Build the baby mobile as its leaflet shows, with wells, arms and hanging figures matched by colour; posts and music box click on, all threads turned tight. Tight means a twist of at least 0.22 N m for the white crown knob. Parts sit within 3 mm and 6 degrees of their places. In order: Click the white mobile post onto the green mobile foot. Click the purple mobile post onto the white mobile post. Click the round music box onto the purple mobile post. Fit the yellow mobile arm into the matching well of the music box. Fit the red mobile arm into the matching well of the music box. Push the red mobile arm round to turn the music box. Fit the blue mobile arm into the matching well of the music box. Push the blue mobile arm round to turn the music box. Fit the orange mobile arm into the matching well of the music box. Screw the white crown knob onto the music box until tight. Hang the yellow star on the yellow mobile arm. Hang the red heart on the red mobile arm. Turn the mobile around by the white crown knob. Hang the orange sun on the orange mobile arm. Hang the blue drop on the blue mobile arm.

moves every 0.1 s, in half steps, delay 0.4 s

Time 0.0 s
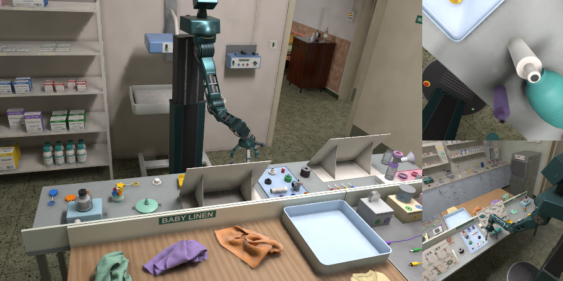C528 R565749672502600499419502442148t500416653i573542653m427542653e518689720

hold
Rt500506500i495497500m505497500
R499498498500502500500t500512500i490494500m510494500
R500496496500504500500i490494500m510494500
R500494496500506500500t500509500i491495500m509495500
R500494496500506500500t500506500i491495500m509495500
R500496496500506500500t500505500i491495500m509495500
R500494496500506500500t500505500i491495500m509495500
R502492493500506500500t500507500i491495500m509495500
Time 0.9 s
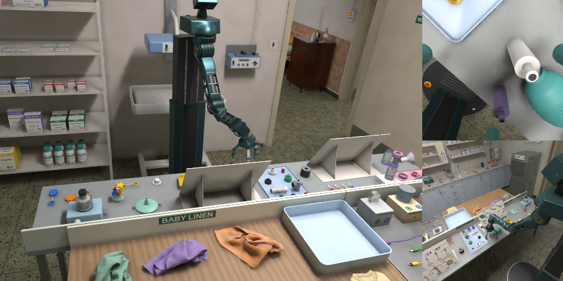C528 R565748672502600500418502443128t500427653i563536653m437536653e518689720

R502492493501506502500t500508500i490495500m510495500
R502494493501508502500t500508500i490494500m510494500
R500494494500508500500t500508500i490494500m510494500
R500492494500508500500t500508500i490494500m510494500
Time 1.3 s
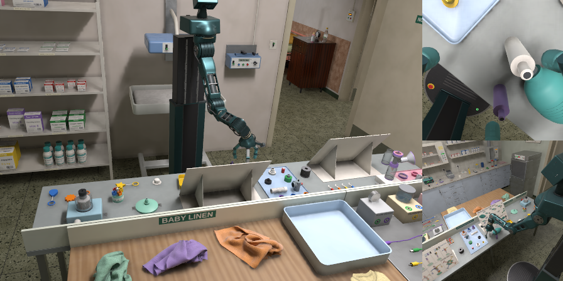C528 R565747671502600500415502447106t500435653i552530653m448530653e518689720

R500490494500508500500t500508500i490494500m510494500
R502490493500510500500t500508500i489494500m511494500
R501490491501510502500t500511500i489494500m511494500
R500490489501512502500t500512500i495497500m505497500
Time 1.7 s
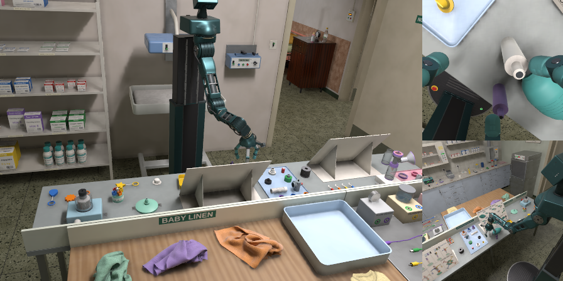C528 R565745669502600500412501452082t500445653i540523653m460523653e518688719

R500490489500512500500t500512500i495497500m505497500
R501488491500512500500t500513500
R501488491500510500500t500506498i491495497m509495497
R501490491498510501500t500518493i475486488m525486488
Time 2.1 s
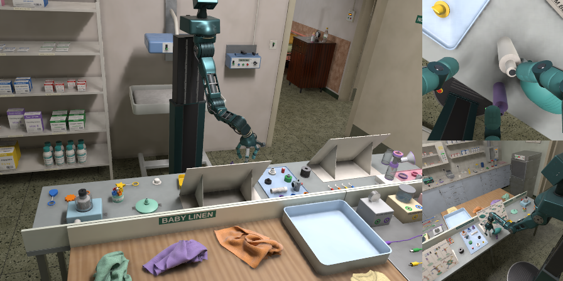C528 R565743668501600500409501459056t500457653i529517653m471517653e518688719

R499490492498510501500t500502499i498499499m502499499
R502492493500508500500t500511497i490494496m510494496
R502492493500508500500t500495504i513508506m487508506
R502492493500508500500
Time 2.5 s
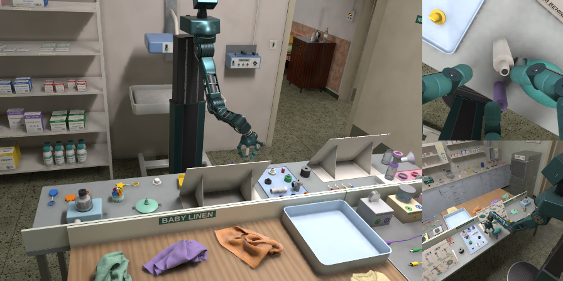C528 R565741666501600500406501466033t500470651i519511650m481511650e518687718

R500492494501508502500t500494503
R500492494501508502500
R500494496500506500500
R500494496500506500500
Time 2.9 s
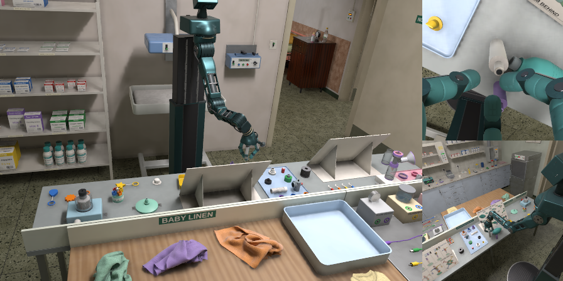C528 R566739664501600499404500471027t500475651i517510650m483510650e518687718

R499494496500506500500
R500494496500506500500
R500496496500504500500
R500496496500504500500
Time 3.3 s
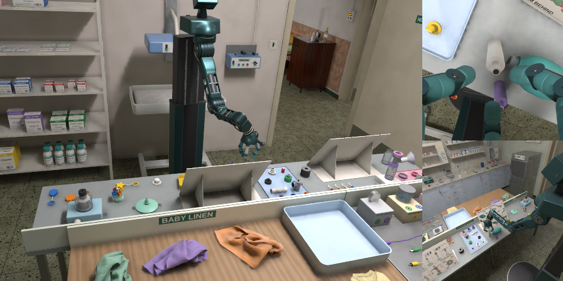C528 R566738663500600500403500476041t500471653i525514653m475514653e519687717

hold
hold
R500502500
R500516500
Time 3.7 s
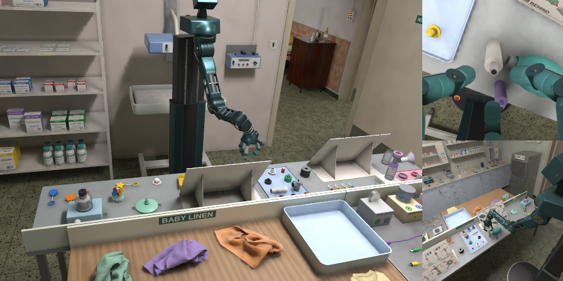C528 R566737662500600500402500480041t500471653i525514653m475514653e519687717

R500534500
R500552500
R500562500
R500560500
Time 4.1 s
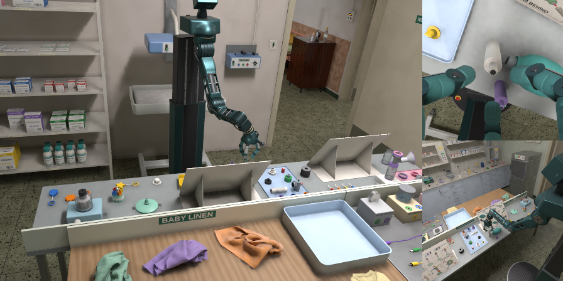C528 R566737662500600500402500481041t500471653i525514653m475514653e519687717

R500550500t500503500i497498500m503498500
R500534500t500509500i493496500m507496500
R500520500t500505500i497498500m503498500
Rt500512496i486492494m514492494
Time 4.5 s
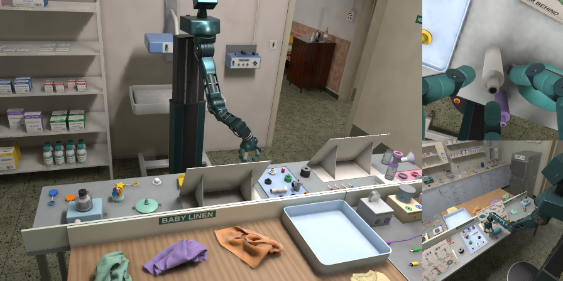C528 R566749662500600500402500481041t500471653i525514653m475514653e519687717

Rt500502500i498499500m502499500
Rt500504500i497498500m503498500
R500500500t500508496i489494495m511494495
Rt500524486i471483479m529483479
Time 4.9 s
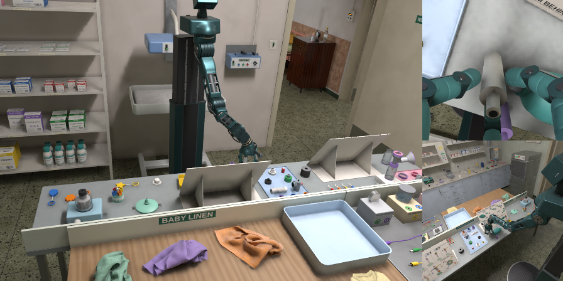C528 R566754662500600500402500481030t500477653i520512653m480512653e519686717

Rt500535475i459476461m541476461
hold
Rt500534476i460477462m540477461
hold
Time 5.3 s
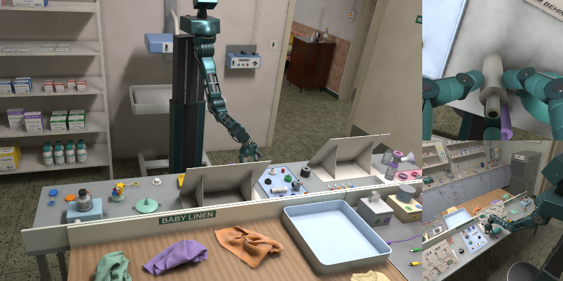C528 R566754662500600500402500481021t500481652i516509651m484509651e519686717

hold
R500474500
R499448498497500499500
R494426490491498488500
R483418483482494475500
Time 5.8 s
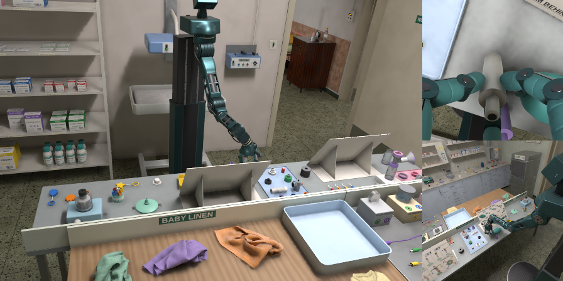C528 R566754662500600500402500481018t500483650i515509650m484509650e519686717

R470412473469494465500
R458416469457498461500
R450418470449502462500
R447420474444506466500
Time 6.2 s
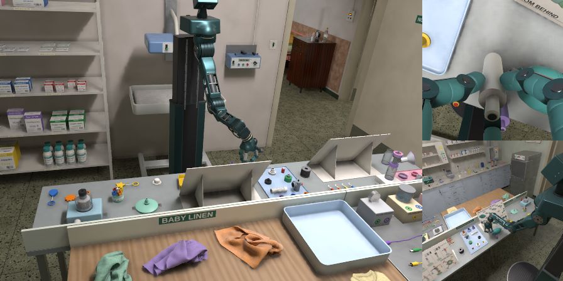C528 R566746661503600497402502480018t500483650i515509650m484509650e517688718

R453430480450510472500
R464446486460510479500
R480470493476506488500
hold
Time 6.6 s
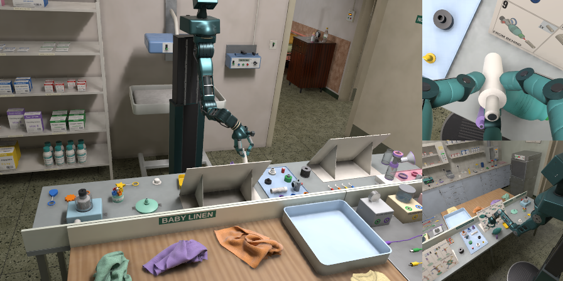C528 R557725654531589466406523474018t500483650i515509650m484509650e504697732

R499500498
hold
hold
hold
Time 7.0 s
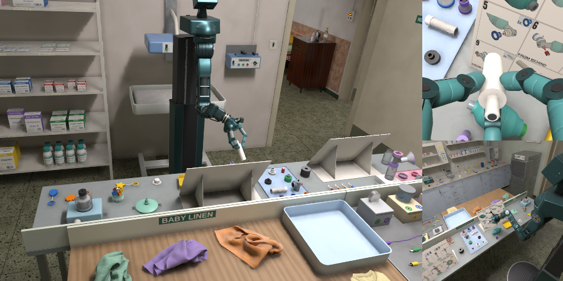C528 R551715651539573444408528473018t500483650i515509650m484509650e500700739

B500500497
B500500487
B500500472
R497500499 B500500456
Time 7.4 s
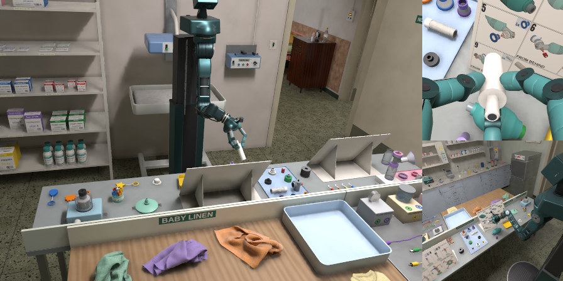C528 R551716650539573444408528473018t500483650i515509650m484509650e500700739

B500500444
R496498500500502500500 B500500434
R497498499 B500500428
B500500423
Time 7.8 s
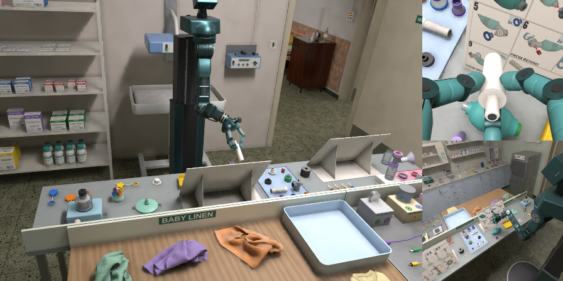C528 R545716647536573442407528477018t500483650i515509650m484509650e497700738

B500500422
B500500425
R498500501 B500500430
B500500439
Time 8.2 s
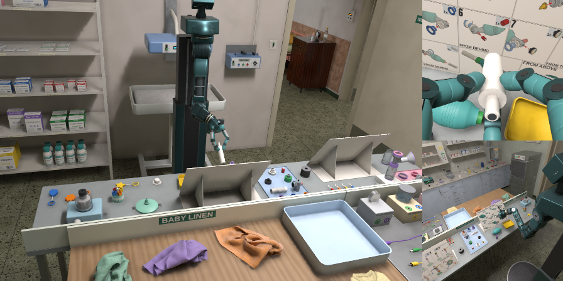C528 R522715640525573437404528494018t500483650i515509650m484509650e491700737

B500500450
R503500501 B500500463
R504500500 B500500477
B501500491
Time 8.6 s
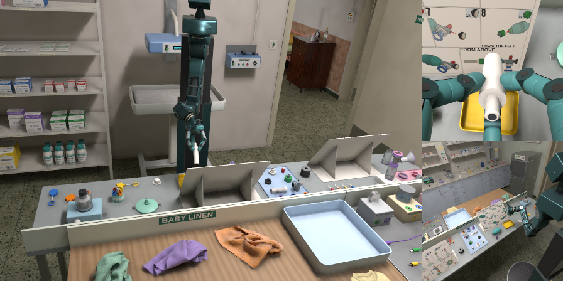C528 R490715635511573433405528515018t500483650i515509650m484509650e482700737

R504500499 B508500498
B519500497
B532500493
B543500490
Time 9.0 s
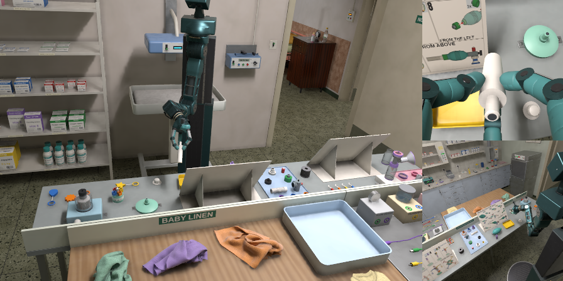C528 R473715636503573432408528526018t500483650i515509650m484509650e477700738

B553499488
B561499485
B566499485
B568499485
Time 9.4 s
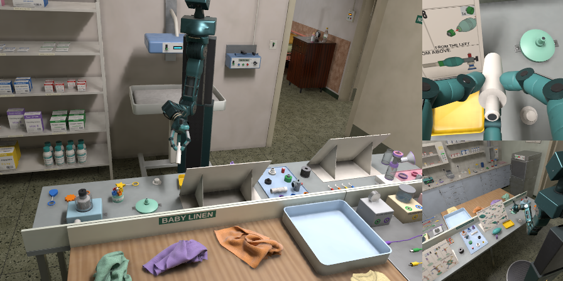C528 R472715630503573432408528526018t500483650i515509650m484509650e476700731

B568499485
B566499485
B561499486
R501498502500498500500 B554499487
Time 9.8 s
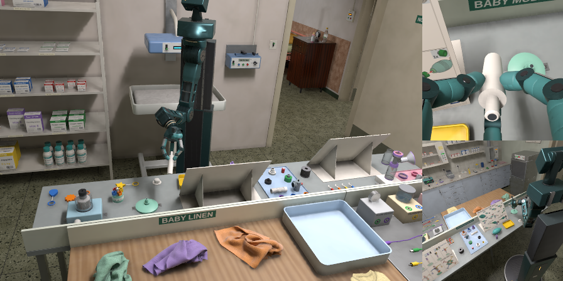C528 R464715606500573432409528530018t500483650i515509650m484509650e473700707

B546499490
B535500493
Ri460478462m540476460 B523500496
Ri460478462
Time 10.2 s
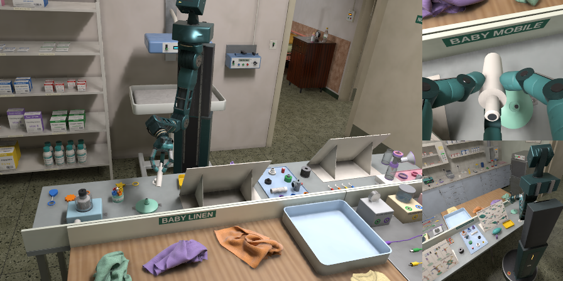C528 R454716576497573432410528535018t500483650i515509650m484509650e466700676

Ri460479462
Ri460479462
Ri460479462
Ri460479462
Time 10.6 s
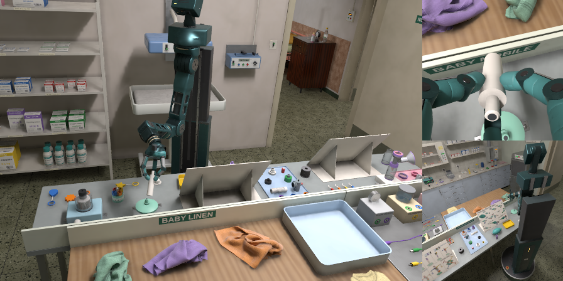C528 R449716563496574432411528536018t500483650i515509650m484509650e464700665

Ri460479462
Ri460479462
Ri460479462
Ri460479462
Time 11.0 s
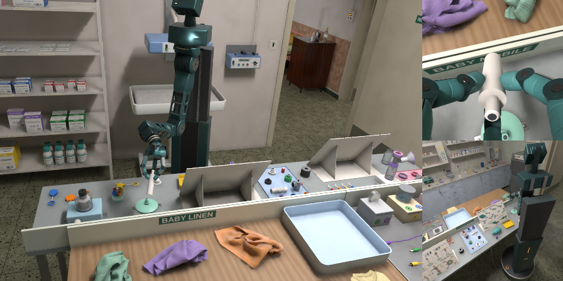C528 R449715565496573432411528536018t500483650i515509650m484509650e464700666

Ri460479462
Ri460479462
R496506506508500499500i460479462
R486516520523500498500i460479462
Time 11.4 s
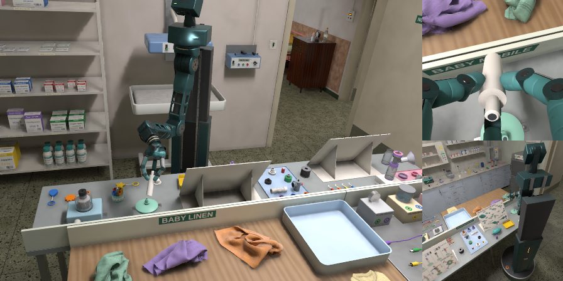C528 R449716564496573432411528536018t500483650i515509650m484509650e464700666

R475528540539502495500i460479462
R467540558556502495500i460479462
R462550567569502495500i460479462
R465558563573500495500i460479462
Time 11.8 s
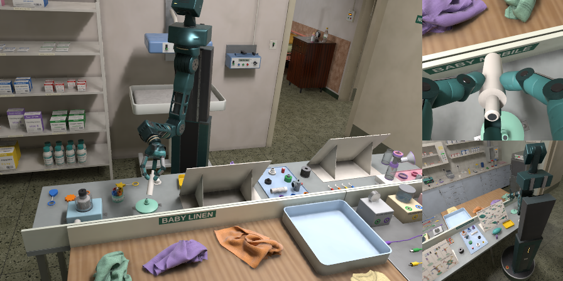C528 R449716565496575433411528536018t500483650i515509650m484509650e464700665

R473562551565500496500i460479462
R483562534547502499500i460479462
R493548520528502500500i460479462
R499524509i460479462
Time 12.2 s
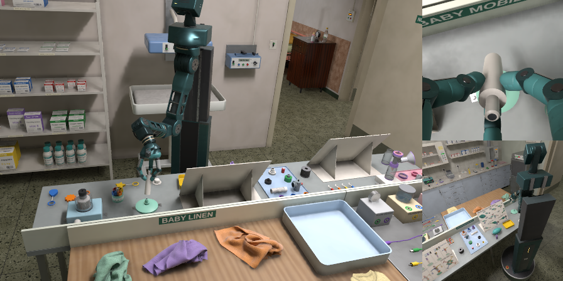C528 R443724577498593464412516545018t500483650i515509650m484509650e459697659

Ri460479462
R500500500i460479462
Ri460479462
R500506500i460479462
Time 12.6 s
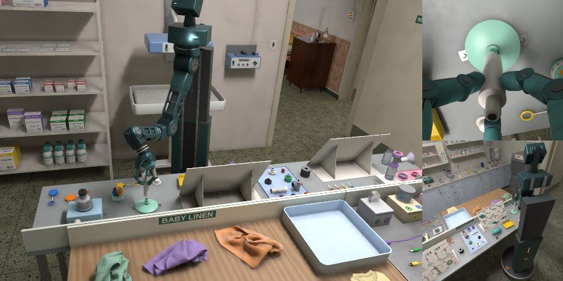C528 R439737586500600499413501549018t500483650i515509650m484509650e455693651

R501516497i460479462
R501528497i460479462
R501534497499498498500i460479462
R499536498i460479462
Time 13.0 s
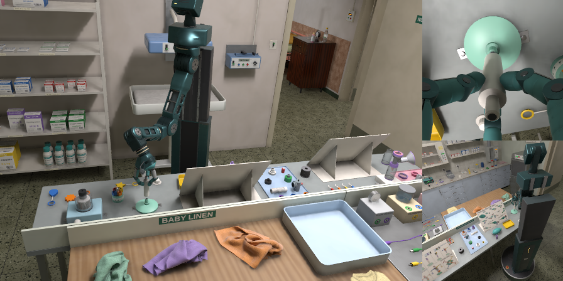C528 R439737586500600500413500549018t500483650i515509650m484509650e455693651

R499532498i460479462
R500530500i460479462
R500528500i460479462
R501526502t499533477i460479463
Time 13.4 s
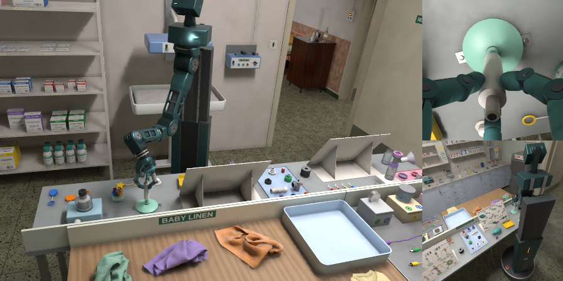C528 R439742586501600500412500548018t500483650i515509650m484509650e455693651

R501530502t500533476m540477463
R501532502
hold
R500524500
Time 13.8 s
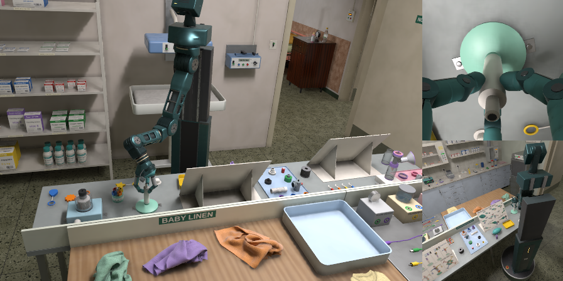C528 R439747585501600499412501548018t500483650i515509650m485509650e455693651

R501514502
R501504502
R500498500
R500494500
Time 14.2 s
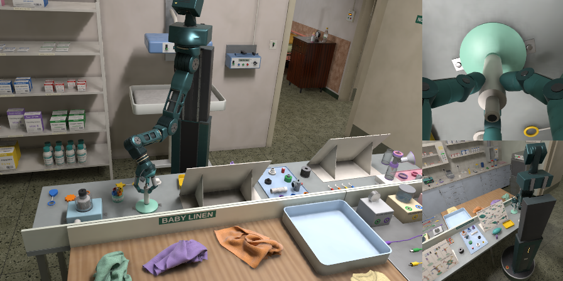C528 R439748585501600498412501548018t500483650i515508649m485509649e455693651

hold
R501494502
hold
R500494500
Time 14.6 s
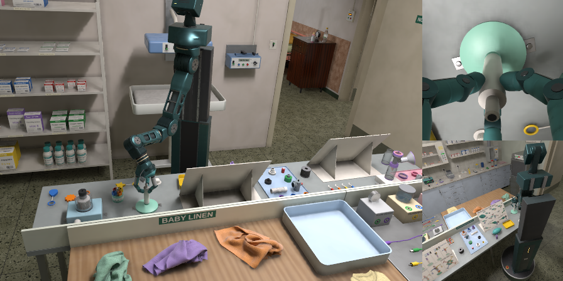C528 R439748585501600500412501548018t500483650i515508650m485509650e455693652

Rt500520489i475485483m526485483
R500496500t500502499i497498499m503498499
Rt500499500i501500500m499500500
Rt500499500
R500486500t500499499i501500499m499500499
R500462500500502500500t500498499i501501499m499501499
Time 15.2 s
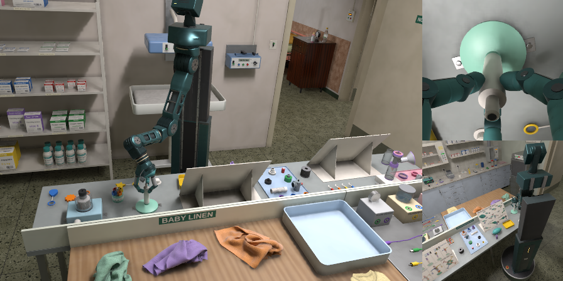C528 R439747585501600500412501548019t500482650i515509650m484509650e455693652

R504438500497498503500t500493500i506503500m495503500
R511428502488486509500t500492501i507504501m493504501
R521436505476472516500t500494502i507504502
R530452505466460522500
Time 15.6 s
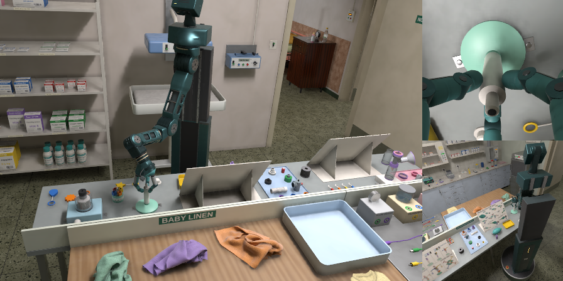C528 R439744585501600499412501548025t500479650i517510650m482511651e455693651

R542466507462452528500t500499501m499501501
R549470509461448532500
R554472513463446536500
R558472516467444537500
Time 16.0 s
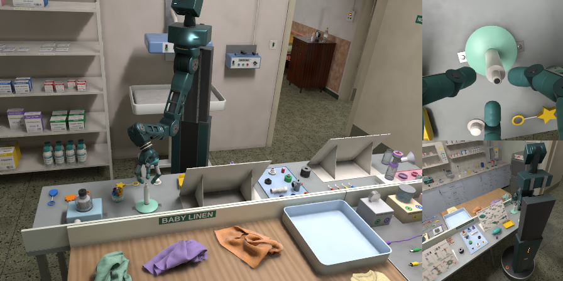C528 R441731585494599487407499536039t500472651i524514652m476514651e457694653

R560474517472444539500
R562476516476444542500
R563482518479446545500
R563488518484446547500
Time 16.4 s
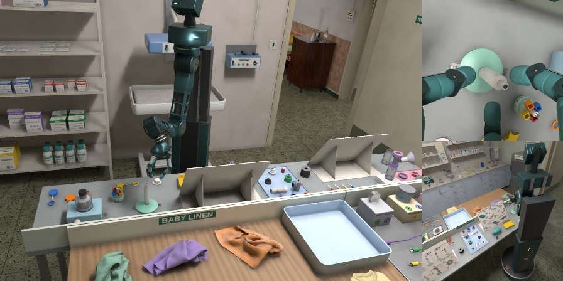C528 R453724587481586453403477498041t500471652i525514652m475514652e468701668

R561492519487444548500
R561494519489444549500
R561496519491444549500
R562496516492442546500
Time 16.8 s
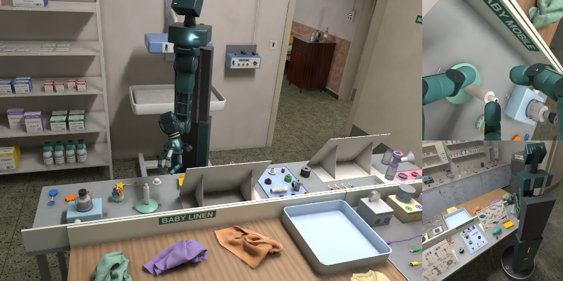C528 R466719590479570432422446468041t500471652i525514652m475514652e474703679

R564498516493440543500
R567498517493440543500
R569500518493440542500
R573502521492438540500
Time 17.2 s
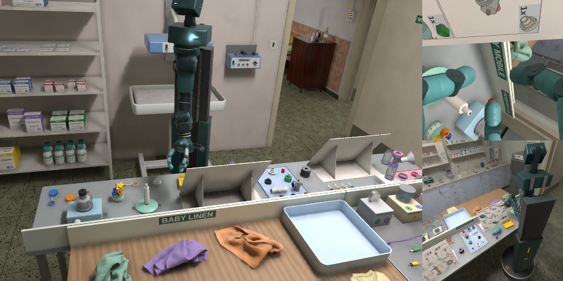C528 R477718593485560421457424451041t500471652i525514652m475514652e475703686

R576504524494436539500
R575506527495436536500
R563504523496446527500
R533502513497470514500
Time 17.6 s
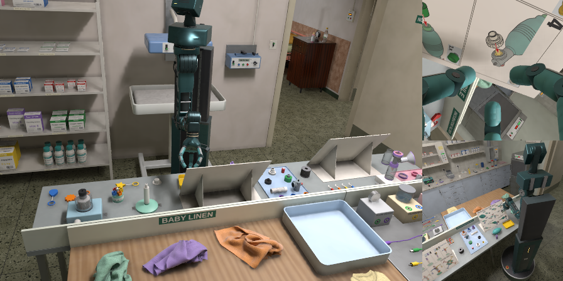C528 R491718597503554416505416447041t500471652i525514652m475514652e474703691

hold
R500500500
hold
R514502508500488506500
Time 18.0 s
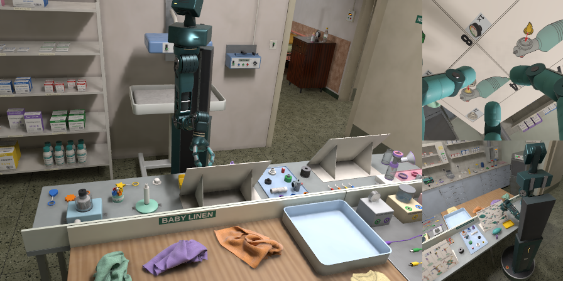C528 R506719602525554419544419460041t500471652i525514652m475514652e472703693

R543506522498464518500
R567510534496442527500
R575514544495434530500
R573514549496432529500
R569516555496432527500
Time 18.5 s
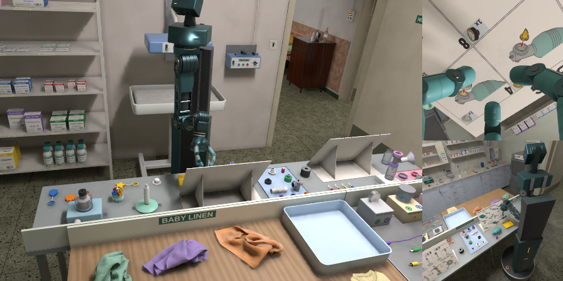C528 R507719602527554420547420462041t500471652i525514652m475514652e471703693

R565516556495432526500
R560518560495432526500
R556518562495432526500
R551518566495430526500
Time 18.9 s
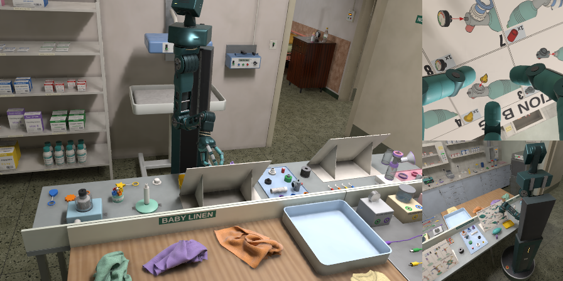C528 R524722613550560438575434496041t500471652i525514652m475514652e469703693

R544520569495430526500
R538520569495430526500
R533520569492430524500
R529518568492430523500
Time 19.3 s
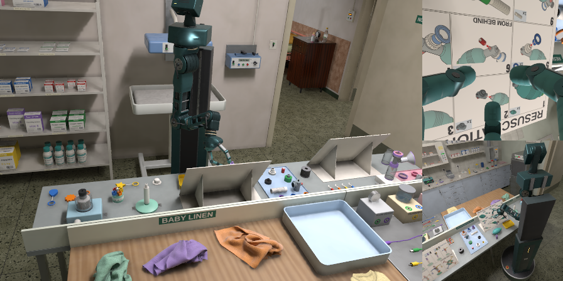C528 R535725624561568460579447531041t500471652i525514652m475514652e468703693

R522520567492430523500
R517520564490430523500
R511518562487430522500
R508516559487430522500
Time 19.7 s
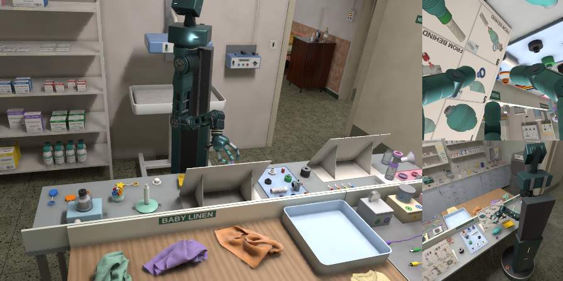C528 R544730639561578488562463569041t500471652i525514652m475514652e468703691

R507516555486430520500
R505516552486430518500
R502516549484430519500
R500514543481428518500
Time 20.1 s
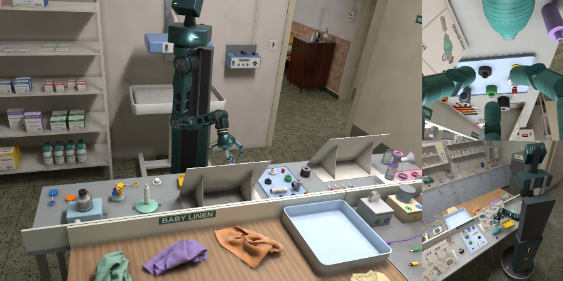C528 R547734653547588509525477594041t500471652i525514652m475514652e468703690

R500510534484442515500
R500506517492468507500
hold
hold
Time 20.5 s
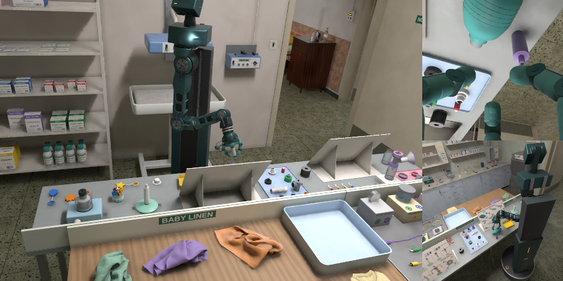C528 R548738665527595518479488597041t500471652i525514652m475514652e469703689

hold
R503504512491474506500
R504510526483444511500
R506514532477432513500
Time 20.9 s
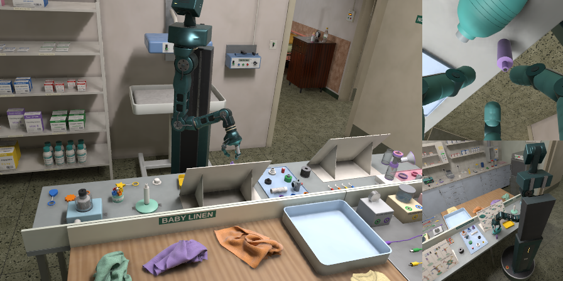C528 R547739669515597516454493588041t500471652i525514652m475514652e469703688

R506516528477434511500
R505526519481448507500
R504532511487466505500
R500524506494482502500
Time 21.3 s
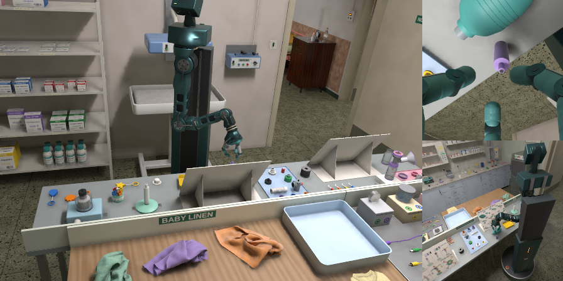C528 R547740671509599513438495579041t500471652i525514652m475514652e470703688

R501508502
hold
hold
R497514503
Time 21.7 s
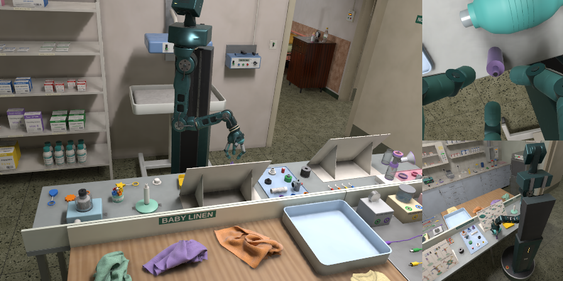C528 R548746675499600500413500550041t500471652i525514652m475514652e469703687

R495530504
R495548504
R497556503
R497556503
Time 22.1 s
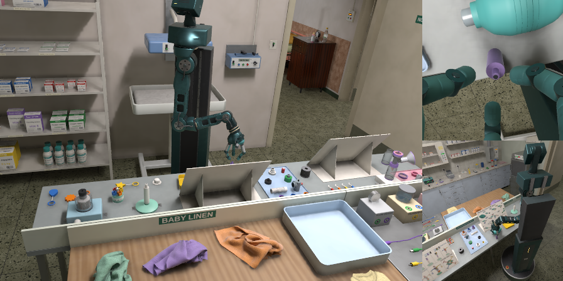C528 R548746675500600500412500548041t500471652i525514652m475514652e469703687

R498548501t500502500i498499500m502499500
R500532500t500507500i494496500m507496500
R502518499t500511500i490494500m510494500
Rt500503500i496498499m504497499
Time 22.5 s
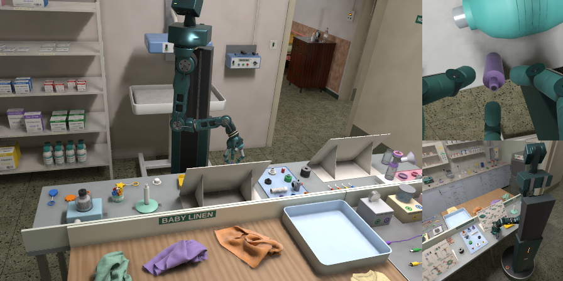C528 R547756676500600500413500549041t500471652i525514652m475514652e466703687

Rt500515493i480488489m520488489
Rt500502500i501500500m501500500
Rt500509497i488493495m512493495
Rt500523488i472484481m528484480
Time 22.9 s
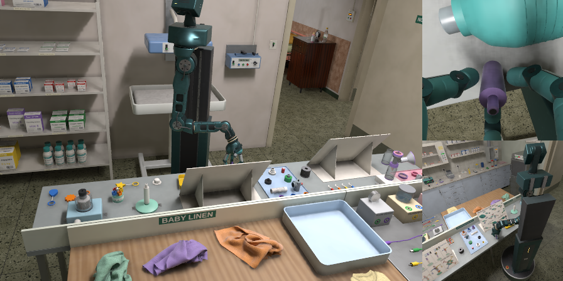C528 R548763676500600500413500549026t500479652i519511652m482511653e466703687

Rt500535475i458476461m542476460
Rt500535475i459476461m541476460
Rt500534476i460477462m539477462
hold
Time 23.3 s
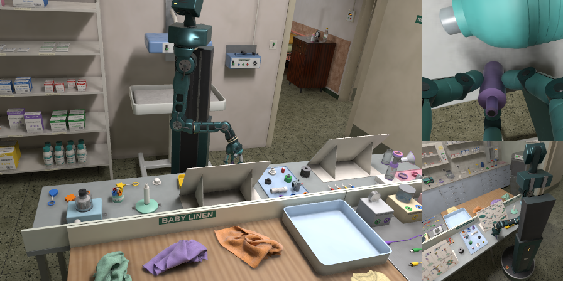C528 R548762676500600500413500549021t500481652i516510651m484509652e466703687

hold
R500474500i460477461m540477462
R499450498502504499500
R496444495514520499500
R493452492529538497500
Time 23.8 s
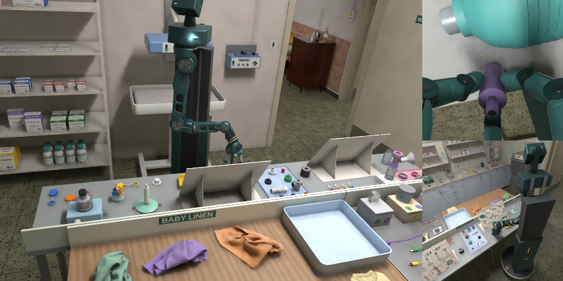C528 R548762676500600500413500549018t500482651i516509651m485508651e466703687

R494460490539550495500
R495464487543556494500
R499464486546558493500
R500462483546560493500
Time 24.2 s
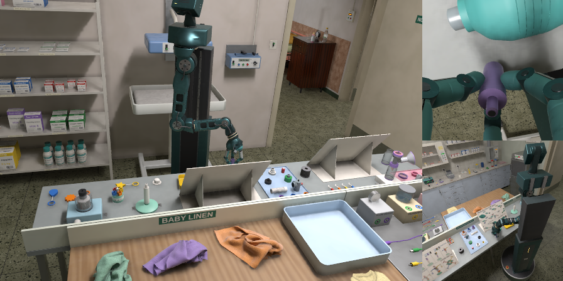C528 R547754676501600507417497556018t500482651i516509651m485508651e467703688

R501458480546560491500
R501454476545558489500
R501450470545558489500
R501448465545558489500
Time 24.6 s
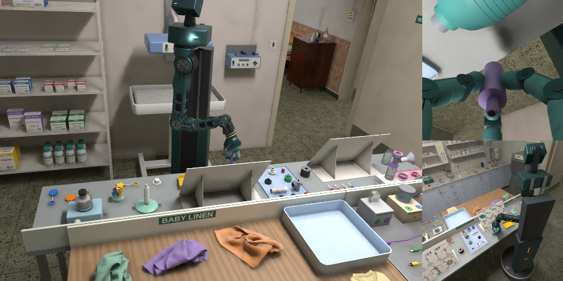C528 R547747674512594532441481578018t500482651i516509651m485508651e468703689

R501444459542558488500
R499442453542558486500
R495442448543558483500
R492442445543558483500
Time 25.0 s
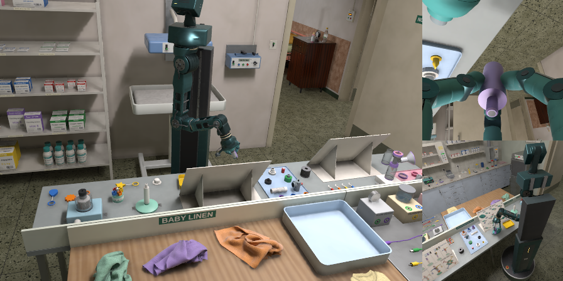C528 R548737670537578550474457586018t500482651i516509651m486508651e469703691

R486440441540558482500
R480440437540558482500
R474444433540556480500
R468446429540556480500
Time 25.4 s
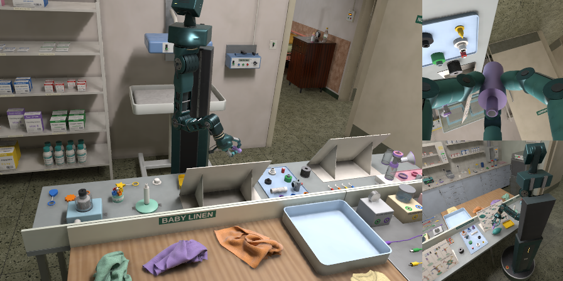C528 R548723659569554548505429571018t500482651i516509651m486508651e471703692

R461448427539556478500
R456452427538558477500
R450456427538556477500
R450462432534552478500
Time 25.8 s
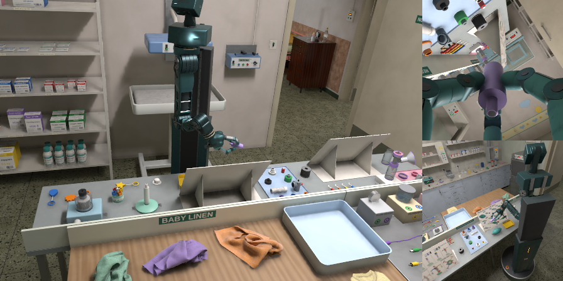C528 R545711647589534531518413546018t500482651i516509651m486508651e472703693

R465476456522534485500
R486492482
hold
R502500499500500500500
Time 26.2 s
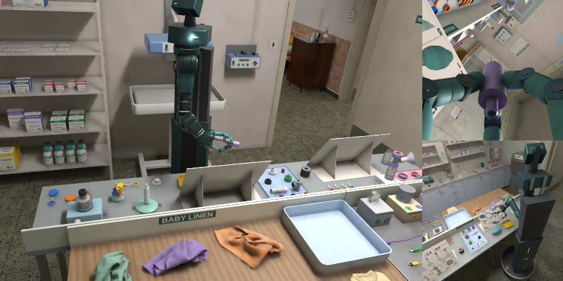C528 R536701631599515498515402513018t500482651i516509651m486508651e474703693

hold
hold
R472490472513522490500
R443478443529544480500
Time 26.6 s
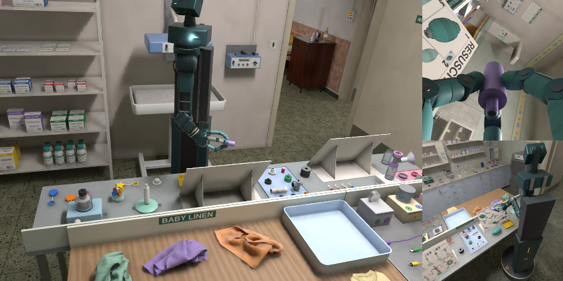C528 R531697625598509485509400501018t500482651i516509651m486508651e475703693

R425476428537556475500
R423482429537556473500
R418488433538554472500
R416494438538554472500
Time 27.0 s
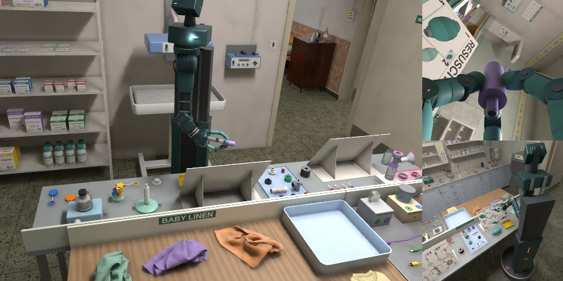C528 R530697623598507480507400498018t500482651i516509651m486508651e475703693

R413502442539554474500
R412508444539552474500
R409514448541552473500
R408520452541552473500
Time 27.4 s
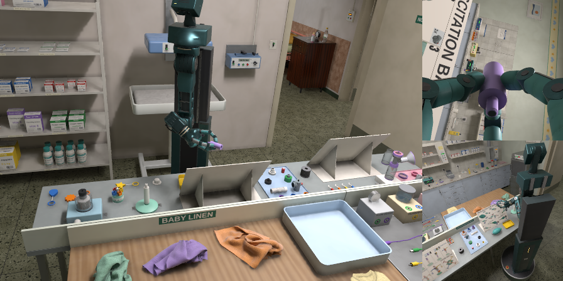C528 R511692606581501441479407470018t500482651i516509651m486508651e476703692

R410526458543552472500
R413530463543550472500
R413534470543550472500
R414538473545550472500
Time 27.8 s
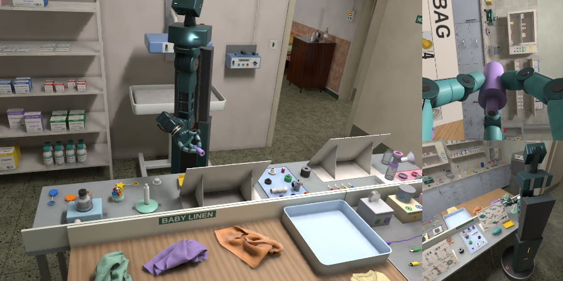C528 R494694595558507419453422460018t500482651i516509651m486508651e476703690

R418542478547550471500
R423542483546550474500t500534476i460476461m540478462
R427540488546552474500
R431540493547552473500
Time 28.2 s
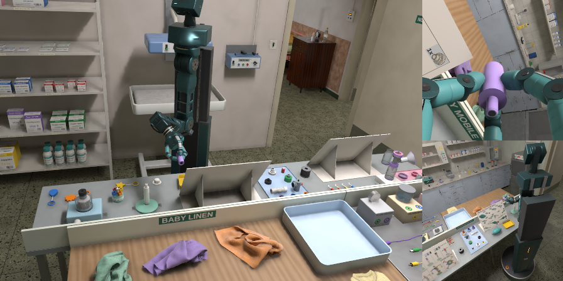C528 R475700587529526408425446461018t500482651i516509651m486508651e474703686

R437538499547552473500m540478462
R442534501545554472500m540478462
R450530504545554472500m540478463
R457524506542550475500m540478463
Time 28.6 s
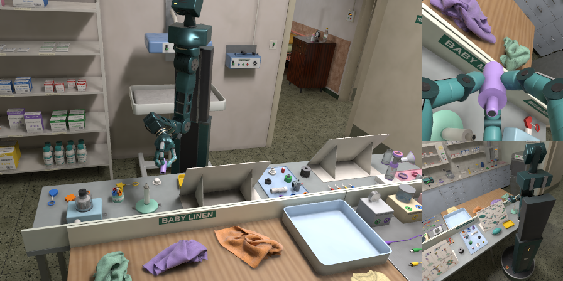C528 R456711583502555417404477483018t500482651i516509651m486508651e469703677

R474514506526534483500m540478463
Rm540478463
Rm540478463
Rm540478463
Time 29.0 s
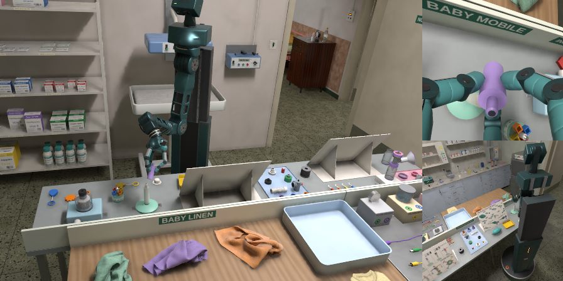C528 R445718584489577438401495511018t500482651i516509651m486508651e465701672

Rm540479463
Rm540479463
R494504500509512494500m540479463
R484508502526534483500m540479463
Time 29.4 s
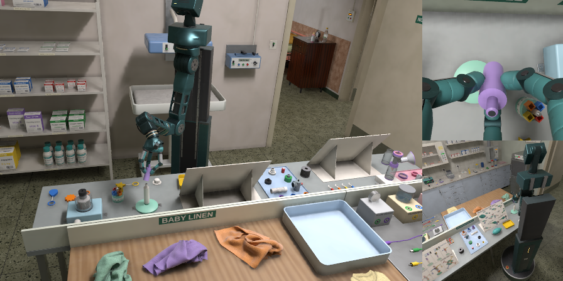C528 R442720585487585449403500526018t500482651i516509651m486508651e463701669

R478508504535550475500m540479463
R480506504539558474500m540479463
R487502501537560475500m540479463
R497496497535560474500m540479463
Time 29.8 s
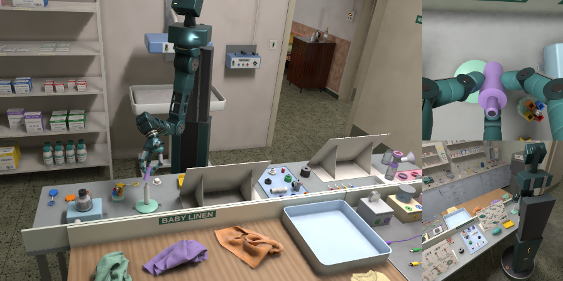C528 R441721585486587453405502531018t500482651i516509651m485508651e462700666

R503498497530554478500m540479463
R507502495523544482500m540479463
R505506496513530490500m540479463
R503504497505514496500m540479463
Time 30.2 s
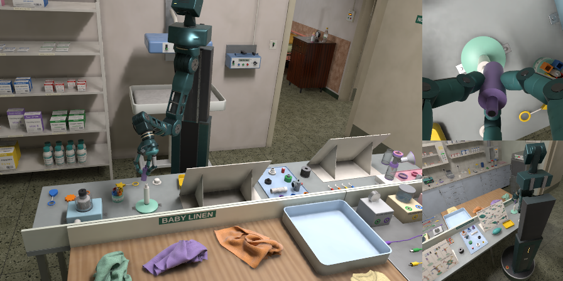C528 R437722586490598480423505563018t500482651i516509651m485508651e459697659

Rm540479463
Rm540479463
Rm540479463
R501504502m540479463
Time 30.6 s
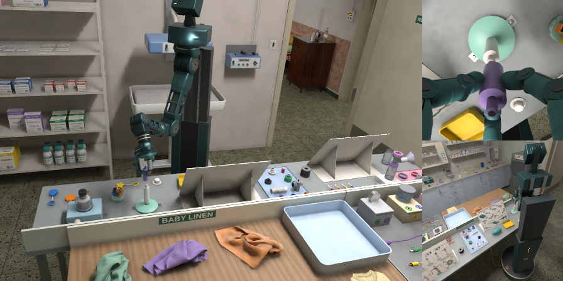C528 R438722586499600499447500585018t500482651i516509651m485508651e457695653

R501512502497500499500m540479463
R501522502m540479463
R503530501497500499500t501534476m540479463
R502534499497500499500t501534476m540479463
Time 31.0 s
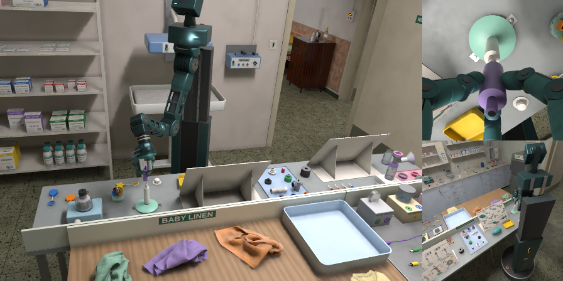C528 R439723586500600499448500586018t500482651i516509651m485508651e457695653

R500532500497500499500t501534476m540479463
R500530500t501534476m540479463
R500528500t501534476m540479463
R500526500t501534476m540479463
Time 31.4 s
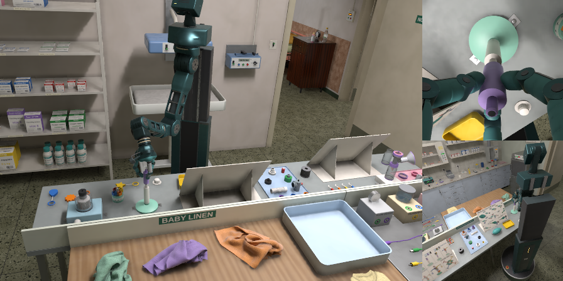C528 R439727586501600498448502586018t500482651i516509651m485508651e458696656

R501524502t501534476i460476461m540479463
R501528502i459476460m541479463
R500532500t500534475i459476461m540477461
R500532500
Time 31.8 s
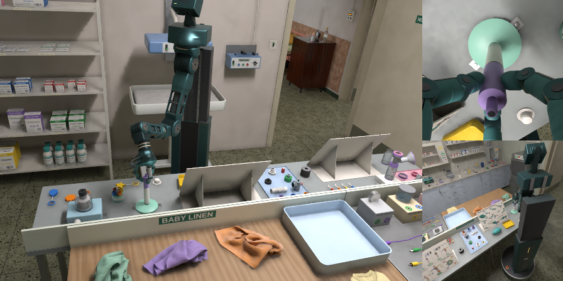C528 R439733586501600496448504586018t500482651i516509650m486508650e459697658

hold
R501524502
R501514502
R501504502
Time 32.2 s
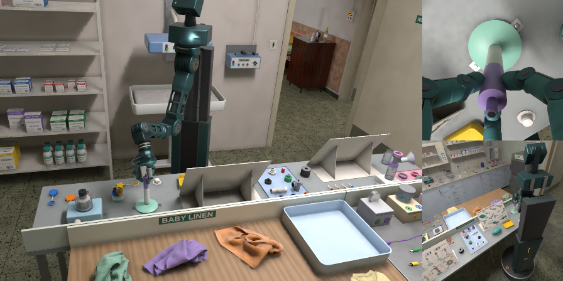C528 R439733586501600495448505586018t500482650i515509650m486508650e459697658

R500496500
R501494502
R501494502
hold
hold
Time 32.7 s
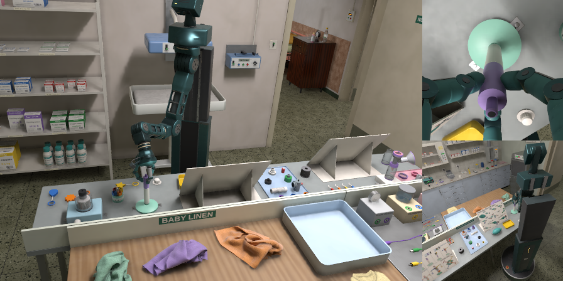C528 R439733586501600496448503586018t500482650i515509650m486508650e459697658

Rt500519490i476486484m524486484
R500496500t500499500i499500500m501500500
Ri501500500m499500500
R501494502t500499500
R501470502t500499499i501500499m499500499
R496444501t500501499i498499499m501499499
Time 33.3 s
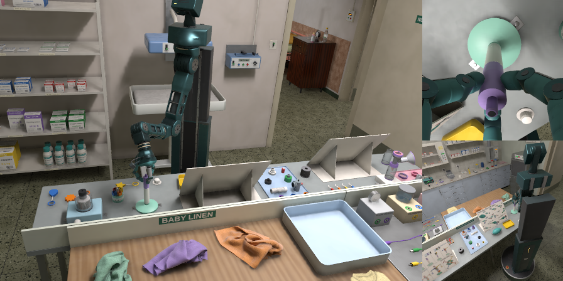C528 R439733586501600497448503586019t500482650i516509651m485508651e459697658

R477424507502504499500t500495500i504502500m494504500
R450428515504508499500t500487501i511507501m487508501
R415466525504508499500t500481502i517510502m482510502
R391516530504506499500t500482501i516509501m483510501
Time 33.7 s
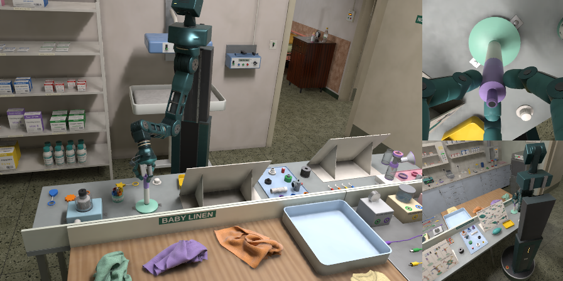C528 R439729586501600497448503586024t500479651i518511651m484509651e459696657

R386556532502506499500t500489501m489506501
R395574528501506502500i506503500
R409584525501506504500
R427586522501506504500
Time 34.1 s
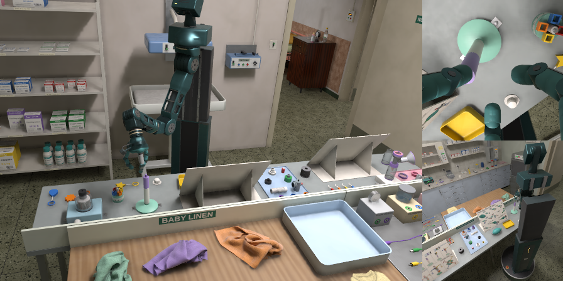C528 R423720590502600499453502588057t500462652i532518652m468518652e449692653

R453580516500506504500
R474568510
R491542506
hold
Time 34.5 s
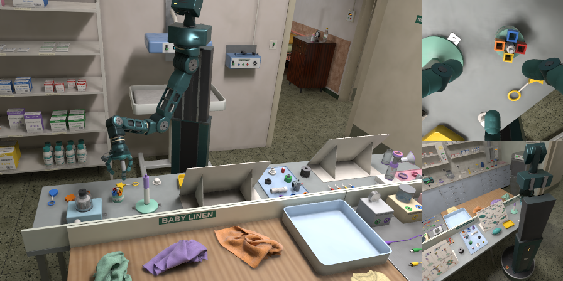C528 R404736596501600500457501590069t500457652i537521652m463521652e443691656

R502502499500500500500
hold
hold
R499510498500508500500
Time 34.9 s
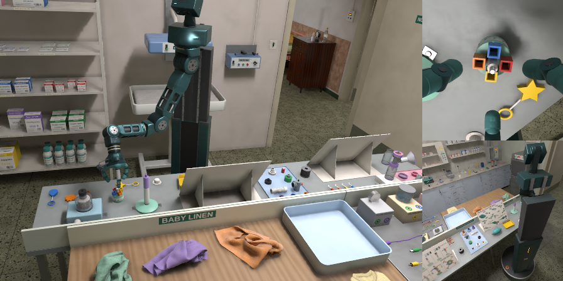C528 R401745597500600499458501591069t500457652i537521652m463521652e442691658

R499522498500514500500
R499540498501516502500
R499552498501512502500
R499562498
R499562498500502500500
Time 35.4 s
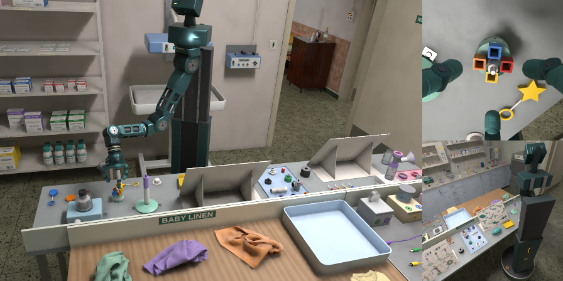C528 R400746597500600499460501592069t500457652i537521652m463521652e442691658

R500556500
R500544500t500503500i498499500m502499500
R500530500t500508500i493496500m507496500
R500516500t500503500i499499500m501499500
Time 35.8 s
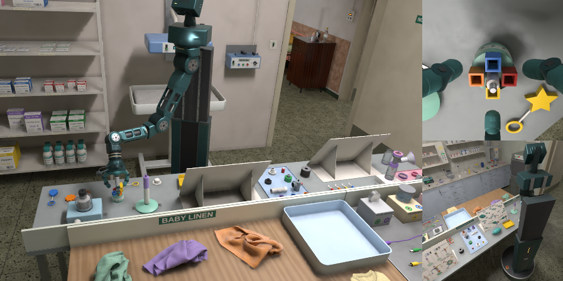C528 R400756597500600500468500595069t500457652i537521652m463521652e443692658

R500506500t500511497i485492496m515491496
Rt500502500i499499500m502499500
Rt500504500i497498500m504498500
Rt500508498i490494497m511494497
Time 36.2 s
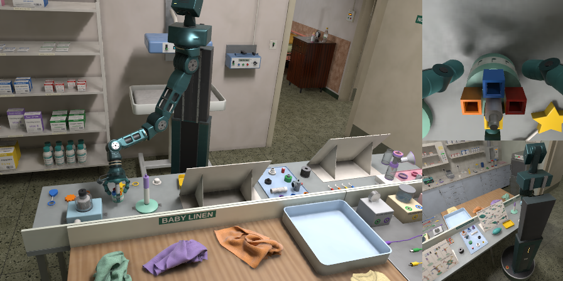C528 R400766597500600500468500595065t500460653i535520652m465520652e442691656

Rt500524490i469482484m531482484
Rt500537480i455474468m544474468
Rt500537480i455474467m544475467
Rt500535481i457475469m543476469
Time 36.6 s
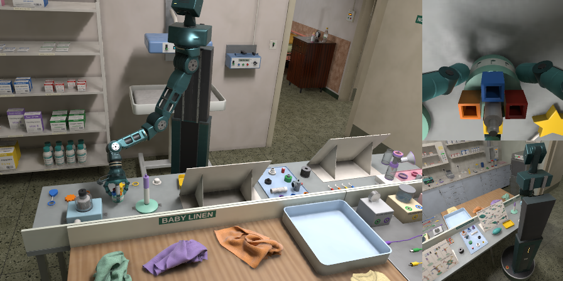C528 R400767596500600500468500595053t500465652i531518652m470517652e441690656

Rt500534483i458476471m541476471
Rt500533483m541477472
R500496500i459476472m540477472
R500478500t500532484m540477473
R500458500499498503500i459477473
R500446500497482510500
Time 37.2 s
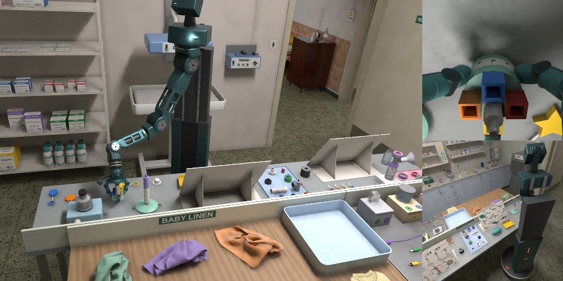C528 R400767597500600500468500595048t500468651i529516651m472516651e441690656

R503446501498464518500
R506456498495448526500
R507468497494438528500
R509474494493434531500
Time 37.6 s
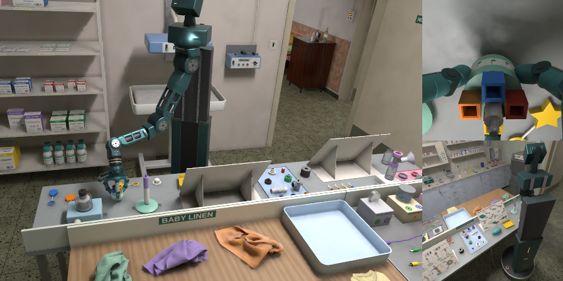C528 R400761596498600499466500594048t500468651i529516651m472516651e443691657

R510474492493434531500
R511474489493434531500
R510472487493434531500
R510470487493434533500
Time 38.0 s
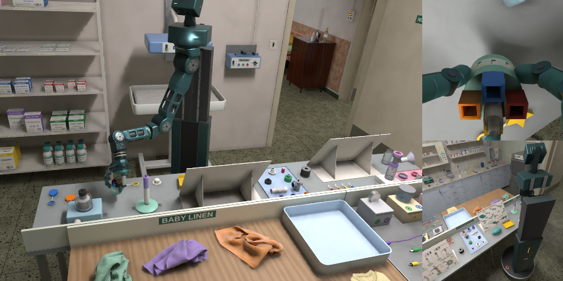C528 R401752596479597490430492571048t500468651i529516651m472516651e448695660

R512470487493434533500
R512470487493436533500
R510468487494436534500
R508468488497436536500
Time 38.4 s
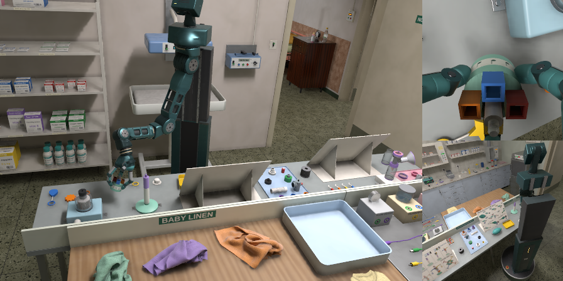C528 R402747593468591474410479538048t500468651i529516651m472516651e450696662

R505468490499436537500
R499468492502438538500
R495470493505438539500
R493470494507438540500
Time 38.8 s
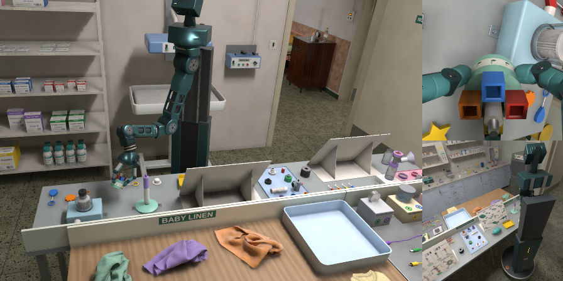C528 R405740590464581453410457496048t500468651i529516651m472516651e453697664

R491470495510440541500
R491472495513440540500
R495472493515440539500m540478473
R501474491516438537500
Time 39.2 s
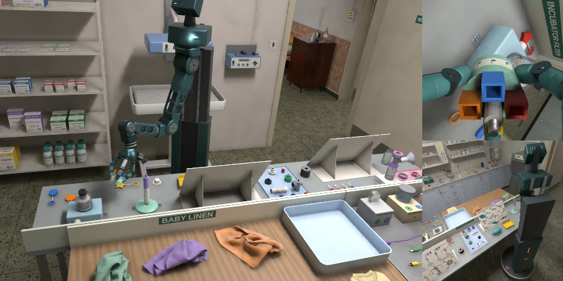C528 R404734588467572439435436459048t500468651i529516651m472516651e454698664

R505476491517442532500
R504484494512464519500
R504494499505486507500m540478473
R502500499501498502500m540478473
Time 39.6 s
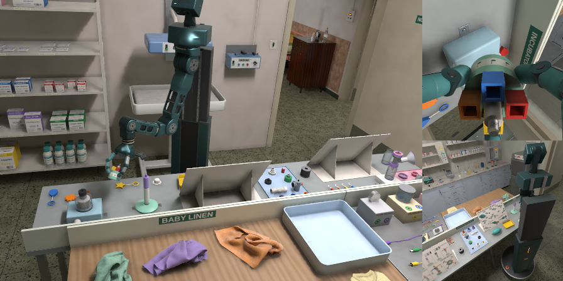C528 R403728587475570433479428434048t500468651i529516651m472516651e454697662

Rm540478473
Rm540478473
R503498501501496502500m540478473
R509490496506474510500m540479473
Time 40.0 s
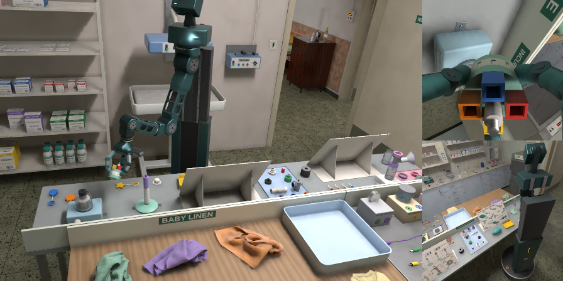C528 R404725586482572433503432427048t500468651i529516651m472516651e453696660

R518482491515450522500m540479473
R525478488519438527500m540479473
R534480489521436526500m540479473
R541480490520434524500m540479473
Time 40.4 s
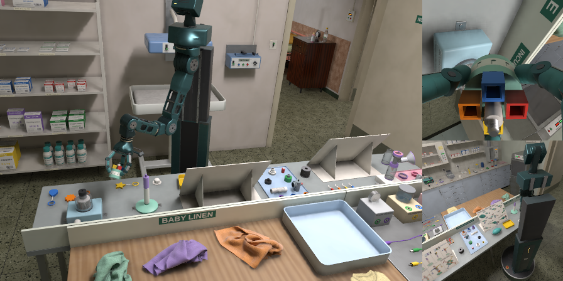C528 R405725586484572433510433426048t500468651i529516651m472516651e453696660

R544480491521432522500m540479473
R546482493521432522500m540479473
R549482494521432520500m540479473
R551484497521432520500m541479473
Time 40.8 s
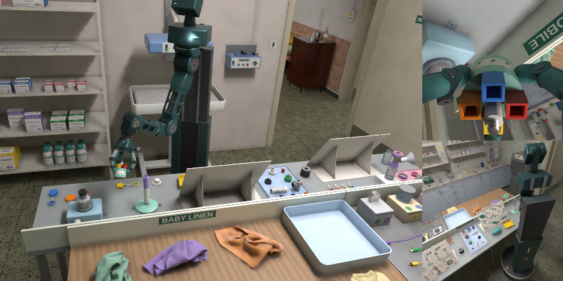C528 R411721584497579439549447430048t500468651i529516651m472516651e454695657

R549484500521434520500m541479473
R548484503523434521500m541479473
R545482504523432521500m541479473
R543482505523432521500m541479473
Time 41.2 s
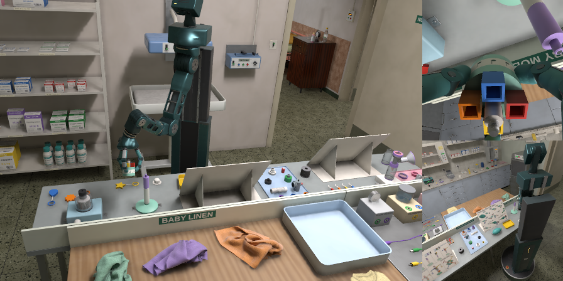C528 R422717583513589456587469461048t500468651i529516651m472516651e456694652

R538484504522434524500t500532485m541479473
R536486505520436524500m541479473
R532488505521438522500m540479473
R525496503518448519500m540479473
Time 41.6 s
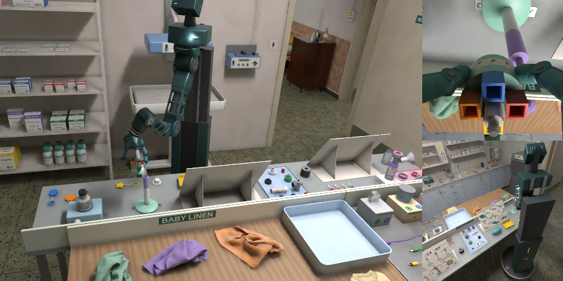C528 R430715584515596475599484497048t500468651i529516651m472516651e459693649

R518504502512462515500i460477473m540479473
R510508503506480509500m540479473
Rm540479473
R500500500500498500500m540479473
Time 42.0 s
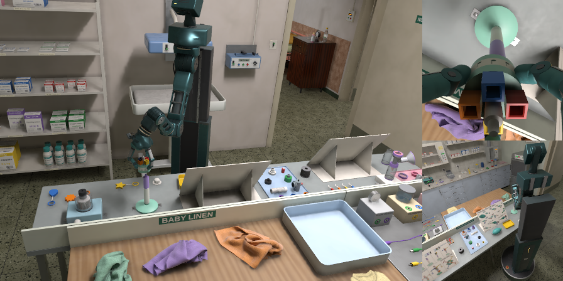C528 R438712585504600497590498543048t500468651i529516651m472516651e465693647

Rm540479473
Rm540479473
R500500500m540480473
R500510500500502500500m540480473
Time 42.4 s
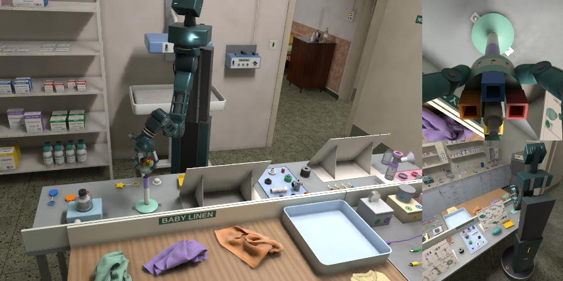C528 R439713586500600500586500552048t500468651i529516651m472516651e466693648

R500520500m540480473
R500530500502502499500m541480473
R500534500m541480473
R500534500m541480473
R500530500m541480473
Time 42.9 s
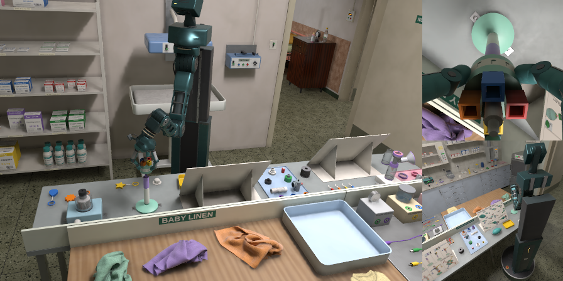C528 R439714585500600500586500551048t500468651i529516651m472516651e466693648

R500526500m541480473
R501526502m541480473
R501530502i459477473m541480473
R502530499t500533483m540477472
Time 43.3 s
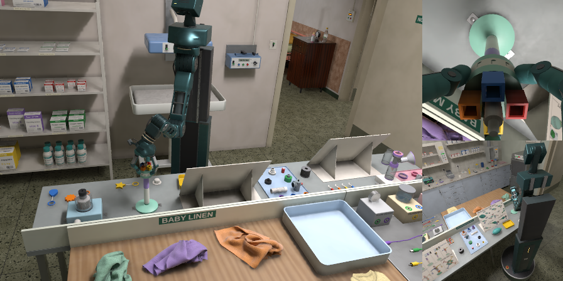C528 R439720585500600501586499551048t500468651i529516651m472516651e467695650

Rt500534482i459476472m541476471
R502528499
R500518500t500535481i457475470m542476469
R500508500
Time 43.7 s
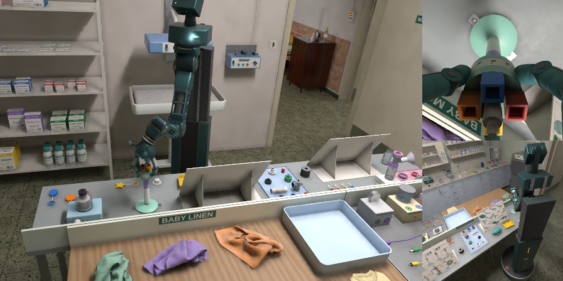C528 R439722585499600499586501551048t500468651i528516650m473516651e467695651

R502500499t500536481i456475469m543475468
R502494499
hold
R500494500
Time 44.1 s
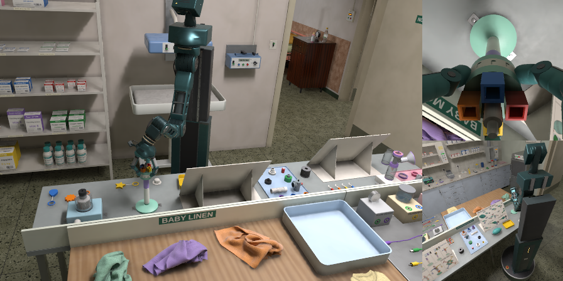C528 R439722585500600500586500551048t500468650i528516650m473516651e467695651

hold
hold
R500496500t500519493i475486489m524486489
Rt500499500i499500500m501500500
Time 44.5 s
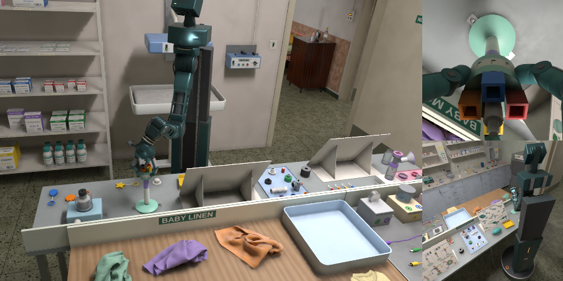C528 R439722585500600501586499551048t500468651i528516651m473516651e467695651

Ri501500500m499500500
R500494500t500499500m499500500
R500474500t500499500i501500500m499500500
R500446500499500503500t500498500i501501500m499501500
R500418500499502503500t500493500i506503500m493504500
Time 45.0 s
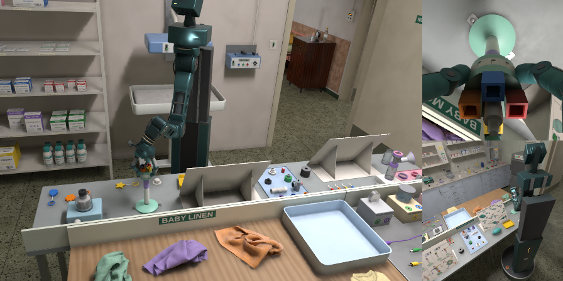C528 R439721585500600501586500551051t500466651i530517652m471517652e467695651

R497406499493504505500t500493501m492504501
R481414497477514513500i505503501
R462432496460526524500t500502501i498499501m503499501
R444456494450532532500t500509501i492495501m510494500
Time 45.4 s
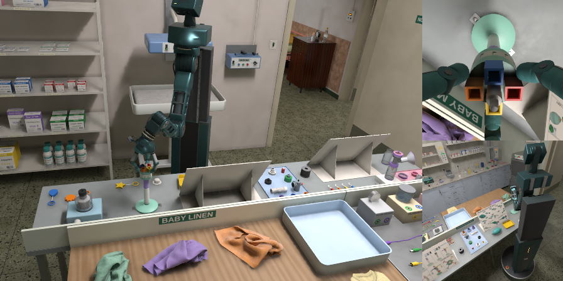C528 R439714585499600500586501551055t500464651i531518652m470517652e466694649

R432472490447534536500t500511500i490494500m511494500
R425484489447532536500t500512500i489494500m511494500
R422490488450530532500t500512500i489494500m510494500
R432496490457524528500t500510497i487493495m513493495
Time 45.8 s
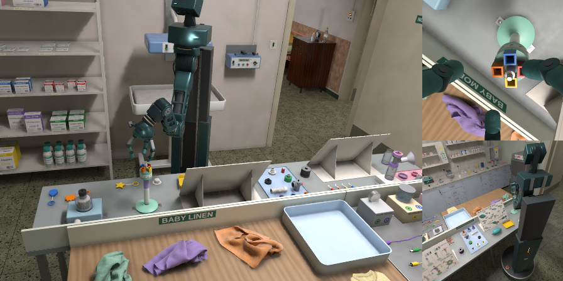C528 R433697584486597481591520537065t500459652i535520653m465520653e466692645

R448498493468516521500t500501500i498499500m502499500
R473500496482508514500t500501500i499499500m501499500
Rt500514495i484491492m516491492
R500500500t500500501i500500501m500500501
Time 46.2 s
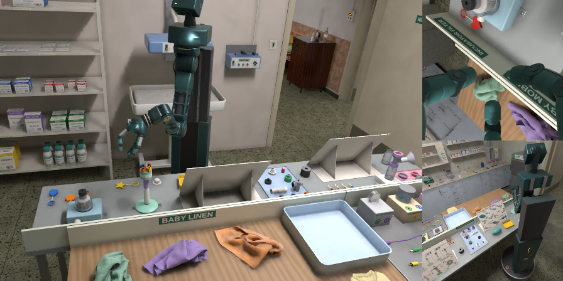C528 R417693581458579455587549504035t500474653i523513653m478513653e468697656

Rt500504499i494497498m506497498
Rt500493504i508505505m491505505
Rt500497501 B496500495
B489500487
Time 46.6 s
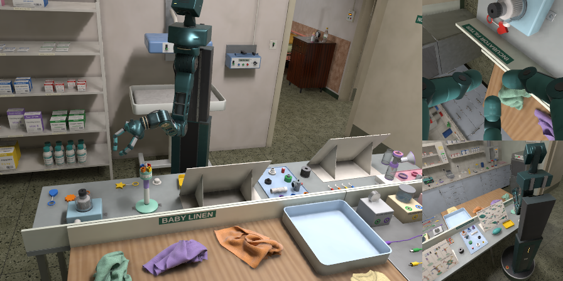C528 R412693580449569449583556494014t500483650i513508649m488507649e468699662

Rt500499500 B480500476
B471501467
R499496509 B463501458
R499496509 B457502450
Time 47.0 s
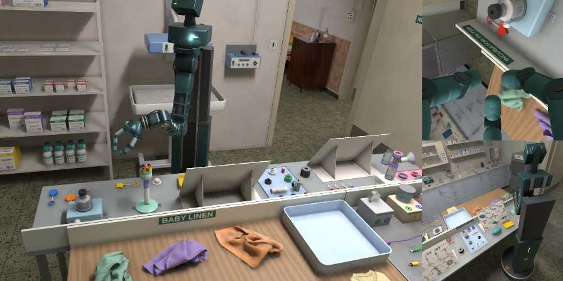C528 R411693581449570449583556493025t500478652i518510652m482510652e468699662

B450502443
B444503435
R501498502 B439504429
R501498504500502500500 B435505422
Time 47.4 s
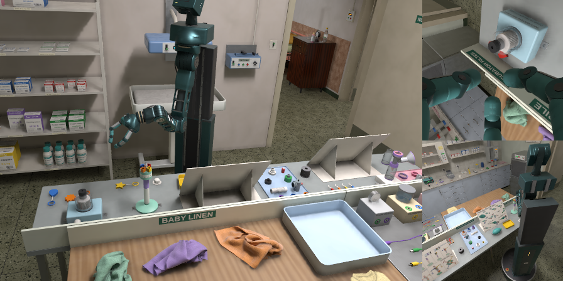C528 R399693605443570456581556483027t500478652i519511653m481511653e466699679

B431505420
R503498503 B429505419
B428506416
B428506415
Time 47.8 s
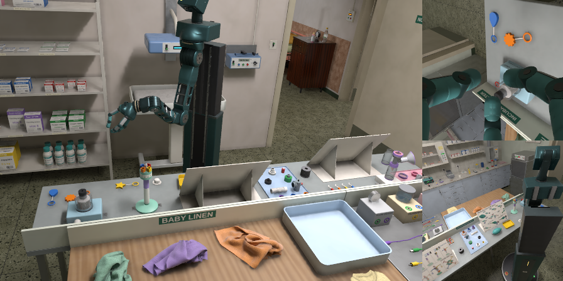C528 R387693641436570467577556469027t500478652i519511653m481511653e466699698

B427506416
B429506420
B432505421
B437505427
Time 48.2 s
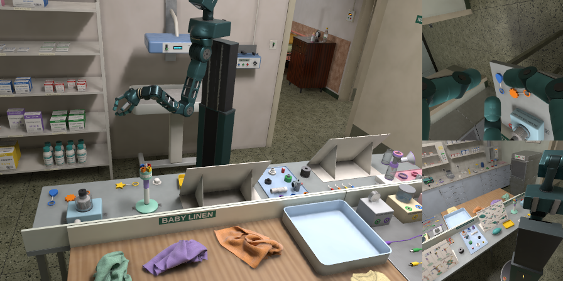C528 R383693700430570486566555449027t500477652i519511653m481511653e475699737

B441504432
B446504438
B452503445
B459503453
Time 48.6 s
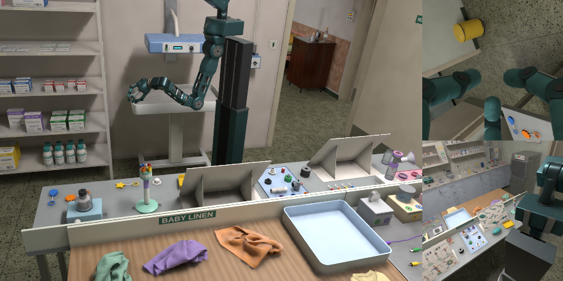C528 R390693744428570500554555437027t500478652i519511653m481511653e486699758

B466502462
R496502495 B474502472
B483501482
B491501491
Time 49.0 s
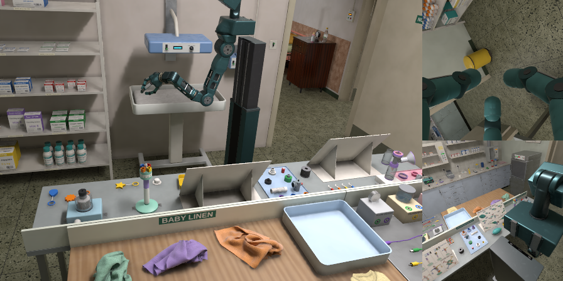C528 R404693780429570513542555428027t500477652i519511653m481511653e501699778

R495502493 B497501498
R496502495500498500500 B500501505
B499501512
B497501518
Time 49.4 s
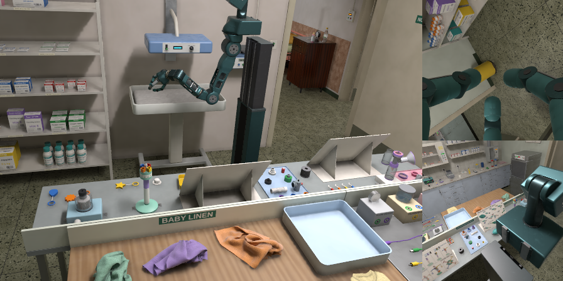C528 R412693795430570518536556425027t500477652i519511653m481511653e511699786

B496501526
R504498500 B495501534
R501500497 B494501541
B493501547
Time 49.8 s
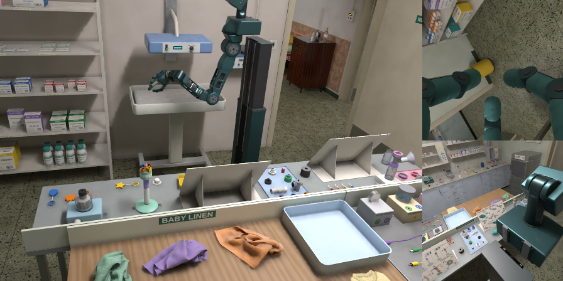C528 R412693791430570516539555426027t500477652i519511653m481511653e512699786

B493501554
B492501560
R502498499 B491501565
B490500571
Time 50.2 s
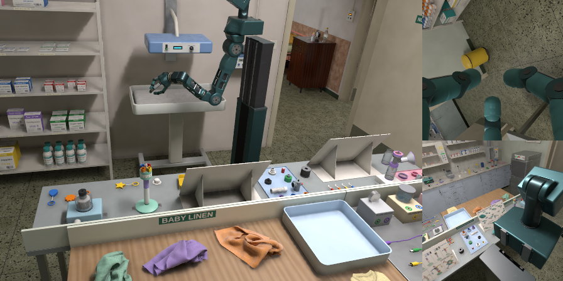C528 R417693776429570508547556431027t500477652i519511653m481511653e516699782

B489500576
B489500580
B488500584
R500500500 B488500588
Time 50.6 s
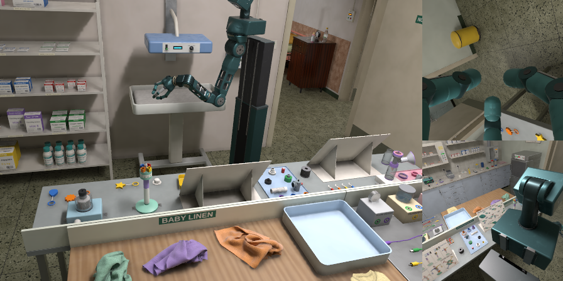C528 R425693757428570497556555439027t500477652i519511653m481511653e521699778

B487500591
R502500499 B487500593
B487500595
B487500597
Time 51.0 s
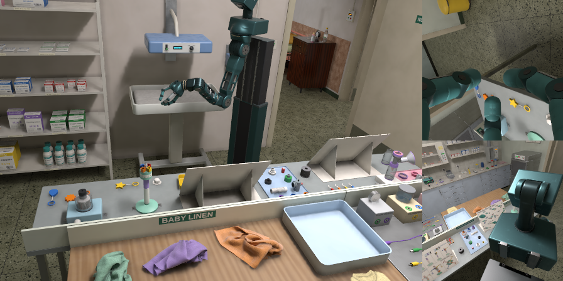C528 R444693728431570480570556454027t500477652i519511653m481511653e533699772

B486500598
B486500597
B486500598
B487500596
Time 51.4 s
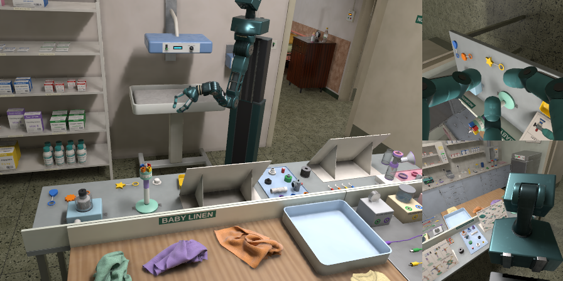C528 R471693705438570463579556473027t500477652i519511653m481511653e546699770

B487500594
B487500592
B487500588
B487500585
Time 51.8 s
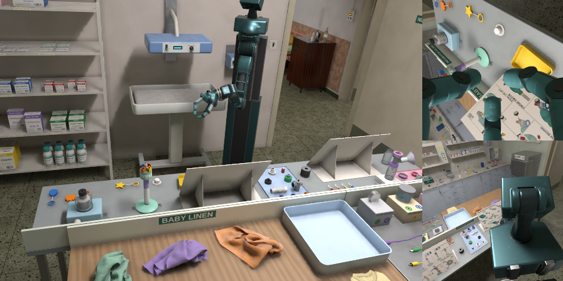C528 R498693690448570450583556491027t500477652i519511653m481511653e555699770

B488500581
B489500576
B489500571
B490500565
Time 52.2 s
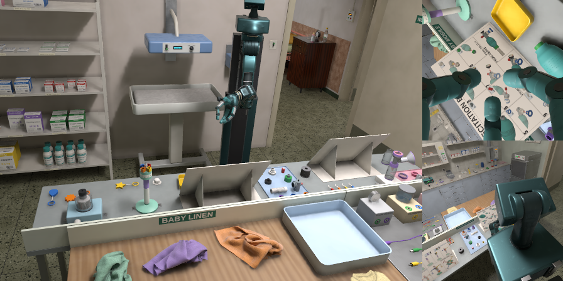C528 R531693682461570439582556511027t500477652i519511653m481511653e567699774

R497500499 B491501560
B492501553
B493501546
R498500501 B494501540
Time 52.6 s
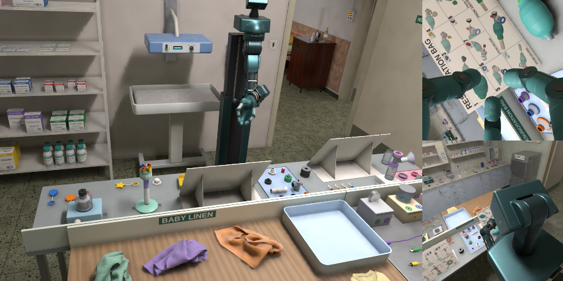C528 R558693681474570433578556528027t500477652i519511653m481511653e576699778

B495501533
B496501526
B497501518
R497500499 B498501510
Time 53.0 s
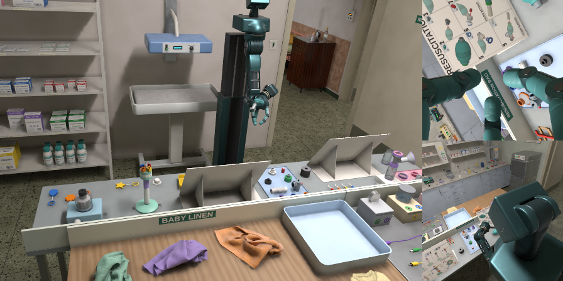C528 R578693684484570430574556539027t500478652i519511653m481511653e582699783

B500501504
B506501504
B514501509
B524501514
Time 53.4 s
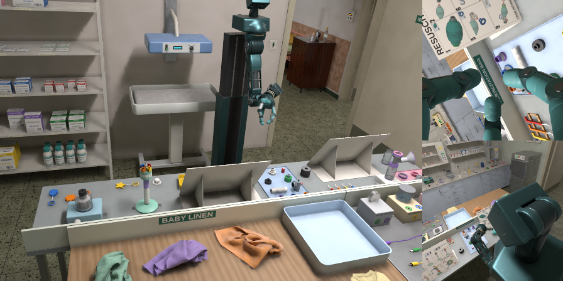C528 R587693687489569429571556543027t500478652i519511653m481511653e585699786

B534501518
B543501522
R506504493 B550501529
B556502536
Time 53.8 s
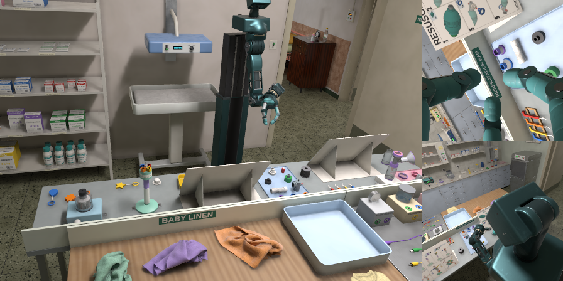C528 R593692685492569428569556546027t500477652i519511653m481511653e587699785

B562502542
B567502546
B570502549
B572503553
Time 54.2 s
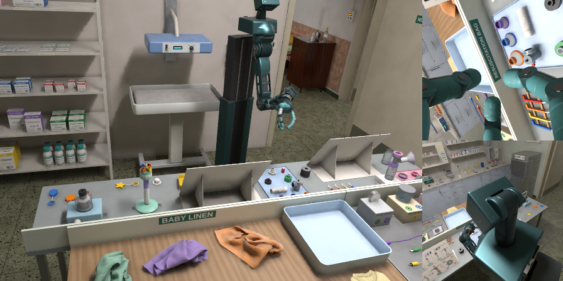C528 R620693670500570428564555554027t500477652i519511653m481511653e604699768

B572503554
B572503553
B570502552
B567502551
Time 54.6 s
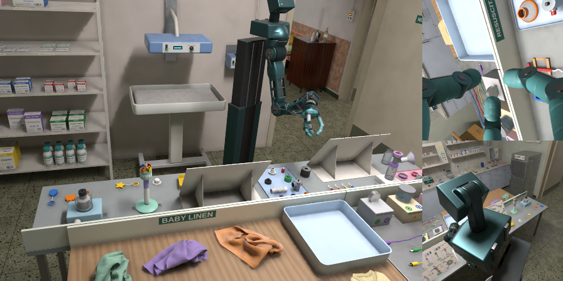C528 R659693655511570429555555563027t500477652i519511653m481511653e627699750

B562502549
B557502546
B551501540
B543501534
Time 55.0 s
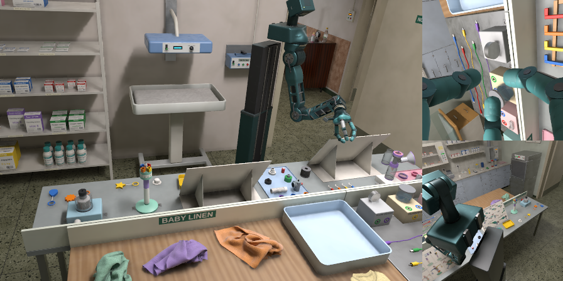C528 R700693646521570431544555570027t500477652i519511653m481511653e654699735

B535500528
B526500522
B517500514
R494496500
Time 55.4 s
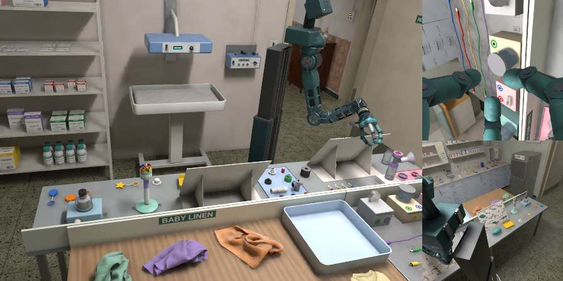C528 R732693644529570435536556575027t500477652i519511653m481511653e675699727

hold
hold
hold
R500502500
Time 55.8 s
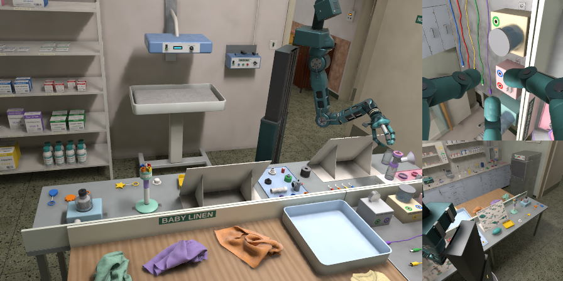C528 R743693644532570436533556576027t500478652i519511653m481511653e683699725

hold
hold
hold
hold
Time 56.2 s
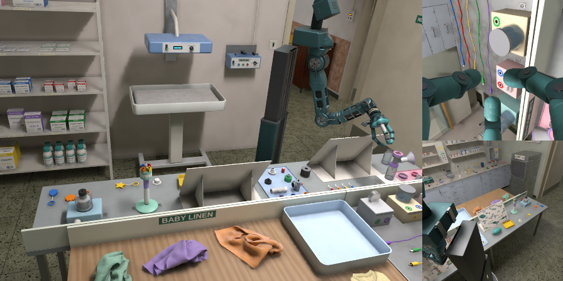C528 R742693645532569436533556576027t500478652i519511653m481511653e683699725

R487520499509512501500
R476546494520524501500
R463572489529538502500
R453588488535546501500
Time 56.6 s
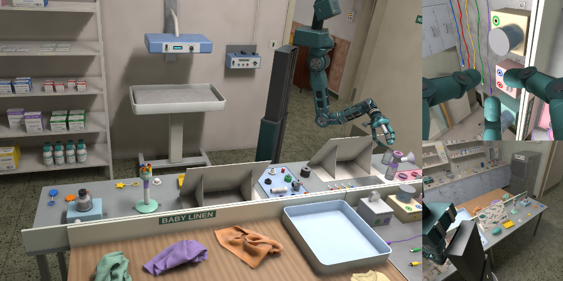C528 R742693645532570436533556577027t500478652i519511653m481511653e683699725

R444594490539552502500
R440594489542552503500
R440592489543552505500
R441592491544550502500
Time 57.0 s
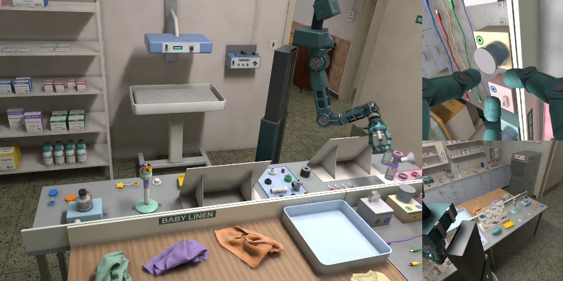C528 R735707644517581444551542575027t500478652i519511653m481511653e685698723

R441592493542550498500
R441590493541548495500
R442588495538548492500
R449586496532544489500
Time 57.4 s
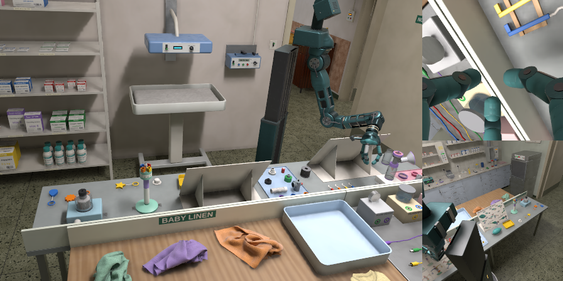C528 R723724642500593464573524564027t500478652i519511653m481511653e688696717

R465576499520532492500
R481562501511518496500
R494536502
hold
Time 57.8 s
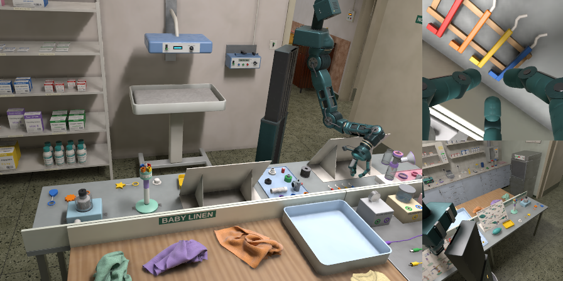C528 R711743642497600492592506539027t500478652i519511653m481511653e689692706

hold
R500500500
hold
R500502500
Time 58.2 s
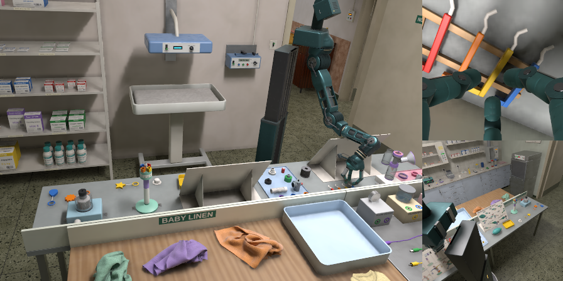C528 R708754642500600500596500528027t500478652i519511653m481511653e687689701

R507508497
R516518496
R521534494
R519548495
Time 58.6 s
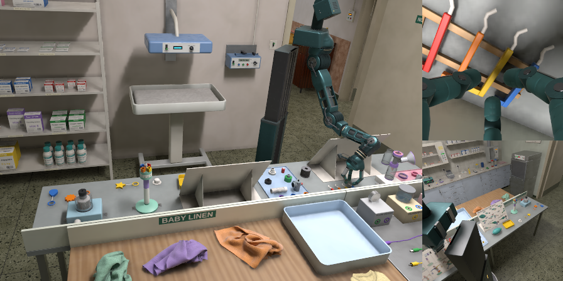C528 R708754642500600500596500528027t500478652i519511653m481511653e688689701

R511552496
R504546499499500498500t500502500i497498500m503498500
R500530500t500505500i495497500m505497500
R500516500
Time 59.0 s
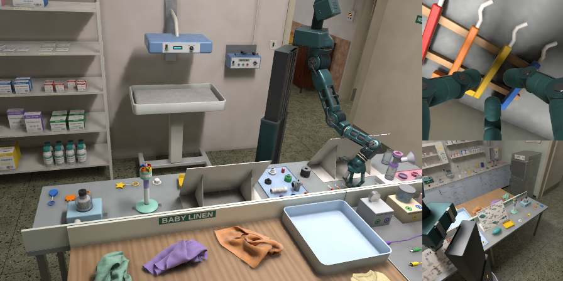C528 R711761641499600500596501528027t500478652i519511653m481511653e691686698

R500508500t500505500i495497499m505497499
Rt500502500i499499499m501499499
Rt500503499i495497498m505497498
Rt500506497i491495496m509495496
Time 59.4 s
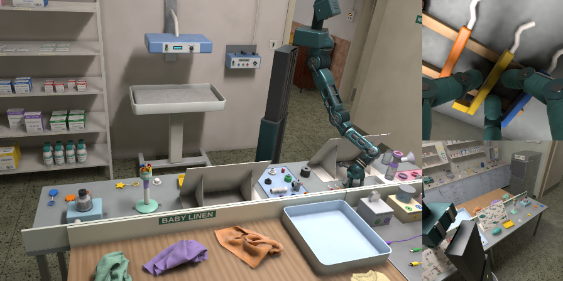C528 R712767641500600500596500528021t500480652i516509653m484509653e693684695

R500502500t500507496i490494495m510494495
Rt500507497i492496496
hold
hold
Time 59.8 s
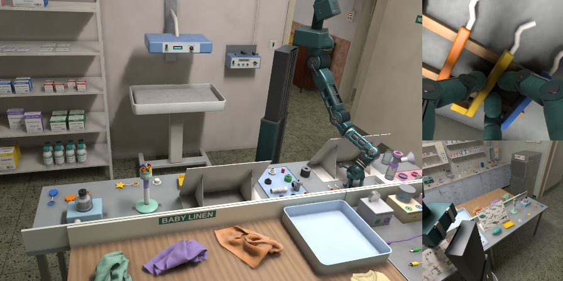C528 R712768641500600500596500528012t500483652i511507651m489507652e693683695

R499488498t500508497m505497498
R499476498m506497497
R500460500
R496446500498502501500
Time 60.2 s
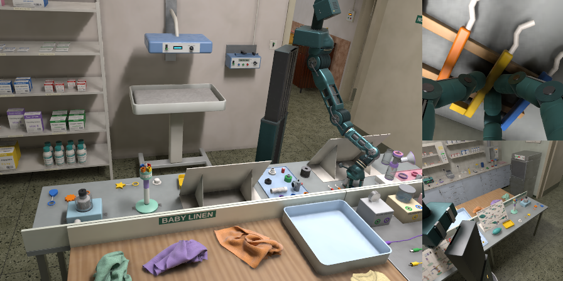C528 R712768641500600500596500528008t500483652i509505650m491505650e694683694

R480432488489512504500
R461426477477522507500
R443426464470534501500
R431430456469542493500
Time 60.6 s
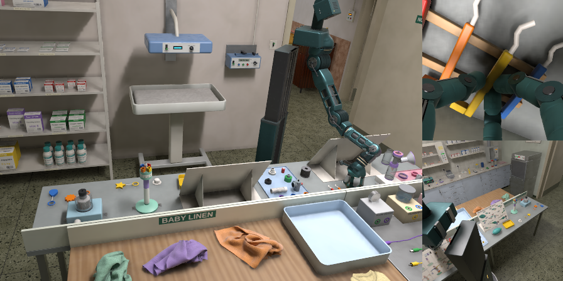C528 R712762640500600500596500528008t500483652i509505650m492505650e692685696

R421434451472544483500
R415438452472544477500
R409442454470542473500
R406444457469540471500
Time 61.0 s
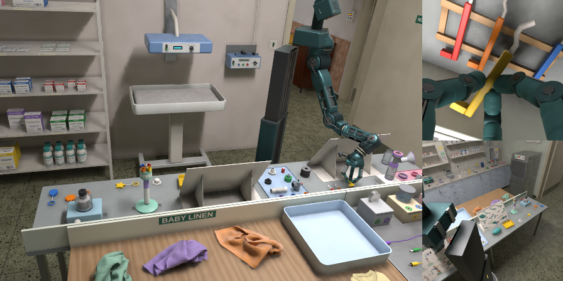C528 R701746633498598481600503506008t500483652i509505650m492505650e685691701

R401448461468540472500
R398452465466542474500
R395458468466542479500
R394464471467542481500
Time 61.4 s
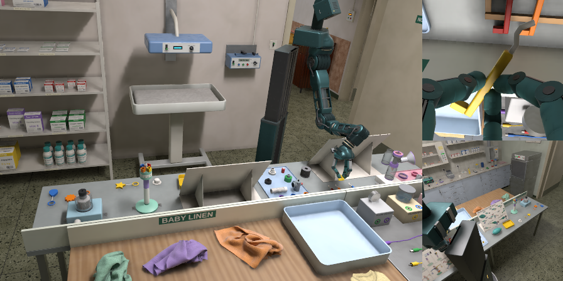C528 R685735624506593463597486480008t500483652i509505650m492505650e677693702

R391472474467544481500
R395478479467542483500
R409486486473538487500
R430492491479530491500
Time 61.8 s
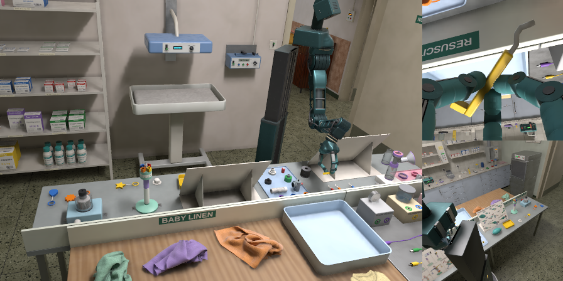C528 R661724616506578437581459458008t500483652i509505650m492505650e665696705

R460498496487518494500
hold
hold
hold
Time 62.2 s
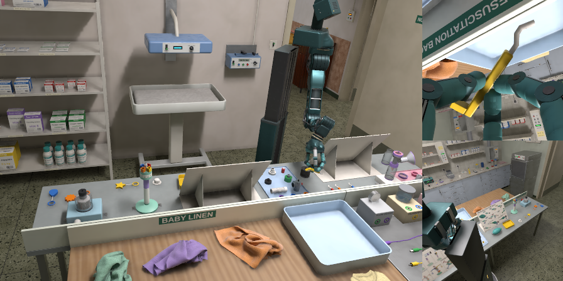C528 R643720612497565424564443448008t500483652i509505650m492505650e660697707

R500500500
hold
B496500505
B488500513
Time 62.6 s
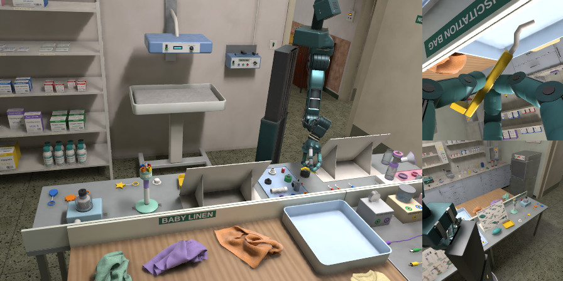C528 R640720612494562422561440448008t500483652i509505650m492505650e659698709

B478500523
R497498503 B469499531
R495496504 B460499540
B452498547
B446498555
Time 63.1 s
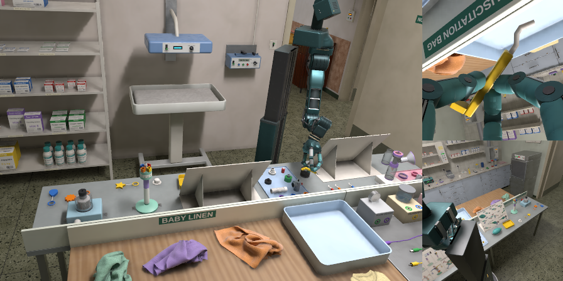C528 R641720612495562422562440448008t500483652i509505650m492505650e658698710

R498500501 B440497562
R500500500 B435496567
B431496572
B429495574
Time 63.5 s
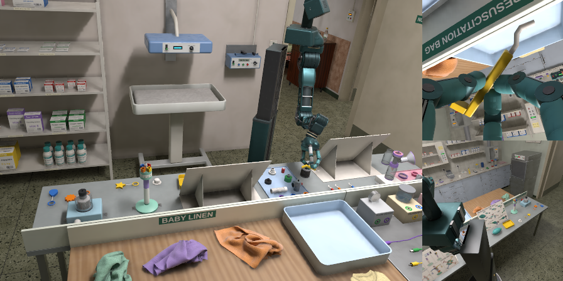C528 R642720621505562422568440457008t500483652i509505650m492505650e644698721

B427495576
B426495577
B426495575
B429495573
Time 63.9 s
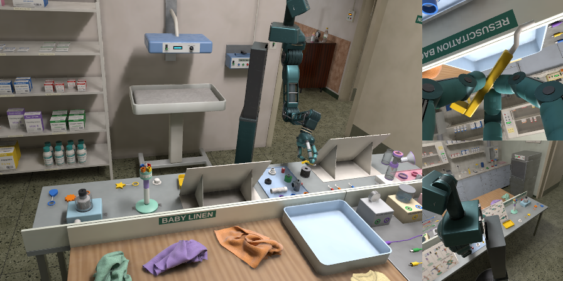C528 R643720632518562424574440469008t500483652i509505650m492505650e630698730

B432495570
B437495565
B443496559
B449497551
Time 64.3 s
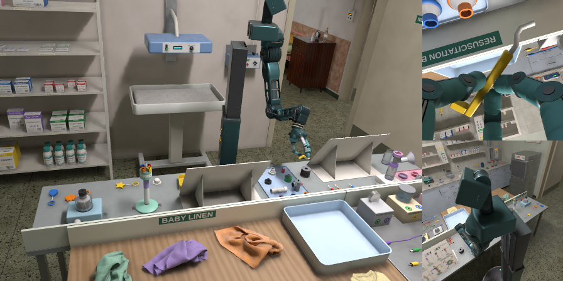C528 R639720648536562431579440488008t500483652i509505650m492505650e600698740

R504502499 B455497544
B463498537
B472498528
B481499518
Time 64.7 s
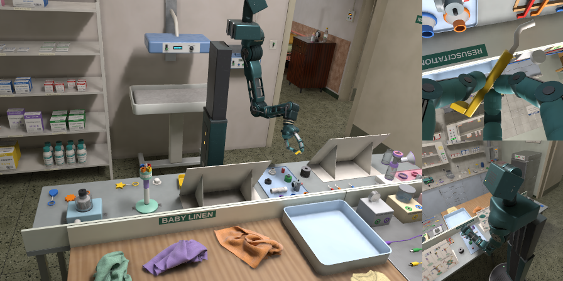C528 R635719658548562438580440502008t500483652i509505650m492505650e584698742

R504502500 B490499509
R504502499 B496499499
B496499489
B491499476
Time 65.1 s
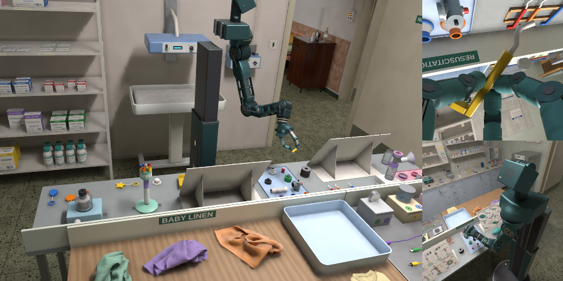C528 R630720664555562444579440511008t500483652i509505650m492505650e569698742

B485499462
R490498497 B480500448
B476500435
R495498498 B474501424
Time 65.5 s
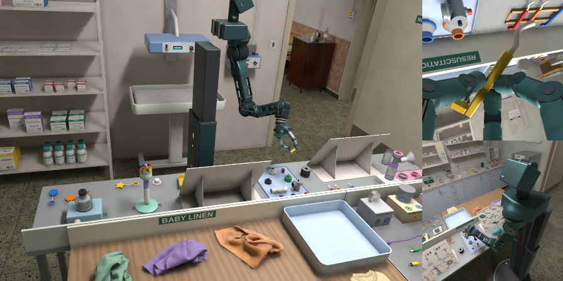C528 R628720662554562443580440511008t500483652i509505650m492505650e566698740

R499500498 B471502416
R500500500500502500500 B470502411
B469502410
B469503410
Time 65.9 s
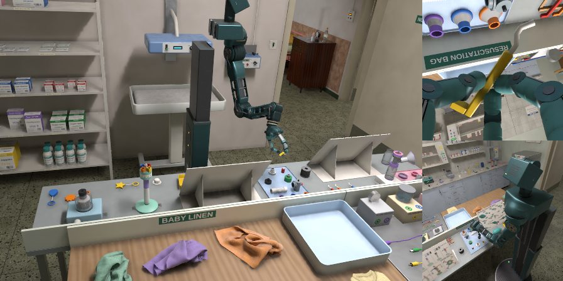C528 R609720649547562438580440502008t500483652i509505650m492505650e558698734

R498498501 B469503412
B471503419
B475502428
B478502438
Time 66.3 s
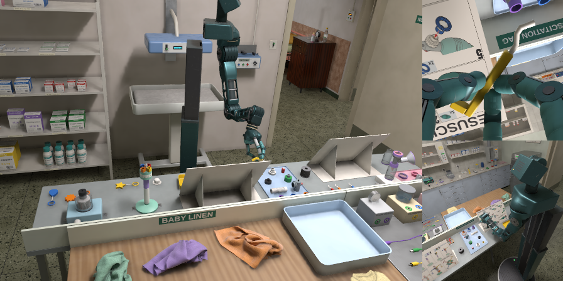C528 R572720630532562429578440483008t500483652i509505650m492505650e541698724

R505500502 B482502449
B486501462
R504500500 B492501477
hold
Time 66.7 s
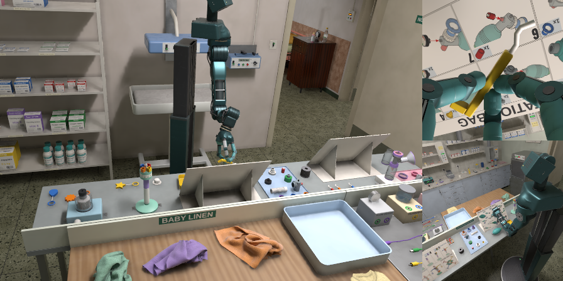C528 R528720620514562423572440465008t500483652i509505650m492505650e519697718

R506500500
hold
hold
hold
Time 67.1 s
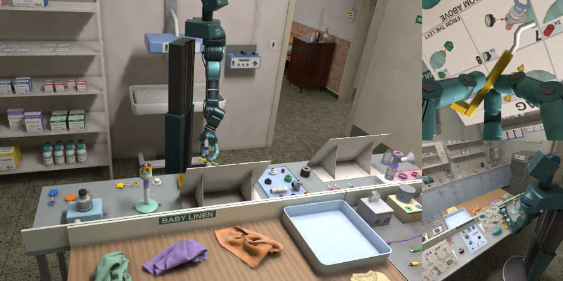C528 R510720619507562422568440458008t500483652i509505650m492505650e513698718

R496500501500498500500
R498500501
hold
hold
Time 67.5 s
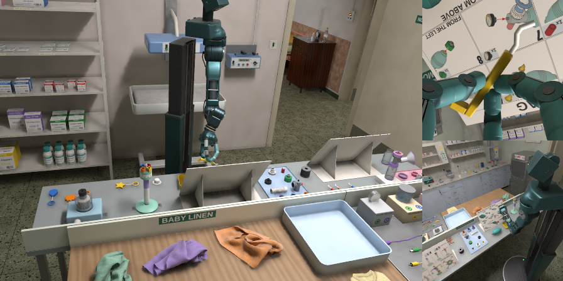C528 R511720619506562422568440458008t500483652i509505650m492505650e513698717

R484492493493508494500
R462482485485518489500
R439472477476528482500
R426466471469534476500
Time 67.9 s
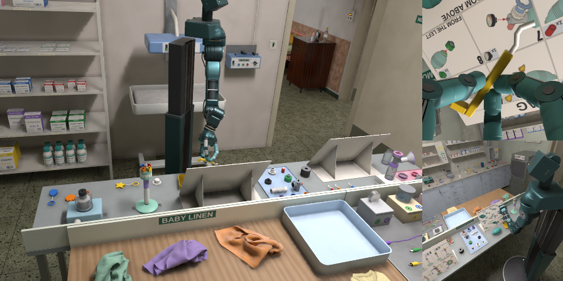C528 R511720619507562422569440459008t500483652i509505650m492505650e513698718

R417462464464538473500
R414462463464538473500
R416462460463538476500
R416464460463540476500
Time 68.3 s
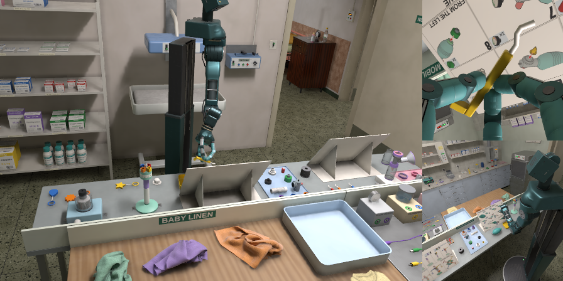C528 R504716616502554416560432458008t500483652i509505650m492505650e511698718

R419468459464542473500
R422472460464542473500
R428476457465538475500
R433484455467536476500
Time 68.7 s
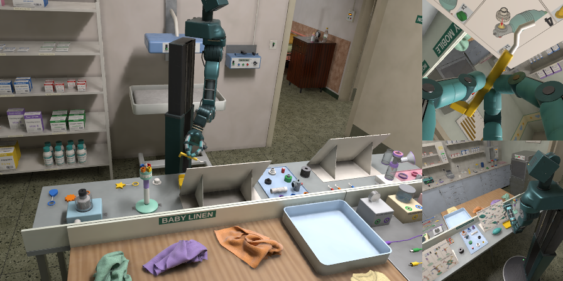C528 R486708608486532406534413465008t500483652i509505650m492505650e506697717

R449492458476526482500
R463500465485516489500
R479504480493508494500
hold
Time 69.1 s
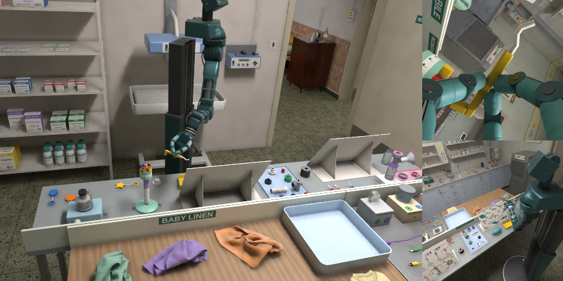C528 R468701598461510409506401486008t500483652i509505650m492505650e502694710

hold
hold
hold
R498500494
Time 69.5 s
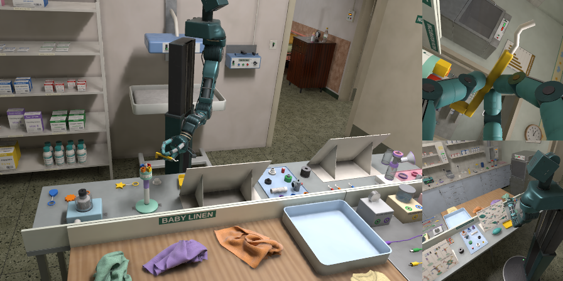C528 R460701592451505413498400496008t500483652i509505650m492505650e501691705

R492502486504500499500
R485500472506500498500
R480500460507500497500
R477504457507498497500
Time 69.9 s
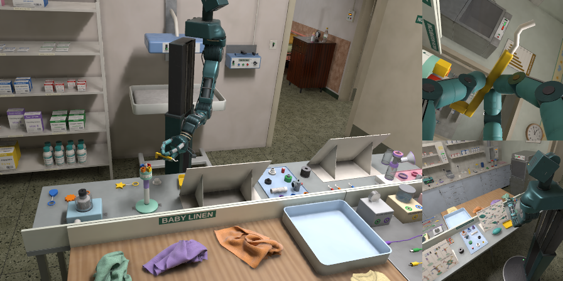C528 R461701592451505413498400496008t500483652i509505650m492505650e501691705

R478506459507498497500
R482510471
R490512480
R494518491
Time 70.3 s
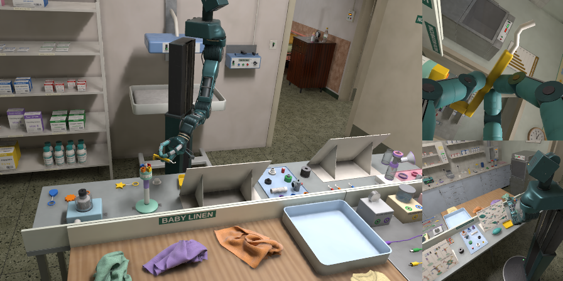C528 R457701586451509413496400492008t500483652i509505650m492505650e498685697

R499518498
R501520502
R500518500
R500524500
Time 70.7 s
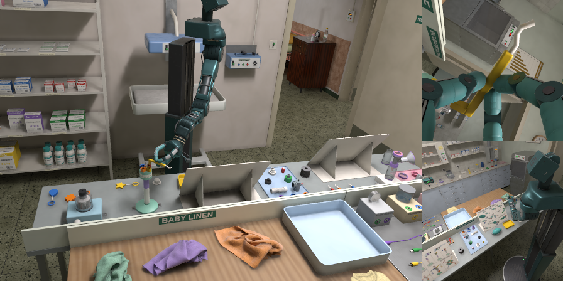C528 R454704580452512413495401489008t500483652i509505650m492505650e496681692

R500524500
R501522502
R502514499
R502508499
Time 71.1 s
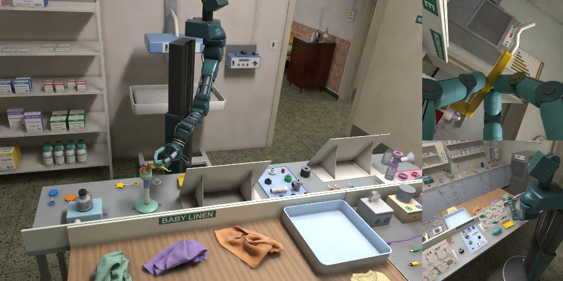C528 R454707580452512413495401489008t500483652i509505650m492505650e496681692

hold
hold
Rt500506498i497498499m504497498
R502498499t500502499i499499499m501499499
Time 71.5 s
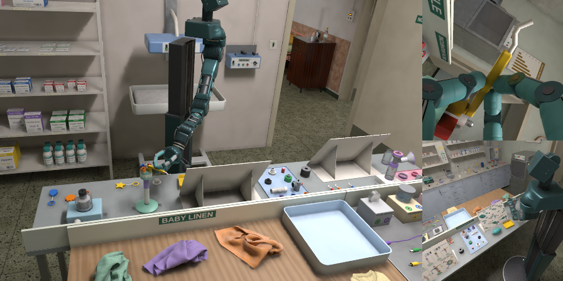C528 R454712580452511413495401489007t500483652i508505650m492505650e496680692

Rt500499500i501500500m499500500
R503498503i501501500m499501500
R511498517t500499500i502501500m498501500
R519500533500502500500t500498499i503502500m498501500
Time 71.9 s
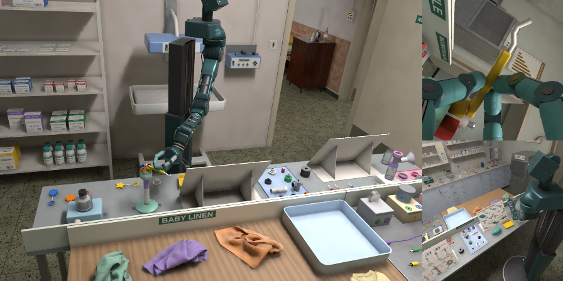C528 R454712580452512413495401489007t500483653i508505650m491505650e496680692

R529494553502500499500t500495499i507504500m494504500
R538486565505496502500t500497499i508504501m493504501
R552490568517480511500t500499500i507504502m493504501
R563500563529464519500i505503502
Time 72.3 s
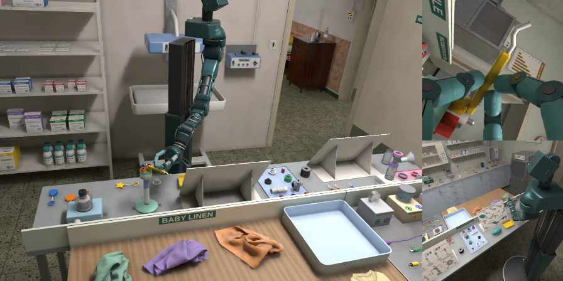C528 R456712583452512413495401489012t500481653i510506650m490506651e498684695

R573510560537452522500m497502501
R579518555539448523500i502501501
R587522552542448524500
R592524550542448524500
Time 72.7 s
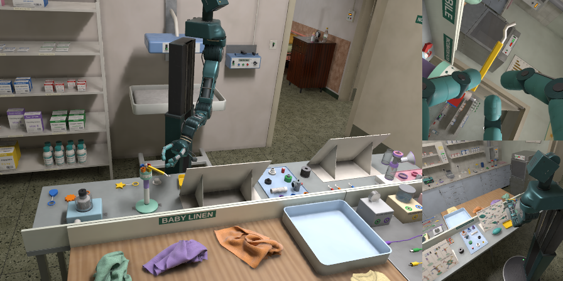C528 R465710594459517410501402481024t500478652i517510651m483510651e501691705

R594526549540448525500
R590528544540452525500
R578526536534458521500
R560518526527468515500
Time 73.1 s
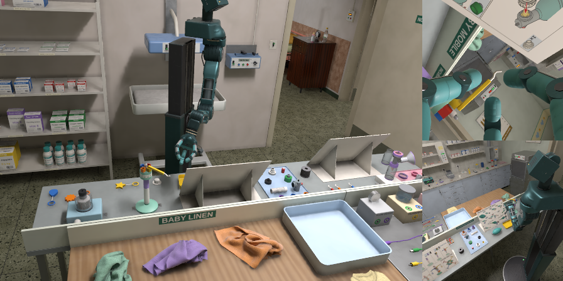C528 R482714606488539409527413459027t500478652i519511652m481511652e504696713

R532512515516482507500
hold
R500500500
R498498501500500500500
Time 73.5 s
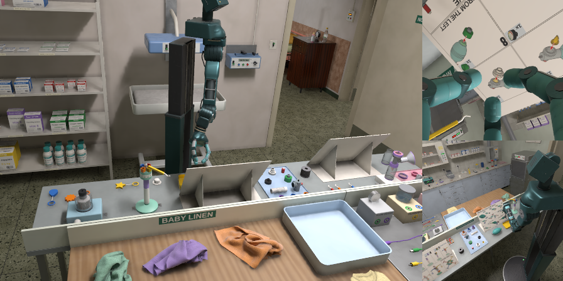C528 R500720615507561421554431452027t500478652i519511652m481511652e508696714

B500500501
R500500500 B502500507
B505500518
B509500532
R506500500 B513500543
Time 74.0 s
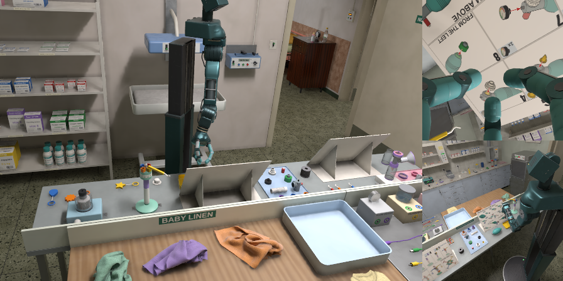C528 R503721616510564424558434452027t500478652i519511652m481511652e509696713

B516501553
B518501561
B520501568
B521501572
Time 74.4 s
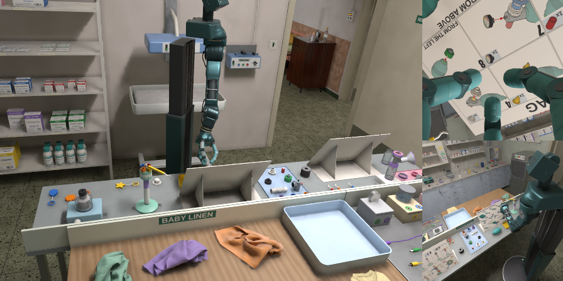C528 R512721616514564425561434455027t500478652i519511652m481511652e513696714

R501498502 B522501575
B521501575
B520501572
B519501567
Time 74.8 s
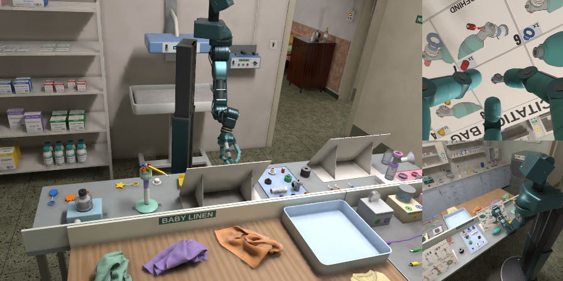C528 R545721621528565429568434467027t500478652i519511652m481511652e528696717

B517501560
B514501551
R497500499 B510501539
B507500527
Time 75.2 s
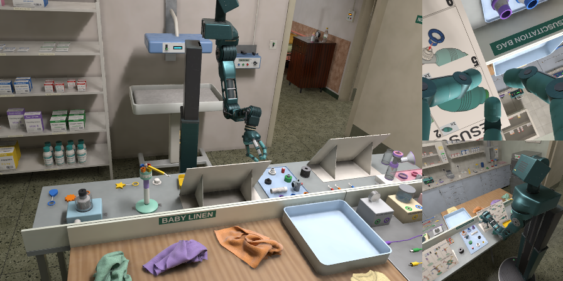C528 R582721635543565437574434483027t500478652i519511652m481511652e544696724

B503500513
R495500498 B503500503
B509500494
B519500486
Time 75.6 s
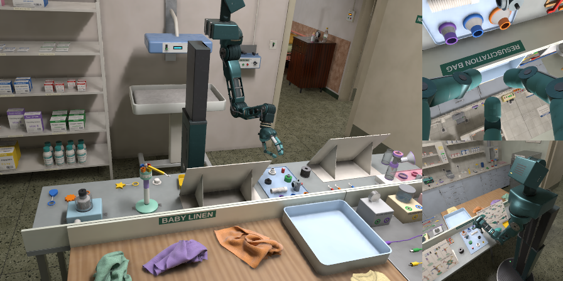C528 R606721648552565444575435494027t500478652i519511652m481511652e554696731

B529500476
R509502501 B537499465
B545498456
B552497451
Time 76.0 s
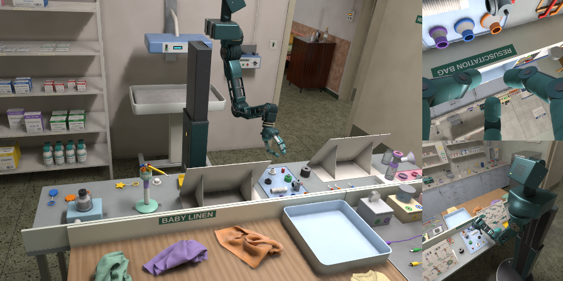C528 R608721650553564445575434495027t500478652i519511652m481511652e557696732

R499500498 B559497447
B563496444
R502500499 B568495441
B571495440
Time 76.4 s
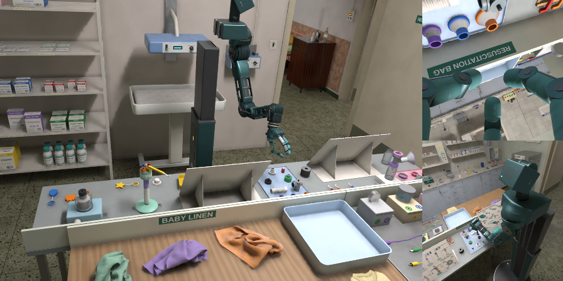C528 R616721647548564440575434489027t500478652i519511652m481511652e573696733

B574495440
B574494439
B574494440
B573495444
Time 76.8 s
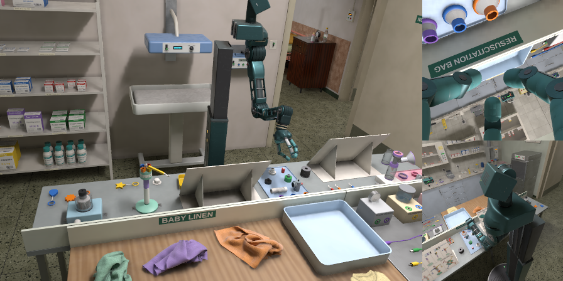C528 R623721640538564434572434478027t500478652i519511652m481511652e596696731

B570495448
B566495449
B561496454
R498500501 B556496461
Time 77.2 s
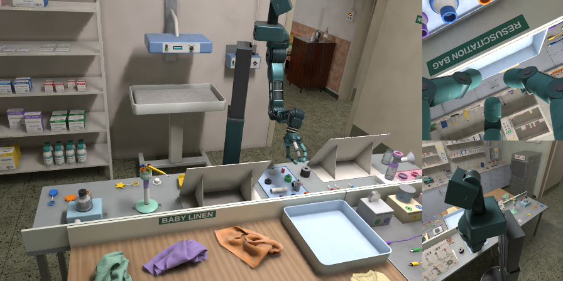C528 R630721631527564428568434467027t500478652i519511652m481511652e614696727

B550497464
B541497470
B533498477
B525498483
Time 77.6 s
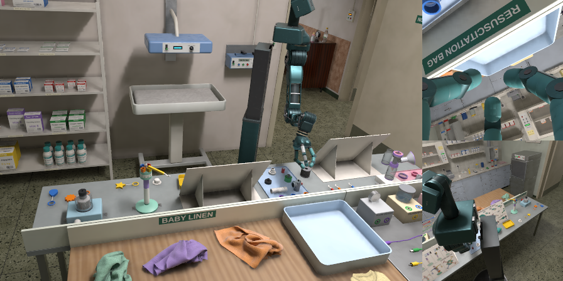C528 R637721622516564425562434457027t500478652i519511652m481511652e635696719

R498498501 B516498491
B507499497
hold
hold
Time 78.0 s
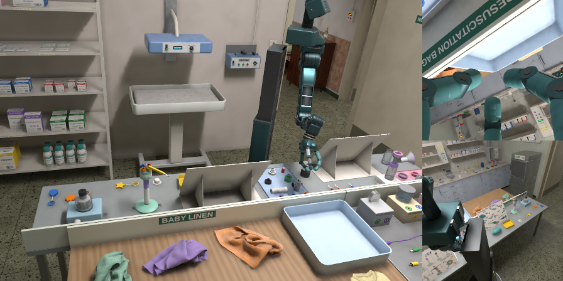C528 R641721615508565424557435451027t500478652i519511652m481511652e649696712

hold
hold
R502502499
hold
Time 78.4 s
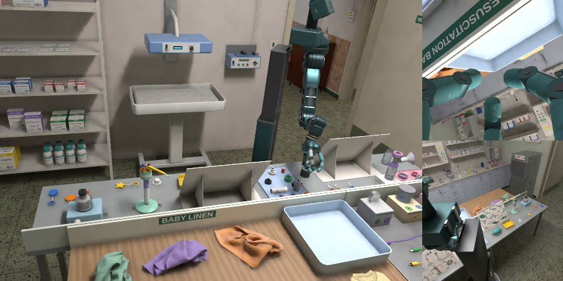C528 R643721613507565424556434450027t500478652i519511652m481511652e652696710

hold
hold
R519508510507488508500 B500500500
R542518520517476515500
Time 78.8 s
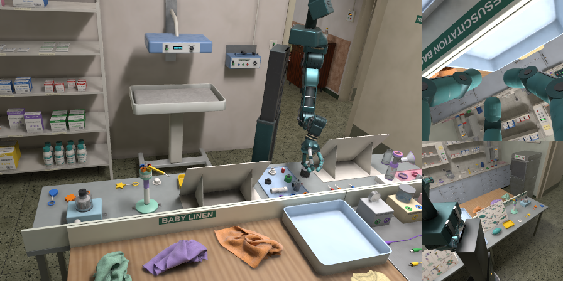C528 R643721613507564424556434450027t500478652i519511652m481511652e652696710

R565528528527462524500
R576534535532454528500
R582536539538448530500
R582538539540448530500
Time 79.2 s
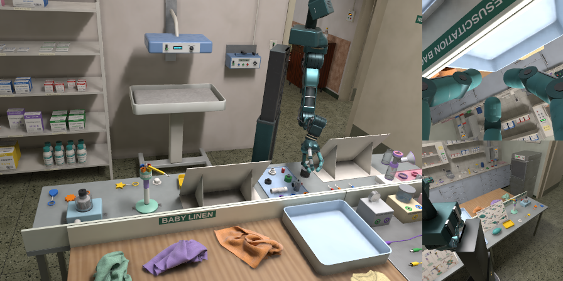C528 R643722614508566425559436450027t500478652i519511652m481511652e653696710

R579542538540446530500
R578544534539446528500
R574546531538444526500
R571548528535442525500
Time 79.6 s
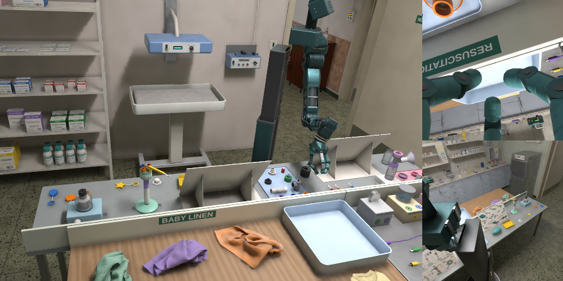C528 R658729621514582445583459461027t500478652i519511652m481511652e658695708

R563552529533442524500
R554556528528446521500
R537558522518462514500
R520554514511478506500
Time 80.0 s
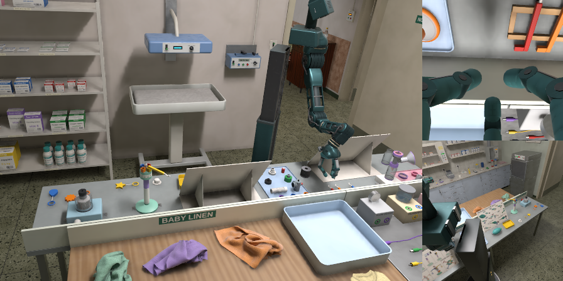C528 R676739630510597479599488494027t500478652i519511652m481511652e669691703

R509534505505492502500
hold
hold
hold
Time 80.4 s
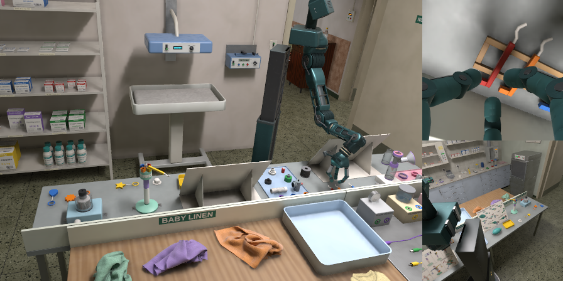C528 R685750635501600498597499524027t500478652i519511652m481511652e674688701

R507508497
R514520492498498501500
R520534490
R518548491
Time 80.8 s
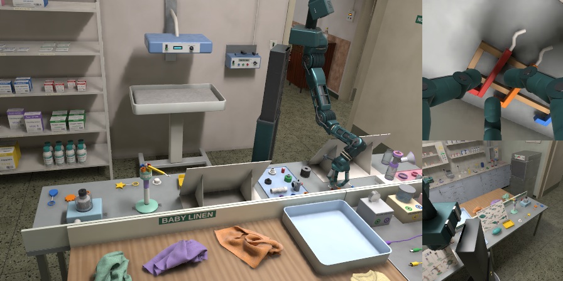C528 R686754636500600500596500528027t500478652i519511652m481511652e675687700

R512550493
R506546498t500502500i498499500m502499500
R502532499t500505500i496498500m504498500
R501518502
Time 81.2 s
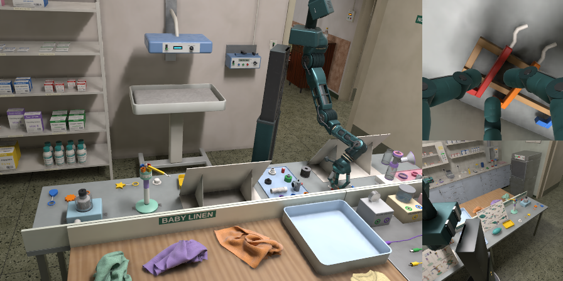C528 R689759635500600500596501528027t500478652i519511652m481511652e679684696

Rt500505500i496498500m504498500
R500502500t500504500i496498500m504498500
Rt500502499i497498499m502499499
Rt500505498i493496497m506496497
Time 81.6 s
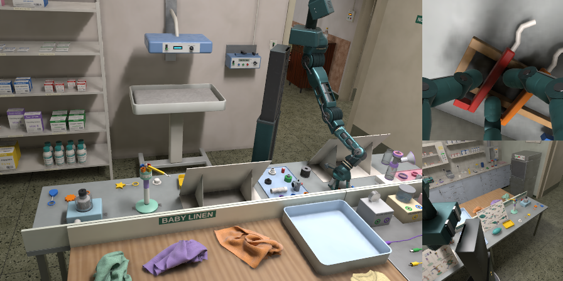C528 R690767634500600500596500528024t500480652i518510652m482510652e681679692

R498502501t500507496i491495495m509495495
Rm508496496
Rt500508496
Ri495497498m505497498
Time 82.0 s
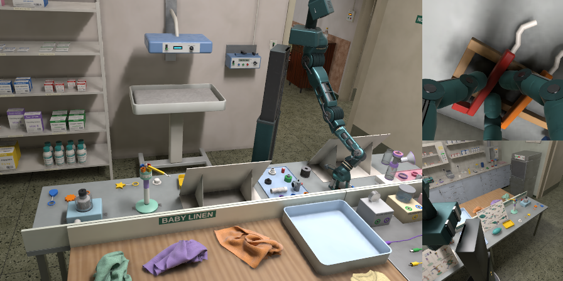C528 R690768634500600499596500528016t500484653i514508653m486508652e682678691

Rt500508497m504497498
Ri496497498m504497498
hold
R501490497i496496497m504496498
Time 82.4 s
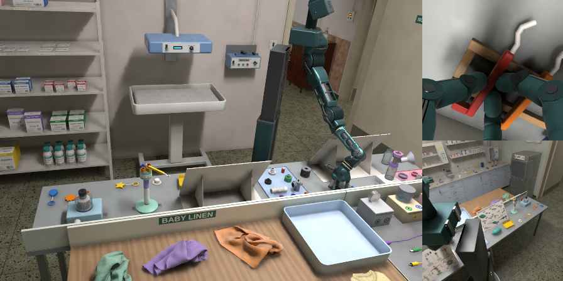C528 R690768634500600500596500528011t500485652i511506651m489506650e681678691

R501478497i496496497m504496498
R499462498i496496497m504496498
R496450500499504498500i496496498m503496498
R479438489496518489500i496496498m503496498
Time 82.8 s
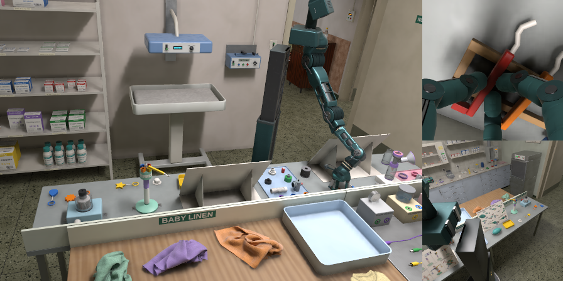C528 R690768634500600500596500528011t500485652i511506651m489506651e681678691

R460434479489534478500t500508496i497495498m503495498
R441434469485544472500i496495497m503495497
R430434465481548467500i497495497m503495497
R422434466476548466500i497495498m503495498
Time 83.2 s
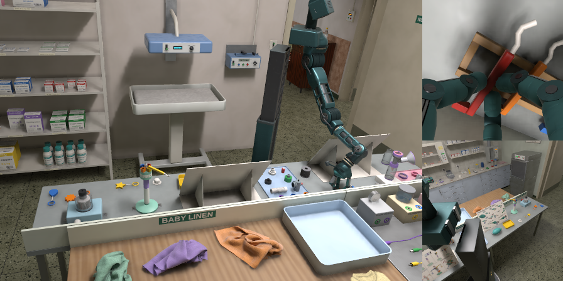C528 R690760634501600499596499526011t500485652i511506651m489506651e677684696

R417434470471546469500i497495498m503495498
R414432473466542468500i497495498m502495498
R413432476462540468500i497495498m503495498
R415432480460540470500i497495498m502495498
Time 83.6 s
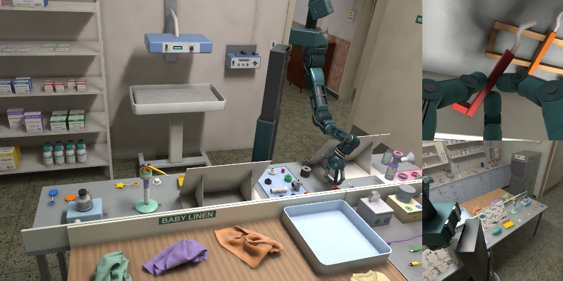C528 R680747628517598487599483500010t500485652i511506651m489506651e668688699

R418432483460538470500i497495498m502495498
R430440486465532475500i497494498m502495498
R448454493473524480500i497494498m502495498
R471474496485514489500i498494498m502495498
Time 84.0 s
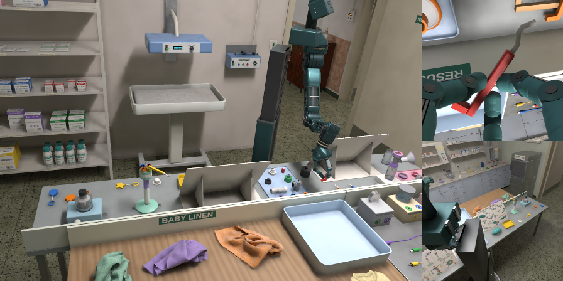C528 R662733621530585457588458478011t500485652i511506651m489506651e657694706

Ri498494497m502494498
Ri498494497m502494498
Rt500509496i498494498m501494498
Ri498494498m501494498
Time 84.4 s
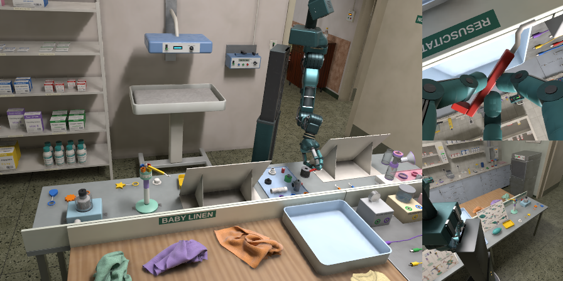C528 R648720618531566431572437472011t500485652i511506651m489507651e650697713

Ri498494499m501494499
Ri498494498m501494499 B498500501
Ri498494498m501494499 B494500504
Ri498494498m502494498 B488500508
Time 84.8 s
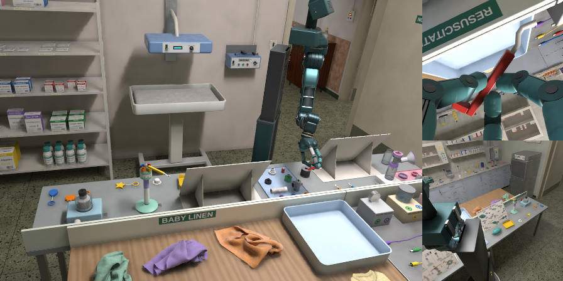C528 R647719617531564429571435472011t500485652i511506651m489507651e650697713

Ri498494498m502494498 B481500512
Ri498494498m502494498 B473500516
Ri498494498m502494498 B466499520
R496498501i498494498m502494498 B460499525
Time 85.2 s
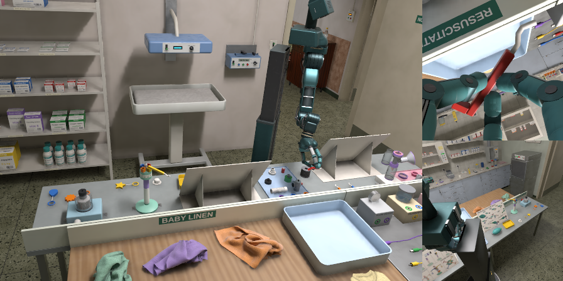C528 R647719618531564430571435472011t500485652i511506651m488507651e648697714

Ri499494498m502494498 B455499528
Ri499494498m502494498 B449499531
Ri499494498m502494498 B444498536
Ri498494498m501494498 B440498540
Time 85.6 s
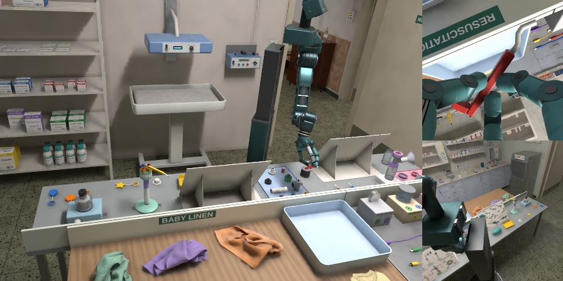C528 R644719622534564431572435476011t500485652i511506651m489507651e641697718

Ri498494498m501494498 B436498541
R498500501i498494498m501494498 B432497543
R500500500i498494498m501494498 B429497547
Ri498494498m501494498 B427497548
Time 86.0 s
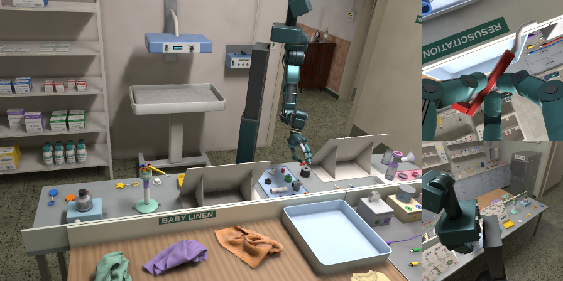C528 R635719630541564435574435484011t500485652i511507651m489507651e620697727

Ri498494498m501494498 B425497547
Ri498494498m501494498 B423496550
Ri499494498m501494498 B423496550
Ri499494498m501494498 B423496549
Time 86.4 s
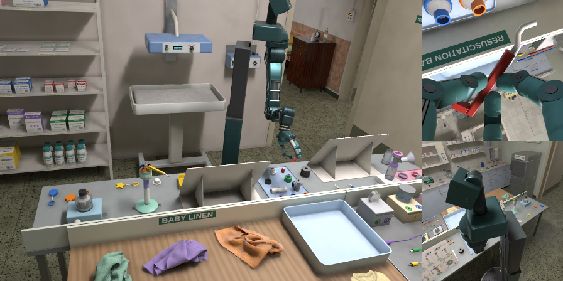C528 R623719640549564441576435493011t500485652i511507651m489507651e596697733

Ri498494498m501494498 B424497548
Ri498494498m501494498 B426497547
Ri498494499m501494499 B428497547
Ri498494499m501494499 B431497546
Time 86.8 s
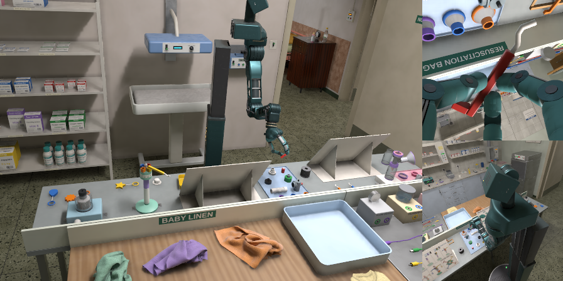C528 R609719648557564448576435504011t500485652i511507651m489507651e569697737

Ri498494498m501494499 B433497543
Ri498494497m502494498 B437497540
Ri498494497m502494498 B442497537
Ri499494498m502494498 B447498534
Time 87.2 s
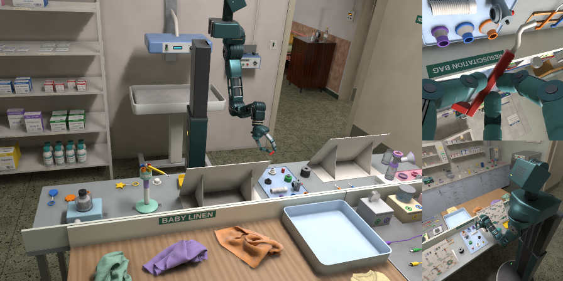C528 R596719654563564456575435513011t500485652i511507651m489507651e549697737

Ri499494498m501494498 B452498529
Ri499494498m501494498 B457498526
Ri499494498m501494498 B463498523
R500500500i498494498m501494498 B470499517
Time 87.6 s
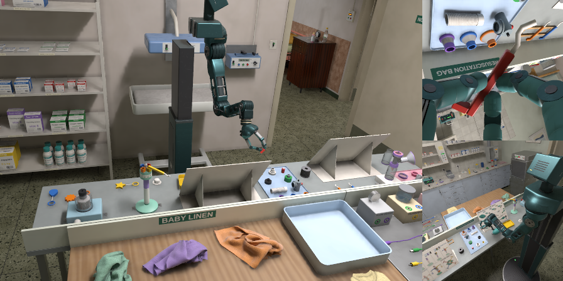C528 R583719658568564464573435522011t500485652i511506651m489507651e526697735

Ri498494498m501494498 B477499512
Ri499494498m501494498 B483499509
Ri499494499m501494499 B490499506
Ri499494499m501494499 B495499500
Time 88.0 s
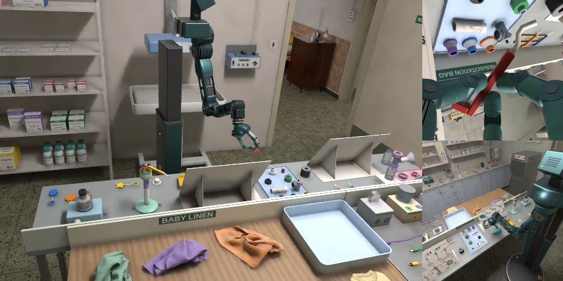C528 R573719660571564470570435529011t500485652i511507651m489507651e508697731

Ri498494499m501494499 B491499490
Ri498494498m502494498 B480500476
R497500497i498494498m502494498 B466501457
R486498492i498494498m502494498 B455502439
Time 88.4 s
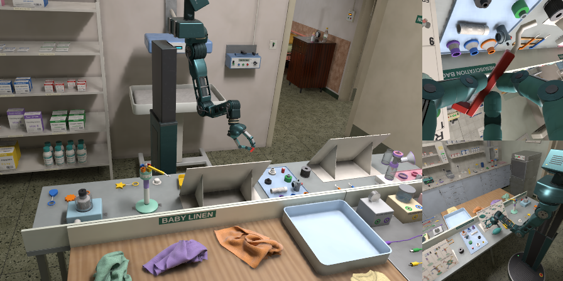C528 R569719659572564472570435530011t500485652i511507651m488507651e503697729

R484496491i498494498m501494498 B446503428
R490496495i498494498m501494498 B441504421
Ri498494498m501494498 B440505418
R501498504i498494498m501494498 B442505421
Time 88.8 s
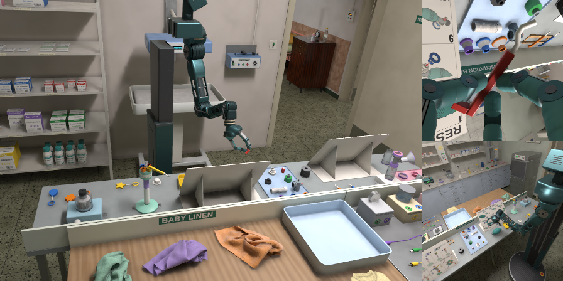C528 R560720652570564468572436527011t500485652i511507651m489507651e496697724

Ri498494498m501494499 B446505428
Ri498494498m501494499 B453504440
Ri498494498m501494499 B464503453
R505500502i498494498m502494498 B477502471
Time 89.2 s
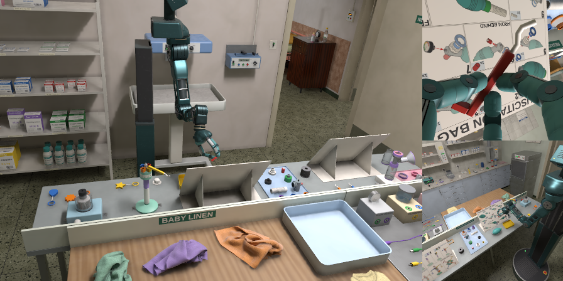C528 R508719623561564453575435510011t500485652i511506651m489507651e461697708

Ri499494498m502494498 B490502488
R514502503i499494498m502494498
Ri498494498m502494498
Ri498494498m502494498
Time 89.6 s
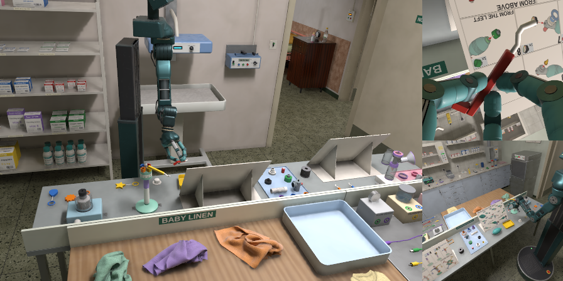C528 R474719612554564445576435499011t500485652i511506651m488507651e444697703

Ri498494498m501494498
Ri498494498m502494498
Ri499494498m501494498
R503500501i499494498m501494498
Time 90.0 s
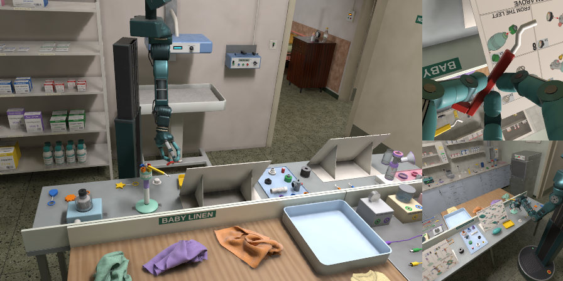C528 R471719612552564443576435497011t500485652i511507651m489507651e441697703

Ri498494498m501494498
Ri498494498m501494498
Ri498494498m501494498
R485494500502500495500i498494498m501494498 B500500500
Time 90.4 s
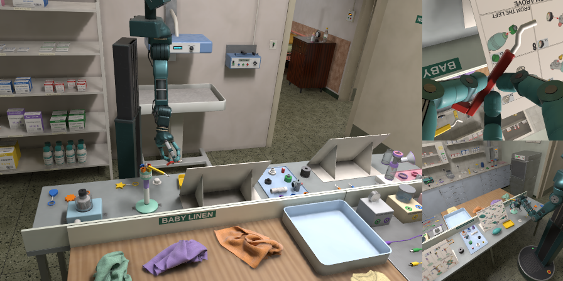C528 R469719612552564444576435497011t500485652i511507651m489507651e441697703

R465484499504498488500i498494498m501494498
R442472495506498478500i498494498m501494498
R421462495507496469500i498494498m501494498
R404454497504496462500i498494498m501494498
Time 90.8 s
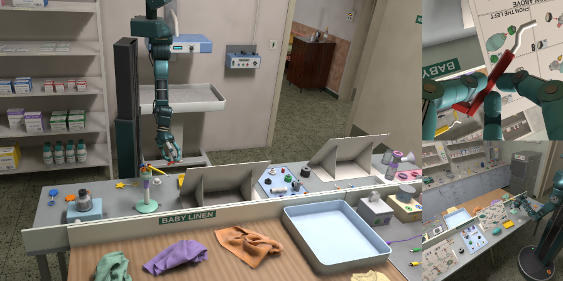C528 R470719612553564444576435497011t500485652i511507651m489507651e441697703

R397452500501498459500i498494498m501494498
R397454500500498455500i498494498m501494499
R400458498499498449500i498494498m501494499
R412466496498498445500i498494498m501494499
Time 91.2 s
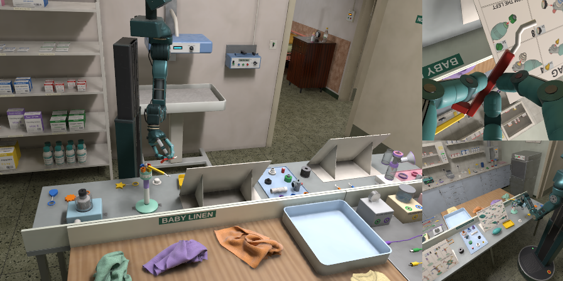C528 R460714611562558447566425495011t500485652i511507651m489507651e435696700

R437476492498496445500i498494498m502494498
R467488487499494453500i498494498m502494498
R501500480498496468500i498494498m502494498
R517506483500498483500i498494498m501494498
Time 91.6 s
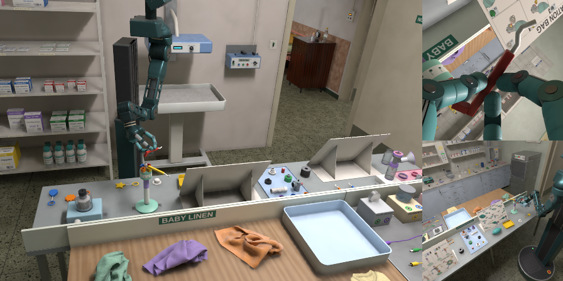C528 R439704611578535448539408496011t500485652i511507651m488507651e421693697

Ri498494498m501494498
R504502499i498494498m501494498
Ri498494498m501494498
Ri498494498m501494498
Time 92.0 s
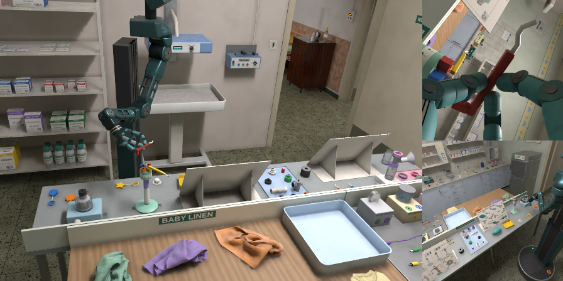C528 R432700608587506451506400498011t500485652i511507651m489507651e413689693

Ri498494498m501494498
R502500499i498494498m501494498
R507500495i498494498m501494499
R514502492i498494498m501494499
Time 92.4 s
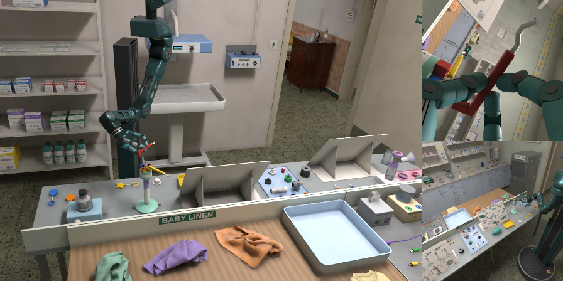C528 R433701607587505451504400498011t500485652i511507651m489507651e413689693

R526502483501498502500i498494498m501494499
R536504477501498504500i498494498m502494498
R541504473501500504500i498494498m502494498
R540508476501500504500i498494498m502494498
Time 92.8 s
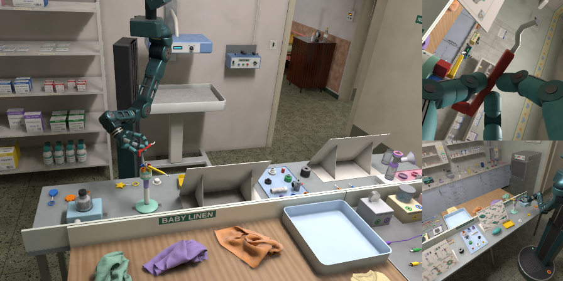C528 R433701606587505451504400498011t500485652i511507651m488507651e414689693

R531512481i498494498m501494498
R520514490i498494498m501494498
R509516496i498494498m501494498
R502518499i498494498m501494498
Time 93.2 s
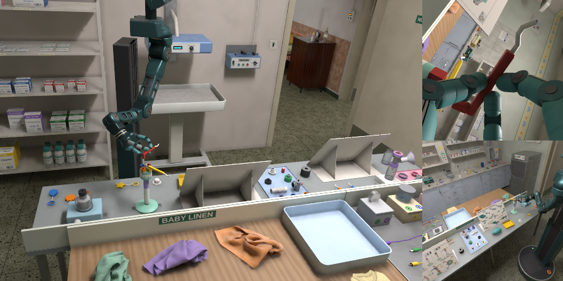C528 R440702603587507452506400497011t500485652i511507651m489507651e416688690

R500520500i498494498m501494498
R500522500i498494498m501494498
R501524502i498494498m501494498
R501524502i498494498m501494498
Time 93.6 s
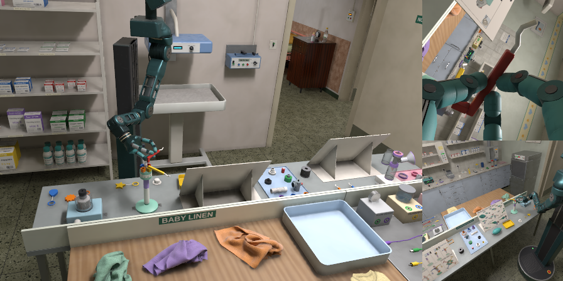C528 R444705600587508452507400497011t500485652i511507651m489507651e418688689

R498522501i499494498m502494498
R499518498i500495499m501494498
R499508496i500495499m501494498
Ri500495499m501494498
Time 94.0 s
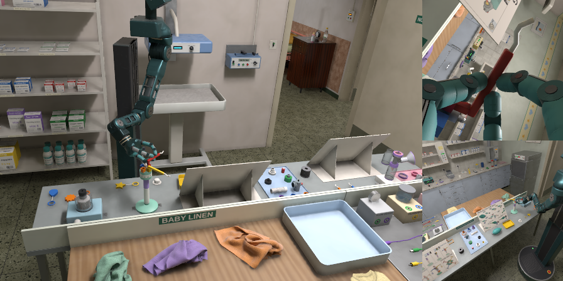C528 R445709600587508452507400497011t500485652i511506651m488507651e418688689

Ri500495499m501494499
Ri500495499m501494499
Rt500507497i500496499m501496499
Rt500502499i500499500m500499499
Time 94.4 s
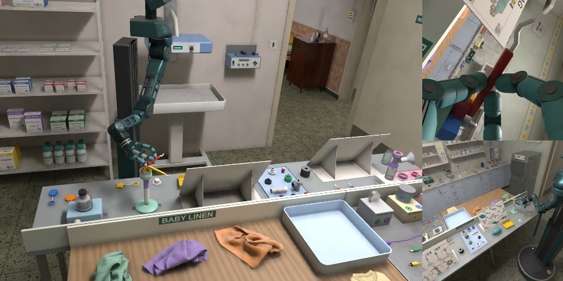C528 R445712600587508452507400497010t500485652i510506651m489506650e418688689

R500498500t500499500i501500500m499500500
Rt500499500i501501500m499501500
R498500501t500499500i502501500m498501500
R490502506t500498499i503502500m497502500
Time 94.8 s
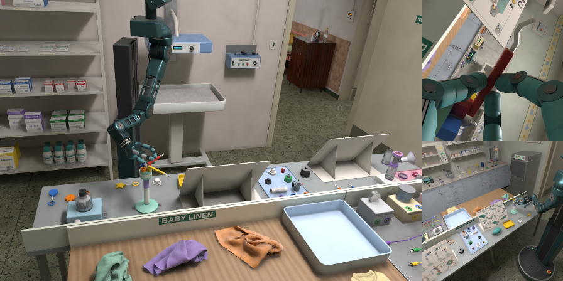C528 R444712600587508452507400497010t500485652i510506651m489506651e418688689

R482502514500498500500t500496499i506503500m495503500
R485506527499490496500t500496500i506504501m493504501
R496508538497482493500m495503501
R507514546498474490500i503502501m497502501
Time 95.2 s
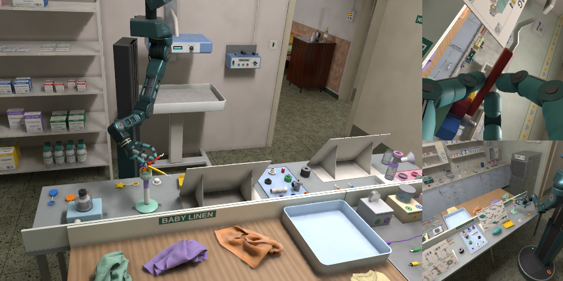C528 R444712600587508452507400497013t500482653i511507651m488507651e418688689

R516514545496472491500i502501501
R524510529498486494500m500500501
R529504512499506496500m500500501
R530502501499518498500
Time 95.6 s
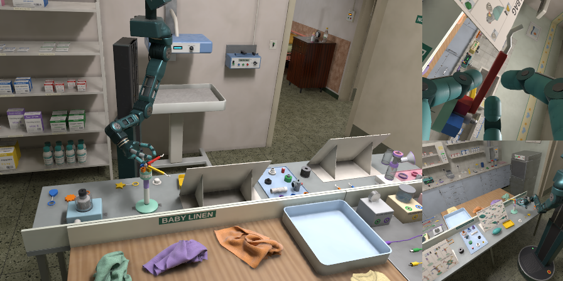C528 R442713605590505457505400498025t500478652i517510651m482511651e416688690

R528500495500522500500
R529500491500524500500
R528500489500524500500
R529500486500524500500
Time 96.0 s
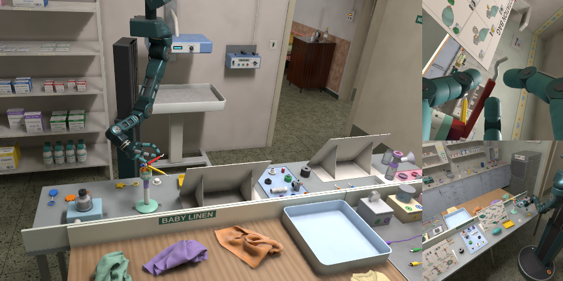C528 R446715611594500466500400500027t500478653i519511652m481511652e417690692

R532500483500522500500m497502501
R533502481500522500500
R532502479500522500500m494503503
R531502475500524500500m493504504
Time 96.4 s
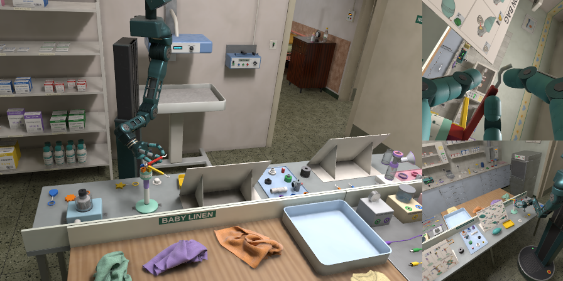C528 R452715610586500449500400500025t500478653i519511652m483510651e424696702

R530500473500524500500m492505505
R528500472500524500500m490506506
R527500470500522500500m489506506
R526498466498522501500m488507506
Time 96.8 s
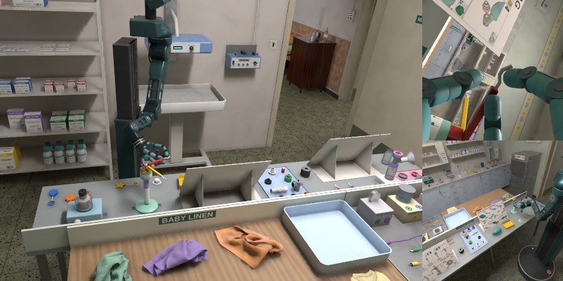C528 R456715606576500435500400499024t500478653i519511652m485508649e429699708

R525498465498522501500m487508506
R522498463500524500500m486508506
R521498462500524500500m485509507
R519496460498524501500m484509507
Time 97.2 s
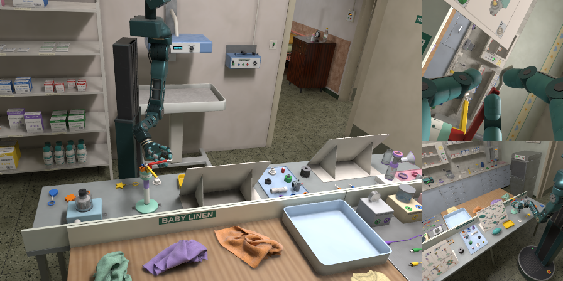C528 R460716602564501423500400499024t500478653i519511652m486508650e432700711

R516496459498524501500m483510507
R514496458500524500500
R511496457500524500500m483510506
R507494457498522501500m482510506
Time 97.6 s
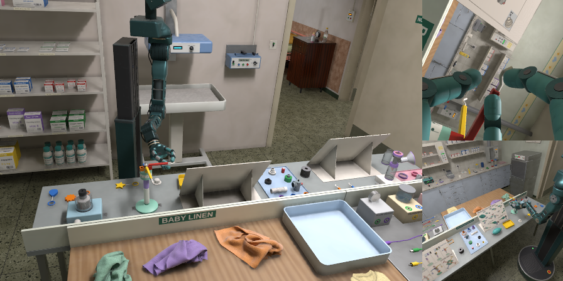C528 R463716598552501415500400499024t500478653i519511652m485509650e434700712

R504494455498522501500
R502494456498524501500m482511506
R500494457500524500500
R498494458500522500500m481511505
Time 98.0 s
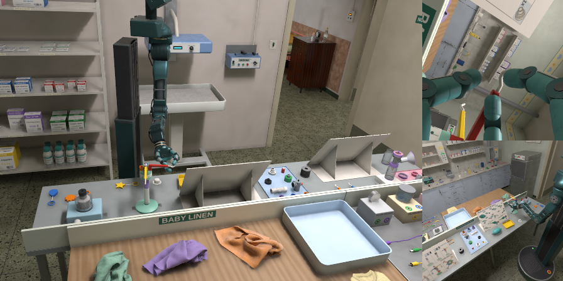C528 R466716591535501406500400499025t500478653i519511652m483510652e438700710

R495494461498520501500m481511505
R495494465498516501500
R492492469500514500500
R492492475500510500500
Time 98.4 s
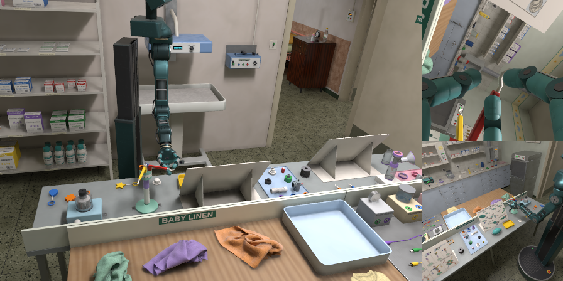C528 R466716586521501402500400499026t500478653i519511652m482510653e441698706

R493494481498506501500m483510504
Rm485509503
hold
Rm491505502
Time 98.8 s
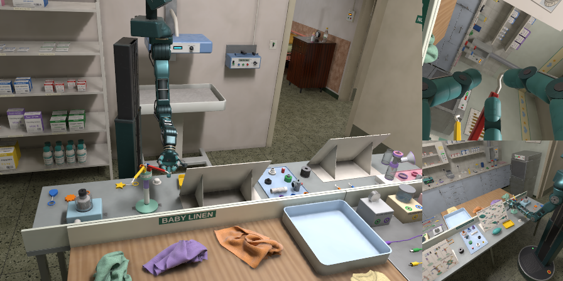C528 R466716581508501400500400499028t500478653i519511652m479512653e444696701

Rm494503501
Rm497502501
Rm500500501
Rm502499500
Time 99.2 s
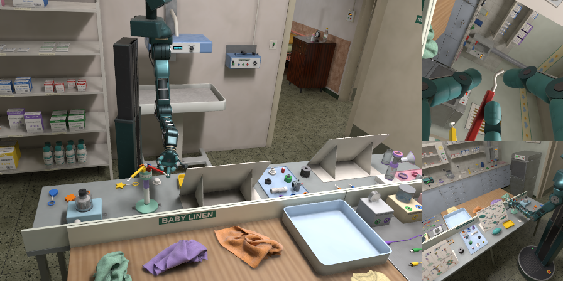C528 R465715579506500400500400500034t500478653i519511652m473516655e444696701

Rm504498499
Rm506497498
Rm507496498
Rm507496498
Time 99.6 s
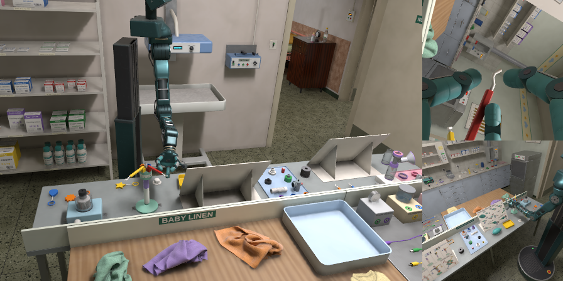C528 R465715579506500400500400500035t500478653i519511652m470517656e444696700

hold
hold
hold
hold
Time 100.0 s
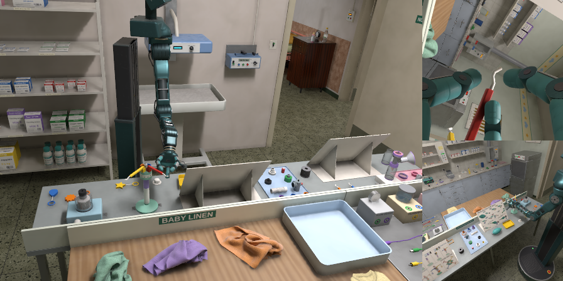C528 R464715579506500400500400500030t500478653i519511652m477513654e444695700

hold
R508500520
R515496544
R512488564
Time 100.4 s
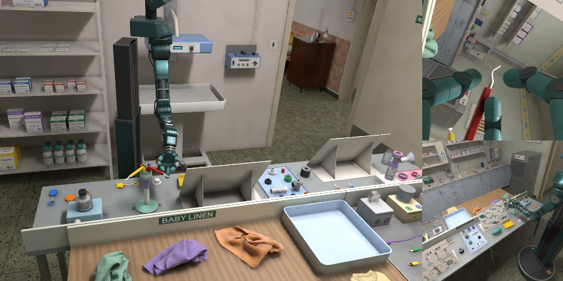C528 R465715579506500400500400500028t500478653i519511652m480511653e444695700

R507480572501498504500
R498482567508488520500
R491490555516474537500
R486502536523464547500
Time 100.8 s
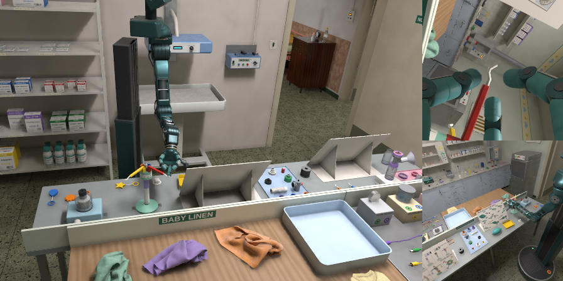C528 R466715584506500400500400500028t500478653i519511652m480511653e444697704

R484512519527460552500
R481516507527458552500
R480520504529458551500
R479522502528458549500
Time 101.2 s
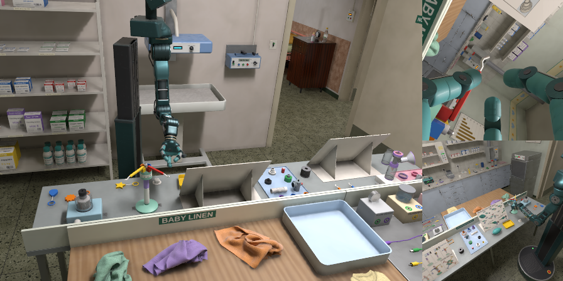C528 R466713598520513403523403491028t500478653i519511652m480511653e440701715

R480522499525460548500
R483518500522464541500
R487512501517472532500
R494506500509484518500
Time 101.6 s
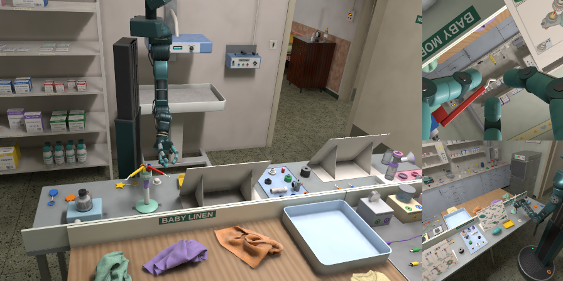C528 R462717600537542417559421486028t500478653i519511652m480511653e440699707

R498502501
hold
hold
B502500501
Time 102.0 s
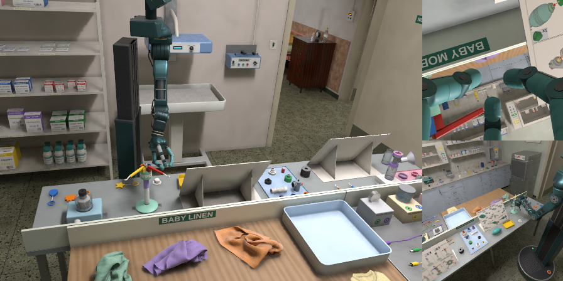C528 R460721600541560432578438492028t500478653i519511652m480511653e440696700

B508500505
B518500510
B528500516
R509502501 B537501520
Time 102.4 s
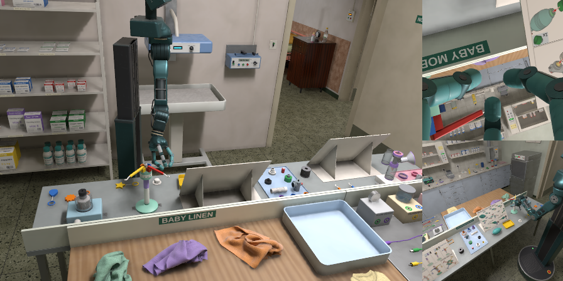C528 R460721600541561432578438492028t500478653i519511652m480511653e440696700

B545501526
B553501529
R503500501 B559502532
B564502536
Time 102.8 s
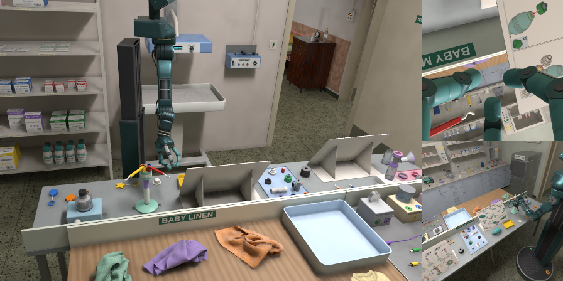C528 R475721602544560434578438495028t500478653i519511652m480511653e452696701

B568502538
B571502539
B573503542
B574503542
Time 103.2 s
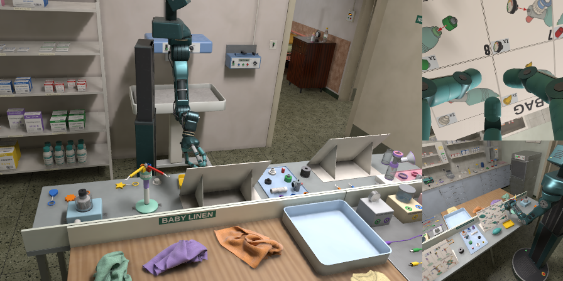C528 R506721608549560437578438501028t500478653i519511652m480511653e471696704

B572503539
R501498502 B569502537
B565502536
B560502534
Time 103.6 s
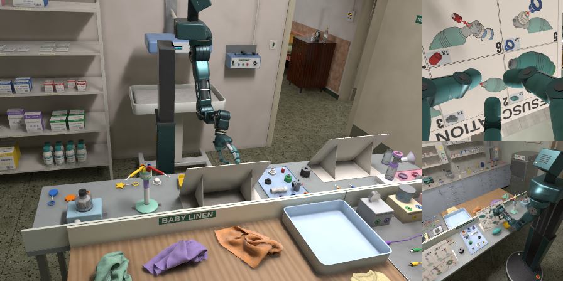C528 R556721622557561444577438512028t500478653i519511652m480511653e512696714

B554502531
B547501525
R496498500 B539501520
B529501516
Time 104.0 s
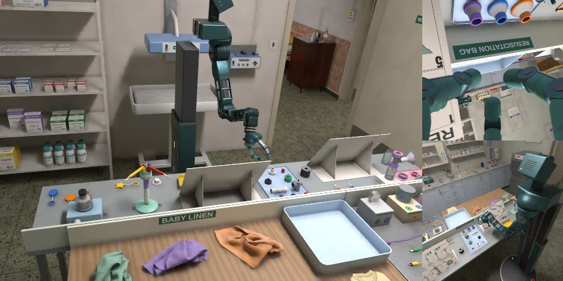C528 R595721639562561450576438520028t500478653i519511652m480511653e541696725

R492500497 B520501512
R492500497 B510501505
B505500500
B507500495
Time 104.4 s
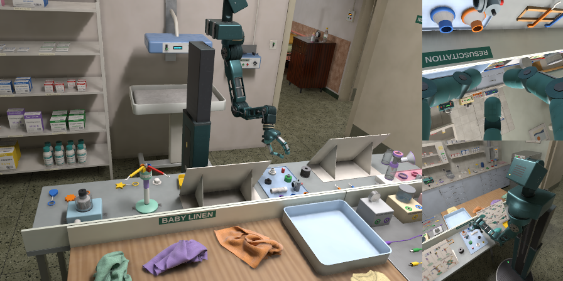C528 R616721650565561454575438524028t500478653i519511652m480511653e555696732

B514500490
B522500485
B529500479
B537500473
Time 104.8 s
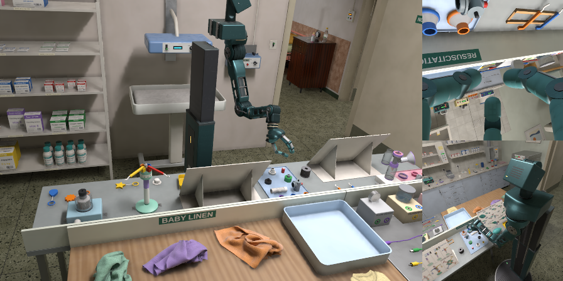C528 R620721653566560455574438525028t500478653i519511652m480511653e561696735

R503500501 B543499468
R499500498 B549499464
B555498460
B560498457
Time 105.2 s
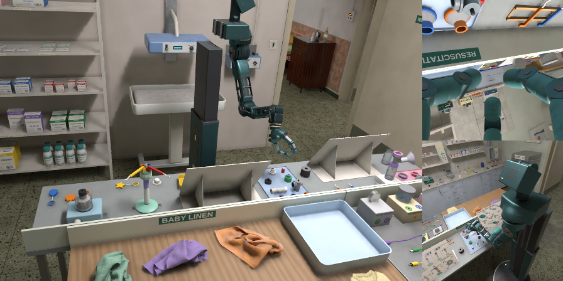C528 R624721652564560452575438522028t500478653i519511652m480511653e567696737

B564497453
B567497452
B572496449
B574496449
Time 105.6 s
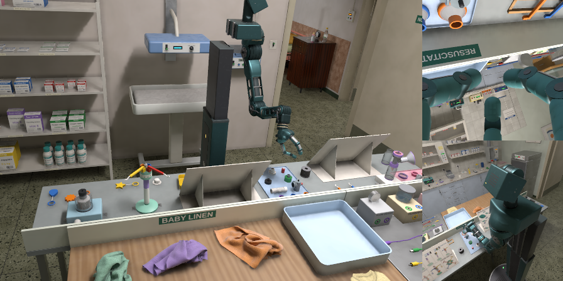C528 R632721650559560446577438514028t500478653i519511652m480511653e583696740

B575496448
B576496448
B577496448
B576496449
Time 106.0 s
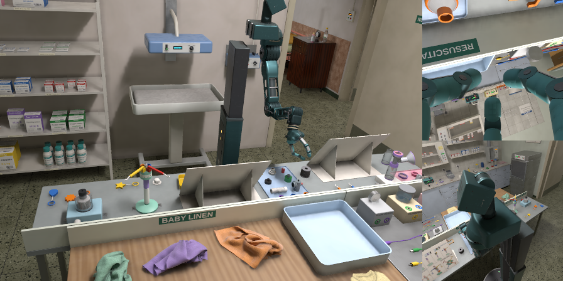C528 R643721645551560438578438503028t500478653i519511652m480511653e607696741

B574496450
B572496451
B569496454
B566497456
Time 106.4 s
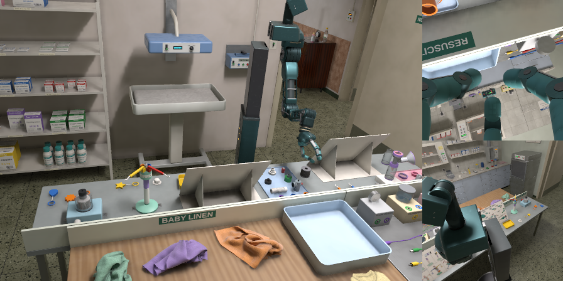C528 R655721639541560431578438491028t500478653i519511652m480511653e633696739

B562497459
B557497463
B552498466
B546498471
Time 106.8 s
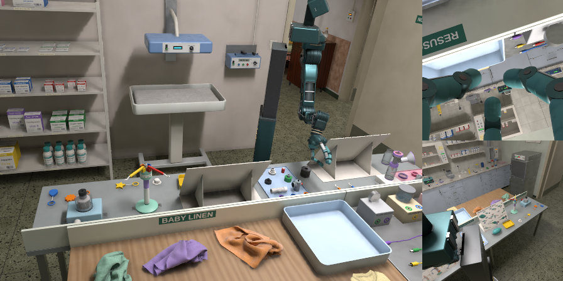C528 R665721631530560426576438480028t500478653i519511652m480511653e658696733

B540498474
B533499478
B526499484
R499500503 B518499489
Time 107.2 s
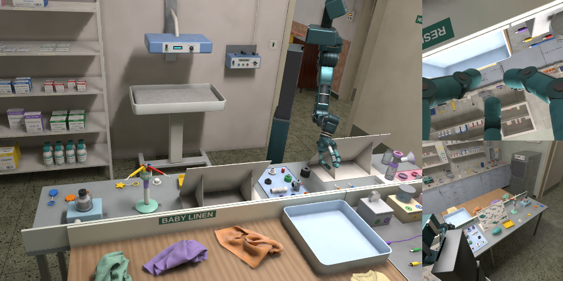C528 R672721624522560424573438472028t500478653i519511652m480511653e677696726

R499498503 B511499492
hold
hold
hold
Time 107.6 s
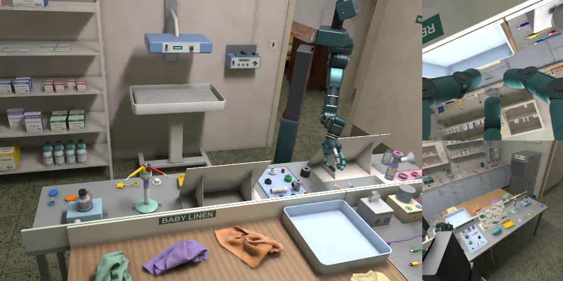C528 R676721620517561422571438468028t500478653i519511652m480511653e688696721

hold
hold
hold
hold
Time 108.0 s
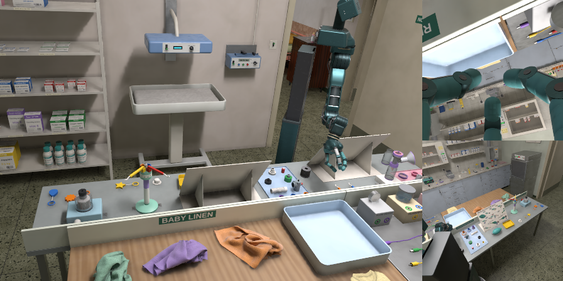C528 R677721619517560422571438467028t500478653i519511652m480511653e690696720

hold
R516508509509490505500 B500500500
R535518518516480513500
R557526529526468522500
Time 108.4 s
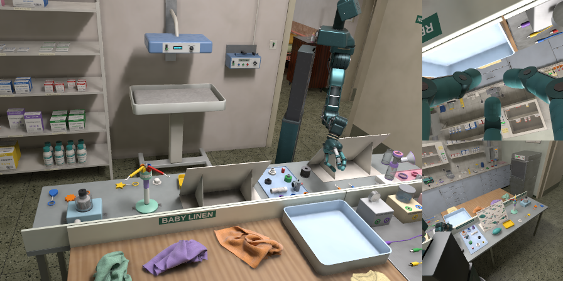C528 R676721619517560422571438467028t500478653i519511652m480511653e690696720

R570534535534462526500
R579536538537458529500
R582540539540456530500
R582544539540456532500
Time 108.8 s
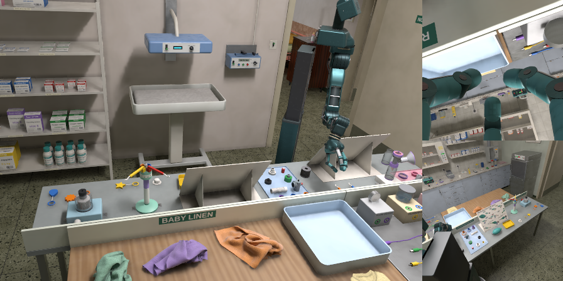C528 R683724623521570431580447471028t500478653i519511652m480511653e692696720

R581546537538456530500
R577550537536456531500
R571554539535456529500
R564554537534456527500
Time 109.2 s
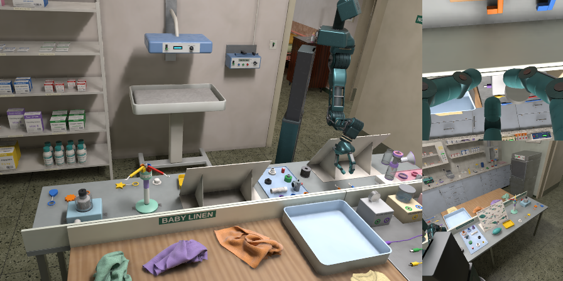C528 R697732631521587456594469484028t500478653i519511652m480511653e697695717

R555556536531458524500
R536556527520470518500
R517550517510484509500
R507530506
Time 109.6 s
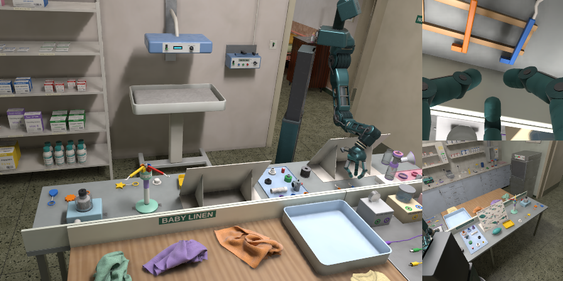C528 R714744640508599489599493514028t500478653i519511652m480511653e708691712

R501512502
R500502500500500500500
hold
R500498500
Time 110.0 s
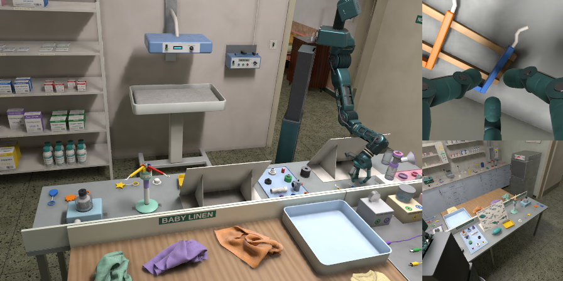C528 R718754645500600500596500528028t500478653i519511652m480511653e712690711

hold
hold
R507510497
R516520496
R520536496
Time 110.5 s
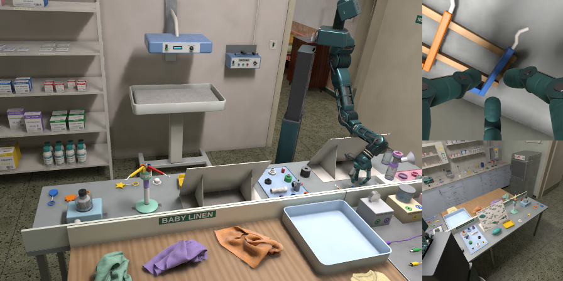C528 R719754645500600500596500528028t500478653i519511652m480511653e712690711

R520546496
R512550497
R504544499t500503500i498499500m503498499
R501532502t500505500i496498500m505497499
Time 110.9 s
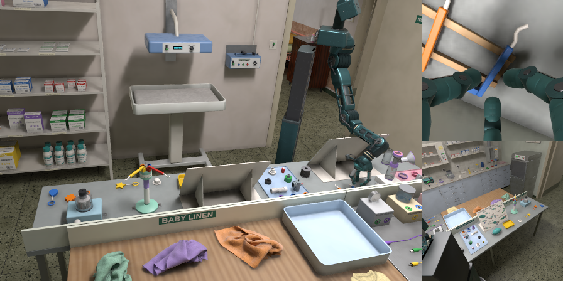C528 R720757644500600500596500528028t500478653i519511652m480511653e713689710

R501518502t500505500m505497500
R498508501t500505500i496498500m504498500
R498504501t500501500i499500500m501500500
Rt500504499i495497498m505497498
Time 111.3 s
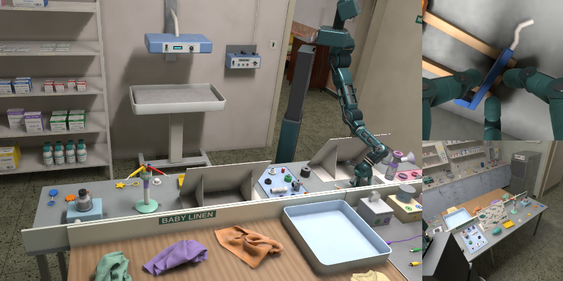C528 R723766644500600500596500528025t500479653i518510652m481511653e716685706

Rt500507496i491495495m509495495
R500502500t500508496i490494495m509495495
Rt500508496
Rt500508497m506496497
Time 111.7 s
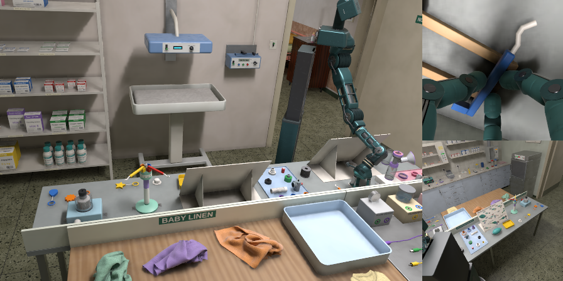C528 R722768644500600500596500528017t500483653i515509652m485508652e716684705

hold
hold
R500488500
R499474498
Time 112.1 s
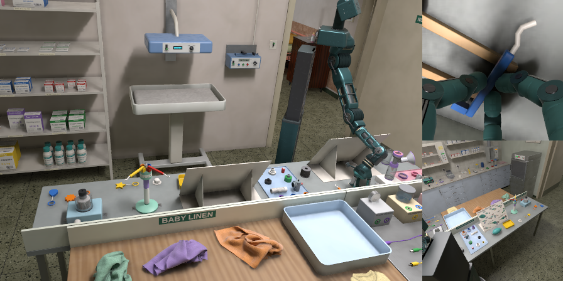C528 R722768644500600500596500528010t500484652i510506650m489506650e716684705

R499456498500502500500
R496440495499506498500
R485422484494516490500
R473410476491526482500
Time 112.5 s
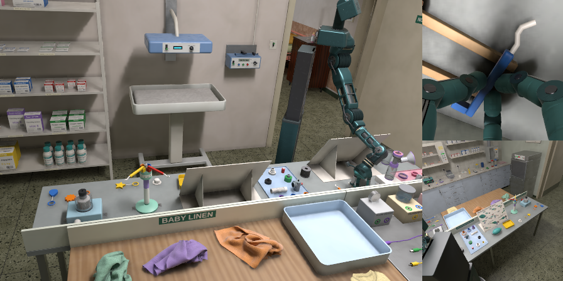C528 R723767644500600500596500528009t500484653i510506650m490506650e716685705

R463402467485534474500
R459400460481536469500
R457400455474534465500
R457398450469532465500
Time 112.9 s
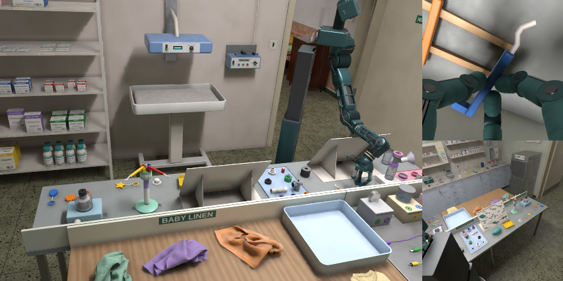C528 R721753642505600497598496521009t500484653i510506650m490506650e714688709

R456398448463530467500
R455398447460528468500
R454402449458526469500
R458406452459526471500
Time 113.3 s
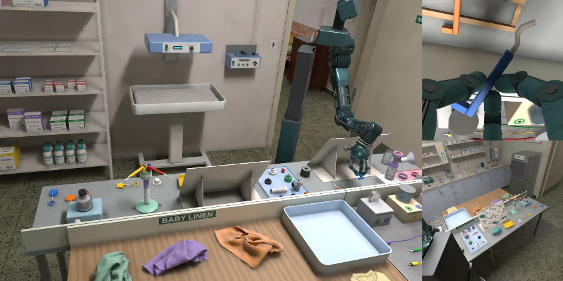C528 R713733633524595478597475499009t500484653i510506650m490506650e706689708

R464418463465522475500
R474436472471516481500
R485464484482510488500
hold
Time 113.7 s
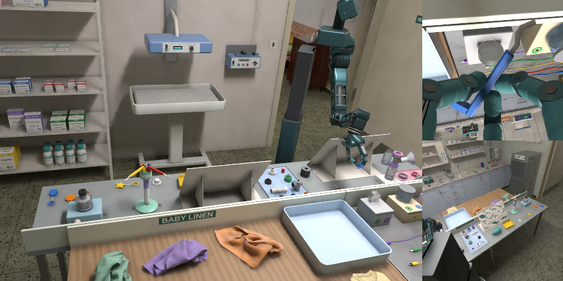C528 R704711621536577447587452491009t500484653i510506650m490506650e698690708

hold
hold
hold
hold
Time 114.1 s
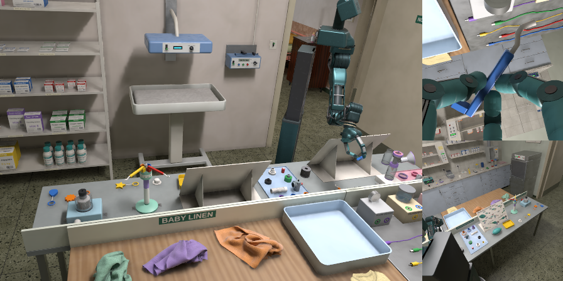C528 R699700615538561431580440491009t500484653i510506650m490506650e694690709

B497500502
B491500506
B484500510
B477500514
B471500518
B465499523
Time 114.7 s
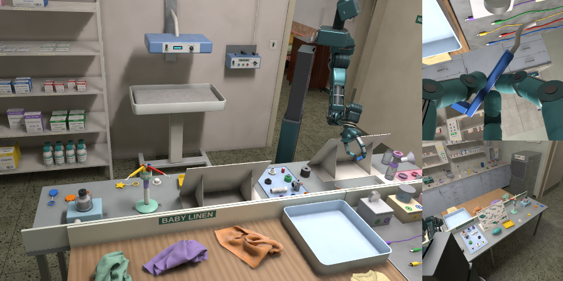C528 R699700616538562431580440491009t500484653i510506650m490506650e694690709

R498498501 B459499527
B453499530
B448499532
R496500501500498500500 B444498537
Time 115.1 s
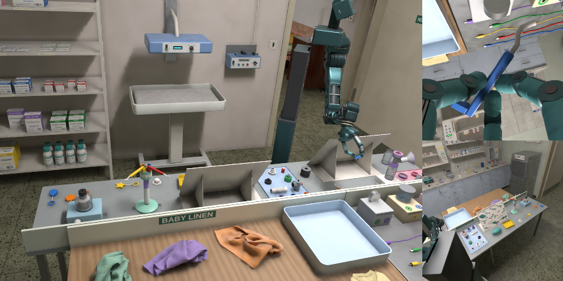C528 R697700619541562433580441494009t500484653i510506650m490506650e688690712

B439498541
R498500501 B435498542
B431497544
B428497548
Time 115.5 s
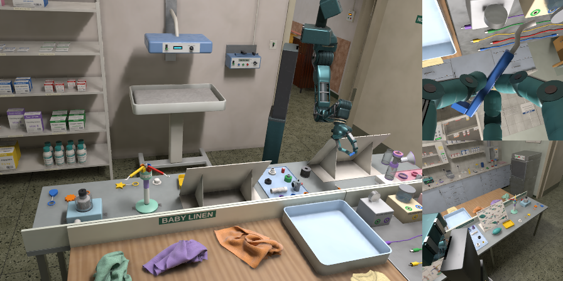C528 R692700627546562436580441501009t500484653i510506650m490506650e674690719

B426497548
B425497548
B424496550
B424496551
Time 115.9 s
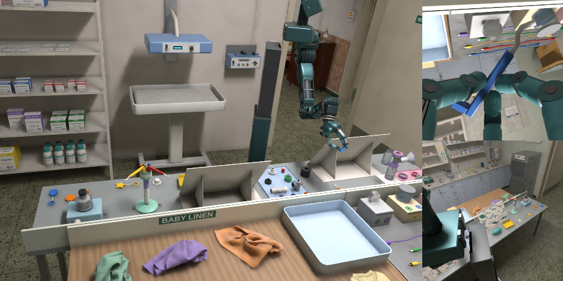C528 R682700638554562443580441511009t500484653i510506650m490506650e654690727

B424496549
B424496548
B424496548
B427497546
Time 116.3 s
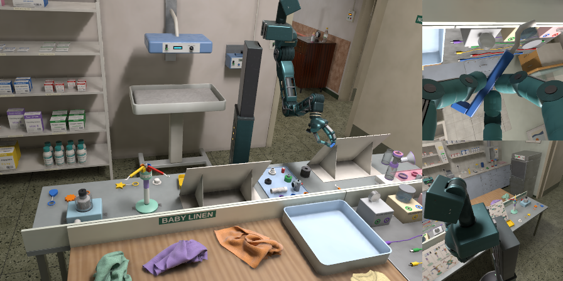C528 R670700648562562451577441523009t500484653i510506650m490506650e629690732

B429497545
R502500499 B432497544
B436497542
B440497538
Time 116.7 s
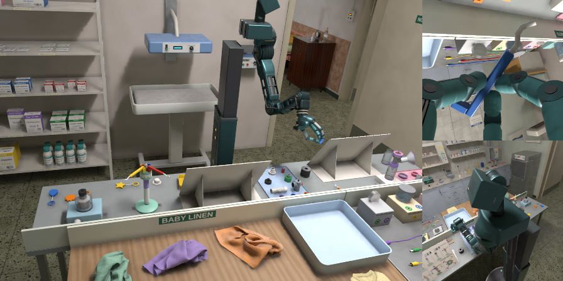C528 R656700657568562461573441534009t500484653i510506650m490506650e604690734

B444498535
B449498532
B455498529
B460498526
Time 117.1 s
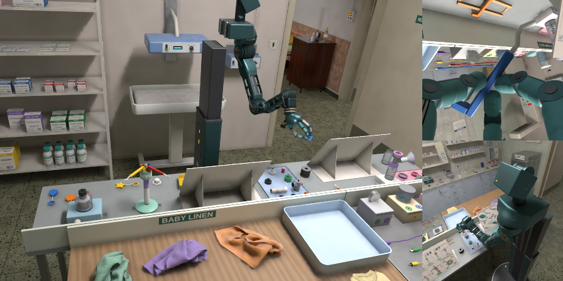C528 R642699663573562470568441543009t500484653i510506650m490506650e580690733

B466499520
R503502501 B473499515
R502502499 B479499512
B486499509
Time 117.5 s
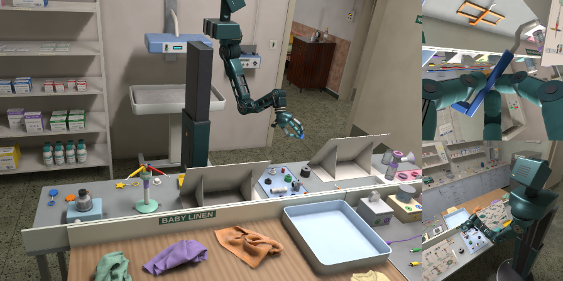C528 R631699667575562477563440549009t500484653i510506650m490506650e563690730

R503500501 B492499505
B495499499
B490499490
B480500477
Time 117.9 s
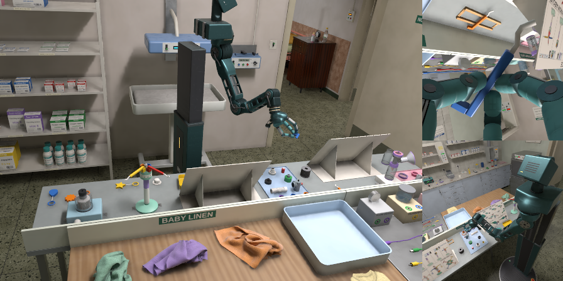C528 R625700668577562481561441553009t500484653i510506650m490506650e554690727

R494498496500502500500 B467500461
B456502447
R486496491 B447503435
B441504426
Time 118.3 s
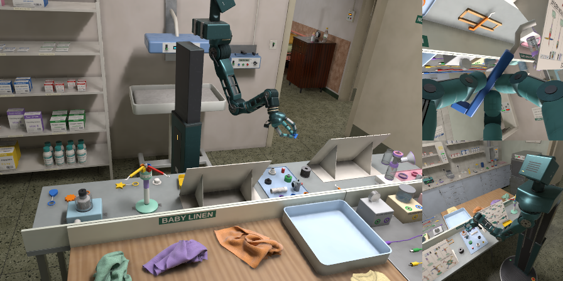C528 R622700666576562481561441553009t500484653i510506650m490506650e548690724

B435505421
B431506416
B430506416
R494498502 B430507418
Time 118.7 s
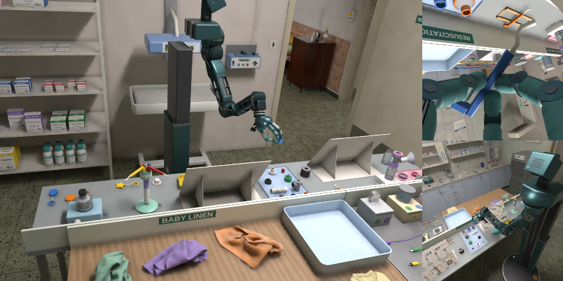C528 R596700645573562471568441544009t500484653i510506650m490506650e532690713

B432506422
B436506428
B443505437
B451504446
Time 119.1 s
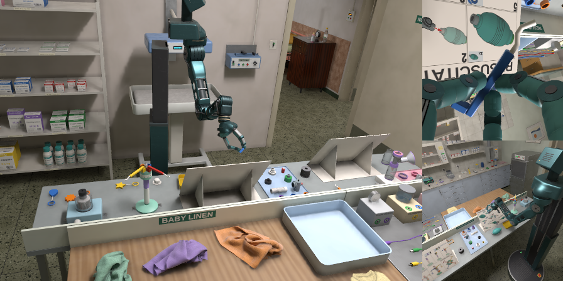C528 R545700616565562456576441528009t500484653i510506650m490506650e497690697

R508500503 B461503459
B471503470
R511502500 B482502483
R511502500
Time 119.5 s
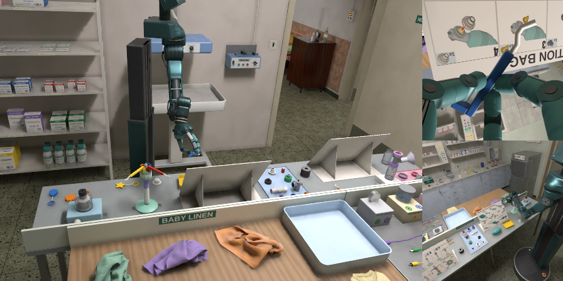C528 R483700599553562442580440510009t500484653i510506650m490506650e454690688

hold
hold
hold
hold
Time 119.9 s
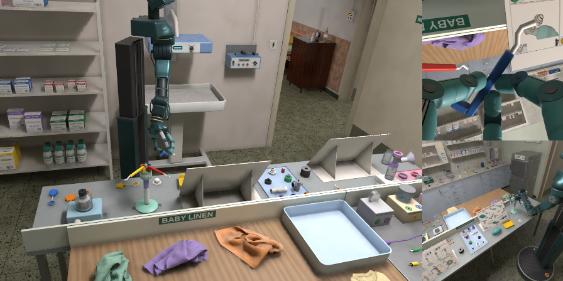C528 R462700597549562438580440504009t500484653i510506650m490506650e443690688

hold
hold
hold
hold
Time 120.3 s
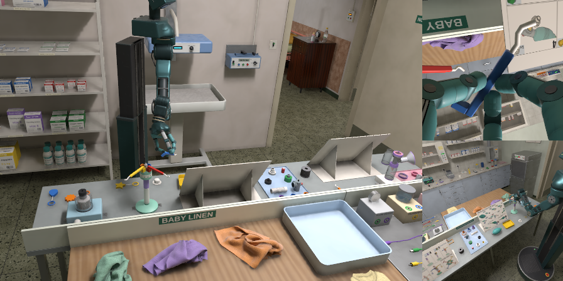C528 R465700597548562438581441504009t500484653i510506650m490506650e444690688

hold
R473498508504500488500 B500500500
R444498516508498471500
R411498526511496457500
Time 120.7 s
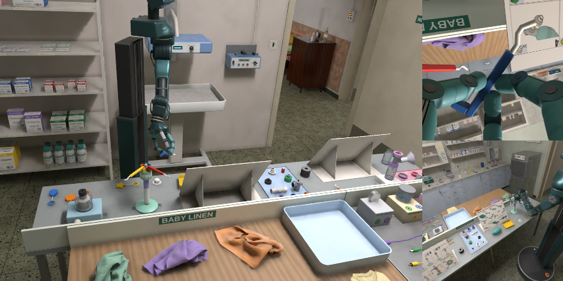C528 R463700597548562438580441504009t500484653i510506650m490506650e444690688

R395496533510494449500
R386496538510492443500
R392498538508490437500
R413502530506490433500
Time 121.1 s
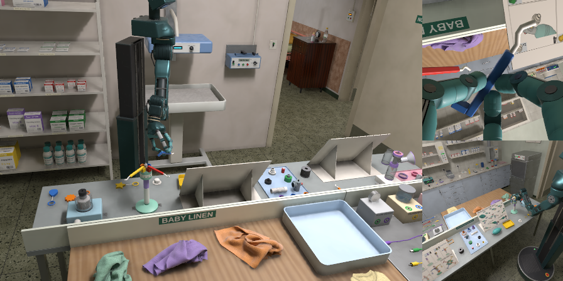C528 R459700599554559440575434502009t500484653i510506650m490506650e439690689

R442508521504492434500
R480514504504494449500
R510518492504496466500
R517512489502498484500
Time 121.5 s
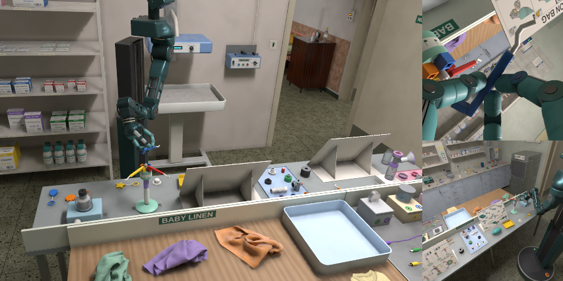C528 R438699606576537447543410500009t500484653i510506650m490506650e422691692

R511504496502500493500
hold
hold
hold
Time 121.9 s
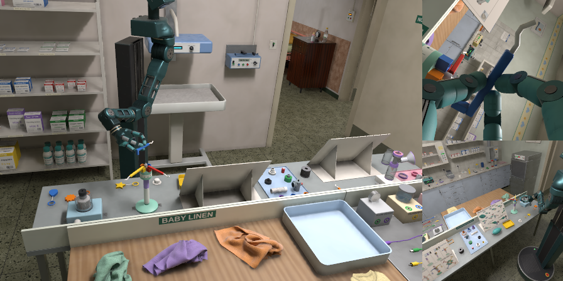C528 R431700608587507451507400498009t500484653i510506650m490506650e415689692

hold
R507502497501500502500
R516502492501502504500
R528502485503504507500
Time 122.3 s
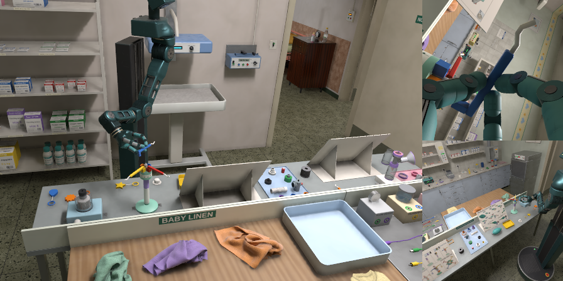C528 R433701607587505451504400498009t500484653i510506650m490506650e415689692

R538502481504504509500
R543504479506504509500
R541506478505504507500
R531510481
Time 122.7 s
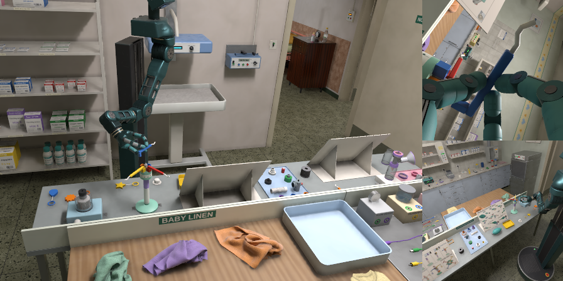C528 R435701606587507451506400497009t500484653i510506650m490506650e417689692

R521514488501502502500
R510518494
R504518499
R500518500
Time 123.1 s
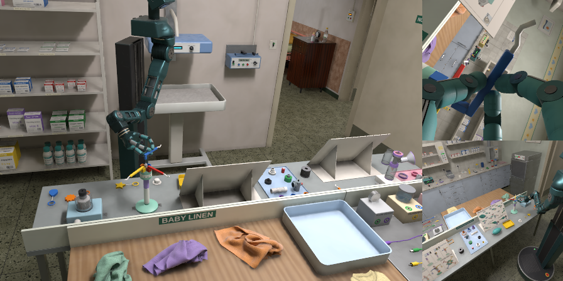C528 R442702602585513449511401493009t500484653i510506650m490506650e420689690

R499520503
R498524501
R500526500
R501522502
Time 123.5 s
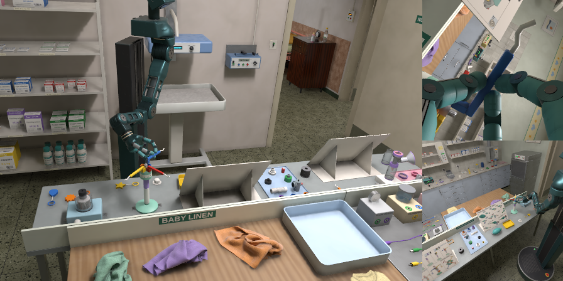C528 R445705600584513448512401493009t500484653i510506650m490506650e422689690

R501516502
hold
hold
hold
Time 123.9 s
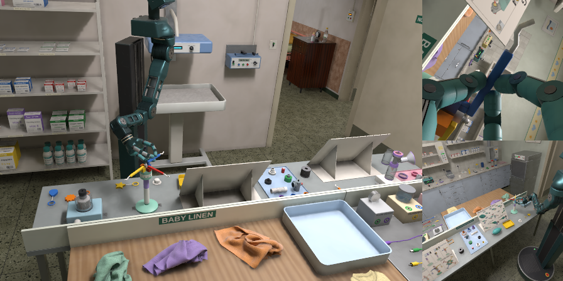C528 R445711600585513448511401493009t500484653i509505650m490506650e422690691

Rt500504498i498499499m503498498
R500498500t500501500i500500501m501500500
Rt500499500i501501500m499501500
R499498503t500499500i502501500m498501500
R490500508t500498499i502501499m498501500
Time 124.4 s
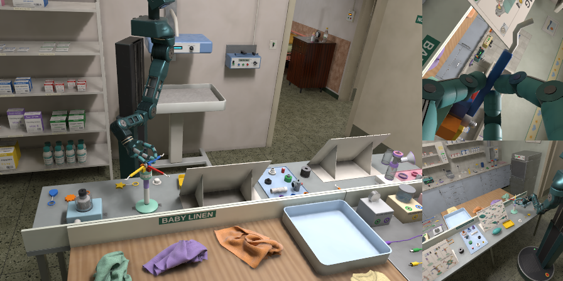C528 R445712600584513448512401493009t500484653i509505650m490506650e422690691

R482502515499498498500t500498499i503502500m497502500
R484506526498490494500t500496499i506503501m494504501
R495510536496482491500i506504502
R507514545492474486500t500498500i506503502
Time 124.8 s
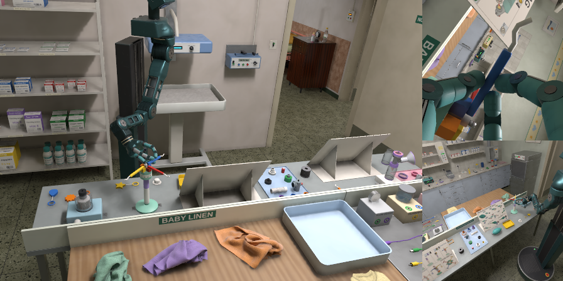C528 R445712600584514448512401493012t500482653i510506650m489506651e422690691

R517516545492472484500m497502501
R524510529493486488500
R528504511498504494500
R530502499499516498500
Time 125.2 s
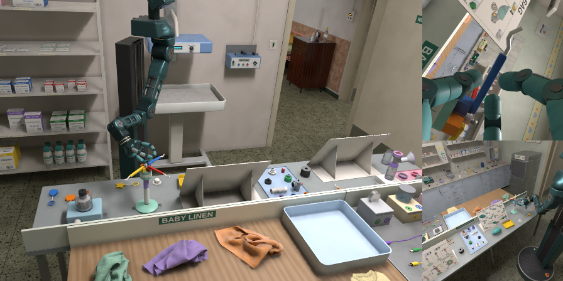C528 R442713606588510454508400495022t500478652i515509651m484509651e420690692

R528500494500520500500
R529500491500524500500
R527500487500524500500i501501500
R526500485500524500500
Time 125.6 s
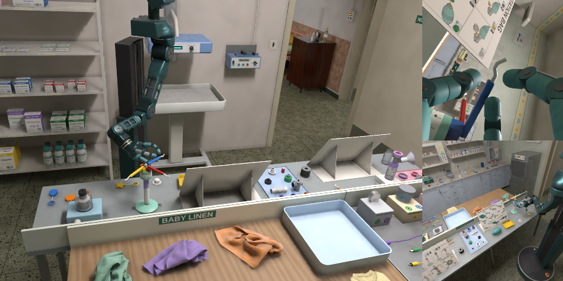C528 R447715612593500462500400500027t500478652i518511652m481511652e420691694

R528500483500522500500
R531500481500522500500m497502502
R532502479500522500500m495503503
R531502475500522500500
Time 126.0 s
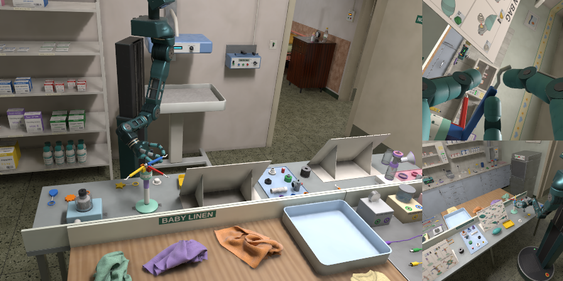C528 R452715610585500448500400500026t500478652i519511652m482510651e426696702

R528502474500522500500m493504504
R528502472500524500500m492505505
R526502468500524500500m491505505
R526502466500522500500m490506506
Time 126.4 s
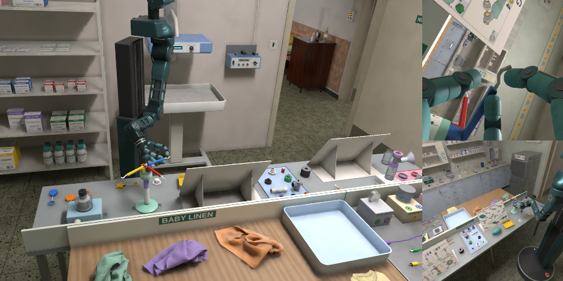C528 R456715607576500435500400500025t500478652i519511652m485509650e431699708

R523502465501522502500m489506506
R522500463501522502500m489507506
R520500462500522500500m488507505
R517500461500522500500m488507505
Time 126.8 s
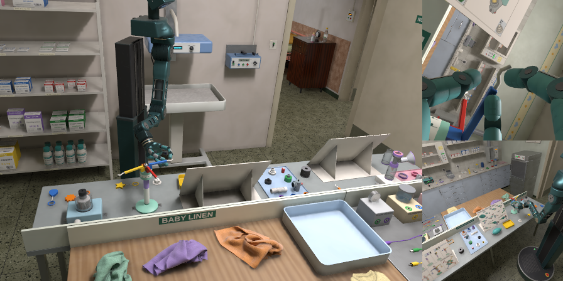C528 R461715602562500421500400500025t500478652i519511652m485509650e435701712

R514500460500522500500m487508505
R512500459500524500500m486508505
R509500458500524500500m486508506
R507500457500522500500m486508506
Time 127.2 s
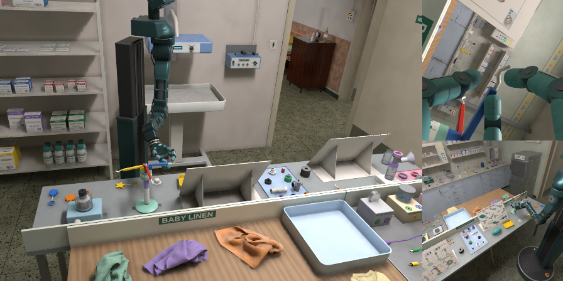C528 R463715598550500414500400500026t500478652i519511652m484509651e437701713

R505500457500522500500m485509506
R502500456500524500500
R498500458500524500500m485509505
R497498458500522500500
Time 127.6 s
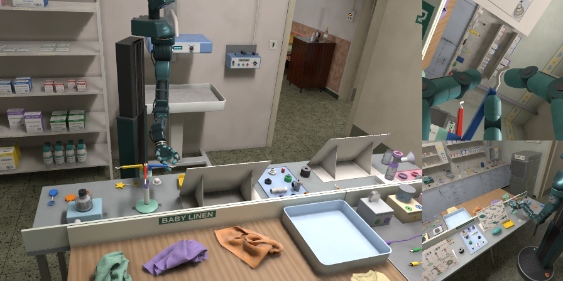C528 R466715591533500406500400500026t500478652i519511652m483510652e441700710

R494498464500518500500m484509505
R494498468500516500500
R493498471500514500500
R493498477500510500500
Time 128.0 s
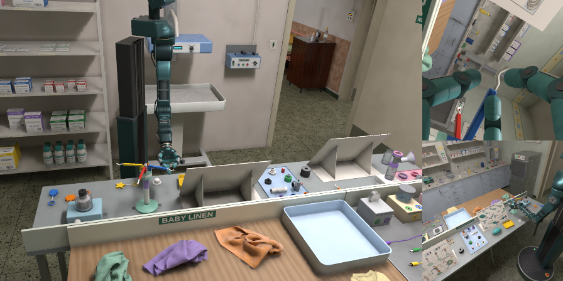C528 R466715585517500402500400500027t500478652i519511652m482510652e444698706

R493498483500506500500
hold
Rm489507502
hold
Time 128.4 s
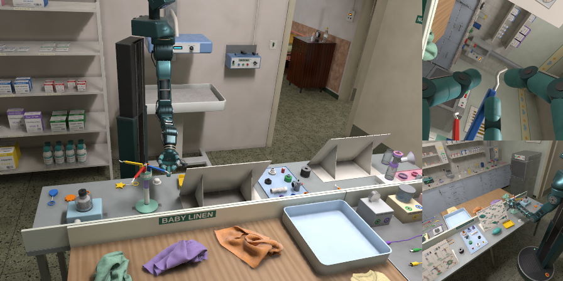C528 R465715581508500400500400500028t500478652i519511652m481511653e446697703

Rm494503501
Rm497502500
Rm499500500
Rm502499499
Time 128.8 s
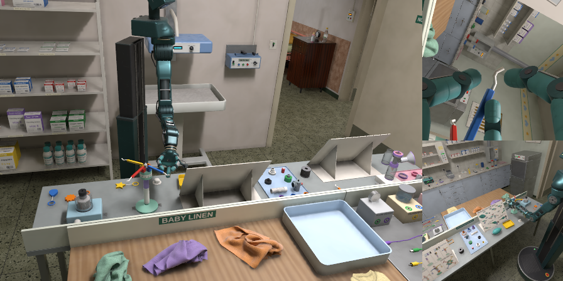C528 R465715580505500400500400500033t500478652i519511652m474515655e446697701

R499500498m504498499
Rm505497499
Rm506496498
Rm506497498
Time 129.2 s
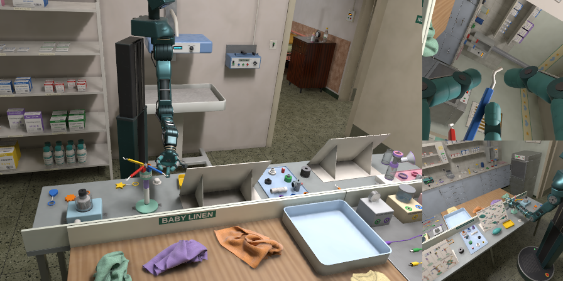C528 R465715579505500400500400500035t500478652i519511652m472516655e446696701

R503500514
R509498533
R510492554
R509482567
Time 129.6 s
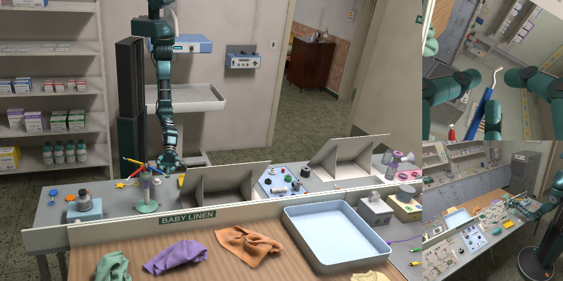C528 R464715579505500400500400500031t500478652i519511652m477513654e446696701

R501480568506494510500
R493484565517482528500
R485492555526470539500
R481502544531464541500
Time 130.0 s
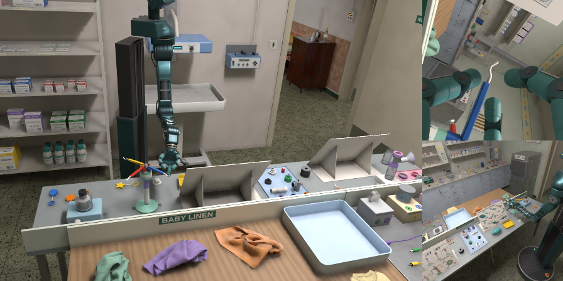C528 R466714585505500400500400500029t500478652i519511652m480512652e446698706

R479508534535462540500
R476508527535460540500
R475510523535460540500
R476510520537462539500
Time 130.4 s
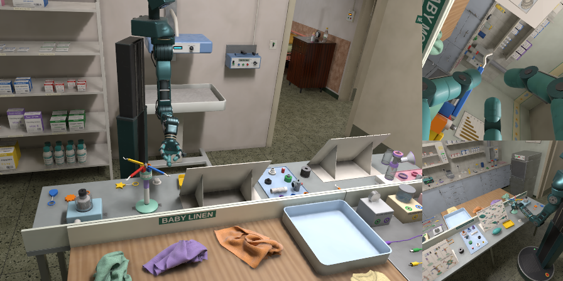C528 R465712599515512402517402490028t500478652i519511652m480511652e443701716

R479508517533466534500
R482506514526474528500
R489506511518484519500
hold
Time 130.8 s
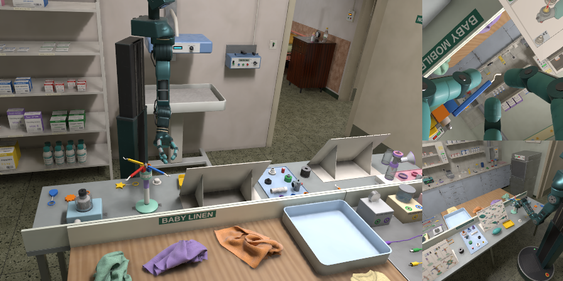C528 R460715606534546418552418476028t500478652i519511652m480511652e442699708

hold
R500498500500500500500
B503500502
B509500509
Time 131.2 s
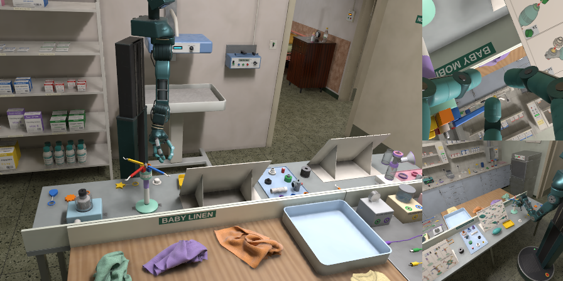C528 R457716609537564433568432473028t500478652i519511652m480511652e442697702

B518500518
B528501527
R509502501 B538501535
R511502500 B546502541
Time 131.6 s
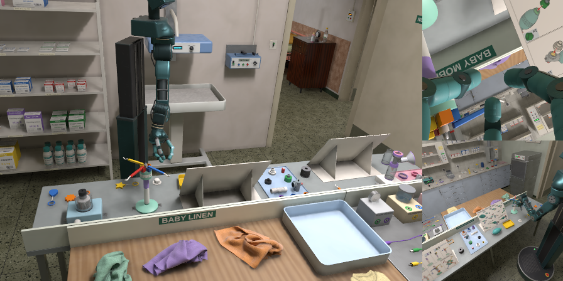C528 R458716609537565434569433473028t500478652i519511652m480511652e444697701

B554502548
B560503555
R503500503 B565503560
B568504564
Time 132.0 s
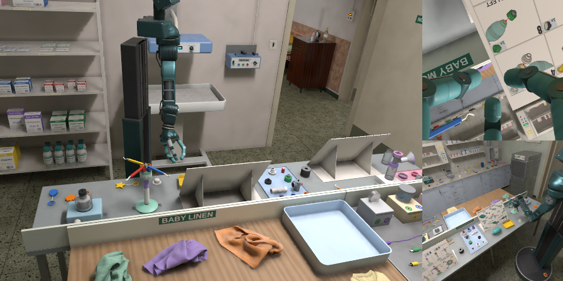C528 R477716611542565436571433478028t500478652i519511652m480511652e455697702

B571504566
B573505568
B573505568
B571505566
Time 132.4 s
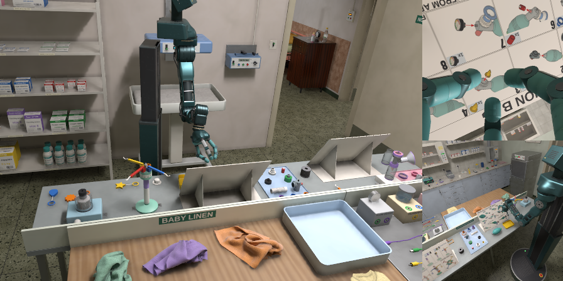C528 R520716618551565444573433489028t500478652i519511652m480511652e484697705

B569504562
B565504559
B560503555
B554503550
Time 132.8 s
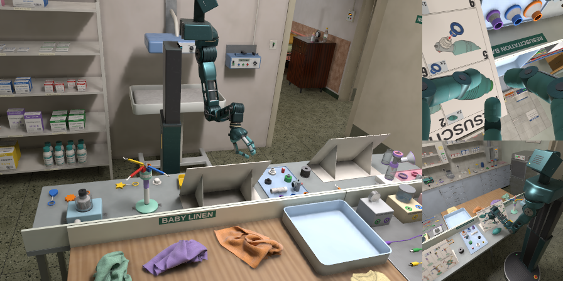C528 R572717638561565455574433504028t500478652i519511652m480511652e519697716

B546502542
R495498498 B538502535
B529501526
B520501518
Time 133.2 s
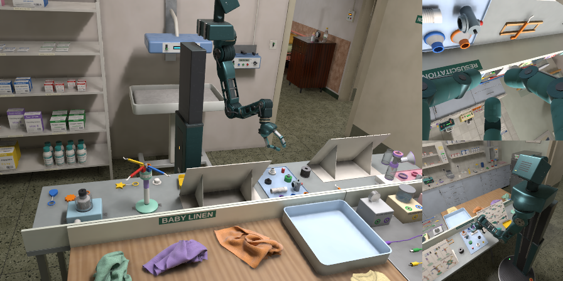C528 R618717667568565467572433518028t500478652i519511652m480511652e554697735

R494498496 B510501509
B505501501
B508501493
B516501483
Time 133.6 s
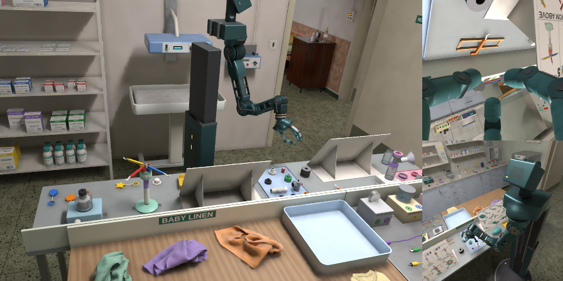C528 R638717683571565473570433525028t500478652i519511652m480511652e565697743

B525500472
R508502503 B533499459
B541499449
R504502499 B548498442
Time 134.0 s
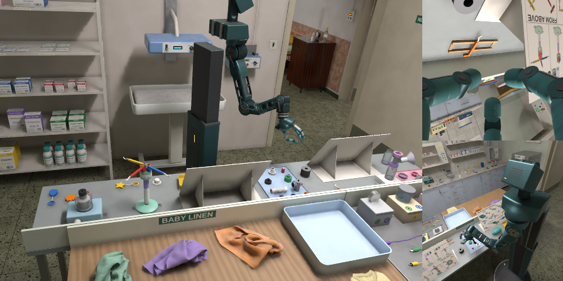C528 R640716685572565474570433525028t500478652i519511652m480511652e570697745

B554497434
B559496426
B564495423
R502502499 B568494419
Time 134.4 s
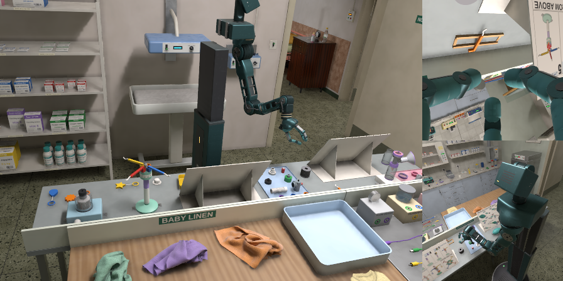C528 R645716681569565468572433519028t500478652i519511652m480511652e578697747

B572494416
B574493414
B576493414
B575493415
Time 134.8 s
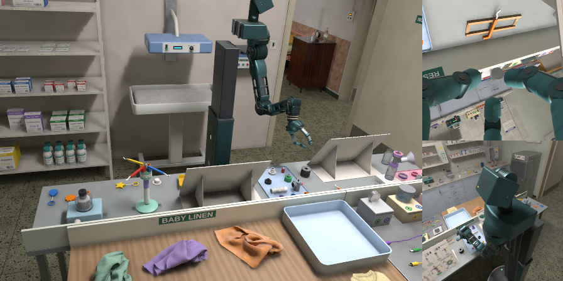C528 R649716671562565455574433505028t500478652i519511652m480511652e597697748

B574493418
R499500498 B572493420
B570494424
B566494429
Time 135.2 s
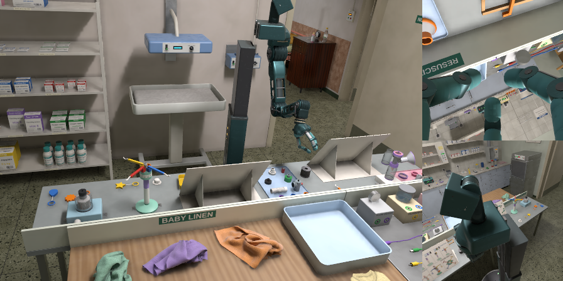C528 R652716656549565441573433487028t500478652i519511652m480511652e620697743

B561495434
B556495440
B550496448
B544497454
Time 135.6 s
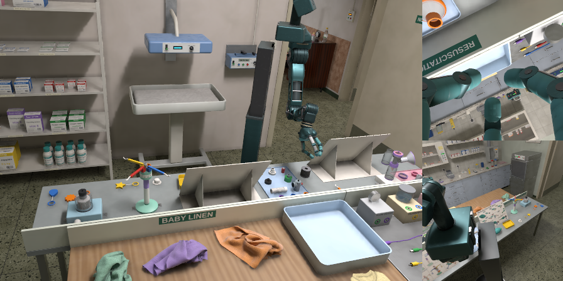C528 R653716640532565431567433468028t500478652i519511652m480511652e646697731

R498500501 B536497463
B528498471
R499498503 B520498482
B511499492
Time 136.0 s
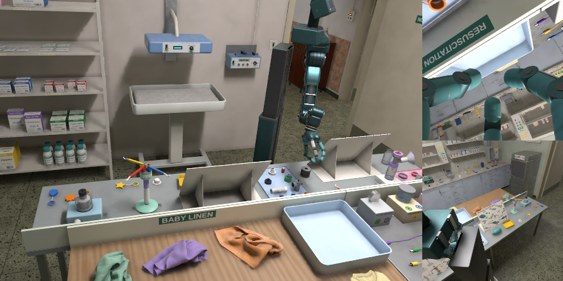C528 R650716628519565426560433457028t500478652i519511652m480511652e660697721

R499498503
hold
hold
hold
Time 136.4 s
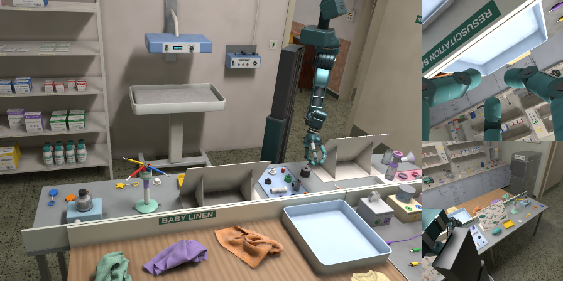C528 R649717623513565425557433452028t500478652i519511652m480511652e665697716

hold
hold
hold
hold
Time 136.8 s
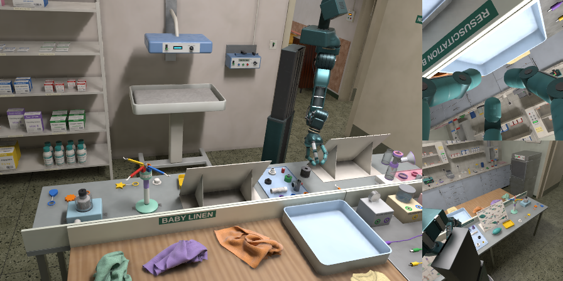C528 R650716624513565425557433452028t500478652i519511652m480511652e665697716

R517508506507488508500
R540520508515476518500
R565530513525464525500
R581538515531454529500
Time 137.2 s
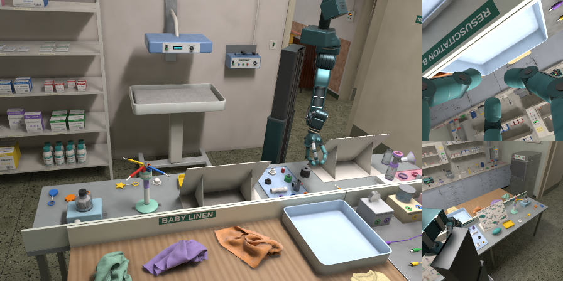C528 R649716623513565425556433452028t500478652i519511652m480511652e665697716

R588542517535448529500
R589548519537446529500
R587550520536446527500
R585554520534446527500
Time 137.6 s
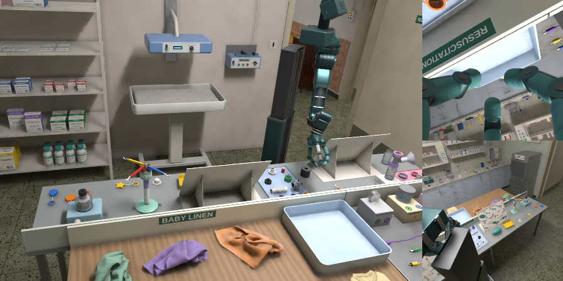C528 R659721626517576437573447456028t500478652i519511652m480511652e670696713

R583558521532444528500
R580560523531444529500
R572562525528446528500
R563564525525450527500
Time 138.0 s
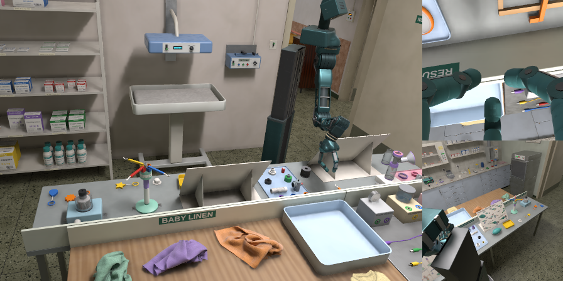C528 R675730630519591462592470475028t500478652i519511652m480511652e675695710

R544562519518464519500
R524554512511480511500
R509534507503492503500
R501512504500496500500
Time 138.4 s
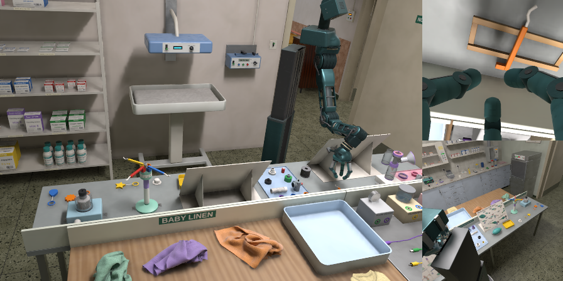C528 R692745636507599492599494514028t500478652i519511652m480511652e687691705

hold
R500500500
hold
hold
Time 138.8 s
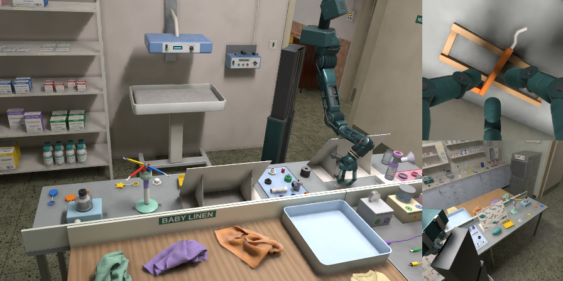C528 R697754639500600500596500528028t500478652i519511652m480511652e690690705

R507508497
R515520494
R519534493
R519546495
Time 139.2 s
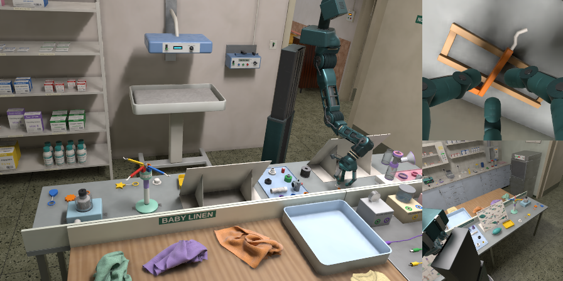C528 R697754639500600500596500528028t500478652i519511652m480511652e690690705

R512550497
R504546500500500500500t500502500i498499500m502499500
R500532500t500505500i497498500m504498500
R499520503m504498500
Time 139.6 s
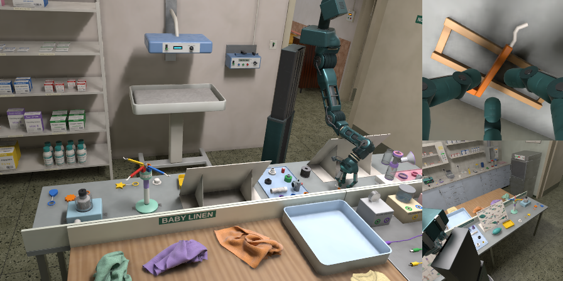C528 R699758638500600500596500528028t500478652i519511652m480511652e691688703

R500508500t500505500i496498500m504498500
R500504500t500504500i496498500m504497500
Rm504498500
R500502500t500501499i499499499m502499499
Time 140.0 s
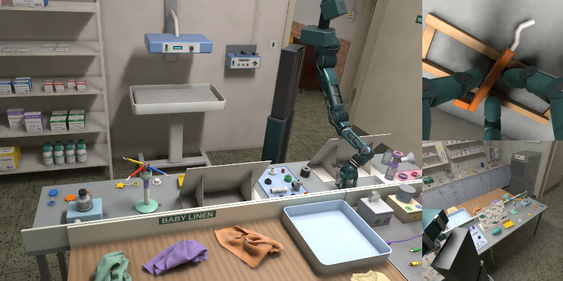C528 R701767637500600500596500528025t500480652i518511652m481511652e694685699

Rt500504498i495497498m505497497
Rt500507496i492495495m509495494
Rm508495496
Rt500508497i494496497
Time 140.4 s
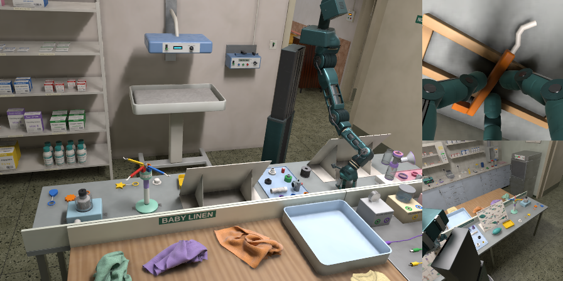C528 R701768638500600500596500528016t500484653i515509652m485508653e694685698

Ri496497498m505497498
Rm504497498
Ri496497498m504497498
R500488500
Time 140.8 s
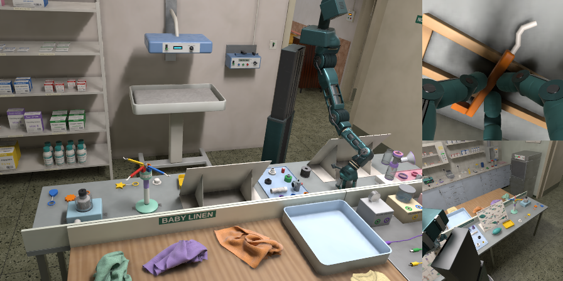C528 R701768637500600500596500528011t500485652i512507650m489506650e694685698

R500474500t500508496i497496498m504496498
R497456499500502500500i497496498m504496498
R492440497499506498500i497496498m504496498
R474428493493520488500i497496498m504496497
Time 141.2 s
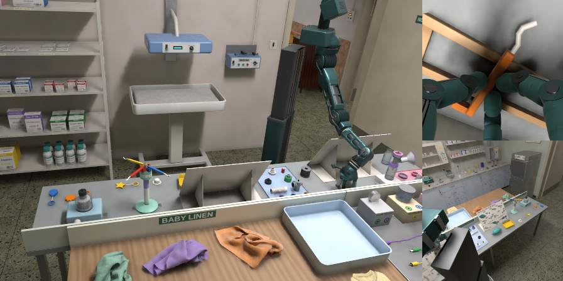C528 R701768637500600500596500528011t500485652i511507650m489506651e694685698

R453422490488534479500i497496498m503496497
R436422491483542474500i498496498m503495497
R428422492476544473500i498495498m503495498
R424424498470544473500i498495498m503495498
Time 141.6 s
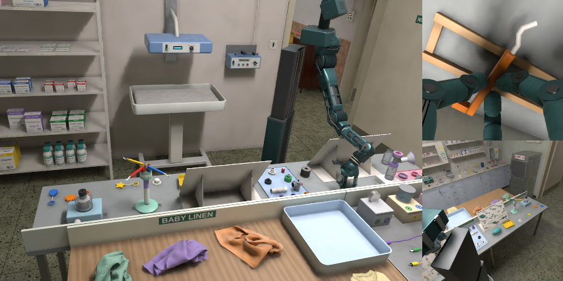C528 R700758637501600499597499525011t500485652i511507650m489506651e690689703

R422424505466542474500i498495498m503495498
R418424511463540476500i498495498m503495498
R417424513459538477500i498495498m503495498
R417422518454536477500i498495499m502495498
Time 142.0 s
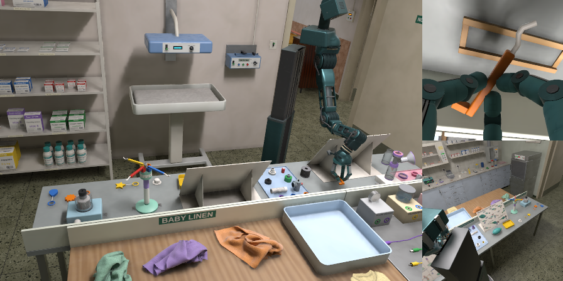C528 R689744635516598485599484501011t500485652i511507650m489506651e682693707

R422422520453532480500t500509496i498495499m502495498
R435432521457526483500i499495499m502495498
R453444518465520488500i498495498m502495498
R476468509480512493500i498495498m502495498
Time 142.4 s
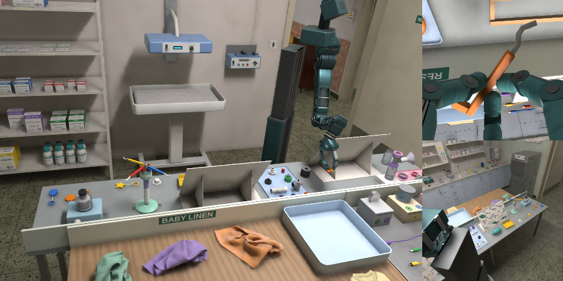C528 R671725636524583450590461478011t500485652i511507650m489506651e672700722

R493488503i499495498m502495499
Ri499495498m501495498
Ri499495498m501495498
Ri499495498m501494498
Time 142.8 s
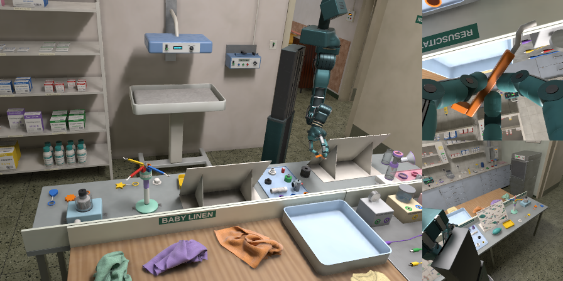C528 R659713639522565427581446476011t500485652i512507651m489507651e670702731

Ri499495499m501495499
R500500500i499495499m501495499 B498500502
Ri499495499m501494499 B493500508
Ri499494498m502494498 B486500515
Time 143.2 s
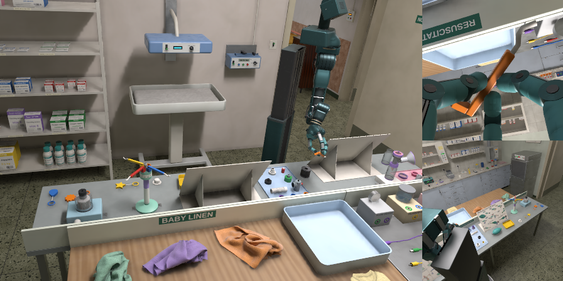C528 R658711639521562425580444476011t500485652i512507651m488507651e670702733

Ri499494498m502494498 B477500521
R497498503i499494498m501494498 B470500526
Ri499495499m501494499 B463500532
Ri499495499m501494499 B456499540
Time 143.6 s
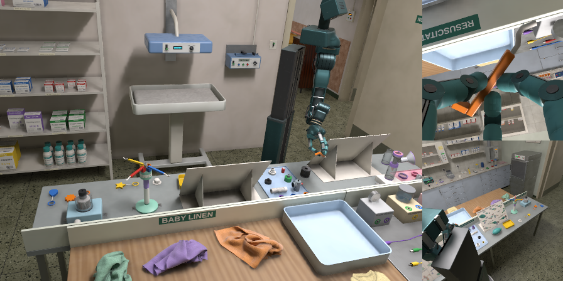C528 R659711639522562425580445478011t500485652i512507651m488507651e669702733

R498500501i499495499m501494499 B450499548
Ri499494498m501494498 B445499556
R498500501i499494499m501494498 B440498562
Ri499495499m501494498 B435497571
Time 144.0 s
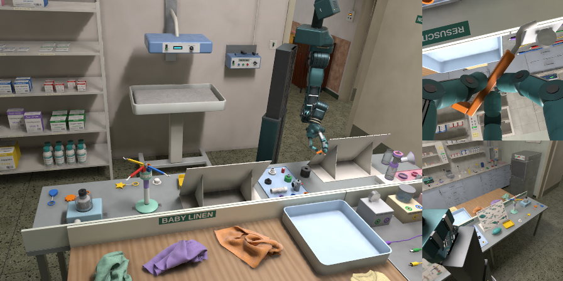C528 R661711647531562428582445487011t500485652i512507651m488507651e658702742

Ri499495498m501494498 B432497576
Ri499494498m501494498 B429496579
R499500498500498500500i499494498m501494498 B427496583
Ri499495498m501494498 B426495586
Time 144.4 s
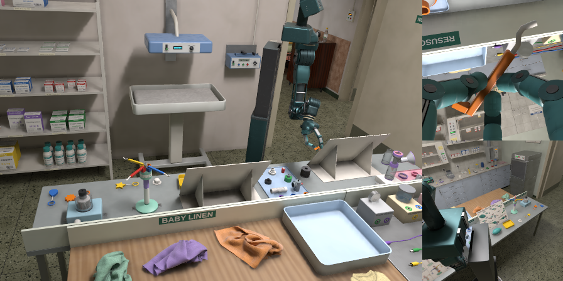C528 R659711658541562433583445500011t500485652i512507651m489507651e644702750

Ri499495499m501494499 B425495587
Ri499495499m501494499 B425495587
Ri499495499m501494499 B427495584
Ri499494498m501494498 B429495583
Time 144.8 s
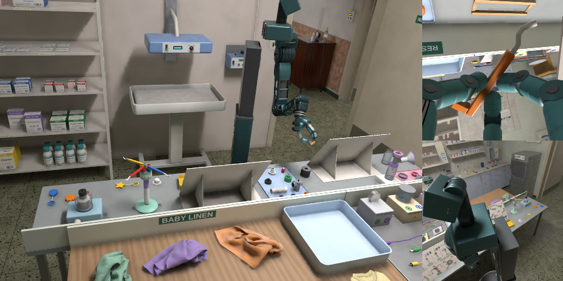C528 R655711673555562445581445519011t500485652i512507651m489507651e619702760

Ri499494498m501494498 B432495579
Ri499495498m501494498 B435495575
Ri499495498m501494498 B439496570
Ri499495498m501494498 B444496563
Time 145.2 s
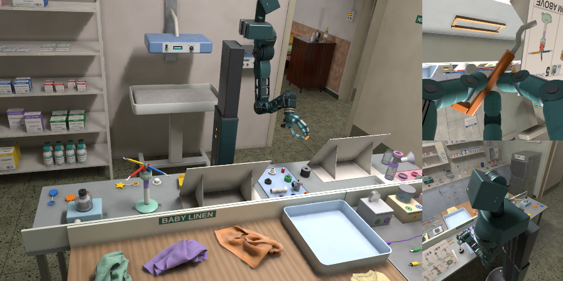C528 R645711689569562462573445541011t500485652i512507651m488507651e584702763

Ri499495499m501494498 B449497557
Ri499495499m501494498 B456497549
R502502499i499495499m501494498 B463498541
Ri499495499m501494499 B470498534
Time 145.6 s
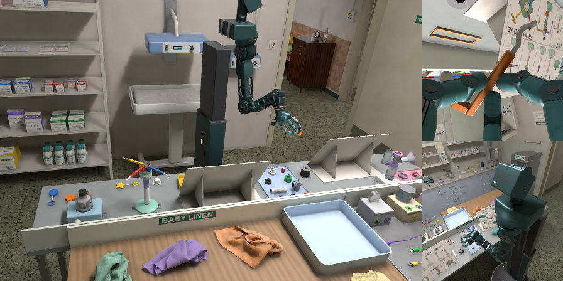C528 R637711699575562476564445554011t500485652i512507651m489507651e566702760

Ri499495499m501494499 B477499525
Ri499494499m501494499 B484499515
R502500499501502502500i499494498m501494498 B492499507
Ri499494498m501494498 B496499499
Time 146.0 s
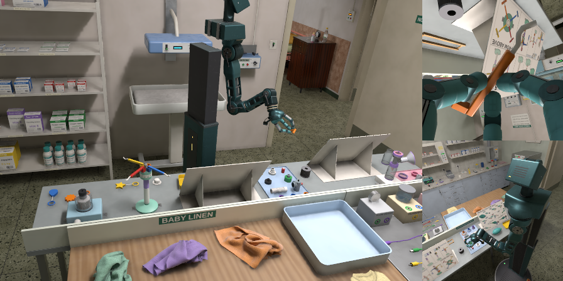C528 R628711705578562489554444563011t500485652i512507651m489507651e547702754

Ri499495498m501494498 B493499491
Ri499495498m501494498 B484499480
Ri499495498m501494498 B475500466
Ri499495499m501494499 B468501451
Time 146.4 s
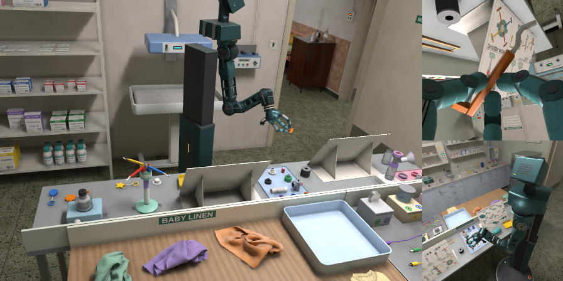C528 R625711706578562491552444565011t500485652i512507651m488507651e543702752

Ri499495499m501494498 B461502440
R496498495i499495499m501494498 B455503432
R499500498i499495498m501494498 B450503425
Ri499495498m501494498 B446504419
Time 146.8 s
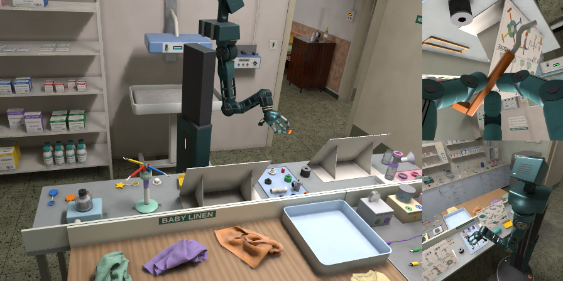C528 R620712699577563488555445563011t500485652i512507650m489507651e539702747

Ri499495499m501494499 B442505415
Ri499495499m501494499 B439506411
Ri499495499m501494499 B437506411
R496498501i499495498m501494498 B437506412
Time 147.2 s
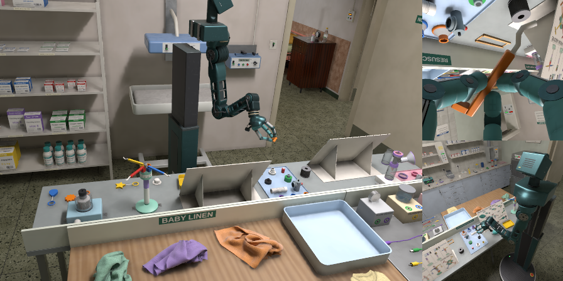C528 R594711671574563475565445552011t500485652i512507651m489507651e524702733

Ri499495498m501494498 B438506414
Ri499495499m501494498 B439506417
Ri499495499m501494498 B442506422
Ri499495499m501494498 B446505428
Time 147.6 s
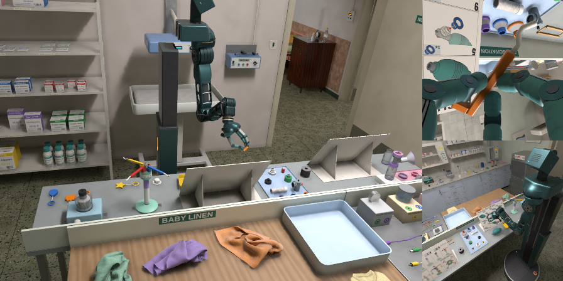C528 R553711641566563458575445535011t500485652i512507651m488507651e499702718

Ri499494498m501494498 B451505436
Ri499495498m501494498 B457504445
R505500502i499495498m501494498 B463503454
Ri499495499m501494499 B470503464
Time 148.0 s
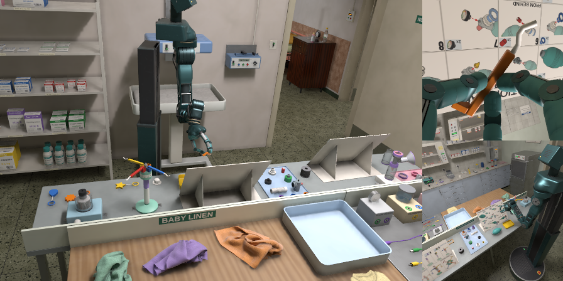C528 R498711620552563442582445514011t500485652i512507651m489507651e465702709

Ri499495499m501494499 B478502473
R504500500i499495499m501494499 B486502483
R506500500i499495498m501494498
Ri499495498m501494498
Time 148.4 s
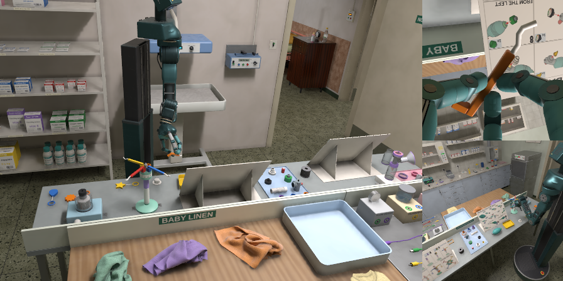C528 R463711616543563435583444501011t500485652i512507650m489507651e446702708

Ri499495498m501494498
Ri499495499m501494498
R500500500i499495499m501494498
Ri499495499m501494498
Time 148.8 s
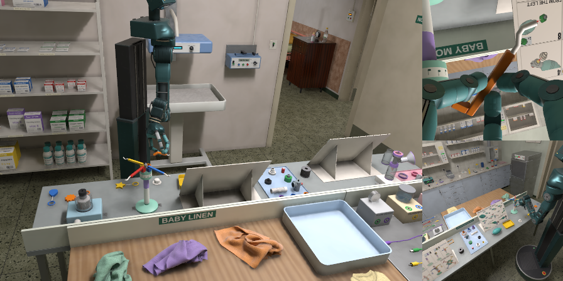C528 R454711616540563433583444497011t500485652i512507651m488507651e442702709

Ri499495499m501494499
Ri499495499m501494499
Ri499495498m501494498
Ri499495498m501494498
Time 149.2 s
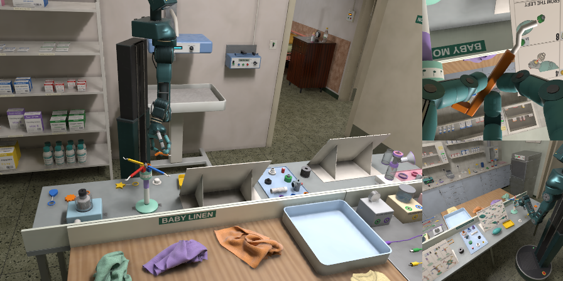C528 R455711616540563433583445497011t500485652i512507651m489507651e442702708

Ri499495498m501494498
R492496497502500495500i499495499m501494499 B500500500
R482490492508498486500i499495499m501494499
R464482484510496477500i499495499m501494498
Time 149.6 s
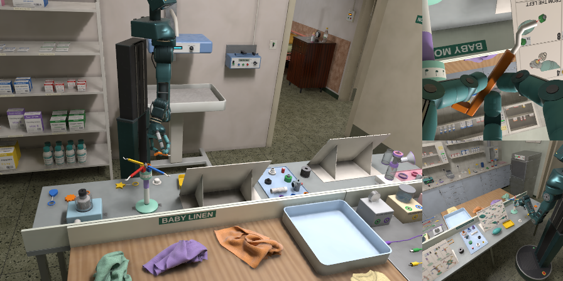C528 R455711615539563433583445497011t500485652i512507651m489507651e442702708

R444474479512492465500i499495499m501494498
R429472478511486457500i499495499m501494498
R419470480507482452500i499495498m501494498
R420472486504482449500i499494498m501494498
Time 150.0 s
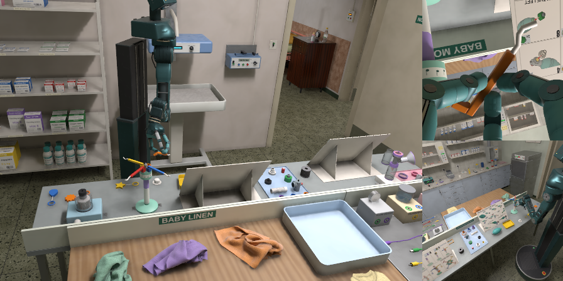C528 R453710615542562434581441496011t500485652i512507651m488507651e442702706

R429474494502484444500i499494498m501494498
R447480497500488440500i499495499m501494499
R470488495502494439500i499495499m501494499
R494498491505496447500i499495499m501494499
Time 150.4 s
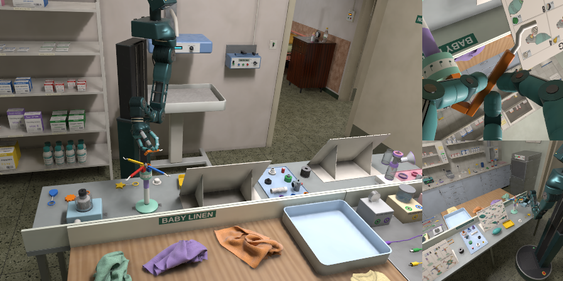C528 R441705611564552443561421498011t500485652i512507651m489507651e432698695

R514508486506498461500i499495498m501494498
R522510485504500477500i499495498m501494498
R516508492i499495498m501494498
Ri499495498m501494498
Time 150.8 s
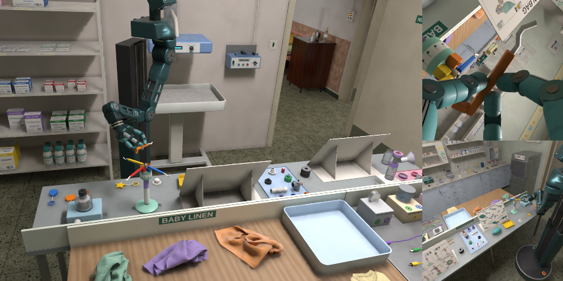C528 R429700609585517451519402500011t500485652i512507651m488507651e418693690

Ri499495499m501494498
Ri499495499m501494498
R504500499i499495499m501494498
R509500494i499495499m501494499
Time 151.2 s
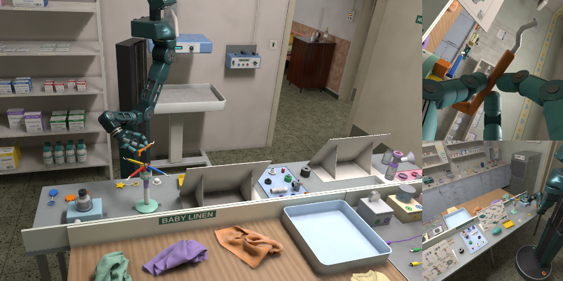C528 R432701607587505452504400498011t500485652i512507651m489507651e418693689

R519502488501500502500i499495499m501494499
R530504484501502504500i499495499m501494499
R539504478502502506500i499495498m501494498
R543506477i499494498m501494498
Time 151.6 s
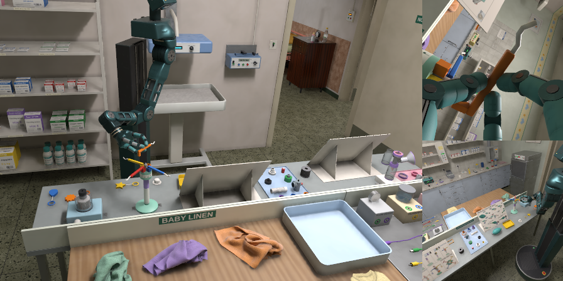C528 R433701607587505451505400498011t500485652i512507651m489507651e418693689

R537508479501502504500i499495498m501494498
R526512485i499495498m501494498
R514516492i499495498m501494498
R506518498i499495499m501494498
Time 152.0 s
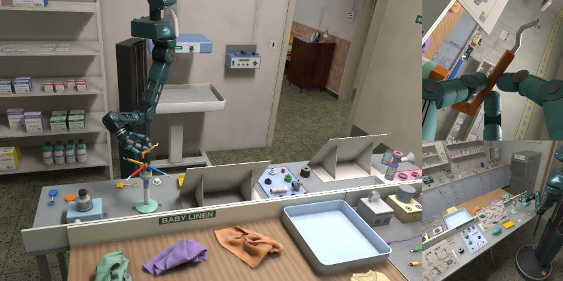C528 R439702603587508451507400497011t500485652i512507651m489507651e422693688

R502518499i499495499m501494498
R500518500i499495499m501494498
R500522500i499495499m501494499
R500526500i499495499m501494499
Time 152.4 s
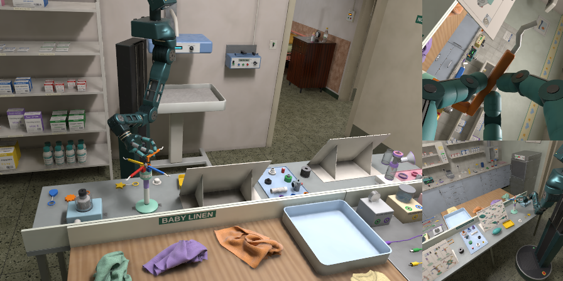C528 R444704600586509450509400496011t500485652i512507650m489507651e424693687

R501524502t500507497i494497497m507496497
R501518502
R498512501
hold
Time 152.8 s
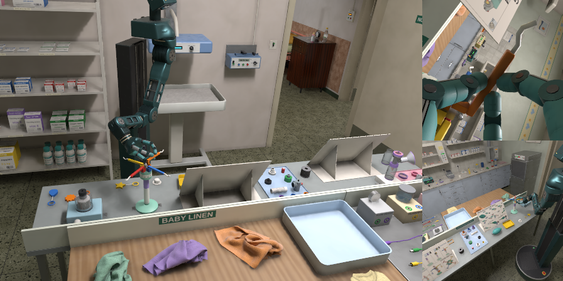C528 R444709600586509450508400496011t500485652i512507651m488507651e424693688

hold
hold
Rt500504498i498499499m503498498
R500498500t500501500i499500500m501500500
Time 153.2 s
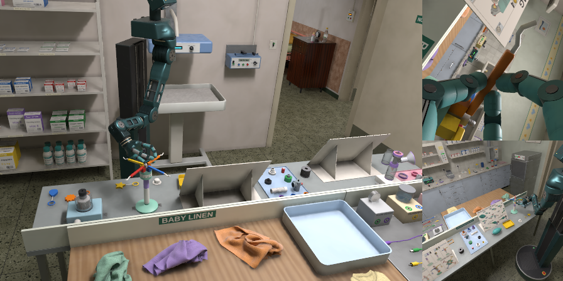C528 R444712600586509450508400496010t500484652i510506650m489506651e424694688

Rt500499500i501500500m499500500
R497498503t500499500i502501500m498501500
R479498512t500498499i502501500m498501500
R456496526501498502500t500501499i500500499m501500500
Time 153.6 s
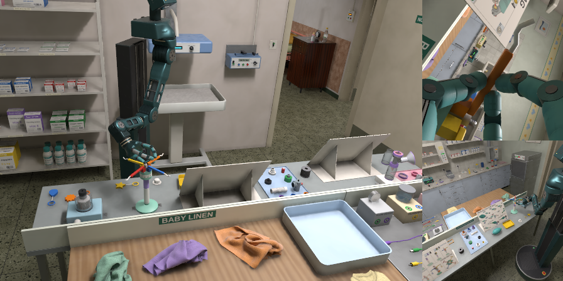C528 R444712600586509450509400496011t500484653i510506650m489506651e424694688

R438490539499496509500t500496499i504502500m496503500
R431486548500492522500t500491500i510506501m490506500
R448496553499486541500t500487500i514508502m486508501
R470512550502480559500i512507502
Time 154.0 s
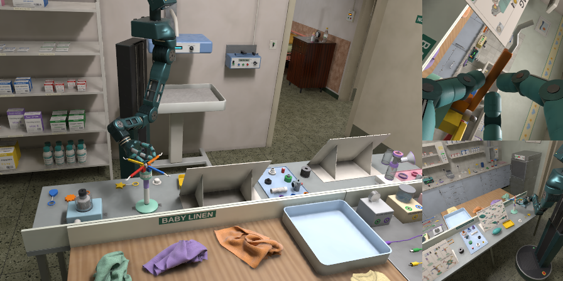C528 R441712602586510450509400496014t500482653i512507650m487507651e424694689

R497530546503474568500m493504501
R515542544505470569500
R530552544507468566500
R537558546508466565500
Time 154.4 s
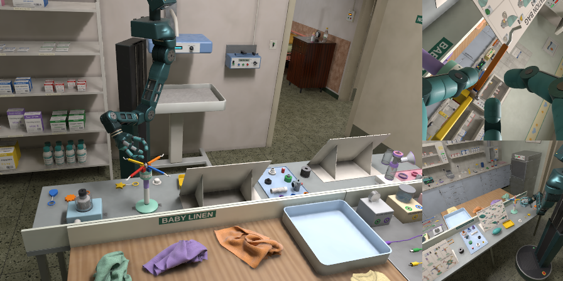C528 R429711612586527456529404498036t500472652i522512651m478513652e420694691

R539562545510466565500
R539564545512466564500
R538570543511470562500
R536578542511472562500
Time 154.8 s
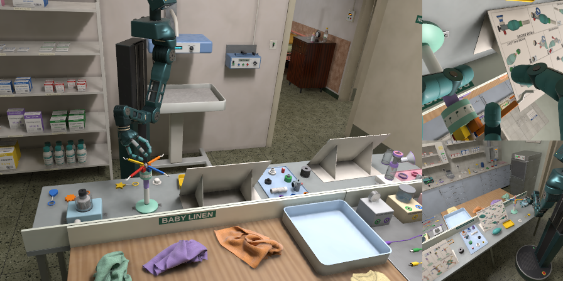C528 R433723623567571478574433507045t500469652i526515652m474515652e429697694

R532582537509472561500
R528582532505474556500
R520576522502480542500
R510566513499488524500
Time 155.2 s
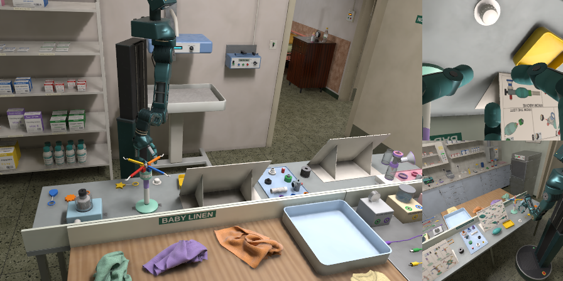C528 R439736632536593494592465520045t500469652i526515652m473515652e438700699

R504540505497494510500
hold
hold
hold
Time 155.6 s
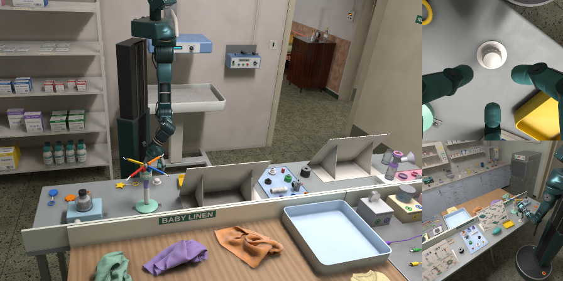C528 R443753638502600501594498535045t500469652i526515652m473515652e444702707

hold
R498518501
R497538499500502500500
R497552499
R499552498t500502500i498499500m502499500
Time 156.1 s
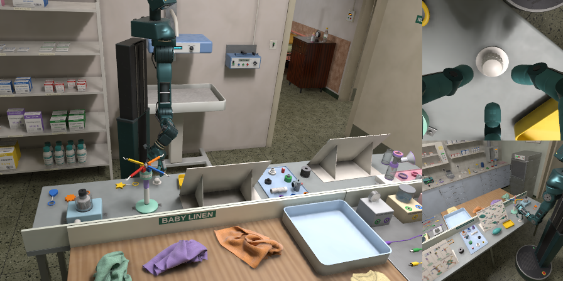C528 R443756638500600500593500536045t500469652i526515652m473515652e445702709

R500542500t500508500i493496500m507496500
R500524500500500500500t500511500i490494500m510494500
R501510502t500502499i497498499m503498499
Rt500507497i490494496m510494496
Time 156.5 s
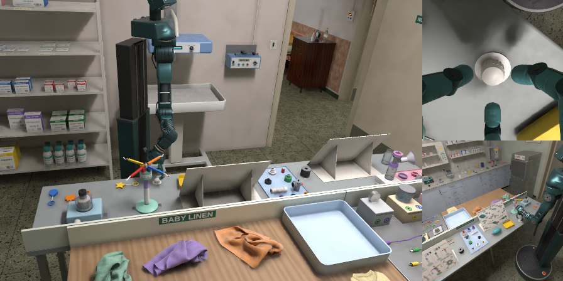C528 R443763638500600500593500536045t500469652i526515652m473515652e445702709

Rt500503500i501500500m501500500
Rt500505499i494497498m507496498
Rt500510497i487493494m513492494
Rt500515493i480488489m520488488
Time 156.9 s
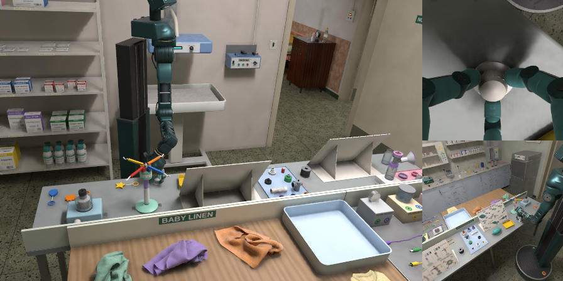C528 R443769638500600500593500536029t500477652i520511652m480511653e445702708

Rm519489489
hold
Ri482490490
hold
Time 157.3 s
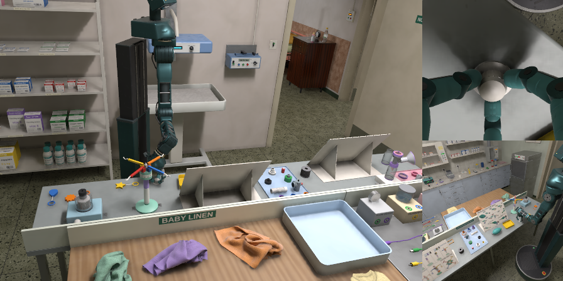C528 R443769638500600500593500536025t500478652i518510651m482510652e445702708

R500496500m518490490
R499474498
R499448496
R494422490503492497500
R488406481503484492500
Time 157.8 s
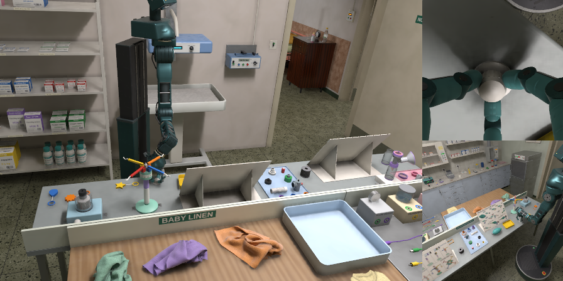C528 R443769638500600500593500536024t500479651i517510651m483510651e445702708

R478396472502474489500
R471392464499466487500
R469388454496462491500
R471386447493460494500
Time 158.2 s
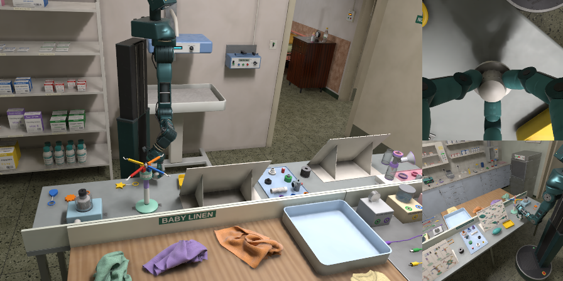C528 R442757637502600501592498539024t500479651i517510651m483510651e445702708

R477386440490460497500
R486386432487460501500
R497390426488462503500
R504394417491462504500
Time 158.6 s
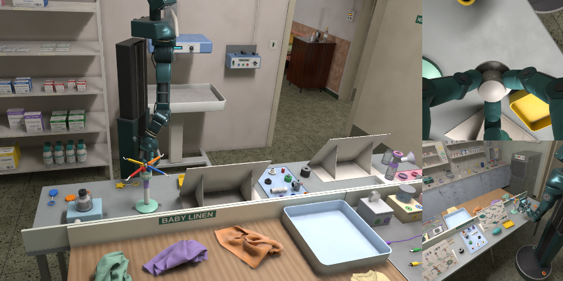C528 R437734629509600501580493560024t500479651i517510651m483510651e443700701

R510406410494460507500
R513420402497458508500
R516444399502456510500
R516470404504458511500
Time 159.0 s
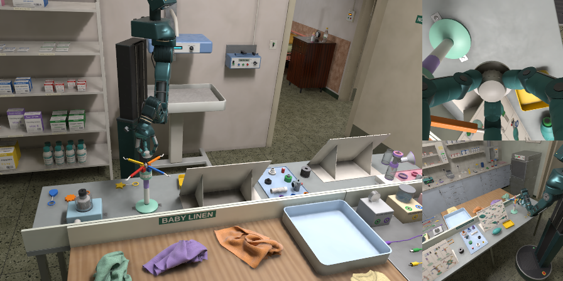C528 R435711614509599495560498580024t500479651i517510651m483510651e441694686

R514504426504466511500
R512526453505476507500
R506526478
hold
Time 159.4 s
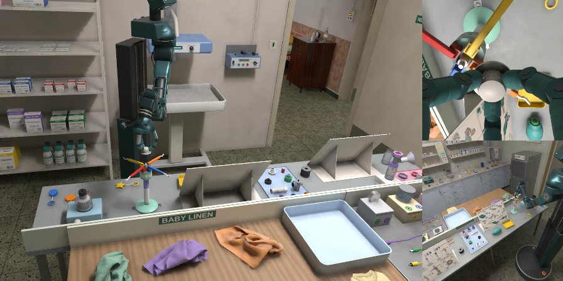C528 R438696592503600498530501596024t500479651i517510651m483510651e441678663

R501502502498500501500
hold
R501502502498500501500
R500508500498500501500
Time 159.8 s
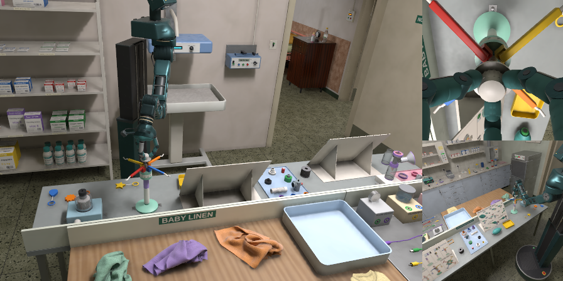C528 R439699585500600501519499598024t500479651i517510651m483510651e442674659

R501516502497500503500
R500522504496500506500
R500526504496500506500i482490490m518491490
R501524504497500503500i482490491m518491491
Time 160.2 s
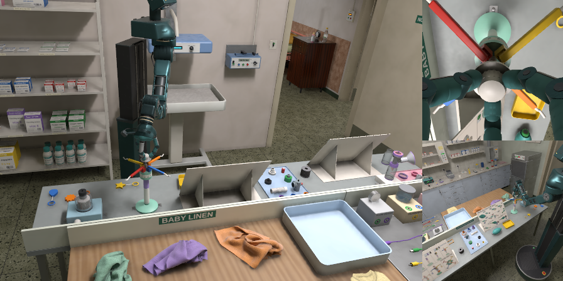C528 R439700585499600500519500598024t500479651i517510651m483510651e442675660

R501520502i482491491m518491491
R500514500m518491491
R500508500500504500500m518491490
R500506500500528500500m518491490
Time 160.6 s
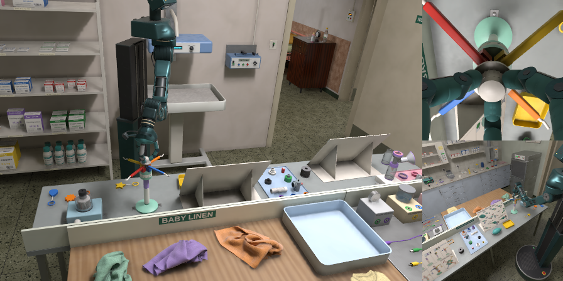C528 R439704586496600497519503598024t500479651i517510651m483510651e443678663

R500506500500554500500m518491490
R502506499500568500500t500515493m518491491
R502506499502570499500m518491491
R502506499502572499500m518491491
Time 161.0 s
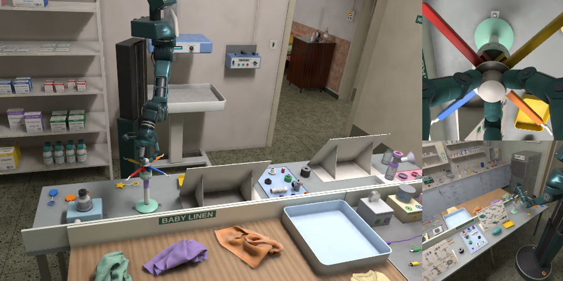C528 R439706586496600497526504597024t500479651i517510651m483510651e444678664

R502506499500572500500i482490490m518491491
R502506499500572500500i482490490m518491491
R502506499500570500500i482491490m518492491
R502506499500572500500m518492491
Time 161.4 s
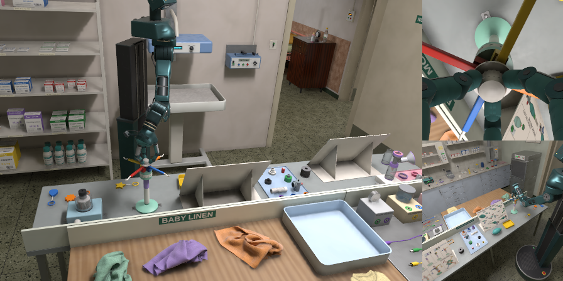C528 R439706586496600499563504578024t500479651i517510651m483510651e447676661

R502506499502572499500m518492491
R500506500502572499500i482491491m518492491
R500506500502570499500i482491491m518492491
R502506499500564500500i482491491m518492491
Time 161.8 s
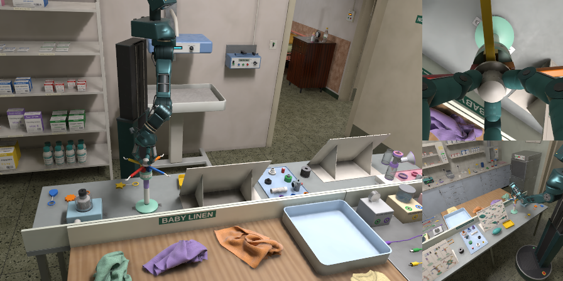C528 R439706586496600500595504532024t500479651i517510651m483510651e450666654

R501506497500558500500i482491491m518492491
R500506500502546499500i482491491m518492491
R500506500502526499500i482491491m518492491
Ri482491491m518492491
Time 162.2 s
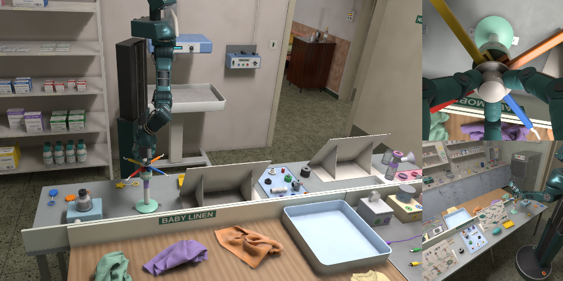C528 R439706585497600502599503490024t500479651i517510651m483510651e450657648

R503504501500502500500i482491491m518492491
Ri482491491m518492491
Ri482491491m518492491
R500506500i482491491m518492491
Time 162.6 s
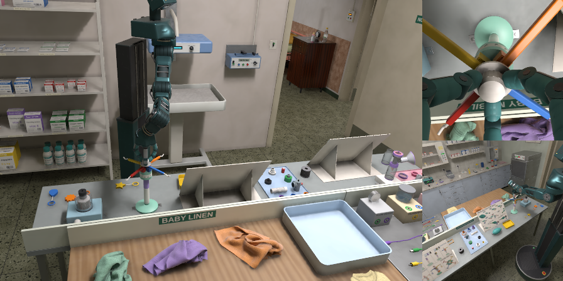C528 R439706585498600503594503465024t500479651i517510651m483510651e450642642

Ri482491491m518492491
Ri482491491m518492491
R502506499499500498500t500508496i490495495m510495495
R500506500497498497500t500501500i499499500m501499500
R498506501496488495500t500499500i501500500m499500500
R499506503497476497500t500499500i501501500m499501500
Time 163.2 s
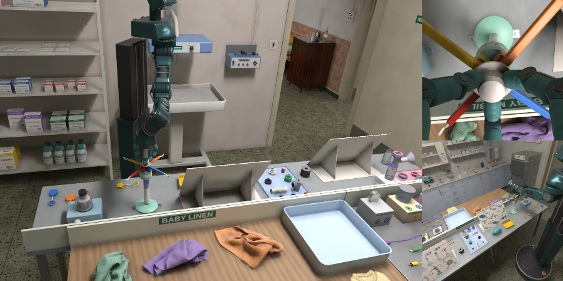C528 R439706585498600503593503465024t500479651i517510651m483510651e450643642

R501506502499454498500t500498500i501501500m498501500
R502504499499422498500t500497500i502501500m498501500
R501504502500398500500i502501500
R499504503500390500500m497502500
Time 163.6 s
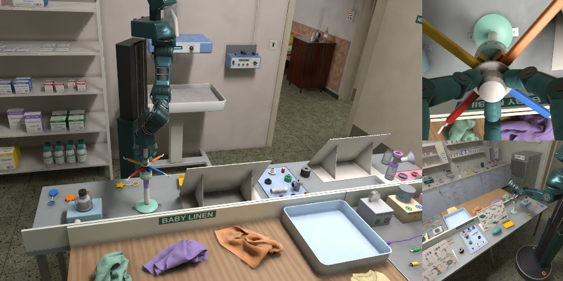C528 R439706585499600501595501468026t500478652i518511652m482511652e449649644

R499502503500386500500
R498502501500388500500t500501500i501501500
R498502501498386501500t500503501i498499502m501500502
R497502499498388501500
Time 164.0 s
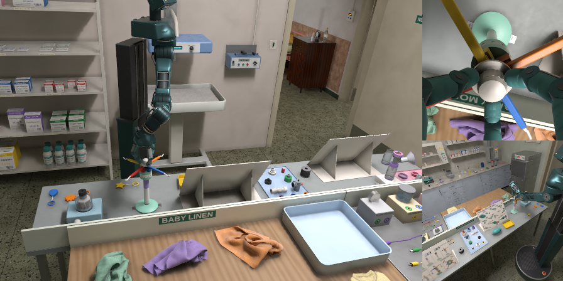C528 R439707585500600500597499526031t500475652i520512651m481511651e449667654

R497502499497408499500t500504500i498499501
R497504499499450498500t500499500i503502501m504498500
R499506498499502498500t500506497i494496497m507496496
R499504498500554500500t500512495i486492493m515491492
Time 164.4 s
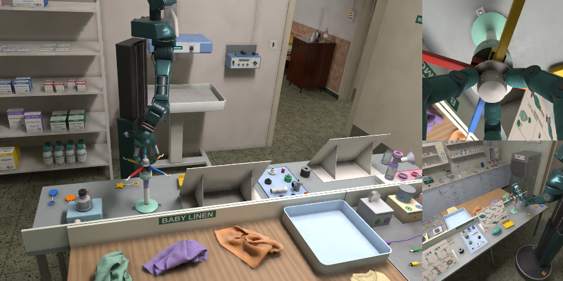C528 R439707586500600501549499587031t500476652i520511651m479512652e444676661

R499504498500588500500t500518492i480488489m521488487
R499504498500602500500m521488488
R500504500500604500500
R500504500503604501500
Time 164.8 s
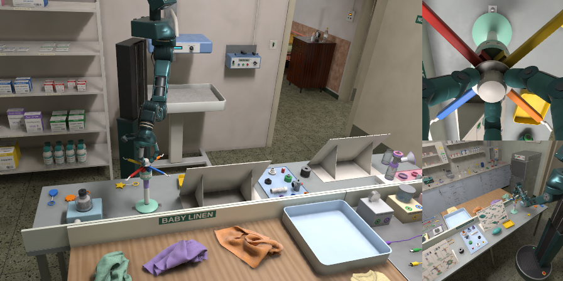C528 R439707586500600500528500596029t500476652i519511652m479512653e443677662

R500504500503604501500
R500504500503604501500
R500502500501598502500
R500502500502590499500
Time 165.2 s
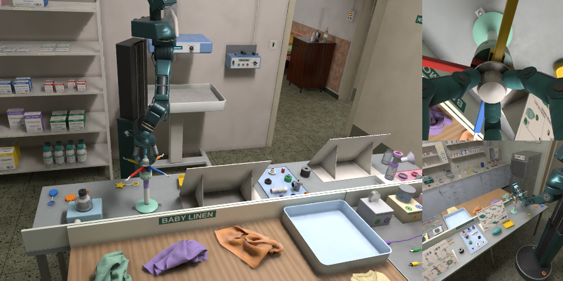C528 R439707585501600500578500563028t500477652i518510651m479512653e447672658

R500502500502580499500
R499502503502552499500t500513494i486492493m517490491
Rt500505498i496498498m508496496
R501502502502490499500t500497500i504502501m499501499
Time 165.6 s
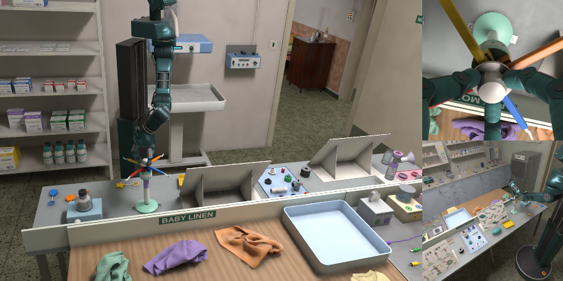C528 R439707585500600500600500496028t500477652i518510651m479512653e449659649

R500502500502470499500t500496500i506504501m497502499
R500502500499438498500t500495500i507504501m497502500
R500502500499410498500i507504502
R499502503500390500500t500499500
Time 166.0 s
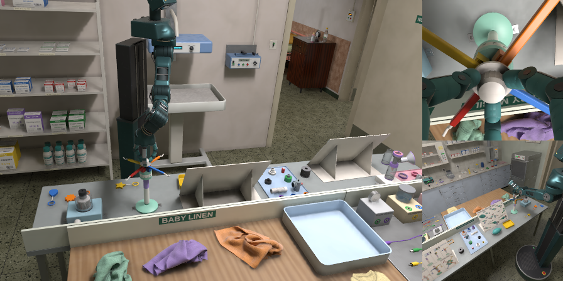C528 R439707585500600500591500459029t500477652i518510651m479512653e449648644

R499502503501384502500i505503502
R497502503498380501500i503502501
R498500501498382501500i499499500m501500500
R498500501498384501500t500504500i495497499m504498500
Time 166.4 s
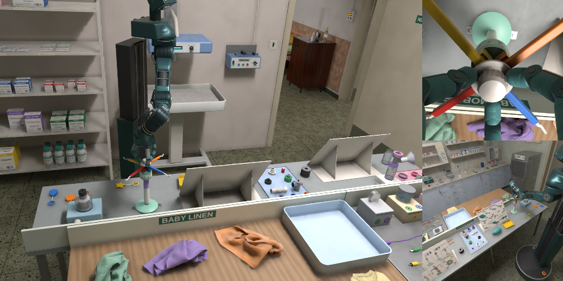C528 R439707585501600500600499496037t500472652i522513651m477514652e449659649

R498500501499386498500
R498500501499416498500t500504500i495497499m504498500
Rt500504500i496497500m504498500
R500502500500520500500t500504500i500500501m501500500
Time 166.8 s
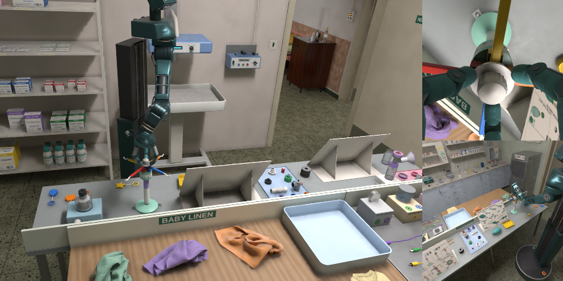C528 R439707585500600501570499572040t500472652i526515653m476514652e446673659

R500502500500568500500t500501500i498499499m503498499
R502502499501596502500t500506497i490494495m511494495
R502502499501602502500t500512494i483490491m518489491
R500502500501602502500t500515493i479488489m521488488
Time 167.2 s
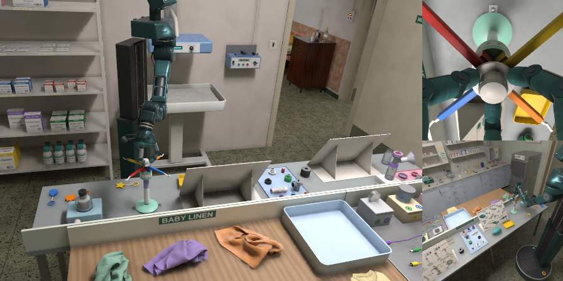C528 R439707585500600500521500598032t500477652i522513653m479512653e442677662

R500502500501602502500
R500502500501604502500
R500502500501602502500
R500502500501594502500
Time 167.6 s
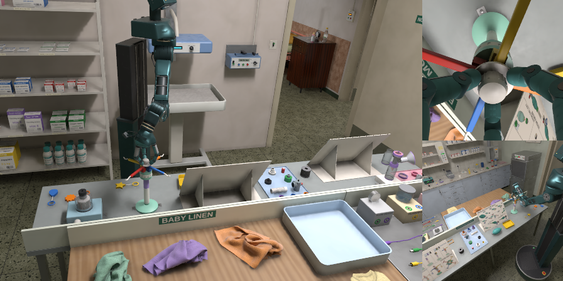C528 R439707585501600500576499565031t500478652i522513653m479512653e447671657

R500502500501586502500
R500502500501572502500i480488489m521488489
R498502501501542502500t500509496i485492493m515491493
R498502501500510500500t500501499i495497498m505497498
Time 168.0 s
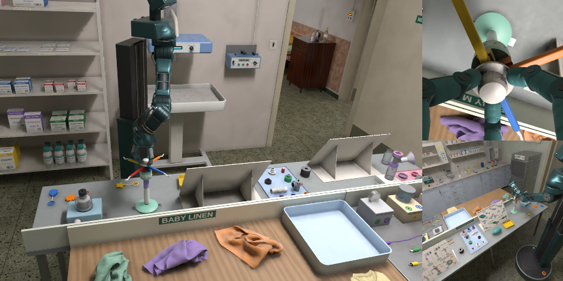C528 R439707585501600500600499507031t500478652i522513653m479512653e449662651

R501502502500484500500t500495500i501501500m498501500
R501502502500462500500i502501500m497502500
R502502499500430500500t500494501i502501500
R500502500500402500500t500498501i502501500m497502500
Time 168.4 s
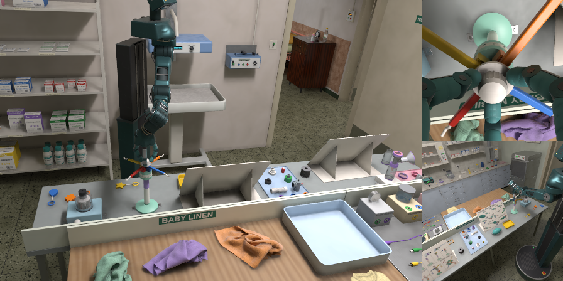C528 R439707585500600500591500459031t500478652i522513653m479512653e449647644

R501500502500386500500i502501500
R499500503500384500500m499500500
R498500501498384501500i501500500m501500500
R498502501498382501500t500504500i498499500m502499500
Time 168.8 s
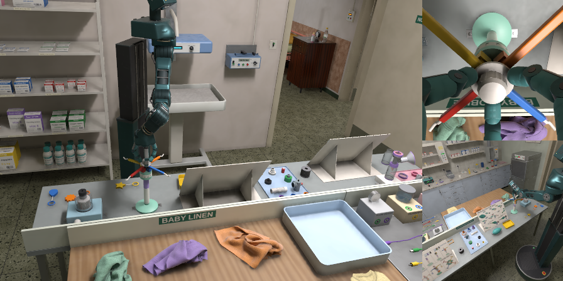C528 R439707585501600500600499493038t500472652i523513652m477513653e449660650

R498500501498382501500t500506500i496498500m504498500
R499500498500392500500t500506500m504498500
R499500498499430498500t500506500i496497500m504497500
R500502500499478498500i498499500m501500500
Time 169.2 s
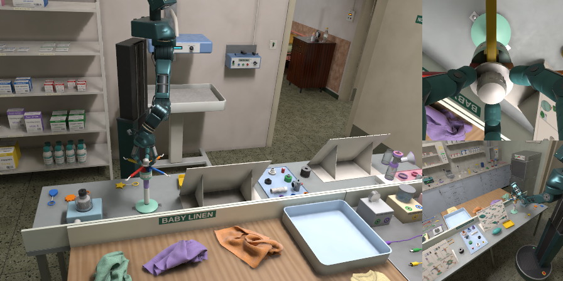C528 R439707586501600501580499560040t500472653i525514652m476514652e447671657

R501502502500536500500t500506497i492495496m508495496
R503504501500578500500t500512494i484491492m516491492
R503504501500600500500t500517491i478488488m522487488
R502502499501602502500
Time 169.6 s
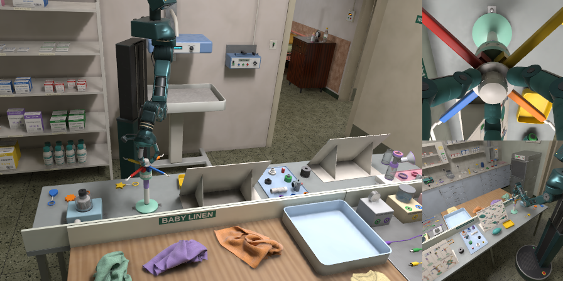C528 R439707585500600500521500598032t500478653i522513653m478513653e442677662

R502502499503604501500
R502502499500604500500
R502502499500604500500
R502502499501602502500
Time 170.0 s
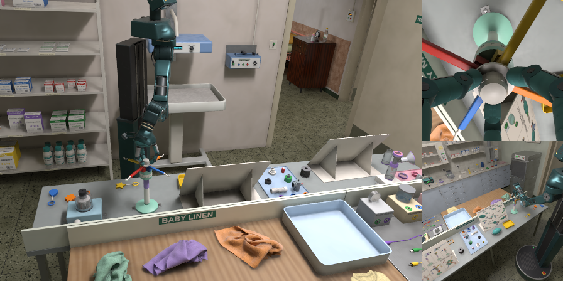C528 R439707585500600500560500580031t500479653i522513653m478513653e445675660

R502502499501594502500
R502502499501584502500
R502502499500566500500
R500500500500536500500
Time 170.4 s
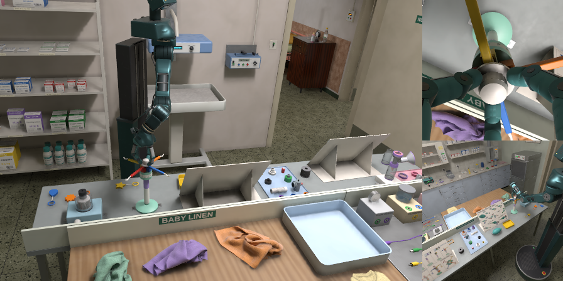C528 R439707585501600500598499520031t500479653i522513653m478513653e449665653

Rt500515493i480489490m520489490
Rt500517492i479488488m522488488
Rt500515493i480489490m520489490
Rt500514494i482490491m518489491
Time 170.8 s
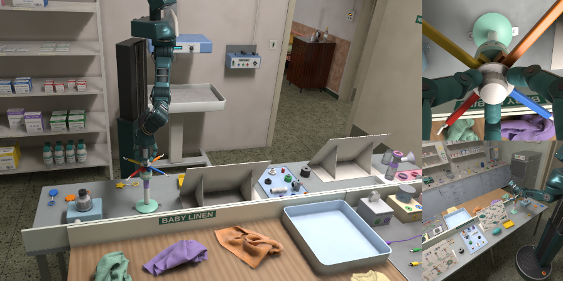C528 R439707585500600500593500462031t500479653i522513653m478513653e449648644

R502500499501496502500t500507497i489494495m511494495
R502498499501488502500t500498499i498499498m502499498
R502498499501476502500t500494500i502501500m498501500
R502498499500454500500t500493500
R500500500502422499500
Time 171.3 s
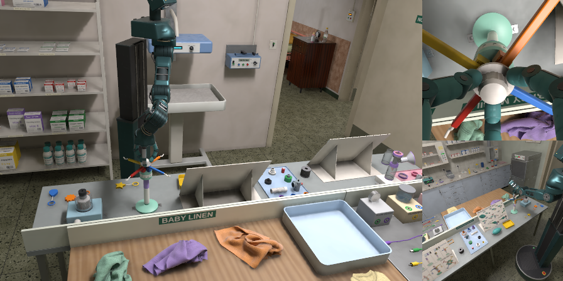C528 R439707585500600500591500458031t500479653i522513653m478513653e449647644

R499502503502398499500t500498500
R499500503500388500500
R499500503500384500500t500501500
R499500503500384500500
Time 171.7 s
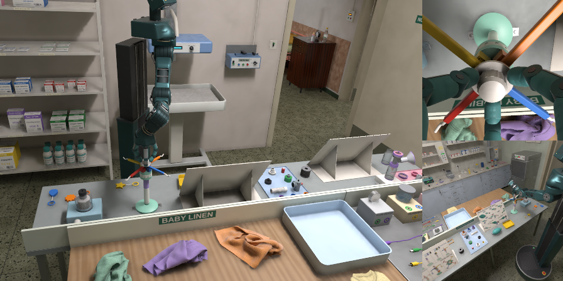C528 R439707585500600500597500474036t500474652i523513652m478513652e449653646

R498500501500384500500t500505500i496498500m504497500
R498500501499384498500t500505500i495497500m505497500
R498498501499402498500t500505500
R498498501500444500500t500505500i500500499m504498500
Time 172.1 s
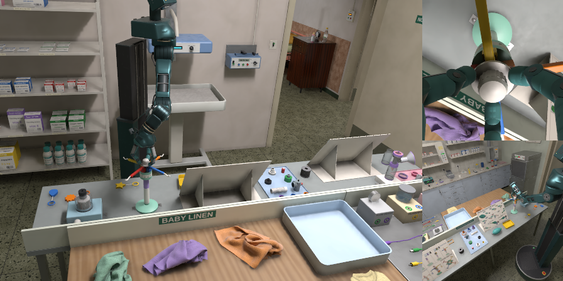C528 R439707585500600501587500549038t500472653i524514653m477514653e448669656

R499500498500496500500t500505498i492495496m508496496
R500502500500550500500t500510495i485491492m514492492
R500502500500586500500t500510494i484491492m516491491
R500500500501600502500t500510495
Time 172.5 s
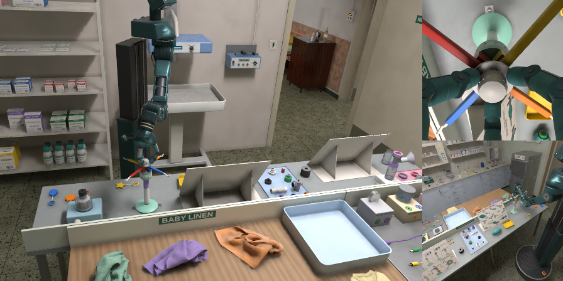C528 R439707586500600501527499596032t500477653i522513654m479512653e443677662

R500500500501602502500t500512495i485491493m518490491
R500500500501602502500t500514494i483490491m519489489
R500498500499602503500t500515493i481489490m521488488
R500498500501602502500
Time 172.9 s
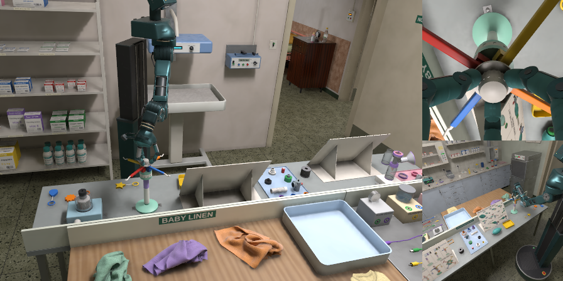C528 R439707585500600501550499587028t500478652i519511651m480512653e444675661

R500498500501598502500
R499498503501588502500
R501498502500578500500i482490491
R501498502500556500500t500512494i485491492m518490490
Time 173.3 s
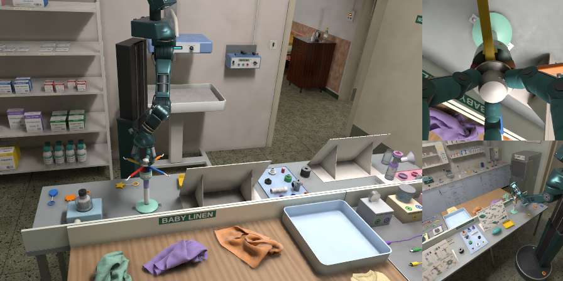C528 R439707585500600500597500523028t500478652i518511651m480512653e449663652

R499498503t500503498i493496497m509495495
R501498502500494500500t500496501i502501500m500500499
R501498502500474500500t500494501i505503501m497502500
R503498501500446500500t500494501i506503501m496502500
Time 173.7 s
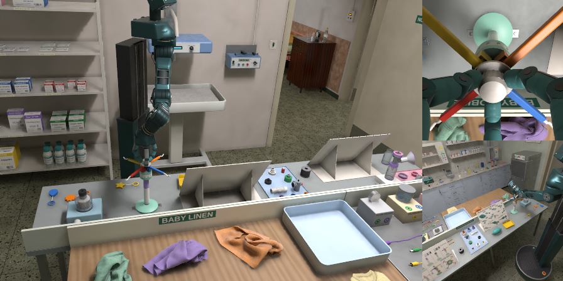C528 R439707585500600500595500469027t500479651i518511651m480512653e449651645

R501500502502416499500t500496501
R501502502502394499500i502501500m498501500
R498502501500386500500
R498500501500384500500t500501500
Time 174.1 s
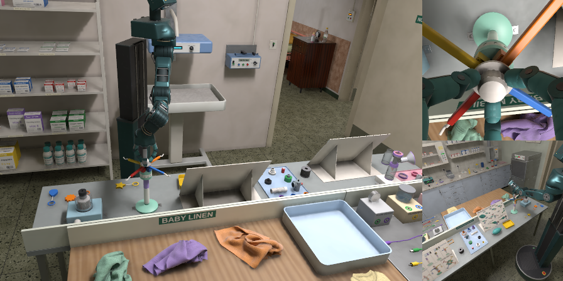C528 R439707585500600500595500470033t500475652i521512652m479512652e449654647

R499500503500384500500
R499500503500384500500t500506500i497498501m504498500
R496500501500384500500
R497498499500408500500t500505500i496498500m504498500
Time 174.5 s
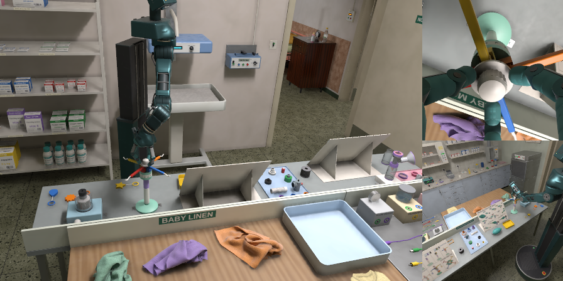C528 R439707585500600501590500543039t500472653i524514652m476514652e448670656

R497500499497452499500t500504500i495497500m504497500
R500502500499508498500t500504498i494497497m505497498
R501502502500560500500t500507497i491495496m509495496
R503502501501590502500t500509496i490494495m510494495
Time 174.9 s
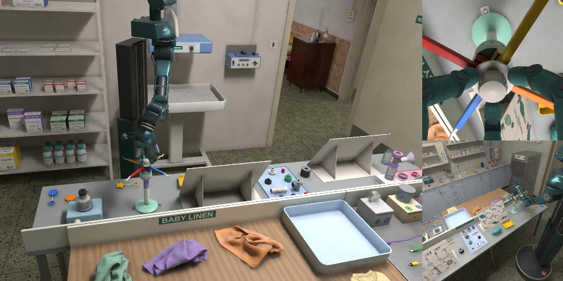C528 R439707585499600501531499595032t500477653i522513653m478512653e442677662

R502500499501602502500t500509497i490494496m511494496
R502500499500602500500t500510496i489493495m511493495
R502500499500602500500t500510496i488493494m512493494
R501500502501602502500t500511496i486492494m513492494
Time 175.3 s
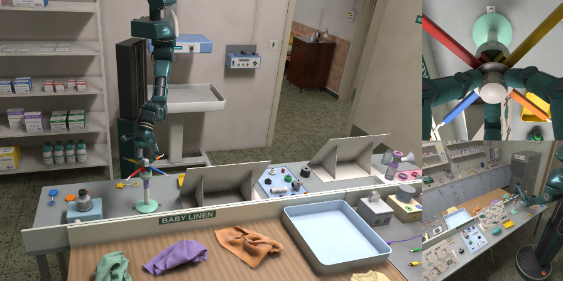C528 R439707585500600500544500590026t500480652i519511652m481511652e445675661

R503500501501604502500t500512495i486492493m514492493
R502500499501598502500i485491492m515491492
R502500499500586500500t500513494i484490492m516490492
R502500499500576500500t500512495i485491493m514492493
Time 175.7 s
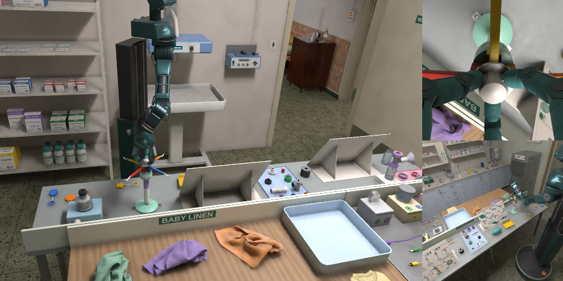C528 R439707585500600500589500546025t500480652i518511652m482511652e448669656

R502498499500550500500t500505498i494496497m506496497
R500498500500518500500t500499500i501500500m499500500
R502500499500490500500t500499500i501501500m499501500
R502500499500470500500t500498500i501501500m498501500
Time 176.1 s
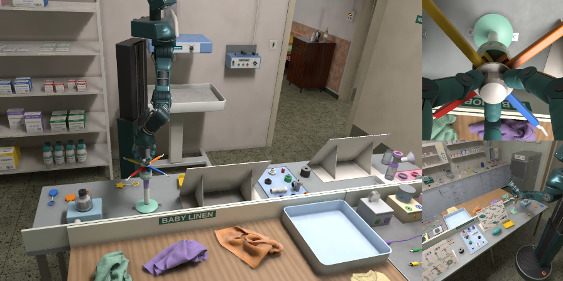C528 R439707585500600500598501480024t500480652i518510652m482510652e449654647

R502500499499440498500t500498500i502501500m498501500
R500500500499410498500t500496500i504502500m496502500
R499502503500392500500t500496499m497502500
R499502503500386500500
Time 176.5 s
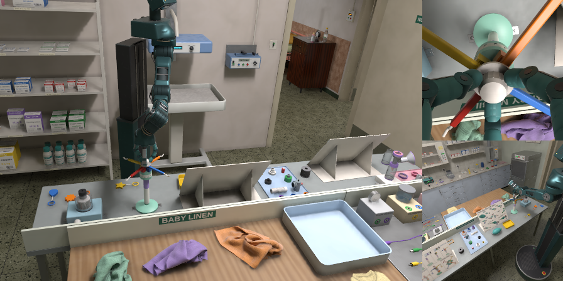C528 R439707585499600501592501462028t500479653i520511652m481511652e449648644

R499500503500384500500t500498500
R498500501500384500500t500501500i499500500
R498500501500384500500t500504500i496498500m504498500
R498500501500386500500t500505500
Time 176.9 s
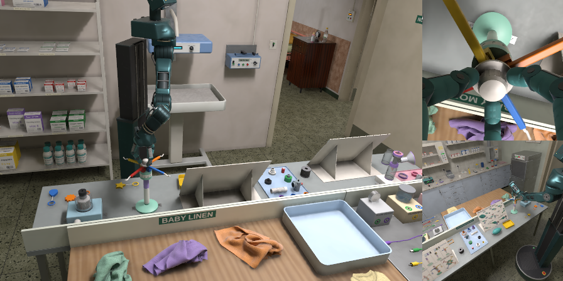C528 R439707585500600501596500528036t500474652i523513652m477513652e449667655

R498498501500416500500t500504500i496498500
Rt500504500i500500499m504498500
R499500498500520500500t500504499i493496498m506497498
R500502500500568500500t500506497i491495496m509495496
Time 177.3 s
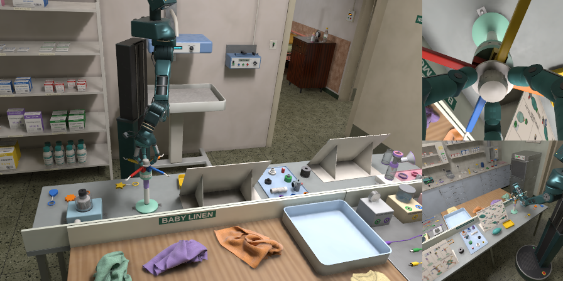C528 R439707585500600501545499589034t500475652i522513652m478513652e443676661

R503502501500594500500t500507497i489494496m510494496
R503500501498602501500t500508497i490494496m510494496
R500500500499602503500t500508497i489494495m511494495
R500500500501602502500t500509496i488493494m512493494
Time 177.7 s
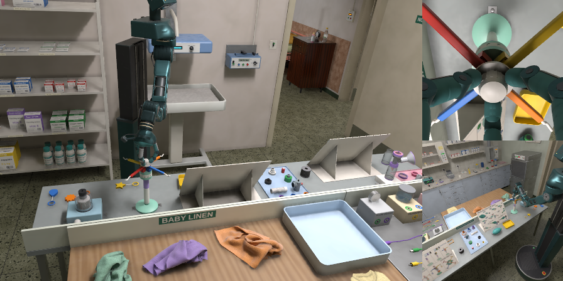C528 R439707585499600501526499597028t500479652i520512652m481511652e442677662

R500500500500602500500t500510496i487492494
R502500499500602500500t500511495i486492493m514492493
R502498499501594502500t500512495i485491493m515491492
R500498500501584502500i484491492m515490492
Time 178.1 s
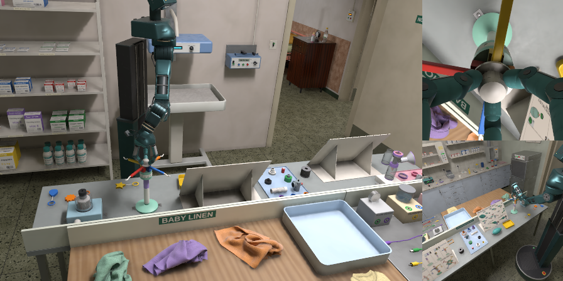C528 R439707585500600500581500558025t500479652i518510652m482510652e447671657

R499500498498572501500t500513494i483490491m516490491
R500498500498546501500t500514493m517489490
R501498502500518500500t500515493i482489490m518489490
Rm518488489
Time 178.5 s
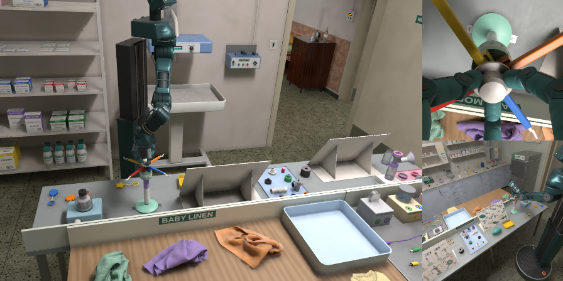C528 R439707585500600501600500491024t500480652i518510652m482510652e449657648

Rm518488489
Ri481489489m518488489
Rm518488489
Rm518488489
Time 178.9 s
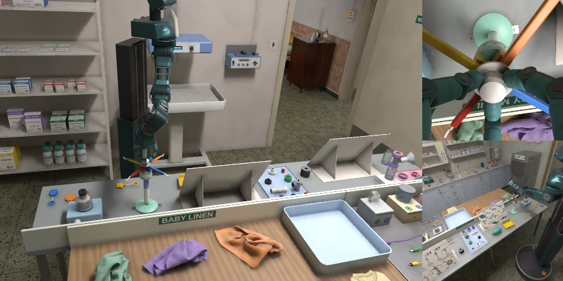C528 R439707585500600501591501458024t500480652i518510652m483510652e449646643

Rm518488489
Rm518488489
Rm518488489
Rm518488489
Rm518488489
Rt500508497i490494495m509494495
R501498502498498501500t500501500i499500500m501500500
R501498502498488501500t500499500i501500500m499500500
R500498500500474500500t500498500i501501500m499501500
R500500500500450500500t500498499i501501499m499501499
R500500500499420498500t500498499i502501499m498501499
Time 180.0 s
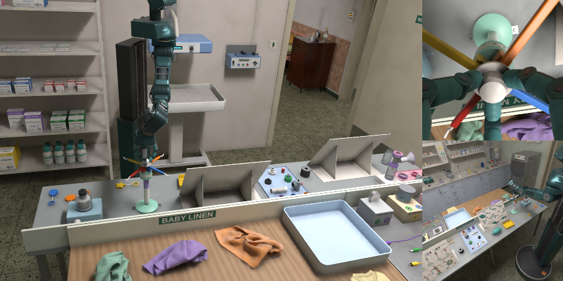C528 R439707585500600500591501458025t500479652i518510652m482510652e449647644

R501500502500398500500t500497500i503502500m498501500
R499500503500388500500t500498500i502501500m498501500
R499500503500384500500i502501501m498501501
R498500501500384500500t500499501m498501501
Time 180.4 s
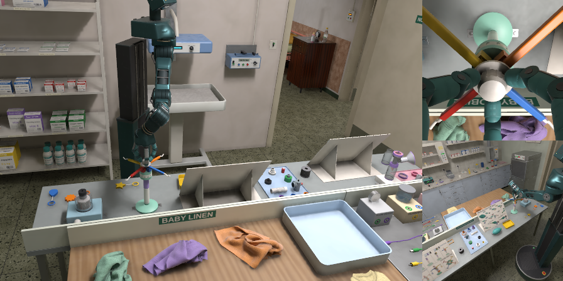C528 R439707585500600500599500483029t500476652i520512652m481511652e449654647

R498498501500384500500t500503501i497498501m503498501
R498500501500384500500
R498500501498404501500t500505500i496498500m504497500
R498500501498448501500t500502499i498499499m502499499
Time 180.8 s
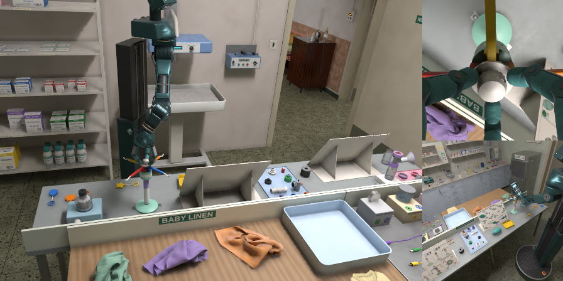C528 R439707585500600500574499567035t500474652i523513652m478513652e447673658

R498500501500502500500t500507497i492495496m508495496
R501500502500554500500t500512495i485491492m516491492
R503500501500588500500
R500498500500602500500
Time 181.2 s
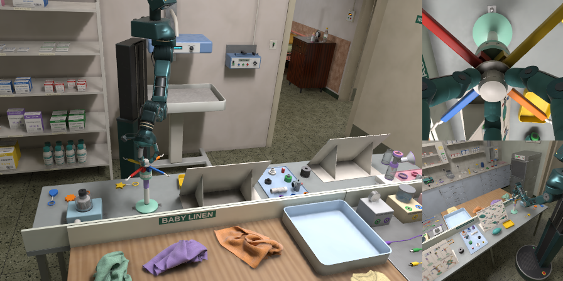C528 R439706585500600500521500598028t500477653i520512653m481511653e442677662

R500498500500602500500t500511495i486492493m515491492
R500498500500602500500t500513495i484491492m517490491
R500498500500602500500t500514493i482490490m519489489
R502498499501602502500i481490490
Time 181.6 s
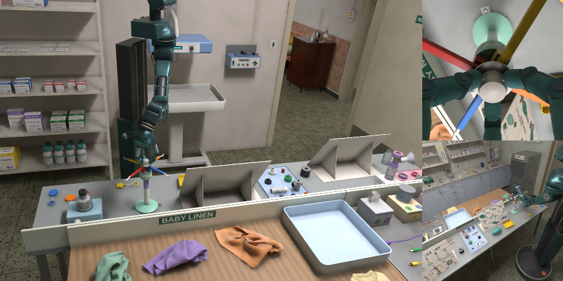C528 R439707586500600500558500581025t500479652i518510652m482510652e444676661

R502498499501598502500t500514493m520489489
R500498500500590500500
R500498500500582500500t500512495i485492493m516491492
R500498500500550500500t500504498i494497497m506496497
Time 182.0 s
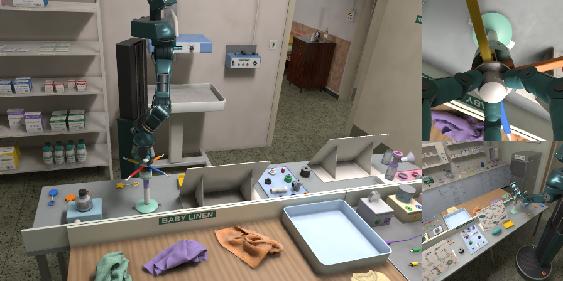C528 R439707586500600500598500522024t500480652i518510652m482510652e448667654

R499498503500516500500t500499500i501500500m499500500
R501498502500488500500t500499500m499501500
R501498502500468500500t500498500i501501500m499501500
R500500500500436500500t500498500i501501500m499501500
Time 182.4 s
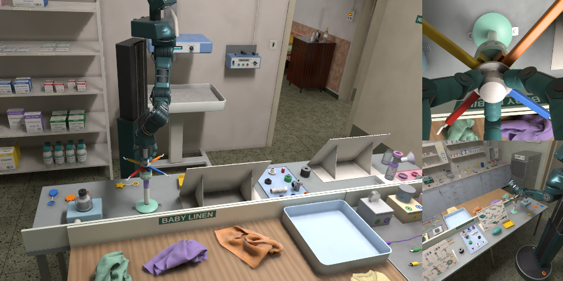C528 R439707585500600500592500460025t500479652i518510652m482510652e449647644

R500500500500408500500t500497499i502501499m498501499
R501502502500392500500
R501500502500386500500t500499500i502501500m497502500
R499500503500384500500t500499501i502501501
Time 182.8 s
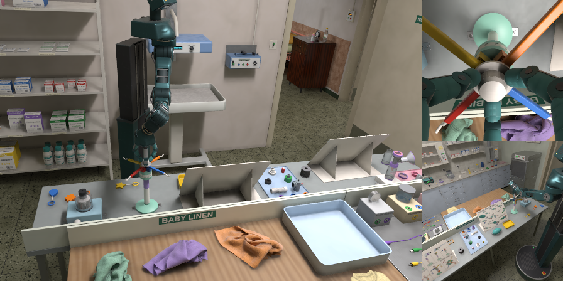C528 R439706585500600500596500473029t500477652i520512652m480511652e449651645

R498500501500384500500t500499501i501500501m500500501
R498500501500384500500t500503501i497498501m503498501
R498500501500386500500t500504500m504498500
R498500501498420501500t500505500i496498500m505497500
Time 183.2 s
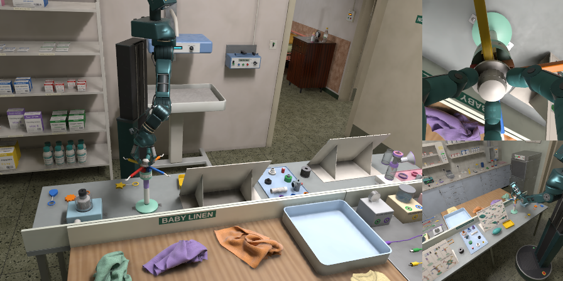C528 R439706585500600500582500557034t500474652i522513652m478513652e447671657

R498500501t500501499i498499499m502499499
R500500500500526500500t500506497i492495496m508495496
R501500502502572499500t500512495i484491492m516491492
R501500502500596500500t500516493i480489489m521488488
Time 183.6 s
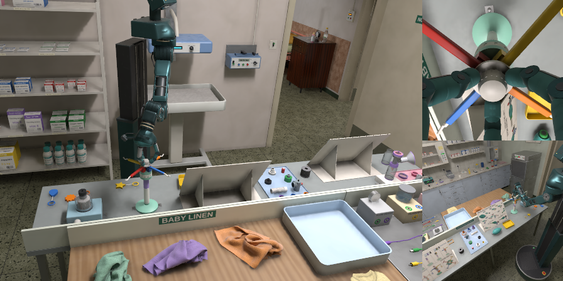C528 R439707585499600500522500597029t500477652i520512653m480511653e442677662

R500498500498602501500
R500498500500602500500t500513494i483490491m517490490
R502498499500602500500t500511495i486492492m515491492
R500498500500602500500i486492493
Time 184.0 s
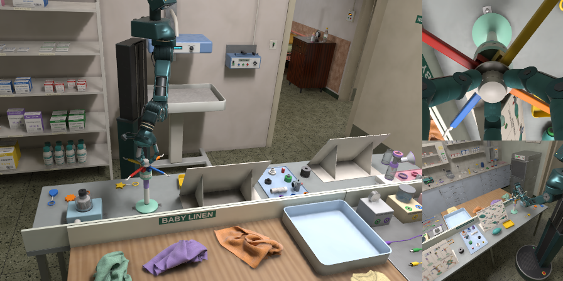C528 R439707586500600500549500587025t500479651i518510652m482510652e444676661

R500498500500602500500t500509496i487493494m513492493
R500498500500596500500
R500498500501588502500
R500498500500570500500t500506498i492495497m508495497
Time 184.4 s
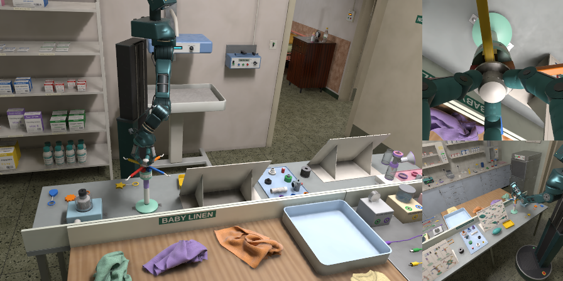C528 R439707586500600500595500532025t500479651i518510652m482510652e448669655

R500498500500536500500t500501500i499499500m501499500
R500498500500504500500t500499500i501500500m499500500
R500498500500480500500t500499500i501501500m499501500
R501500502500456500500t500498499i501501499m499501499
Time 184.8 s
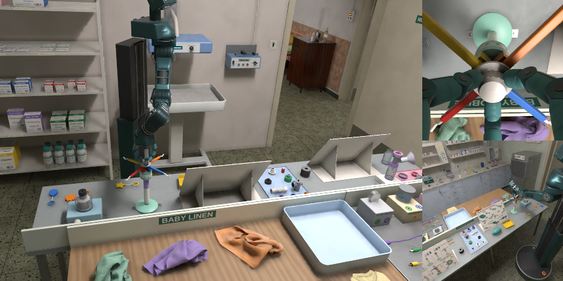C528 R439707585500600500593500463025t500479652i518510652m482510652e449649645

R501500502500424500500t500498499i502501499m498501499
R501502502500400500500t500497500
R501500502500388500500i502501500m497502500
R499500503500384500500t500498501i502501501
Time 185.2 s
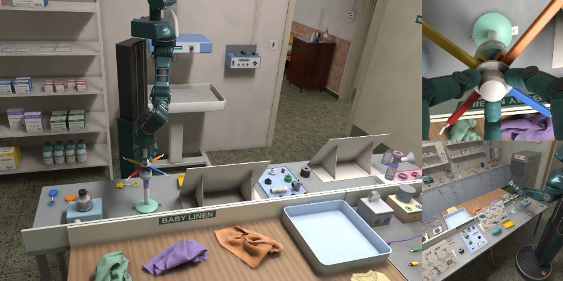C528 R439706585500600500596500473029t500477652i520512652m480511652e449652646

R498500501500384500500i502501501m498501501
R498500501500384500500t500502501i498499501m502499501
R498500501500384500500t500504500i496498500
R498500501498398501500t500505500m504498500
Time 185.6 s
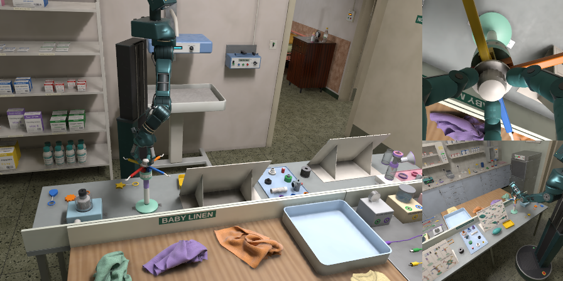C528 R439706585500600500588500547034t500474652i522513652m478513652e448669656

R497500499498438501500t500505500i496498500m505497500
R500500500499490498500t500503499i495497498m505497498
R501500502499546498500t500508496i489493494m511494494
R501500502500584500500t500513493i483490490m517490490
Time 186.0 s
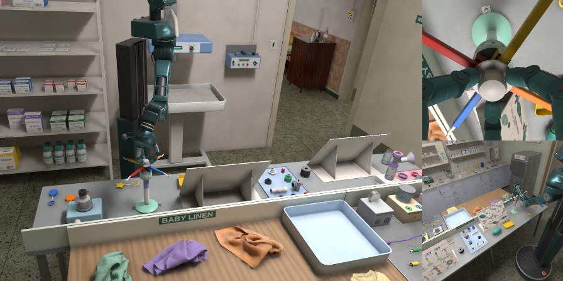C528 R439706585499600500529500596030t500477652i520511653m479512653e443677662

R502500499500600500500i483490491
R502498499500602500500t500513494i483490491m517490491
R500498500500602500500t500514494i482489490m518489490
R500498500501602502500
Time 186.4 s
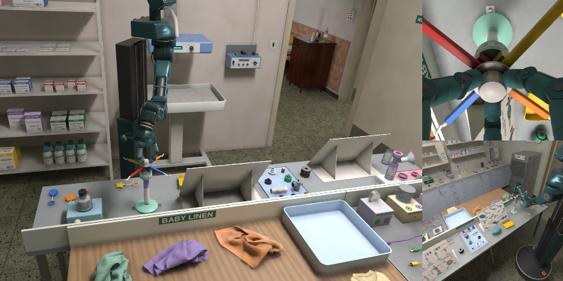C528 R439707586500600500548500588024t500480652i517510652m482510652e444676661

R502498499501602502500t500513494i483490490m518490490
R502496499500600500500t500509496i488493494m512493494
R500496500500592500500t500510495i487492493m513492493
R500498500500586500500t500510496i487492494
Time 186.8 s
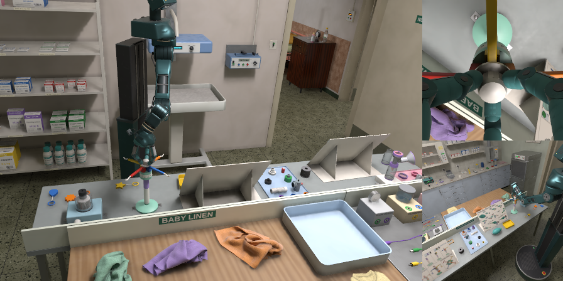C528 R439707586500600500591500542024t500480651i517510651m482510652e448671657

R500498500498560501500i488493494m512493494
R498496501498528501500
R500498500500506500500
hold
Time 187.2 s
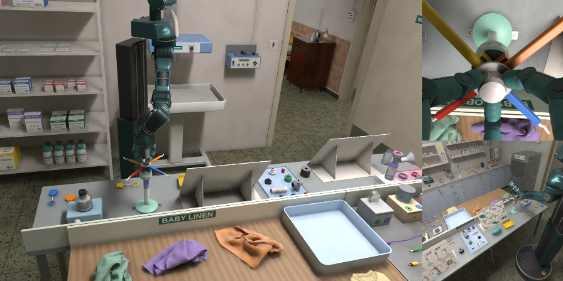C528 R439707585500600500597500476024t500480652i517510651m482510652e449656648

hold
R498498501500496500500t500509496i489493494m511493494
R498500501499492498500t500504499i495497498m505497498
R500500500499482498500t500499500i501500500m499500500
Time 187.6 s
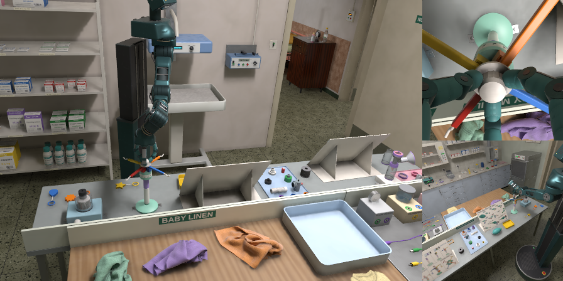C528 R439707585500600500590500457024t500480652i518510652m482510652e449647644

R500500500500466500500
R500500500500434500500t500498500i501501500m499501500
R500500500500406500500t500498500i501501500m498501500
R501502502498390501500t500497500i502501500m497502500
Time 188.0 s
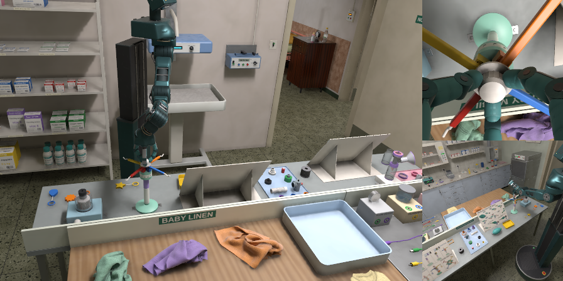C528 R439707585501600500593500463026t500479652i518511652m481511652e449649645

R501500502498386501500i502501500
R499500503500384500500
R496498501500382500500t500502500i498499500m501499500
R496500501500382500500t500505500i496498500m503498500
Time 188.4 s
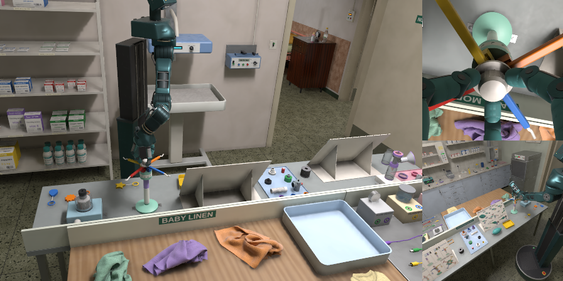C528 R439707585501600500598499521031t500476652i521512652m479512652e449665653

R498500501498388501500
R500500500498426501500t500504500i497498500m503498500
R500500500498474501500t500501499i498499499
R501500502500530500500t500507497i490494495m510494496
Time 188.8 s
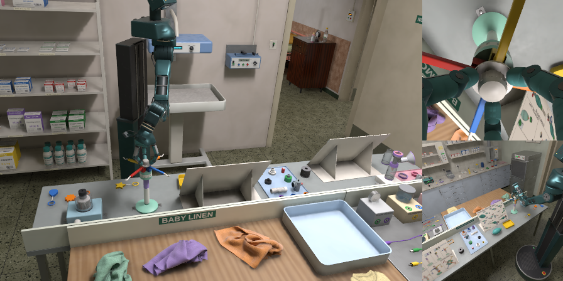C528 R439707585501600500559499581032t500476652i521512652m478513652e446674659

R501500502502574499500t500513494i482490490m517490491
R502500499500598500500t500516493i480489489m520489489
R502498499500602500500
R500498500500602500500
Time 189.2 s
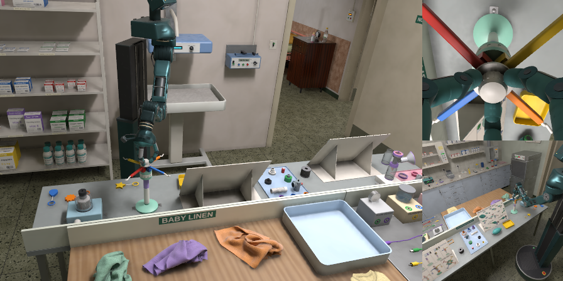C528 R438707586500600500528500596026t500479652i518511652m481511652e442677662

R500498500500602500500
R500498500500602500500
R502498499500602500500
R502498499501596502500
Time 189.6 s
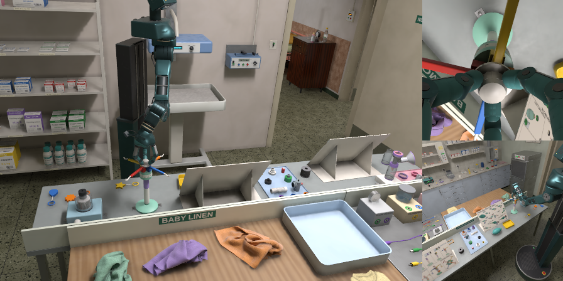C528 R439707586501600500578500563024t500480652i517510652m482511652e446673659

R499498498500590500500
R499498498500568500500
R500498500500536500500
R500498500
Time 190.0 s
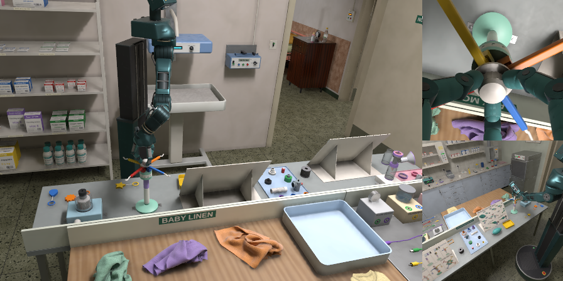C528 R439707586500600500600500495024t500480652i517510652m482511652e449662651

hold
hold
R499498498500496500500t500507497i490494496m510494496
R499498498500494500500t500501500i499500500m501500500
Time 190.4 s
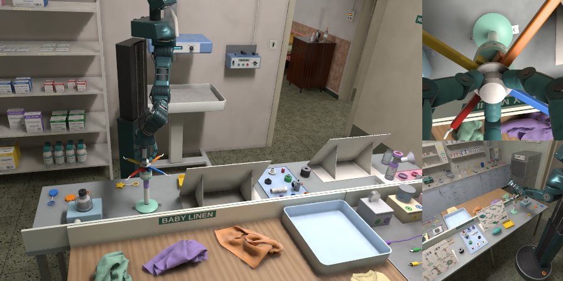C528 R439707586500600500591500458024t500480652i517510652m482511652e449647644

Rt500499500i501500500m499500500
R499500498500496500500t500499500i501501500m499501500
R499500498500486500500t500498499i501501499m498501499
R500500500500466500500t500498499i502501499m498501499
R501502502500434500500t500496500i502501499m498501500
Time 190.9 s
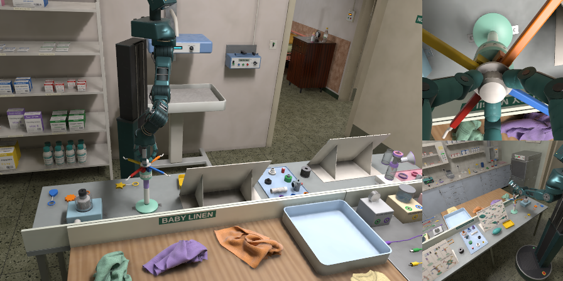C528 R439707585500600500592500460025t500480652i518510652m481511652e449647644

R501502502500406500500t500497500i502501499m498501500
R499500503500390500500
R499498503500390500500t500501501i500500501m501500501
R498498501498420501500t500504501i496498501m503498501
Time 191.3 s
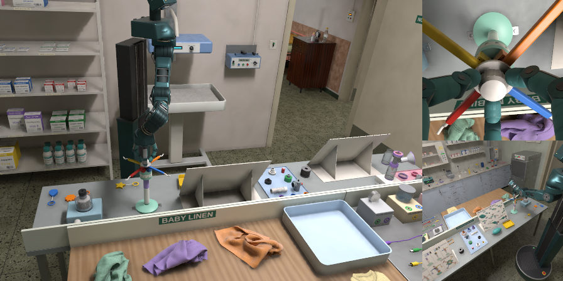C528 R439707585500600500597500476031t500477652i521512652m479512651e449656648

R498500501498458501500i493496501
R500502500500486500500t500506500i496498500m504497500
Rt500505500m505497500
R500500500500500500500t500506497i493496496m508495496
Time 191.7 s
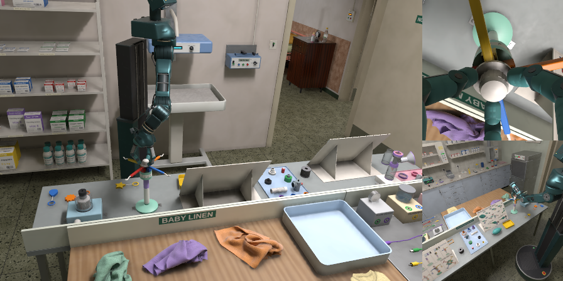C528 R439707585500600500591499541035t500474652i522513651m478513652e448668655

R500500500500502500500t500513493i482490490m517490490
R500502500500522500500t500514492i480489489m519489489
R500500500500544500500t500514493
R500498500500556500500m519490489
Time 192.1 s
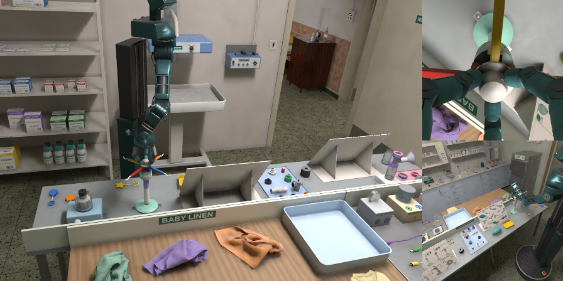C528 R439707585500600500582500557027t500479653i519511653m481511653e447671657

R500498500500558500500i481489489
R500498500500558500500
R500498500500558500500
R500498500500558500500
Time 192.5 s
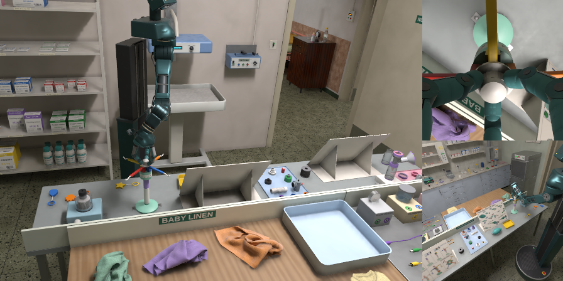C528 R438707585500600500589500545024t500481652i518510652m482510652e448669656

R500498500500560500500
R500498500500558500500
R500498500500556500500
R500498500500538500500
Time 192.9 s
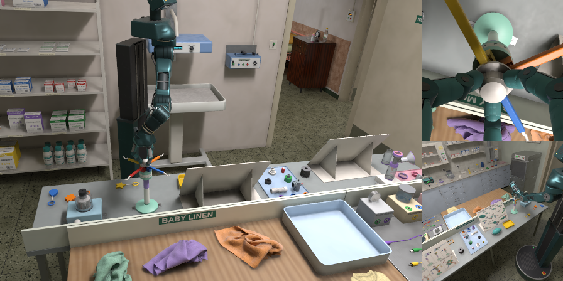C528 R439707585500600500600500500024t500481652i518510652m482510652e449659649

hold
hold
Rt500515493i480488489m520489489
Rt500513494i482490491m518491491
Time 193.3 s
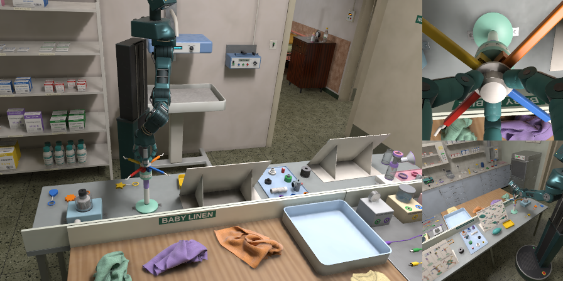C528 R439707585500600500592500461024t500481652i518510652m482510652e449648644

R500498500500498500500t500505498i493496497m507496497
R500498500500496500500t500499500i501500500m499500500
R500498500500496500500t500499500
R500500500500496500500t500498500i501501500m499501500
R500500500500486500500t500498500i501501500m498501500
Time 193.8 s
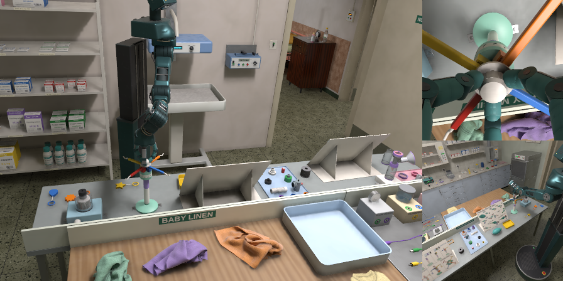C528 R439707585500600500591500458024t500481652i518510652m482510652e448647644

R500500500500470500500t500496499i503502499m497502499
R500500500500442500500i503502499
R503500501500416500500t500498500m498501500
R501500502500400500500i501500500
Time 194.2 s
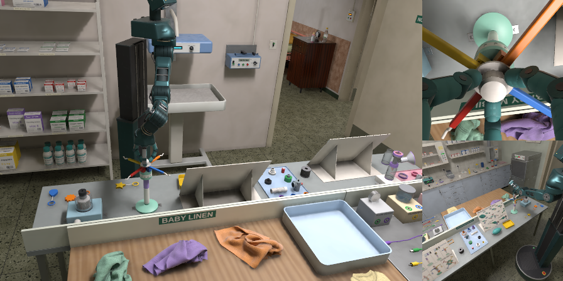C528 R438707585500600500592500461028t500478652i520512652m480511652e449648644

R501500502500396500500t500499501m499501501
R499500503500398500500i500500501
R499500503500398500500t500498500
R498500501500398500500
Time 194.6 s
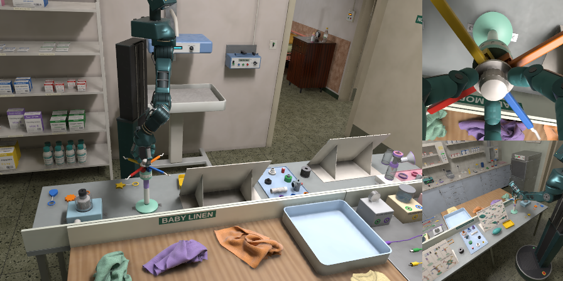C528 R439707585500600500600500507035t500475652i523513651m478513652e449659650

R498500501498400501500t500502500i499499500m502499500
R498500501498428501500t500504500i496498500m505497500
R498500501498462501500t500507500
Rt500504500i496498500m505497500
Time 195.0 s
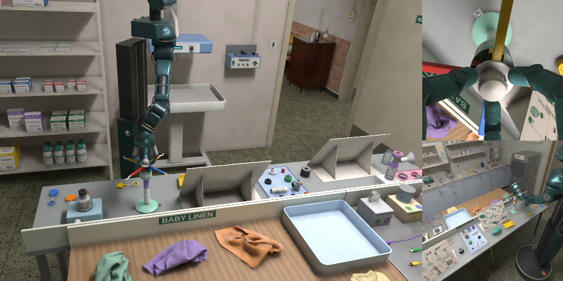C528 R439707585500600500570499572037t500473652i523513652m477513653e447672658

Rt500504500i496498500m504497500
Rt500501500i499499500m502499499
R498500501502504499500t500508497i490494495m511494494
R498500501502524499500t500516492i480488488m521488487
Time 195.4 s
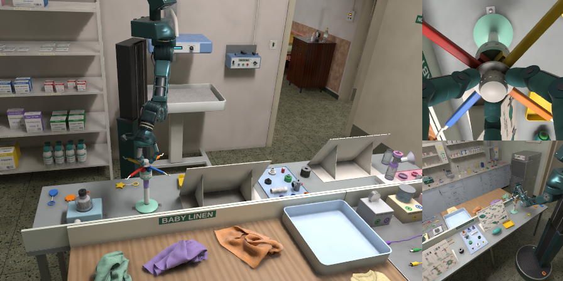C528 R439707585500600499532501595028t500478652i520512652m481511653e443677662

R500500500500550500500t500522488i473484482m528484481
R500500500500566500500
R500498500500568500500t500518491i477486486m525486485
R500498500501568502500t500513493i482490490m519489489
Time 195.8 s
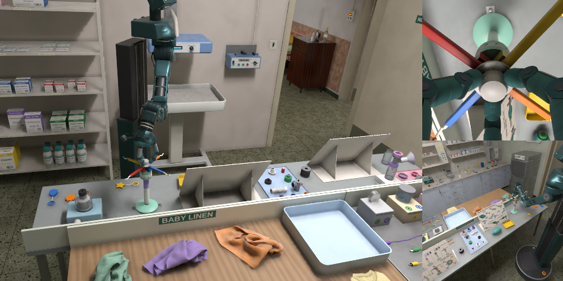C528 R439707585500600500538500592024t500480652i518511652m482510652e443676662

R500498500501568502500
R500498500500568500500
R500498500500568500500
R500498500500570500500
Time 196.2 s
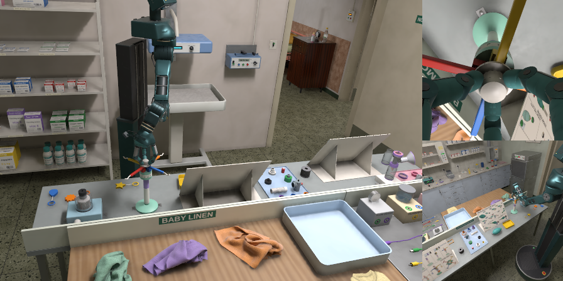C528 R439707585500600500576500565023t500481651i518510651m483510652e447672658

R500498500500568500500
R500498500500568500500
R500498500500566500500
R500498500501554502500t500515493i481489489m520488488
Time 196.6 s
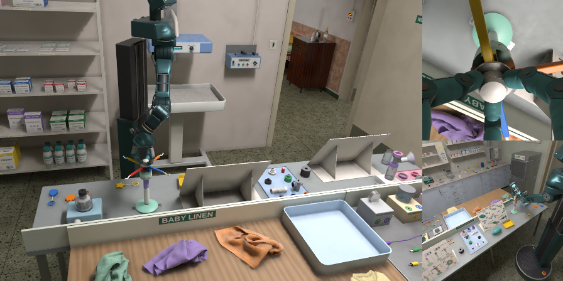C528 R439707585500600500596500527024t500480651i518510651m483510652e448667654

R500498500501540502500t500517492i478487487m523486486
R500498500500532500500t500519491i476486485m525485484
R500498500497528499500t500520490i475485484m526484483
R500496500498520501500
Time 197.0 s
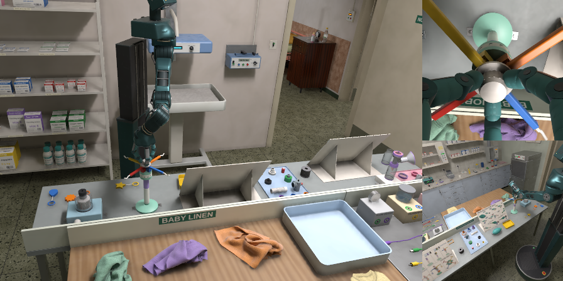C528 R439707585500600500598500481024t500480651i518510651m483510652e449657648

hold
R500498500
hold
Rt500516492i479488488m521487487
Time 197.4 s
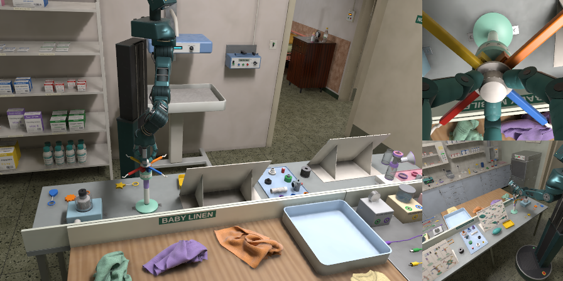C528 R438707585500600500591500459023t500481651i518510651m483510652e449647644

R501498502501498497500t500506497i492495496m509495496
R501498502501496497500t500499500i501500500m499500500
Rt500499500
R500498500500496500500t500499500i501501500m499501500
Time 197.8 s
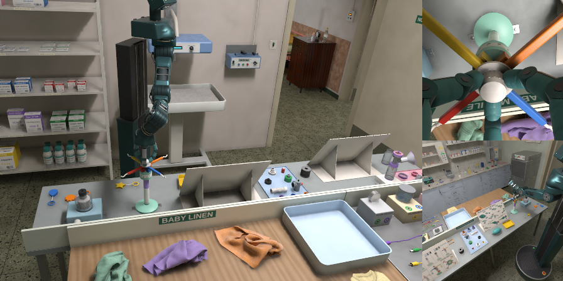C528 R439707585499600500591501458023t500481651i518510651m483510652e449647644

R500498500500486500500t500498500i501501500m499501500
R500500500500470500500t500497500i503501500m498501500
R501502502500446500500t500497499m498501499
R501500502500424500500t500499500
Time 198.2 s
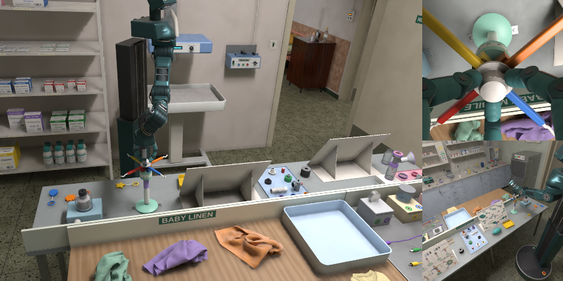C528 R439707585501600500592500460028t500478652i520511652m481511652e448648644

R501500502498414501500t500499500m498501500
R501500502498410501500t500498501m498501501
R501500502500410500500m498501501
R498500501500410500500i501501501
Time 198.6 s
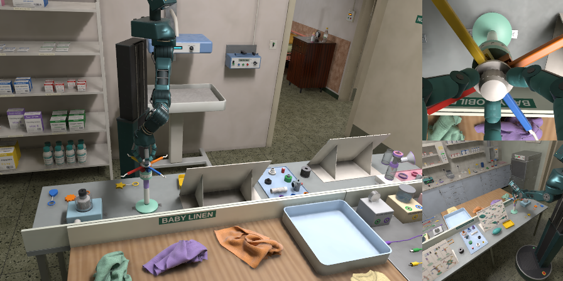C528 R439707585501600500600499495033t500475651i522513652m479512652e449659649

R498500501500412500500i501501500m499501500
R498500501500414500500t500501500i499499500m502499500
R498500501500438500500t500504500i496498500m504497500
R501500502500466500500
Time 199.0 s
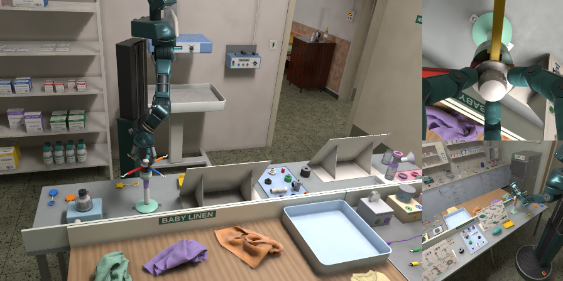C528 R439707585501600500583499555036t500474652i523513652m477513652e447671657

R500500500500488500500t500504500i496498500m504497500
R500500500t500504500i496498500m505497500
Rt500504500i496497500m501499500
R500500500499502498500t500502499i496497498m505497498
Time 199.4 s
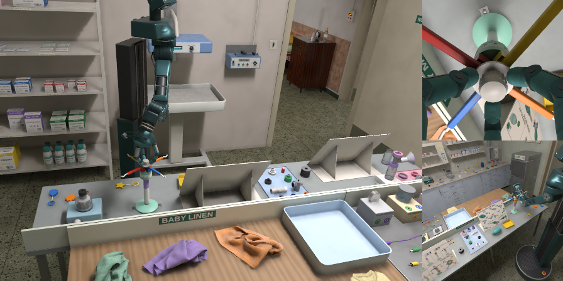C528 R439707585500600500551500586030t500477652i521512652m480512653e444675661

R500502500500524500500t500511495i485491492m515491491
R500502500500550500500t500518490i476486484m525486484
R500500500500566500500t500515493i481489489m520488488
R500498500500570500500t500516492i479488487m522487487
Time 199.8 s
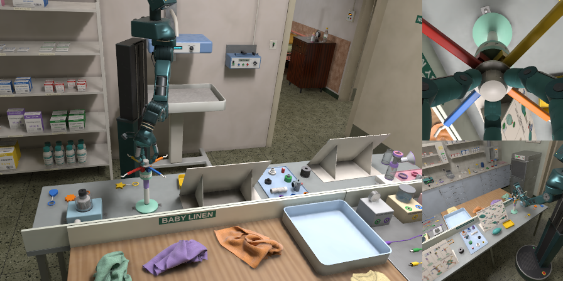C528 R439707585500600500550500587026t500479653i519511653m481511653e444676661

R500498500501570502500t500518491i476486485m525486484
R500498500501570502500t500520489i474485483m527484482
R500498500500570500500
R500498500500570500500
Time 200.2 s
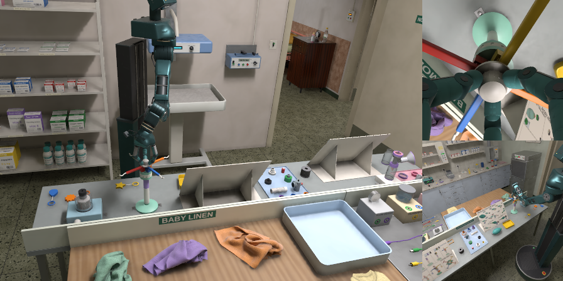C528 R439707585501600500576499565024t500480652i518510652m482510652e446673659

R500498500500570500500
R500498500500570500500
R500498500500570500500
R500498500500568500500
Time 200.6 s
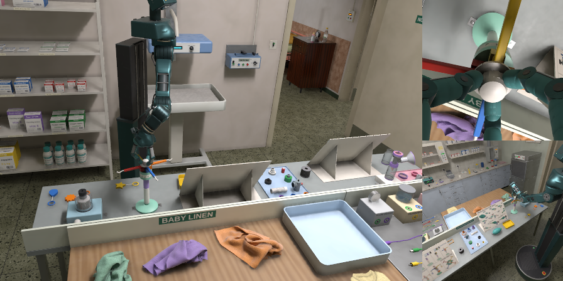C528 R439707585501600500598499521024t500480651i518510652m483510652e449666654

R500498500500550500500
R500498500500526500500
hold
hold
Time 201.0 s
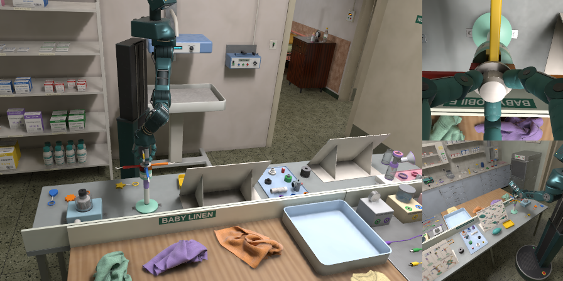C528 R439707585501600500595500469024t500480651i518510652m483510652e449651646

R499498503500500500500t500516492i478488487m522487487
R499500503500498500500t500506497i491495496m509495496
Rt500499500i501500500m499500500
R500500500500496500500t500499500
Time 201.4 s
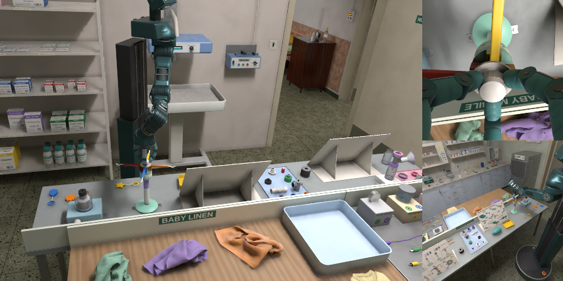C528 R439707585500600500591500459023t500480651i518510652m483510652e448647644

R500500500500484500500t500498500i501501500m499501500
R500500500500470500500t500498500i501501500m498501500
R501500502501456502500t500497500i503501500m497502500
R501500502501444502500
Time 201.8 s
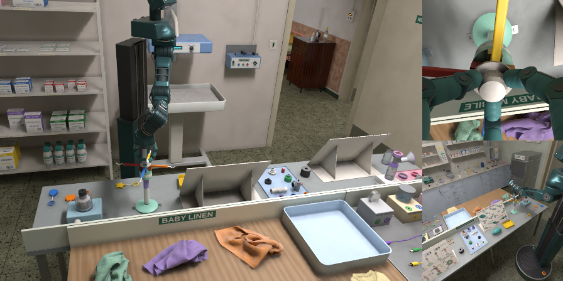C528 R439707585500600500592500461027t500478652i519511652m481511652e448648644

R501500502500438500500t500499500
R500500500498440501500t500501501i498499500m503499500
R500500500498458501500t500503501i496498500m504498500
R501500502500476500500t500503501
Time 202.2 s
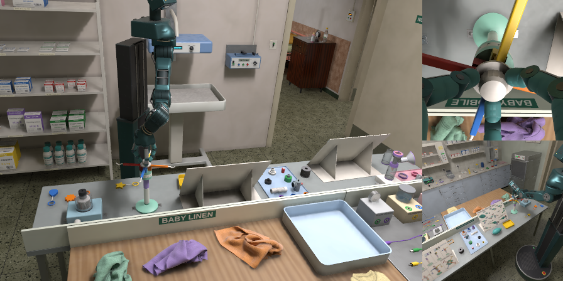C528 R439707585500600500599500483032t500476652i521512652m479512652e449654647

R500500500500490500500t500505500i496498500m504497500
R500502500500496500500t500501499i499499499m502499499
Rt500509496i489493494m512493494
R498500501500502500500t500516492i478488487m521488487
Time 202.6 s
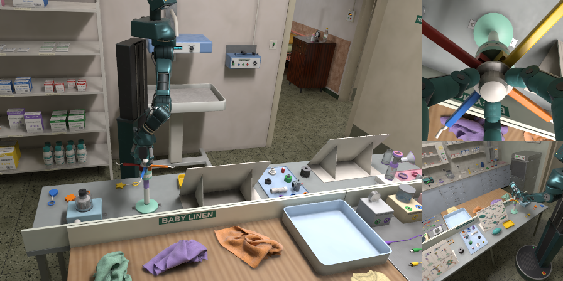C528 R439707585500600500598500519029t500477653i520511652m480511653e449664652

R498500501500512500500t500522489i473484482m527484482
R500498500500524500500i474485483
R500498500500530500500
R500498500500532500500
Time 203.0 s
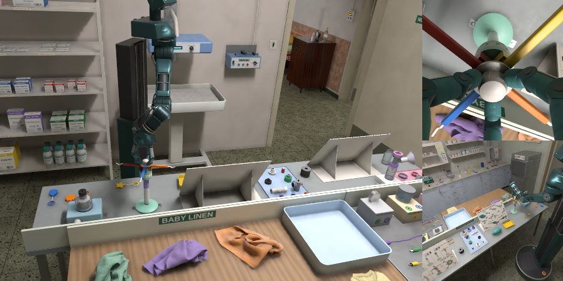C528 R439707585500600500598500522025t500479652i518511652m482510652e449665653

R498498501500532500500
R498498501500532500500
R501498502500532500500
R500498500500532500500
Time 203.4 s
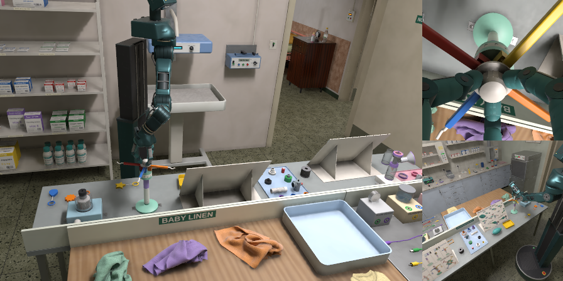C528 R439707585500600500600500506023t500480652i517510651m483510652e449663651

R500498500500532500500
R498498501500532500500
R499498503500532500500
R501498502500530500500
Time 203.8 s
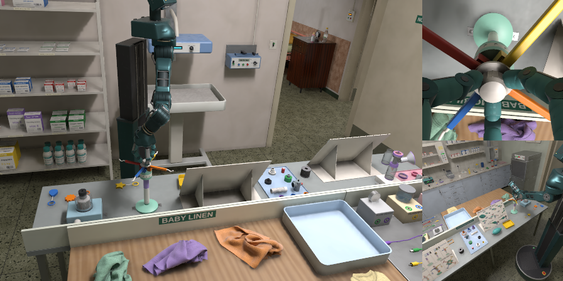C528 R439707585500600500599500485023t500480652i517510651m483510652e449657648

R501498502500520500500
hold
hold
hold
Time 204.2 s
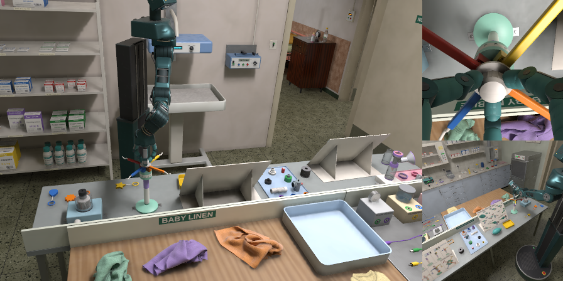C528 R439707585499600500593500464023t500480652i518510651m483510652e449651645

R500498500499498498500t500515492i480489488m520489488
Rt500505498i493496497m507496497
R498498501500498500500t500499500i501500500m499500500
R500498500500496500500t500499500
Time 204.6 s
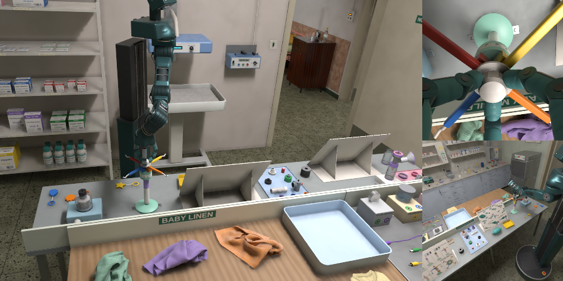C528 R439707586499600500591501459023t500480652i517510651m483510652e449647644

R500492500500488500500t500498500i501501500m499501500
R501484502500476500500t500498500i501501500m499501500
R501470502500458500500t500494500i505503500m495503500
R501460502500444500500t500489500i510506500m490506500
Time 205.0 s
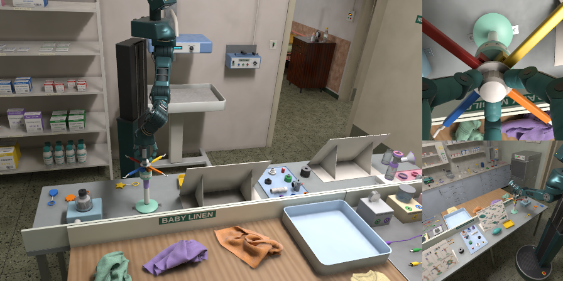C528 R438707585500600500592500460026t500479652i519511652m481511652e449648644

R500454500500438500500t500486500i512507500m487507500
R499454503500440500500
R500462500500454500500
R500476500500470500500
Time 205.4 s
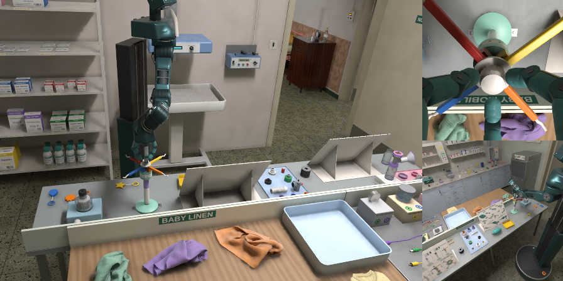C528 R439701585500600500599500486037t500472652i523514652m477513652e449656648

R500488500500486500500
hold
hold
hold
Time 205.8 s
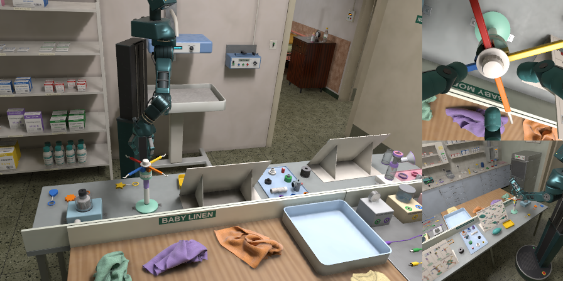C528 R439694585500600500598500518058t500462652i532519652m468519652e449660650

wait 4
Rt500497501i503502501m498501501
Rt500486503i512507503m488507503
Rt500471504i526515504m474515504
Rt500464501i534520500m465520500
Rt500468498i530517497m470517497
Rt500480496
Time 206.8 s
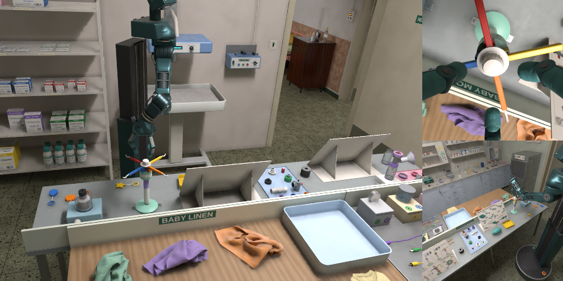C528 R439693586500600500598500521061t500461653i534520653m466519653e449660650

hold
hold
hold
hold
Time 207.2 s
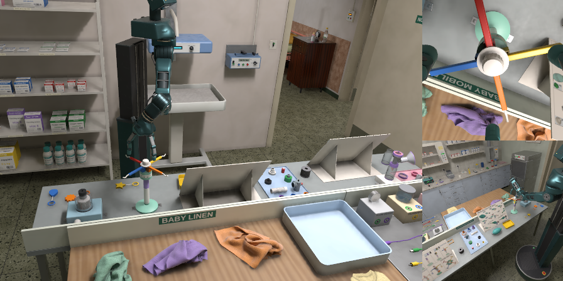C528 R438693586500600500598500521133t500425655i565538655m435538655e449660650

hold
R489508504499502496500t500509500i495497500m505497500
R475518508495506493500t500513500i490494500m509495500
R462526513494510490500t500512500i490494500m510494500
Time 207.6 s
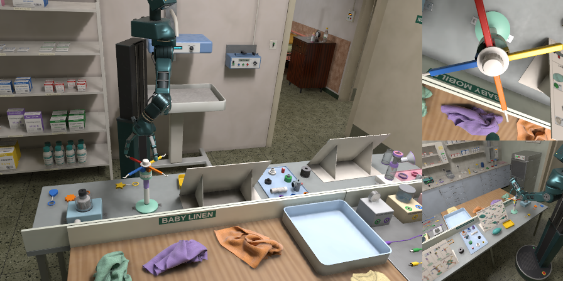C528 R439693586500600500598500521148t500416652i573542652m427542653e449660650

R453526516492512486500t500508500i490494500m509495500
R447532523492514484500t500505500i490494500m509495500
R444536528492518484500t500504500i490494500m509495500
R443538531494520485500t500505500i490494500m509495500
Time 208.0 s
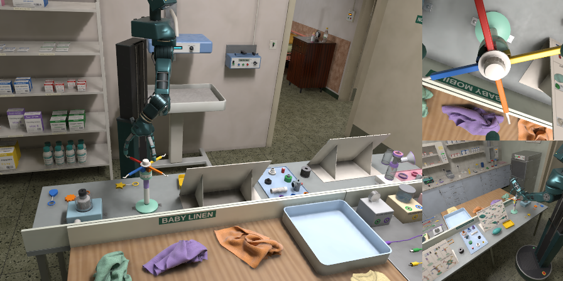C528 R436695586502600499598498520139t500423653i568539653m432539653e447663651

R444538533494520485500t500506500i490494500m509495500
R445542536495520487500t500508500i490494500m509495500
R448542537495522487500t500508500i490494500m510495500
R453544538496524489500t500508500i490494497m510494500
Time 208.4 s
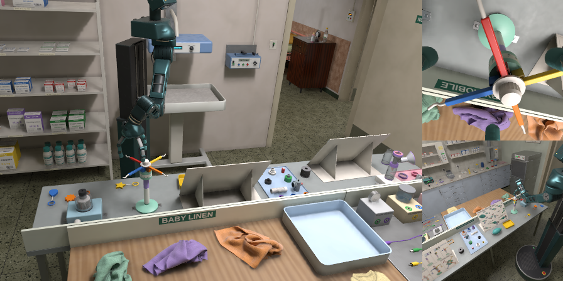C528 R425702591514599491599487508112t500433653i554531653m444532653e436672658

R455546539498526490500t500508500i490494493m510494497
R460550539502526493500t500508500i490494489m510494492
R464552540504526494500t500509500i489494487m510494488
R472556539507526497500t500512495i491495490m511494486
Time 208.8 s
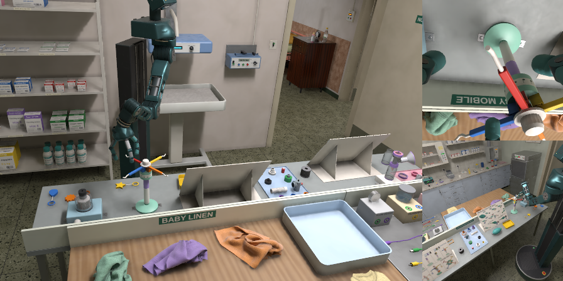C528 R415710597521597486598478496093t500441653i544525653m453527653e431678664

R478558537510526498500t500512491i497498494m508495490
R484558536511524500500t500511488i498499498m503498495
R491560538511522502500t500511488m502499498
R502560538513518506500t500508497i496498499m503498499
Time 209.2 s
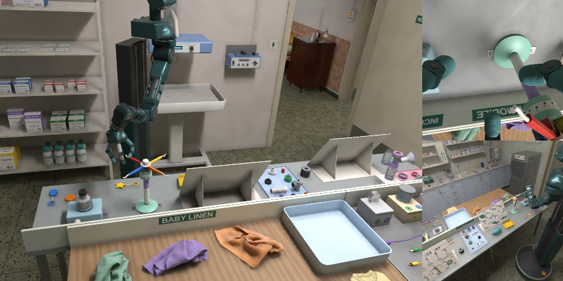C528 R407720605524595481594473478066t500451653i531518642m467519646e426684671

R511560539512514508500t500504503i491495496m510494496
R518556536513508510500t500496503i499500500m500500501
R525554535511504511500t500500496i502501501m498501501
R530550533511500513500t500502494
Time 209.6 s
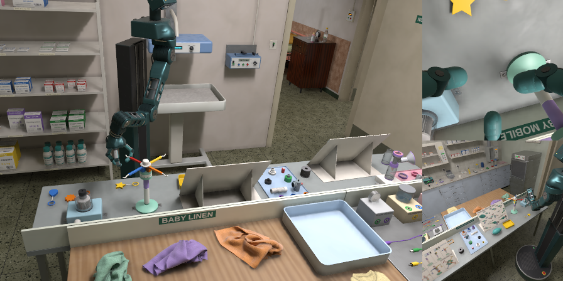C528 R403734614520597485587475458045t500467639i526515637m474515636e427688677

R532548533510498513500t500503497i498499499m502499499
R536546531508494514500t500506498i491495495m509495495
R536544531507492512500t500501499i501500500m499500500
R530542527506492510500
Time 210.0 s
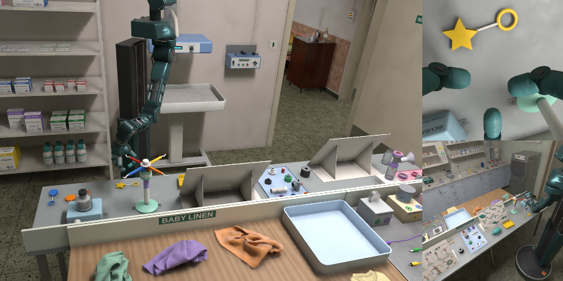C528 R407746622513599492586485452041t500468640i524514636m476514636e431692682

R521542520504494509500
R511538513
R507530506501498502500
R503516501
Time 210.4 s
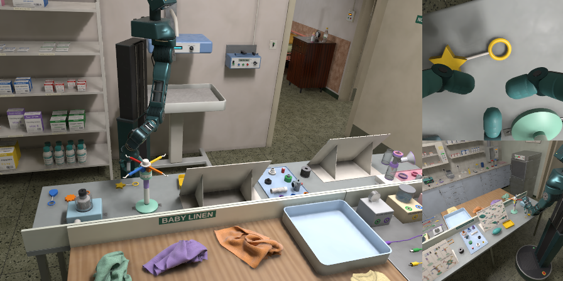C528 R413754627504600498589495454031t500473637i519511633m481511634e436694686

hold
R499500498
hold
R500502500
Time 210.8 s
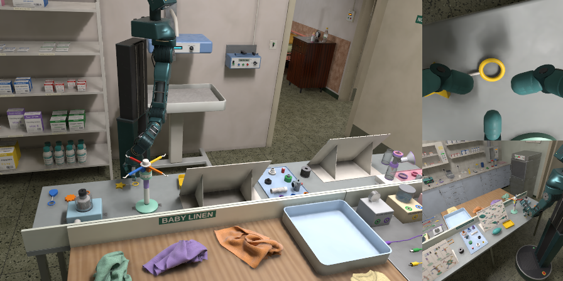C528 R416762631500600500590500457041t500471636i525514636m475514636e438696688

R497516499
R497536499500498500500
R497548499
R500552500
R500538500
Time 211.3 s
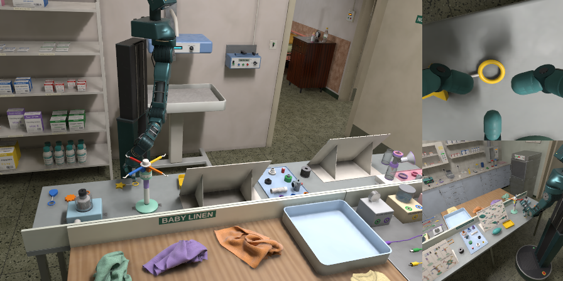C528 R416763630500600500590500457041t500471636i525514636m475514636e438695688

R500522500t500503500i498499500m502499500
R500510500t500509500i493496500m507496500
R500506500t500512500i490494500m510494500
Rt500511500i490494500m510494500
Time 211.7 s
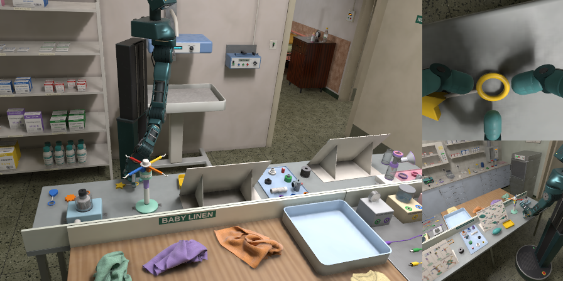C528 R415773630500600500591500458041t500471636i525514636m475514636e437694686

Rt500497499i499500499m501500499
Rt500498497i497498496m503498496
Rt500499497i496498495
Ri497498497
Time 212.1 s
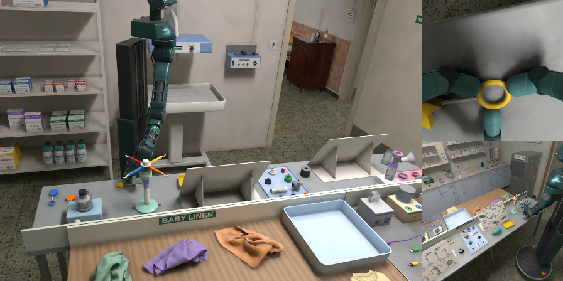C528 R415774630500600500591500458029t500479638i520512638m480512638e437693684

Ri498499499m501499499
Rt500502499m502499499
Ri497498499
hold
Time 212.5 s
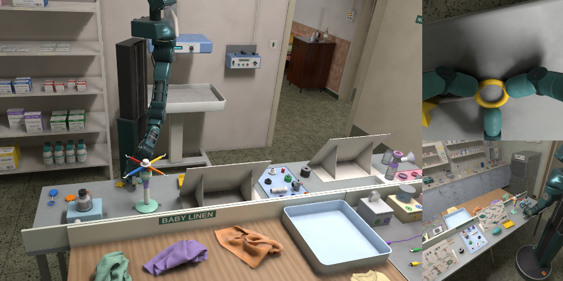C528 R415775630500600500591500458029t500476635i520511635m481511635e437693684

hold
R500488500i498498499m502498499
R500474500i498498499m502498499
R501460497498502501500i498498498m502498499
R509450494493504498500i498497498m502498499
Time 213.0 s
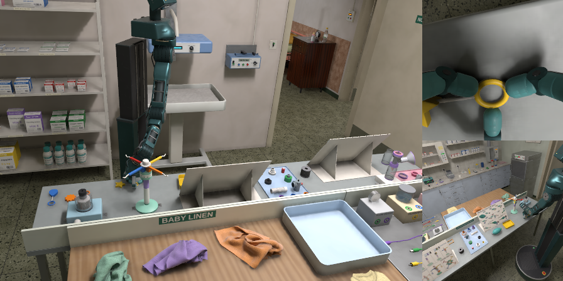C528 R415775630500600500591500458029t500476635i519511635m481511635e437693684

R526450485475518497500i498497498m502498499
R545456478459532494500i498497499m502498499
R555456476451540491500i498497499m502498499
R557452480450542487500i498497499m502498499
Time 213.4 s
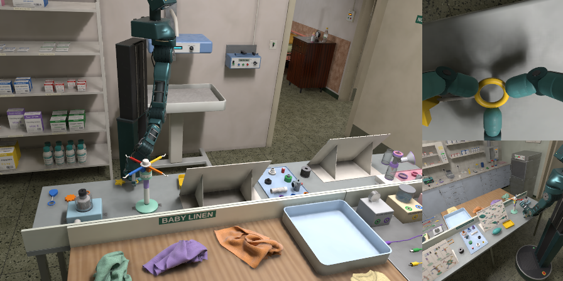C528 R416769630500600499590500457029t500476635i519511635m481511635e437694686

R557448486449544484500i498497498m502498499
R557444491450544483500i498497498m501497499
R555436498450546481500t500502499i498497498m501497499
R555432502451546480500i498497499m501497499
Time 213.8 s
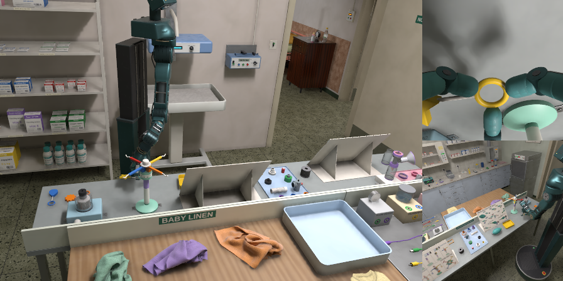C528 R426757624501594466576477439029t500476635i519511636m481511635e441700699

R555432509453546478500i498497499m501497499
R556434510454544477500i498497499m501497499
R556438512454544477500i498497498m501497499
R558444512454544475500i498497498m501497499
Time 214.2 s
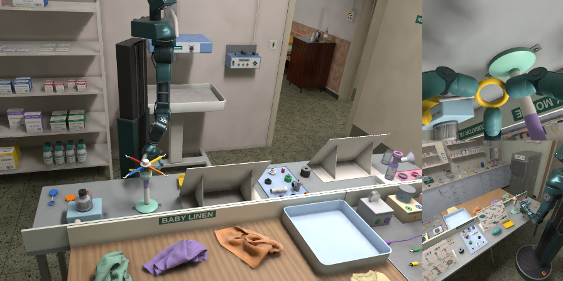C528 R438744622495576436549446432029t500476635i519511635m481511635e442703712

R560450511454542475500i498497498m501497499
R560456511453540473500i498496498m501497499
R559462509450538472500i499496498m501497499
R553466509450536470500t500503499i499496498m501497499
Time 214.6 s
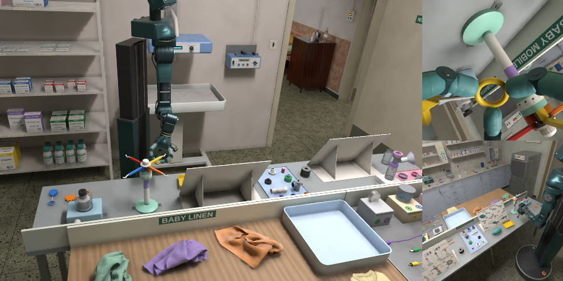C528 R448732624484557419522422441029t500476635i519511636m481511635e442703720

R546470508450534466500i499496498m501497499
R534472506451534461500i499496499m501497499
R522476502450532460500i499496499m501497499
R511478496452528459500i499496499m501497499
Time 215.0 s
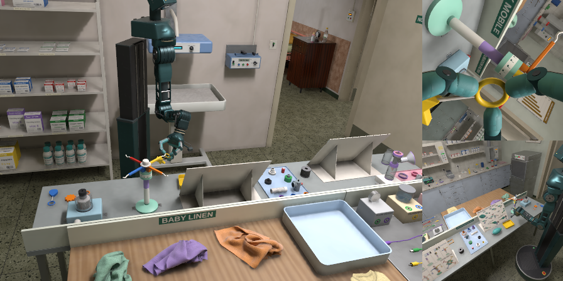C528 R461721626466529410489404473029t500476635i519511635m481511635e440703725

R501484487453524456500i499496499m501497499
R494486479455520457500i499496499m501497499
R484492470466514468500i499496499m501497499
R477496464479508480500i499496498m501497498
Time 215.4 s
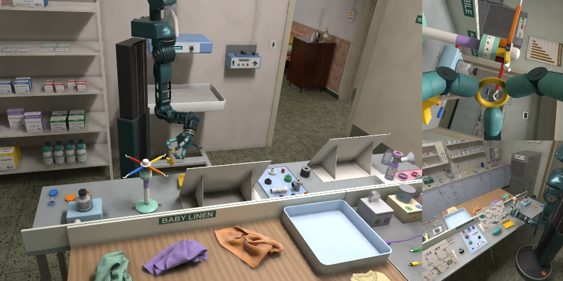C528 R466716627453511413464407508029t500476636i520511635m481511636e440703725

R481500473490502491500i499496498m501497498
Ri499496498m501497498
Ri499496499m501497499
Ri499496498m501497499
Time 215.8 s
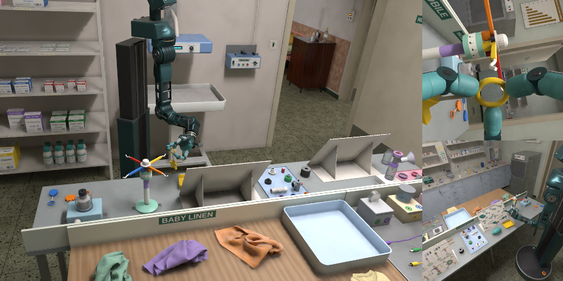C528 R463713621443500418444427539029t500476636i519511636m481511636e442703723

R500500500501500502500i499496498m501497499
R495500493503498507500i499496498m501496499
R490498487507496512500i499496499m501496499
R483498479508494516500i499496499m501496499
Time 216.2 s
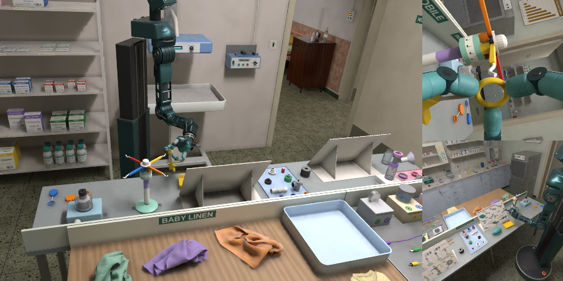C528 R462713619443500418443428540029t500476636i520511635m480511635e442703723

R478498472507494517500i499496499m501496499
R478500470504496511500i499496499m501496499
R480502471i499496499m501496499
R486508480i499496499m501496499
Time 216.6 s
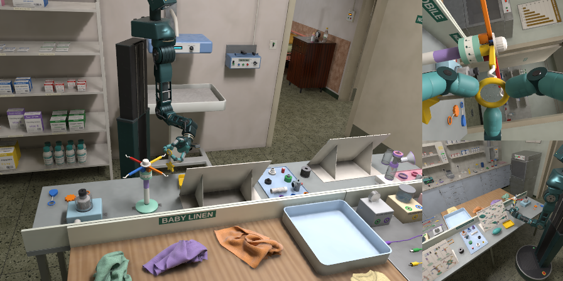C528 R461713617445499416448423536029t500477636i520511635m480511635e442703723

R492514490i499496499m501496499
R499516498i499496499m501496499
R500512500i499496499m501496499
Ri499496498m501496498
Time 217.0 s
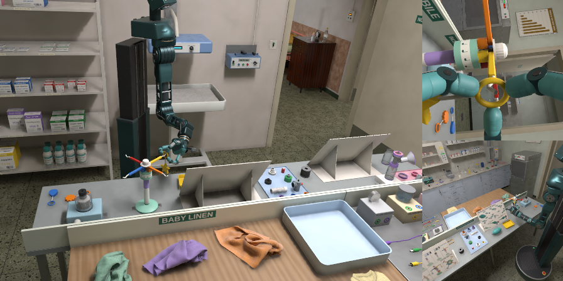C528 R456714611447498415451419533029t500477636i519511635m480511635e443703721

Ri499496498m501496498
Ri499496498m501496499
Ri499496498m501496499
Rt500502499i499497499m501497499
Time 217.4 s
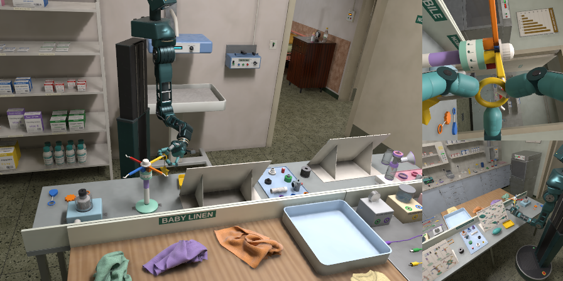C528 R456716611447498415451420533029t500477636i520511636m480511636e443703721

R500500500501500502500t500501500i500499500m500499500
R500500500501500504500t500499500i501500500m499500500
Rt500498500i501501500m499501500
Rt500497500i502501500m498501500
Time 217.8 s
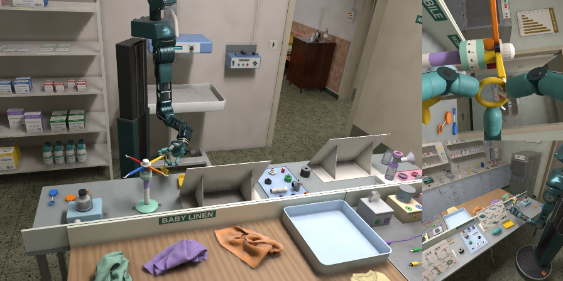C528 R456716611447498415451420533029t500477636i520511635m480511635e443703721

Rt500495500i504503500m496503500
R501500504t500494501i506504501m494503501
R511500517
R524500534499502498500t500499501i502501501m498501501
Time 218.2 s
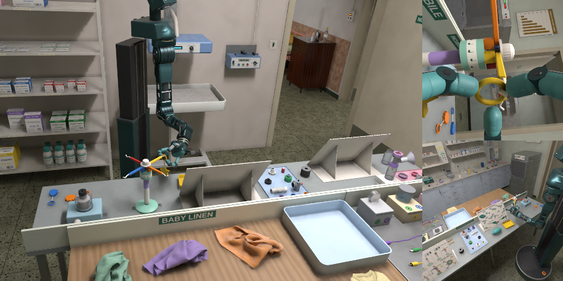C528 R456716611447497415452418533031t500475636i521512636m480512636e443703721

R535500551500500496500t500496503i505503504m495503504
R541502561505496490500t500493508i509505511m491505511
R540504564517488478500t500485515i510506513m486508515
R533508558530482467500t500483513i515509512m484509512
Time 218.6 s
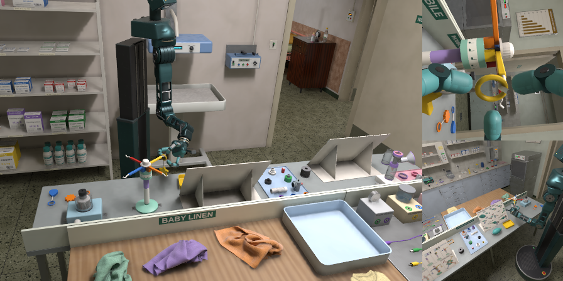C528 R458716614446498416452419533043t500470637i526515636m474515636e442703722

R526508550538478459500t500481508i516509507m484509507
R523508543540476459500t500483502i517510503m485509502
R518508536538476459500t500487499
R514510531534478461500t500492499
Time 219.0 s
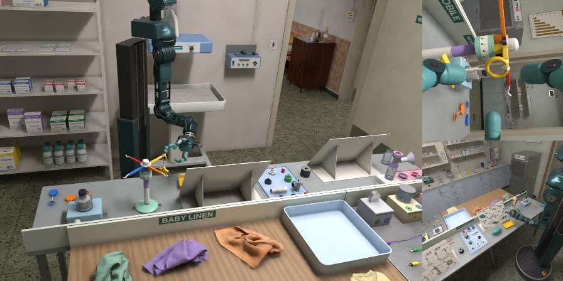C528 R467718627453515413439424520072t500456650i537522650m461523651e437703728

R510508526526482466500t500496500
R510504520518486474500
R506502510511492485500
hold
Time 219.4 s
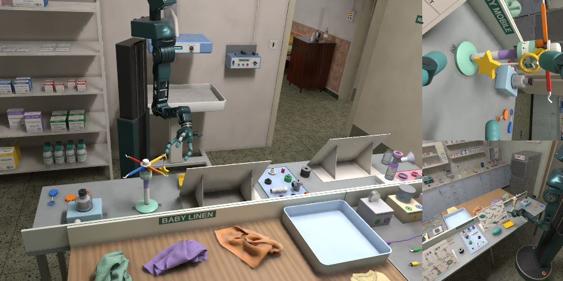C528 R471721635477548415418443490106t500438652i553531653m447531653e434703734

hold
R500502500
hold
B494500493
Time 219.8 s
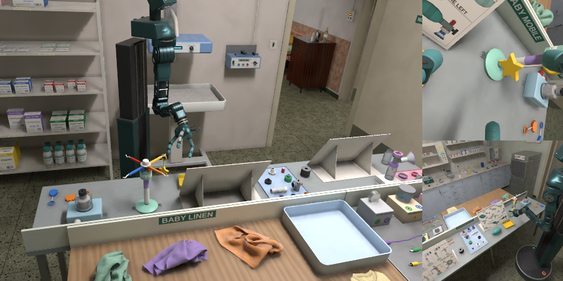C528 R473721638489558419413455480109t500437653i554531653m446531653e435702736

B484500481
R496498500 B471501467
B460502454
B450503443
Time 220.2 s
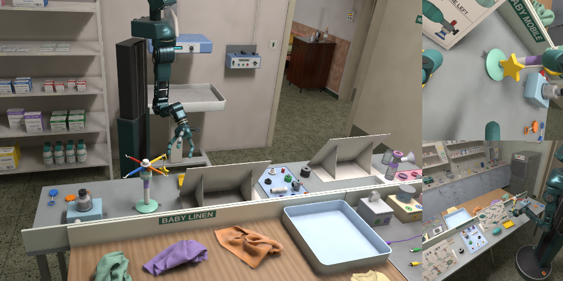C528 R472722638489558419413455480109t500436653i554531653m446531653e434702736

B442503435
R496498501 B436504428
B433505423
R499500503500502500500 B431505420
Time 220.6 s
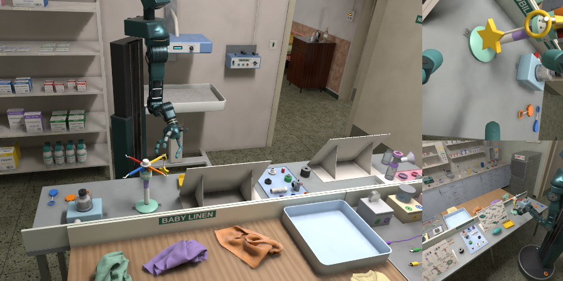C528 R451722636480558421412455489109t500436653i554531653m446531653e425702738

B432505423
B434505426
R503498501 B439504431
B446503440
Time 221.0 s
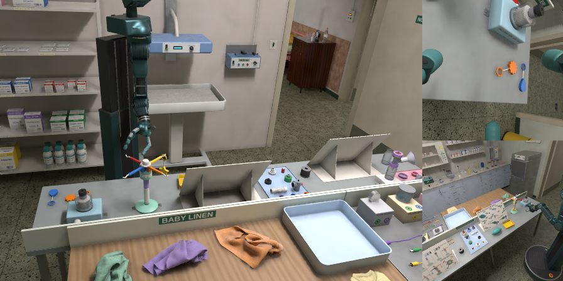C528 R405722642464558427411455508109t500437653i554531653m446531653e403702746

B455503450
R507502497 B466502461
B478501475
B490501489
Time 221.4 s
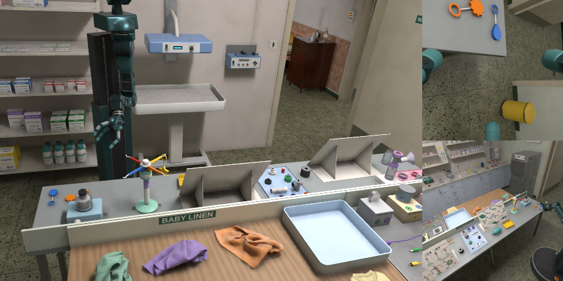C528 R362722658449558436415455527109t500437653i554531653m446531653e382702760

R507502495501498502500 B501501492
B512501485
B522500471
R500500496500502500500 B531500455
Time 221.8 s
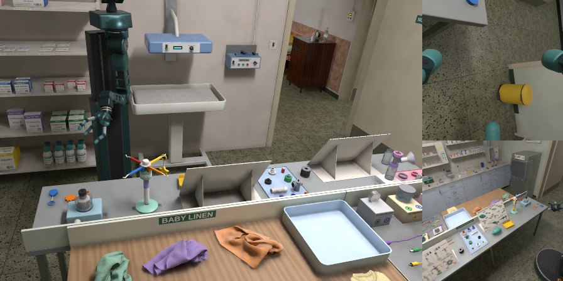C528 R343721669443558441418455536109t500437653i554531653m446531653e372702769

B539499444
B547498434
B553497426
B558496420
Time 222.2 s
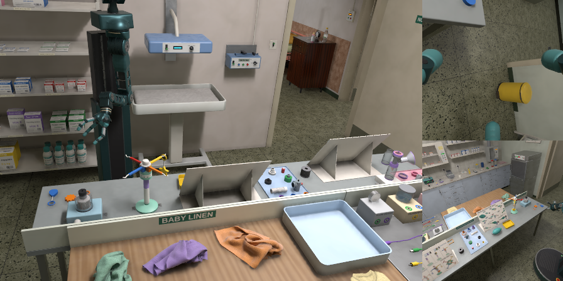C528 R342721663440557445420455540109t500437653i554531653m446531653e376702763

R499502498 B562495416
B564494414
B564494414
B563494417
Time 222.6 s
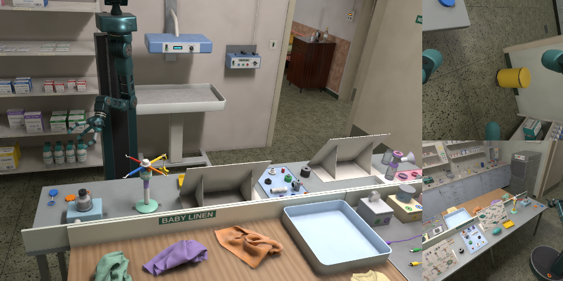C528 R333721650430557457429455555109t500437653i554531653m446531653e385702742

B560494422
B555495429
B550496438
B543497448
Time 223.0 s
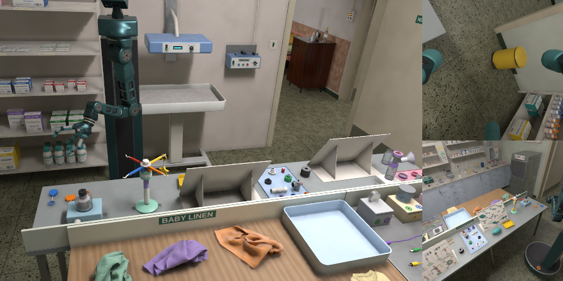C528 R321722639423557473443455568109t500437653i554531653m446531653e390702721

B535497457
B525498469
R501498502 B515498483
B508498496
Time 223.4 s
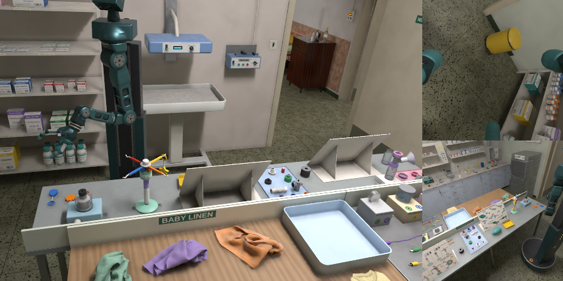C528 R306722629419558491459455579109t500437653i554531653m446531653e391702691

B509498509
B520499527
R503500497500498500500 B535500546
B546501564
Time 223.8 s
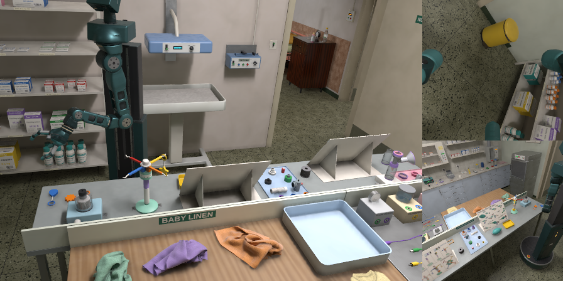C528 R301722626418558496464455582109t500437653i554531653m446531653e390702682

B553502575
R502504489 B555503579
B552503576
B544503565
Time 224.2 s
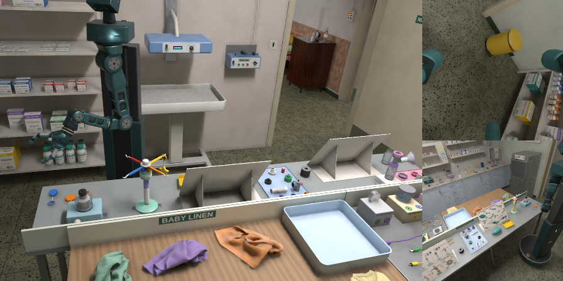C528 R306721612419557488457456579109t500437653i554531653m446531653e390702676

B534502551
R498498507 B520501532
R496498506
R495498509
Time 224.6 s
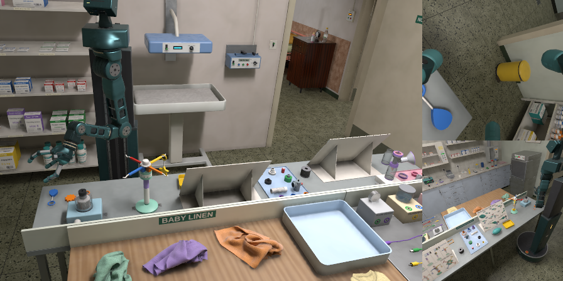C528 R324722575423558474443455569109t500437653i554531653m446531653e394702656

hold
hold
hold
hold
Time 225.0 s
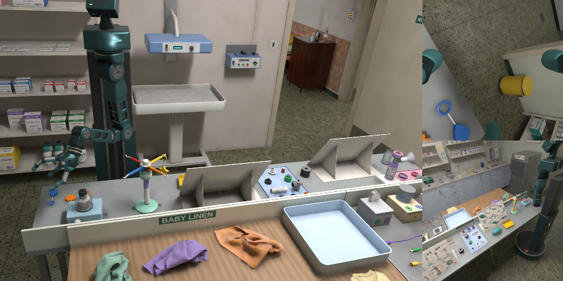C528 R333722564425557468438455564109t500437653i554531653m446531653e397702648

hold
hold
hold
hold
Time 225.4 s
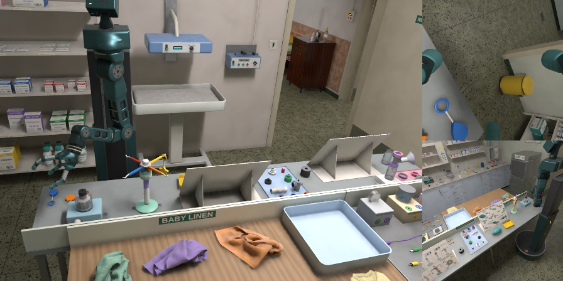C528 R332722565425557468438455564109t500437653i554531653m446531653e397702648

R503518481503506490500
R506538459506514478500
R508554437511522463500
R508564428516526453500
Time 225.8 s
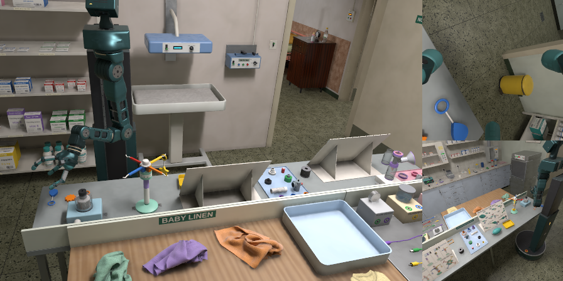C528 R332722565425557468438455564109t500437653i554531653m446531653e397702648

R509566425517526446500
R511562429516524442500
R511558435513524441500
R510556444512524442500
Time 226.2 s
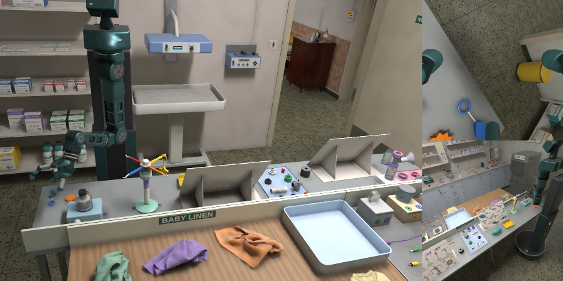C528 R333730557434572480438463569109t500437653i554531653m446531653e391703639

R510556453507524446500
R509556462504524451500
R508554476501518465500
R506550489499512481500
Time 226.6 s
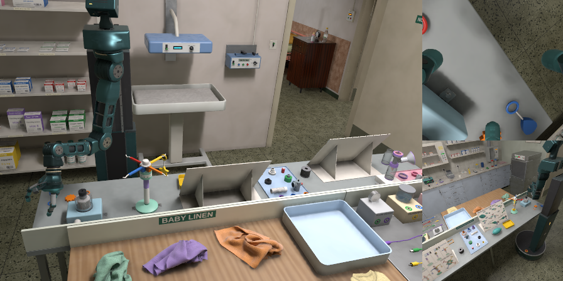C528 R336744543466594499439479577109t500437653i554531653m446531653e378700616

R504532499
R503512501499500498500
hold
R500500500500500500500
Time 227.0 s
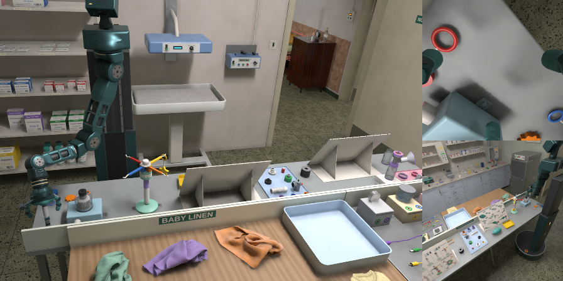C528 R339757536497600505448494585109t500437653i554531653m446531653e368694603

hold
R500504500
R502520499
R506538498
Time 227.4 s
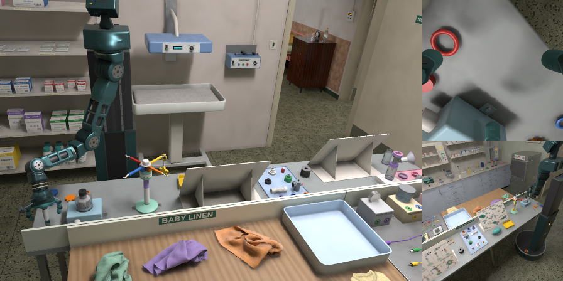C528 R339758536497600504448495586109t500437653i554531653m446531653e368694603

R506546498
R502544499
R496534506
R491520514
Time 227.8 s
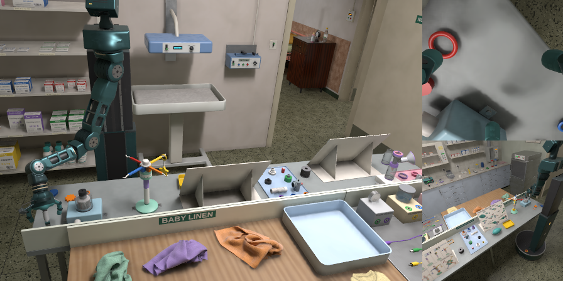C528 R340762536497600505449495586109t500437653i554531653m446531653e368693603

R485508523
R484502530
R481500533
R481500533
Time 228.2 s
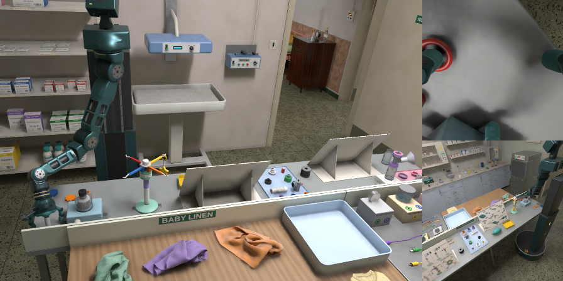C528 R339769537497600505449495586109t500437653i554531653m446531653e367693602

R480500531
R483500528
R487500522
R493500516
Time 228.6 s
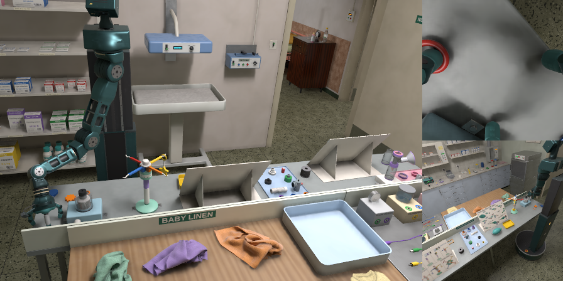C528 R335770543497600504449495586109t500437653i554531653m446531653e367695607

hold
R498500501
hold
hold
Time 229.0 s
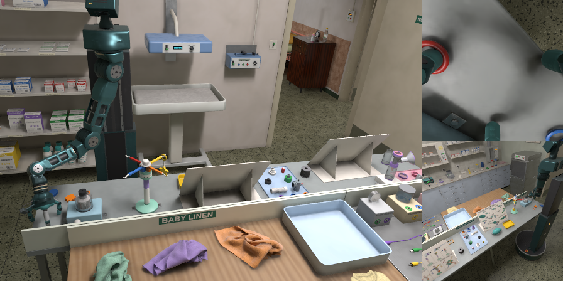C528 R333770548497600504449495586109t500437653i554531653m446531653e367696609

R499492498
R501486497
R503480497
R504478499t500506500i498499500m502499500
R502474499t500511500i493496500m507496500
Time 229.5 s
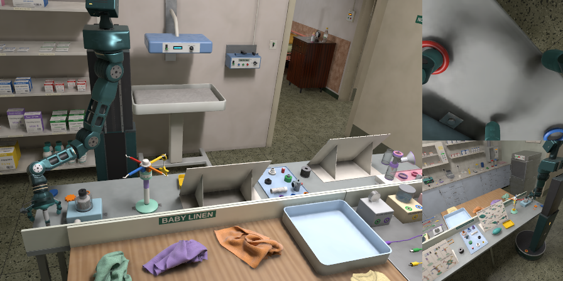C528 R332770548497600505449495586109t500437653i554531653m446531653e366696610

R502472499t500514500i490494500m510494500
R504468494498500501500t500509500i490494500m510494500
R509466486497502499500i490494500m510494500
R515468477499502496500t500502500i490494495m510494495
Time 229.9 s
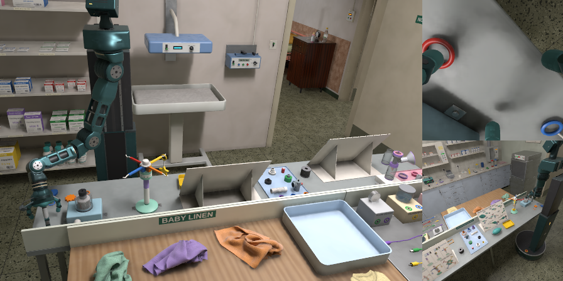C528 R333765548497600504449495586103t500442653i552530653m448530653e367696610

R520470469499500496500t500505500i490494491m510494491
R523478461499500496500t500510493i490494487m510494487
R526488456499502498500t500512489i489494488m510494488
R523502459497508499500t500511486i496498493m504498493
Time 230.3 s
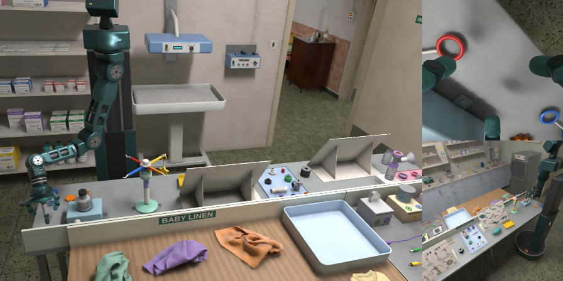C528 R334759546498600503449496586081t500450653i542524652m458524653e368696610

R519516471496512500500t500511489i496498496m504498496
R511526483494510500500t500507497i501500500m499500500
R505528491496506501500t500500505i497498499m503498499
R501526497t500496503i498499500m502499500
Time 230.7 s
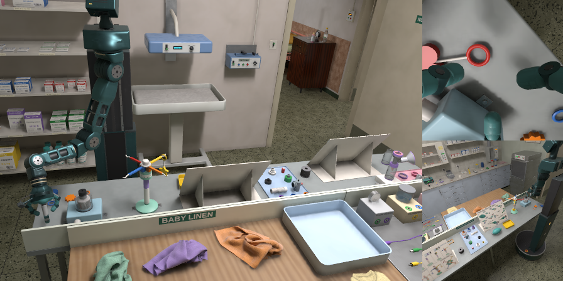C528 R339755536500600502451498587050t500463643i527516638m472516638e368694605

R500520500t500501496i498499499m502499499
R500512500t500501496i498499499m502499499
Rt500503496i496497498m504497498
Rt500499499i499500500m501500500
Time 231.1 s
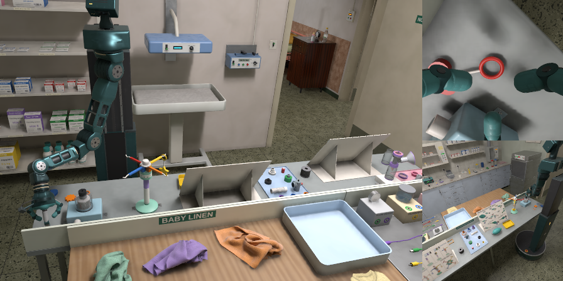C528 R341760534499600500456500590045t500468641i527515637m473515637e369695605

Rt500501498i498499499m502499499
R501500502500502500500t500501500i502501501m498501501
R501508502500506500500t500502500
R503518501500512500500i502501501
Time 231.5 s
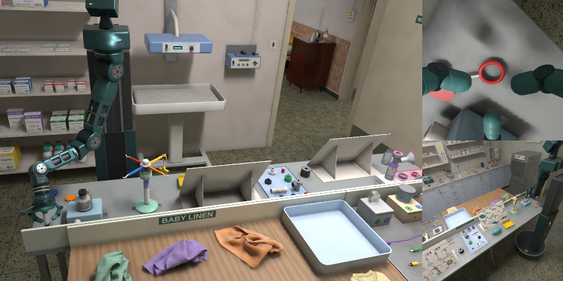C528 R341762534499600500456500590040t500469637i523513636m477513636e369695605

R503532501499516498500
R503544501499516498500
R500544500
R500538500
R500526500
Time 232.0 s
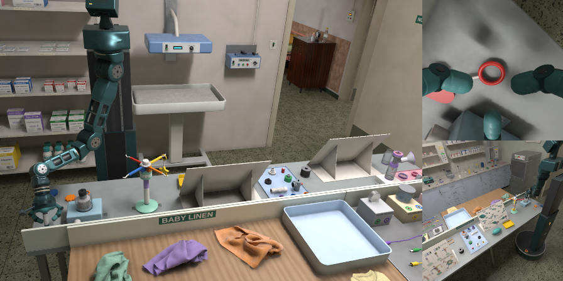C528 R341764534499600500460500591041t500471637i525514636m475514636e369695605

R500516500t500504500i498499500m502499500
Rt500509500i493496500m507496500
R500502500t500512500i490494500m510494500
R500502500t500511500i489494500m511494500
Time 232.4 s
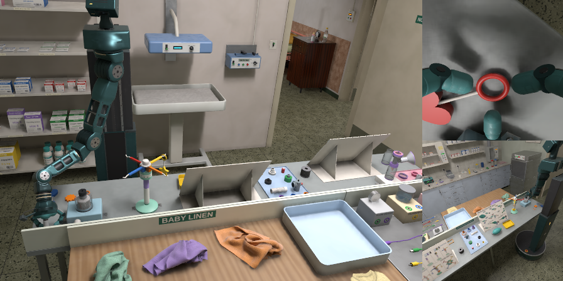C528 R341772534500600500466500594041t500471637i525514636m475514636e369694604

Rt500498499i499499499m501499499
Rt500498497i496498496m504498496
Rt500499497i496498495m504498495
hold
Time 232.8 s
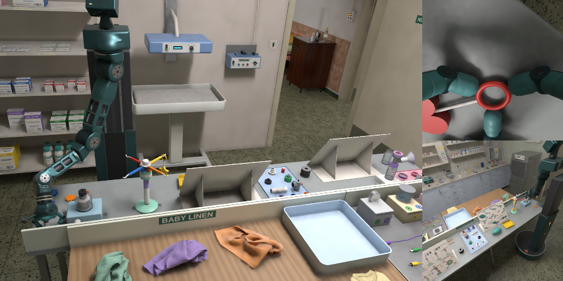C528 R341774534500600499466501594029t500479637i520512638m480512638e368694603

Ri497498498
hold
Rt500501499i496498498
hold
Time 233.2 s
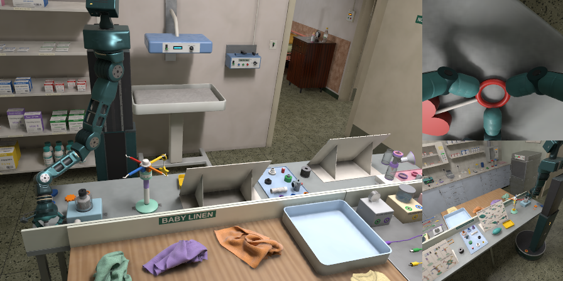C528 R341774534500600499466501594029t500477635i520511636m480511636e368694603

hold
R500488500
R500472500
R500452500498498501500
R503436501495494498500
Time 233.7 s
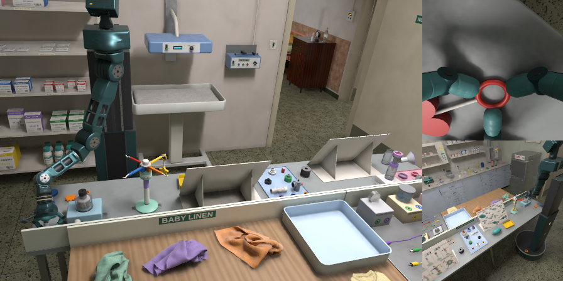C528 R341775534500600499466501594029t500477635i520511636m480511636e368694603

R508418503481480495500
R517406506467464492500
R535404508458454497500
R552406506454452503500
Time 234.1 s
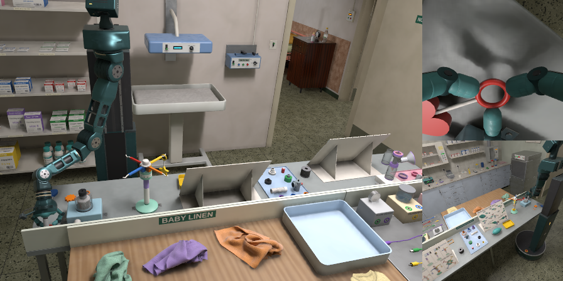C528 R341768534500600499465501594029t500477635i520511636m480511636e370695605

R571410506454454507500
R585412508457454510500
R594416510458454512500
R598420513458454514500
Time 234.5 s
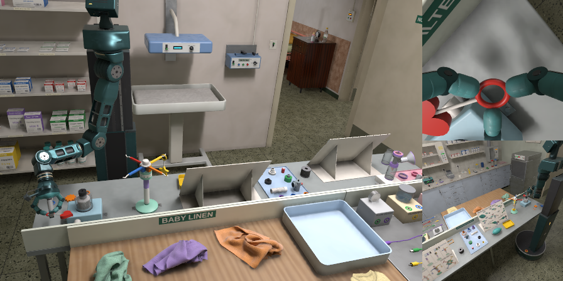C528 R348746535506596472440526575029t500477635i520511636m480511636e374700617

R600424515458454514500
R596428514458454512500
R582442513463460510500
R564458509471470507500
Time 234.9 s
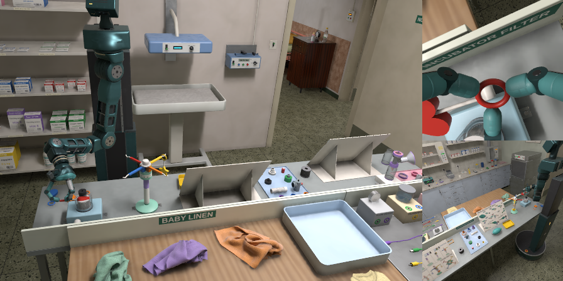C528 R364731536510586450420537547029t500477635i520511636m480511636e380702624

R536476505484482504500
hold
hold
R499502498
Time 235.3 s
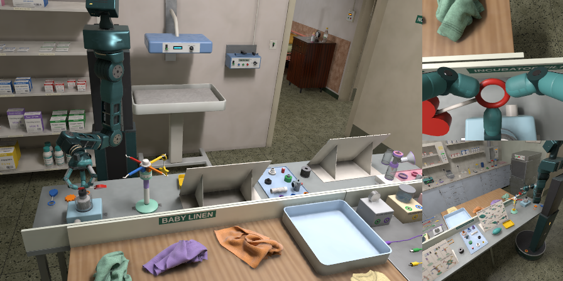C528 R382717539520571432408537511029t500477635i520511636m480511636e387703632

B499500499
B495500494
B486500483
B474501472
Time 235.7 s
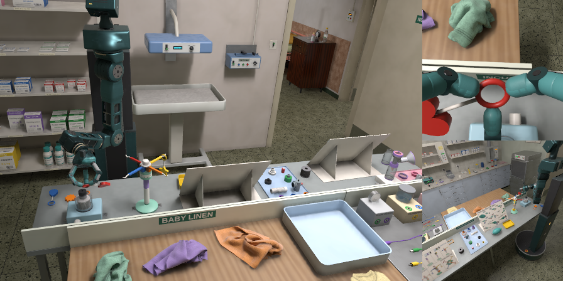C528 R385714539523568430407536504029t500477635i520511636m480511636e388703633

R494496507 B464501463
R494496511497500499500 B454501456
R497496510 B447502445
B440503435
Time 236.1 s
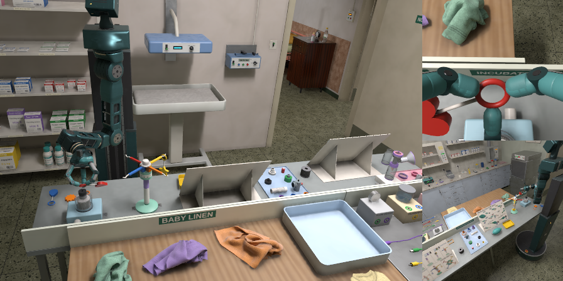C528 R380715541520568430407536509029t500477635i520511636m480511636e386703635

B436503428
Ri496497497 B433504425
R501498502 B432504421
B433504421
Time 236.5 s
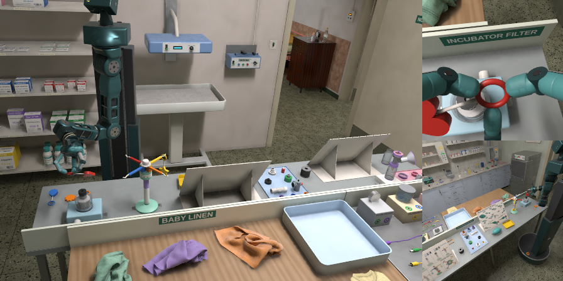C528 R355715568507568427410536525029t500477635i520511636m480511636e378703659

R501500502 B435504424
B439504428
B445503435
R502500495 B453502445
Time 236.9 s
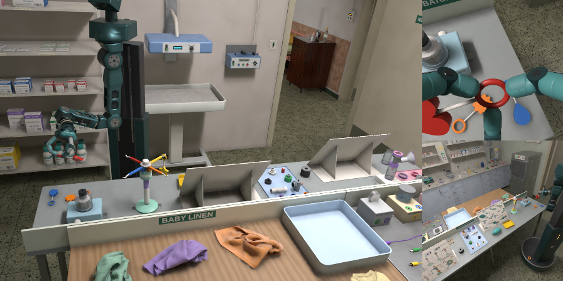C528 R334714599493567427417536542029t500477635i520511636m480511636e375703681

B462502455
B471501466
R500502494 B482500479
B494500491
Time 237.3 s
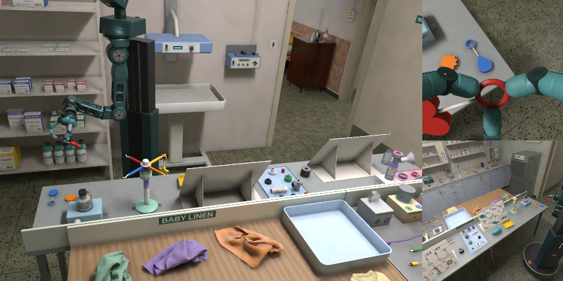C528 R320714636478567429427537558029t500477635i520511636m480511636e376703708

R502504493 B508500490
R499504492 B523500479
B538499462
R493504494502500499500 B550497449
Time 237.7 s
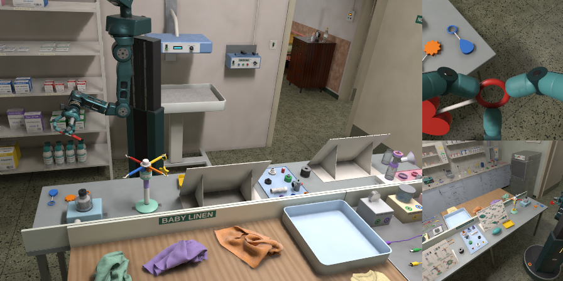C528 R316714652472567431432537564029t500477635i520511636m480511636e379703721

B557497444
B559497446
B557497450
B549497456
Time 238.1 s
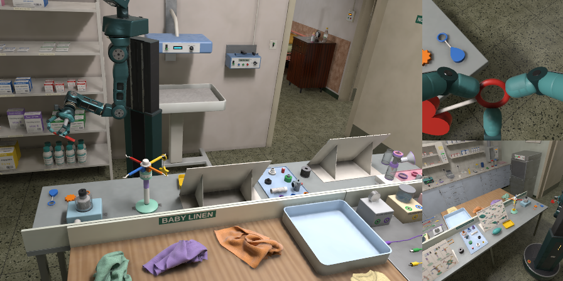C528 R307714647468567433436536568029t500477635i520511636m480511636e375703715

B536498467
B520499482
R507496506
hold
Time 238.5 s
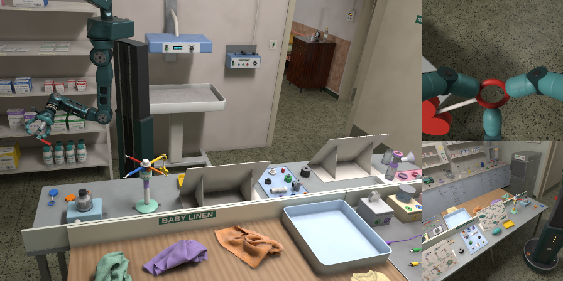C528 R281715638459568439447536577029t500477635i520511636m480511636e360703697

hold
hold
R496502495
hold
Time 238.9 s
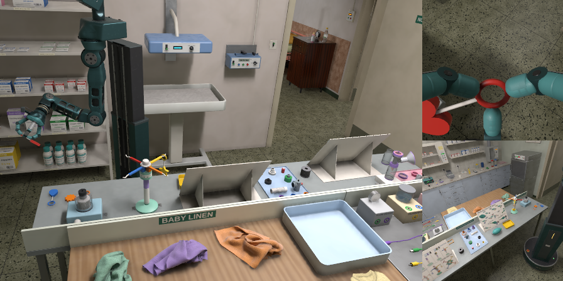C528 R273715638456568441451536579029t500477635i520511636m480511636e353703690

hold
Rm503498499
hold
hold
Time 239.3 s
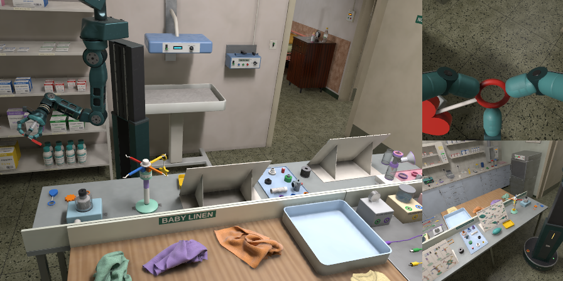C528 R274715637456568441450536579029t500477635i520511636m480511636e353703690

R529502491498488505500
R559502481496474512500m504497498
R590500471493462520500
R607496467488454524500
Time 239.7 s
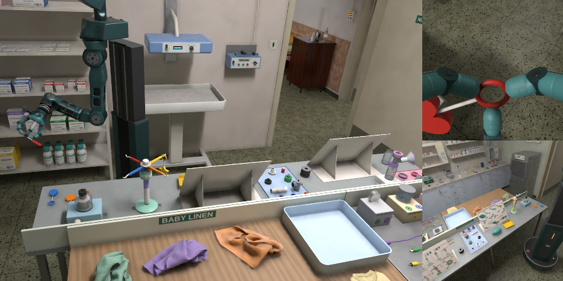C528 R274714637456568441450536579029t500477635i519511635m480512636e353703690

R618492460485450527500i497498498
R614490457483450528500
R614490456480450527500
R612488456478448526500
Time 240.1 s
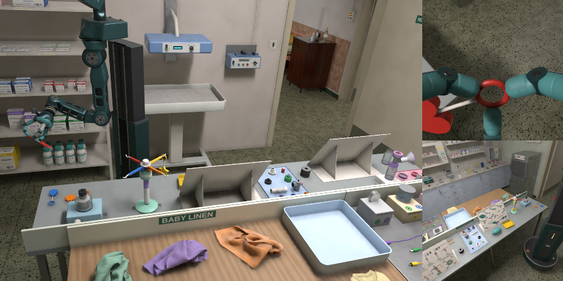C528 R291714632464559428429532562029t500477635i519511635m480512636e362703690

R612488458476448527500
R612490463476448527500
R614494466475450525500
R612496469475448525500
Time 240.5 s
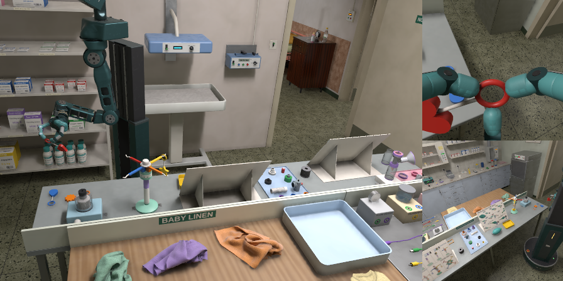C528 R315712622482543411407521529029t500477635i519511635m480512636e372702694

R611500472473448524500
R611504476473448524500m504497497
R609506483473450524500m504497497
R609506487472450526500m504497497
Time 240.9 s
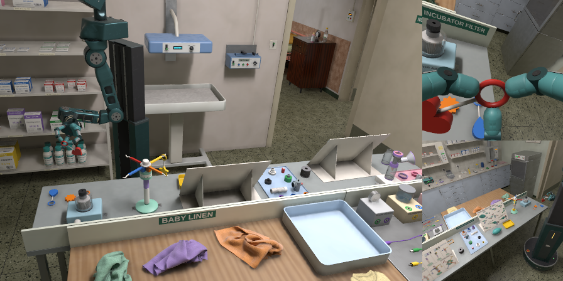C528 R339709615509525404400504492029t500477635i519511635m480512636e375701699

R606508491472450526500i497498499
R605510493470450527500
R600512493469452525500m503497498
R598512494469452525500m503497498
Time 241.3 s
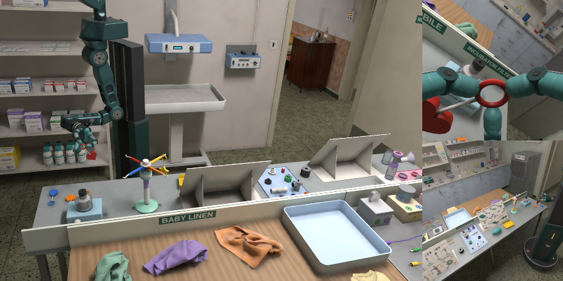C528 R360710612536512408409486462029t500477635i519511635m480511636e372701703

R597512494469456525500
R596510493469460525500
R583508487477470518500
R563504480487482510500
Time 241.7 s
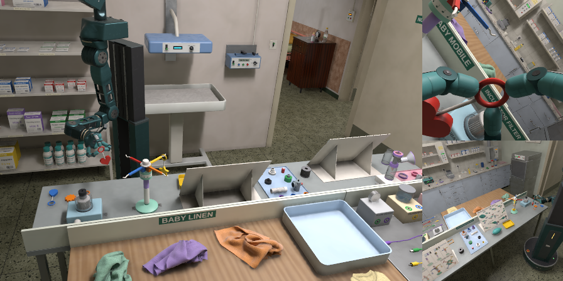C528 R386712611568502426434457438029t500476635i519511636m481511636e363702703

R535502484
hold
Ri497498498m503497498
Ri497498498m503497498
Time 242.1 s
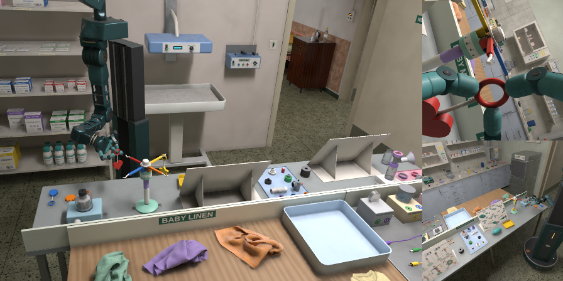C528 R402713610582500442454439435029t500476635i519511636m481511636e358703698

Ri497497498m503497498
R499500498i497497498m502497498
R499500496i498497498m502497498
Ri498497498m502497498
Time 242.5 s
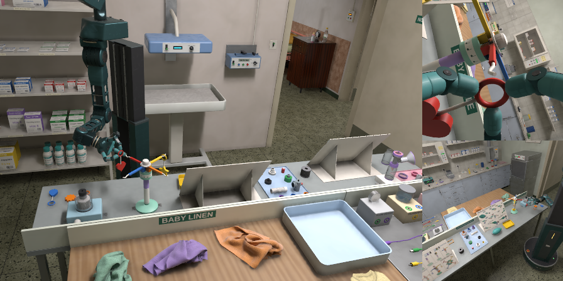C528 R405713609582500443455439435029t500476635i519511636m481511636e357703696

Ri498497498m502497498
Ri498497499m502497499
Ri498497499m502497499
Ri498497499m502497499
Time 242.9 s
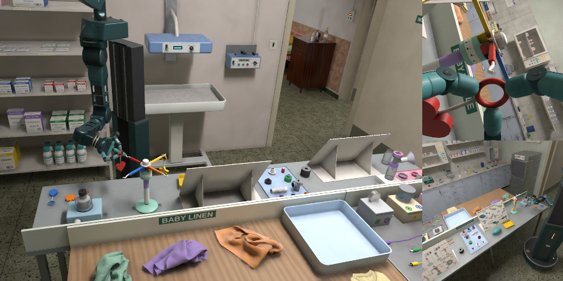C528 R405713608582500443455439435029t500476635i519511636m480511635e357703695

R503500497i498497498m502497499
R510500494499498498500i498497498m502497498
R520498490500498496500i498497498m502497498
R528498485502498493500i498497498m502497498
R532498479i498497498m502497498
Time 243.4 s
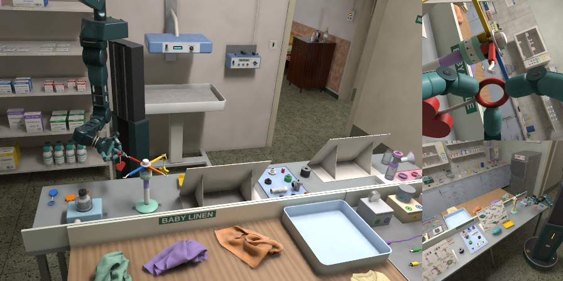C528 R405713608582500443455439435029t500476635i519511636m480511636e357703695

R534500478t500503499i498497499m502497499
R526506483499500498500i498497499m502497499
R515514490i498497499m502497499
R505516496500500500500i498497498m502497498
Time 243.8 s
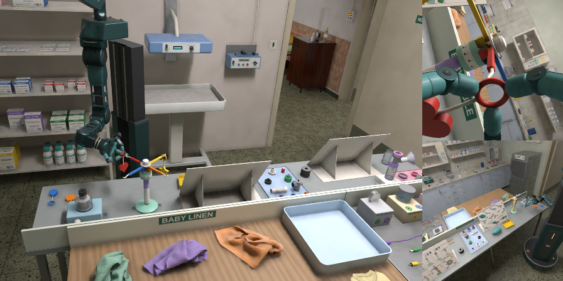C528 R409713606583497444454440434029t500476635i519511636m480511636e357703693

R500512500i498497498m502497498
R500508500i498497498m502497498
R500504500t500503498i498497498m502497499
Ri498497498m502497499
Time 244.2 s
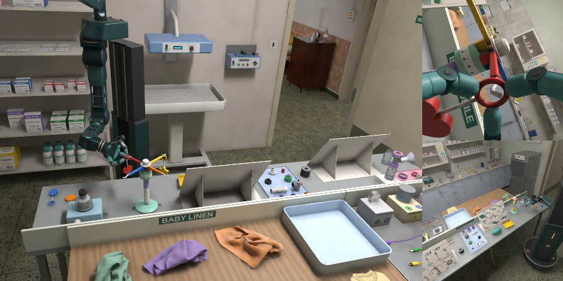C528 R414715603583496444453441434029t500476636i519511636m480511636e357703689

Ri498497498m502497499
Ri498497498m502496498
Ri498497498m502496498
Ri498497498m502496498
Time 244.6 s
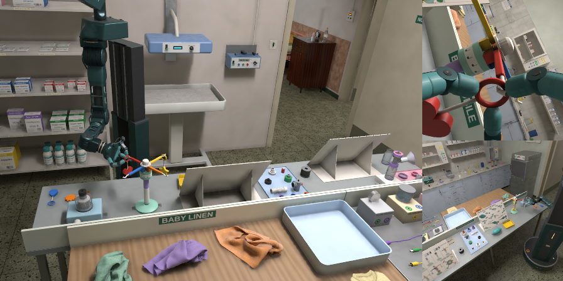C528 R414716603583497444454441434029t500477635i520511636m480511636e357703689

R501500502i498497498m502496498
Ri498497498m502496498
Ri498497498m502496498
Ri498497498m502496498
Ri498497498m502496498
Rt500502499i498498499m501497499
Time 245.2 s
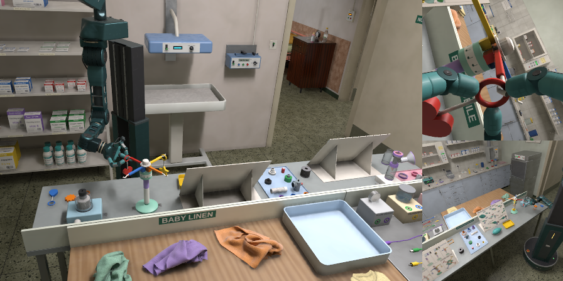C528 R414716603583497444454441434029t500477635i520511636m480511636e357703689

R500502500498500501500t500501500i499499500m500499500
R500502500496500501500t500499500i501500500m499500500
Rt500498500i501501500m499501500
Rt500497500i502501500m498501500
Rt500497500i502501500m497502500
R496498501t500494500i505503500m494503500
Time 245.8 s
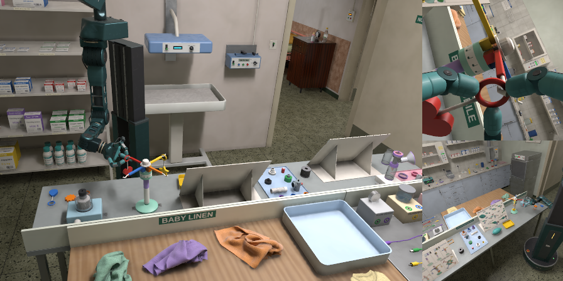C528 R414716603583497444454440435029t500477635i520512636m480511636e357703689

R483498511i505503500m494503500
R466498524504500499500t500496501
R451496534509500501500
R445490536513502506500t500500501
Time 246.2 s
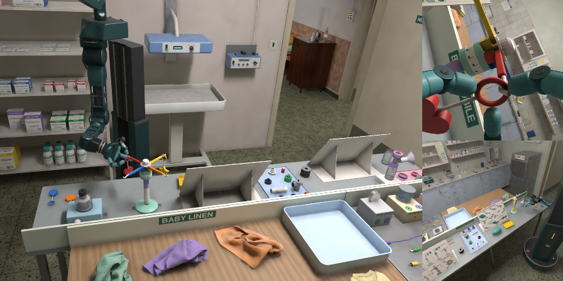C528 R414716603583497444454439435036t500473635i523513636m477513636e357703689

R458480525527506513500t500500501i497498499m502499499
R479468506542510520500t500501500i499500500m501500500
R503454480549512522500i498499500m502499500
R521446460550514517500i501501501m500500501
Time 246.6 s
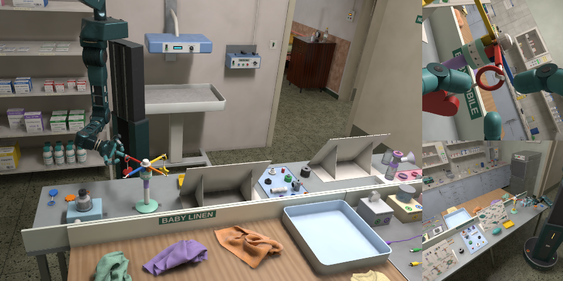C528 R405715609583501444455442432045t500469636i527515636m473515636e357703695

R539444446550514513500
R554446440549514511500
R567454440552514512500
R572466442555516515500
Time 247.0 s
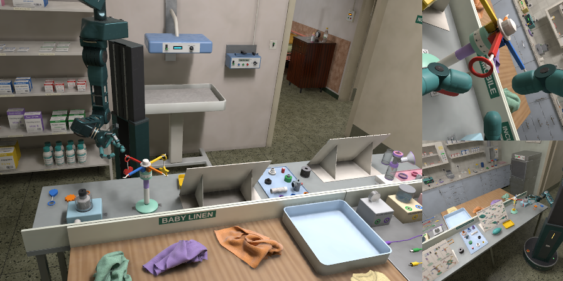C528 R404708607576530442455460420043t500470636i525515636m475515636e357703688

R571480446557520520500
R568490450555524526500
R562498456554528528500
R556502463554530533500
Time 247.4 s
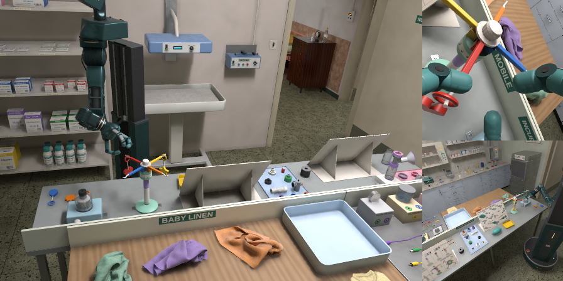C528 R414700596568553449450482415043t500470636i526515637m474515636e359701670

R550502474551532536500
R545500484545532538500
R541500495541532540500
R537498501537532539500
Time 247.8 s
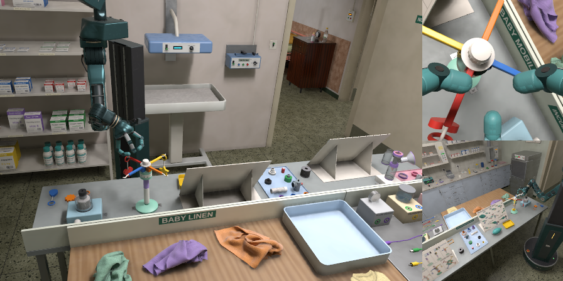C528 R429699586544584469435506425043t500470636i526515637m474515636e373687643

R526500507528526534500
R516504509519520527500
R507506506510512515500
hold
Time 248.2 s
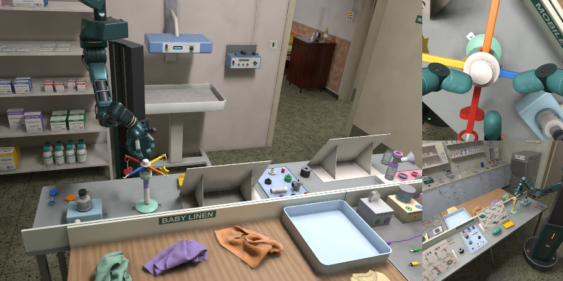C528 R436700584516598488419507441043t500470636i526515637m474515636e384676634

hold
hold
R500508500499498498500
R501518502
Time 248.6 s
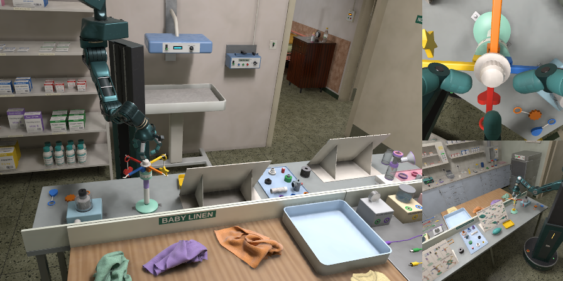C528 R439700586499600500412499452043t500470636i526515637m474515636e392667630

R501530502
R500534500499500498500
R500532500
R500528500t500503500i497498500m502499500
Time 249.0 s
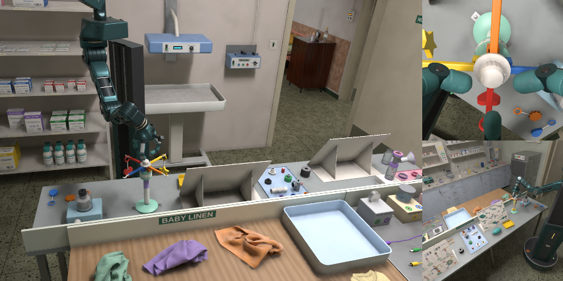C528 R439701586500600500412500452043t500470636i526515637m474515636e392668630

R500520500t500509500i493496500m507496500
R500512500t500512500i489494500m510494500
R500506500t500511500i490494500m510494500
Rt500499499i498499498m502499498
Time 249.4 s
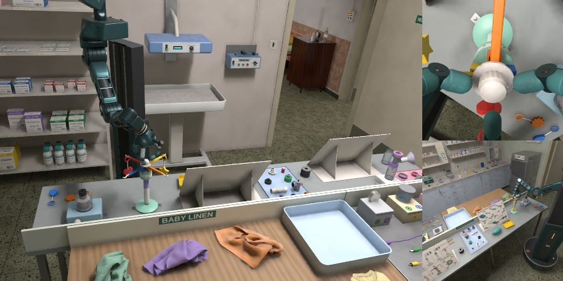C528 R439709586501600499412500452043t500470636i526515637m474515636e391671632

Rt500503496i492495493m508495493
Rt500508492i485491487m515491487
Rt500512492i482490486m517490487
hold
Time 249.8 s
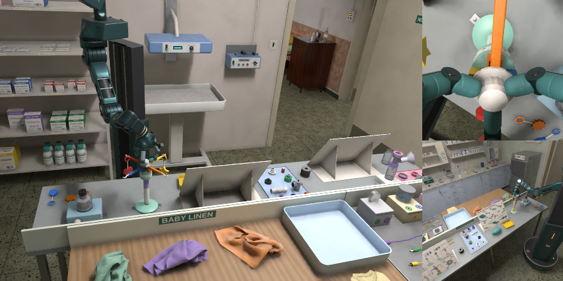C528 R439710586501600499412500452026t500480637i519511638m481511638e391671632

R500498500500502500500
R500498500500506500500
R500498500500508500500
R500498500500512500500
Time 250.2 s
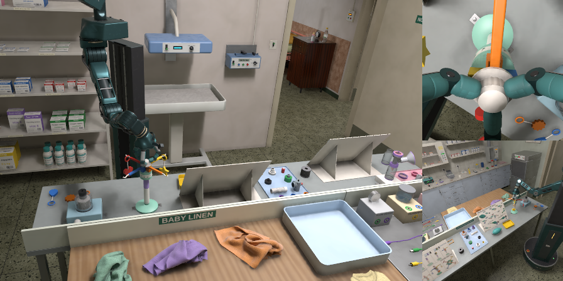C528 R439711586501600499412500452025t500479635i518510635m482510635e391671632

R500498500500514500500
R501498502500516500500
R501498502500518500500
R500498500499518498500
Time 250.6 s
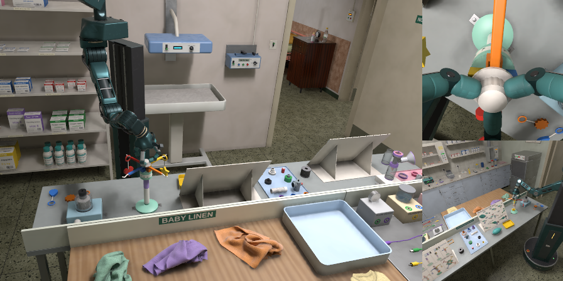C528 R439711586501600500411500455025t500479635i518510635m482510635e391672632

R500498500499518498500
R500498500500518500500
R501498502500518500500
R501498502500518500500
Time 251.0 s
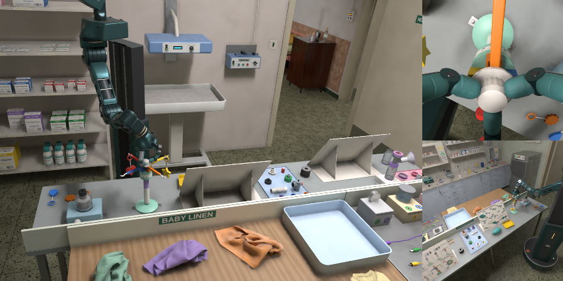C528 R439710586501600500406501467025t500479635i518510635m482510635e390674634

R500498500500518500500
R500498500500518500500
R500498500500518500500
R501498502500518500500
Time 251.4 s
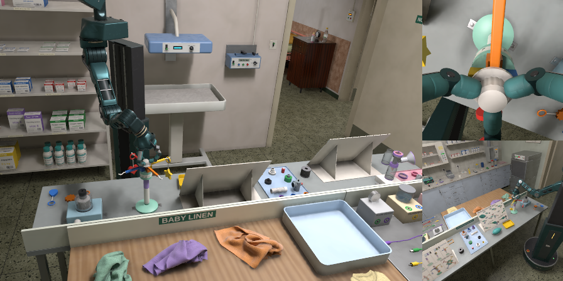C528 R439710586501600499403501477025t500479635i518510635m482510635e389675635

R500498500500518500500
R500498500500518500500
R500498500500518500500
R501498502500518500500
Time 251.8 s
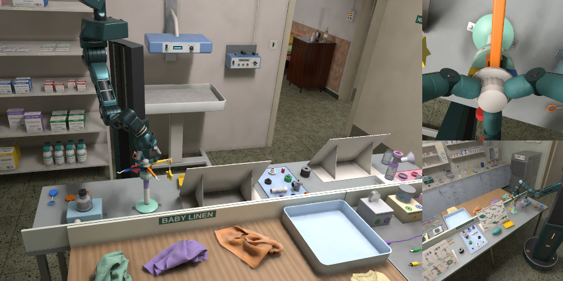C528 R439710586501600500401501489025t500479635i518510635m482510635e389676636

R501498502500518500500
R500498500500518500500
R500498500499518498500
R500498500500518500500
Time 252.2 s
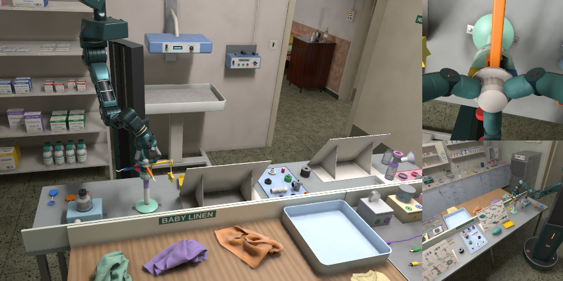C528 R439710586501600500400501501025t500479635i518510635m482510635e389678638

R501498502500518500500
R500498500500516500500
R500498500500516500500
R500498500500518500500i484489487m516490488
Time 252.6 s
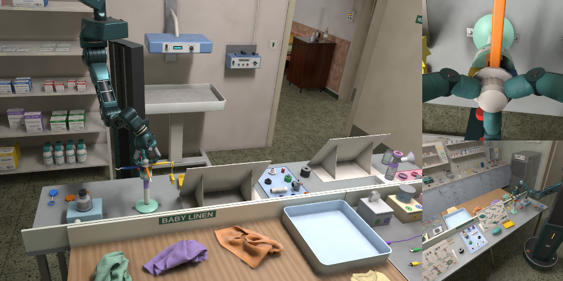C528 R439710586501600500401501513025t500479635i518510635m482510635e389679639

R501498502500518500500i484489487m516490488
R500498500500518500500i484489487m516490488
R500498500500518500500i484489487m516490488
R500498500500518500500i484489487m516490488
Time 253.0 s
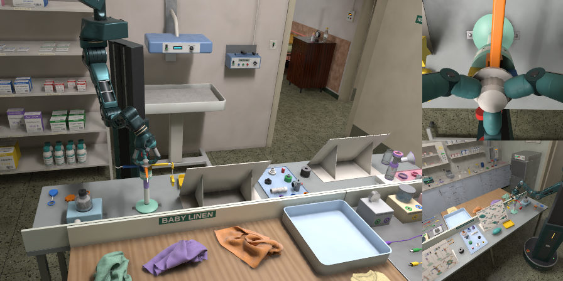C528 R439710586501600500403501524025t500479635i518510635m482510635e389680640

R501498502499518498500i484489487m516490488
R501498502499518498500i484489487m516490488
R500498500500516500500i484489488m516490488
R500498500500514500500i484489488m516489488
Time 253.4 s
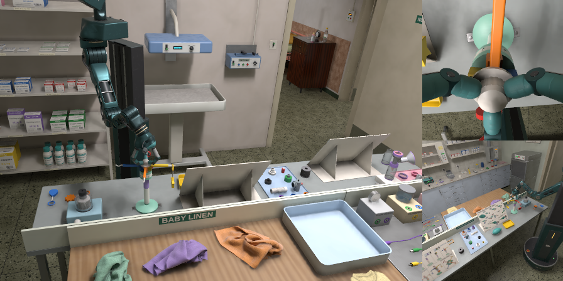C528 R439710586501600500407501537025t500479635i518510635m482510635e389681642

R500498500500510500500i484489488m516489488
R501498502500508500500i484489488m516489488
Ri484489488m516489488
Ri484489487m516489487
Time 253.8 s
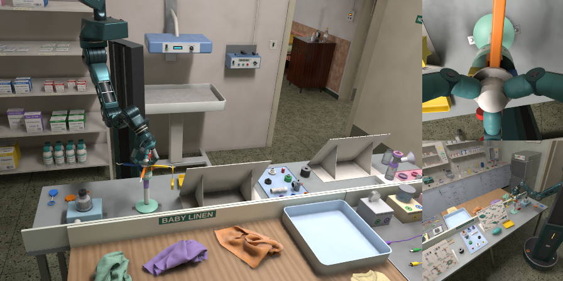C528 R439710586501600500411501545025t500479635i518510635m482510635e389682643

Ri484489487m516489487
Ri484489487m516489487
Ri484489487m516489487
Ri484489487m516489487
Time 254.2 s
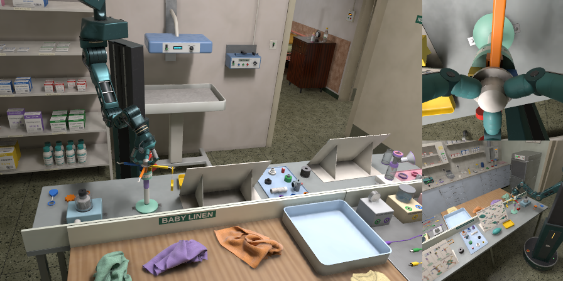C528 R439710586501600500413501549025t500479635i518510635m482510635e389682643

Ri484488487m516489487
R501496502i484488487m516489487
Ri484488487m516489487
Ri484488487m516489487
Ri484488487m516489487
Ri484488487m516489487
Rt500506496i491494494m508494494
R501496502499498503500t500500499i499500500m501500500
R501496502499496503500t500499500i501500500m499500500
Rt500498500i501501500m498501500
R500498500t500498500i501501499
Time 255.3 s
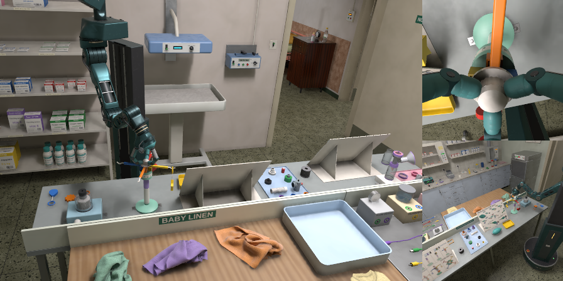C528 R439710586501600500413501549025t500479635i518510635m482510635e389682643

Rt500497500i502501499m498501500
R500500500500492500500t500493500i506504499m494504500
R500500500500478500500t500494501i506503500
R498500501501452502500t500495501
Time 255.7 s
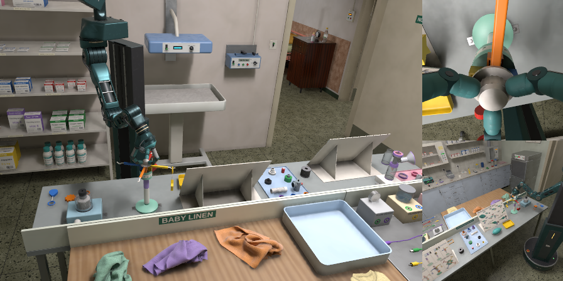C528 R439710586500600499412500548029t500478635i520512637m481511636e390681643

R498502501501418502500i502501501m497501501
R499500498502394499500
R499500498502386499500
R500498500502408499500t500503500i495497500m505497500
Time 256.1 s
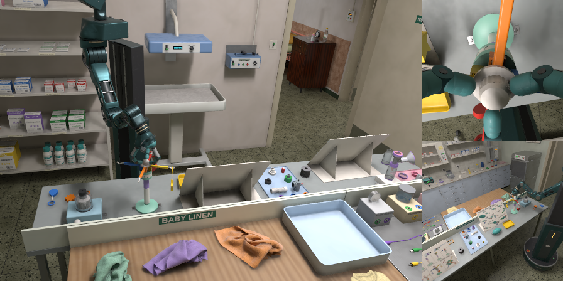C528 R439710586500600499409500542039t500472635i524514636m476514636e389681642

R500498500500446500500t500508500i491495500m510494500
R500498500500478500500t500511500i490494500m511494500
Rt500511500i491495500m506496500
Rt500499500i499500499m501499499
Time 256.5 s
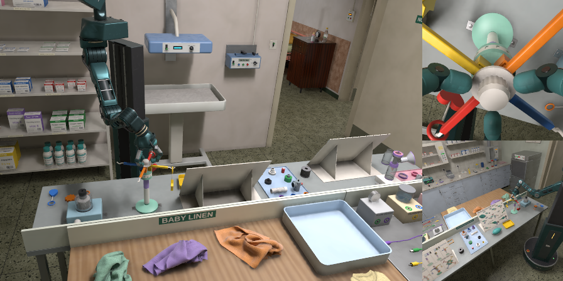C528 R439710586499600500403499476044t500470636i526515636m474515637e390674635

R500502500500500500500t500498498i494497495m507496495
Rt500504494i487493489m514492489
R502500499500504500500t500509493i484490487m517490486
R503498501500508500500i484491488
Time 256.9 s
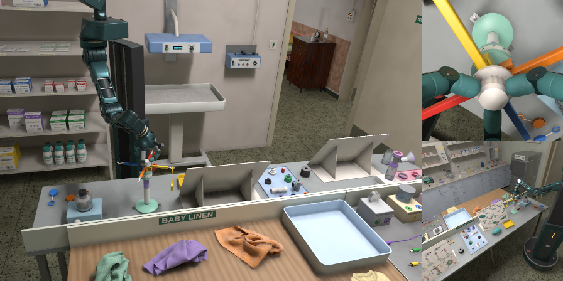C528 R439710586500600500412500452026t500480637i519511638m481511638e391671632

R503498501500510500500t500509494i483490487m518490486
R503498501500512500500
R503498501500516500500
R503498501499518498500
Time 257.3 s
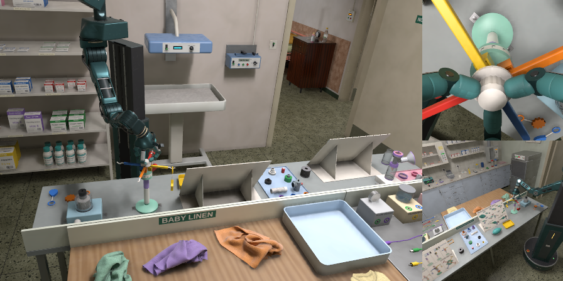C528 R439710586500600500411500453025t500479634i518511635m482510636e391671632

R503498501499518498500
R503498501500518500500
R503498501498520501500
R503498501498520501500
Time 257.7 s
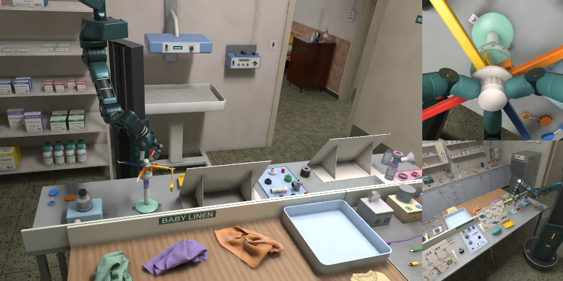C528 R439710586500600500408500460025t500479634i518511635m482510636e391672633

R503498501500518500500
R503498501500518500500
R503498501500520500500
R503498501500520500500
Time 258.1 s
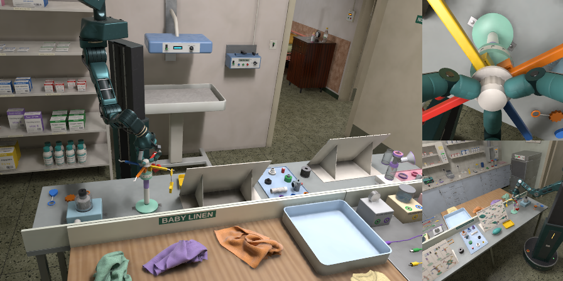C528 R439710586500600499404500472025t500479634i518511635m482510636e390674635

R503498501500520500500
R503498501500520500500
R503498501500520500500
R503498501500518500500
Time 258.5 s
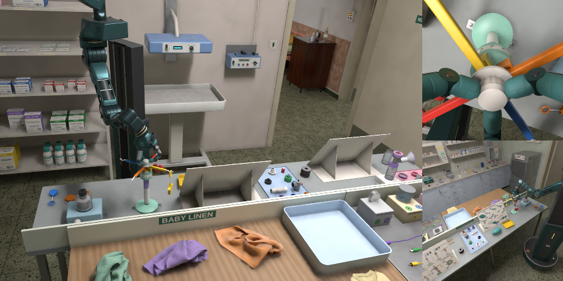C528 R439710586500600500402500482025t500479634i518511635m482510636e390675636

R503498501500518500500
R503498501499520498500
R503498501497520499500
R503498501498520501500
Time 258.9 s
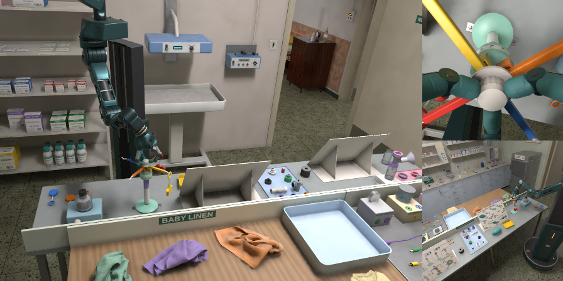C528 R439710586500600500400500494025t500479634i518511635m482510636e389677637

R503498501500518500500
R503498501500518500500
R502498499500520500500
R503498501500520500500
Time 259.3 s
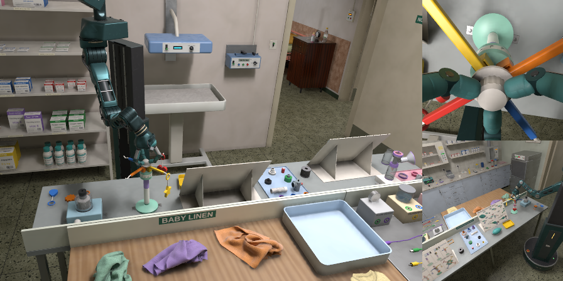C528 R439710586500600499400500507025t500479634i518511635m482510636e389679639

R503498501500520500500
R503498501500518500500
R502498499500518500500
R502498499500520500500
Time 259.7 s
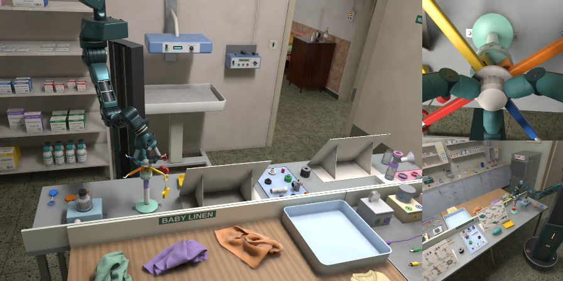C528 R439710586500600500402500519025t500479634i518511635m483510636e389680640

R503498501500520500500
R503498501500520500500
R503498501500518500500
R502498499500518500500
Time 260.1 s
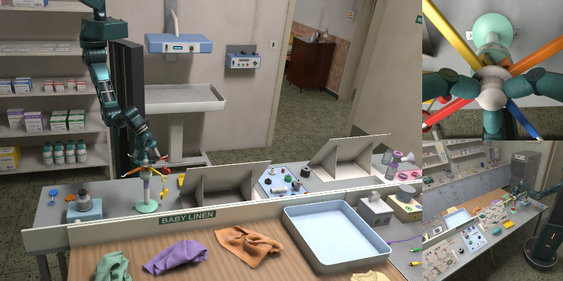C528 R439710586500600500404500529025t500479634i518511635m483510636e389680641

R502498499500516500500
R503498501500514500500
R503498501500510500500
hold
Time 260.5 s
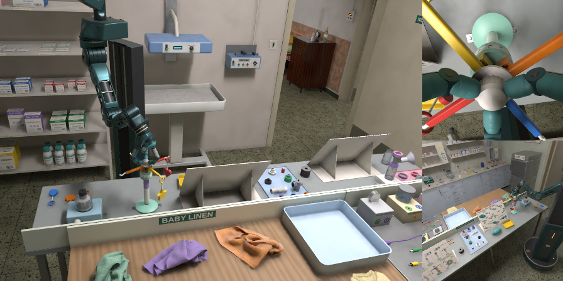C528 R439710586500600500409500540025t500479634i518511635m483510636e389681642

R502498499500504500500
hold
hold
R502500499498500501500t500505497i490495494m510495493
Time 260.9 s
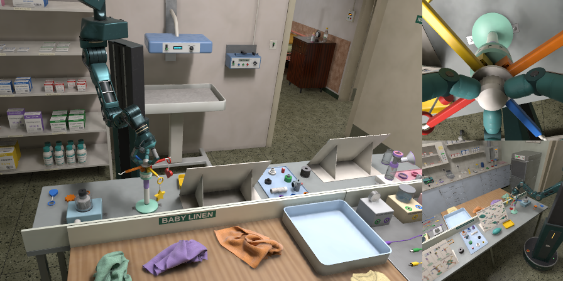C528 R439710586500600500412500548025t500479634i518511635m483510636e390681643

R502500499497498499500t500501500i499500500m501500500
Rt500499500i501500500m499500500
Rt500498500i502501500m499501500
R502502499t500497500i502501500m498501500
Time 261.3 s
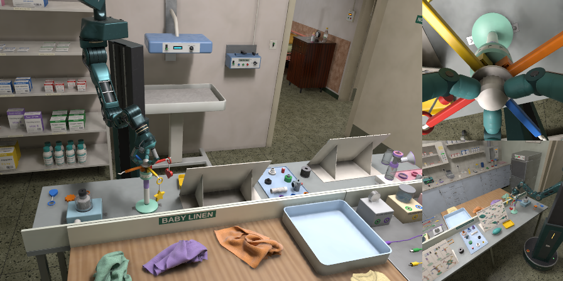C528 R439710586500600500413500549025t500478634i518511635m483510636e390681643

R502502499501498502500t500497500i502501500m498501500
R502500499500484500500t500494501i506504500m492505500
R500500500500466500500i507504500m493504500
R498500501501434502500t500496502m495503500
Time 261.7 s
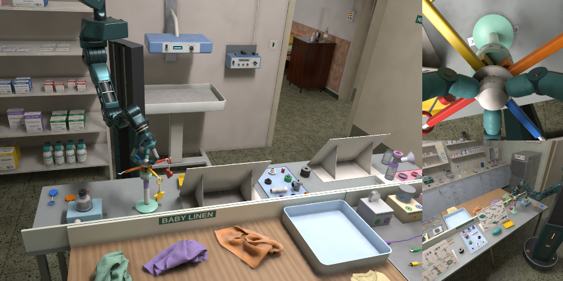C528 R439710586500600499412501548029t500477634i520512636m481511636e389682643

R498500501501412502500t500505502i498499501m504498500
R499498498502430499500t500508501i491495501m510494500
R499500498501464497500t500509500i490494500m510494500
R500500500500488500500t500509500i490494500m506497500
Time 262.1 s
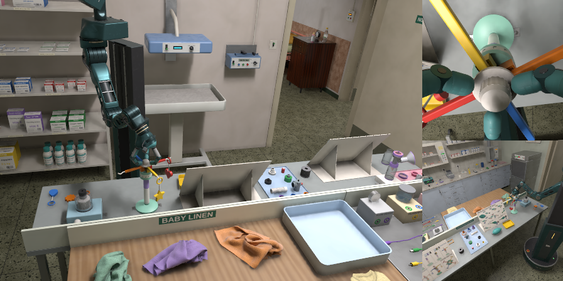C528 R439710586499600499403500525043t500471635i527515636m474515636e389680641

Rt500501498i497498497m503498497
R500500500500500500500t500505495i491495492m510494492
Rt500507493i488493489m513492489
R500500500500502500500t500507495i489494491m512493491
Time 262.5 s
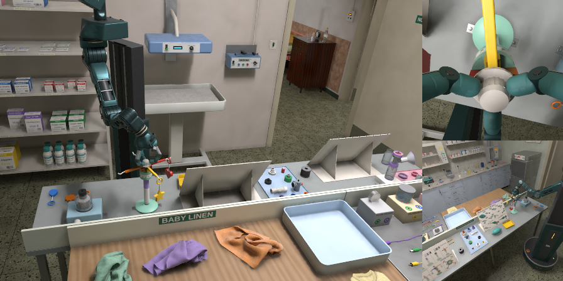C528 R439710586500600499400500492027t500479637i520511637m481511637e389677637

R500498500500506500500t500509496i487493492m514492492
R500496500500508500500
R500496500500512500500t500509495i486492491m515492491
R502498499500514500500t500511493i484491489m517491488
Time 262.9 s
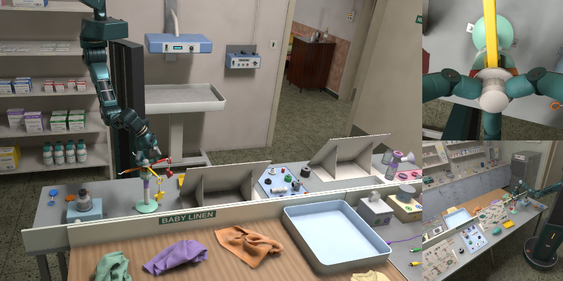C528 R439711586500600499400500491025t500480635i519511635m482511635e389677637

R502498499499516498500t500512492i483490487m518490486
R500498500499516498500t500513492i482490487m519489486
R500498500498518501500
R500498500498518501500
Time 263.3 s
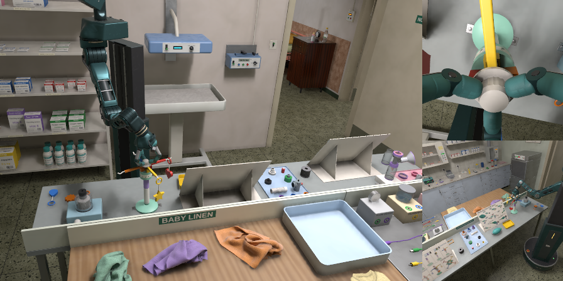C528 R439710586500600500400500499025t500480635i519511636m482511636e389677638

R501498502500518500500
R500498500500518500500
R500498500500518500500
R500498500500518500500
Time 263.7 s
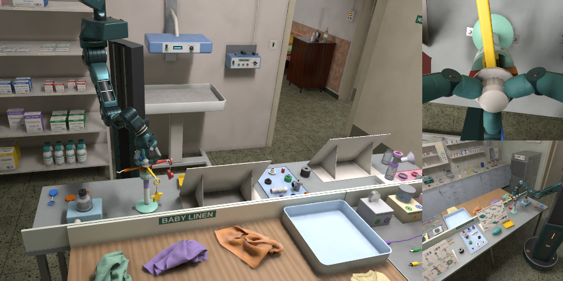C528 R439710585500600499400500509025t500480636i519511636m482511636e389678639

R500498500500518500500
R500498500497518499500
R501498502497516499500
R501498502500516500500
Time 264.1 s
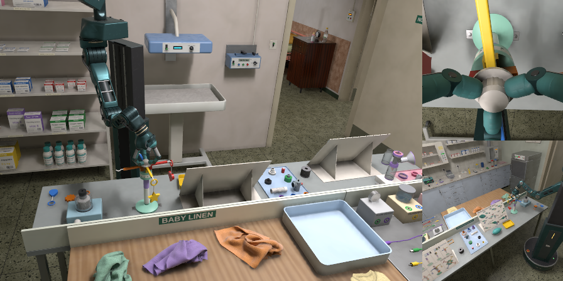C528 R439710586500600500402500521025t500481636i519511636m482511636e389679640

R500498500500518500500
R500498500500518500500
R501498502500518500500
R501498502500516500500
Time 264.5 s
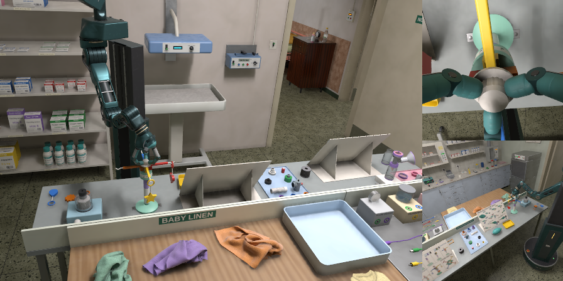C528 R439710586500600499405501532025t500481636i519511636m482511636e389681641

R500498500500514500500
R500498500498510501500
R500498500498506501500
R501498502500504500500
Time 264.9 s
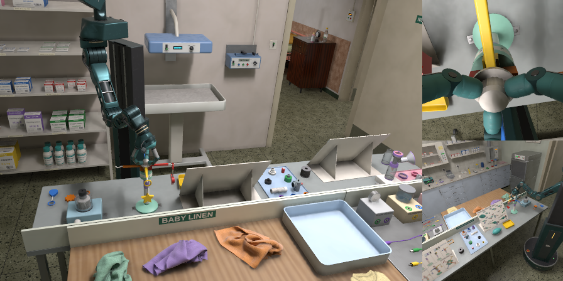C528 R439710586500600500410500543025t500481636i519511636m482511636e389681642

hold
hold
hold
R500498500498498501500t500510493i486493490m515492489
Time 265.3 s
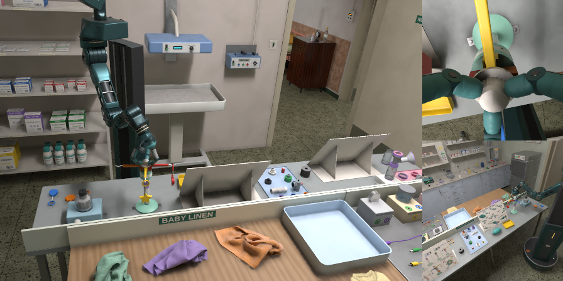C528 R439710586500600499413500548025t500481636i519511636m482510636e390681643

R498500501498494501500t500503498i495497497m506497497
Rt500499500i500500501m500500501
Rt500498500i501500500m499501500
Rt500498500i501501500m498501500
R500500500500498500500t500498500i502501499m498501499
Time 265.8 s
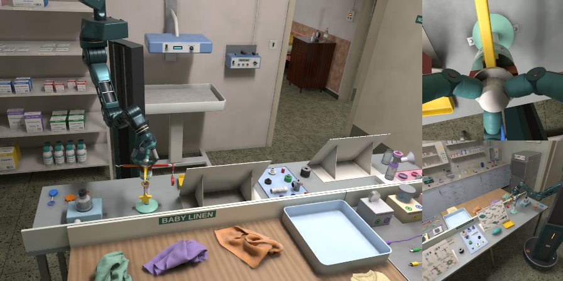C528 R439710585500600499412500548025t500481636i519511636m482511636e390681643

R501500502500486500500t500494500i505503499m495503499
R500500500500470500500t500492500i507504499m493504499
R498500501500454500500i505503500m495503500
R498500501502444499500i502501500
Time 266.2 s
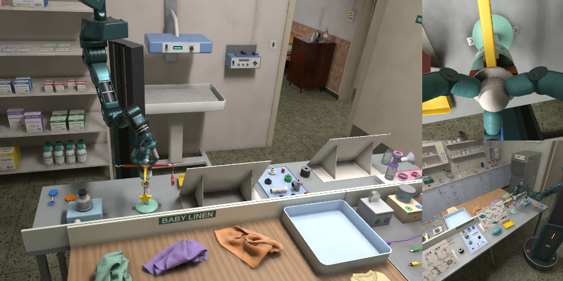C528 R439710586500600499411500546029t500478636i520512637m480511637e390681643

R500500500502438499500
R499498498500440500500i498499500m502499500
R500498500500456500500t500505500i493496500m507496500
R501500502500474500500t500509500i490494500m510494500
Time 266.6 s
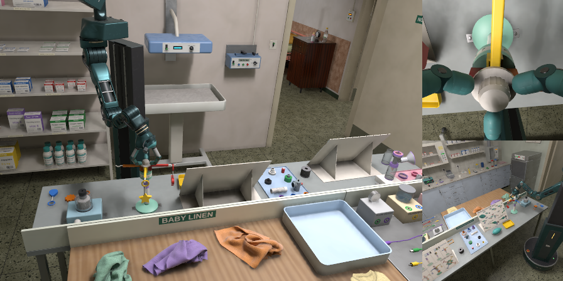C528 R439710586500600499404500529042t500471636i526515636m475515636e389680641

Rt500512500i490494500m510494500
Rt500510500i496498500m504498500
Rt500497500i498499498m502499498
Rt500500496i491495492m509495492
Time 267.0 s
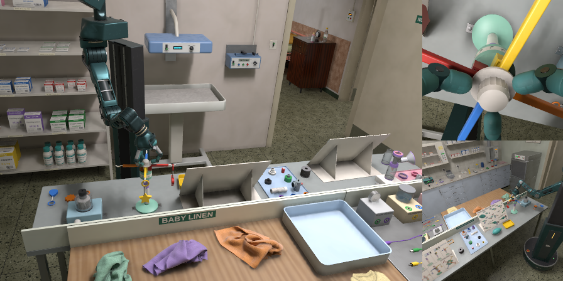C528 R439710586500600499401500487037t500472636i523513636m477513636e389676636

R500502500501502502500t500506493i483491487m516491487
R500500500500504500500t500510492i482489486m518489485
R502496499500508500500t500509494m517490487
R500496500500512500500t500508495
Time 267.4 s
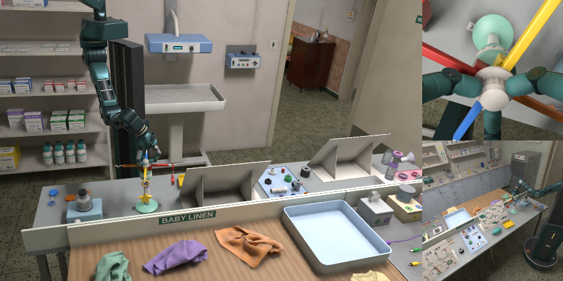C528 R439710586500600499401500485027t500480637i520511637m481511638e389676636

R503496501500516500500
R503496501499516498500
R500496500499518498500
R501496502500518500500
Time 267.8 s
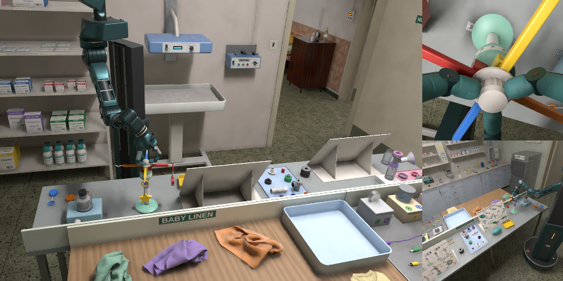C528 R439711586500600500401500488025t500479634i518511635m482510635e389676637

R503498501500518500500
R503498501500518500500
R501498502500518500500
R501498502500518500500
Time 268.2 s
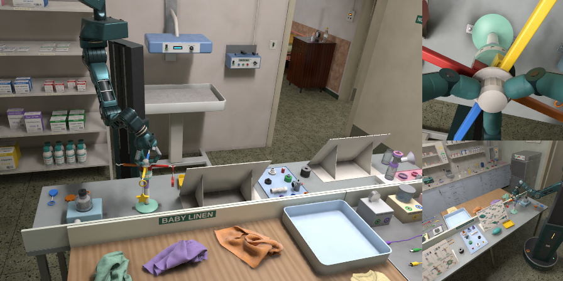C528 R439711586500600499400500498025t500479634i518511635m482510635e389678638

R503498501500518500500
R503498501500518500500
R501498502500518500500
R501498502500518500500
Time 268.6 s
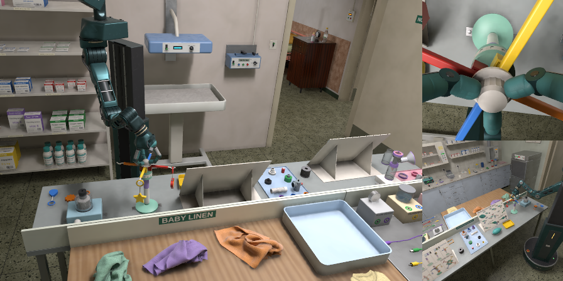C528 R439711586500600500401500511025t500479634i518511635m482510635e389679639

R503498501500518500500
R502498499500518500500
R501498502500518500500
R501498502498518501500
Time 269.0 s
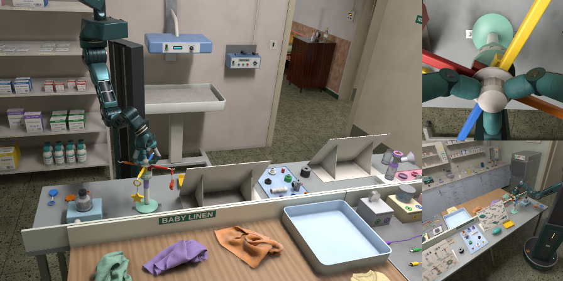C528 R439711586500600500403500523025t500479634i518511635m482510635e389680641

R503498501498518501500
R503498501499518498500
R501498502499516498500
R500498500500514500500
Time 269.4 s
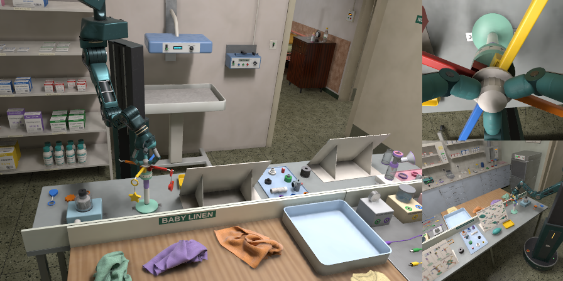C528 R439711586500600500406500534025t500479634i518511635m482510635e389681642

R502498499501510502500
R503498501500508500500
hold
hold
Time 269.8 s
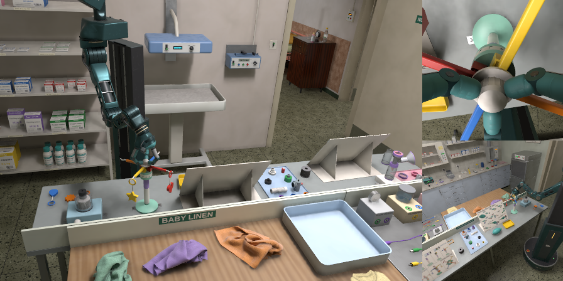C528 R439710586500600499410501543025t500479634i518511635m482510635e389682643

hold
R503496501500508500500
R503496501503514501500
R502496499503516501500
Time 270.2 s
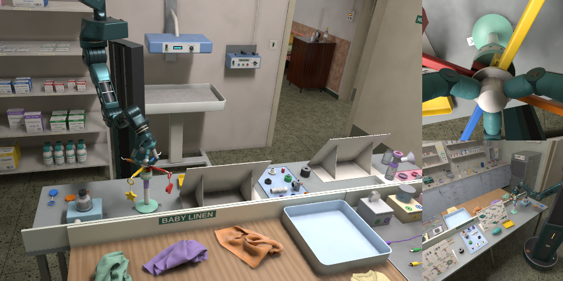C528 R439710586500600499412500548025t500479634i518511635m482510635e389682643

R503496501500516500500
R503496501
hold
R503496501500502500500
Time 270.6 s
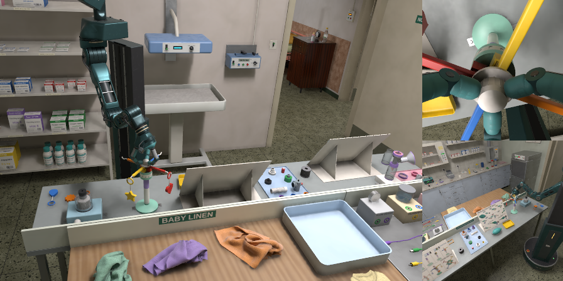C528 R439710586500600500415500552025t500479634i518511635m482510635e390682643

hold
hold
hold
hold
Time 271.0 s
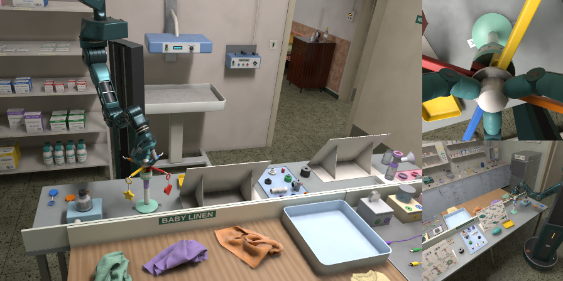C528 R439710586500600500418500558025t500479634i518510635m482510635e390682644

hold
Rt500508496i483491487m518490486
R503496501500502500500
R504496500500504500500
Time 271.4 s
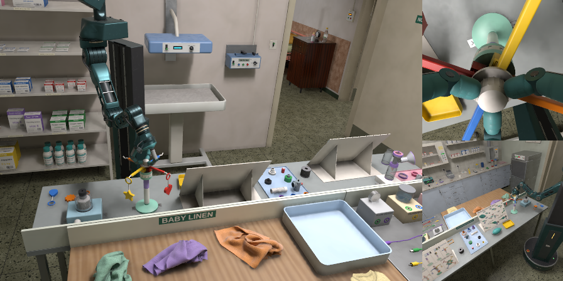C528 R439710586500600500419500558025t500479634i518510635m482510635e390682644

hold
hold
Ri482491487
Ri482491487
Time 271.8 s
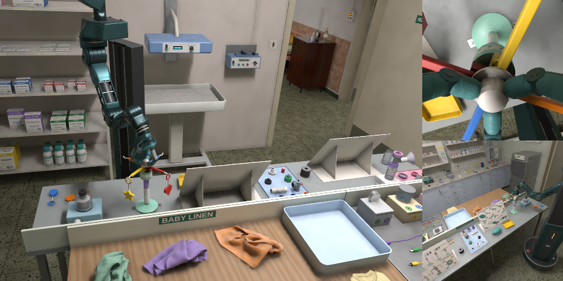C528 R439710586500600500419500559025t500479634i518510635m482510635e390682644

Rt500506497i486493491m514492490
R503496501500498500500t500502499i495497497m505497497
R504496500500496500500t500499500i501500500m499500500
Rt500498500
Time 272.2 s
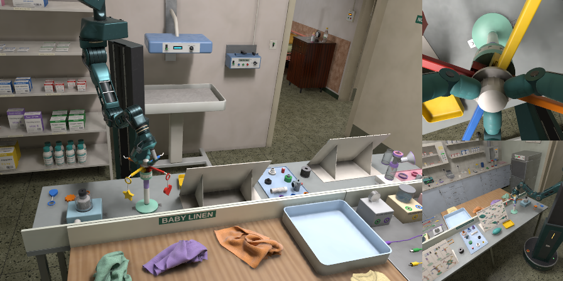C528 R439710586500600500420500560025t500479634i518510635m482510635e390682644

Rt500498500i501501500m498501500
Rt500497500i501501499m498501499
R500496500t500494500i504502499m494503500
R498474501t500494501i505503499m494504500
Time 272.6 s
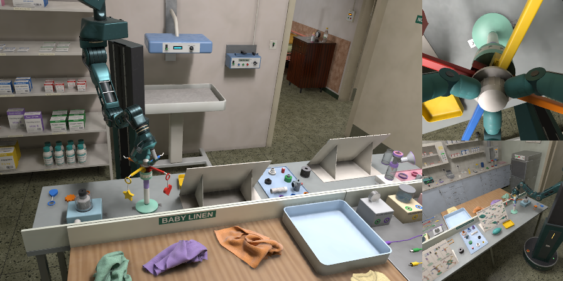C528 R439710586500600500419500559026t500479634i519511636m482511636e390682644

R496448501498496501500t500495502i505503500m495503501
R487432501493482503500i503502501
R475430501488464507500i500500501
R456448498481448512500t500499501i498499499m503499499
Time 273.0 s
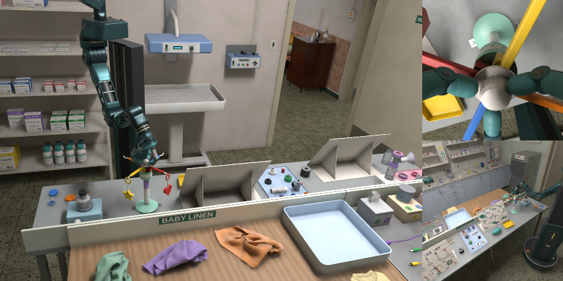C528 R440710586500600500419500558033t500475634i522513636m479512636e390681644

R441472491476440516500t500504499i491495496m509495496
R427500483473438519500t500501500i499500500m500500501
R418516478473440519500m498501501
R411530477471442520500
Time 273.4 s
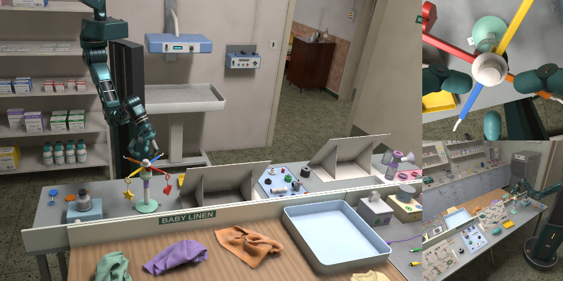C528 R437698586498600495412501548043t500470636i527515636m474515636e392679641

R410540477471444520500
R410548484469444521500
R411552487469444521500
R416552494470444522500
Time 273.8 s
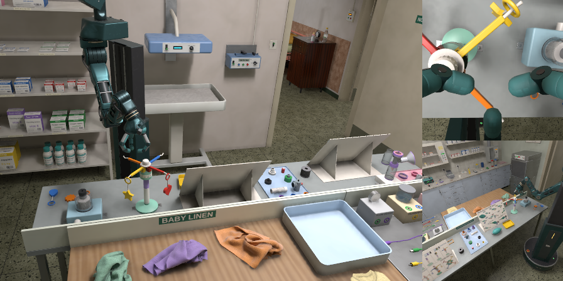C528 R421696581493596471400493502039t500471636i524514636m476514636e382684642

R422552498470446522500
R431550504471446524500
R440548506472444526500
R451546511473444530500
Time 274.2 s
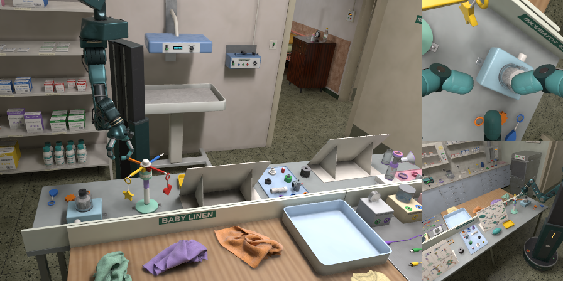C528 R402706577496586449409476467041t500471636i525514636m475514636e369693652

R458546512476444531500
R466546513479442534500
R473548513484442536500
R477550513487442539500
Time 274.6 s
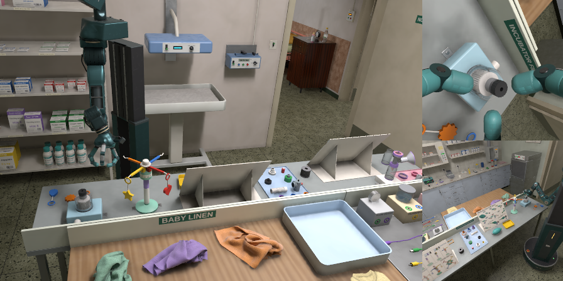C528 R388716578506573432434452442041t500471636i525514636m475514636e362699664

R480550514492442540500
R483550517496442540500
R484550519499442541500
R483552524503440542500
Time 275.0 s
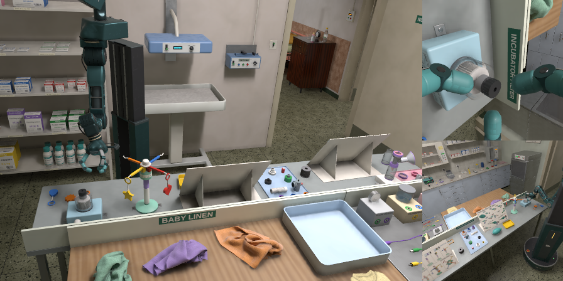C528 R382725581518566427475432431041t500471636i525514636m475514636e359701671

R483548524506444538500
R489530515505464524500
R496512506504488509500
hold
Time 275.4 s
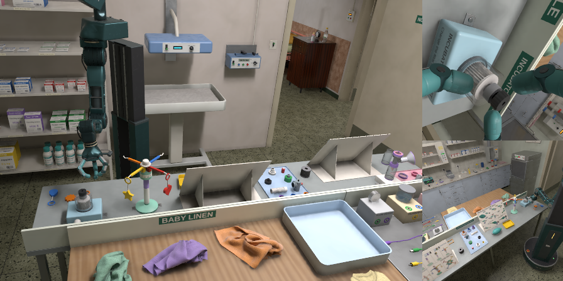C528 R378736584527571435524430433041t500471636i525514636m475514636e359702673

hold
R502498499500500500500
hold
R495510504504488509500
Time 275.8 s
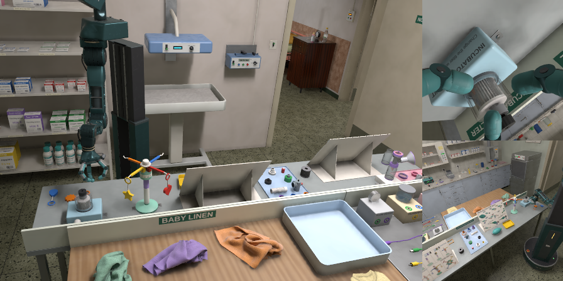C528 R376742587529577444547437438041t500471636i525514636m475514636e359702673

R485530517509466524500
R474542527516450535500
R470544533520444540500
R466540535524444540500
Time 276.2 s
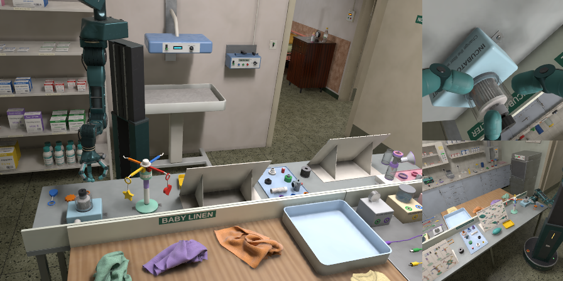C528 R376742588529578444548438438041t500471636i525514636m475514636e359702672

R463534536528446538500
R458530536531450540500
R458526536532452539500
R463528532529460531500
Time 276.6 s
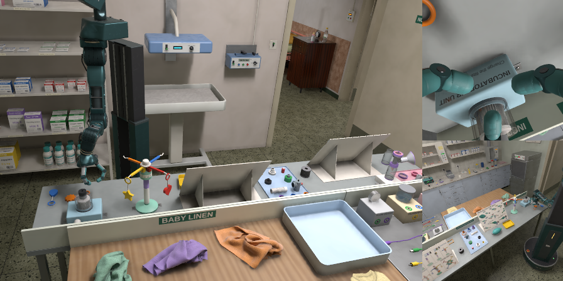C528 R371750594525590464580460455041t500471636i525514636m475514636e360701671

R471534524521470522500
R482530515513484512500
R494516507505494507500
hold
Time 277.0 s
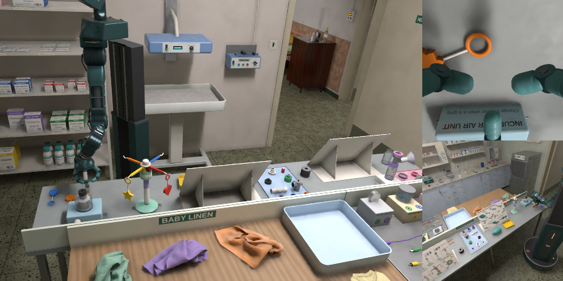C528 R362757602507599491598491482041t500471636i525514636m475514636e361701669

hold
R500500500
hold
hold
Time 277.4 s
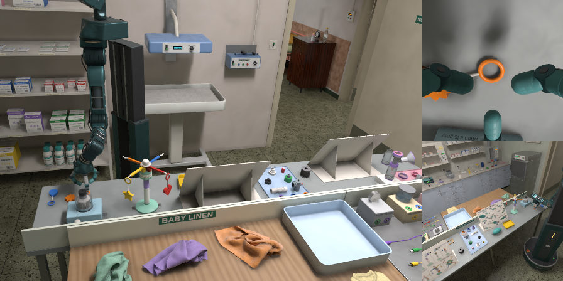C528 R359762605499600499600500492041t500471636i525514636m475514636e362700668

R499502498
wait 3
R497518499502496499500
R497538499502492499500
R498552501
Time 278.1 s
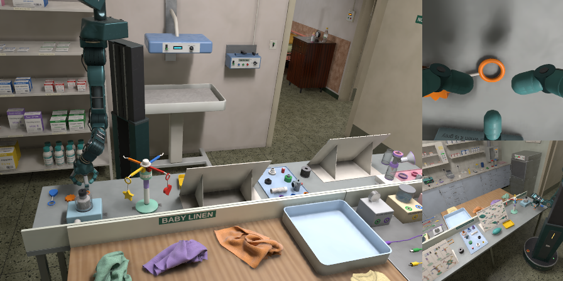C528 R359762604500600499600500492041t500471636i525514636m475514636e362700668

R500554500500496500500
R500542500
R500524500t500503500i498499500m502499500
R500510500t500509500i493496500m507496500
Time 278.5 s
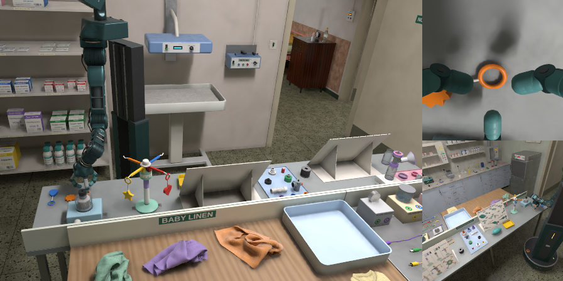C528 R358767604500600500600500495041t500471636i525514636m475514636e362700667

R500504500t500512500i490494500m510494500
R500502500t500511500i490494500m510494500
Rt500497499i499499499m501499499
Rt500498497i497498496m503498496
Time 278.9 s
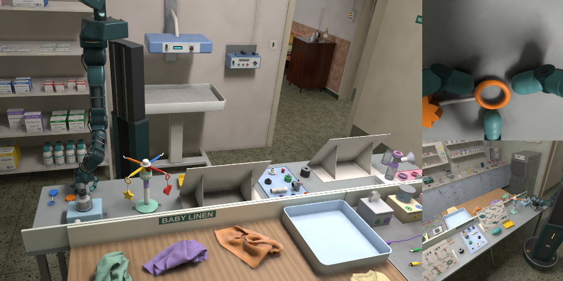C528 R358775604500600500600500496039t500472636i524514636m476514636e362700666

Rm504498495
Rt500501498m503498497
Ri498499499m502499499
hold
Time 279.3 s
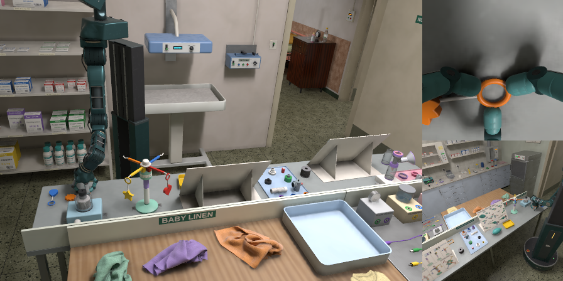C528 R358774604500600500600500496029t500477637i520512637m480512638e362700665

Rt500501500
hold
Ri498498499
R500498500i498498499
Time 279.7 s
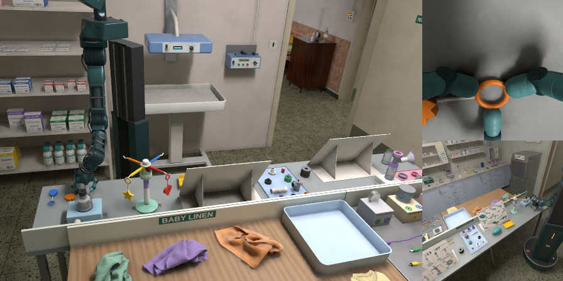C528 R358775604500600500600500496029t500476635i520511635m481511635e362700666

R498490501i498498499m502498499
R498476501t500502499i498498498m502498499
R500460500499502498500i497497498m502498499
R502446499500504494500i497497499m502498499
R504438500498512477500i498497499m502498499
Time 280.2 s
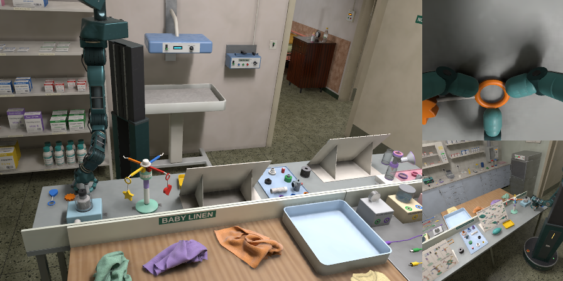C528 R358774604500600500600500496029t500476635i520511635m481511635e362700666

R510434503497520458500i498497499m502497499
R516436507493526445500i498497498m502497499
R521440511491526439500i498497498m502497498
R527444513490526437500i498497498m502497498
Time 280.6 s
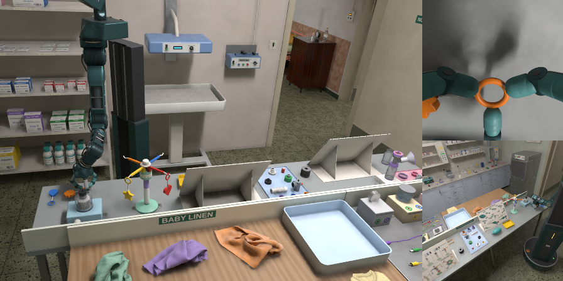C528 R359766604503600500600497494029t500476635i519511635m481511635e361700667

R532448515490528437500i498497498m502497498
R538450515490530437500i498497498m502497498
R544450513493530438500i498497498m502497498
R550448508497528437500i498497499m502497499
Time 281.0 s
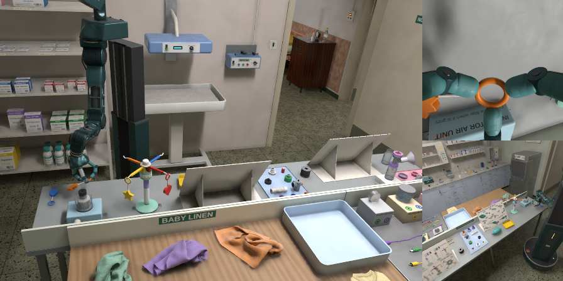C528 R364751606545588489585453477029t500476635i519511635m481511635e356702673

R555446504501528437500i498497499m502497499
R558442501506526438500i498497499m502497499
R560440500510526438500i498496498m502497498
R562438499515522438500t500502499i498496498m501497498
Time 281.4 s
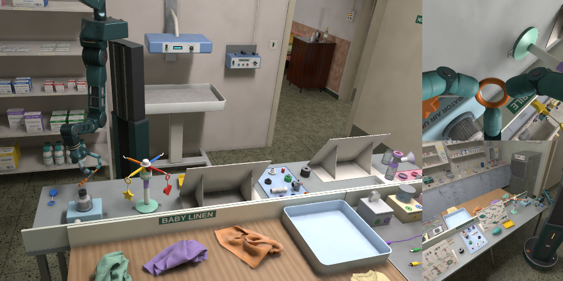C528 R374740608574560472551421465029t500476635i519511635m481511635e355703681

R560438500519520439500i498496498m501497498
R559438498524516441500i498496498m501497499
R556444495526514447500i498496498m501497499
R554460490521508462500i498496498m501497499
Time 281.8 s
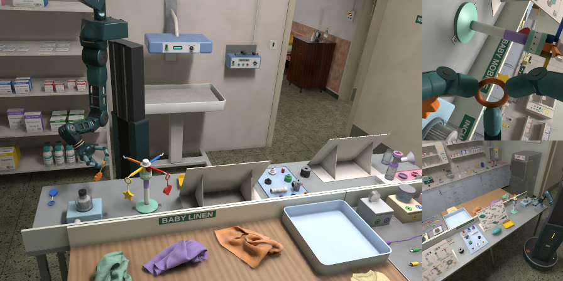C528 R385728608586531460511411455029t500476635i519511635m481511635e355703685

R548476486514504475500i498496498m501497499
R530490488i498496498m501497499
R511496496i498496498m501497499
R500500500500500500500i499496498m501497499
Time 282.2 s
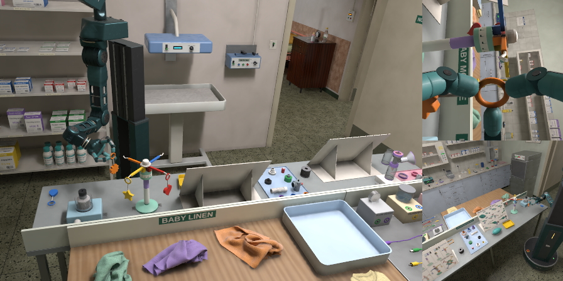C528 R398715606588503452470425441029t500476635i519511635m481511635e356703688

Rt500503499i499496498m501497499
R500500500i499496498m501497499
R506500498495498504500i499496499m501497499
R512500493490496508500i499496499m501496500
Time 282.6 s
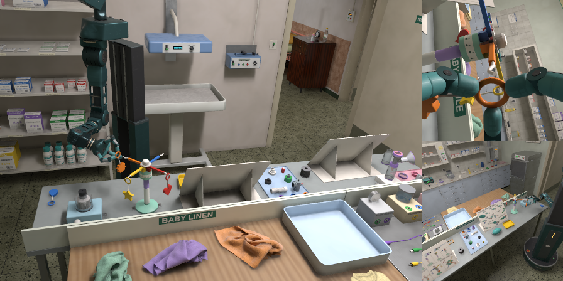C528 R402713605588500452466428439029t500476635i519511635m481511635e356703687

R523498487484494513500i499496498m501496499
R530498484481492516500i498496498m501496499
R534498482485494512500i499496499m501496499
R534502482493498505500i499496499m501496499
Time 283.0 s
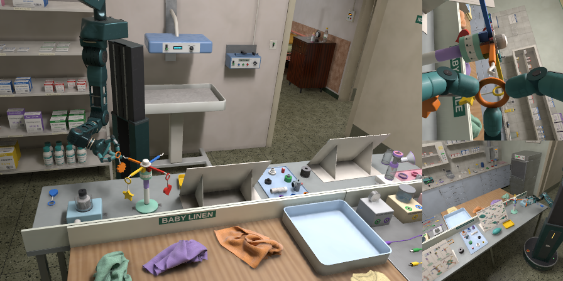C528 R403713605588501452468426440029t500477636i519511635m481511635e356703687

R525508488i499496499m501496499
R514514492i499496498m501496498
R505514496i499496498m501496498
R502512499i499496498m501496498
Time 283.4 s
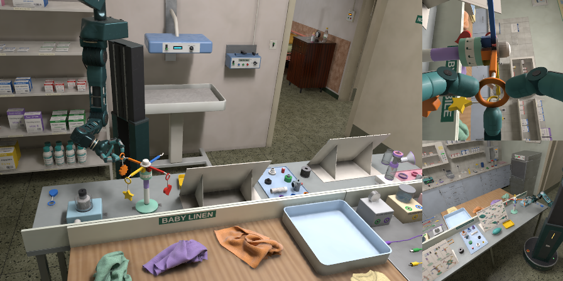C528 R410713601590503456477418448029t500477636i520511635m481511636e356703683

R500508500i499496499m501496499
Ri499496499m501496499
Ri499496499m501496499
Ri499496499m501496499
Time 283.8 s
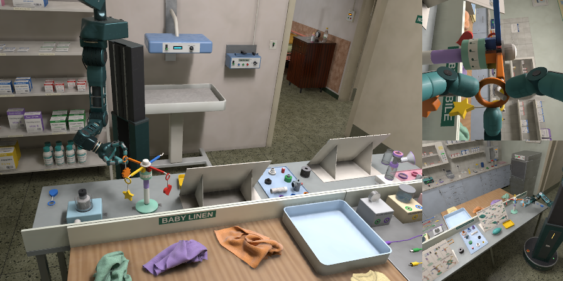C528 R412716600590503456477418448029t500477636i520511635m481511635e357703682

Rt500502499i499497499m501497499
R500500500498500501500t500501500i500499500m500499500
R500500500496500501500t500499500i501500500m499500500
Rt500498500i501501500m499501500
Rt500497500i502501500m498501500
Rt500494500i506503500m494503500
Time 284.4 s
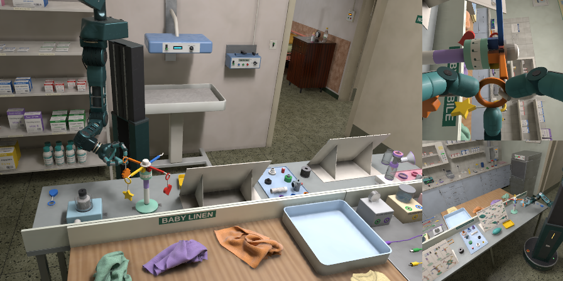C528 R412716600590503456477418448029t500477636i520511635m481511635e357703682

R496498501t500494501i506504501m494504501
R480498510501500502500
R462500519m497502501
R444500528495498504500t500499500
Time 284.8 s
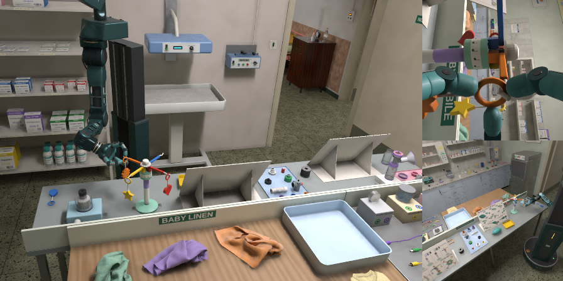C528 R412716600590503456478417449031t500475636i520512635m480512636e357703682

R436500529484496508500t500501500i498499500m502499500
R443500520464494518500t500503500i496498500m504497500
R457502506448490527500
R469502491440488534500t500501500i499500500m501500500
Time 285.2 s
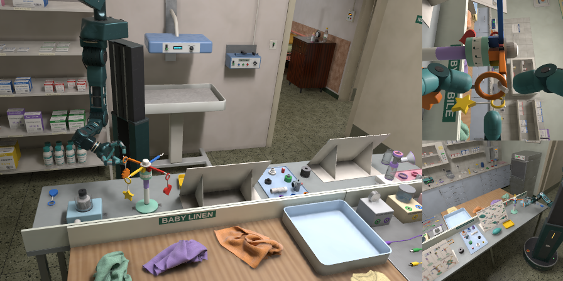C528 R407716602590504456479417449044t500469637i526515636m474515636e356703685

R479504478440486539500t500503499i497499499m503499499
R487504466440484539500t500502500i499499500m501499500
R496502457440484539500t500501499m502499499
R503500447441484540500t500502499i496498498m504498498
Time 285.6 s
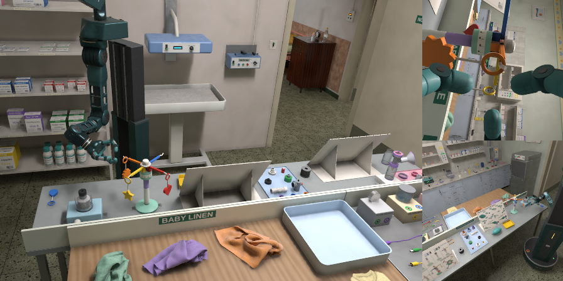C528 R396717606591505460494404473038t500471637i523513636m477513636e356703688

R511500440442484540500t500501500i499500500m501500500
R518500435442482540500t500502500i497498499m503498499
R521502432443484542500t500500501i502501502m498501502
R525506432443484542500i502501501m498501501
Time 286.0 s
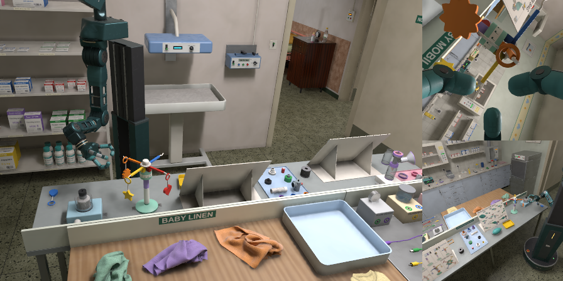C528 R394717600593513465519402512035t500473636i522513636m478513636e356703686

R530512434443486542500i502501501
R535520437444486543500
R538528444446488543500
R541536452448488542500
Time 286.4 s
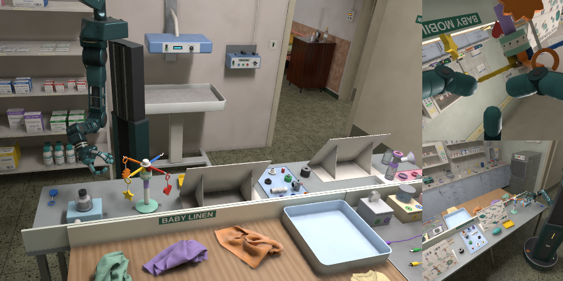C528 R397718587591527469540425552031t500475636i520512635m480511635e356703678

R545542461453488540500
R548538468464492529500
R544532476477496518500
R527520487490498508500
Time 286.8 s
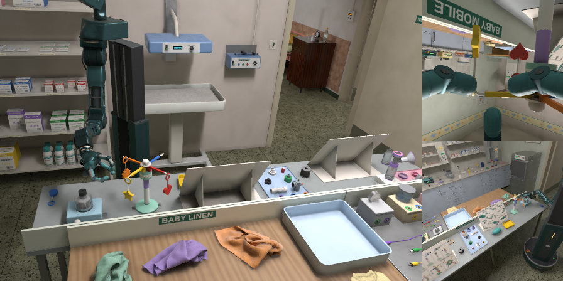C528 R403722573584541465549466580034t500474637i522513636m478513636e358702673

hold
hold
hold
hold
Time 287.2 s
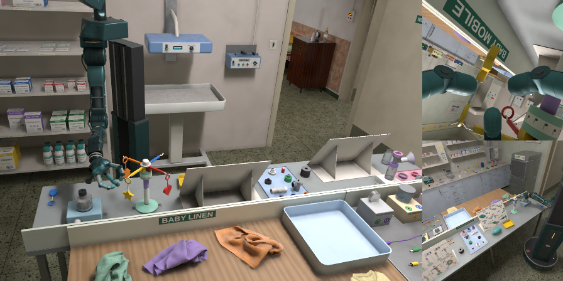C528 R414730566577549459547500588034t500474637i522513636m478513636e362701669

R503502497500498500500
R508506493500496500500
R515508488501490502500
R519512484503486503500
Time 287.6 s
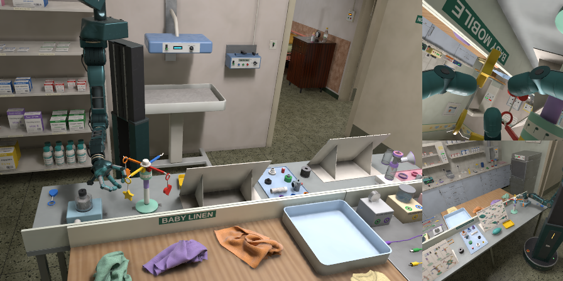C528 R414731565577549459547501588034t500474637i522513636m478513636e362701669

R525512482503486503500
R526516483503490503500
R526516485501494502500
R525516488
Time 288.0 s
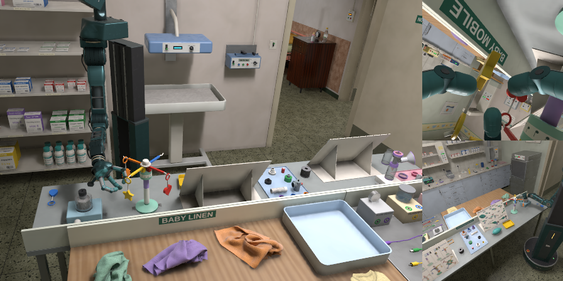C528 R416732564578550462543501590034t500474637i522513636m478513636e363699664

R522514491
R519514493
R514510492
R509506494
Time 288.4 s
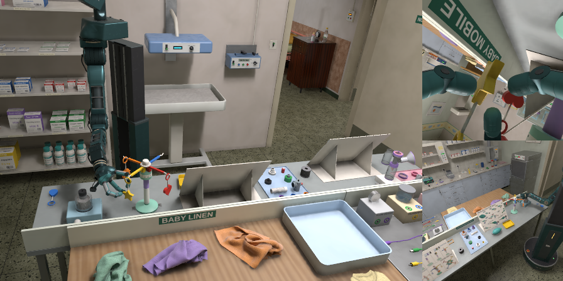C528 R421735561580551468537500593034t500474637i522513636m478513636e365697658

R503502497
hold
hold
Rt500504500i498499500m502499500
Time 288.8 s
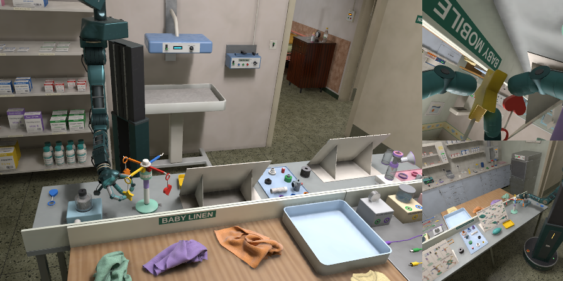C528 R425738559580551468537500593034t500474637i522513636m478513636e367696656

Rt500509500i493496500m507496500
Rt500504500i497498500m504498500
Rt500502498i497498498m503498498
Rt500500499i498499500m502499500
R500500500t500503500i496498500m504498500
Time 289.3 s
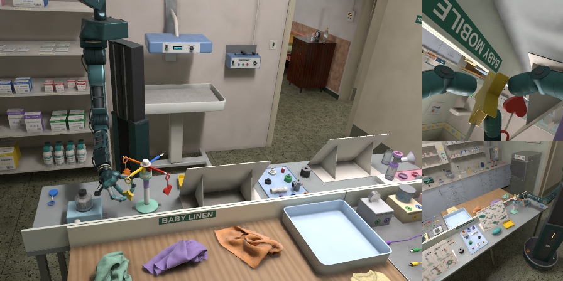C528 R425738559580551468537500593033t500475637i522512636m478513636e367696655

hold
Rt500504501i496498500m504498500
Rt500500499i499500499m501500499
Rt500501498i497499498m503498498
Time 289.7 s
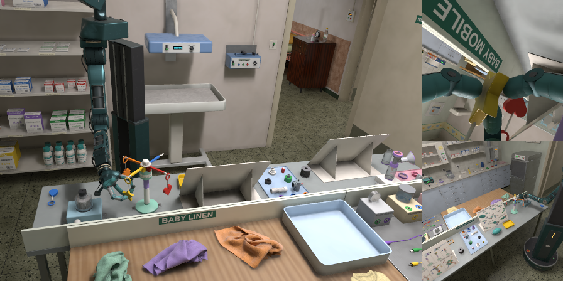C528 R425738559580551468537500593022t500480635i517510636m483510636e367696655

hold
Rt500503499i497498499
hold
Ri499499500
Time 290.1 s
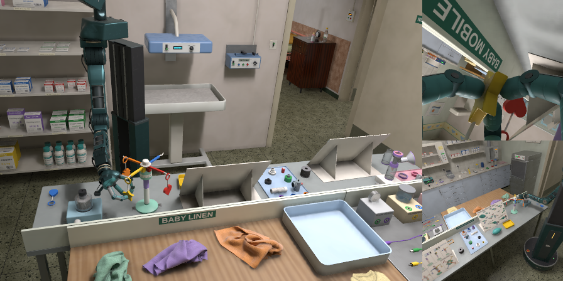C528 R425738559580551468537500593017t500482637i514508637m486508637e367695655

Ri499499499
hold
hold
hold
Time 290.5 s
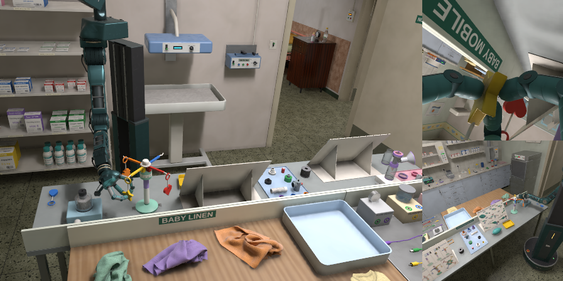C528 R425738559580551468537500593015t500482636i513507636m487508636e367695655

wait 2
R500500500500504500500
R500500500500506500500
R501500502500508500500
R501500502500508500500
R501500502500510500500t500503498i499498499m501498499
R500500500500510500500i499498499m501498499
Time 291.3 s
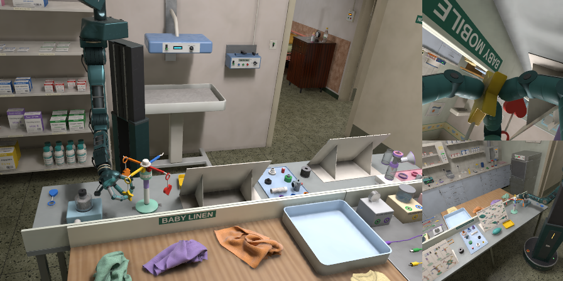C528 R425738559579551468538500593015t500482636i513507636m487508636e367696656

R500500500500510500500i499498499m501498499
R502500499500508500500i500498499m501498499
Ri500498499m501498499
Rt500502499i500499500m501498500
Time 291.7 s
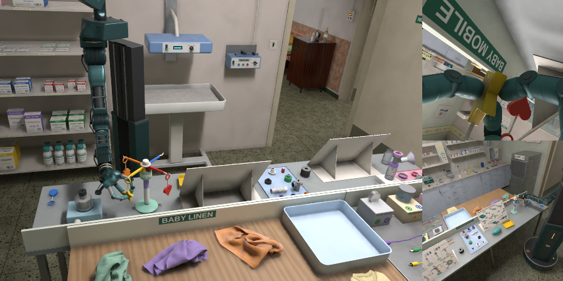C528 R425738559577552463543500590015t500482636i513507636m487508636e368696658

Rt500501500m500499500
Rt500499500i501500500m499500500
Rt500499500i501501500m499501500
Rt500498500i502501500m498501500
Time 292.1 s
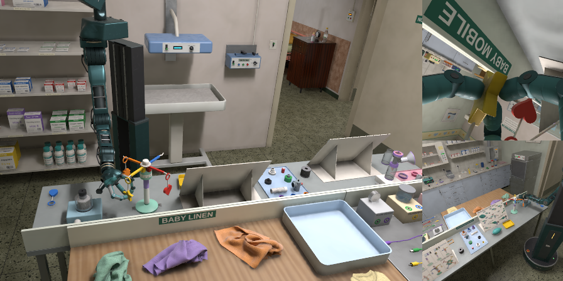C528 R426738559575552459548500588015t500482636i513507636m487508636e368697659

Rt500497500i503502500m497502500
Rt500494500i506504500m494504500
Rt500492500i509505500m492505500
Rt500495500
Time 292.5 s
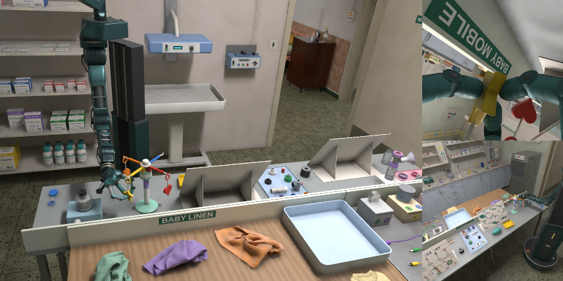C528 R425738559575552459548500588017t500481636i514508636m486508636e368697659

R500498500
hold
Rm499501500
hold
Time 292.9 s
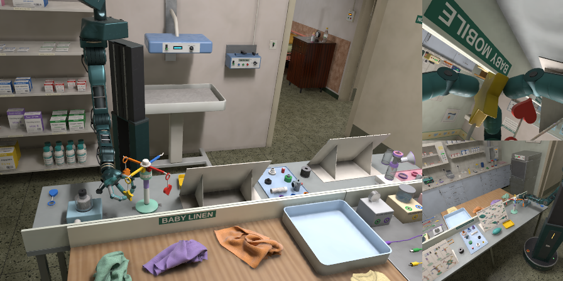C528 R425738558575552459548500588032t500474636i520512636m480512636e368697659

hold
hold
hold
hold
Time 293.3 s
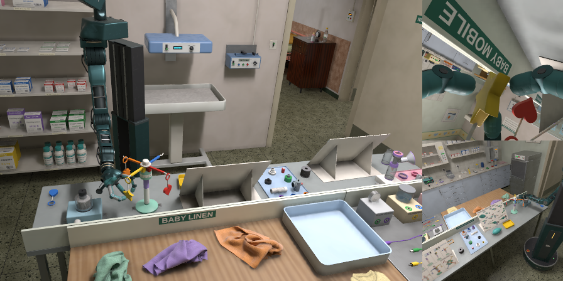C528 R426738558575552459548500588037t500473636i523514636m477513636e368697659

hold
R498500501
R496498501
R491496506
R485490512
R478486515
R471478518
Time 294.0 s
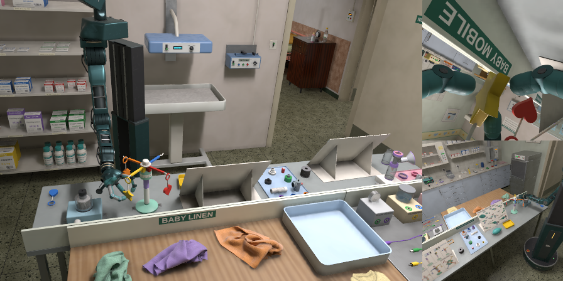C528 R425738559575552459548500588037t500473636i524514636m477514636e368697659

R465474520
R465476520
R469478519
R477484513
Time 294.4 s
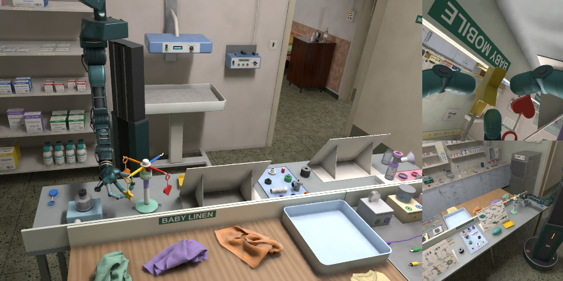C528 R422736561575552459548500588037t500473636i524514636m477514636e366699663

R487490510
R493496503
hold
hold
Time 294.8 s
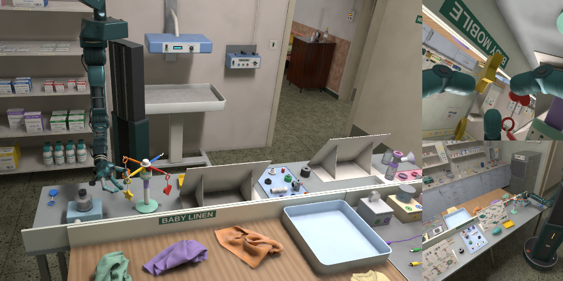C528 R416731564575552459548500588037t500473636i524514636m477514636e363700667

hold
R477490501505504507500t500498500i502501500m498501500
R450480498508508516500
R420476499516516524500
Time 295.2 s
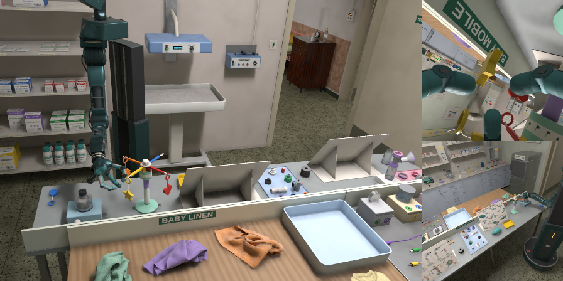C528 R414730566575552459548500588037t500473636i524514636m477514636e362701669

R402478502521522526500
R388486505525530527500
R384496507527534526500
R383506509528538523500
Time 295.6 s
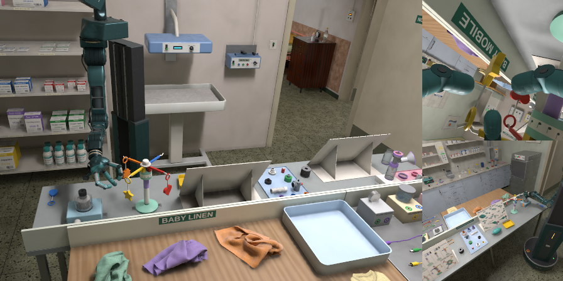C528 R404727565567561458553500585041t500471636i525514636m475514636e361701669

R386514510530542521500
R389526513531544518500
R391534513533544517500
R396542513532544515500
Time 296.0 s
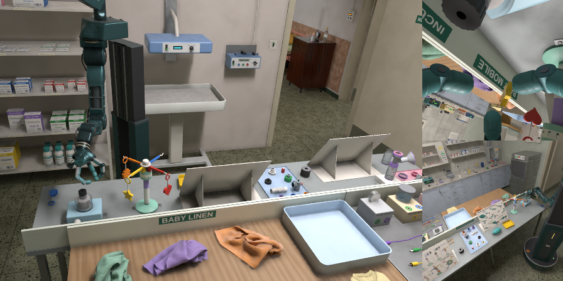C528 R380726567545579458572496570042t500471636i525515636m475515636e359700666

R398546514532544515500
R402552519532540515500
R407556519531536514500
R414562523529532514500
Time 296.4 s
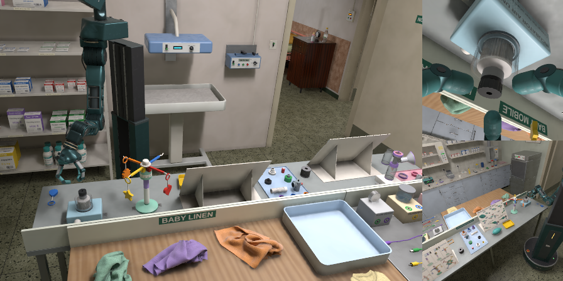C528 R357733570524591466590493543042t500471636i525515636m475515636e358698660

R420564525529528512500
R430564530526522511500
R442564527523518508500
R463560521515512505500
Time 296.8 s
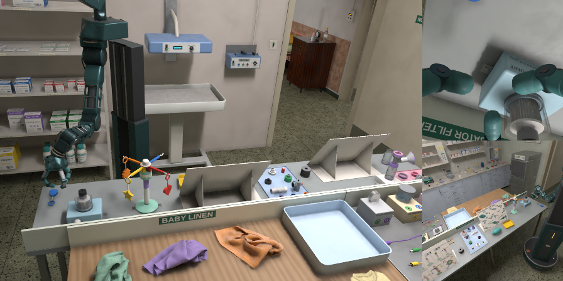C528 R337745574507598483599495516042t500471636i525515636m475515636e354695652

R481548512508506503500
R494528507
R499510503
hold
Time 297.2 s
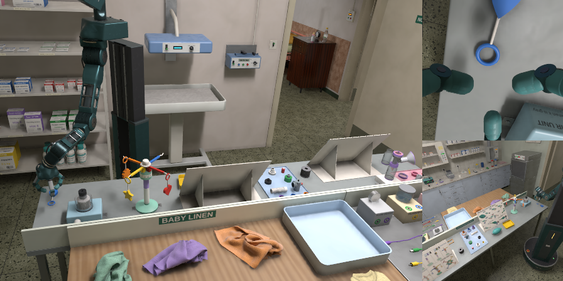C528 R325758580501600498600499502042t500471636i525515636m475515636e351691646

hold
R500518496500496500500
R500538494500494500500
R499552496500494500500
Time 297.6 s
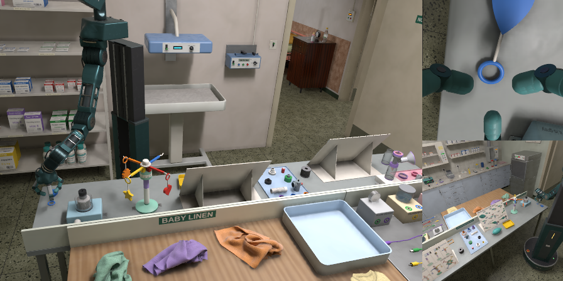C528 R324762581500600500600500502042t500471636i525515636m475515636e351691645

R499554498
R500540500
R500522500500500500500t500504500i498499500m502499500
R500510500t500509500i493496500m507496500
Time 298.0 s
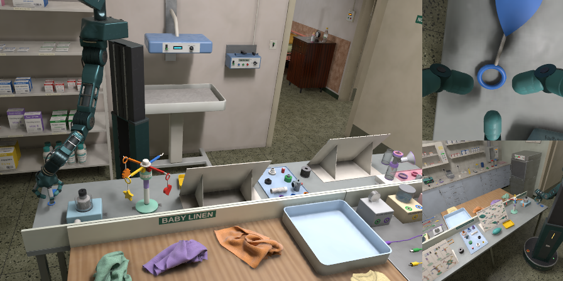C528 R324767580500600500600500504042t500471636i525515636m475515636e350690644

R500506500t500512500i490494500m510494500
Rt500510500i490494500m510494500
Rt500497499i499500499m501500499
Rt500498498i497498497m503498497
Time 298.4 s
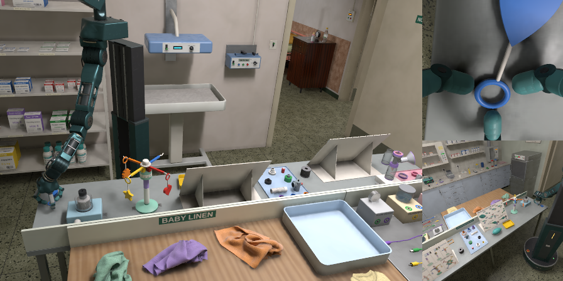C528 R324775580500600500600500505037t500475636i524514636m476514636e350686639

Rt500499497i496498496m504498496
hold
Rt500500499i497498498m503498498
hold
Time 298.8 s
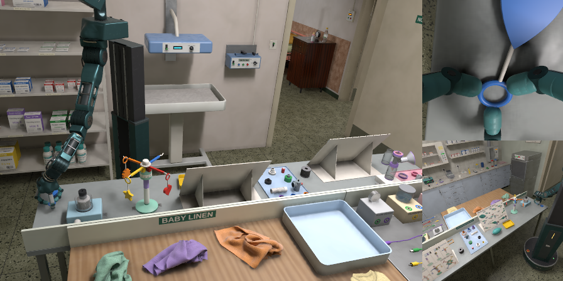C528 R324775580500600500600500505031t500477636i521512637m479512637e350686639

hold
R498490501
R500476500
R500460500i497498498m504498498
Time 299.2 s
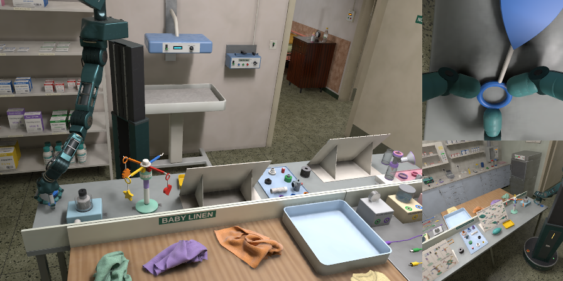C528 R324775580500600500600500505030t500478635i521512636m479512636e350686639

R506448498498500501500t500501500i496498498
R524436495493504505500t500503500i496498499m503498499
R546428491488508507500
R565424490480510510500t500503502i499500503m501499503
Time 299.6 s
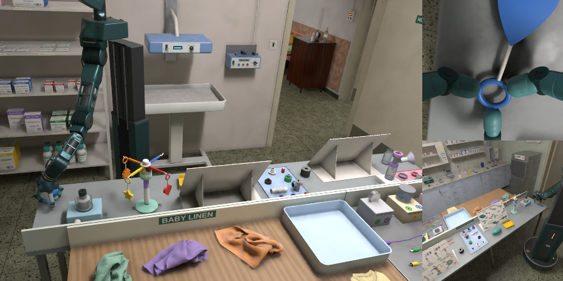C528 R324772580500600500600500505028t500477635i520511635m481511635e350687640

R575422490474512510500t500503502i499499503m501499503
R577422494469512510500t500503501i498499502m502499502
R552448497477508507500t500504501i496498501m504498501
R521480498t500502500i498499500m502499500
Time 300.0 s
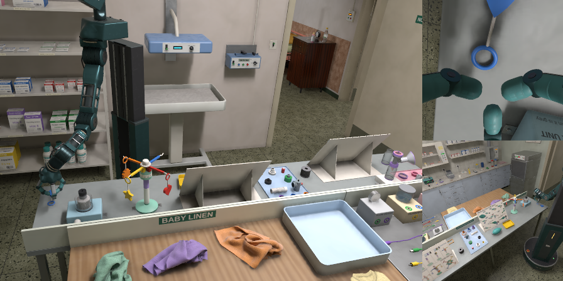C528 R330758578496600494600504501021t500480635i516509634m484509634e353692647

Rt500502499i497499498m503498498
Rt500502500i498499500m502499500
Rt500501499i498499499m502499499
Rt500500501i501500501m500500501
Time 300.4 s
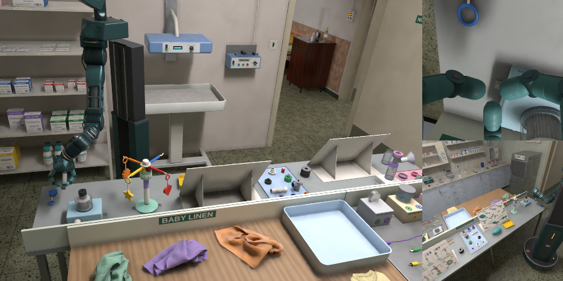C528 R342745577489597477599510494015t500484637i514508636m486508637e360696655

Rt500500499i500500501
R480508504508498499500t500498500i502501500m498501500
R454522507517494495500t500492500i507504500m493504500
R425540512529490491500t500487501i512507500m488507500
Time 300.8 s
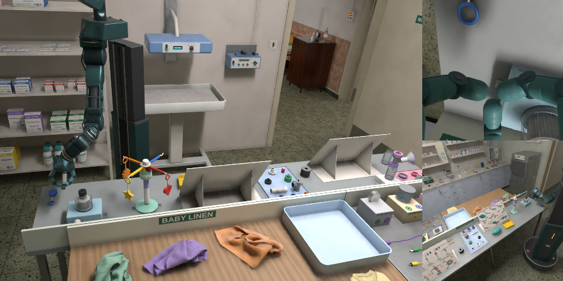C528 R342745577489597477599510494011t500486636i512507636m488507636e360696654

R407556515533486485500t500487500i512507500m488507500
R423564513525488488500t500492500
R459564510512492493500i504502500
R488544507504496499500
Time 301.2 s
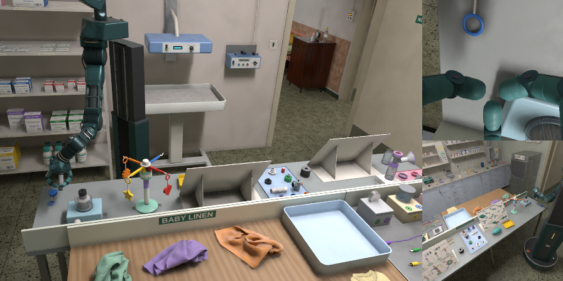C528 R334750578493599488600507498024t500479636i517510636m483510636e356694651

R499518503
hold
hold
R501518497500500500500
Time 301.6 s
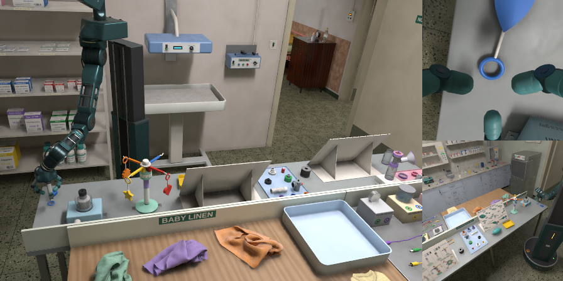C528 R324762581500600500600500505041t500471636i525514636m475515636e350691646

R500538494
R502552493500498500500
R501554497
R502542499
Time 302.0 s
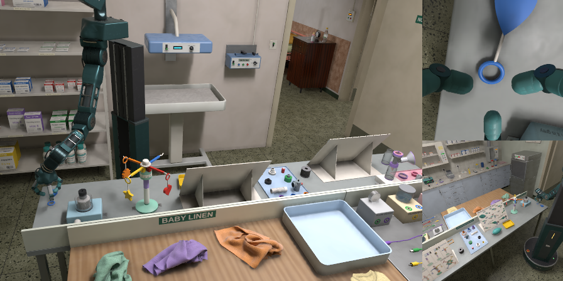C528 R324763581500600500600500505042t500471636i525514636m475515636e350691645

R500524500500500500500t500504500i498499500m502499500
R499510498t500509500i493496500m507496500
Rt500512500i490494500m510494500
Rt500510500i490494500m510494500
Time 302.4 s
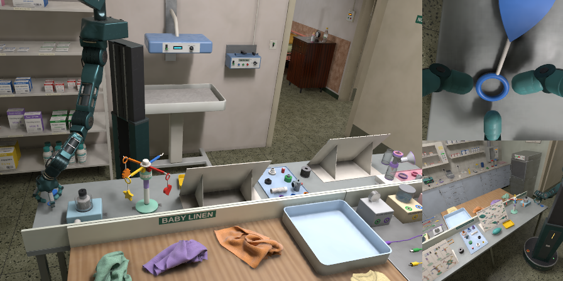C528 R324773580500600500600500506042t500471636i525514636m475515636e350688641

R501504502t500497499i499500499m501500499
Rt500498497i497498496m503498496
hold
hold
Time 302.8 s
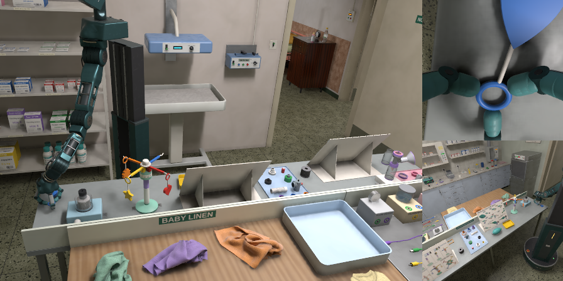C528 R324774580500600500600500506030t500478637i521512637m479512637e349686638

Rm503498499
Ri497498499
hold
hold
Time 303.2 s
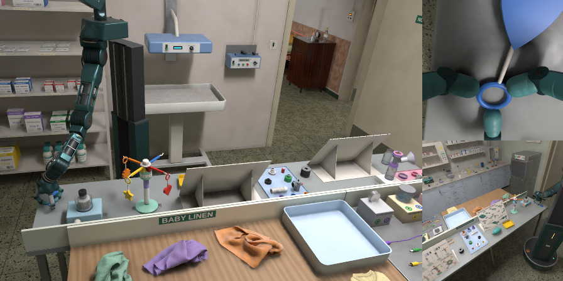C528 R324775580500600500600500506030t500477635i521512635m479512635e349686638

R498500501
R499498503
R501494502
R500492500
R500488500i497498498m504498498
R500484500
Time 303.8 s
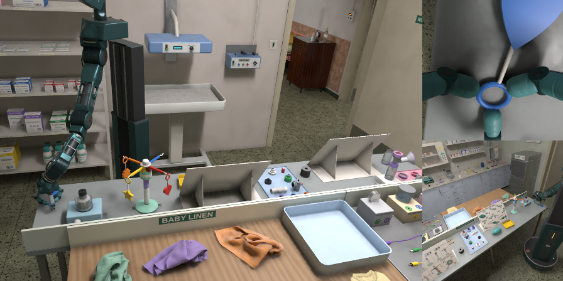C528 R324775580500600500600500506030t500477635i520512635m479512635e349686638

R501480502
R500480500t500503500i496498499m503498499
R500486500
Rt500503502i499500503m501499503
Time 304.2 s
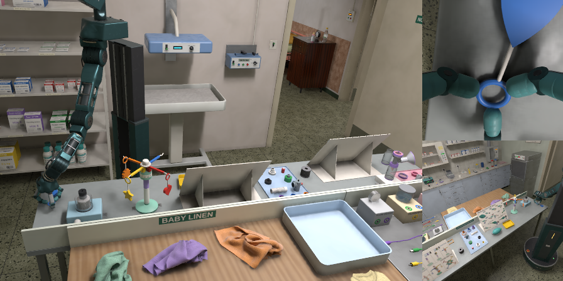C528 R324773580500600500600500506030t500477635i520512635m480512636e350687640

Rt500503502i499499503m501499503
Rt500503501i498499502m502499502
Rt500504500i497498501m504498500
R500500500t500504500i496498500m504498500
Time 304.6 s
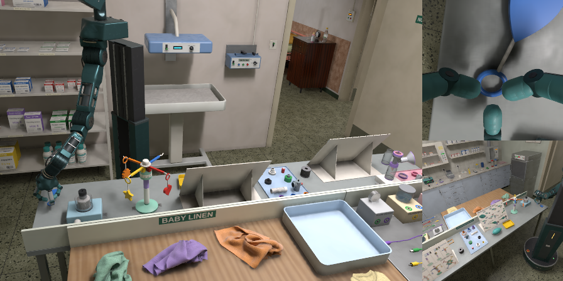C528 R324769580500600500600500506021t500480635i515509633m484509634e350689642

Rt500499500i499500500m501500500
Rt500502499i497498498m503498498
R500498500t500497500i503502500m497502500
R500488504t500493500i508505500m492505500
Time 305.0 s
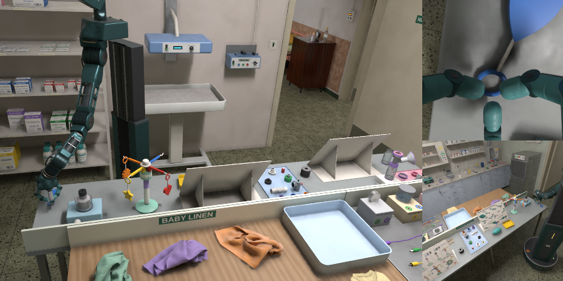C528 R324770580500600500600500506016t500483636i514508636m486508636e350689642

R498476511500498500500t500487501i513507501m487507501
R494470524500492500500
R493470537500484500500t500494500
R490476547500474500500
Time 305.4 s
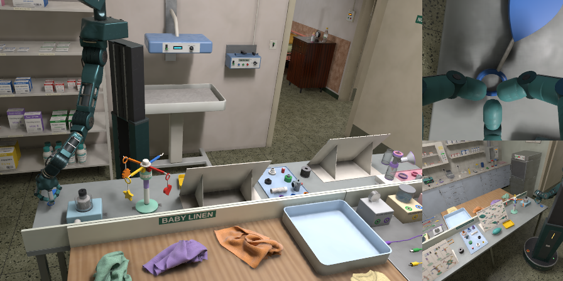C528 R324769580500600500600500506018t500482636i514508636m486508636e350689643

R489482549500468500500
R490484551500466500500
R489484549500466500500
R489486549500466500500
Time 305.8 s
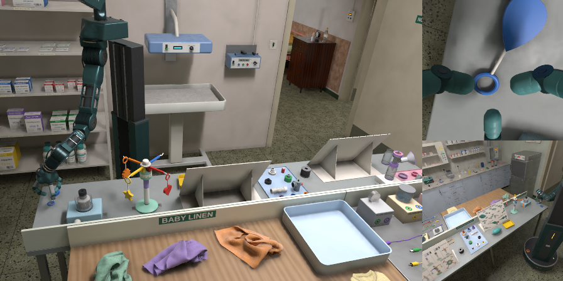C528 R323763587500600500599500517040t500472636i524514636m476514636e351695654

R491488542500470500500
R493492533500478500500
R495494519500488500500
R498498507500494500500
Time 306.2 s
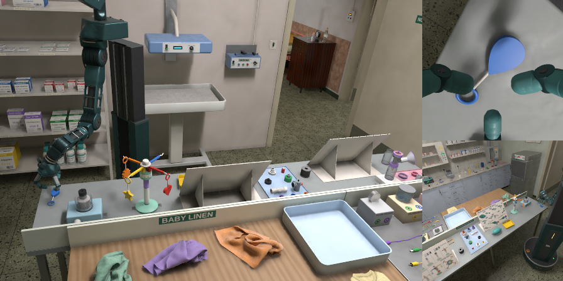C528 R321760596500600500593500538040t500471636i525514636m476514636e351700665

R501500502
R500500500
hold
hold
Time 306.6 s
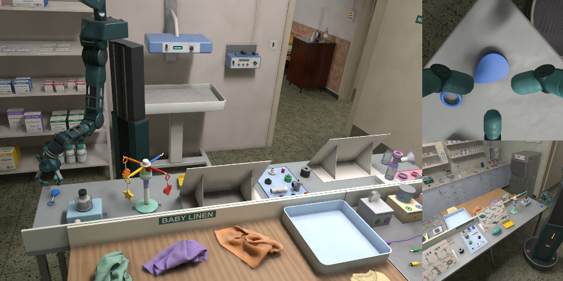C528 R319758602500600499587500550040t500471636i525514636m476514636e352702674

Rt500494506i506503506m494503506
Rt500478515i520512515m480512515
Rt500463517i533519517m467519517
Rt500455511i538522511m462522511
Rt500467503i529517503m471517503
Rt500479498i518511498m481511498
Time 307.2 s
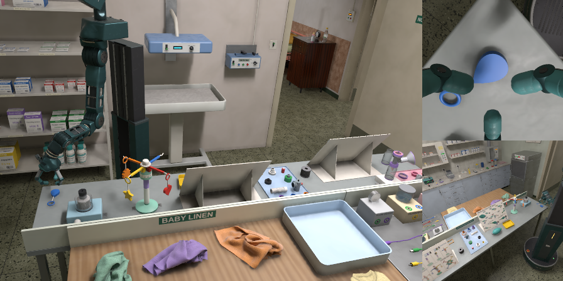C528 R319758602500600499586500550046t500468639i527516639m473516640e352702675

hold
hold
hold
hold
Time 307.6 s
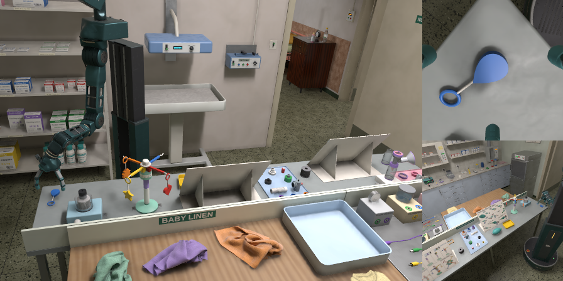C528 R319758602500600500586500550139t500422654i567539654m433539654e352702674

Rt500506500i497499500m502499500
Rt500513500i493496500m507496500
R500502500t500513500i490494500m510494500
Rt500510500i490494500m510494500
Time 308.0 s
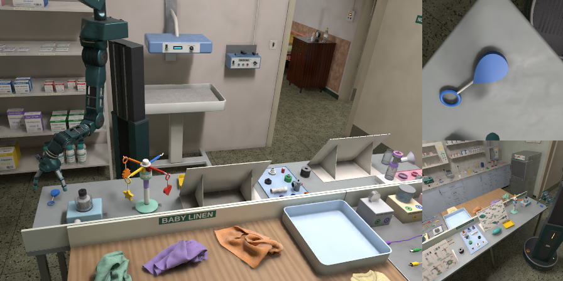C528 R319758602500600500586500550148t500416652i572542652m427542652e352702674

Rt500506500i490494500m510494500
Rt500504500i490494500m510494500
Rt500504500i490494500m510494500
Rt500505500i490494500m510494500
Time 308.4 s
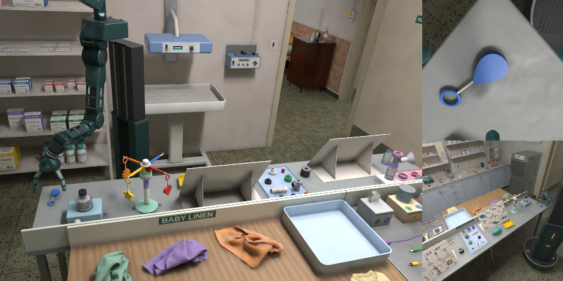C528 R319758602500600499586500550134t500427653i566538653m433538653e352702674

Rt500507500i490494500m510494500
Rt500508500i490494500m510494500
Rt500508500i490494500m510494500
Rt500508500i490494500m510494500
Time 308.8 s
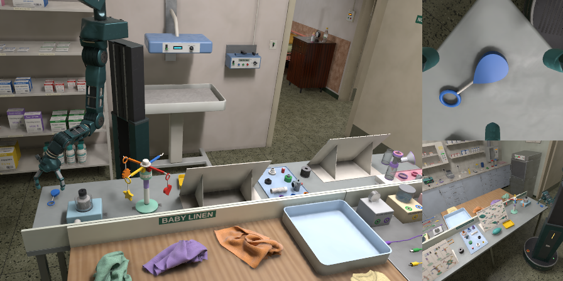C528 R319758602500600500586500550111t500434653i554531653m445532653e352702674

Rt500508500i490494500m510494500
Rt500508500i496497500m505497500
Rt500511500i495497500m505497500
Rt500512500m504498500
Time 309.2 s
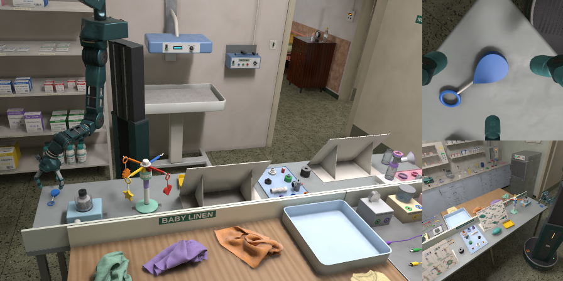C528 R319758602500600499586500550088t500442653i542524653m457525653e352702674

Rt500508500i499499500m501499500
Rt500503499i493496498m507496498
Rt500502500i499499500m501499500
Rt500502500i498499500m502499500
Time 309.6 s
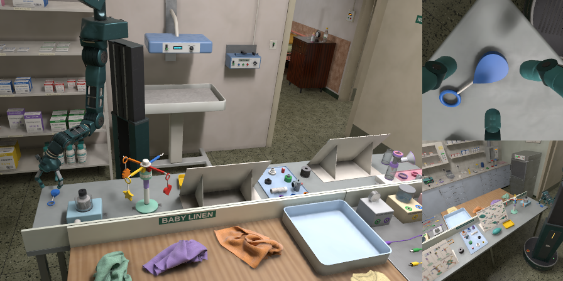C528 R319758602500600500586500550066t500454653i534519653m466520653e352702674

Rt500506499i496498499m504497499
R500502500t500501500i501501500m499500500
R500504500t500501500
R500506500
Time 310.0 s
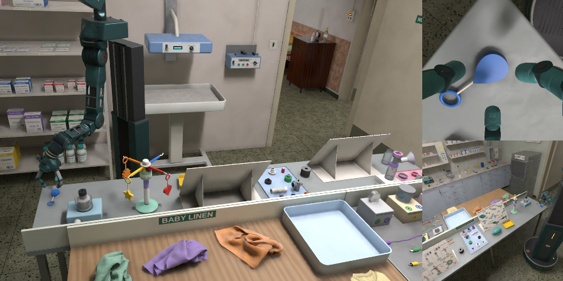C528 R319758602500600500586500550055t500460652i529517652m470517652e352702674

R500508500
R500508500
R502506499
R502506499
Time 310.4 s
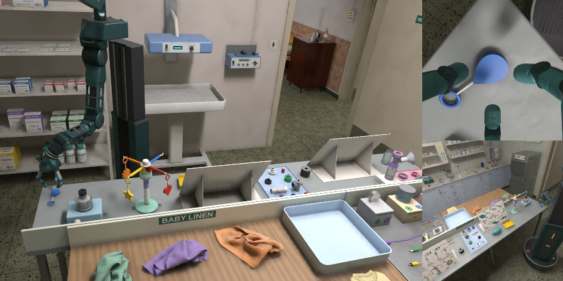C528 R319759602500600499586500550053t500463652i529517652m471517652e352702674

R500506500
R500506500
R500506500
R500508500502500499500
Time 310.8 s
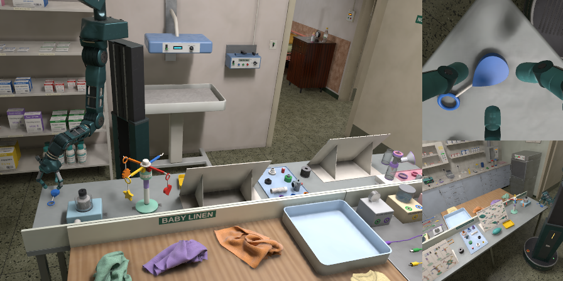C528 R319760602500600500586500550055t500463652i531518652m469518652e352702674

R500508500
R500506500
R500506500
R500506500
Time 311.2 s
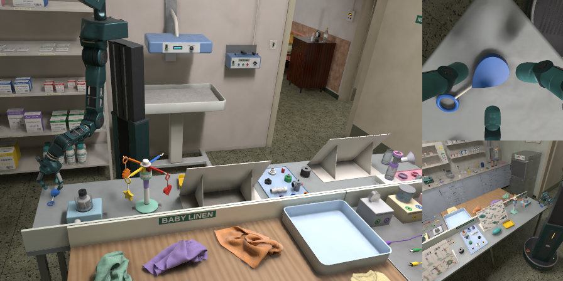C528 R320762602500600500586500550055t500463652i531518652m469518652e352702674

R500506500
R500506500
R500506500
R502506499
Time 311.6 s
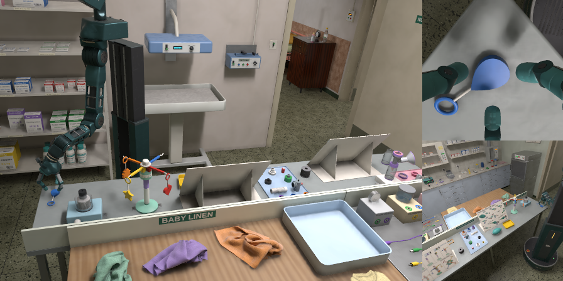C528 R320763602500600500586500550055t500463652i531518652m469518652e352702674

R502506499
R500508500501502502500
R500508500
R499506498500500500500
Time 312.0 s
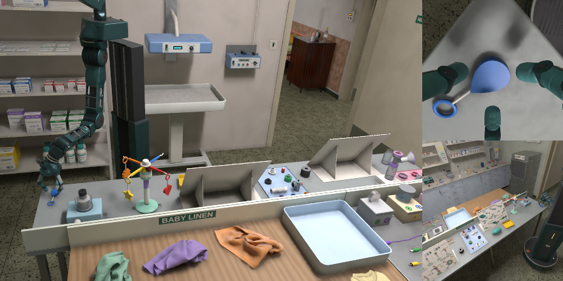C528 R320764602500600500586500550055t500463652i531518652m469518652e352702674

R499506498
R500506500
R500506500
R500504500
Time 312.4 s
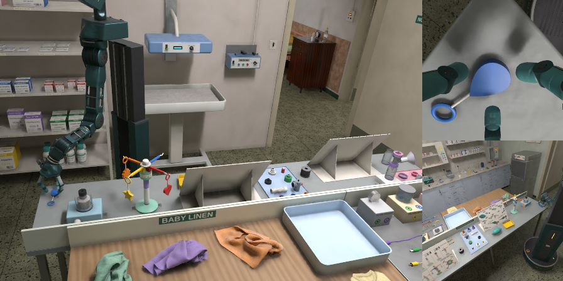C528 R320766601499600501587500550055t500463652i531518652m469518652e352702673

R500502500
R500502500
R500504500
R500508500
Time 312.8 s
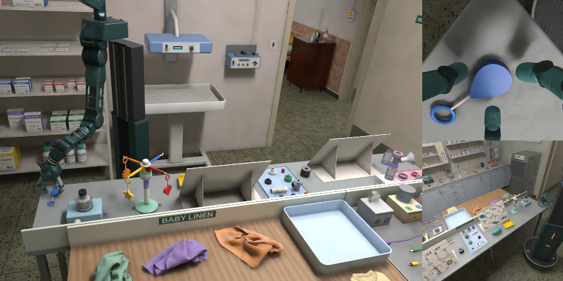C528 R320767601500600501587500550055t500463652i531518652m469518652e352702673

R500510500
R500512500
R500510500t500502500i498499500m502499500
R500508500t500508500i493496500m507496500
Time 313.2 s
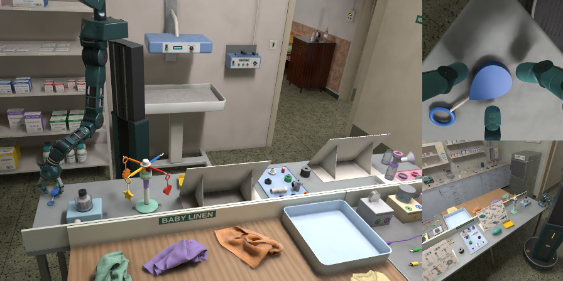C528 R320768601500600501587500550055t500463652i531518652m469518652e352702673

R500506500t500512500i490494500m510494500
Rt500509500i494496500m506496500
Rt500503499i495497499m505497499
Rt500505498i492496497m508495497
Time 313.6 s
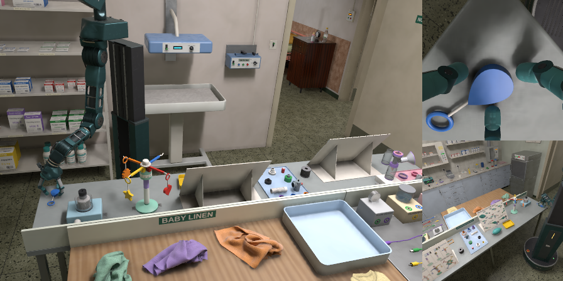C528 R320770601500600501587500550055t500464652i531518652m469518652e352702673

Rt500507496i489494495m511494495
Rt500507497
Ri491495496
hold
hold
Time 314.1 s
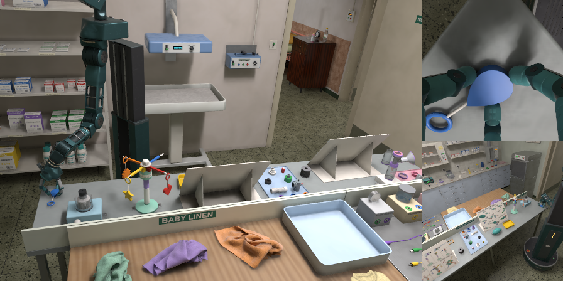C528 R320770601500600500587500550038t500472652i524514652m476514652e352702673

hold
R501496502
R501492502
R500484500
R500480500
R500472500
R500468500
R500466500
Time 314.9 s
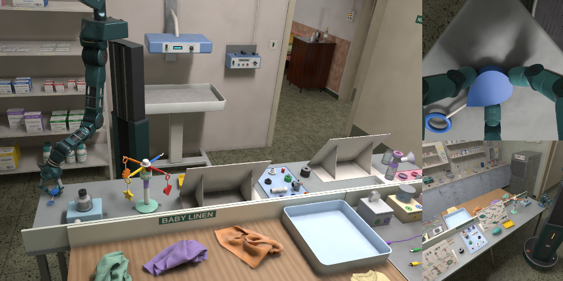C528 R320770601500600500587500550038t500473652i523513652m477514651e352702673

R500468500
R500480500
hold
hold
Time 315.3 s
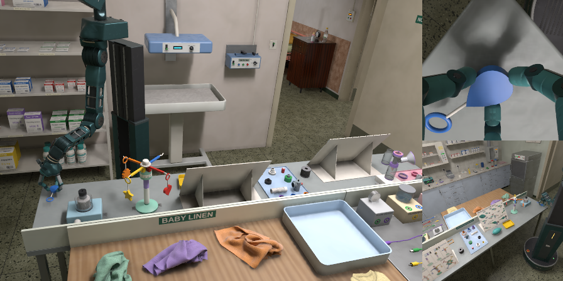C528 R320763601500600500587500550038t500473652i523513652m477514651e352702674

R516486496491506506500
R531470492481512512500
R550452491469516514500
R561440491461518515500
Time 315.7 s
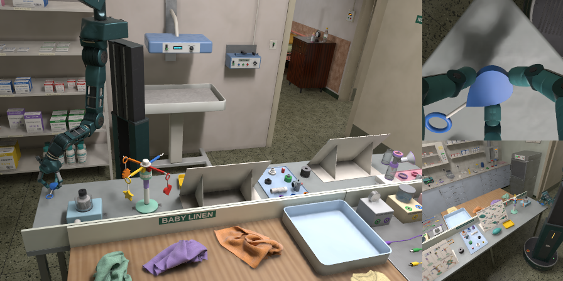C528 R320760601500600500587500550038t500473652i523513652m477514651e352702674

R566430493454520514500
R566426493449520513500
R564426494448518510500
R562426495447516508500
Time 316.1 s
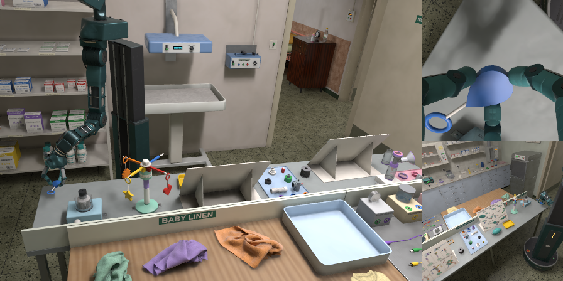C528 R329751599490598482590517539038t500473652i523513652m477514651e356703682

R561426496449514507500i492494497m509494497
R556430495451512506500
R545442495459510505500
R533458496469506503500i492494496m509493496
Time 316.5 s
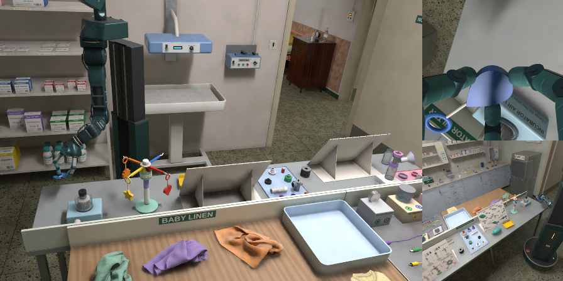C528 R340737597479586453592533520038t500473652i523513652m477514651e357703691

R518478497484504502500i492494496m509493496
Ri492494496m509493496
Ri492494497m509493496
R500500500i492494497m509493496
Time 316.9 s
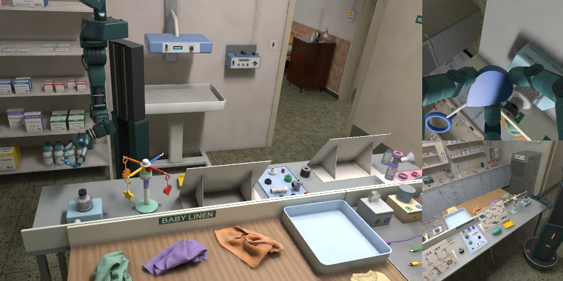C528 R350723596470566431591541500038t500473652i523513652m476514652e355703694

Ri492494497m509493496
Ri492494497m509493496 B498500495
Ri492494497m509493496 B495500487
R500500500i492494497m509493496 B490500475
Ri492493496m509493496 B486500464
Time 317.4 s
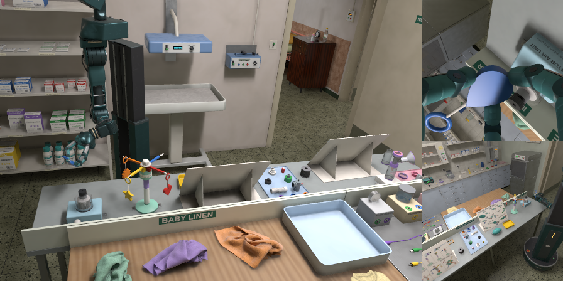C528 R352721596469562428591542497038t500473652i523513652m476514652e355703694

Ri492493496m509493496 B482501452
R500498504i492493496m509493496 B479501442
Ri492494497m509493496 B475502433
R498500501i492494497m509493496 B473502426
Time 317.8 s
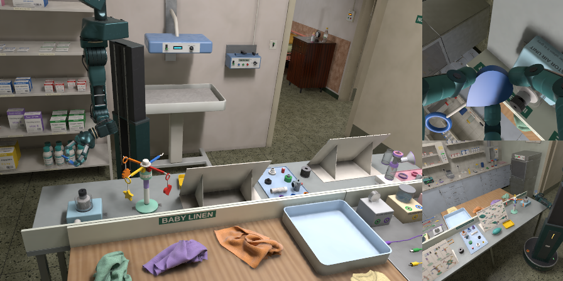C528 R350722597468563429591541495038t500473652i523513652m476514652e356703695

Ri492493497m509493496 B470503418
Ri492493497m509493496 B468504413
Ri492493497m509493496 B465504409
Ri492493496m509493496 B464504408
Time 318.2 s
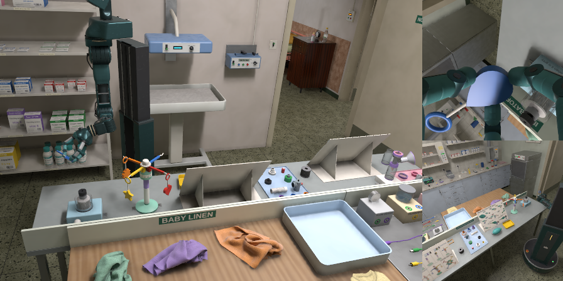C528 R342721607459563434589541483038t500473652i523513651m476514652e360703704

Ri492493496m509493496 B464505407
Ri492493496m509493496 B464505407
Ri492493497m509493496 B464505410
Ri492493497m509493496 B464505415
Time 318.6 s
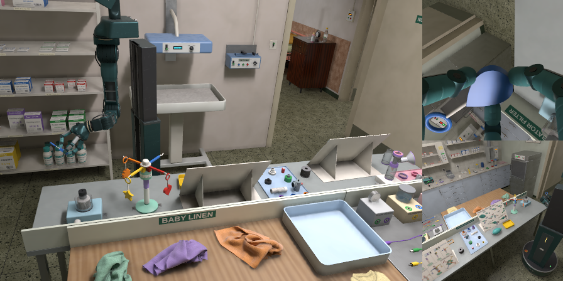C528 R330721625445563445584541464038t500473652i523513652m476514652e369703715

Ri492493497m509493496 B465504418
Ri492493496m509492496 B467504424
Ri492493496m509492496 B470504429
Ri492493496m509492496 B472504435
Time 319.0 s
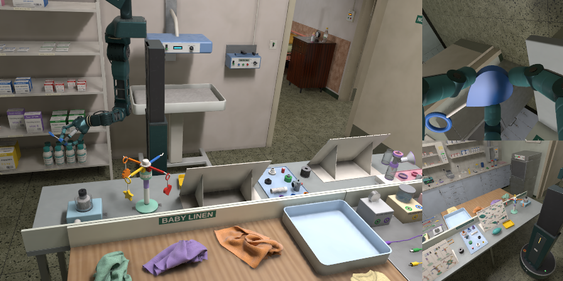C528 R321721648433563460572541444038t500473652i523513652m476514652e382703725

Ri492493497m509492496 B475503444
Ri492493497m509492496 B478503452
R499500498i492493497m509492496 B482503460
R499500498i492493496m509492496 B486502467
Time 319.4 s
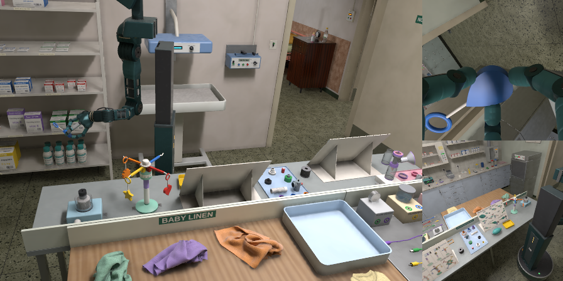C528 R319721670425562477557541429037t500473652i523513652m476514652e396703731

Ri492493496m509492496 B490502477
Ri492493496m509492496 B494502485
R499502498i492493496m509492496 B496502494
Ri492493496m509492496 B492502505
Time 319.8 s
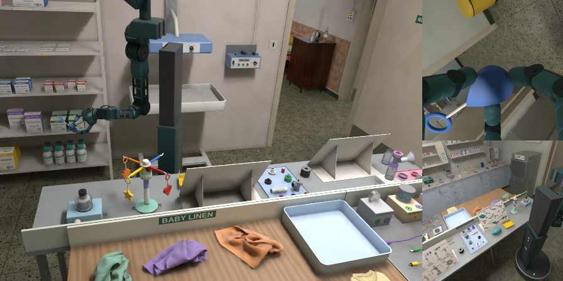C528 R321721685423562489545541421038t500473652i523513652m477514652e406703734

R499500498i493493497m508492496 B482502518
Ri493493497m508492496 B469501536
Ri493493497m508492496 B457499556
R511496496i492493496m508492496 B447498572
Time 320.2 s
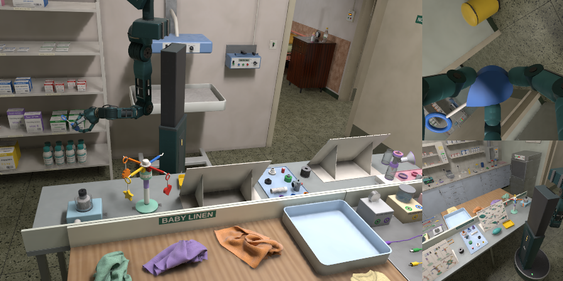C528 R323721688422563492542541419037t500473652i523513652m476514652e410703734

R509496496i492493496m508492496 B439496579
Ri493493496m508492496 B434495584
R503498501500498500500i493493497m508492496 B432494585
Ri493493497m508492496 B432494582
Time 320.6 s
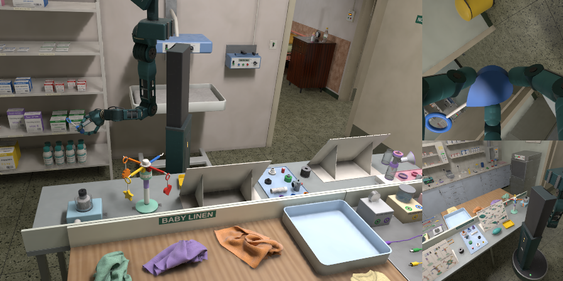C528 R335722680423563487547541422038t500473652i523513652m476514652e420703731

Ri493493497m508492496 B434494578
Ri493493497m508492496 B440494570
Ri493493497m508492496 B448495561
R494502502i493493497m508492496 B458496548
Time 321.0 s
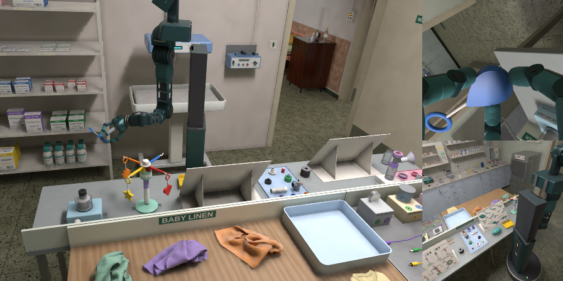C528 R374721659427563472562542433038t500473652i523513651m477514652e445703726

Ri493493497m508492496 B470497532
R490502502499500498500i493493497m508492496 B483497518
Ri493492497m508492496
R491502499i493492497m508492496
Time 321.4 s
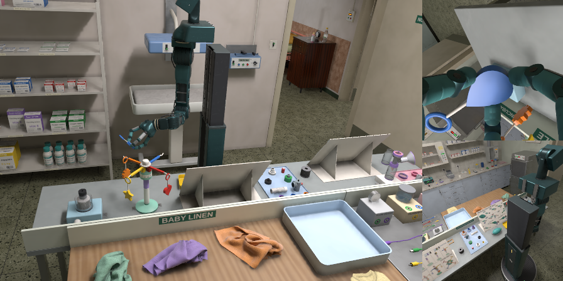C528 R414721647434562458574542447038t500473652i523513652m477514652e470703727

Ri493492497m508492496
Ri493492497m508492496
Ri493492497m508492496
Ri493492497m508492496
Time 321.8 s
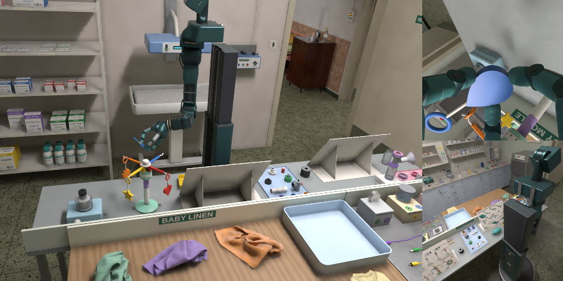C528 R427721645438562453577541452038t500473652i523513652m477514652e478703728

Ri493492496m508492496
Ri493492496m508492496
Ri493492496m508492496
Ri493492497m508492496
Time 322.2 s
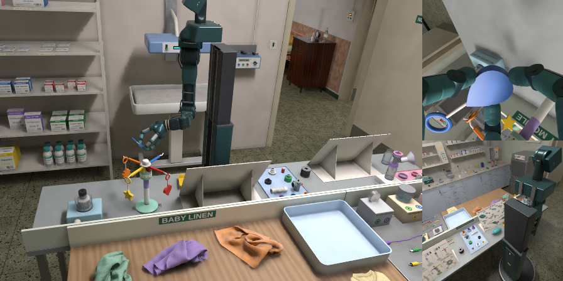C528 R426721645438563453577541452038t500473652i523514652m477514652e478703729

R502500499i493492497m508492496 B500500500
R517506495493502505500i493492497m508492496
R535516486485502510500i493492497m508492496
R558526479477496518500i493492497m508492496
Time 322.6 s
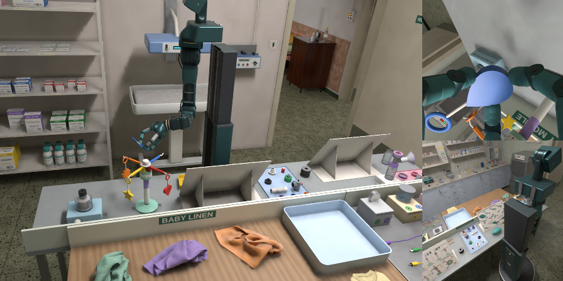C528 R426721645438563453577541452038t500473652i523513651m477514652e478703729

R576532475471490524500i493492497m508492496
R586536473468482528500i493492497m508492496
R590536471463474527500i493492497m508492496
R585534469462470523500i493492497m508492496
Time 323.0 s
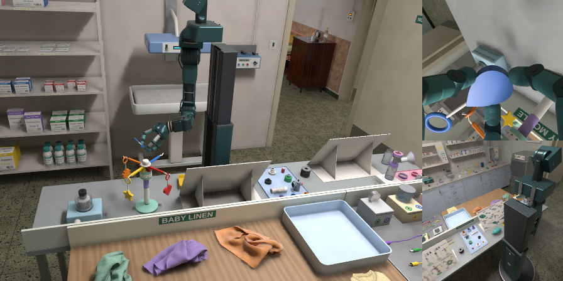C528 R430723643434556450575541448038t500473652i523513652m477514652e477703729

R575532466460470518500i493492497m508492496
R562528465461470511500i493492497m508492496
R550526463465472505500i493492496m508492496
R527518459477478501500t500507498i493492496m508492496
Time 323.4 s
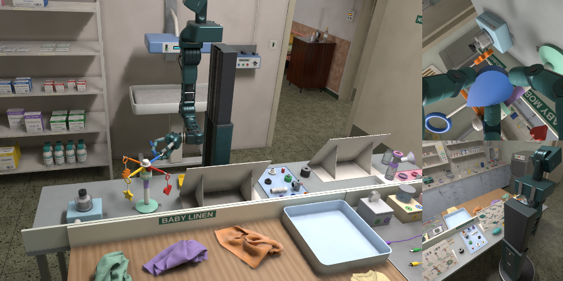C528 R448730637434528430574544449038t500473652i523513652m477514652e476703727

R505510457487488499500i493492496m508492496
R493504471i493492497m508492496
R495502487497498499500i493492497m508492496
Ri493492497m508492496
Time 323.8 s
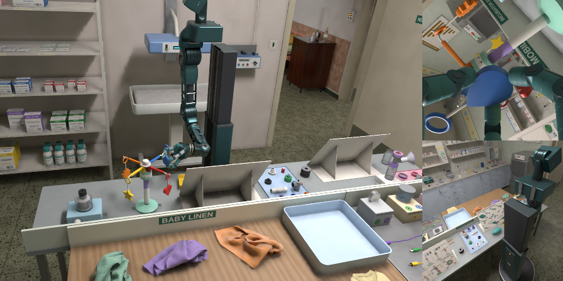C528 R460734630447505415579538452038t500473652i523513652m477514652e479703721

Ri493492497m508492496
Ri493492497m508492496
Ri493492497m508492496
R499500496i493492497m508492496
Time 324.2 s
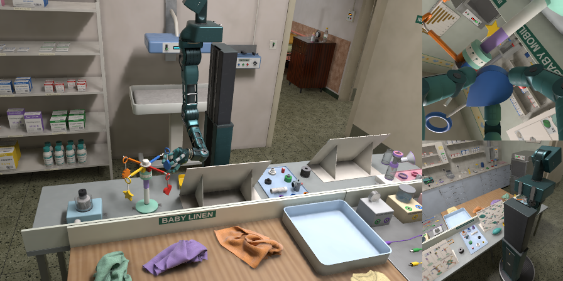C528 R460735624452500412582534455038t500473652i523513652m477514652e481703716

R494500490503500501500i493492496m508492496
R488500481i493492496m508492496
R483500472i493492496m508492496
R479498468i494492497m508492496
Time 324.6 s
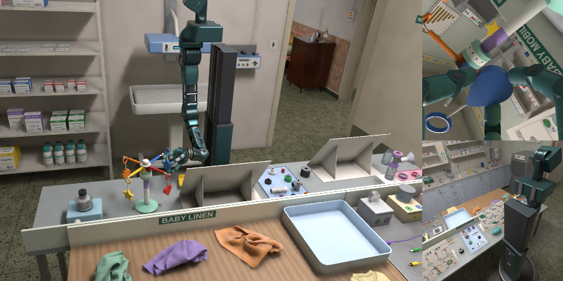C528 R460735624452500412582534455038t500473652i523514652m477514652e481703716

R480500465i494492497m508492496
R485504474i494492497m508492496
R492510484i494492497m508492496
R496514495i494492497m508492496
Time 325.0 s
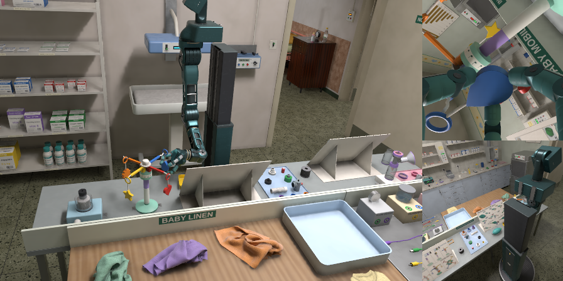C528 R457735619452500412582535455037t500473652i523513651m477514652e482703712

R500514500i494492497m507492496
R500510500i494492497m507492496
Ri494492497m507492496
R500500500i494492497m508492496
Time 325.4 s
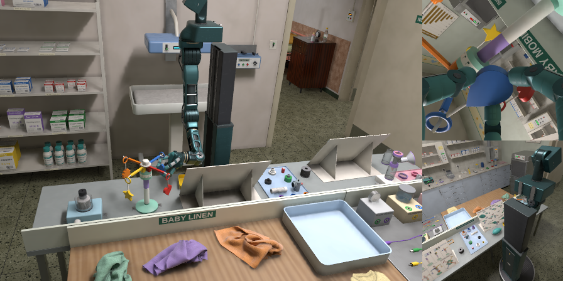C528 R455737615452500412582535455038t500473652i523513651m477514652e483702707

Ri494492497m508492496
Ri494492497m507492496
Rt500504498i497495498m504495498
R500502500t500501500i500499500m500499500
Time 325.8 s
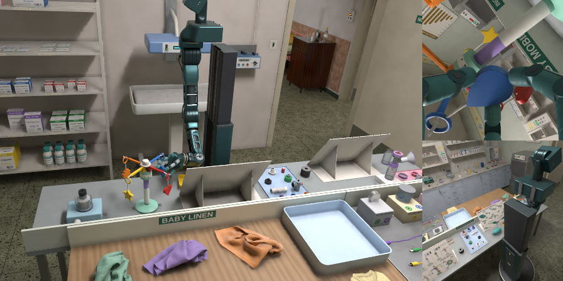C528 R455738615452500412582535455038t500473652i523513651m476514651e483701706

Rt500499500i501500500m499500500
Rt500498500i501501500m499501500
Rt500498500i502501500m498501500
Rt500497500i502501500m498501500
Rt500492500i507504500m493504500
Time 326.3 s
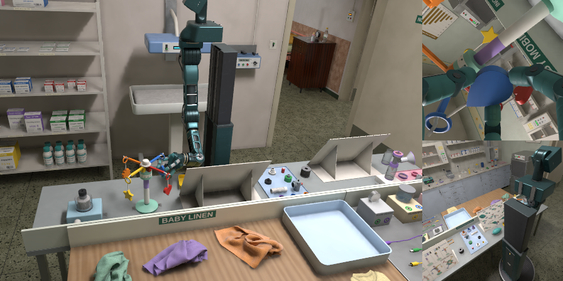C528 R455739615452500412582535455039t500472652i524514652m476514652e483701706

Rt500491500i508504500m493504500
hold
Ri504502501m496502501
hold
hold
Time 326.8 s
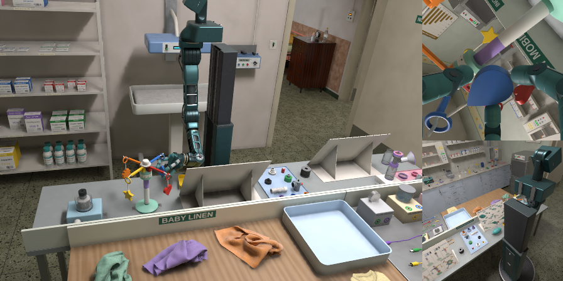C528 R455739615452500412582535455046t500468652i527516652m473516652e483701705

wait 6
R505500507
R513498523
R522498541
R530498555
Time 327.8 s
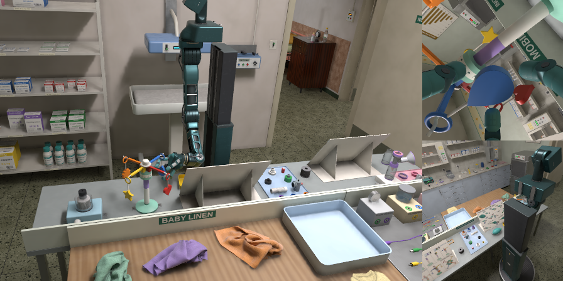C528 R455739615452500412582535455062t500461652i534520653m466520653e483701706

R526490556503504501500
R517470545511512502500
R503450529520520503500
R489436517530524499500
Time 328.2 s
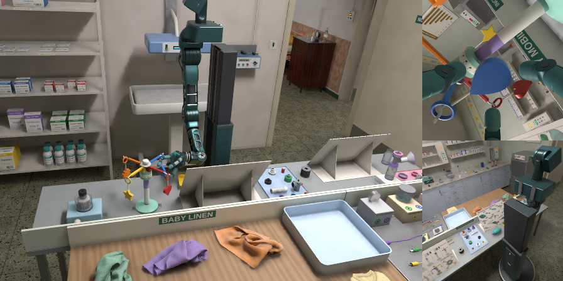C528 R459738622452501412582535455062t500461652i534520653m466520653e482703712

R481428516533526498500
R475422523536524494500
R472422532537520490500
R468422540538518487500
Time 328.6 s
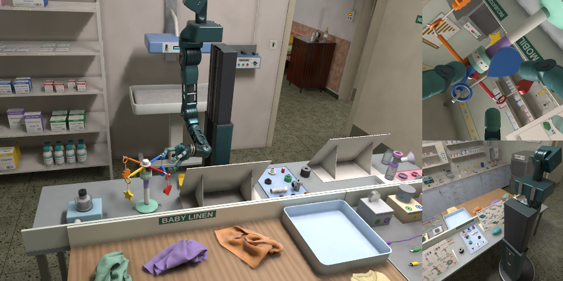C528 R460730630442512419576542451062t500461652i534520653m466520653e479703721

R465422542539514485500
R456420536537510479500
R455424528531506479500
R460438520521502481500
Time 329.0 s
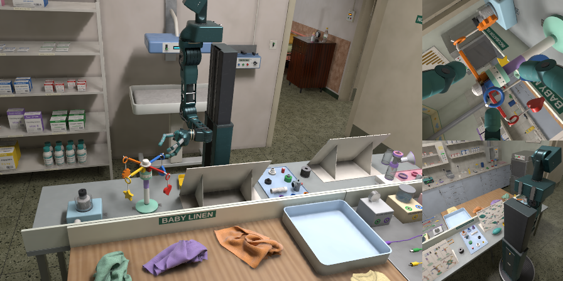C528 R455717635433533433573549452062t500461652i534520653m466520653e478703724

R473456513512498487500
R486478508
R497494503
hold
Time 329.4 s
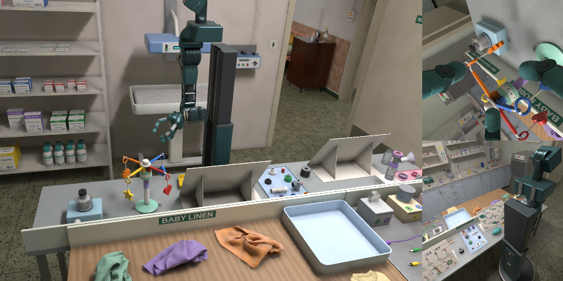C528 R447702642436557448577549459062t500461652i534520653m466520653e478703724

hold
hold
hold
hold
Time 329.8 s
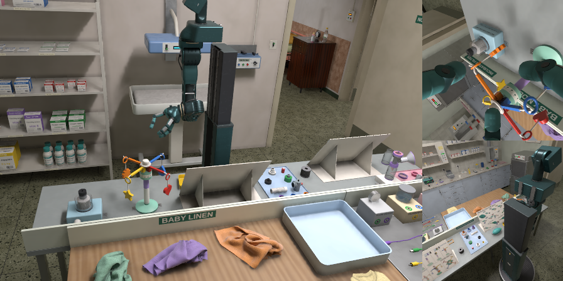C528 R444698644440561449580547462062t500461652i534520653m466520653e478703722

hold
hold
hold
hold
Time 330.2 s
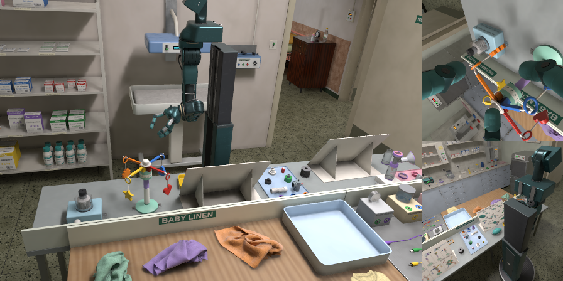C528 R444698644439561449579547462062t500461652i534520653m466520653e478703722

hold
hold
hold
hold
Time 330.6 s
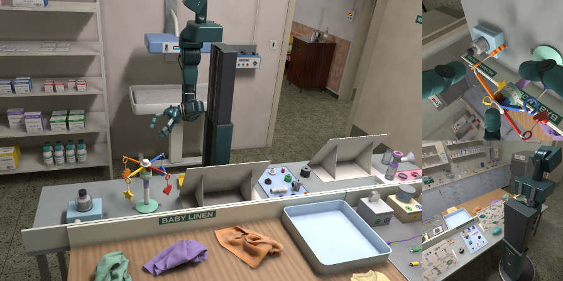C528 R444698644439561449579547462062t500461652i534520653m466520653e478703722

done
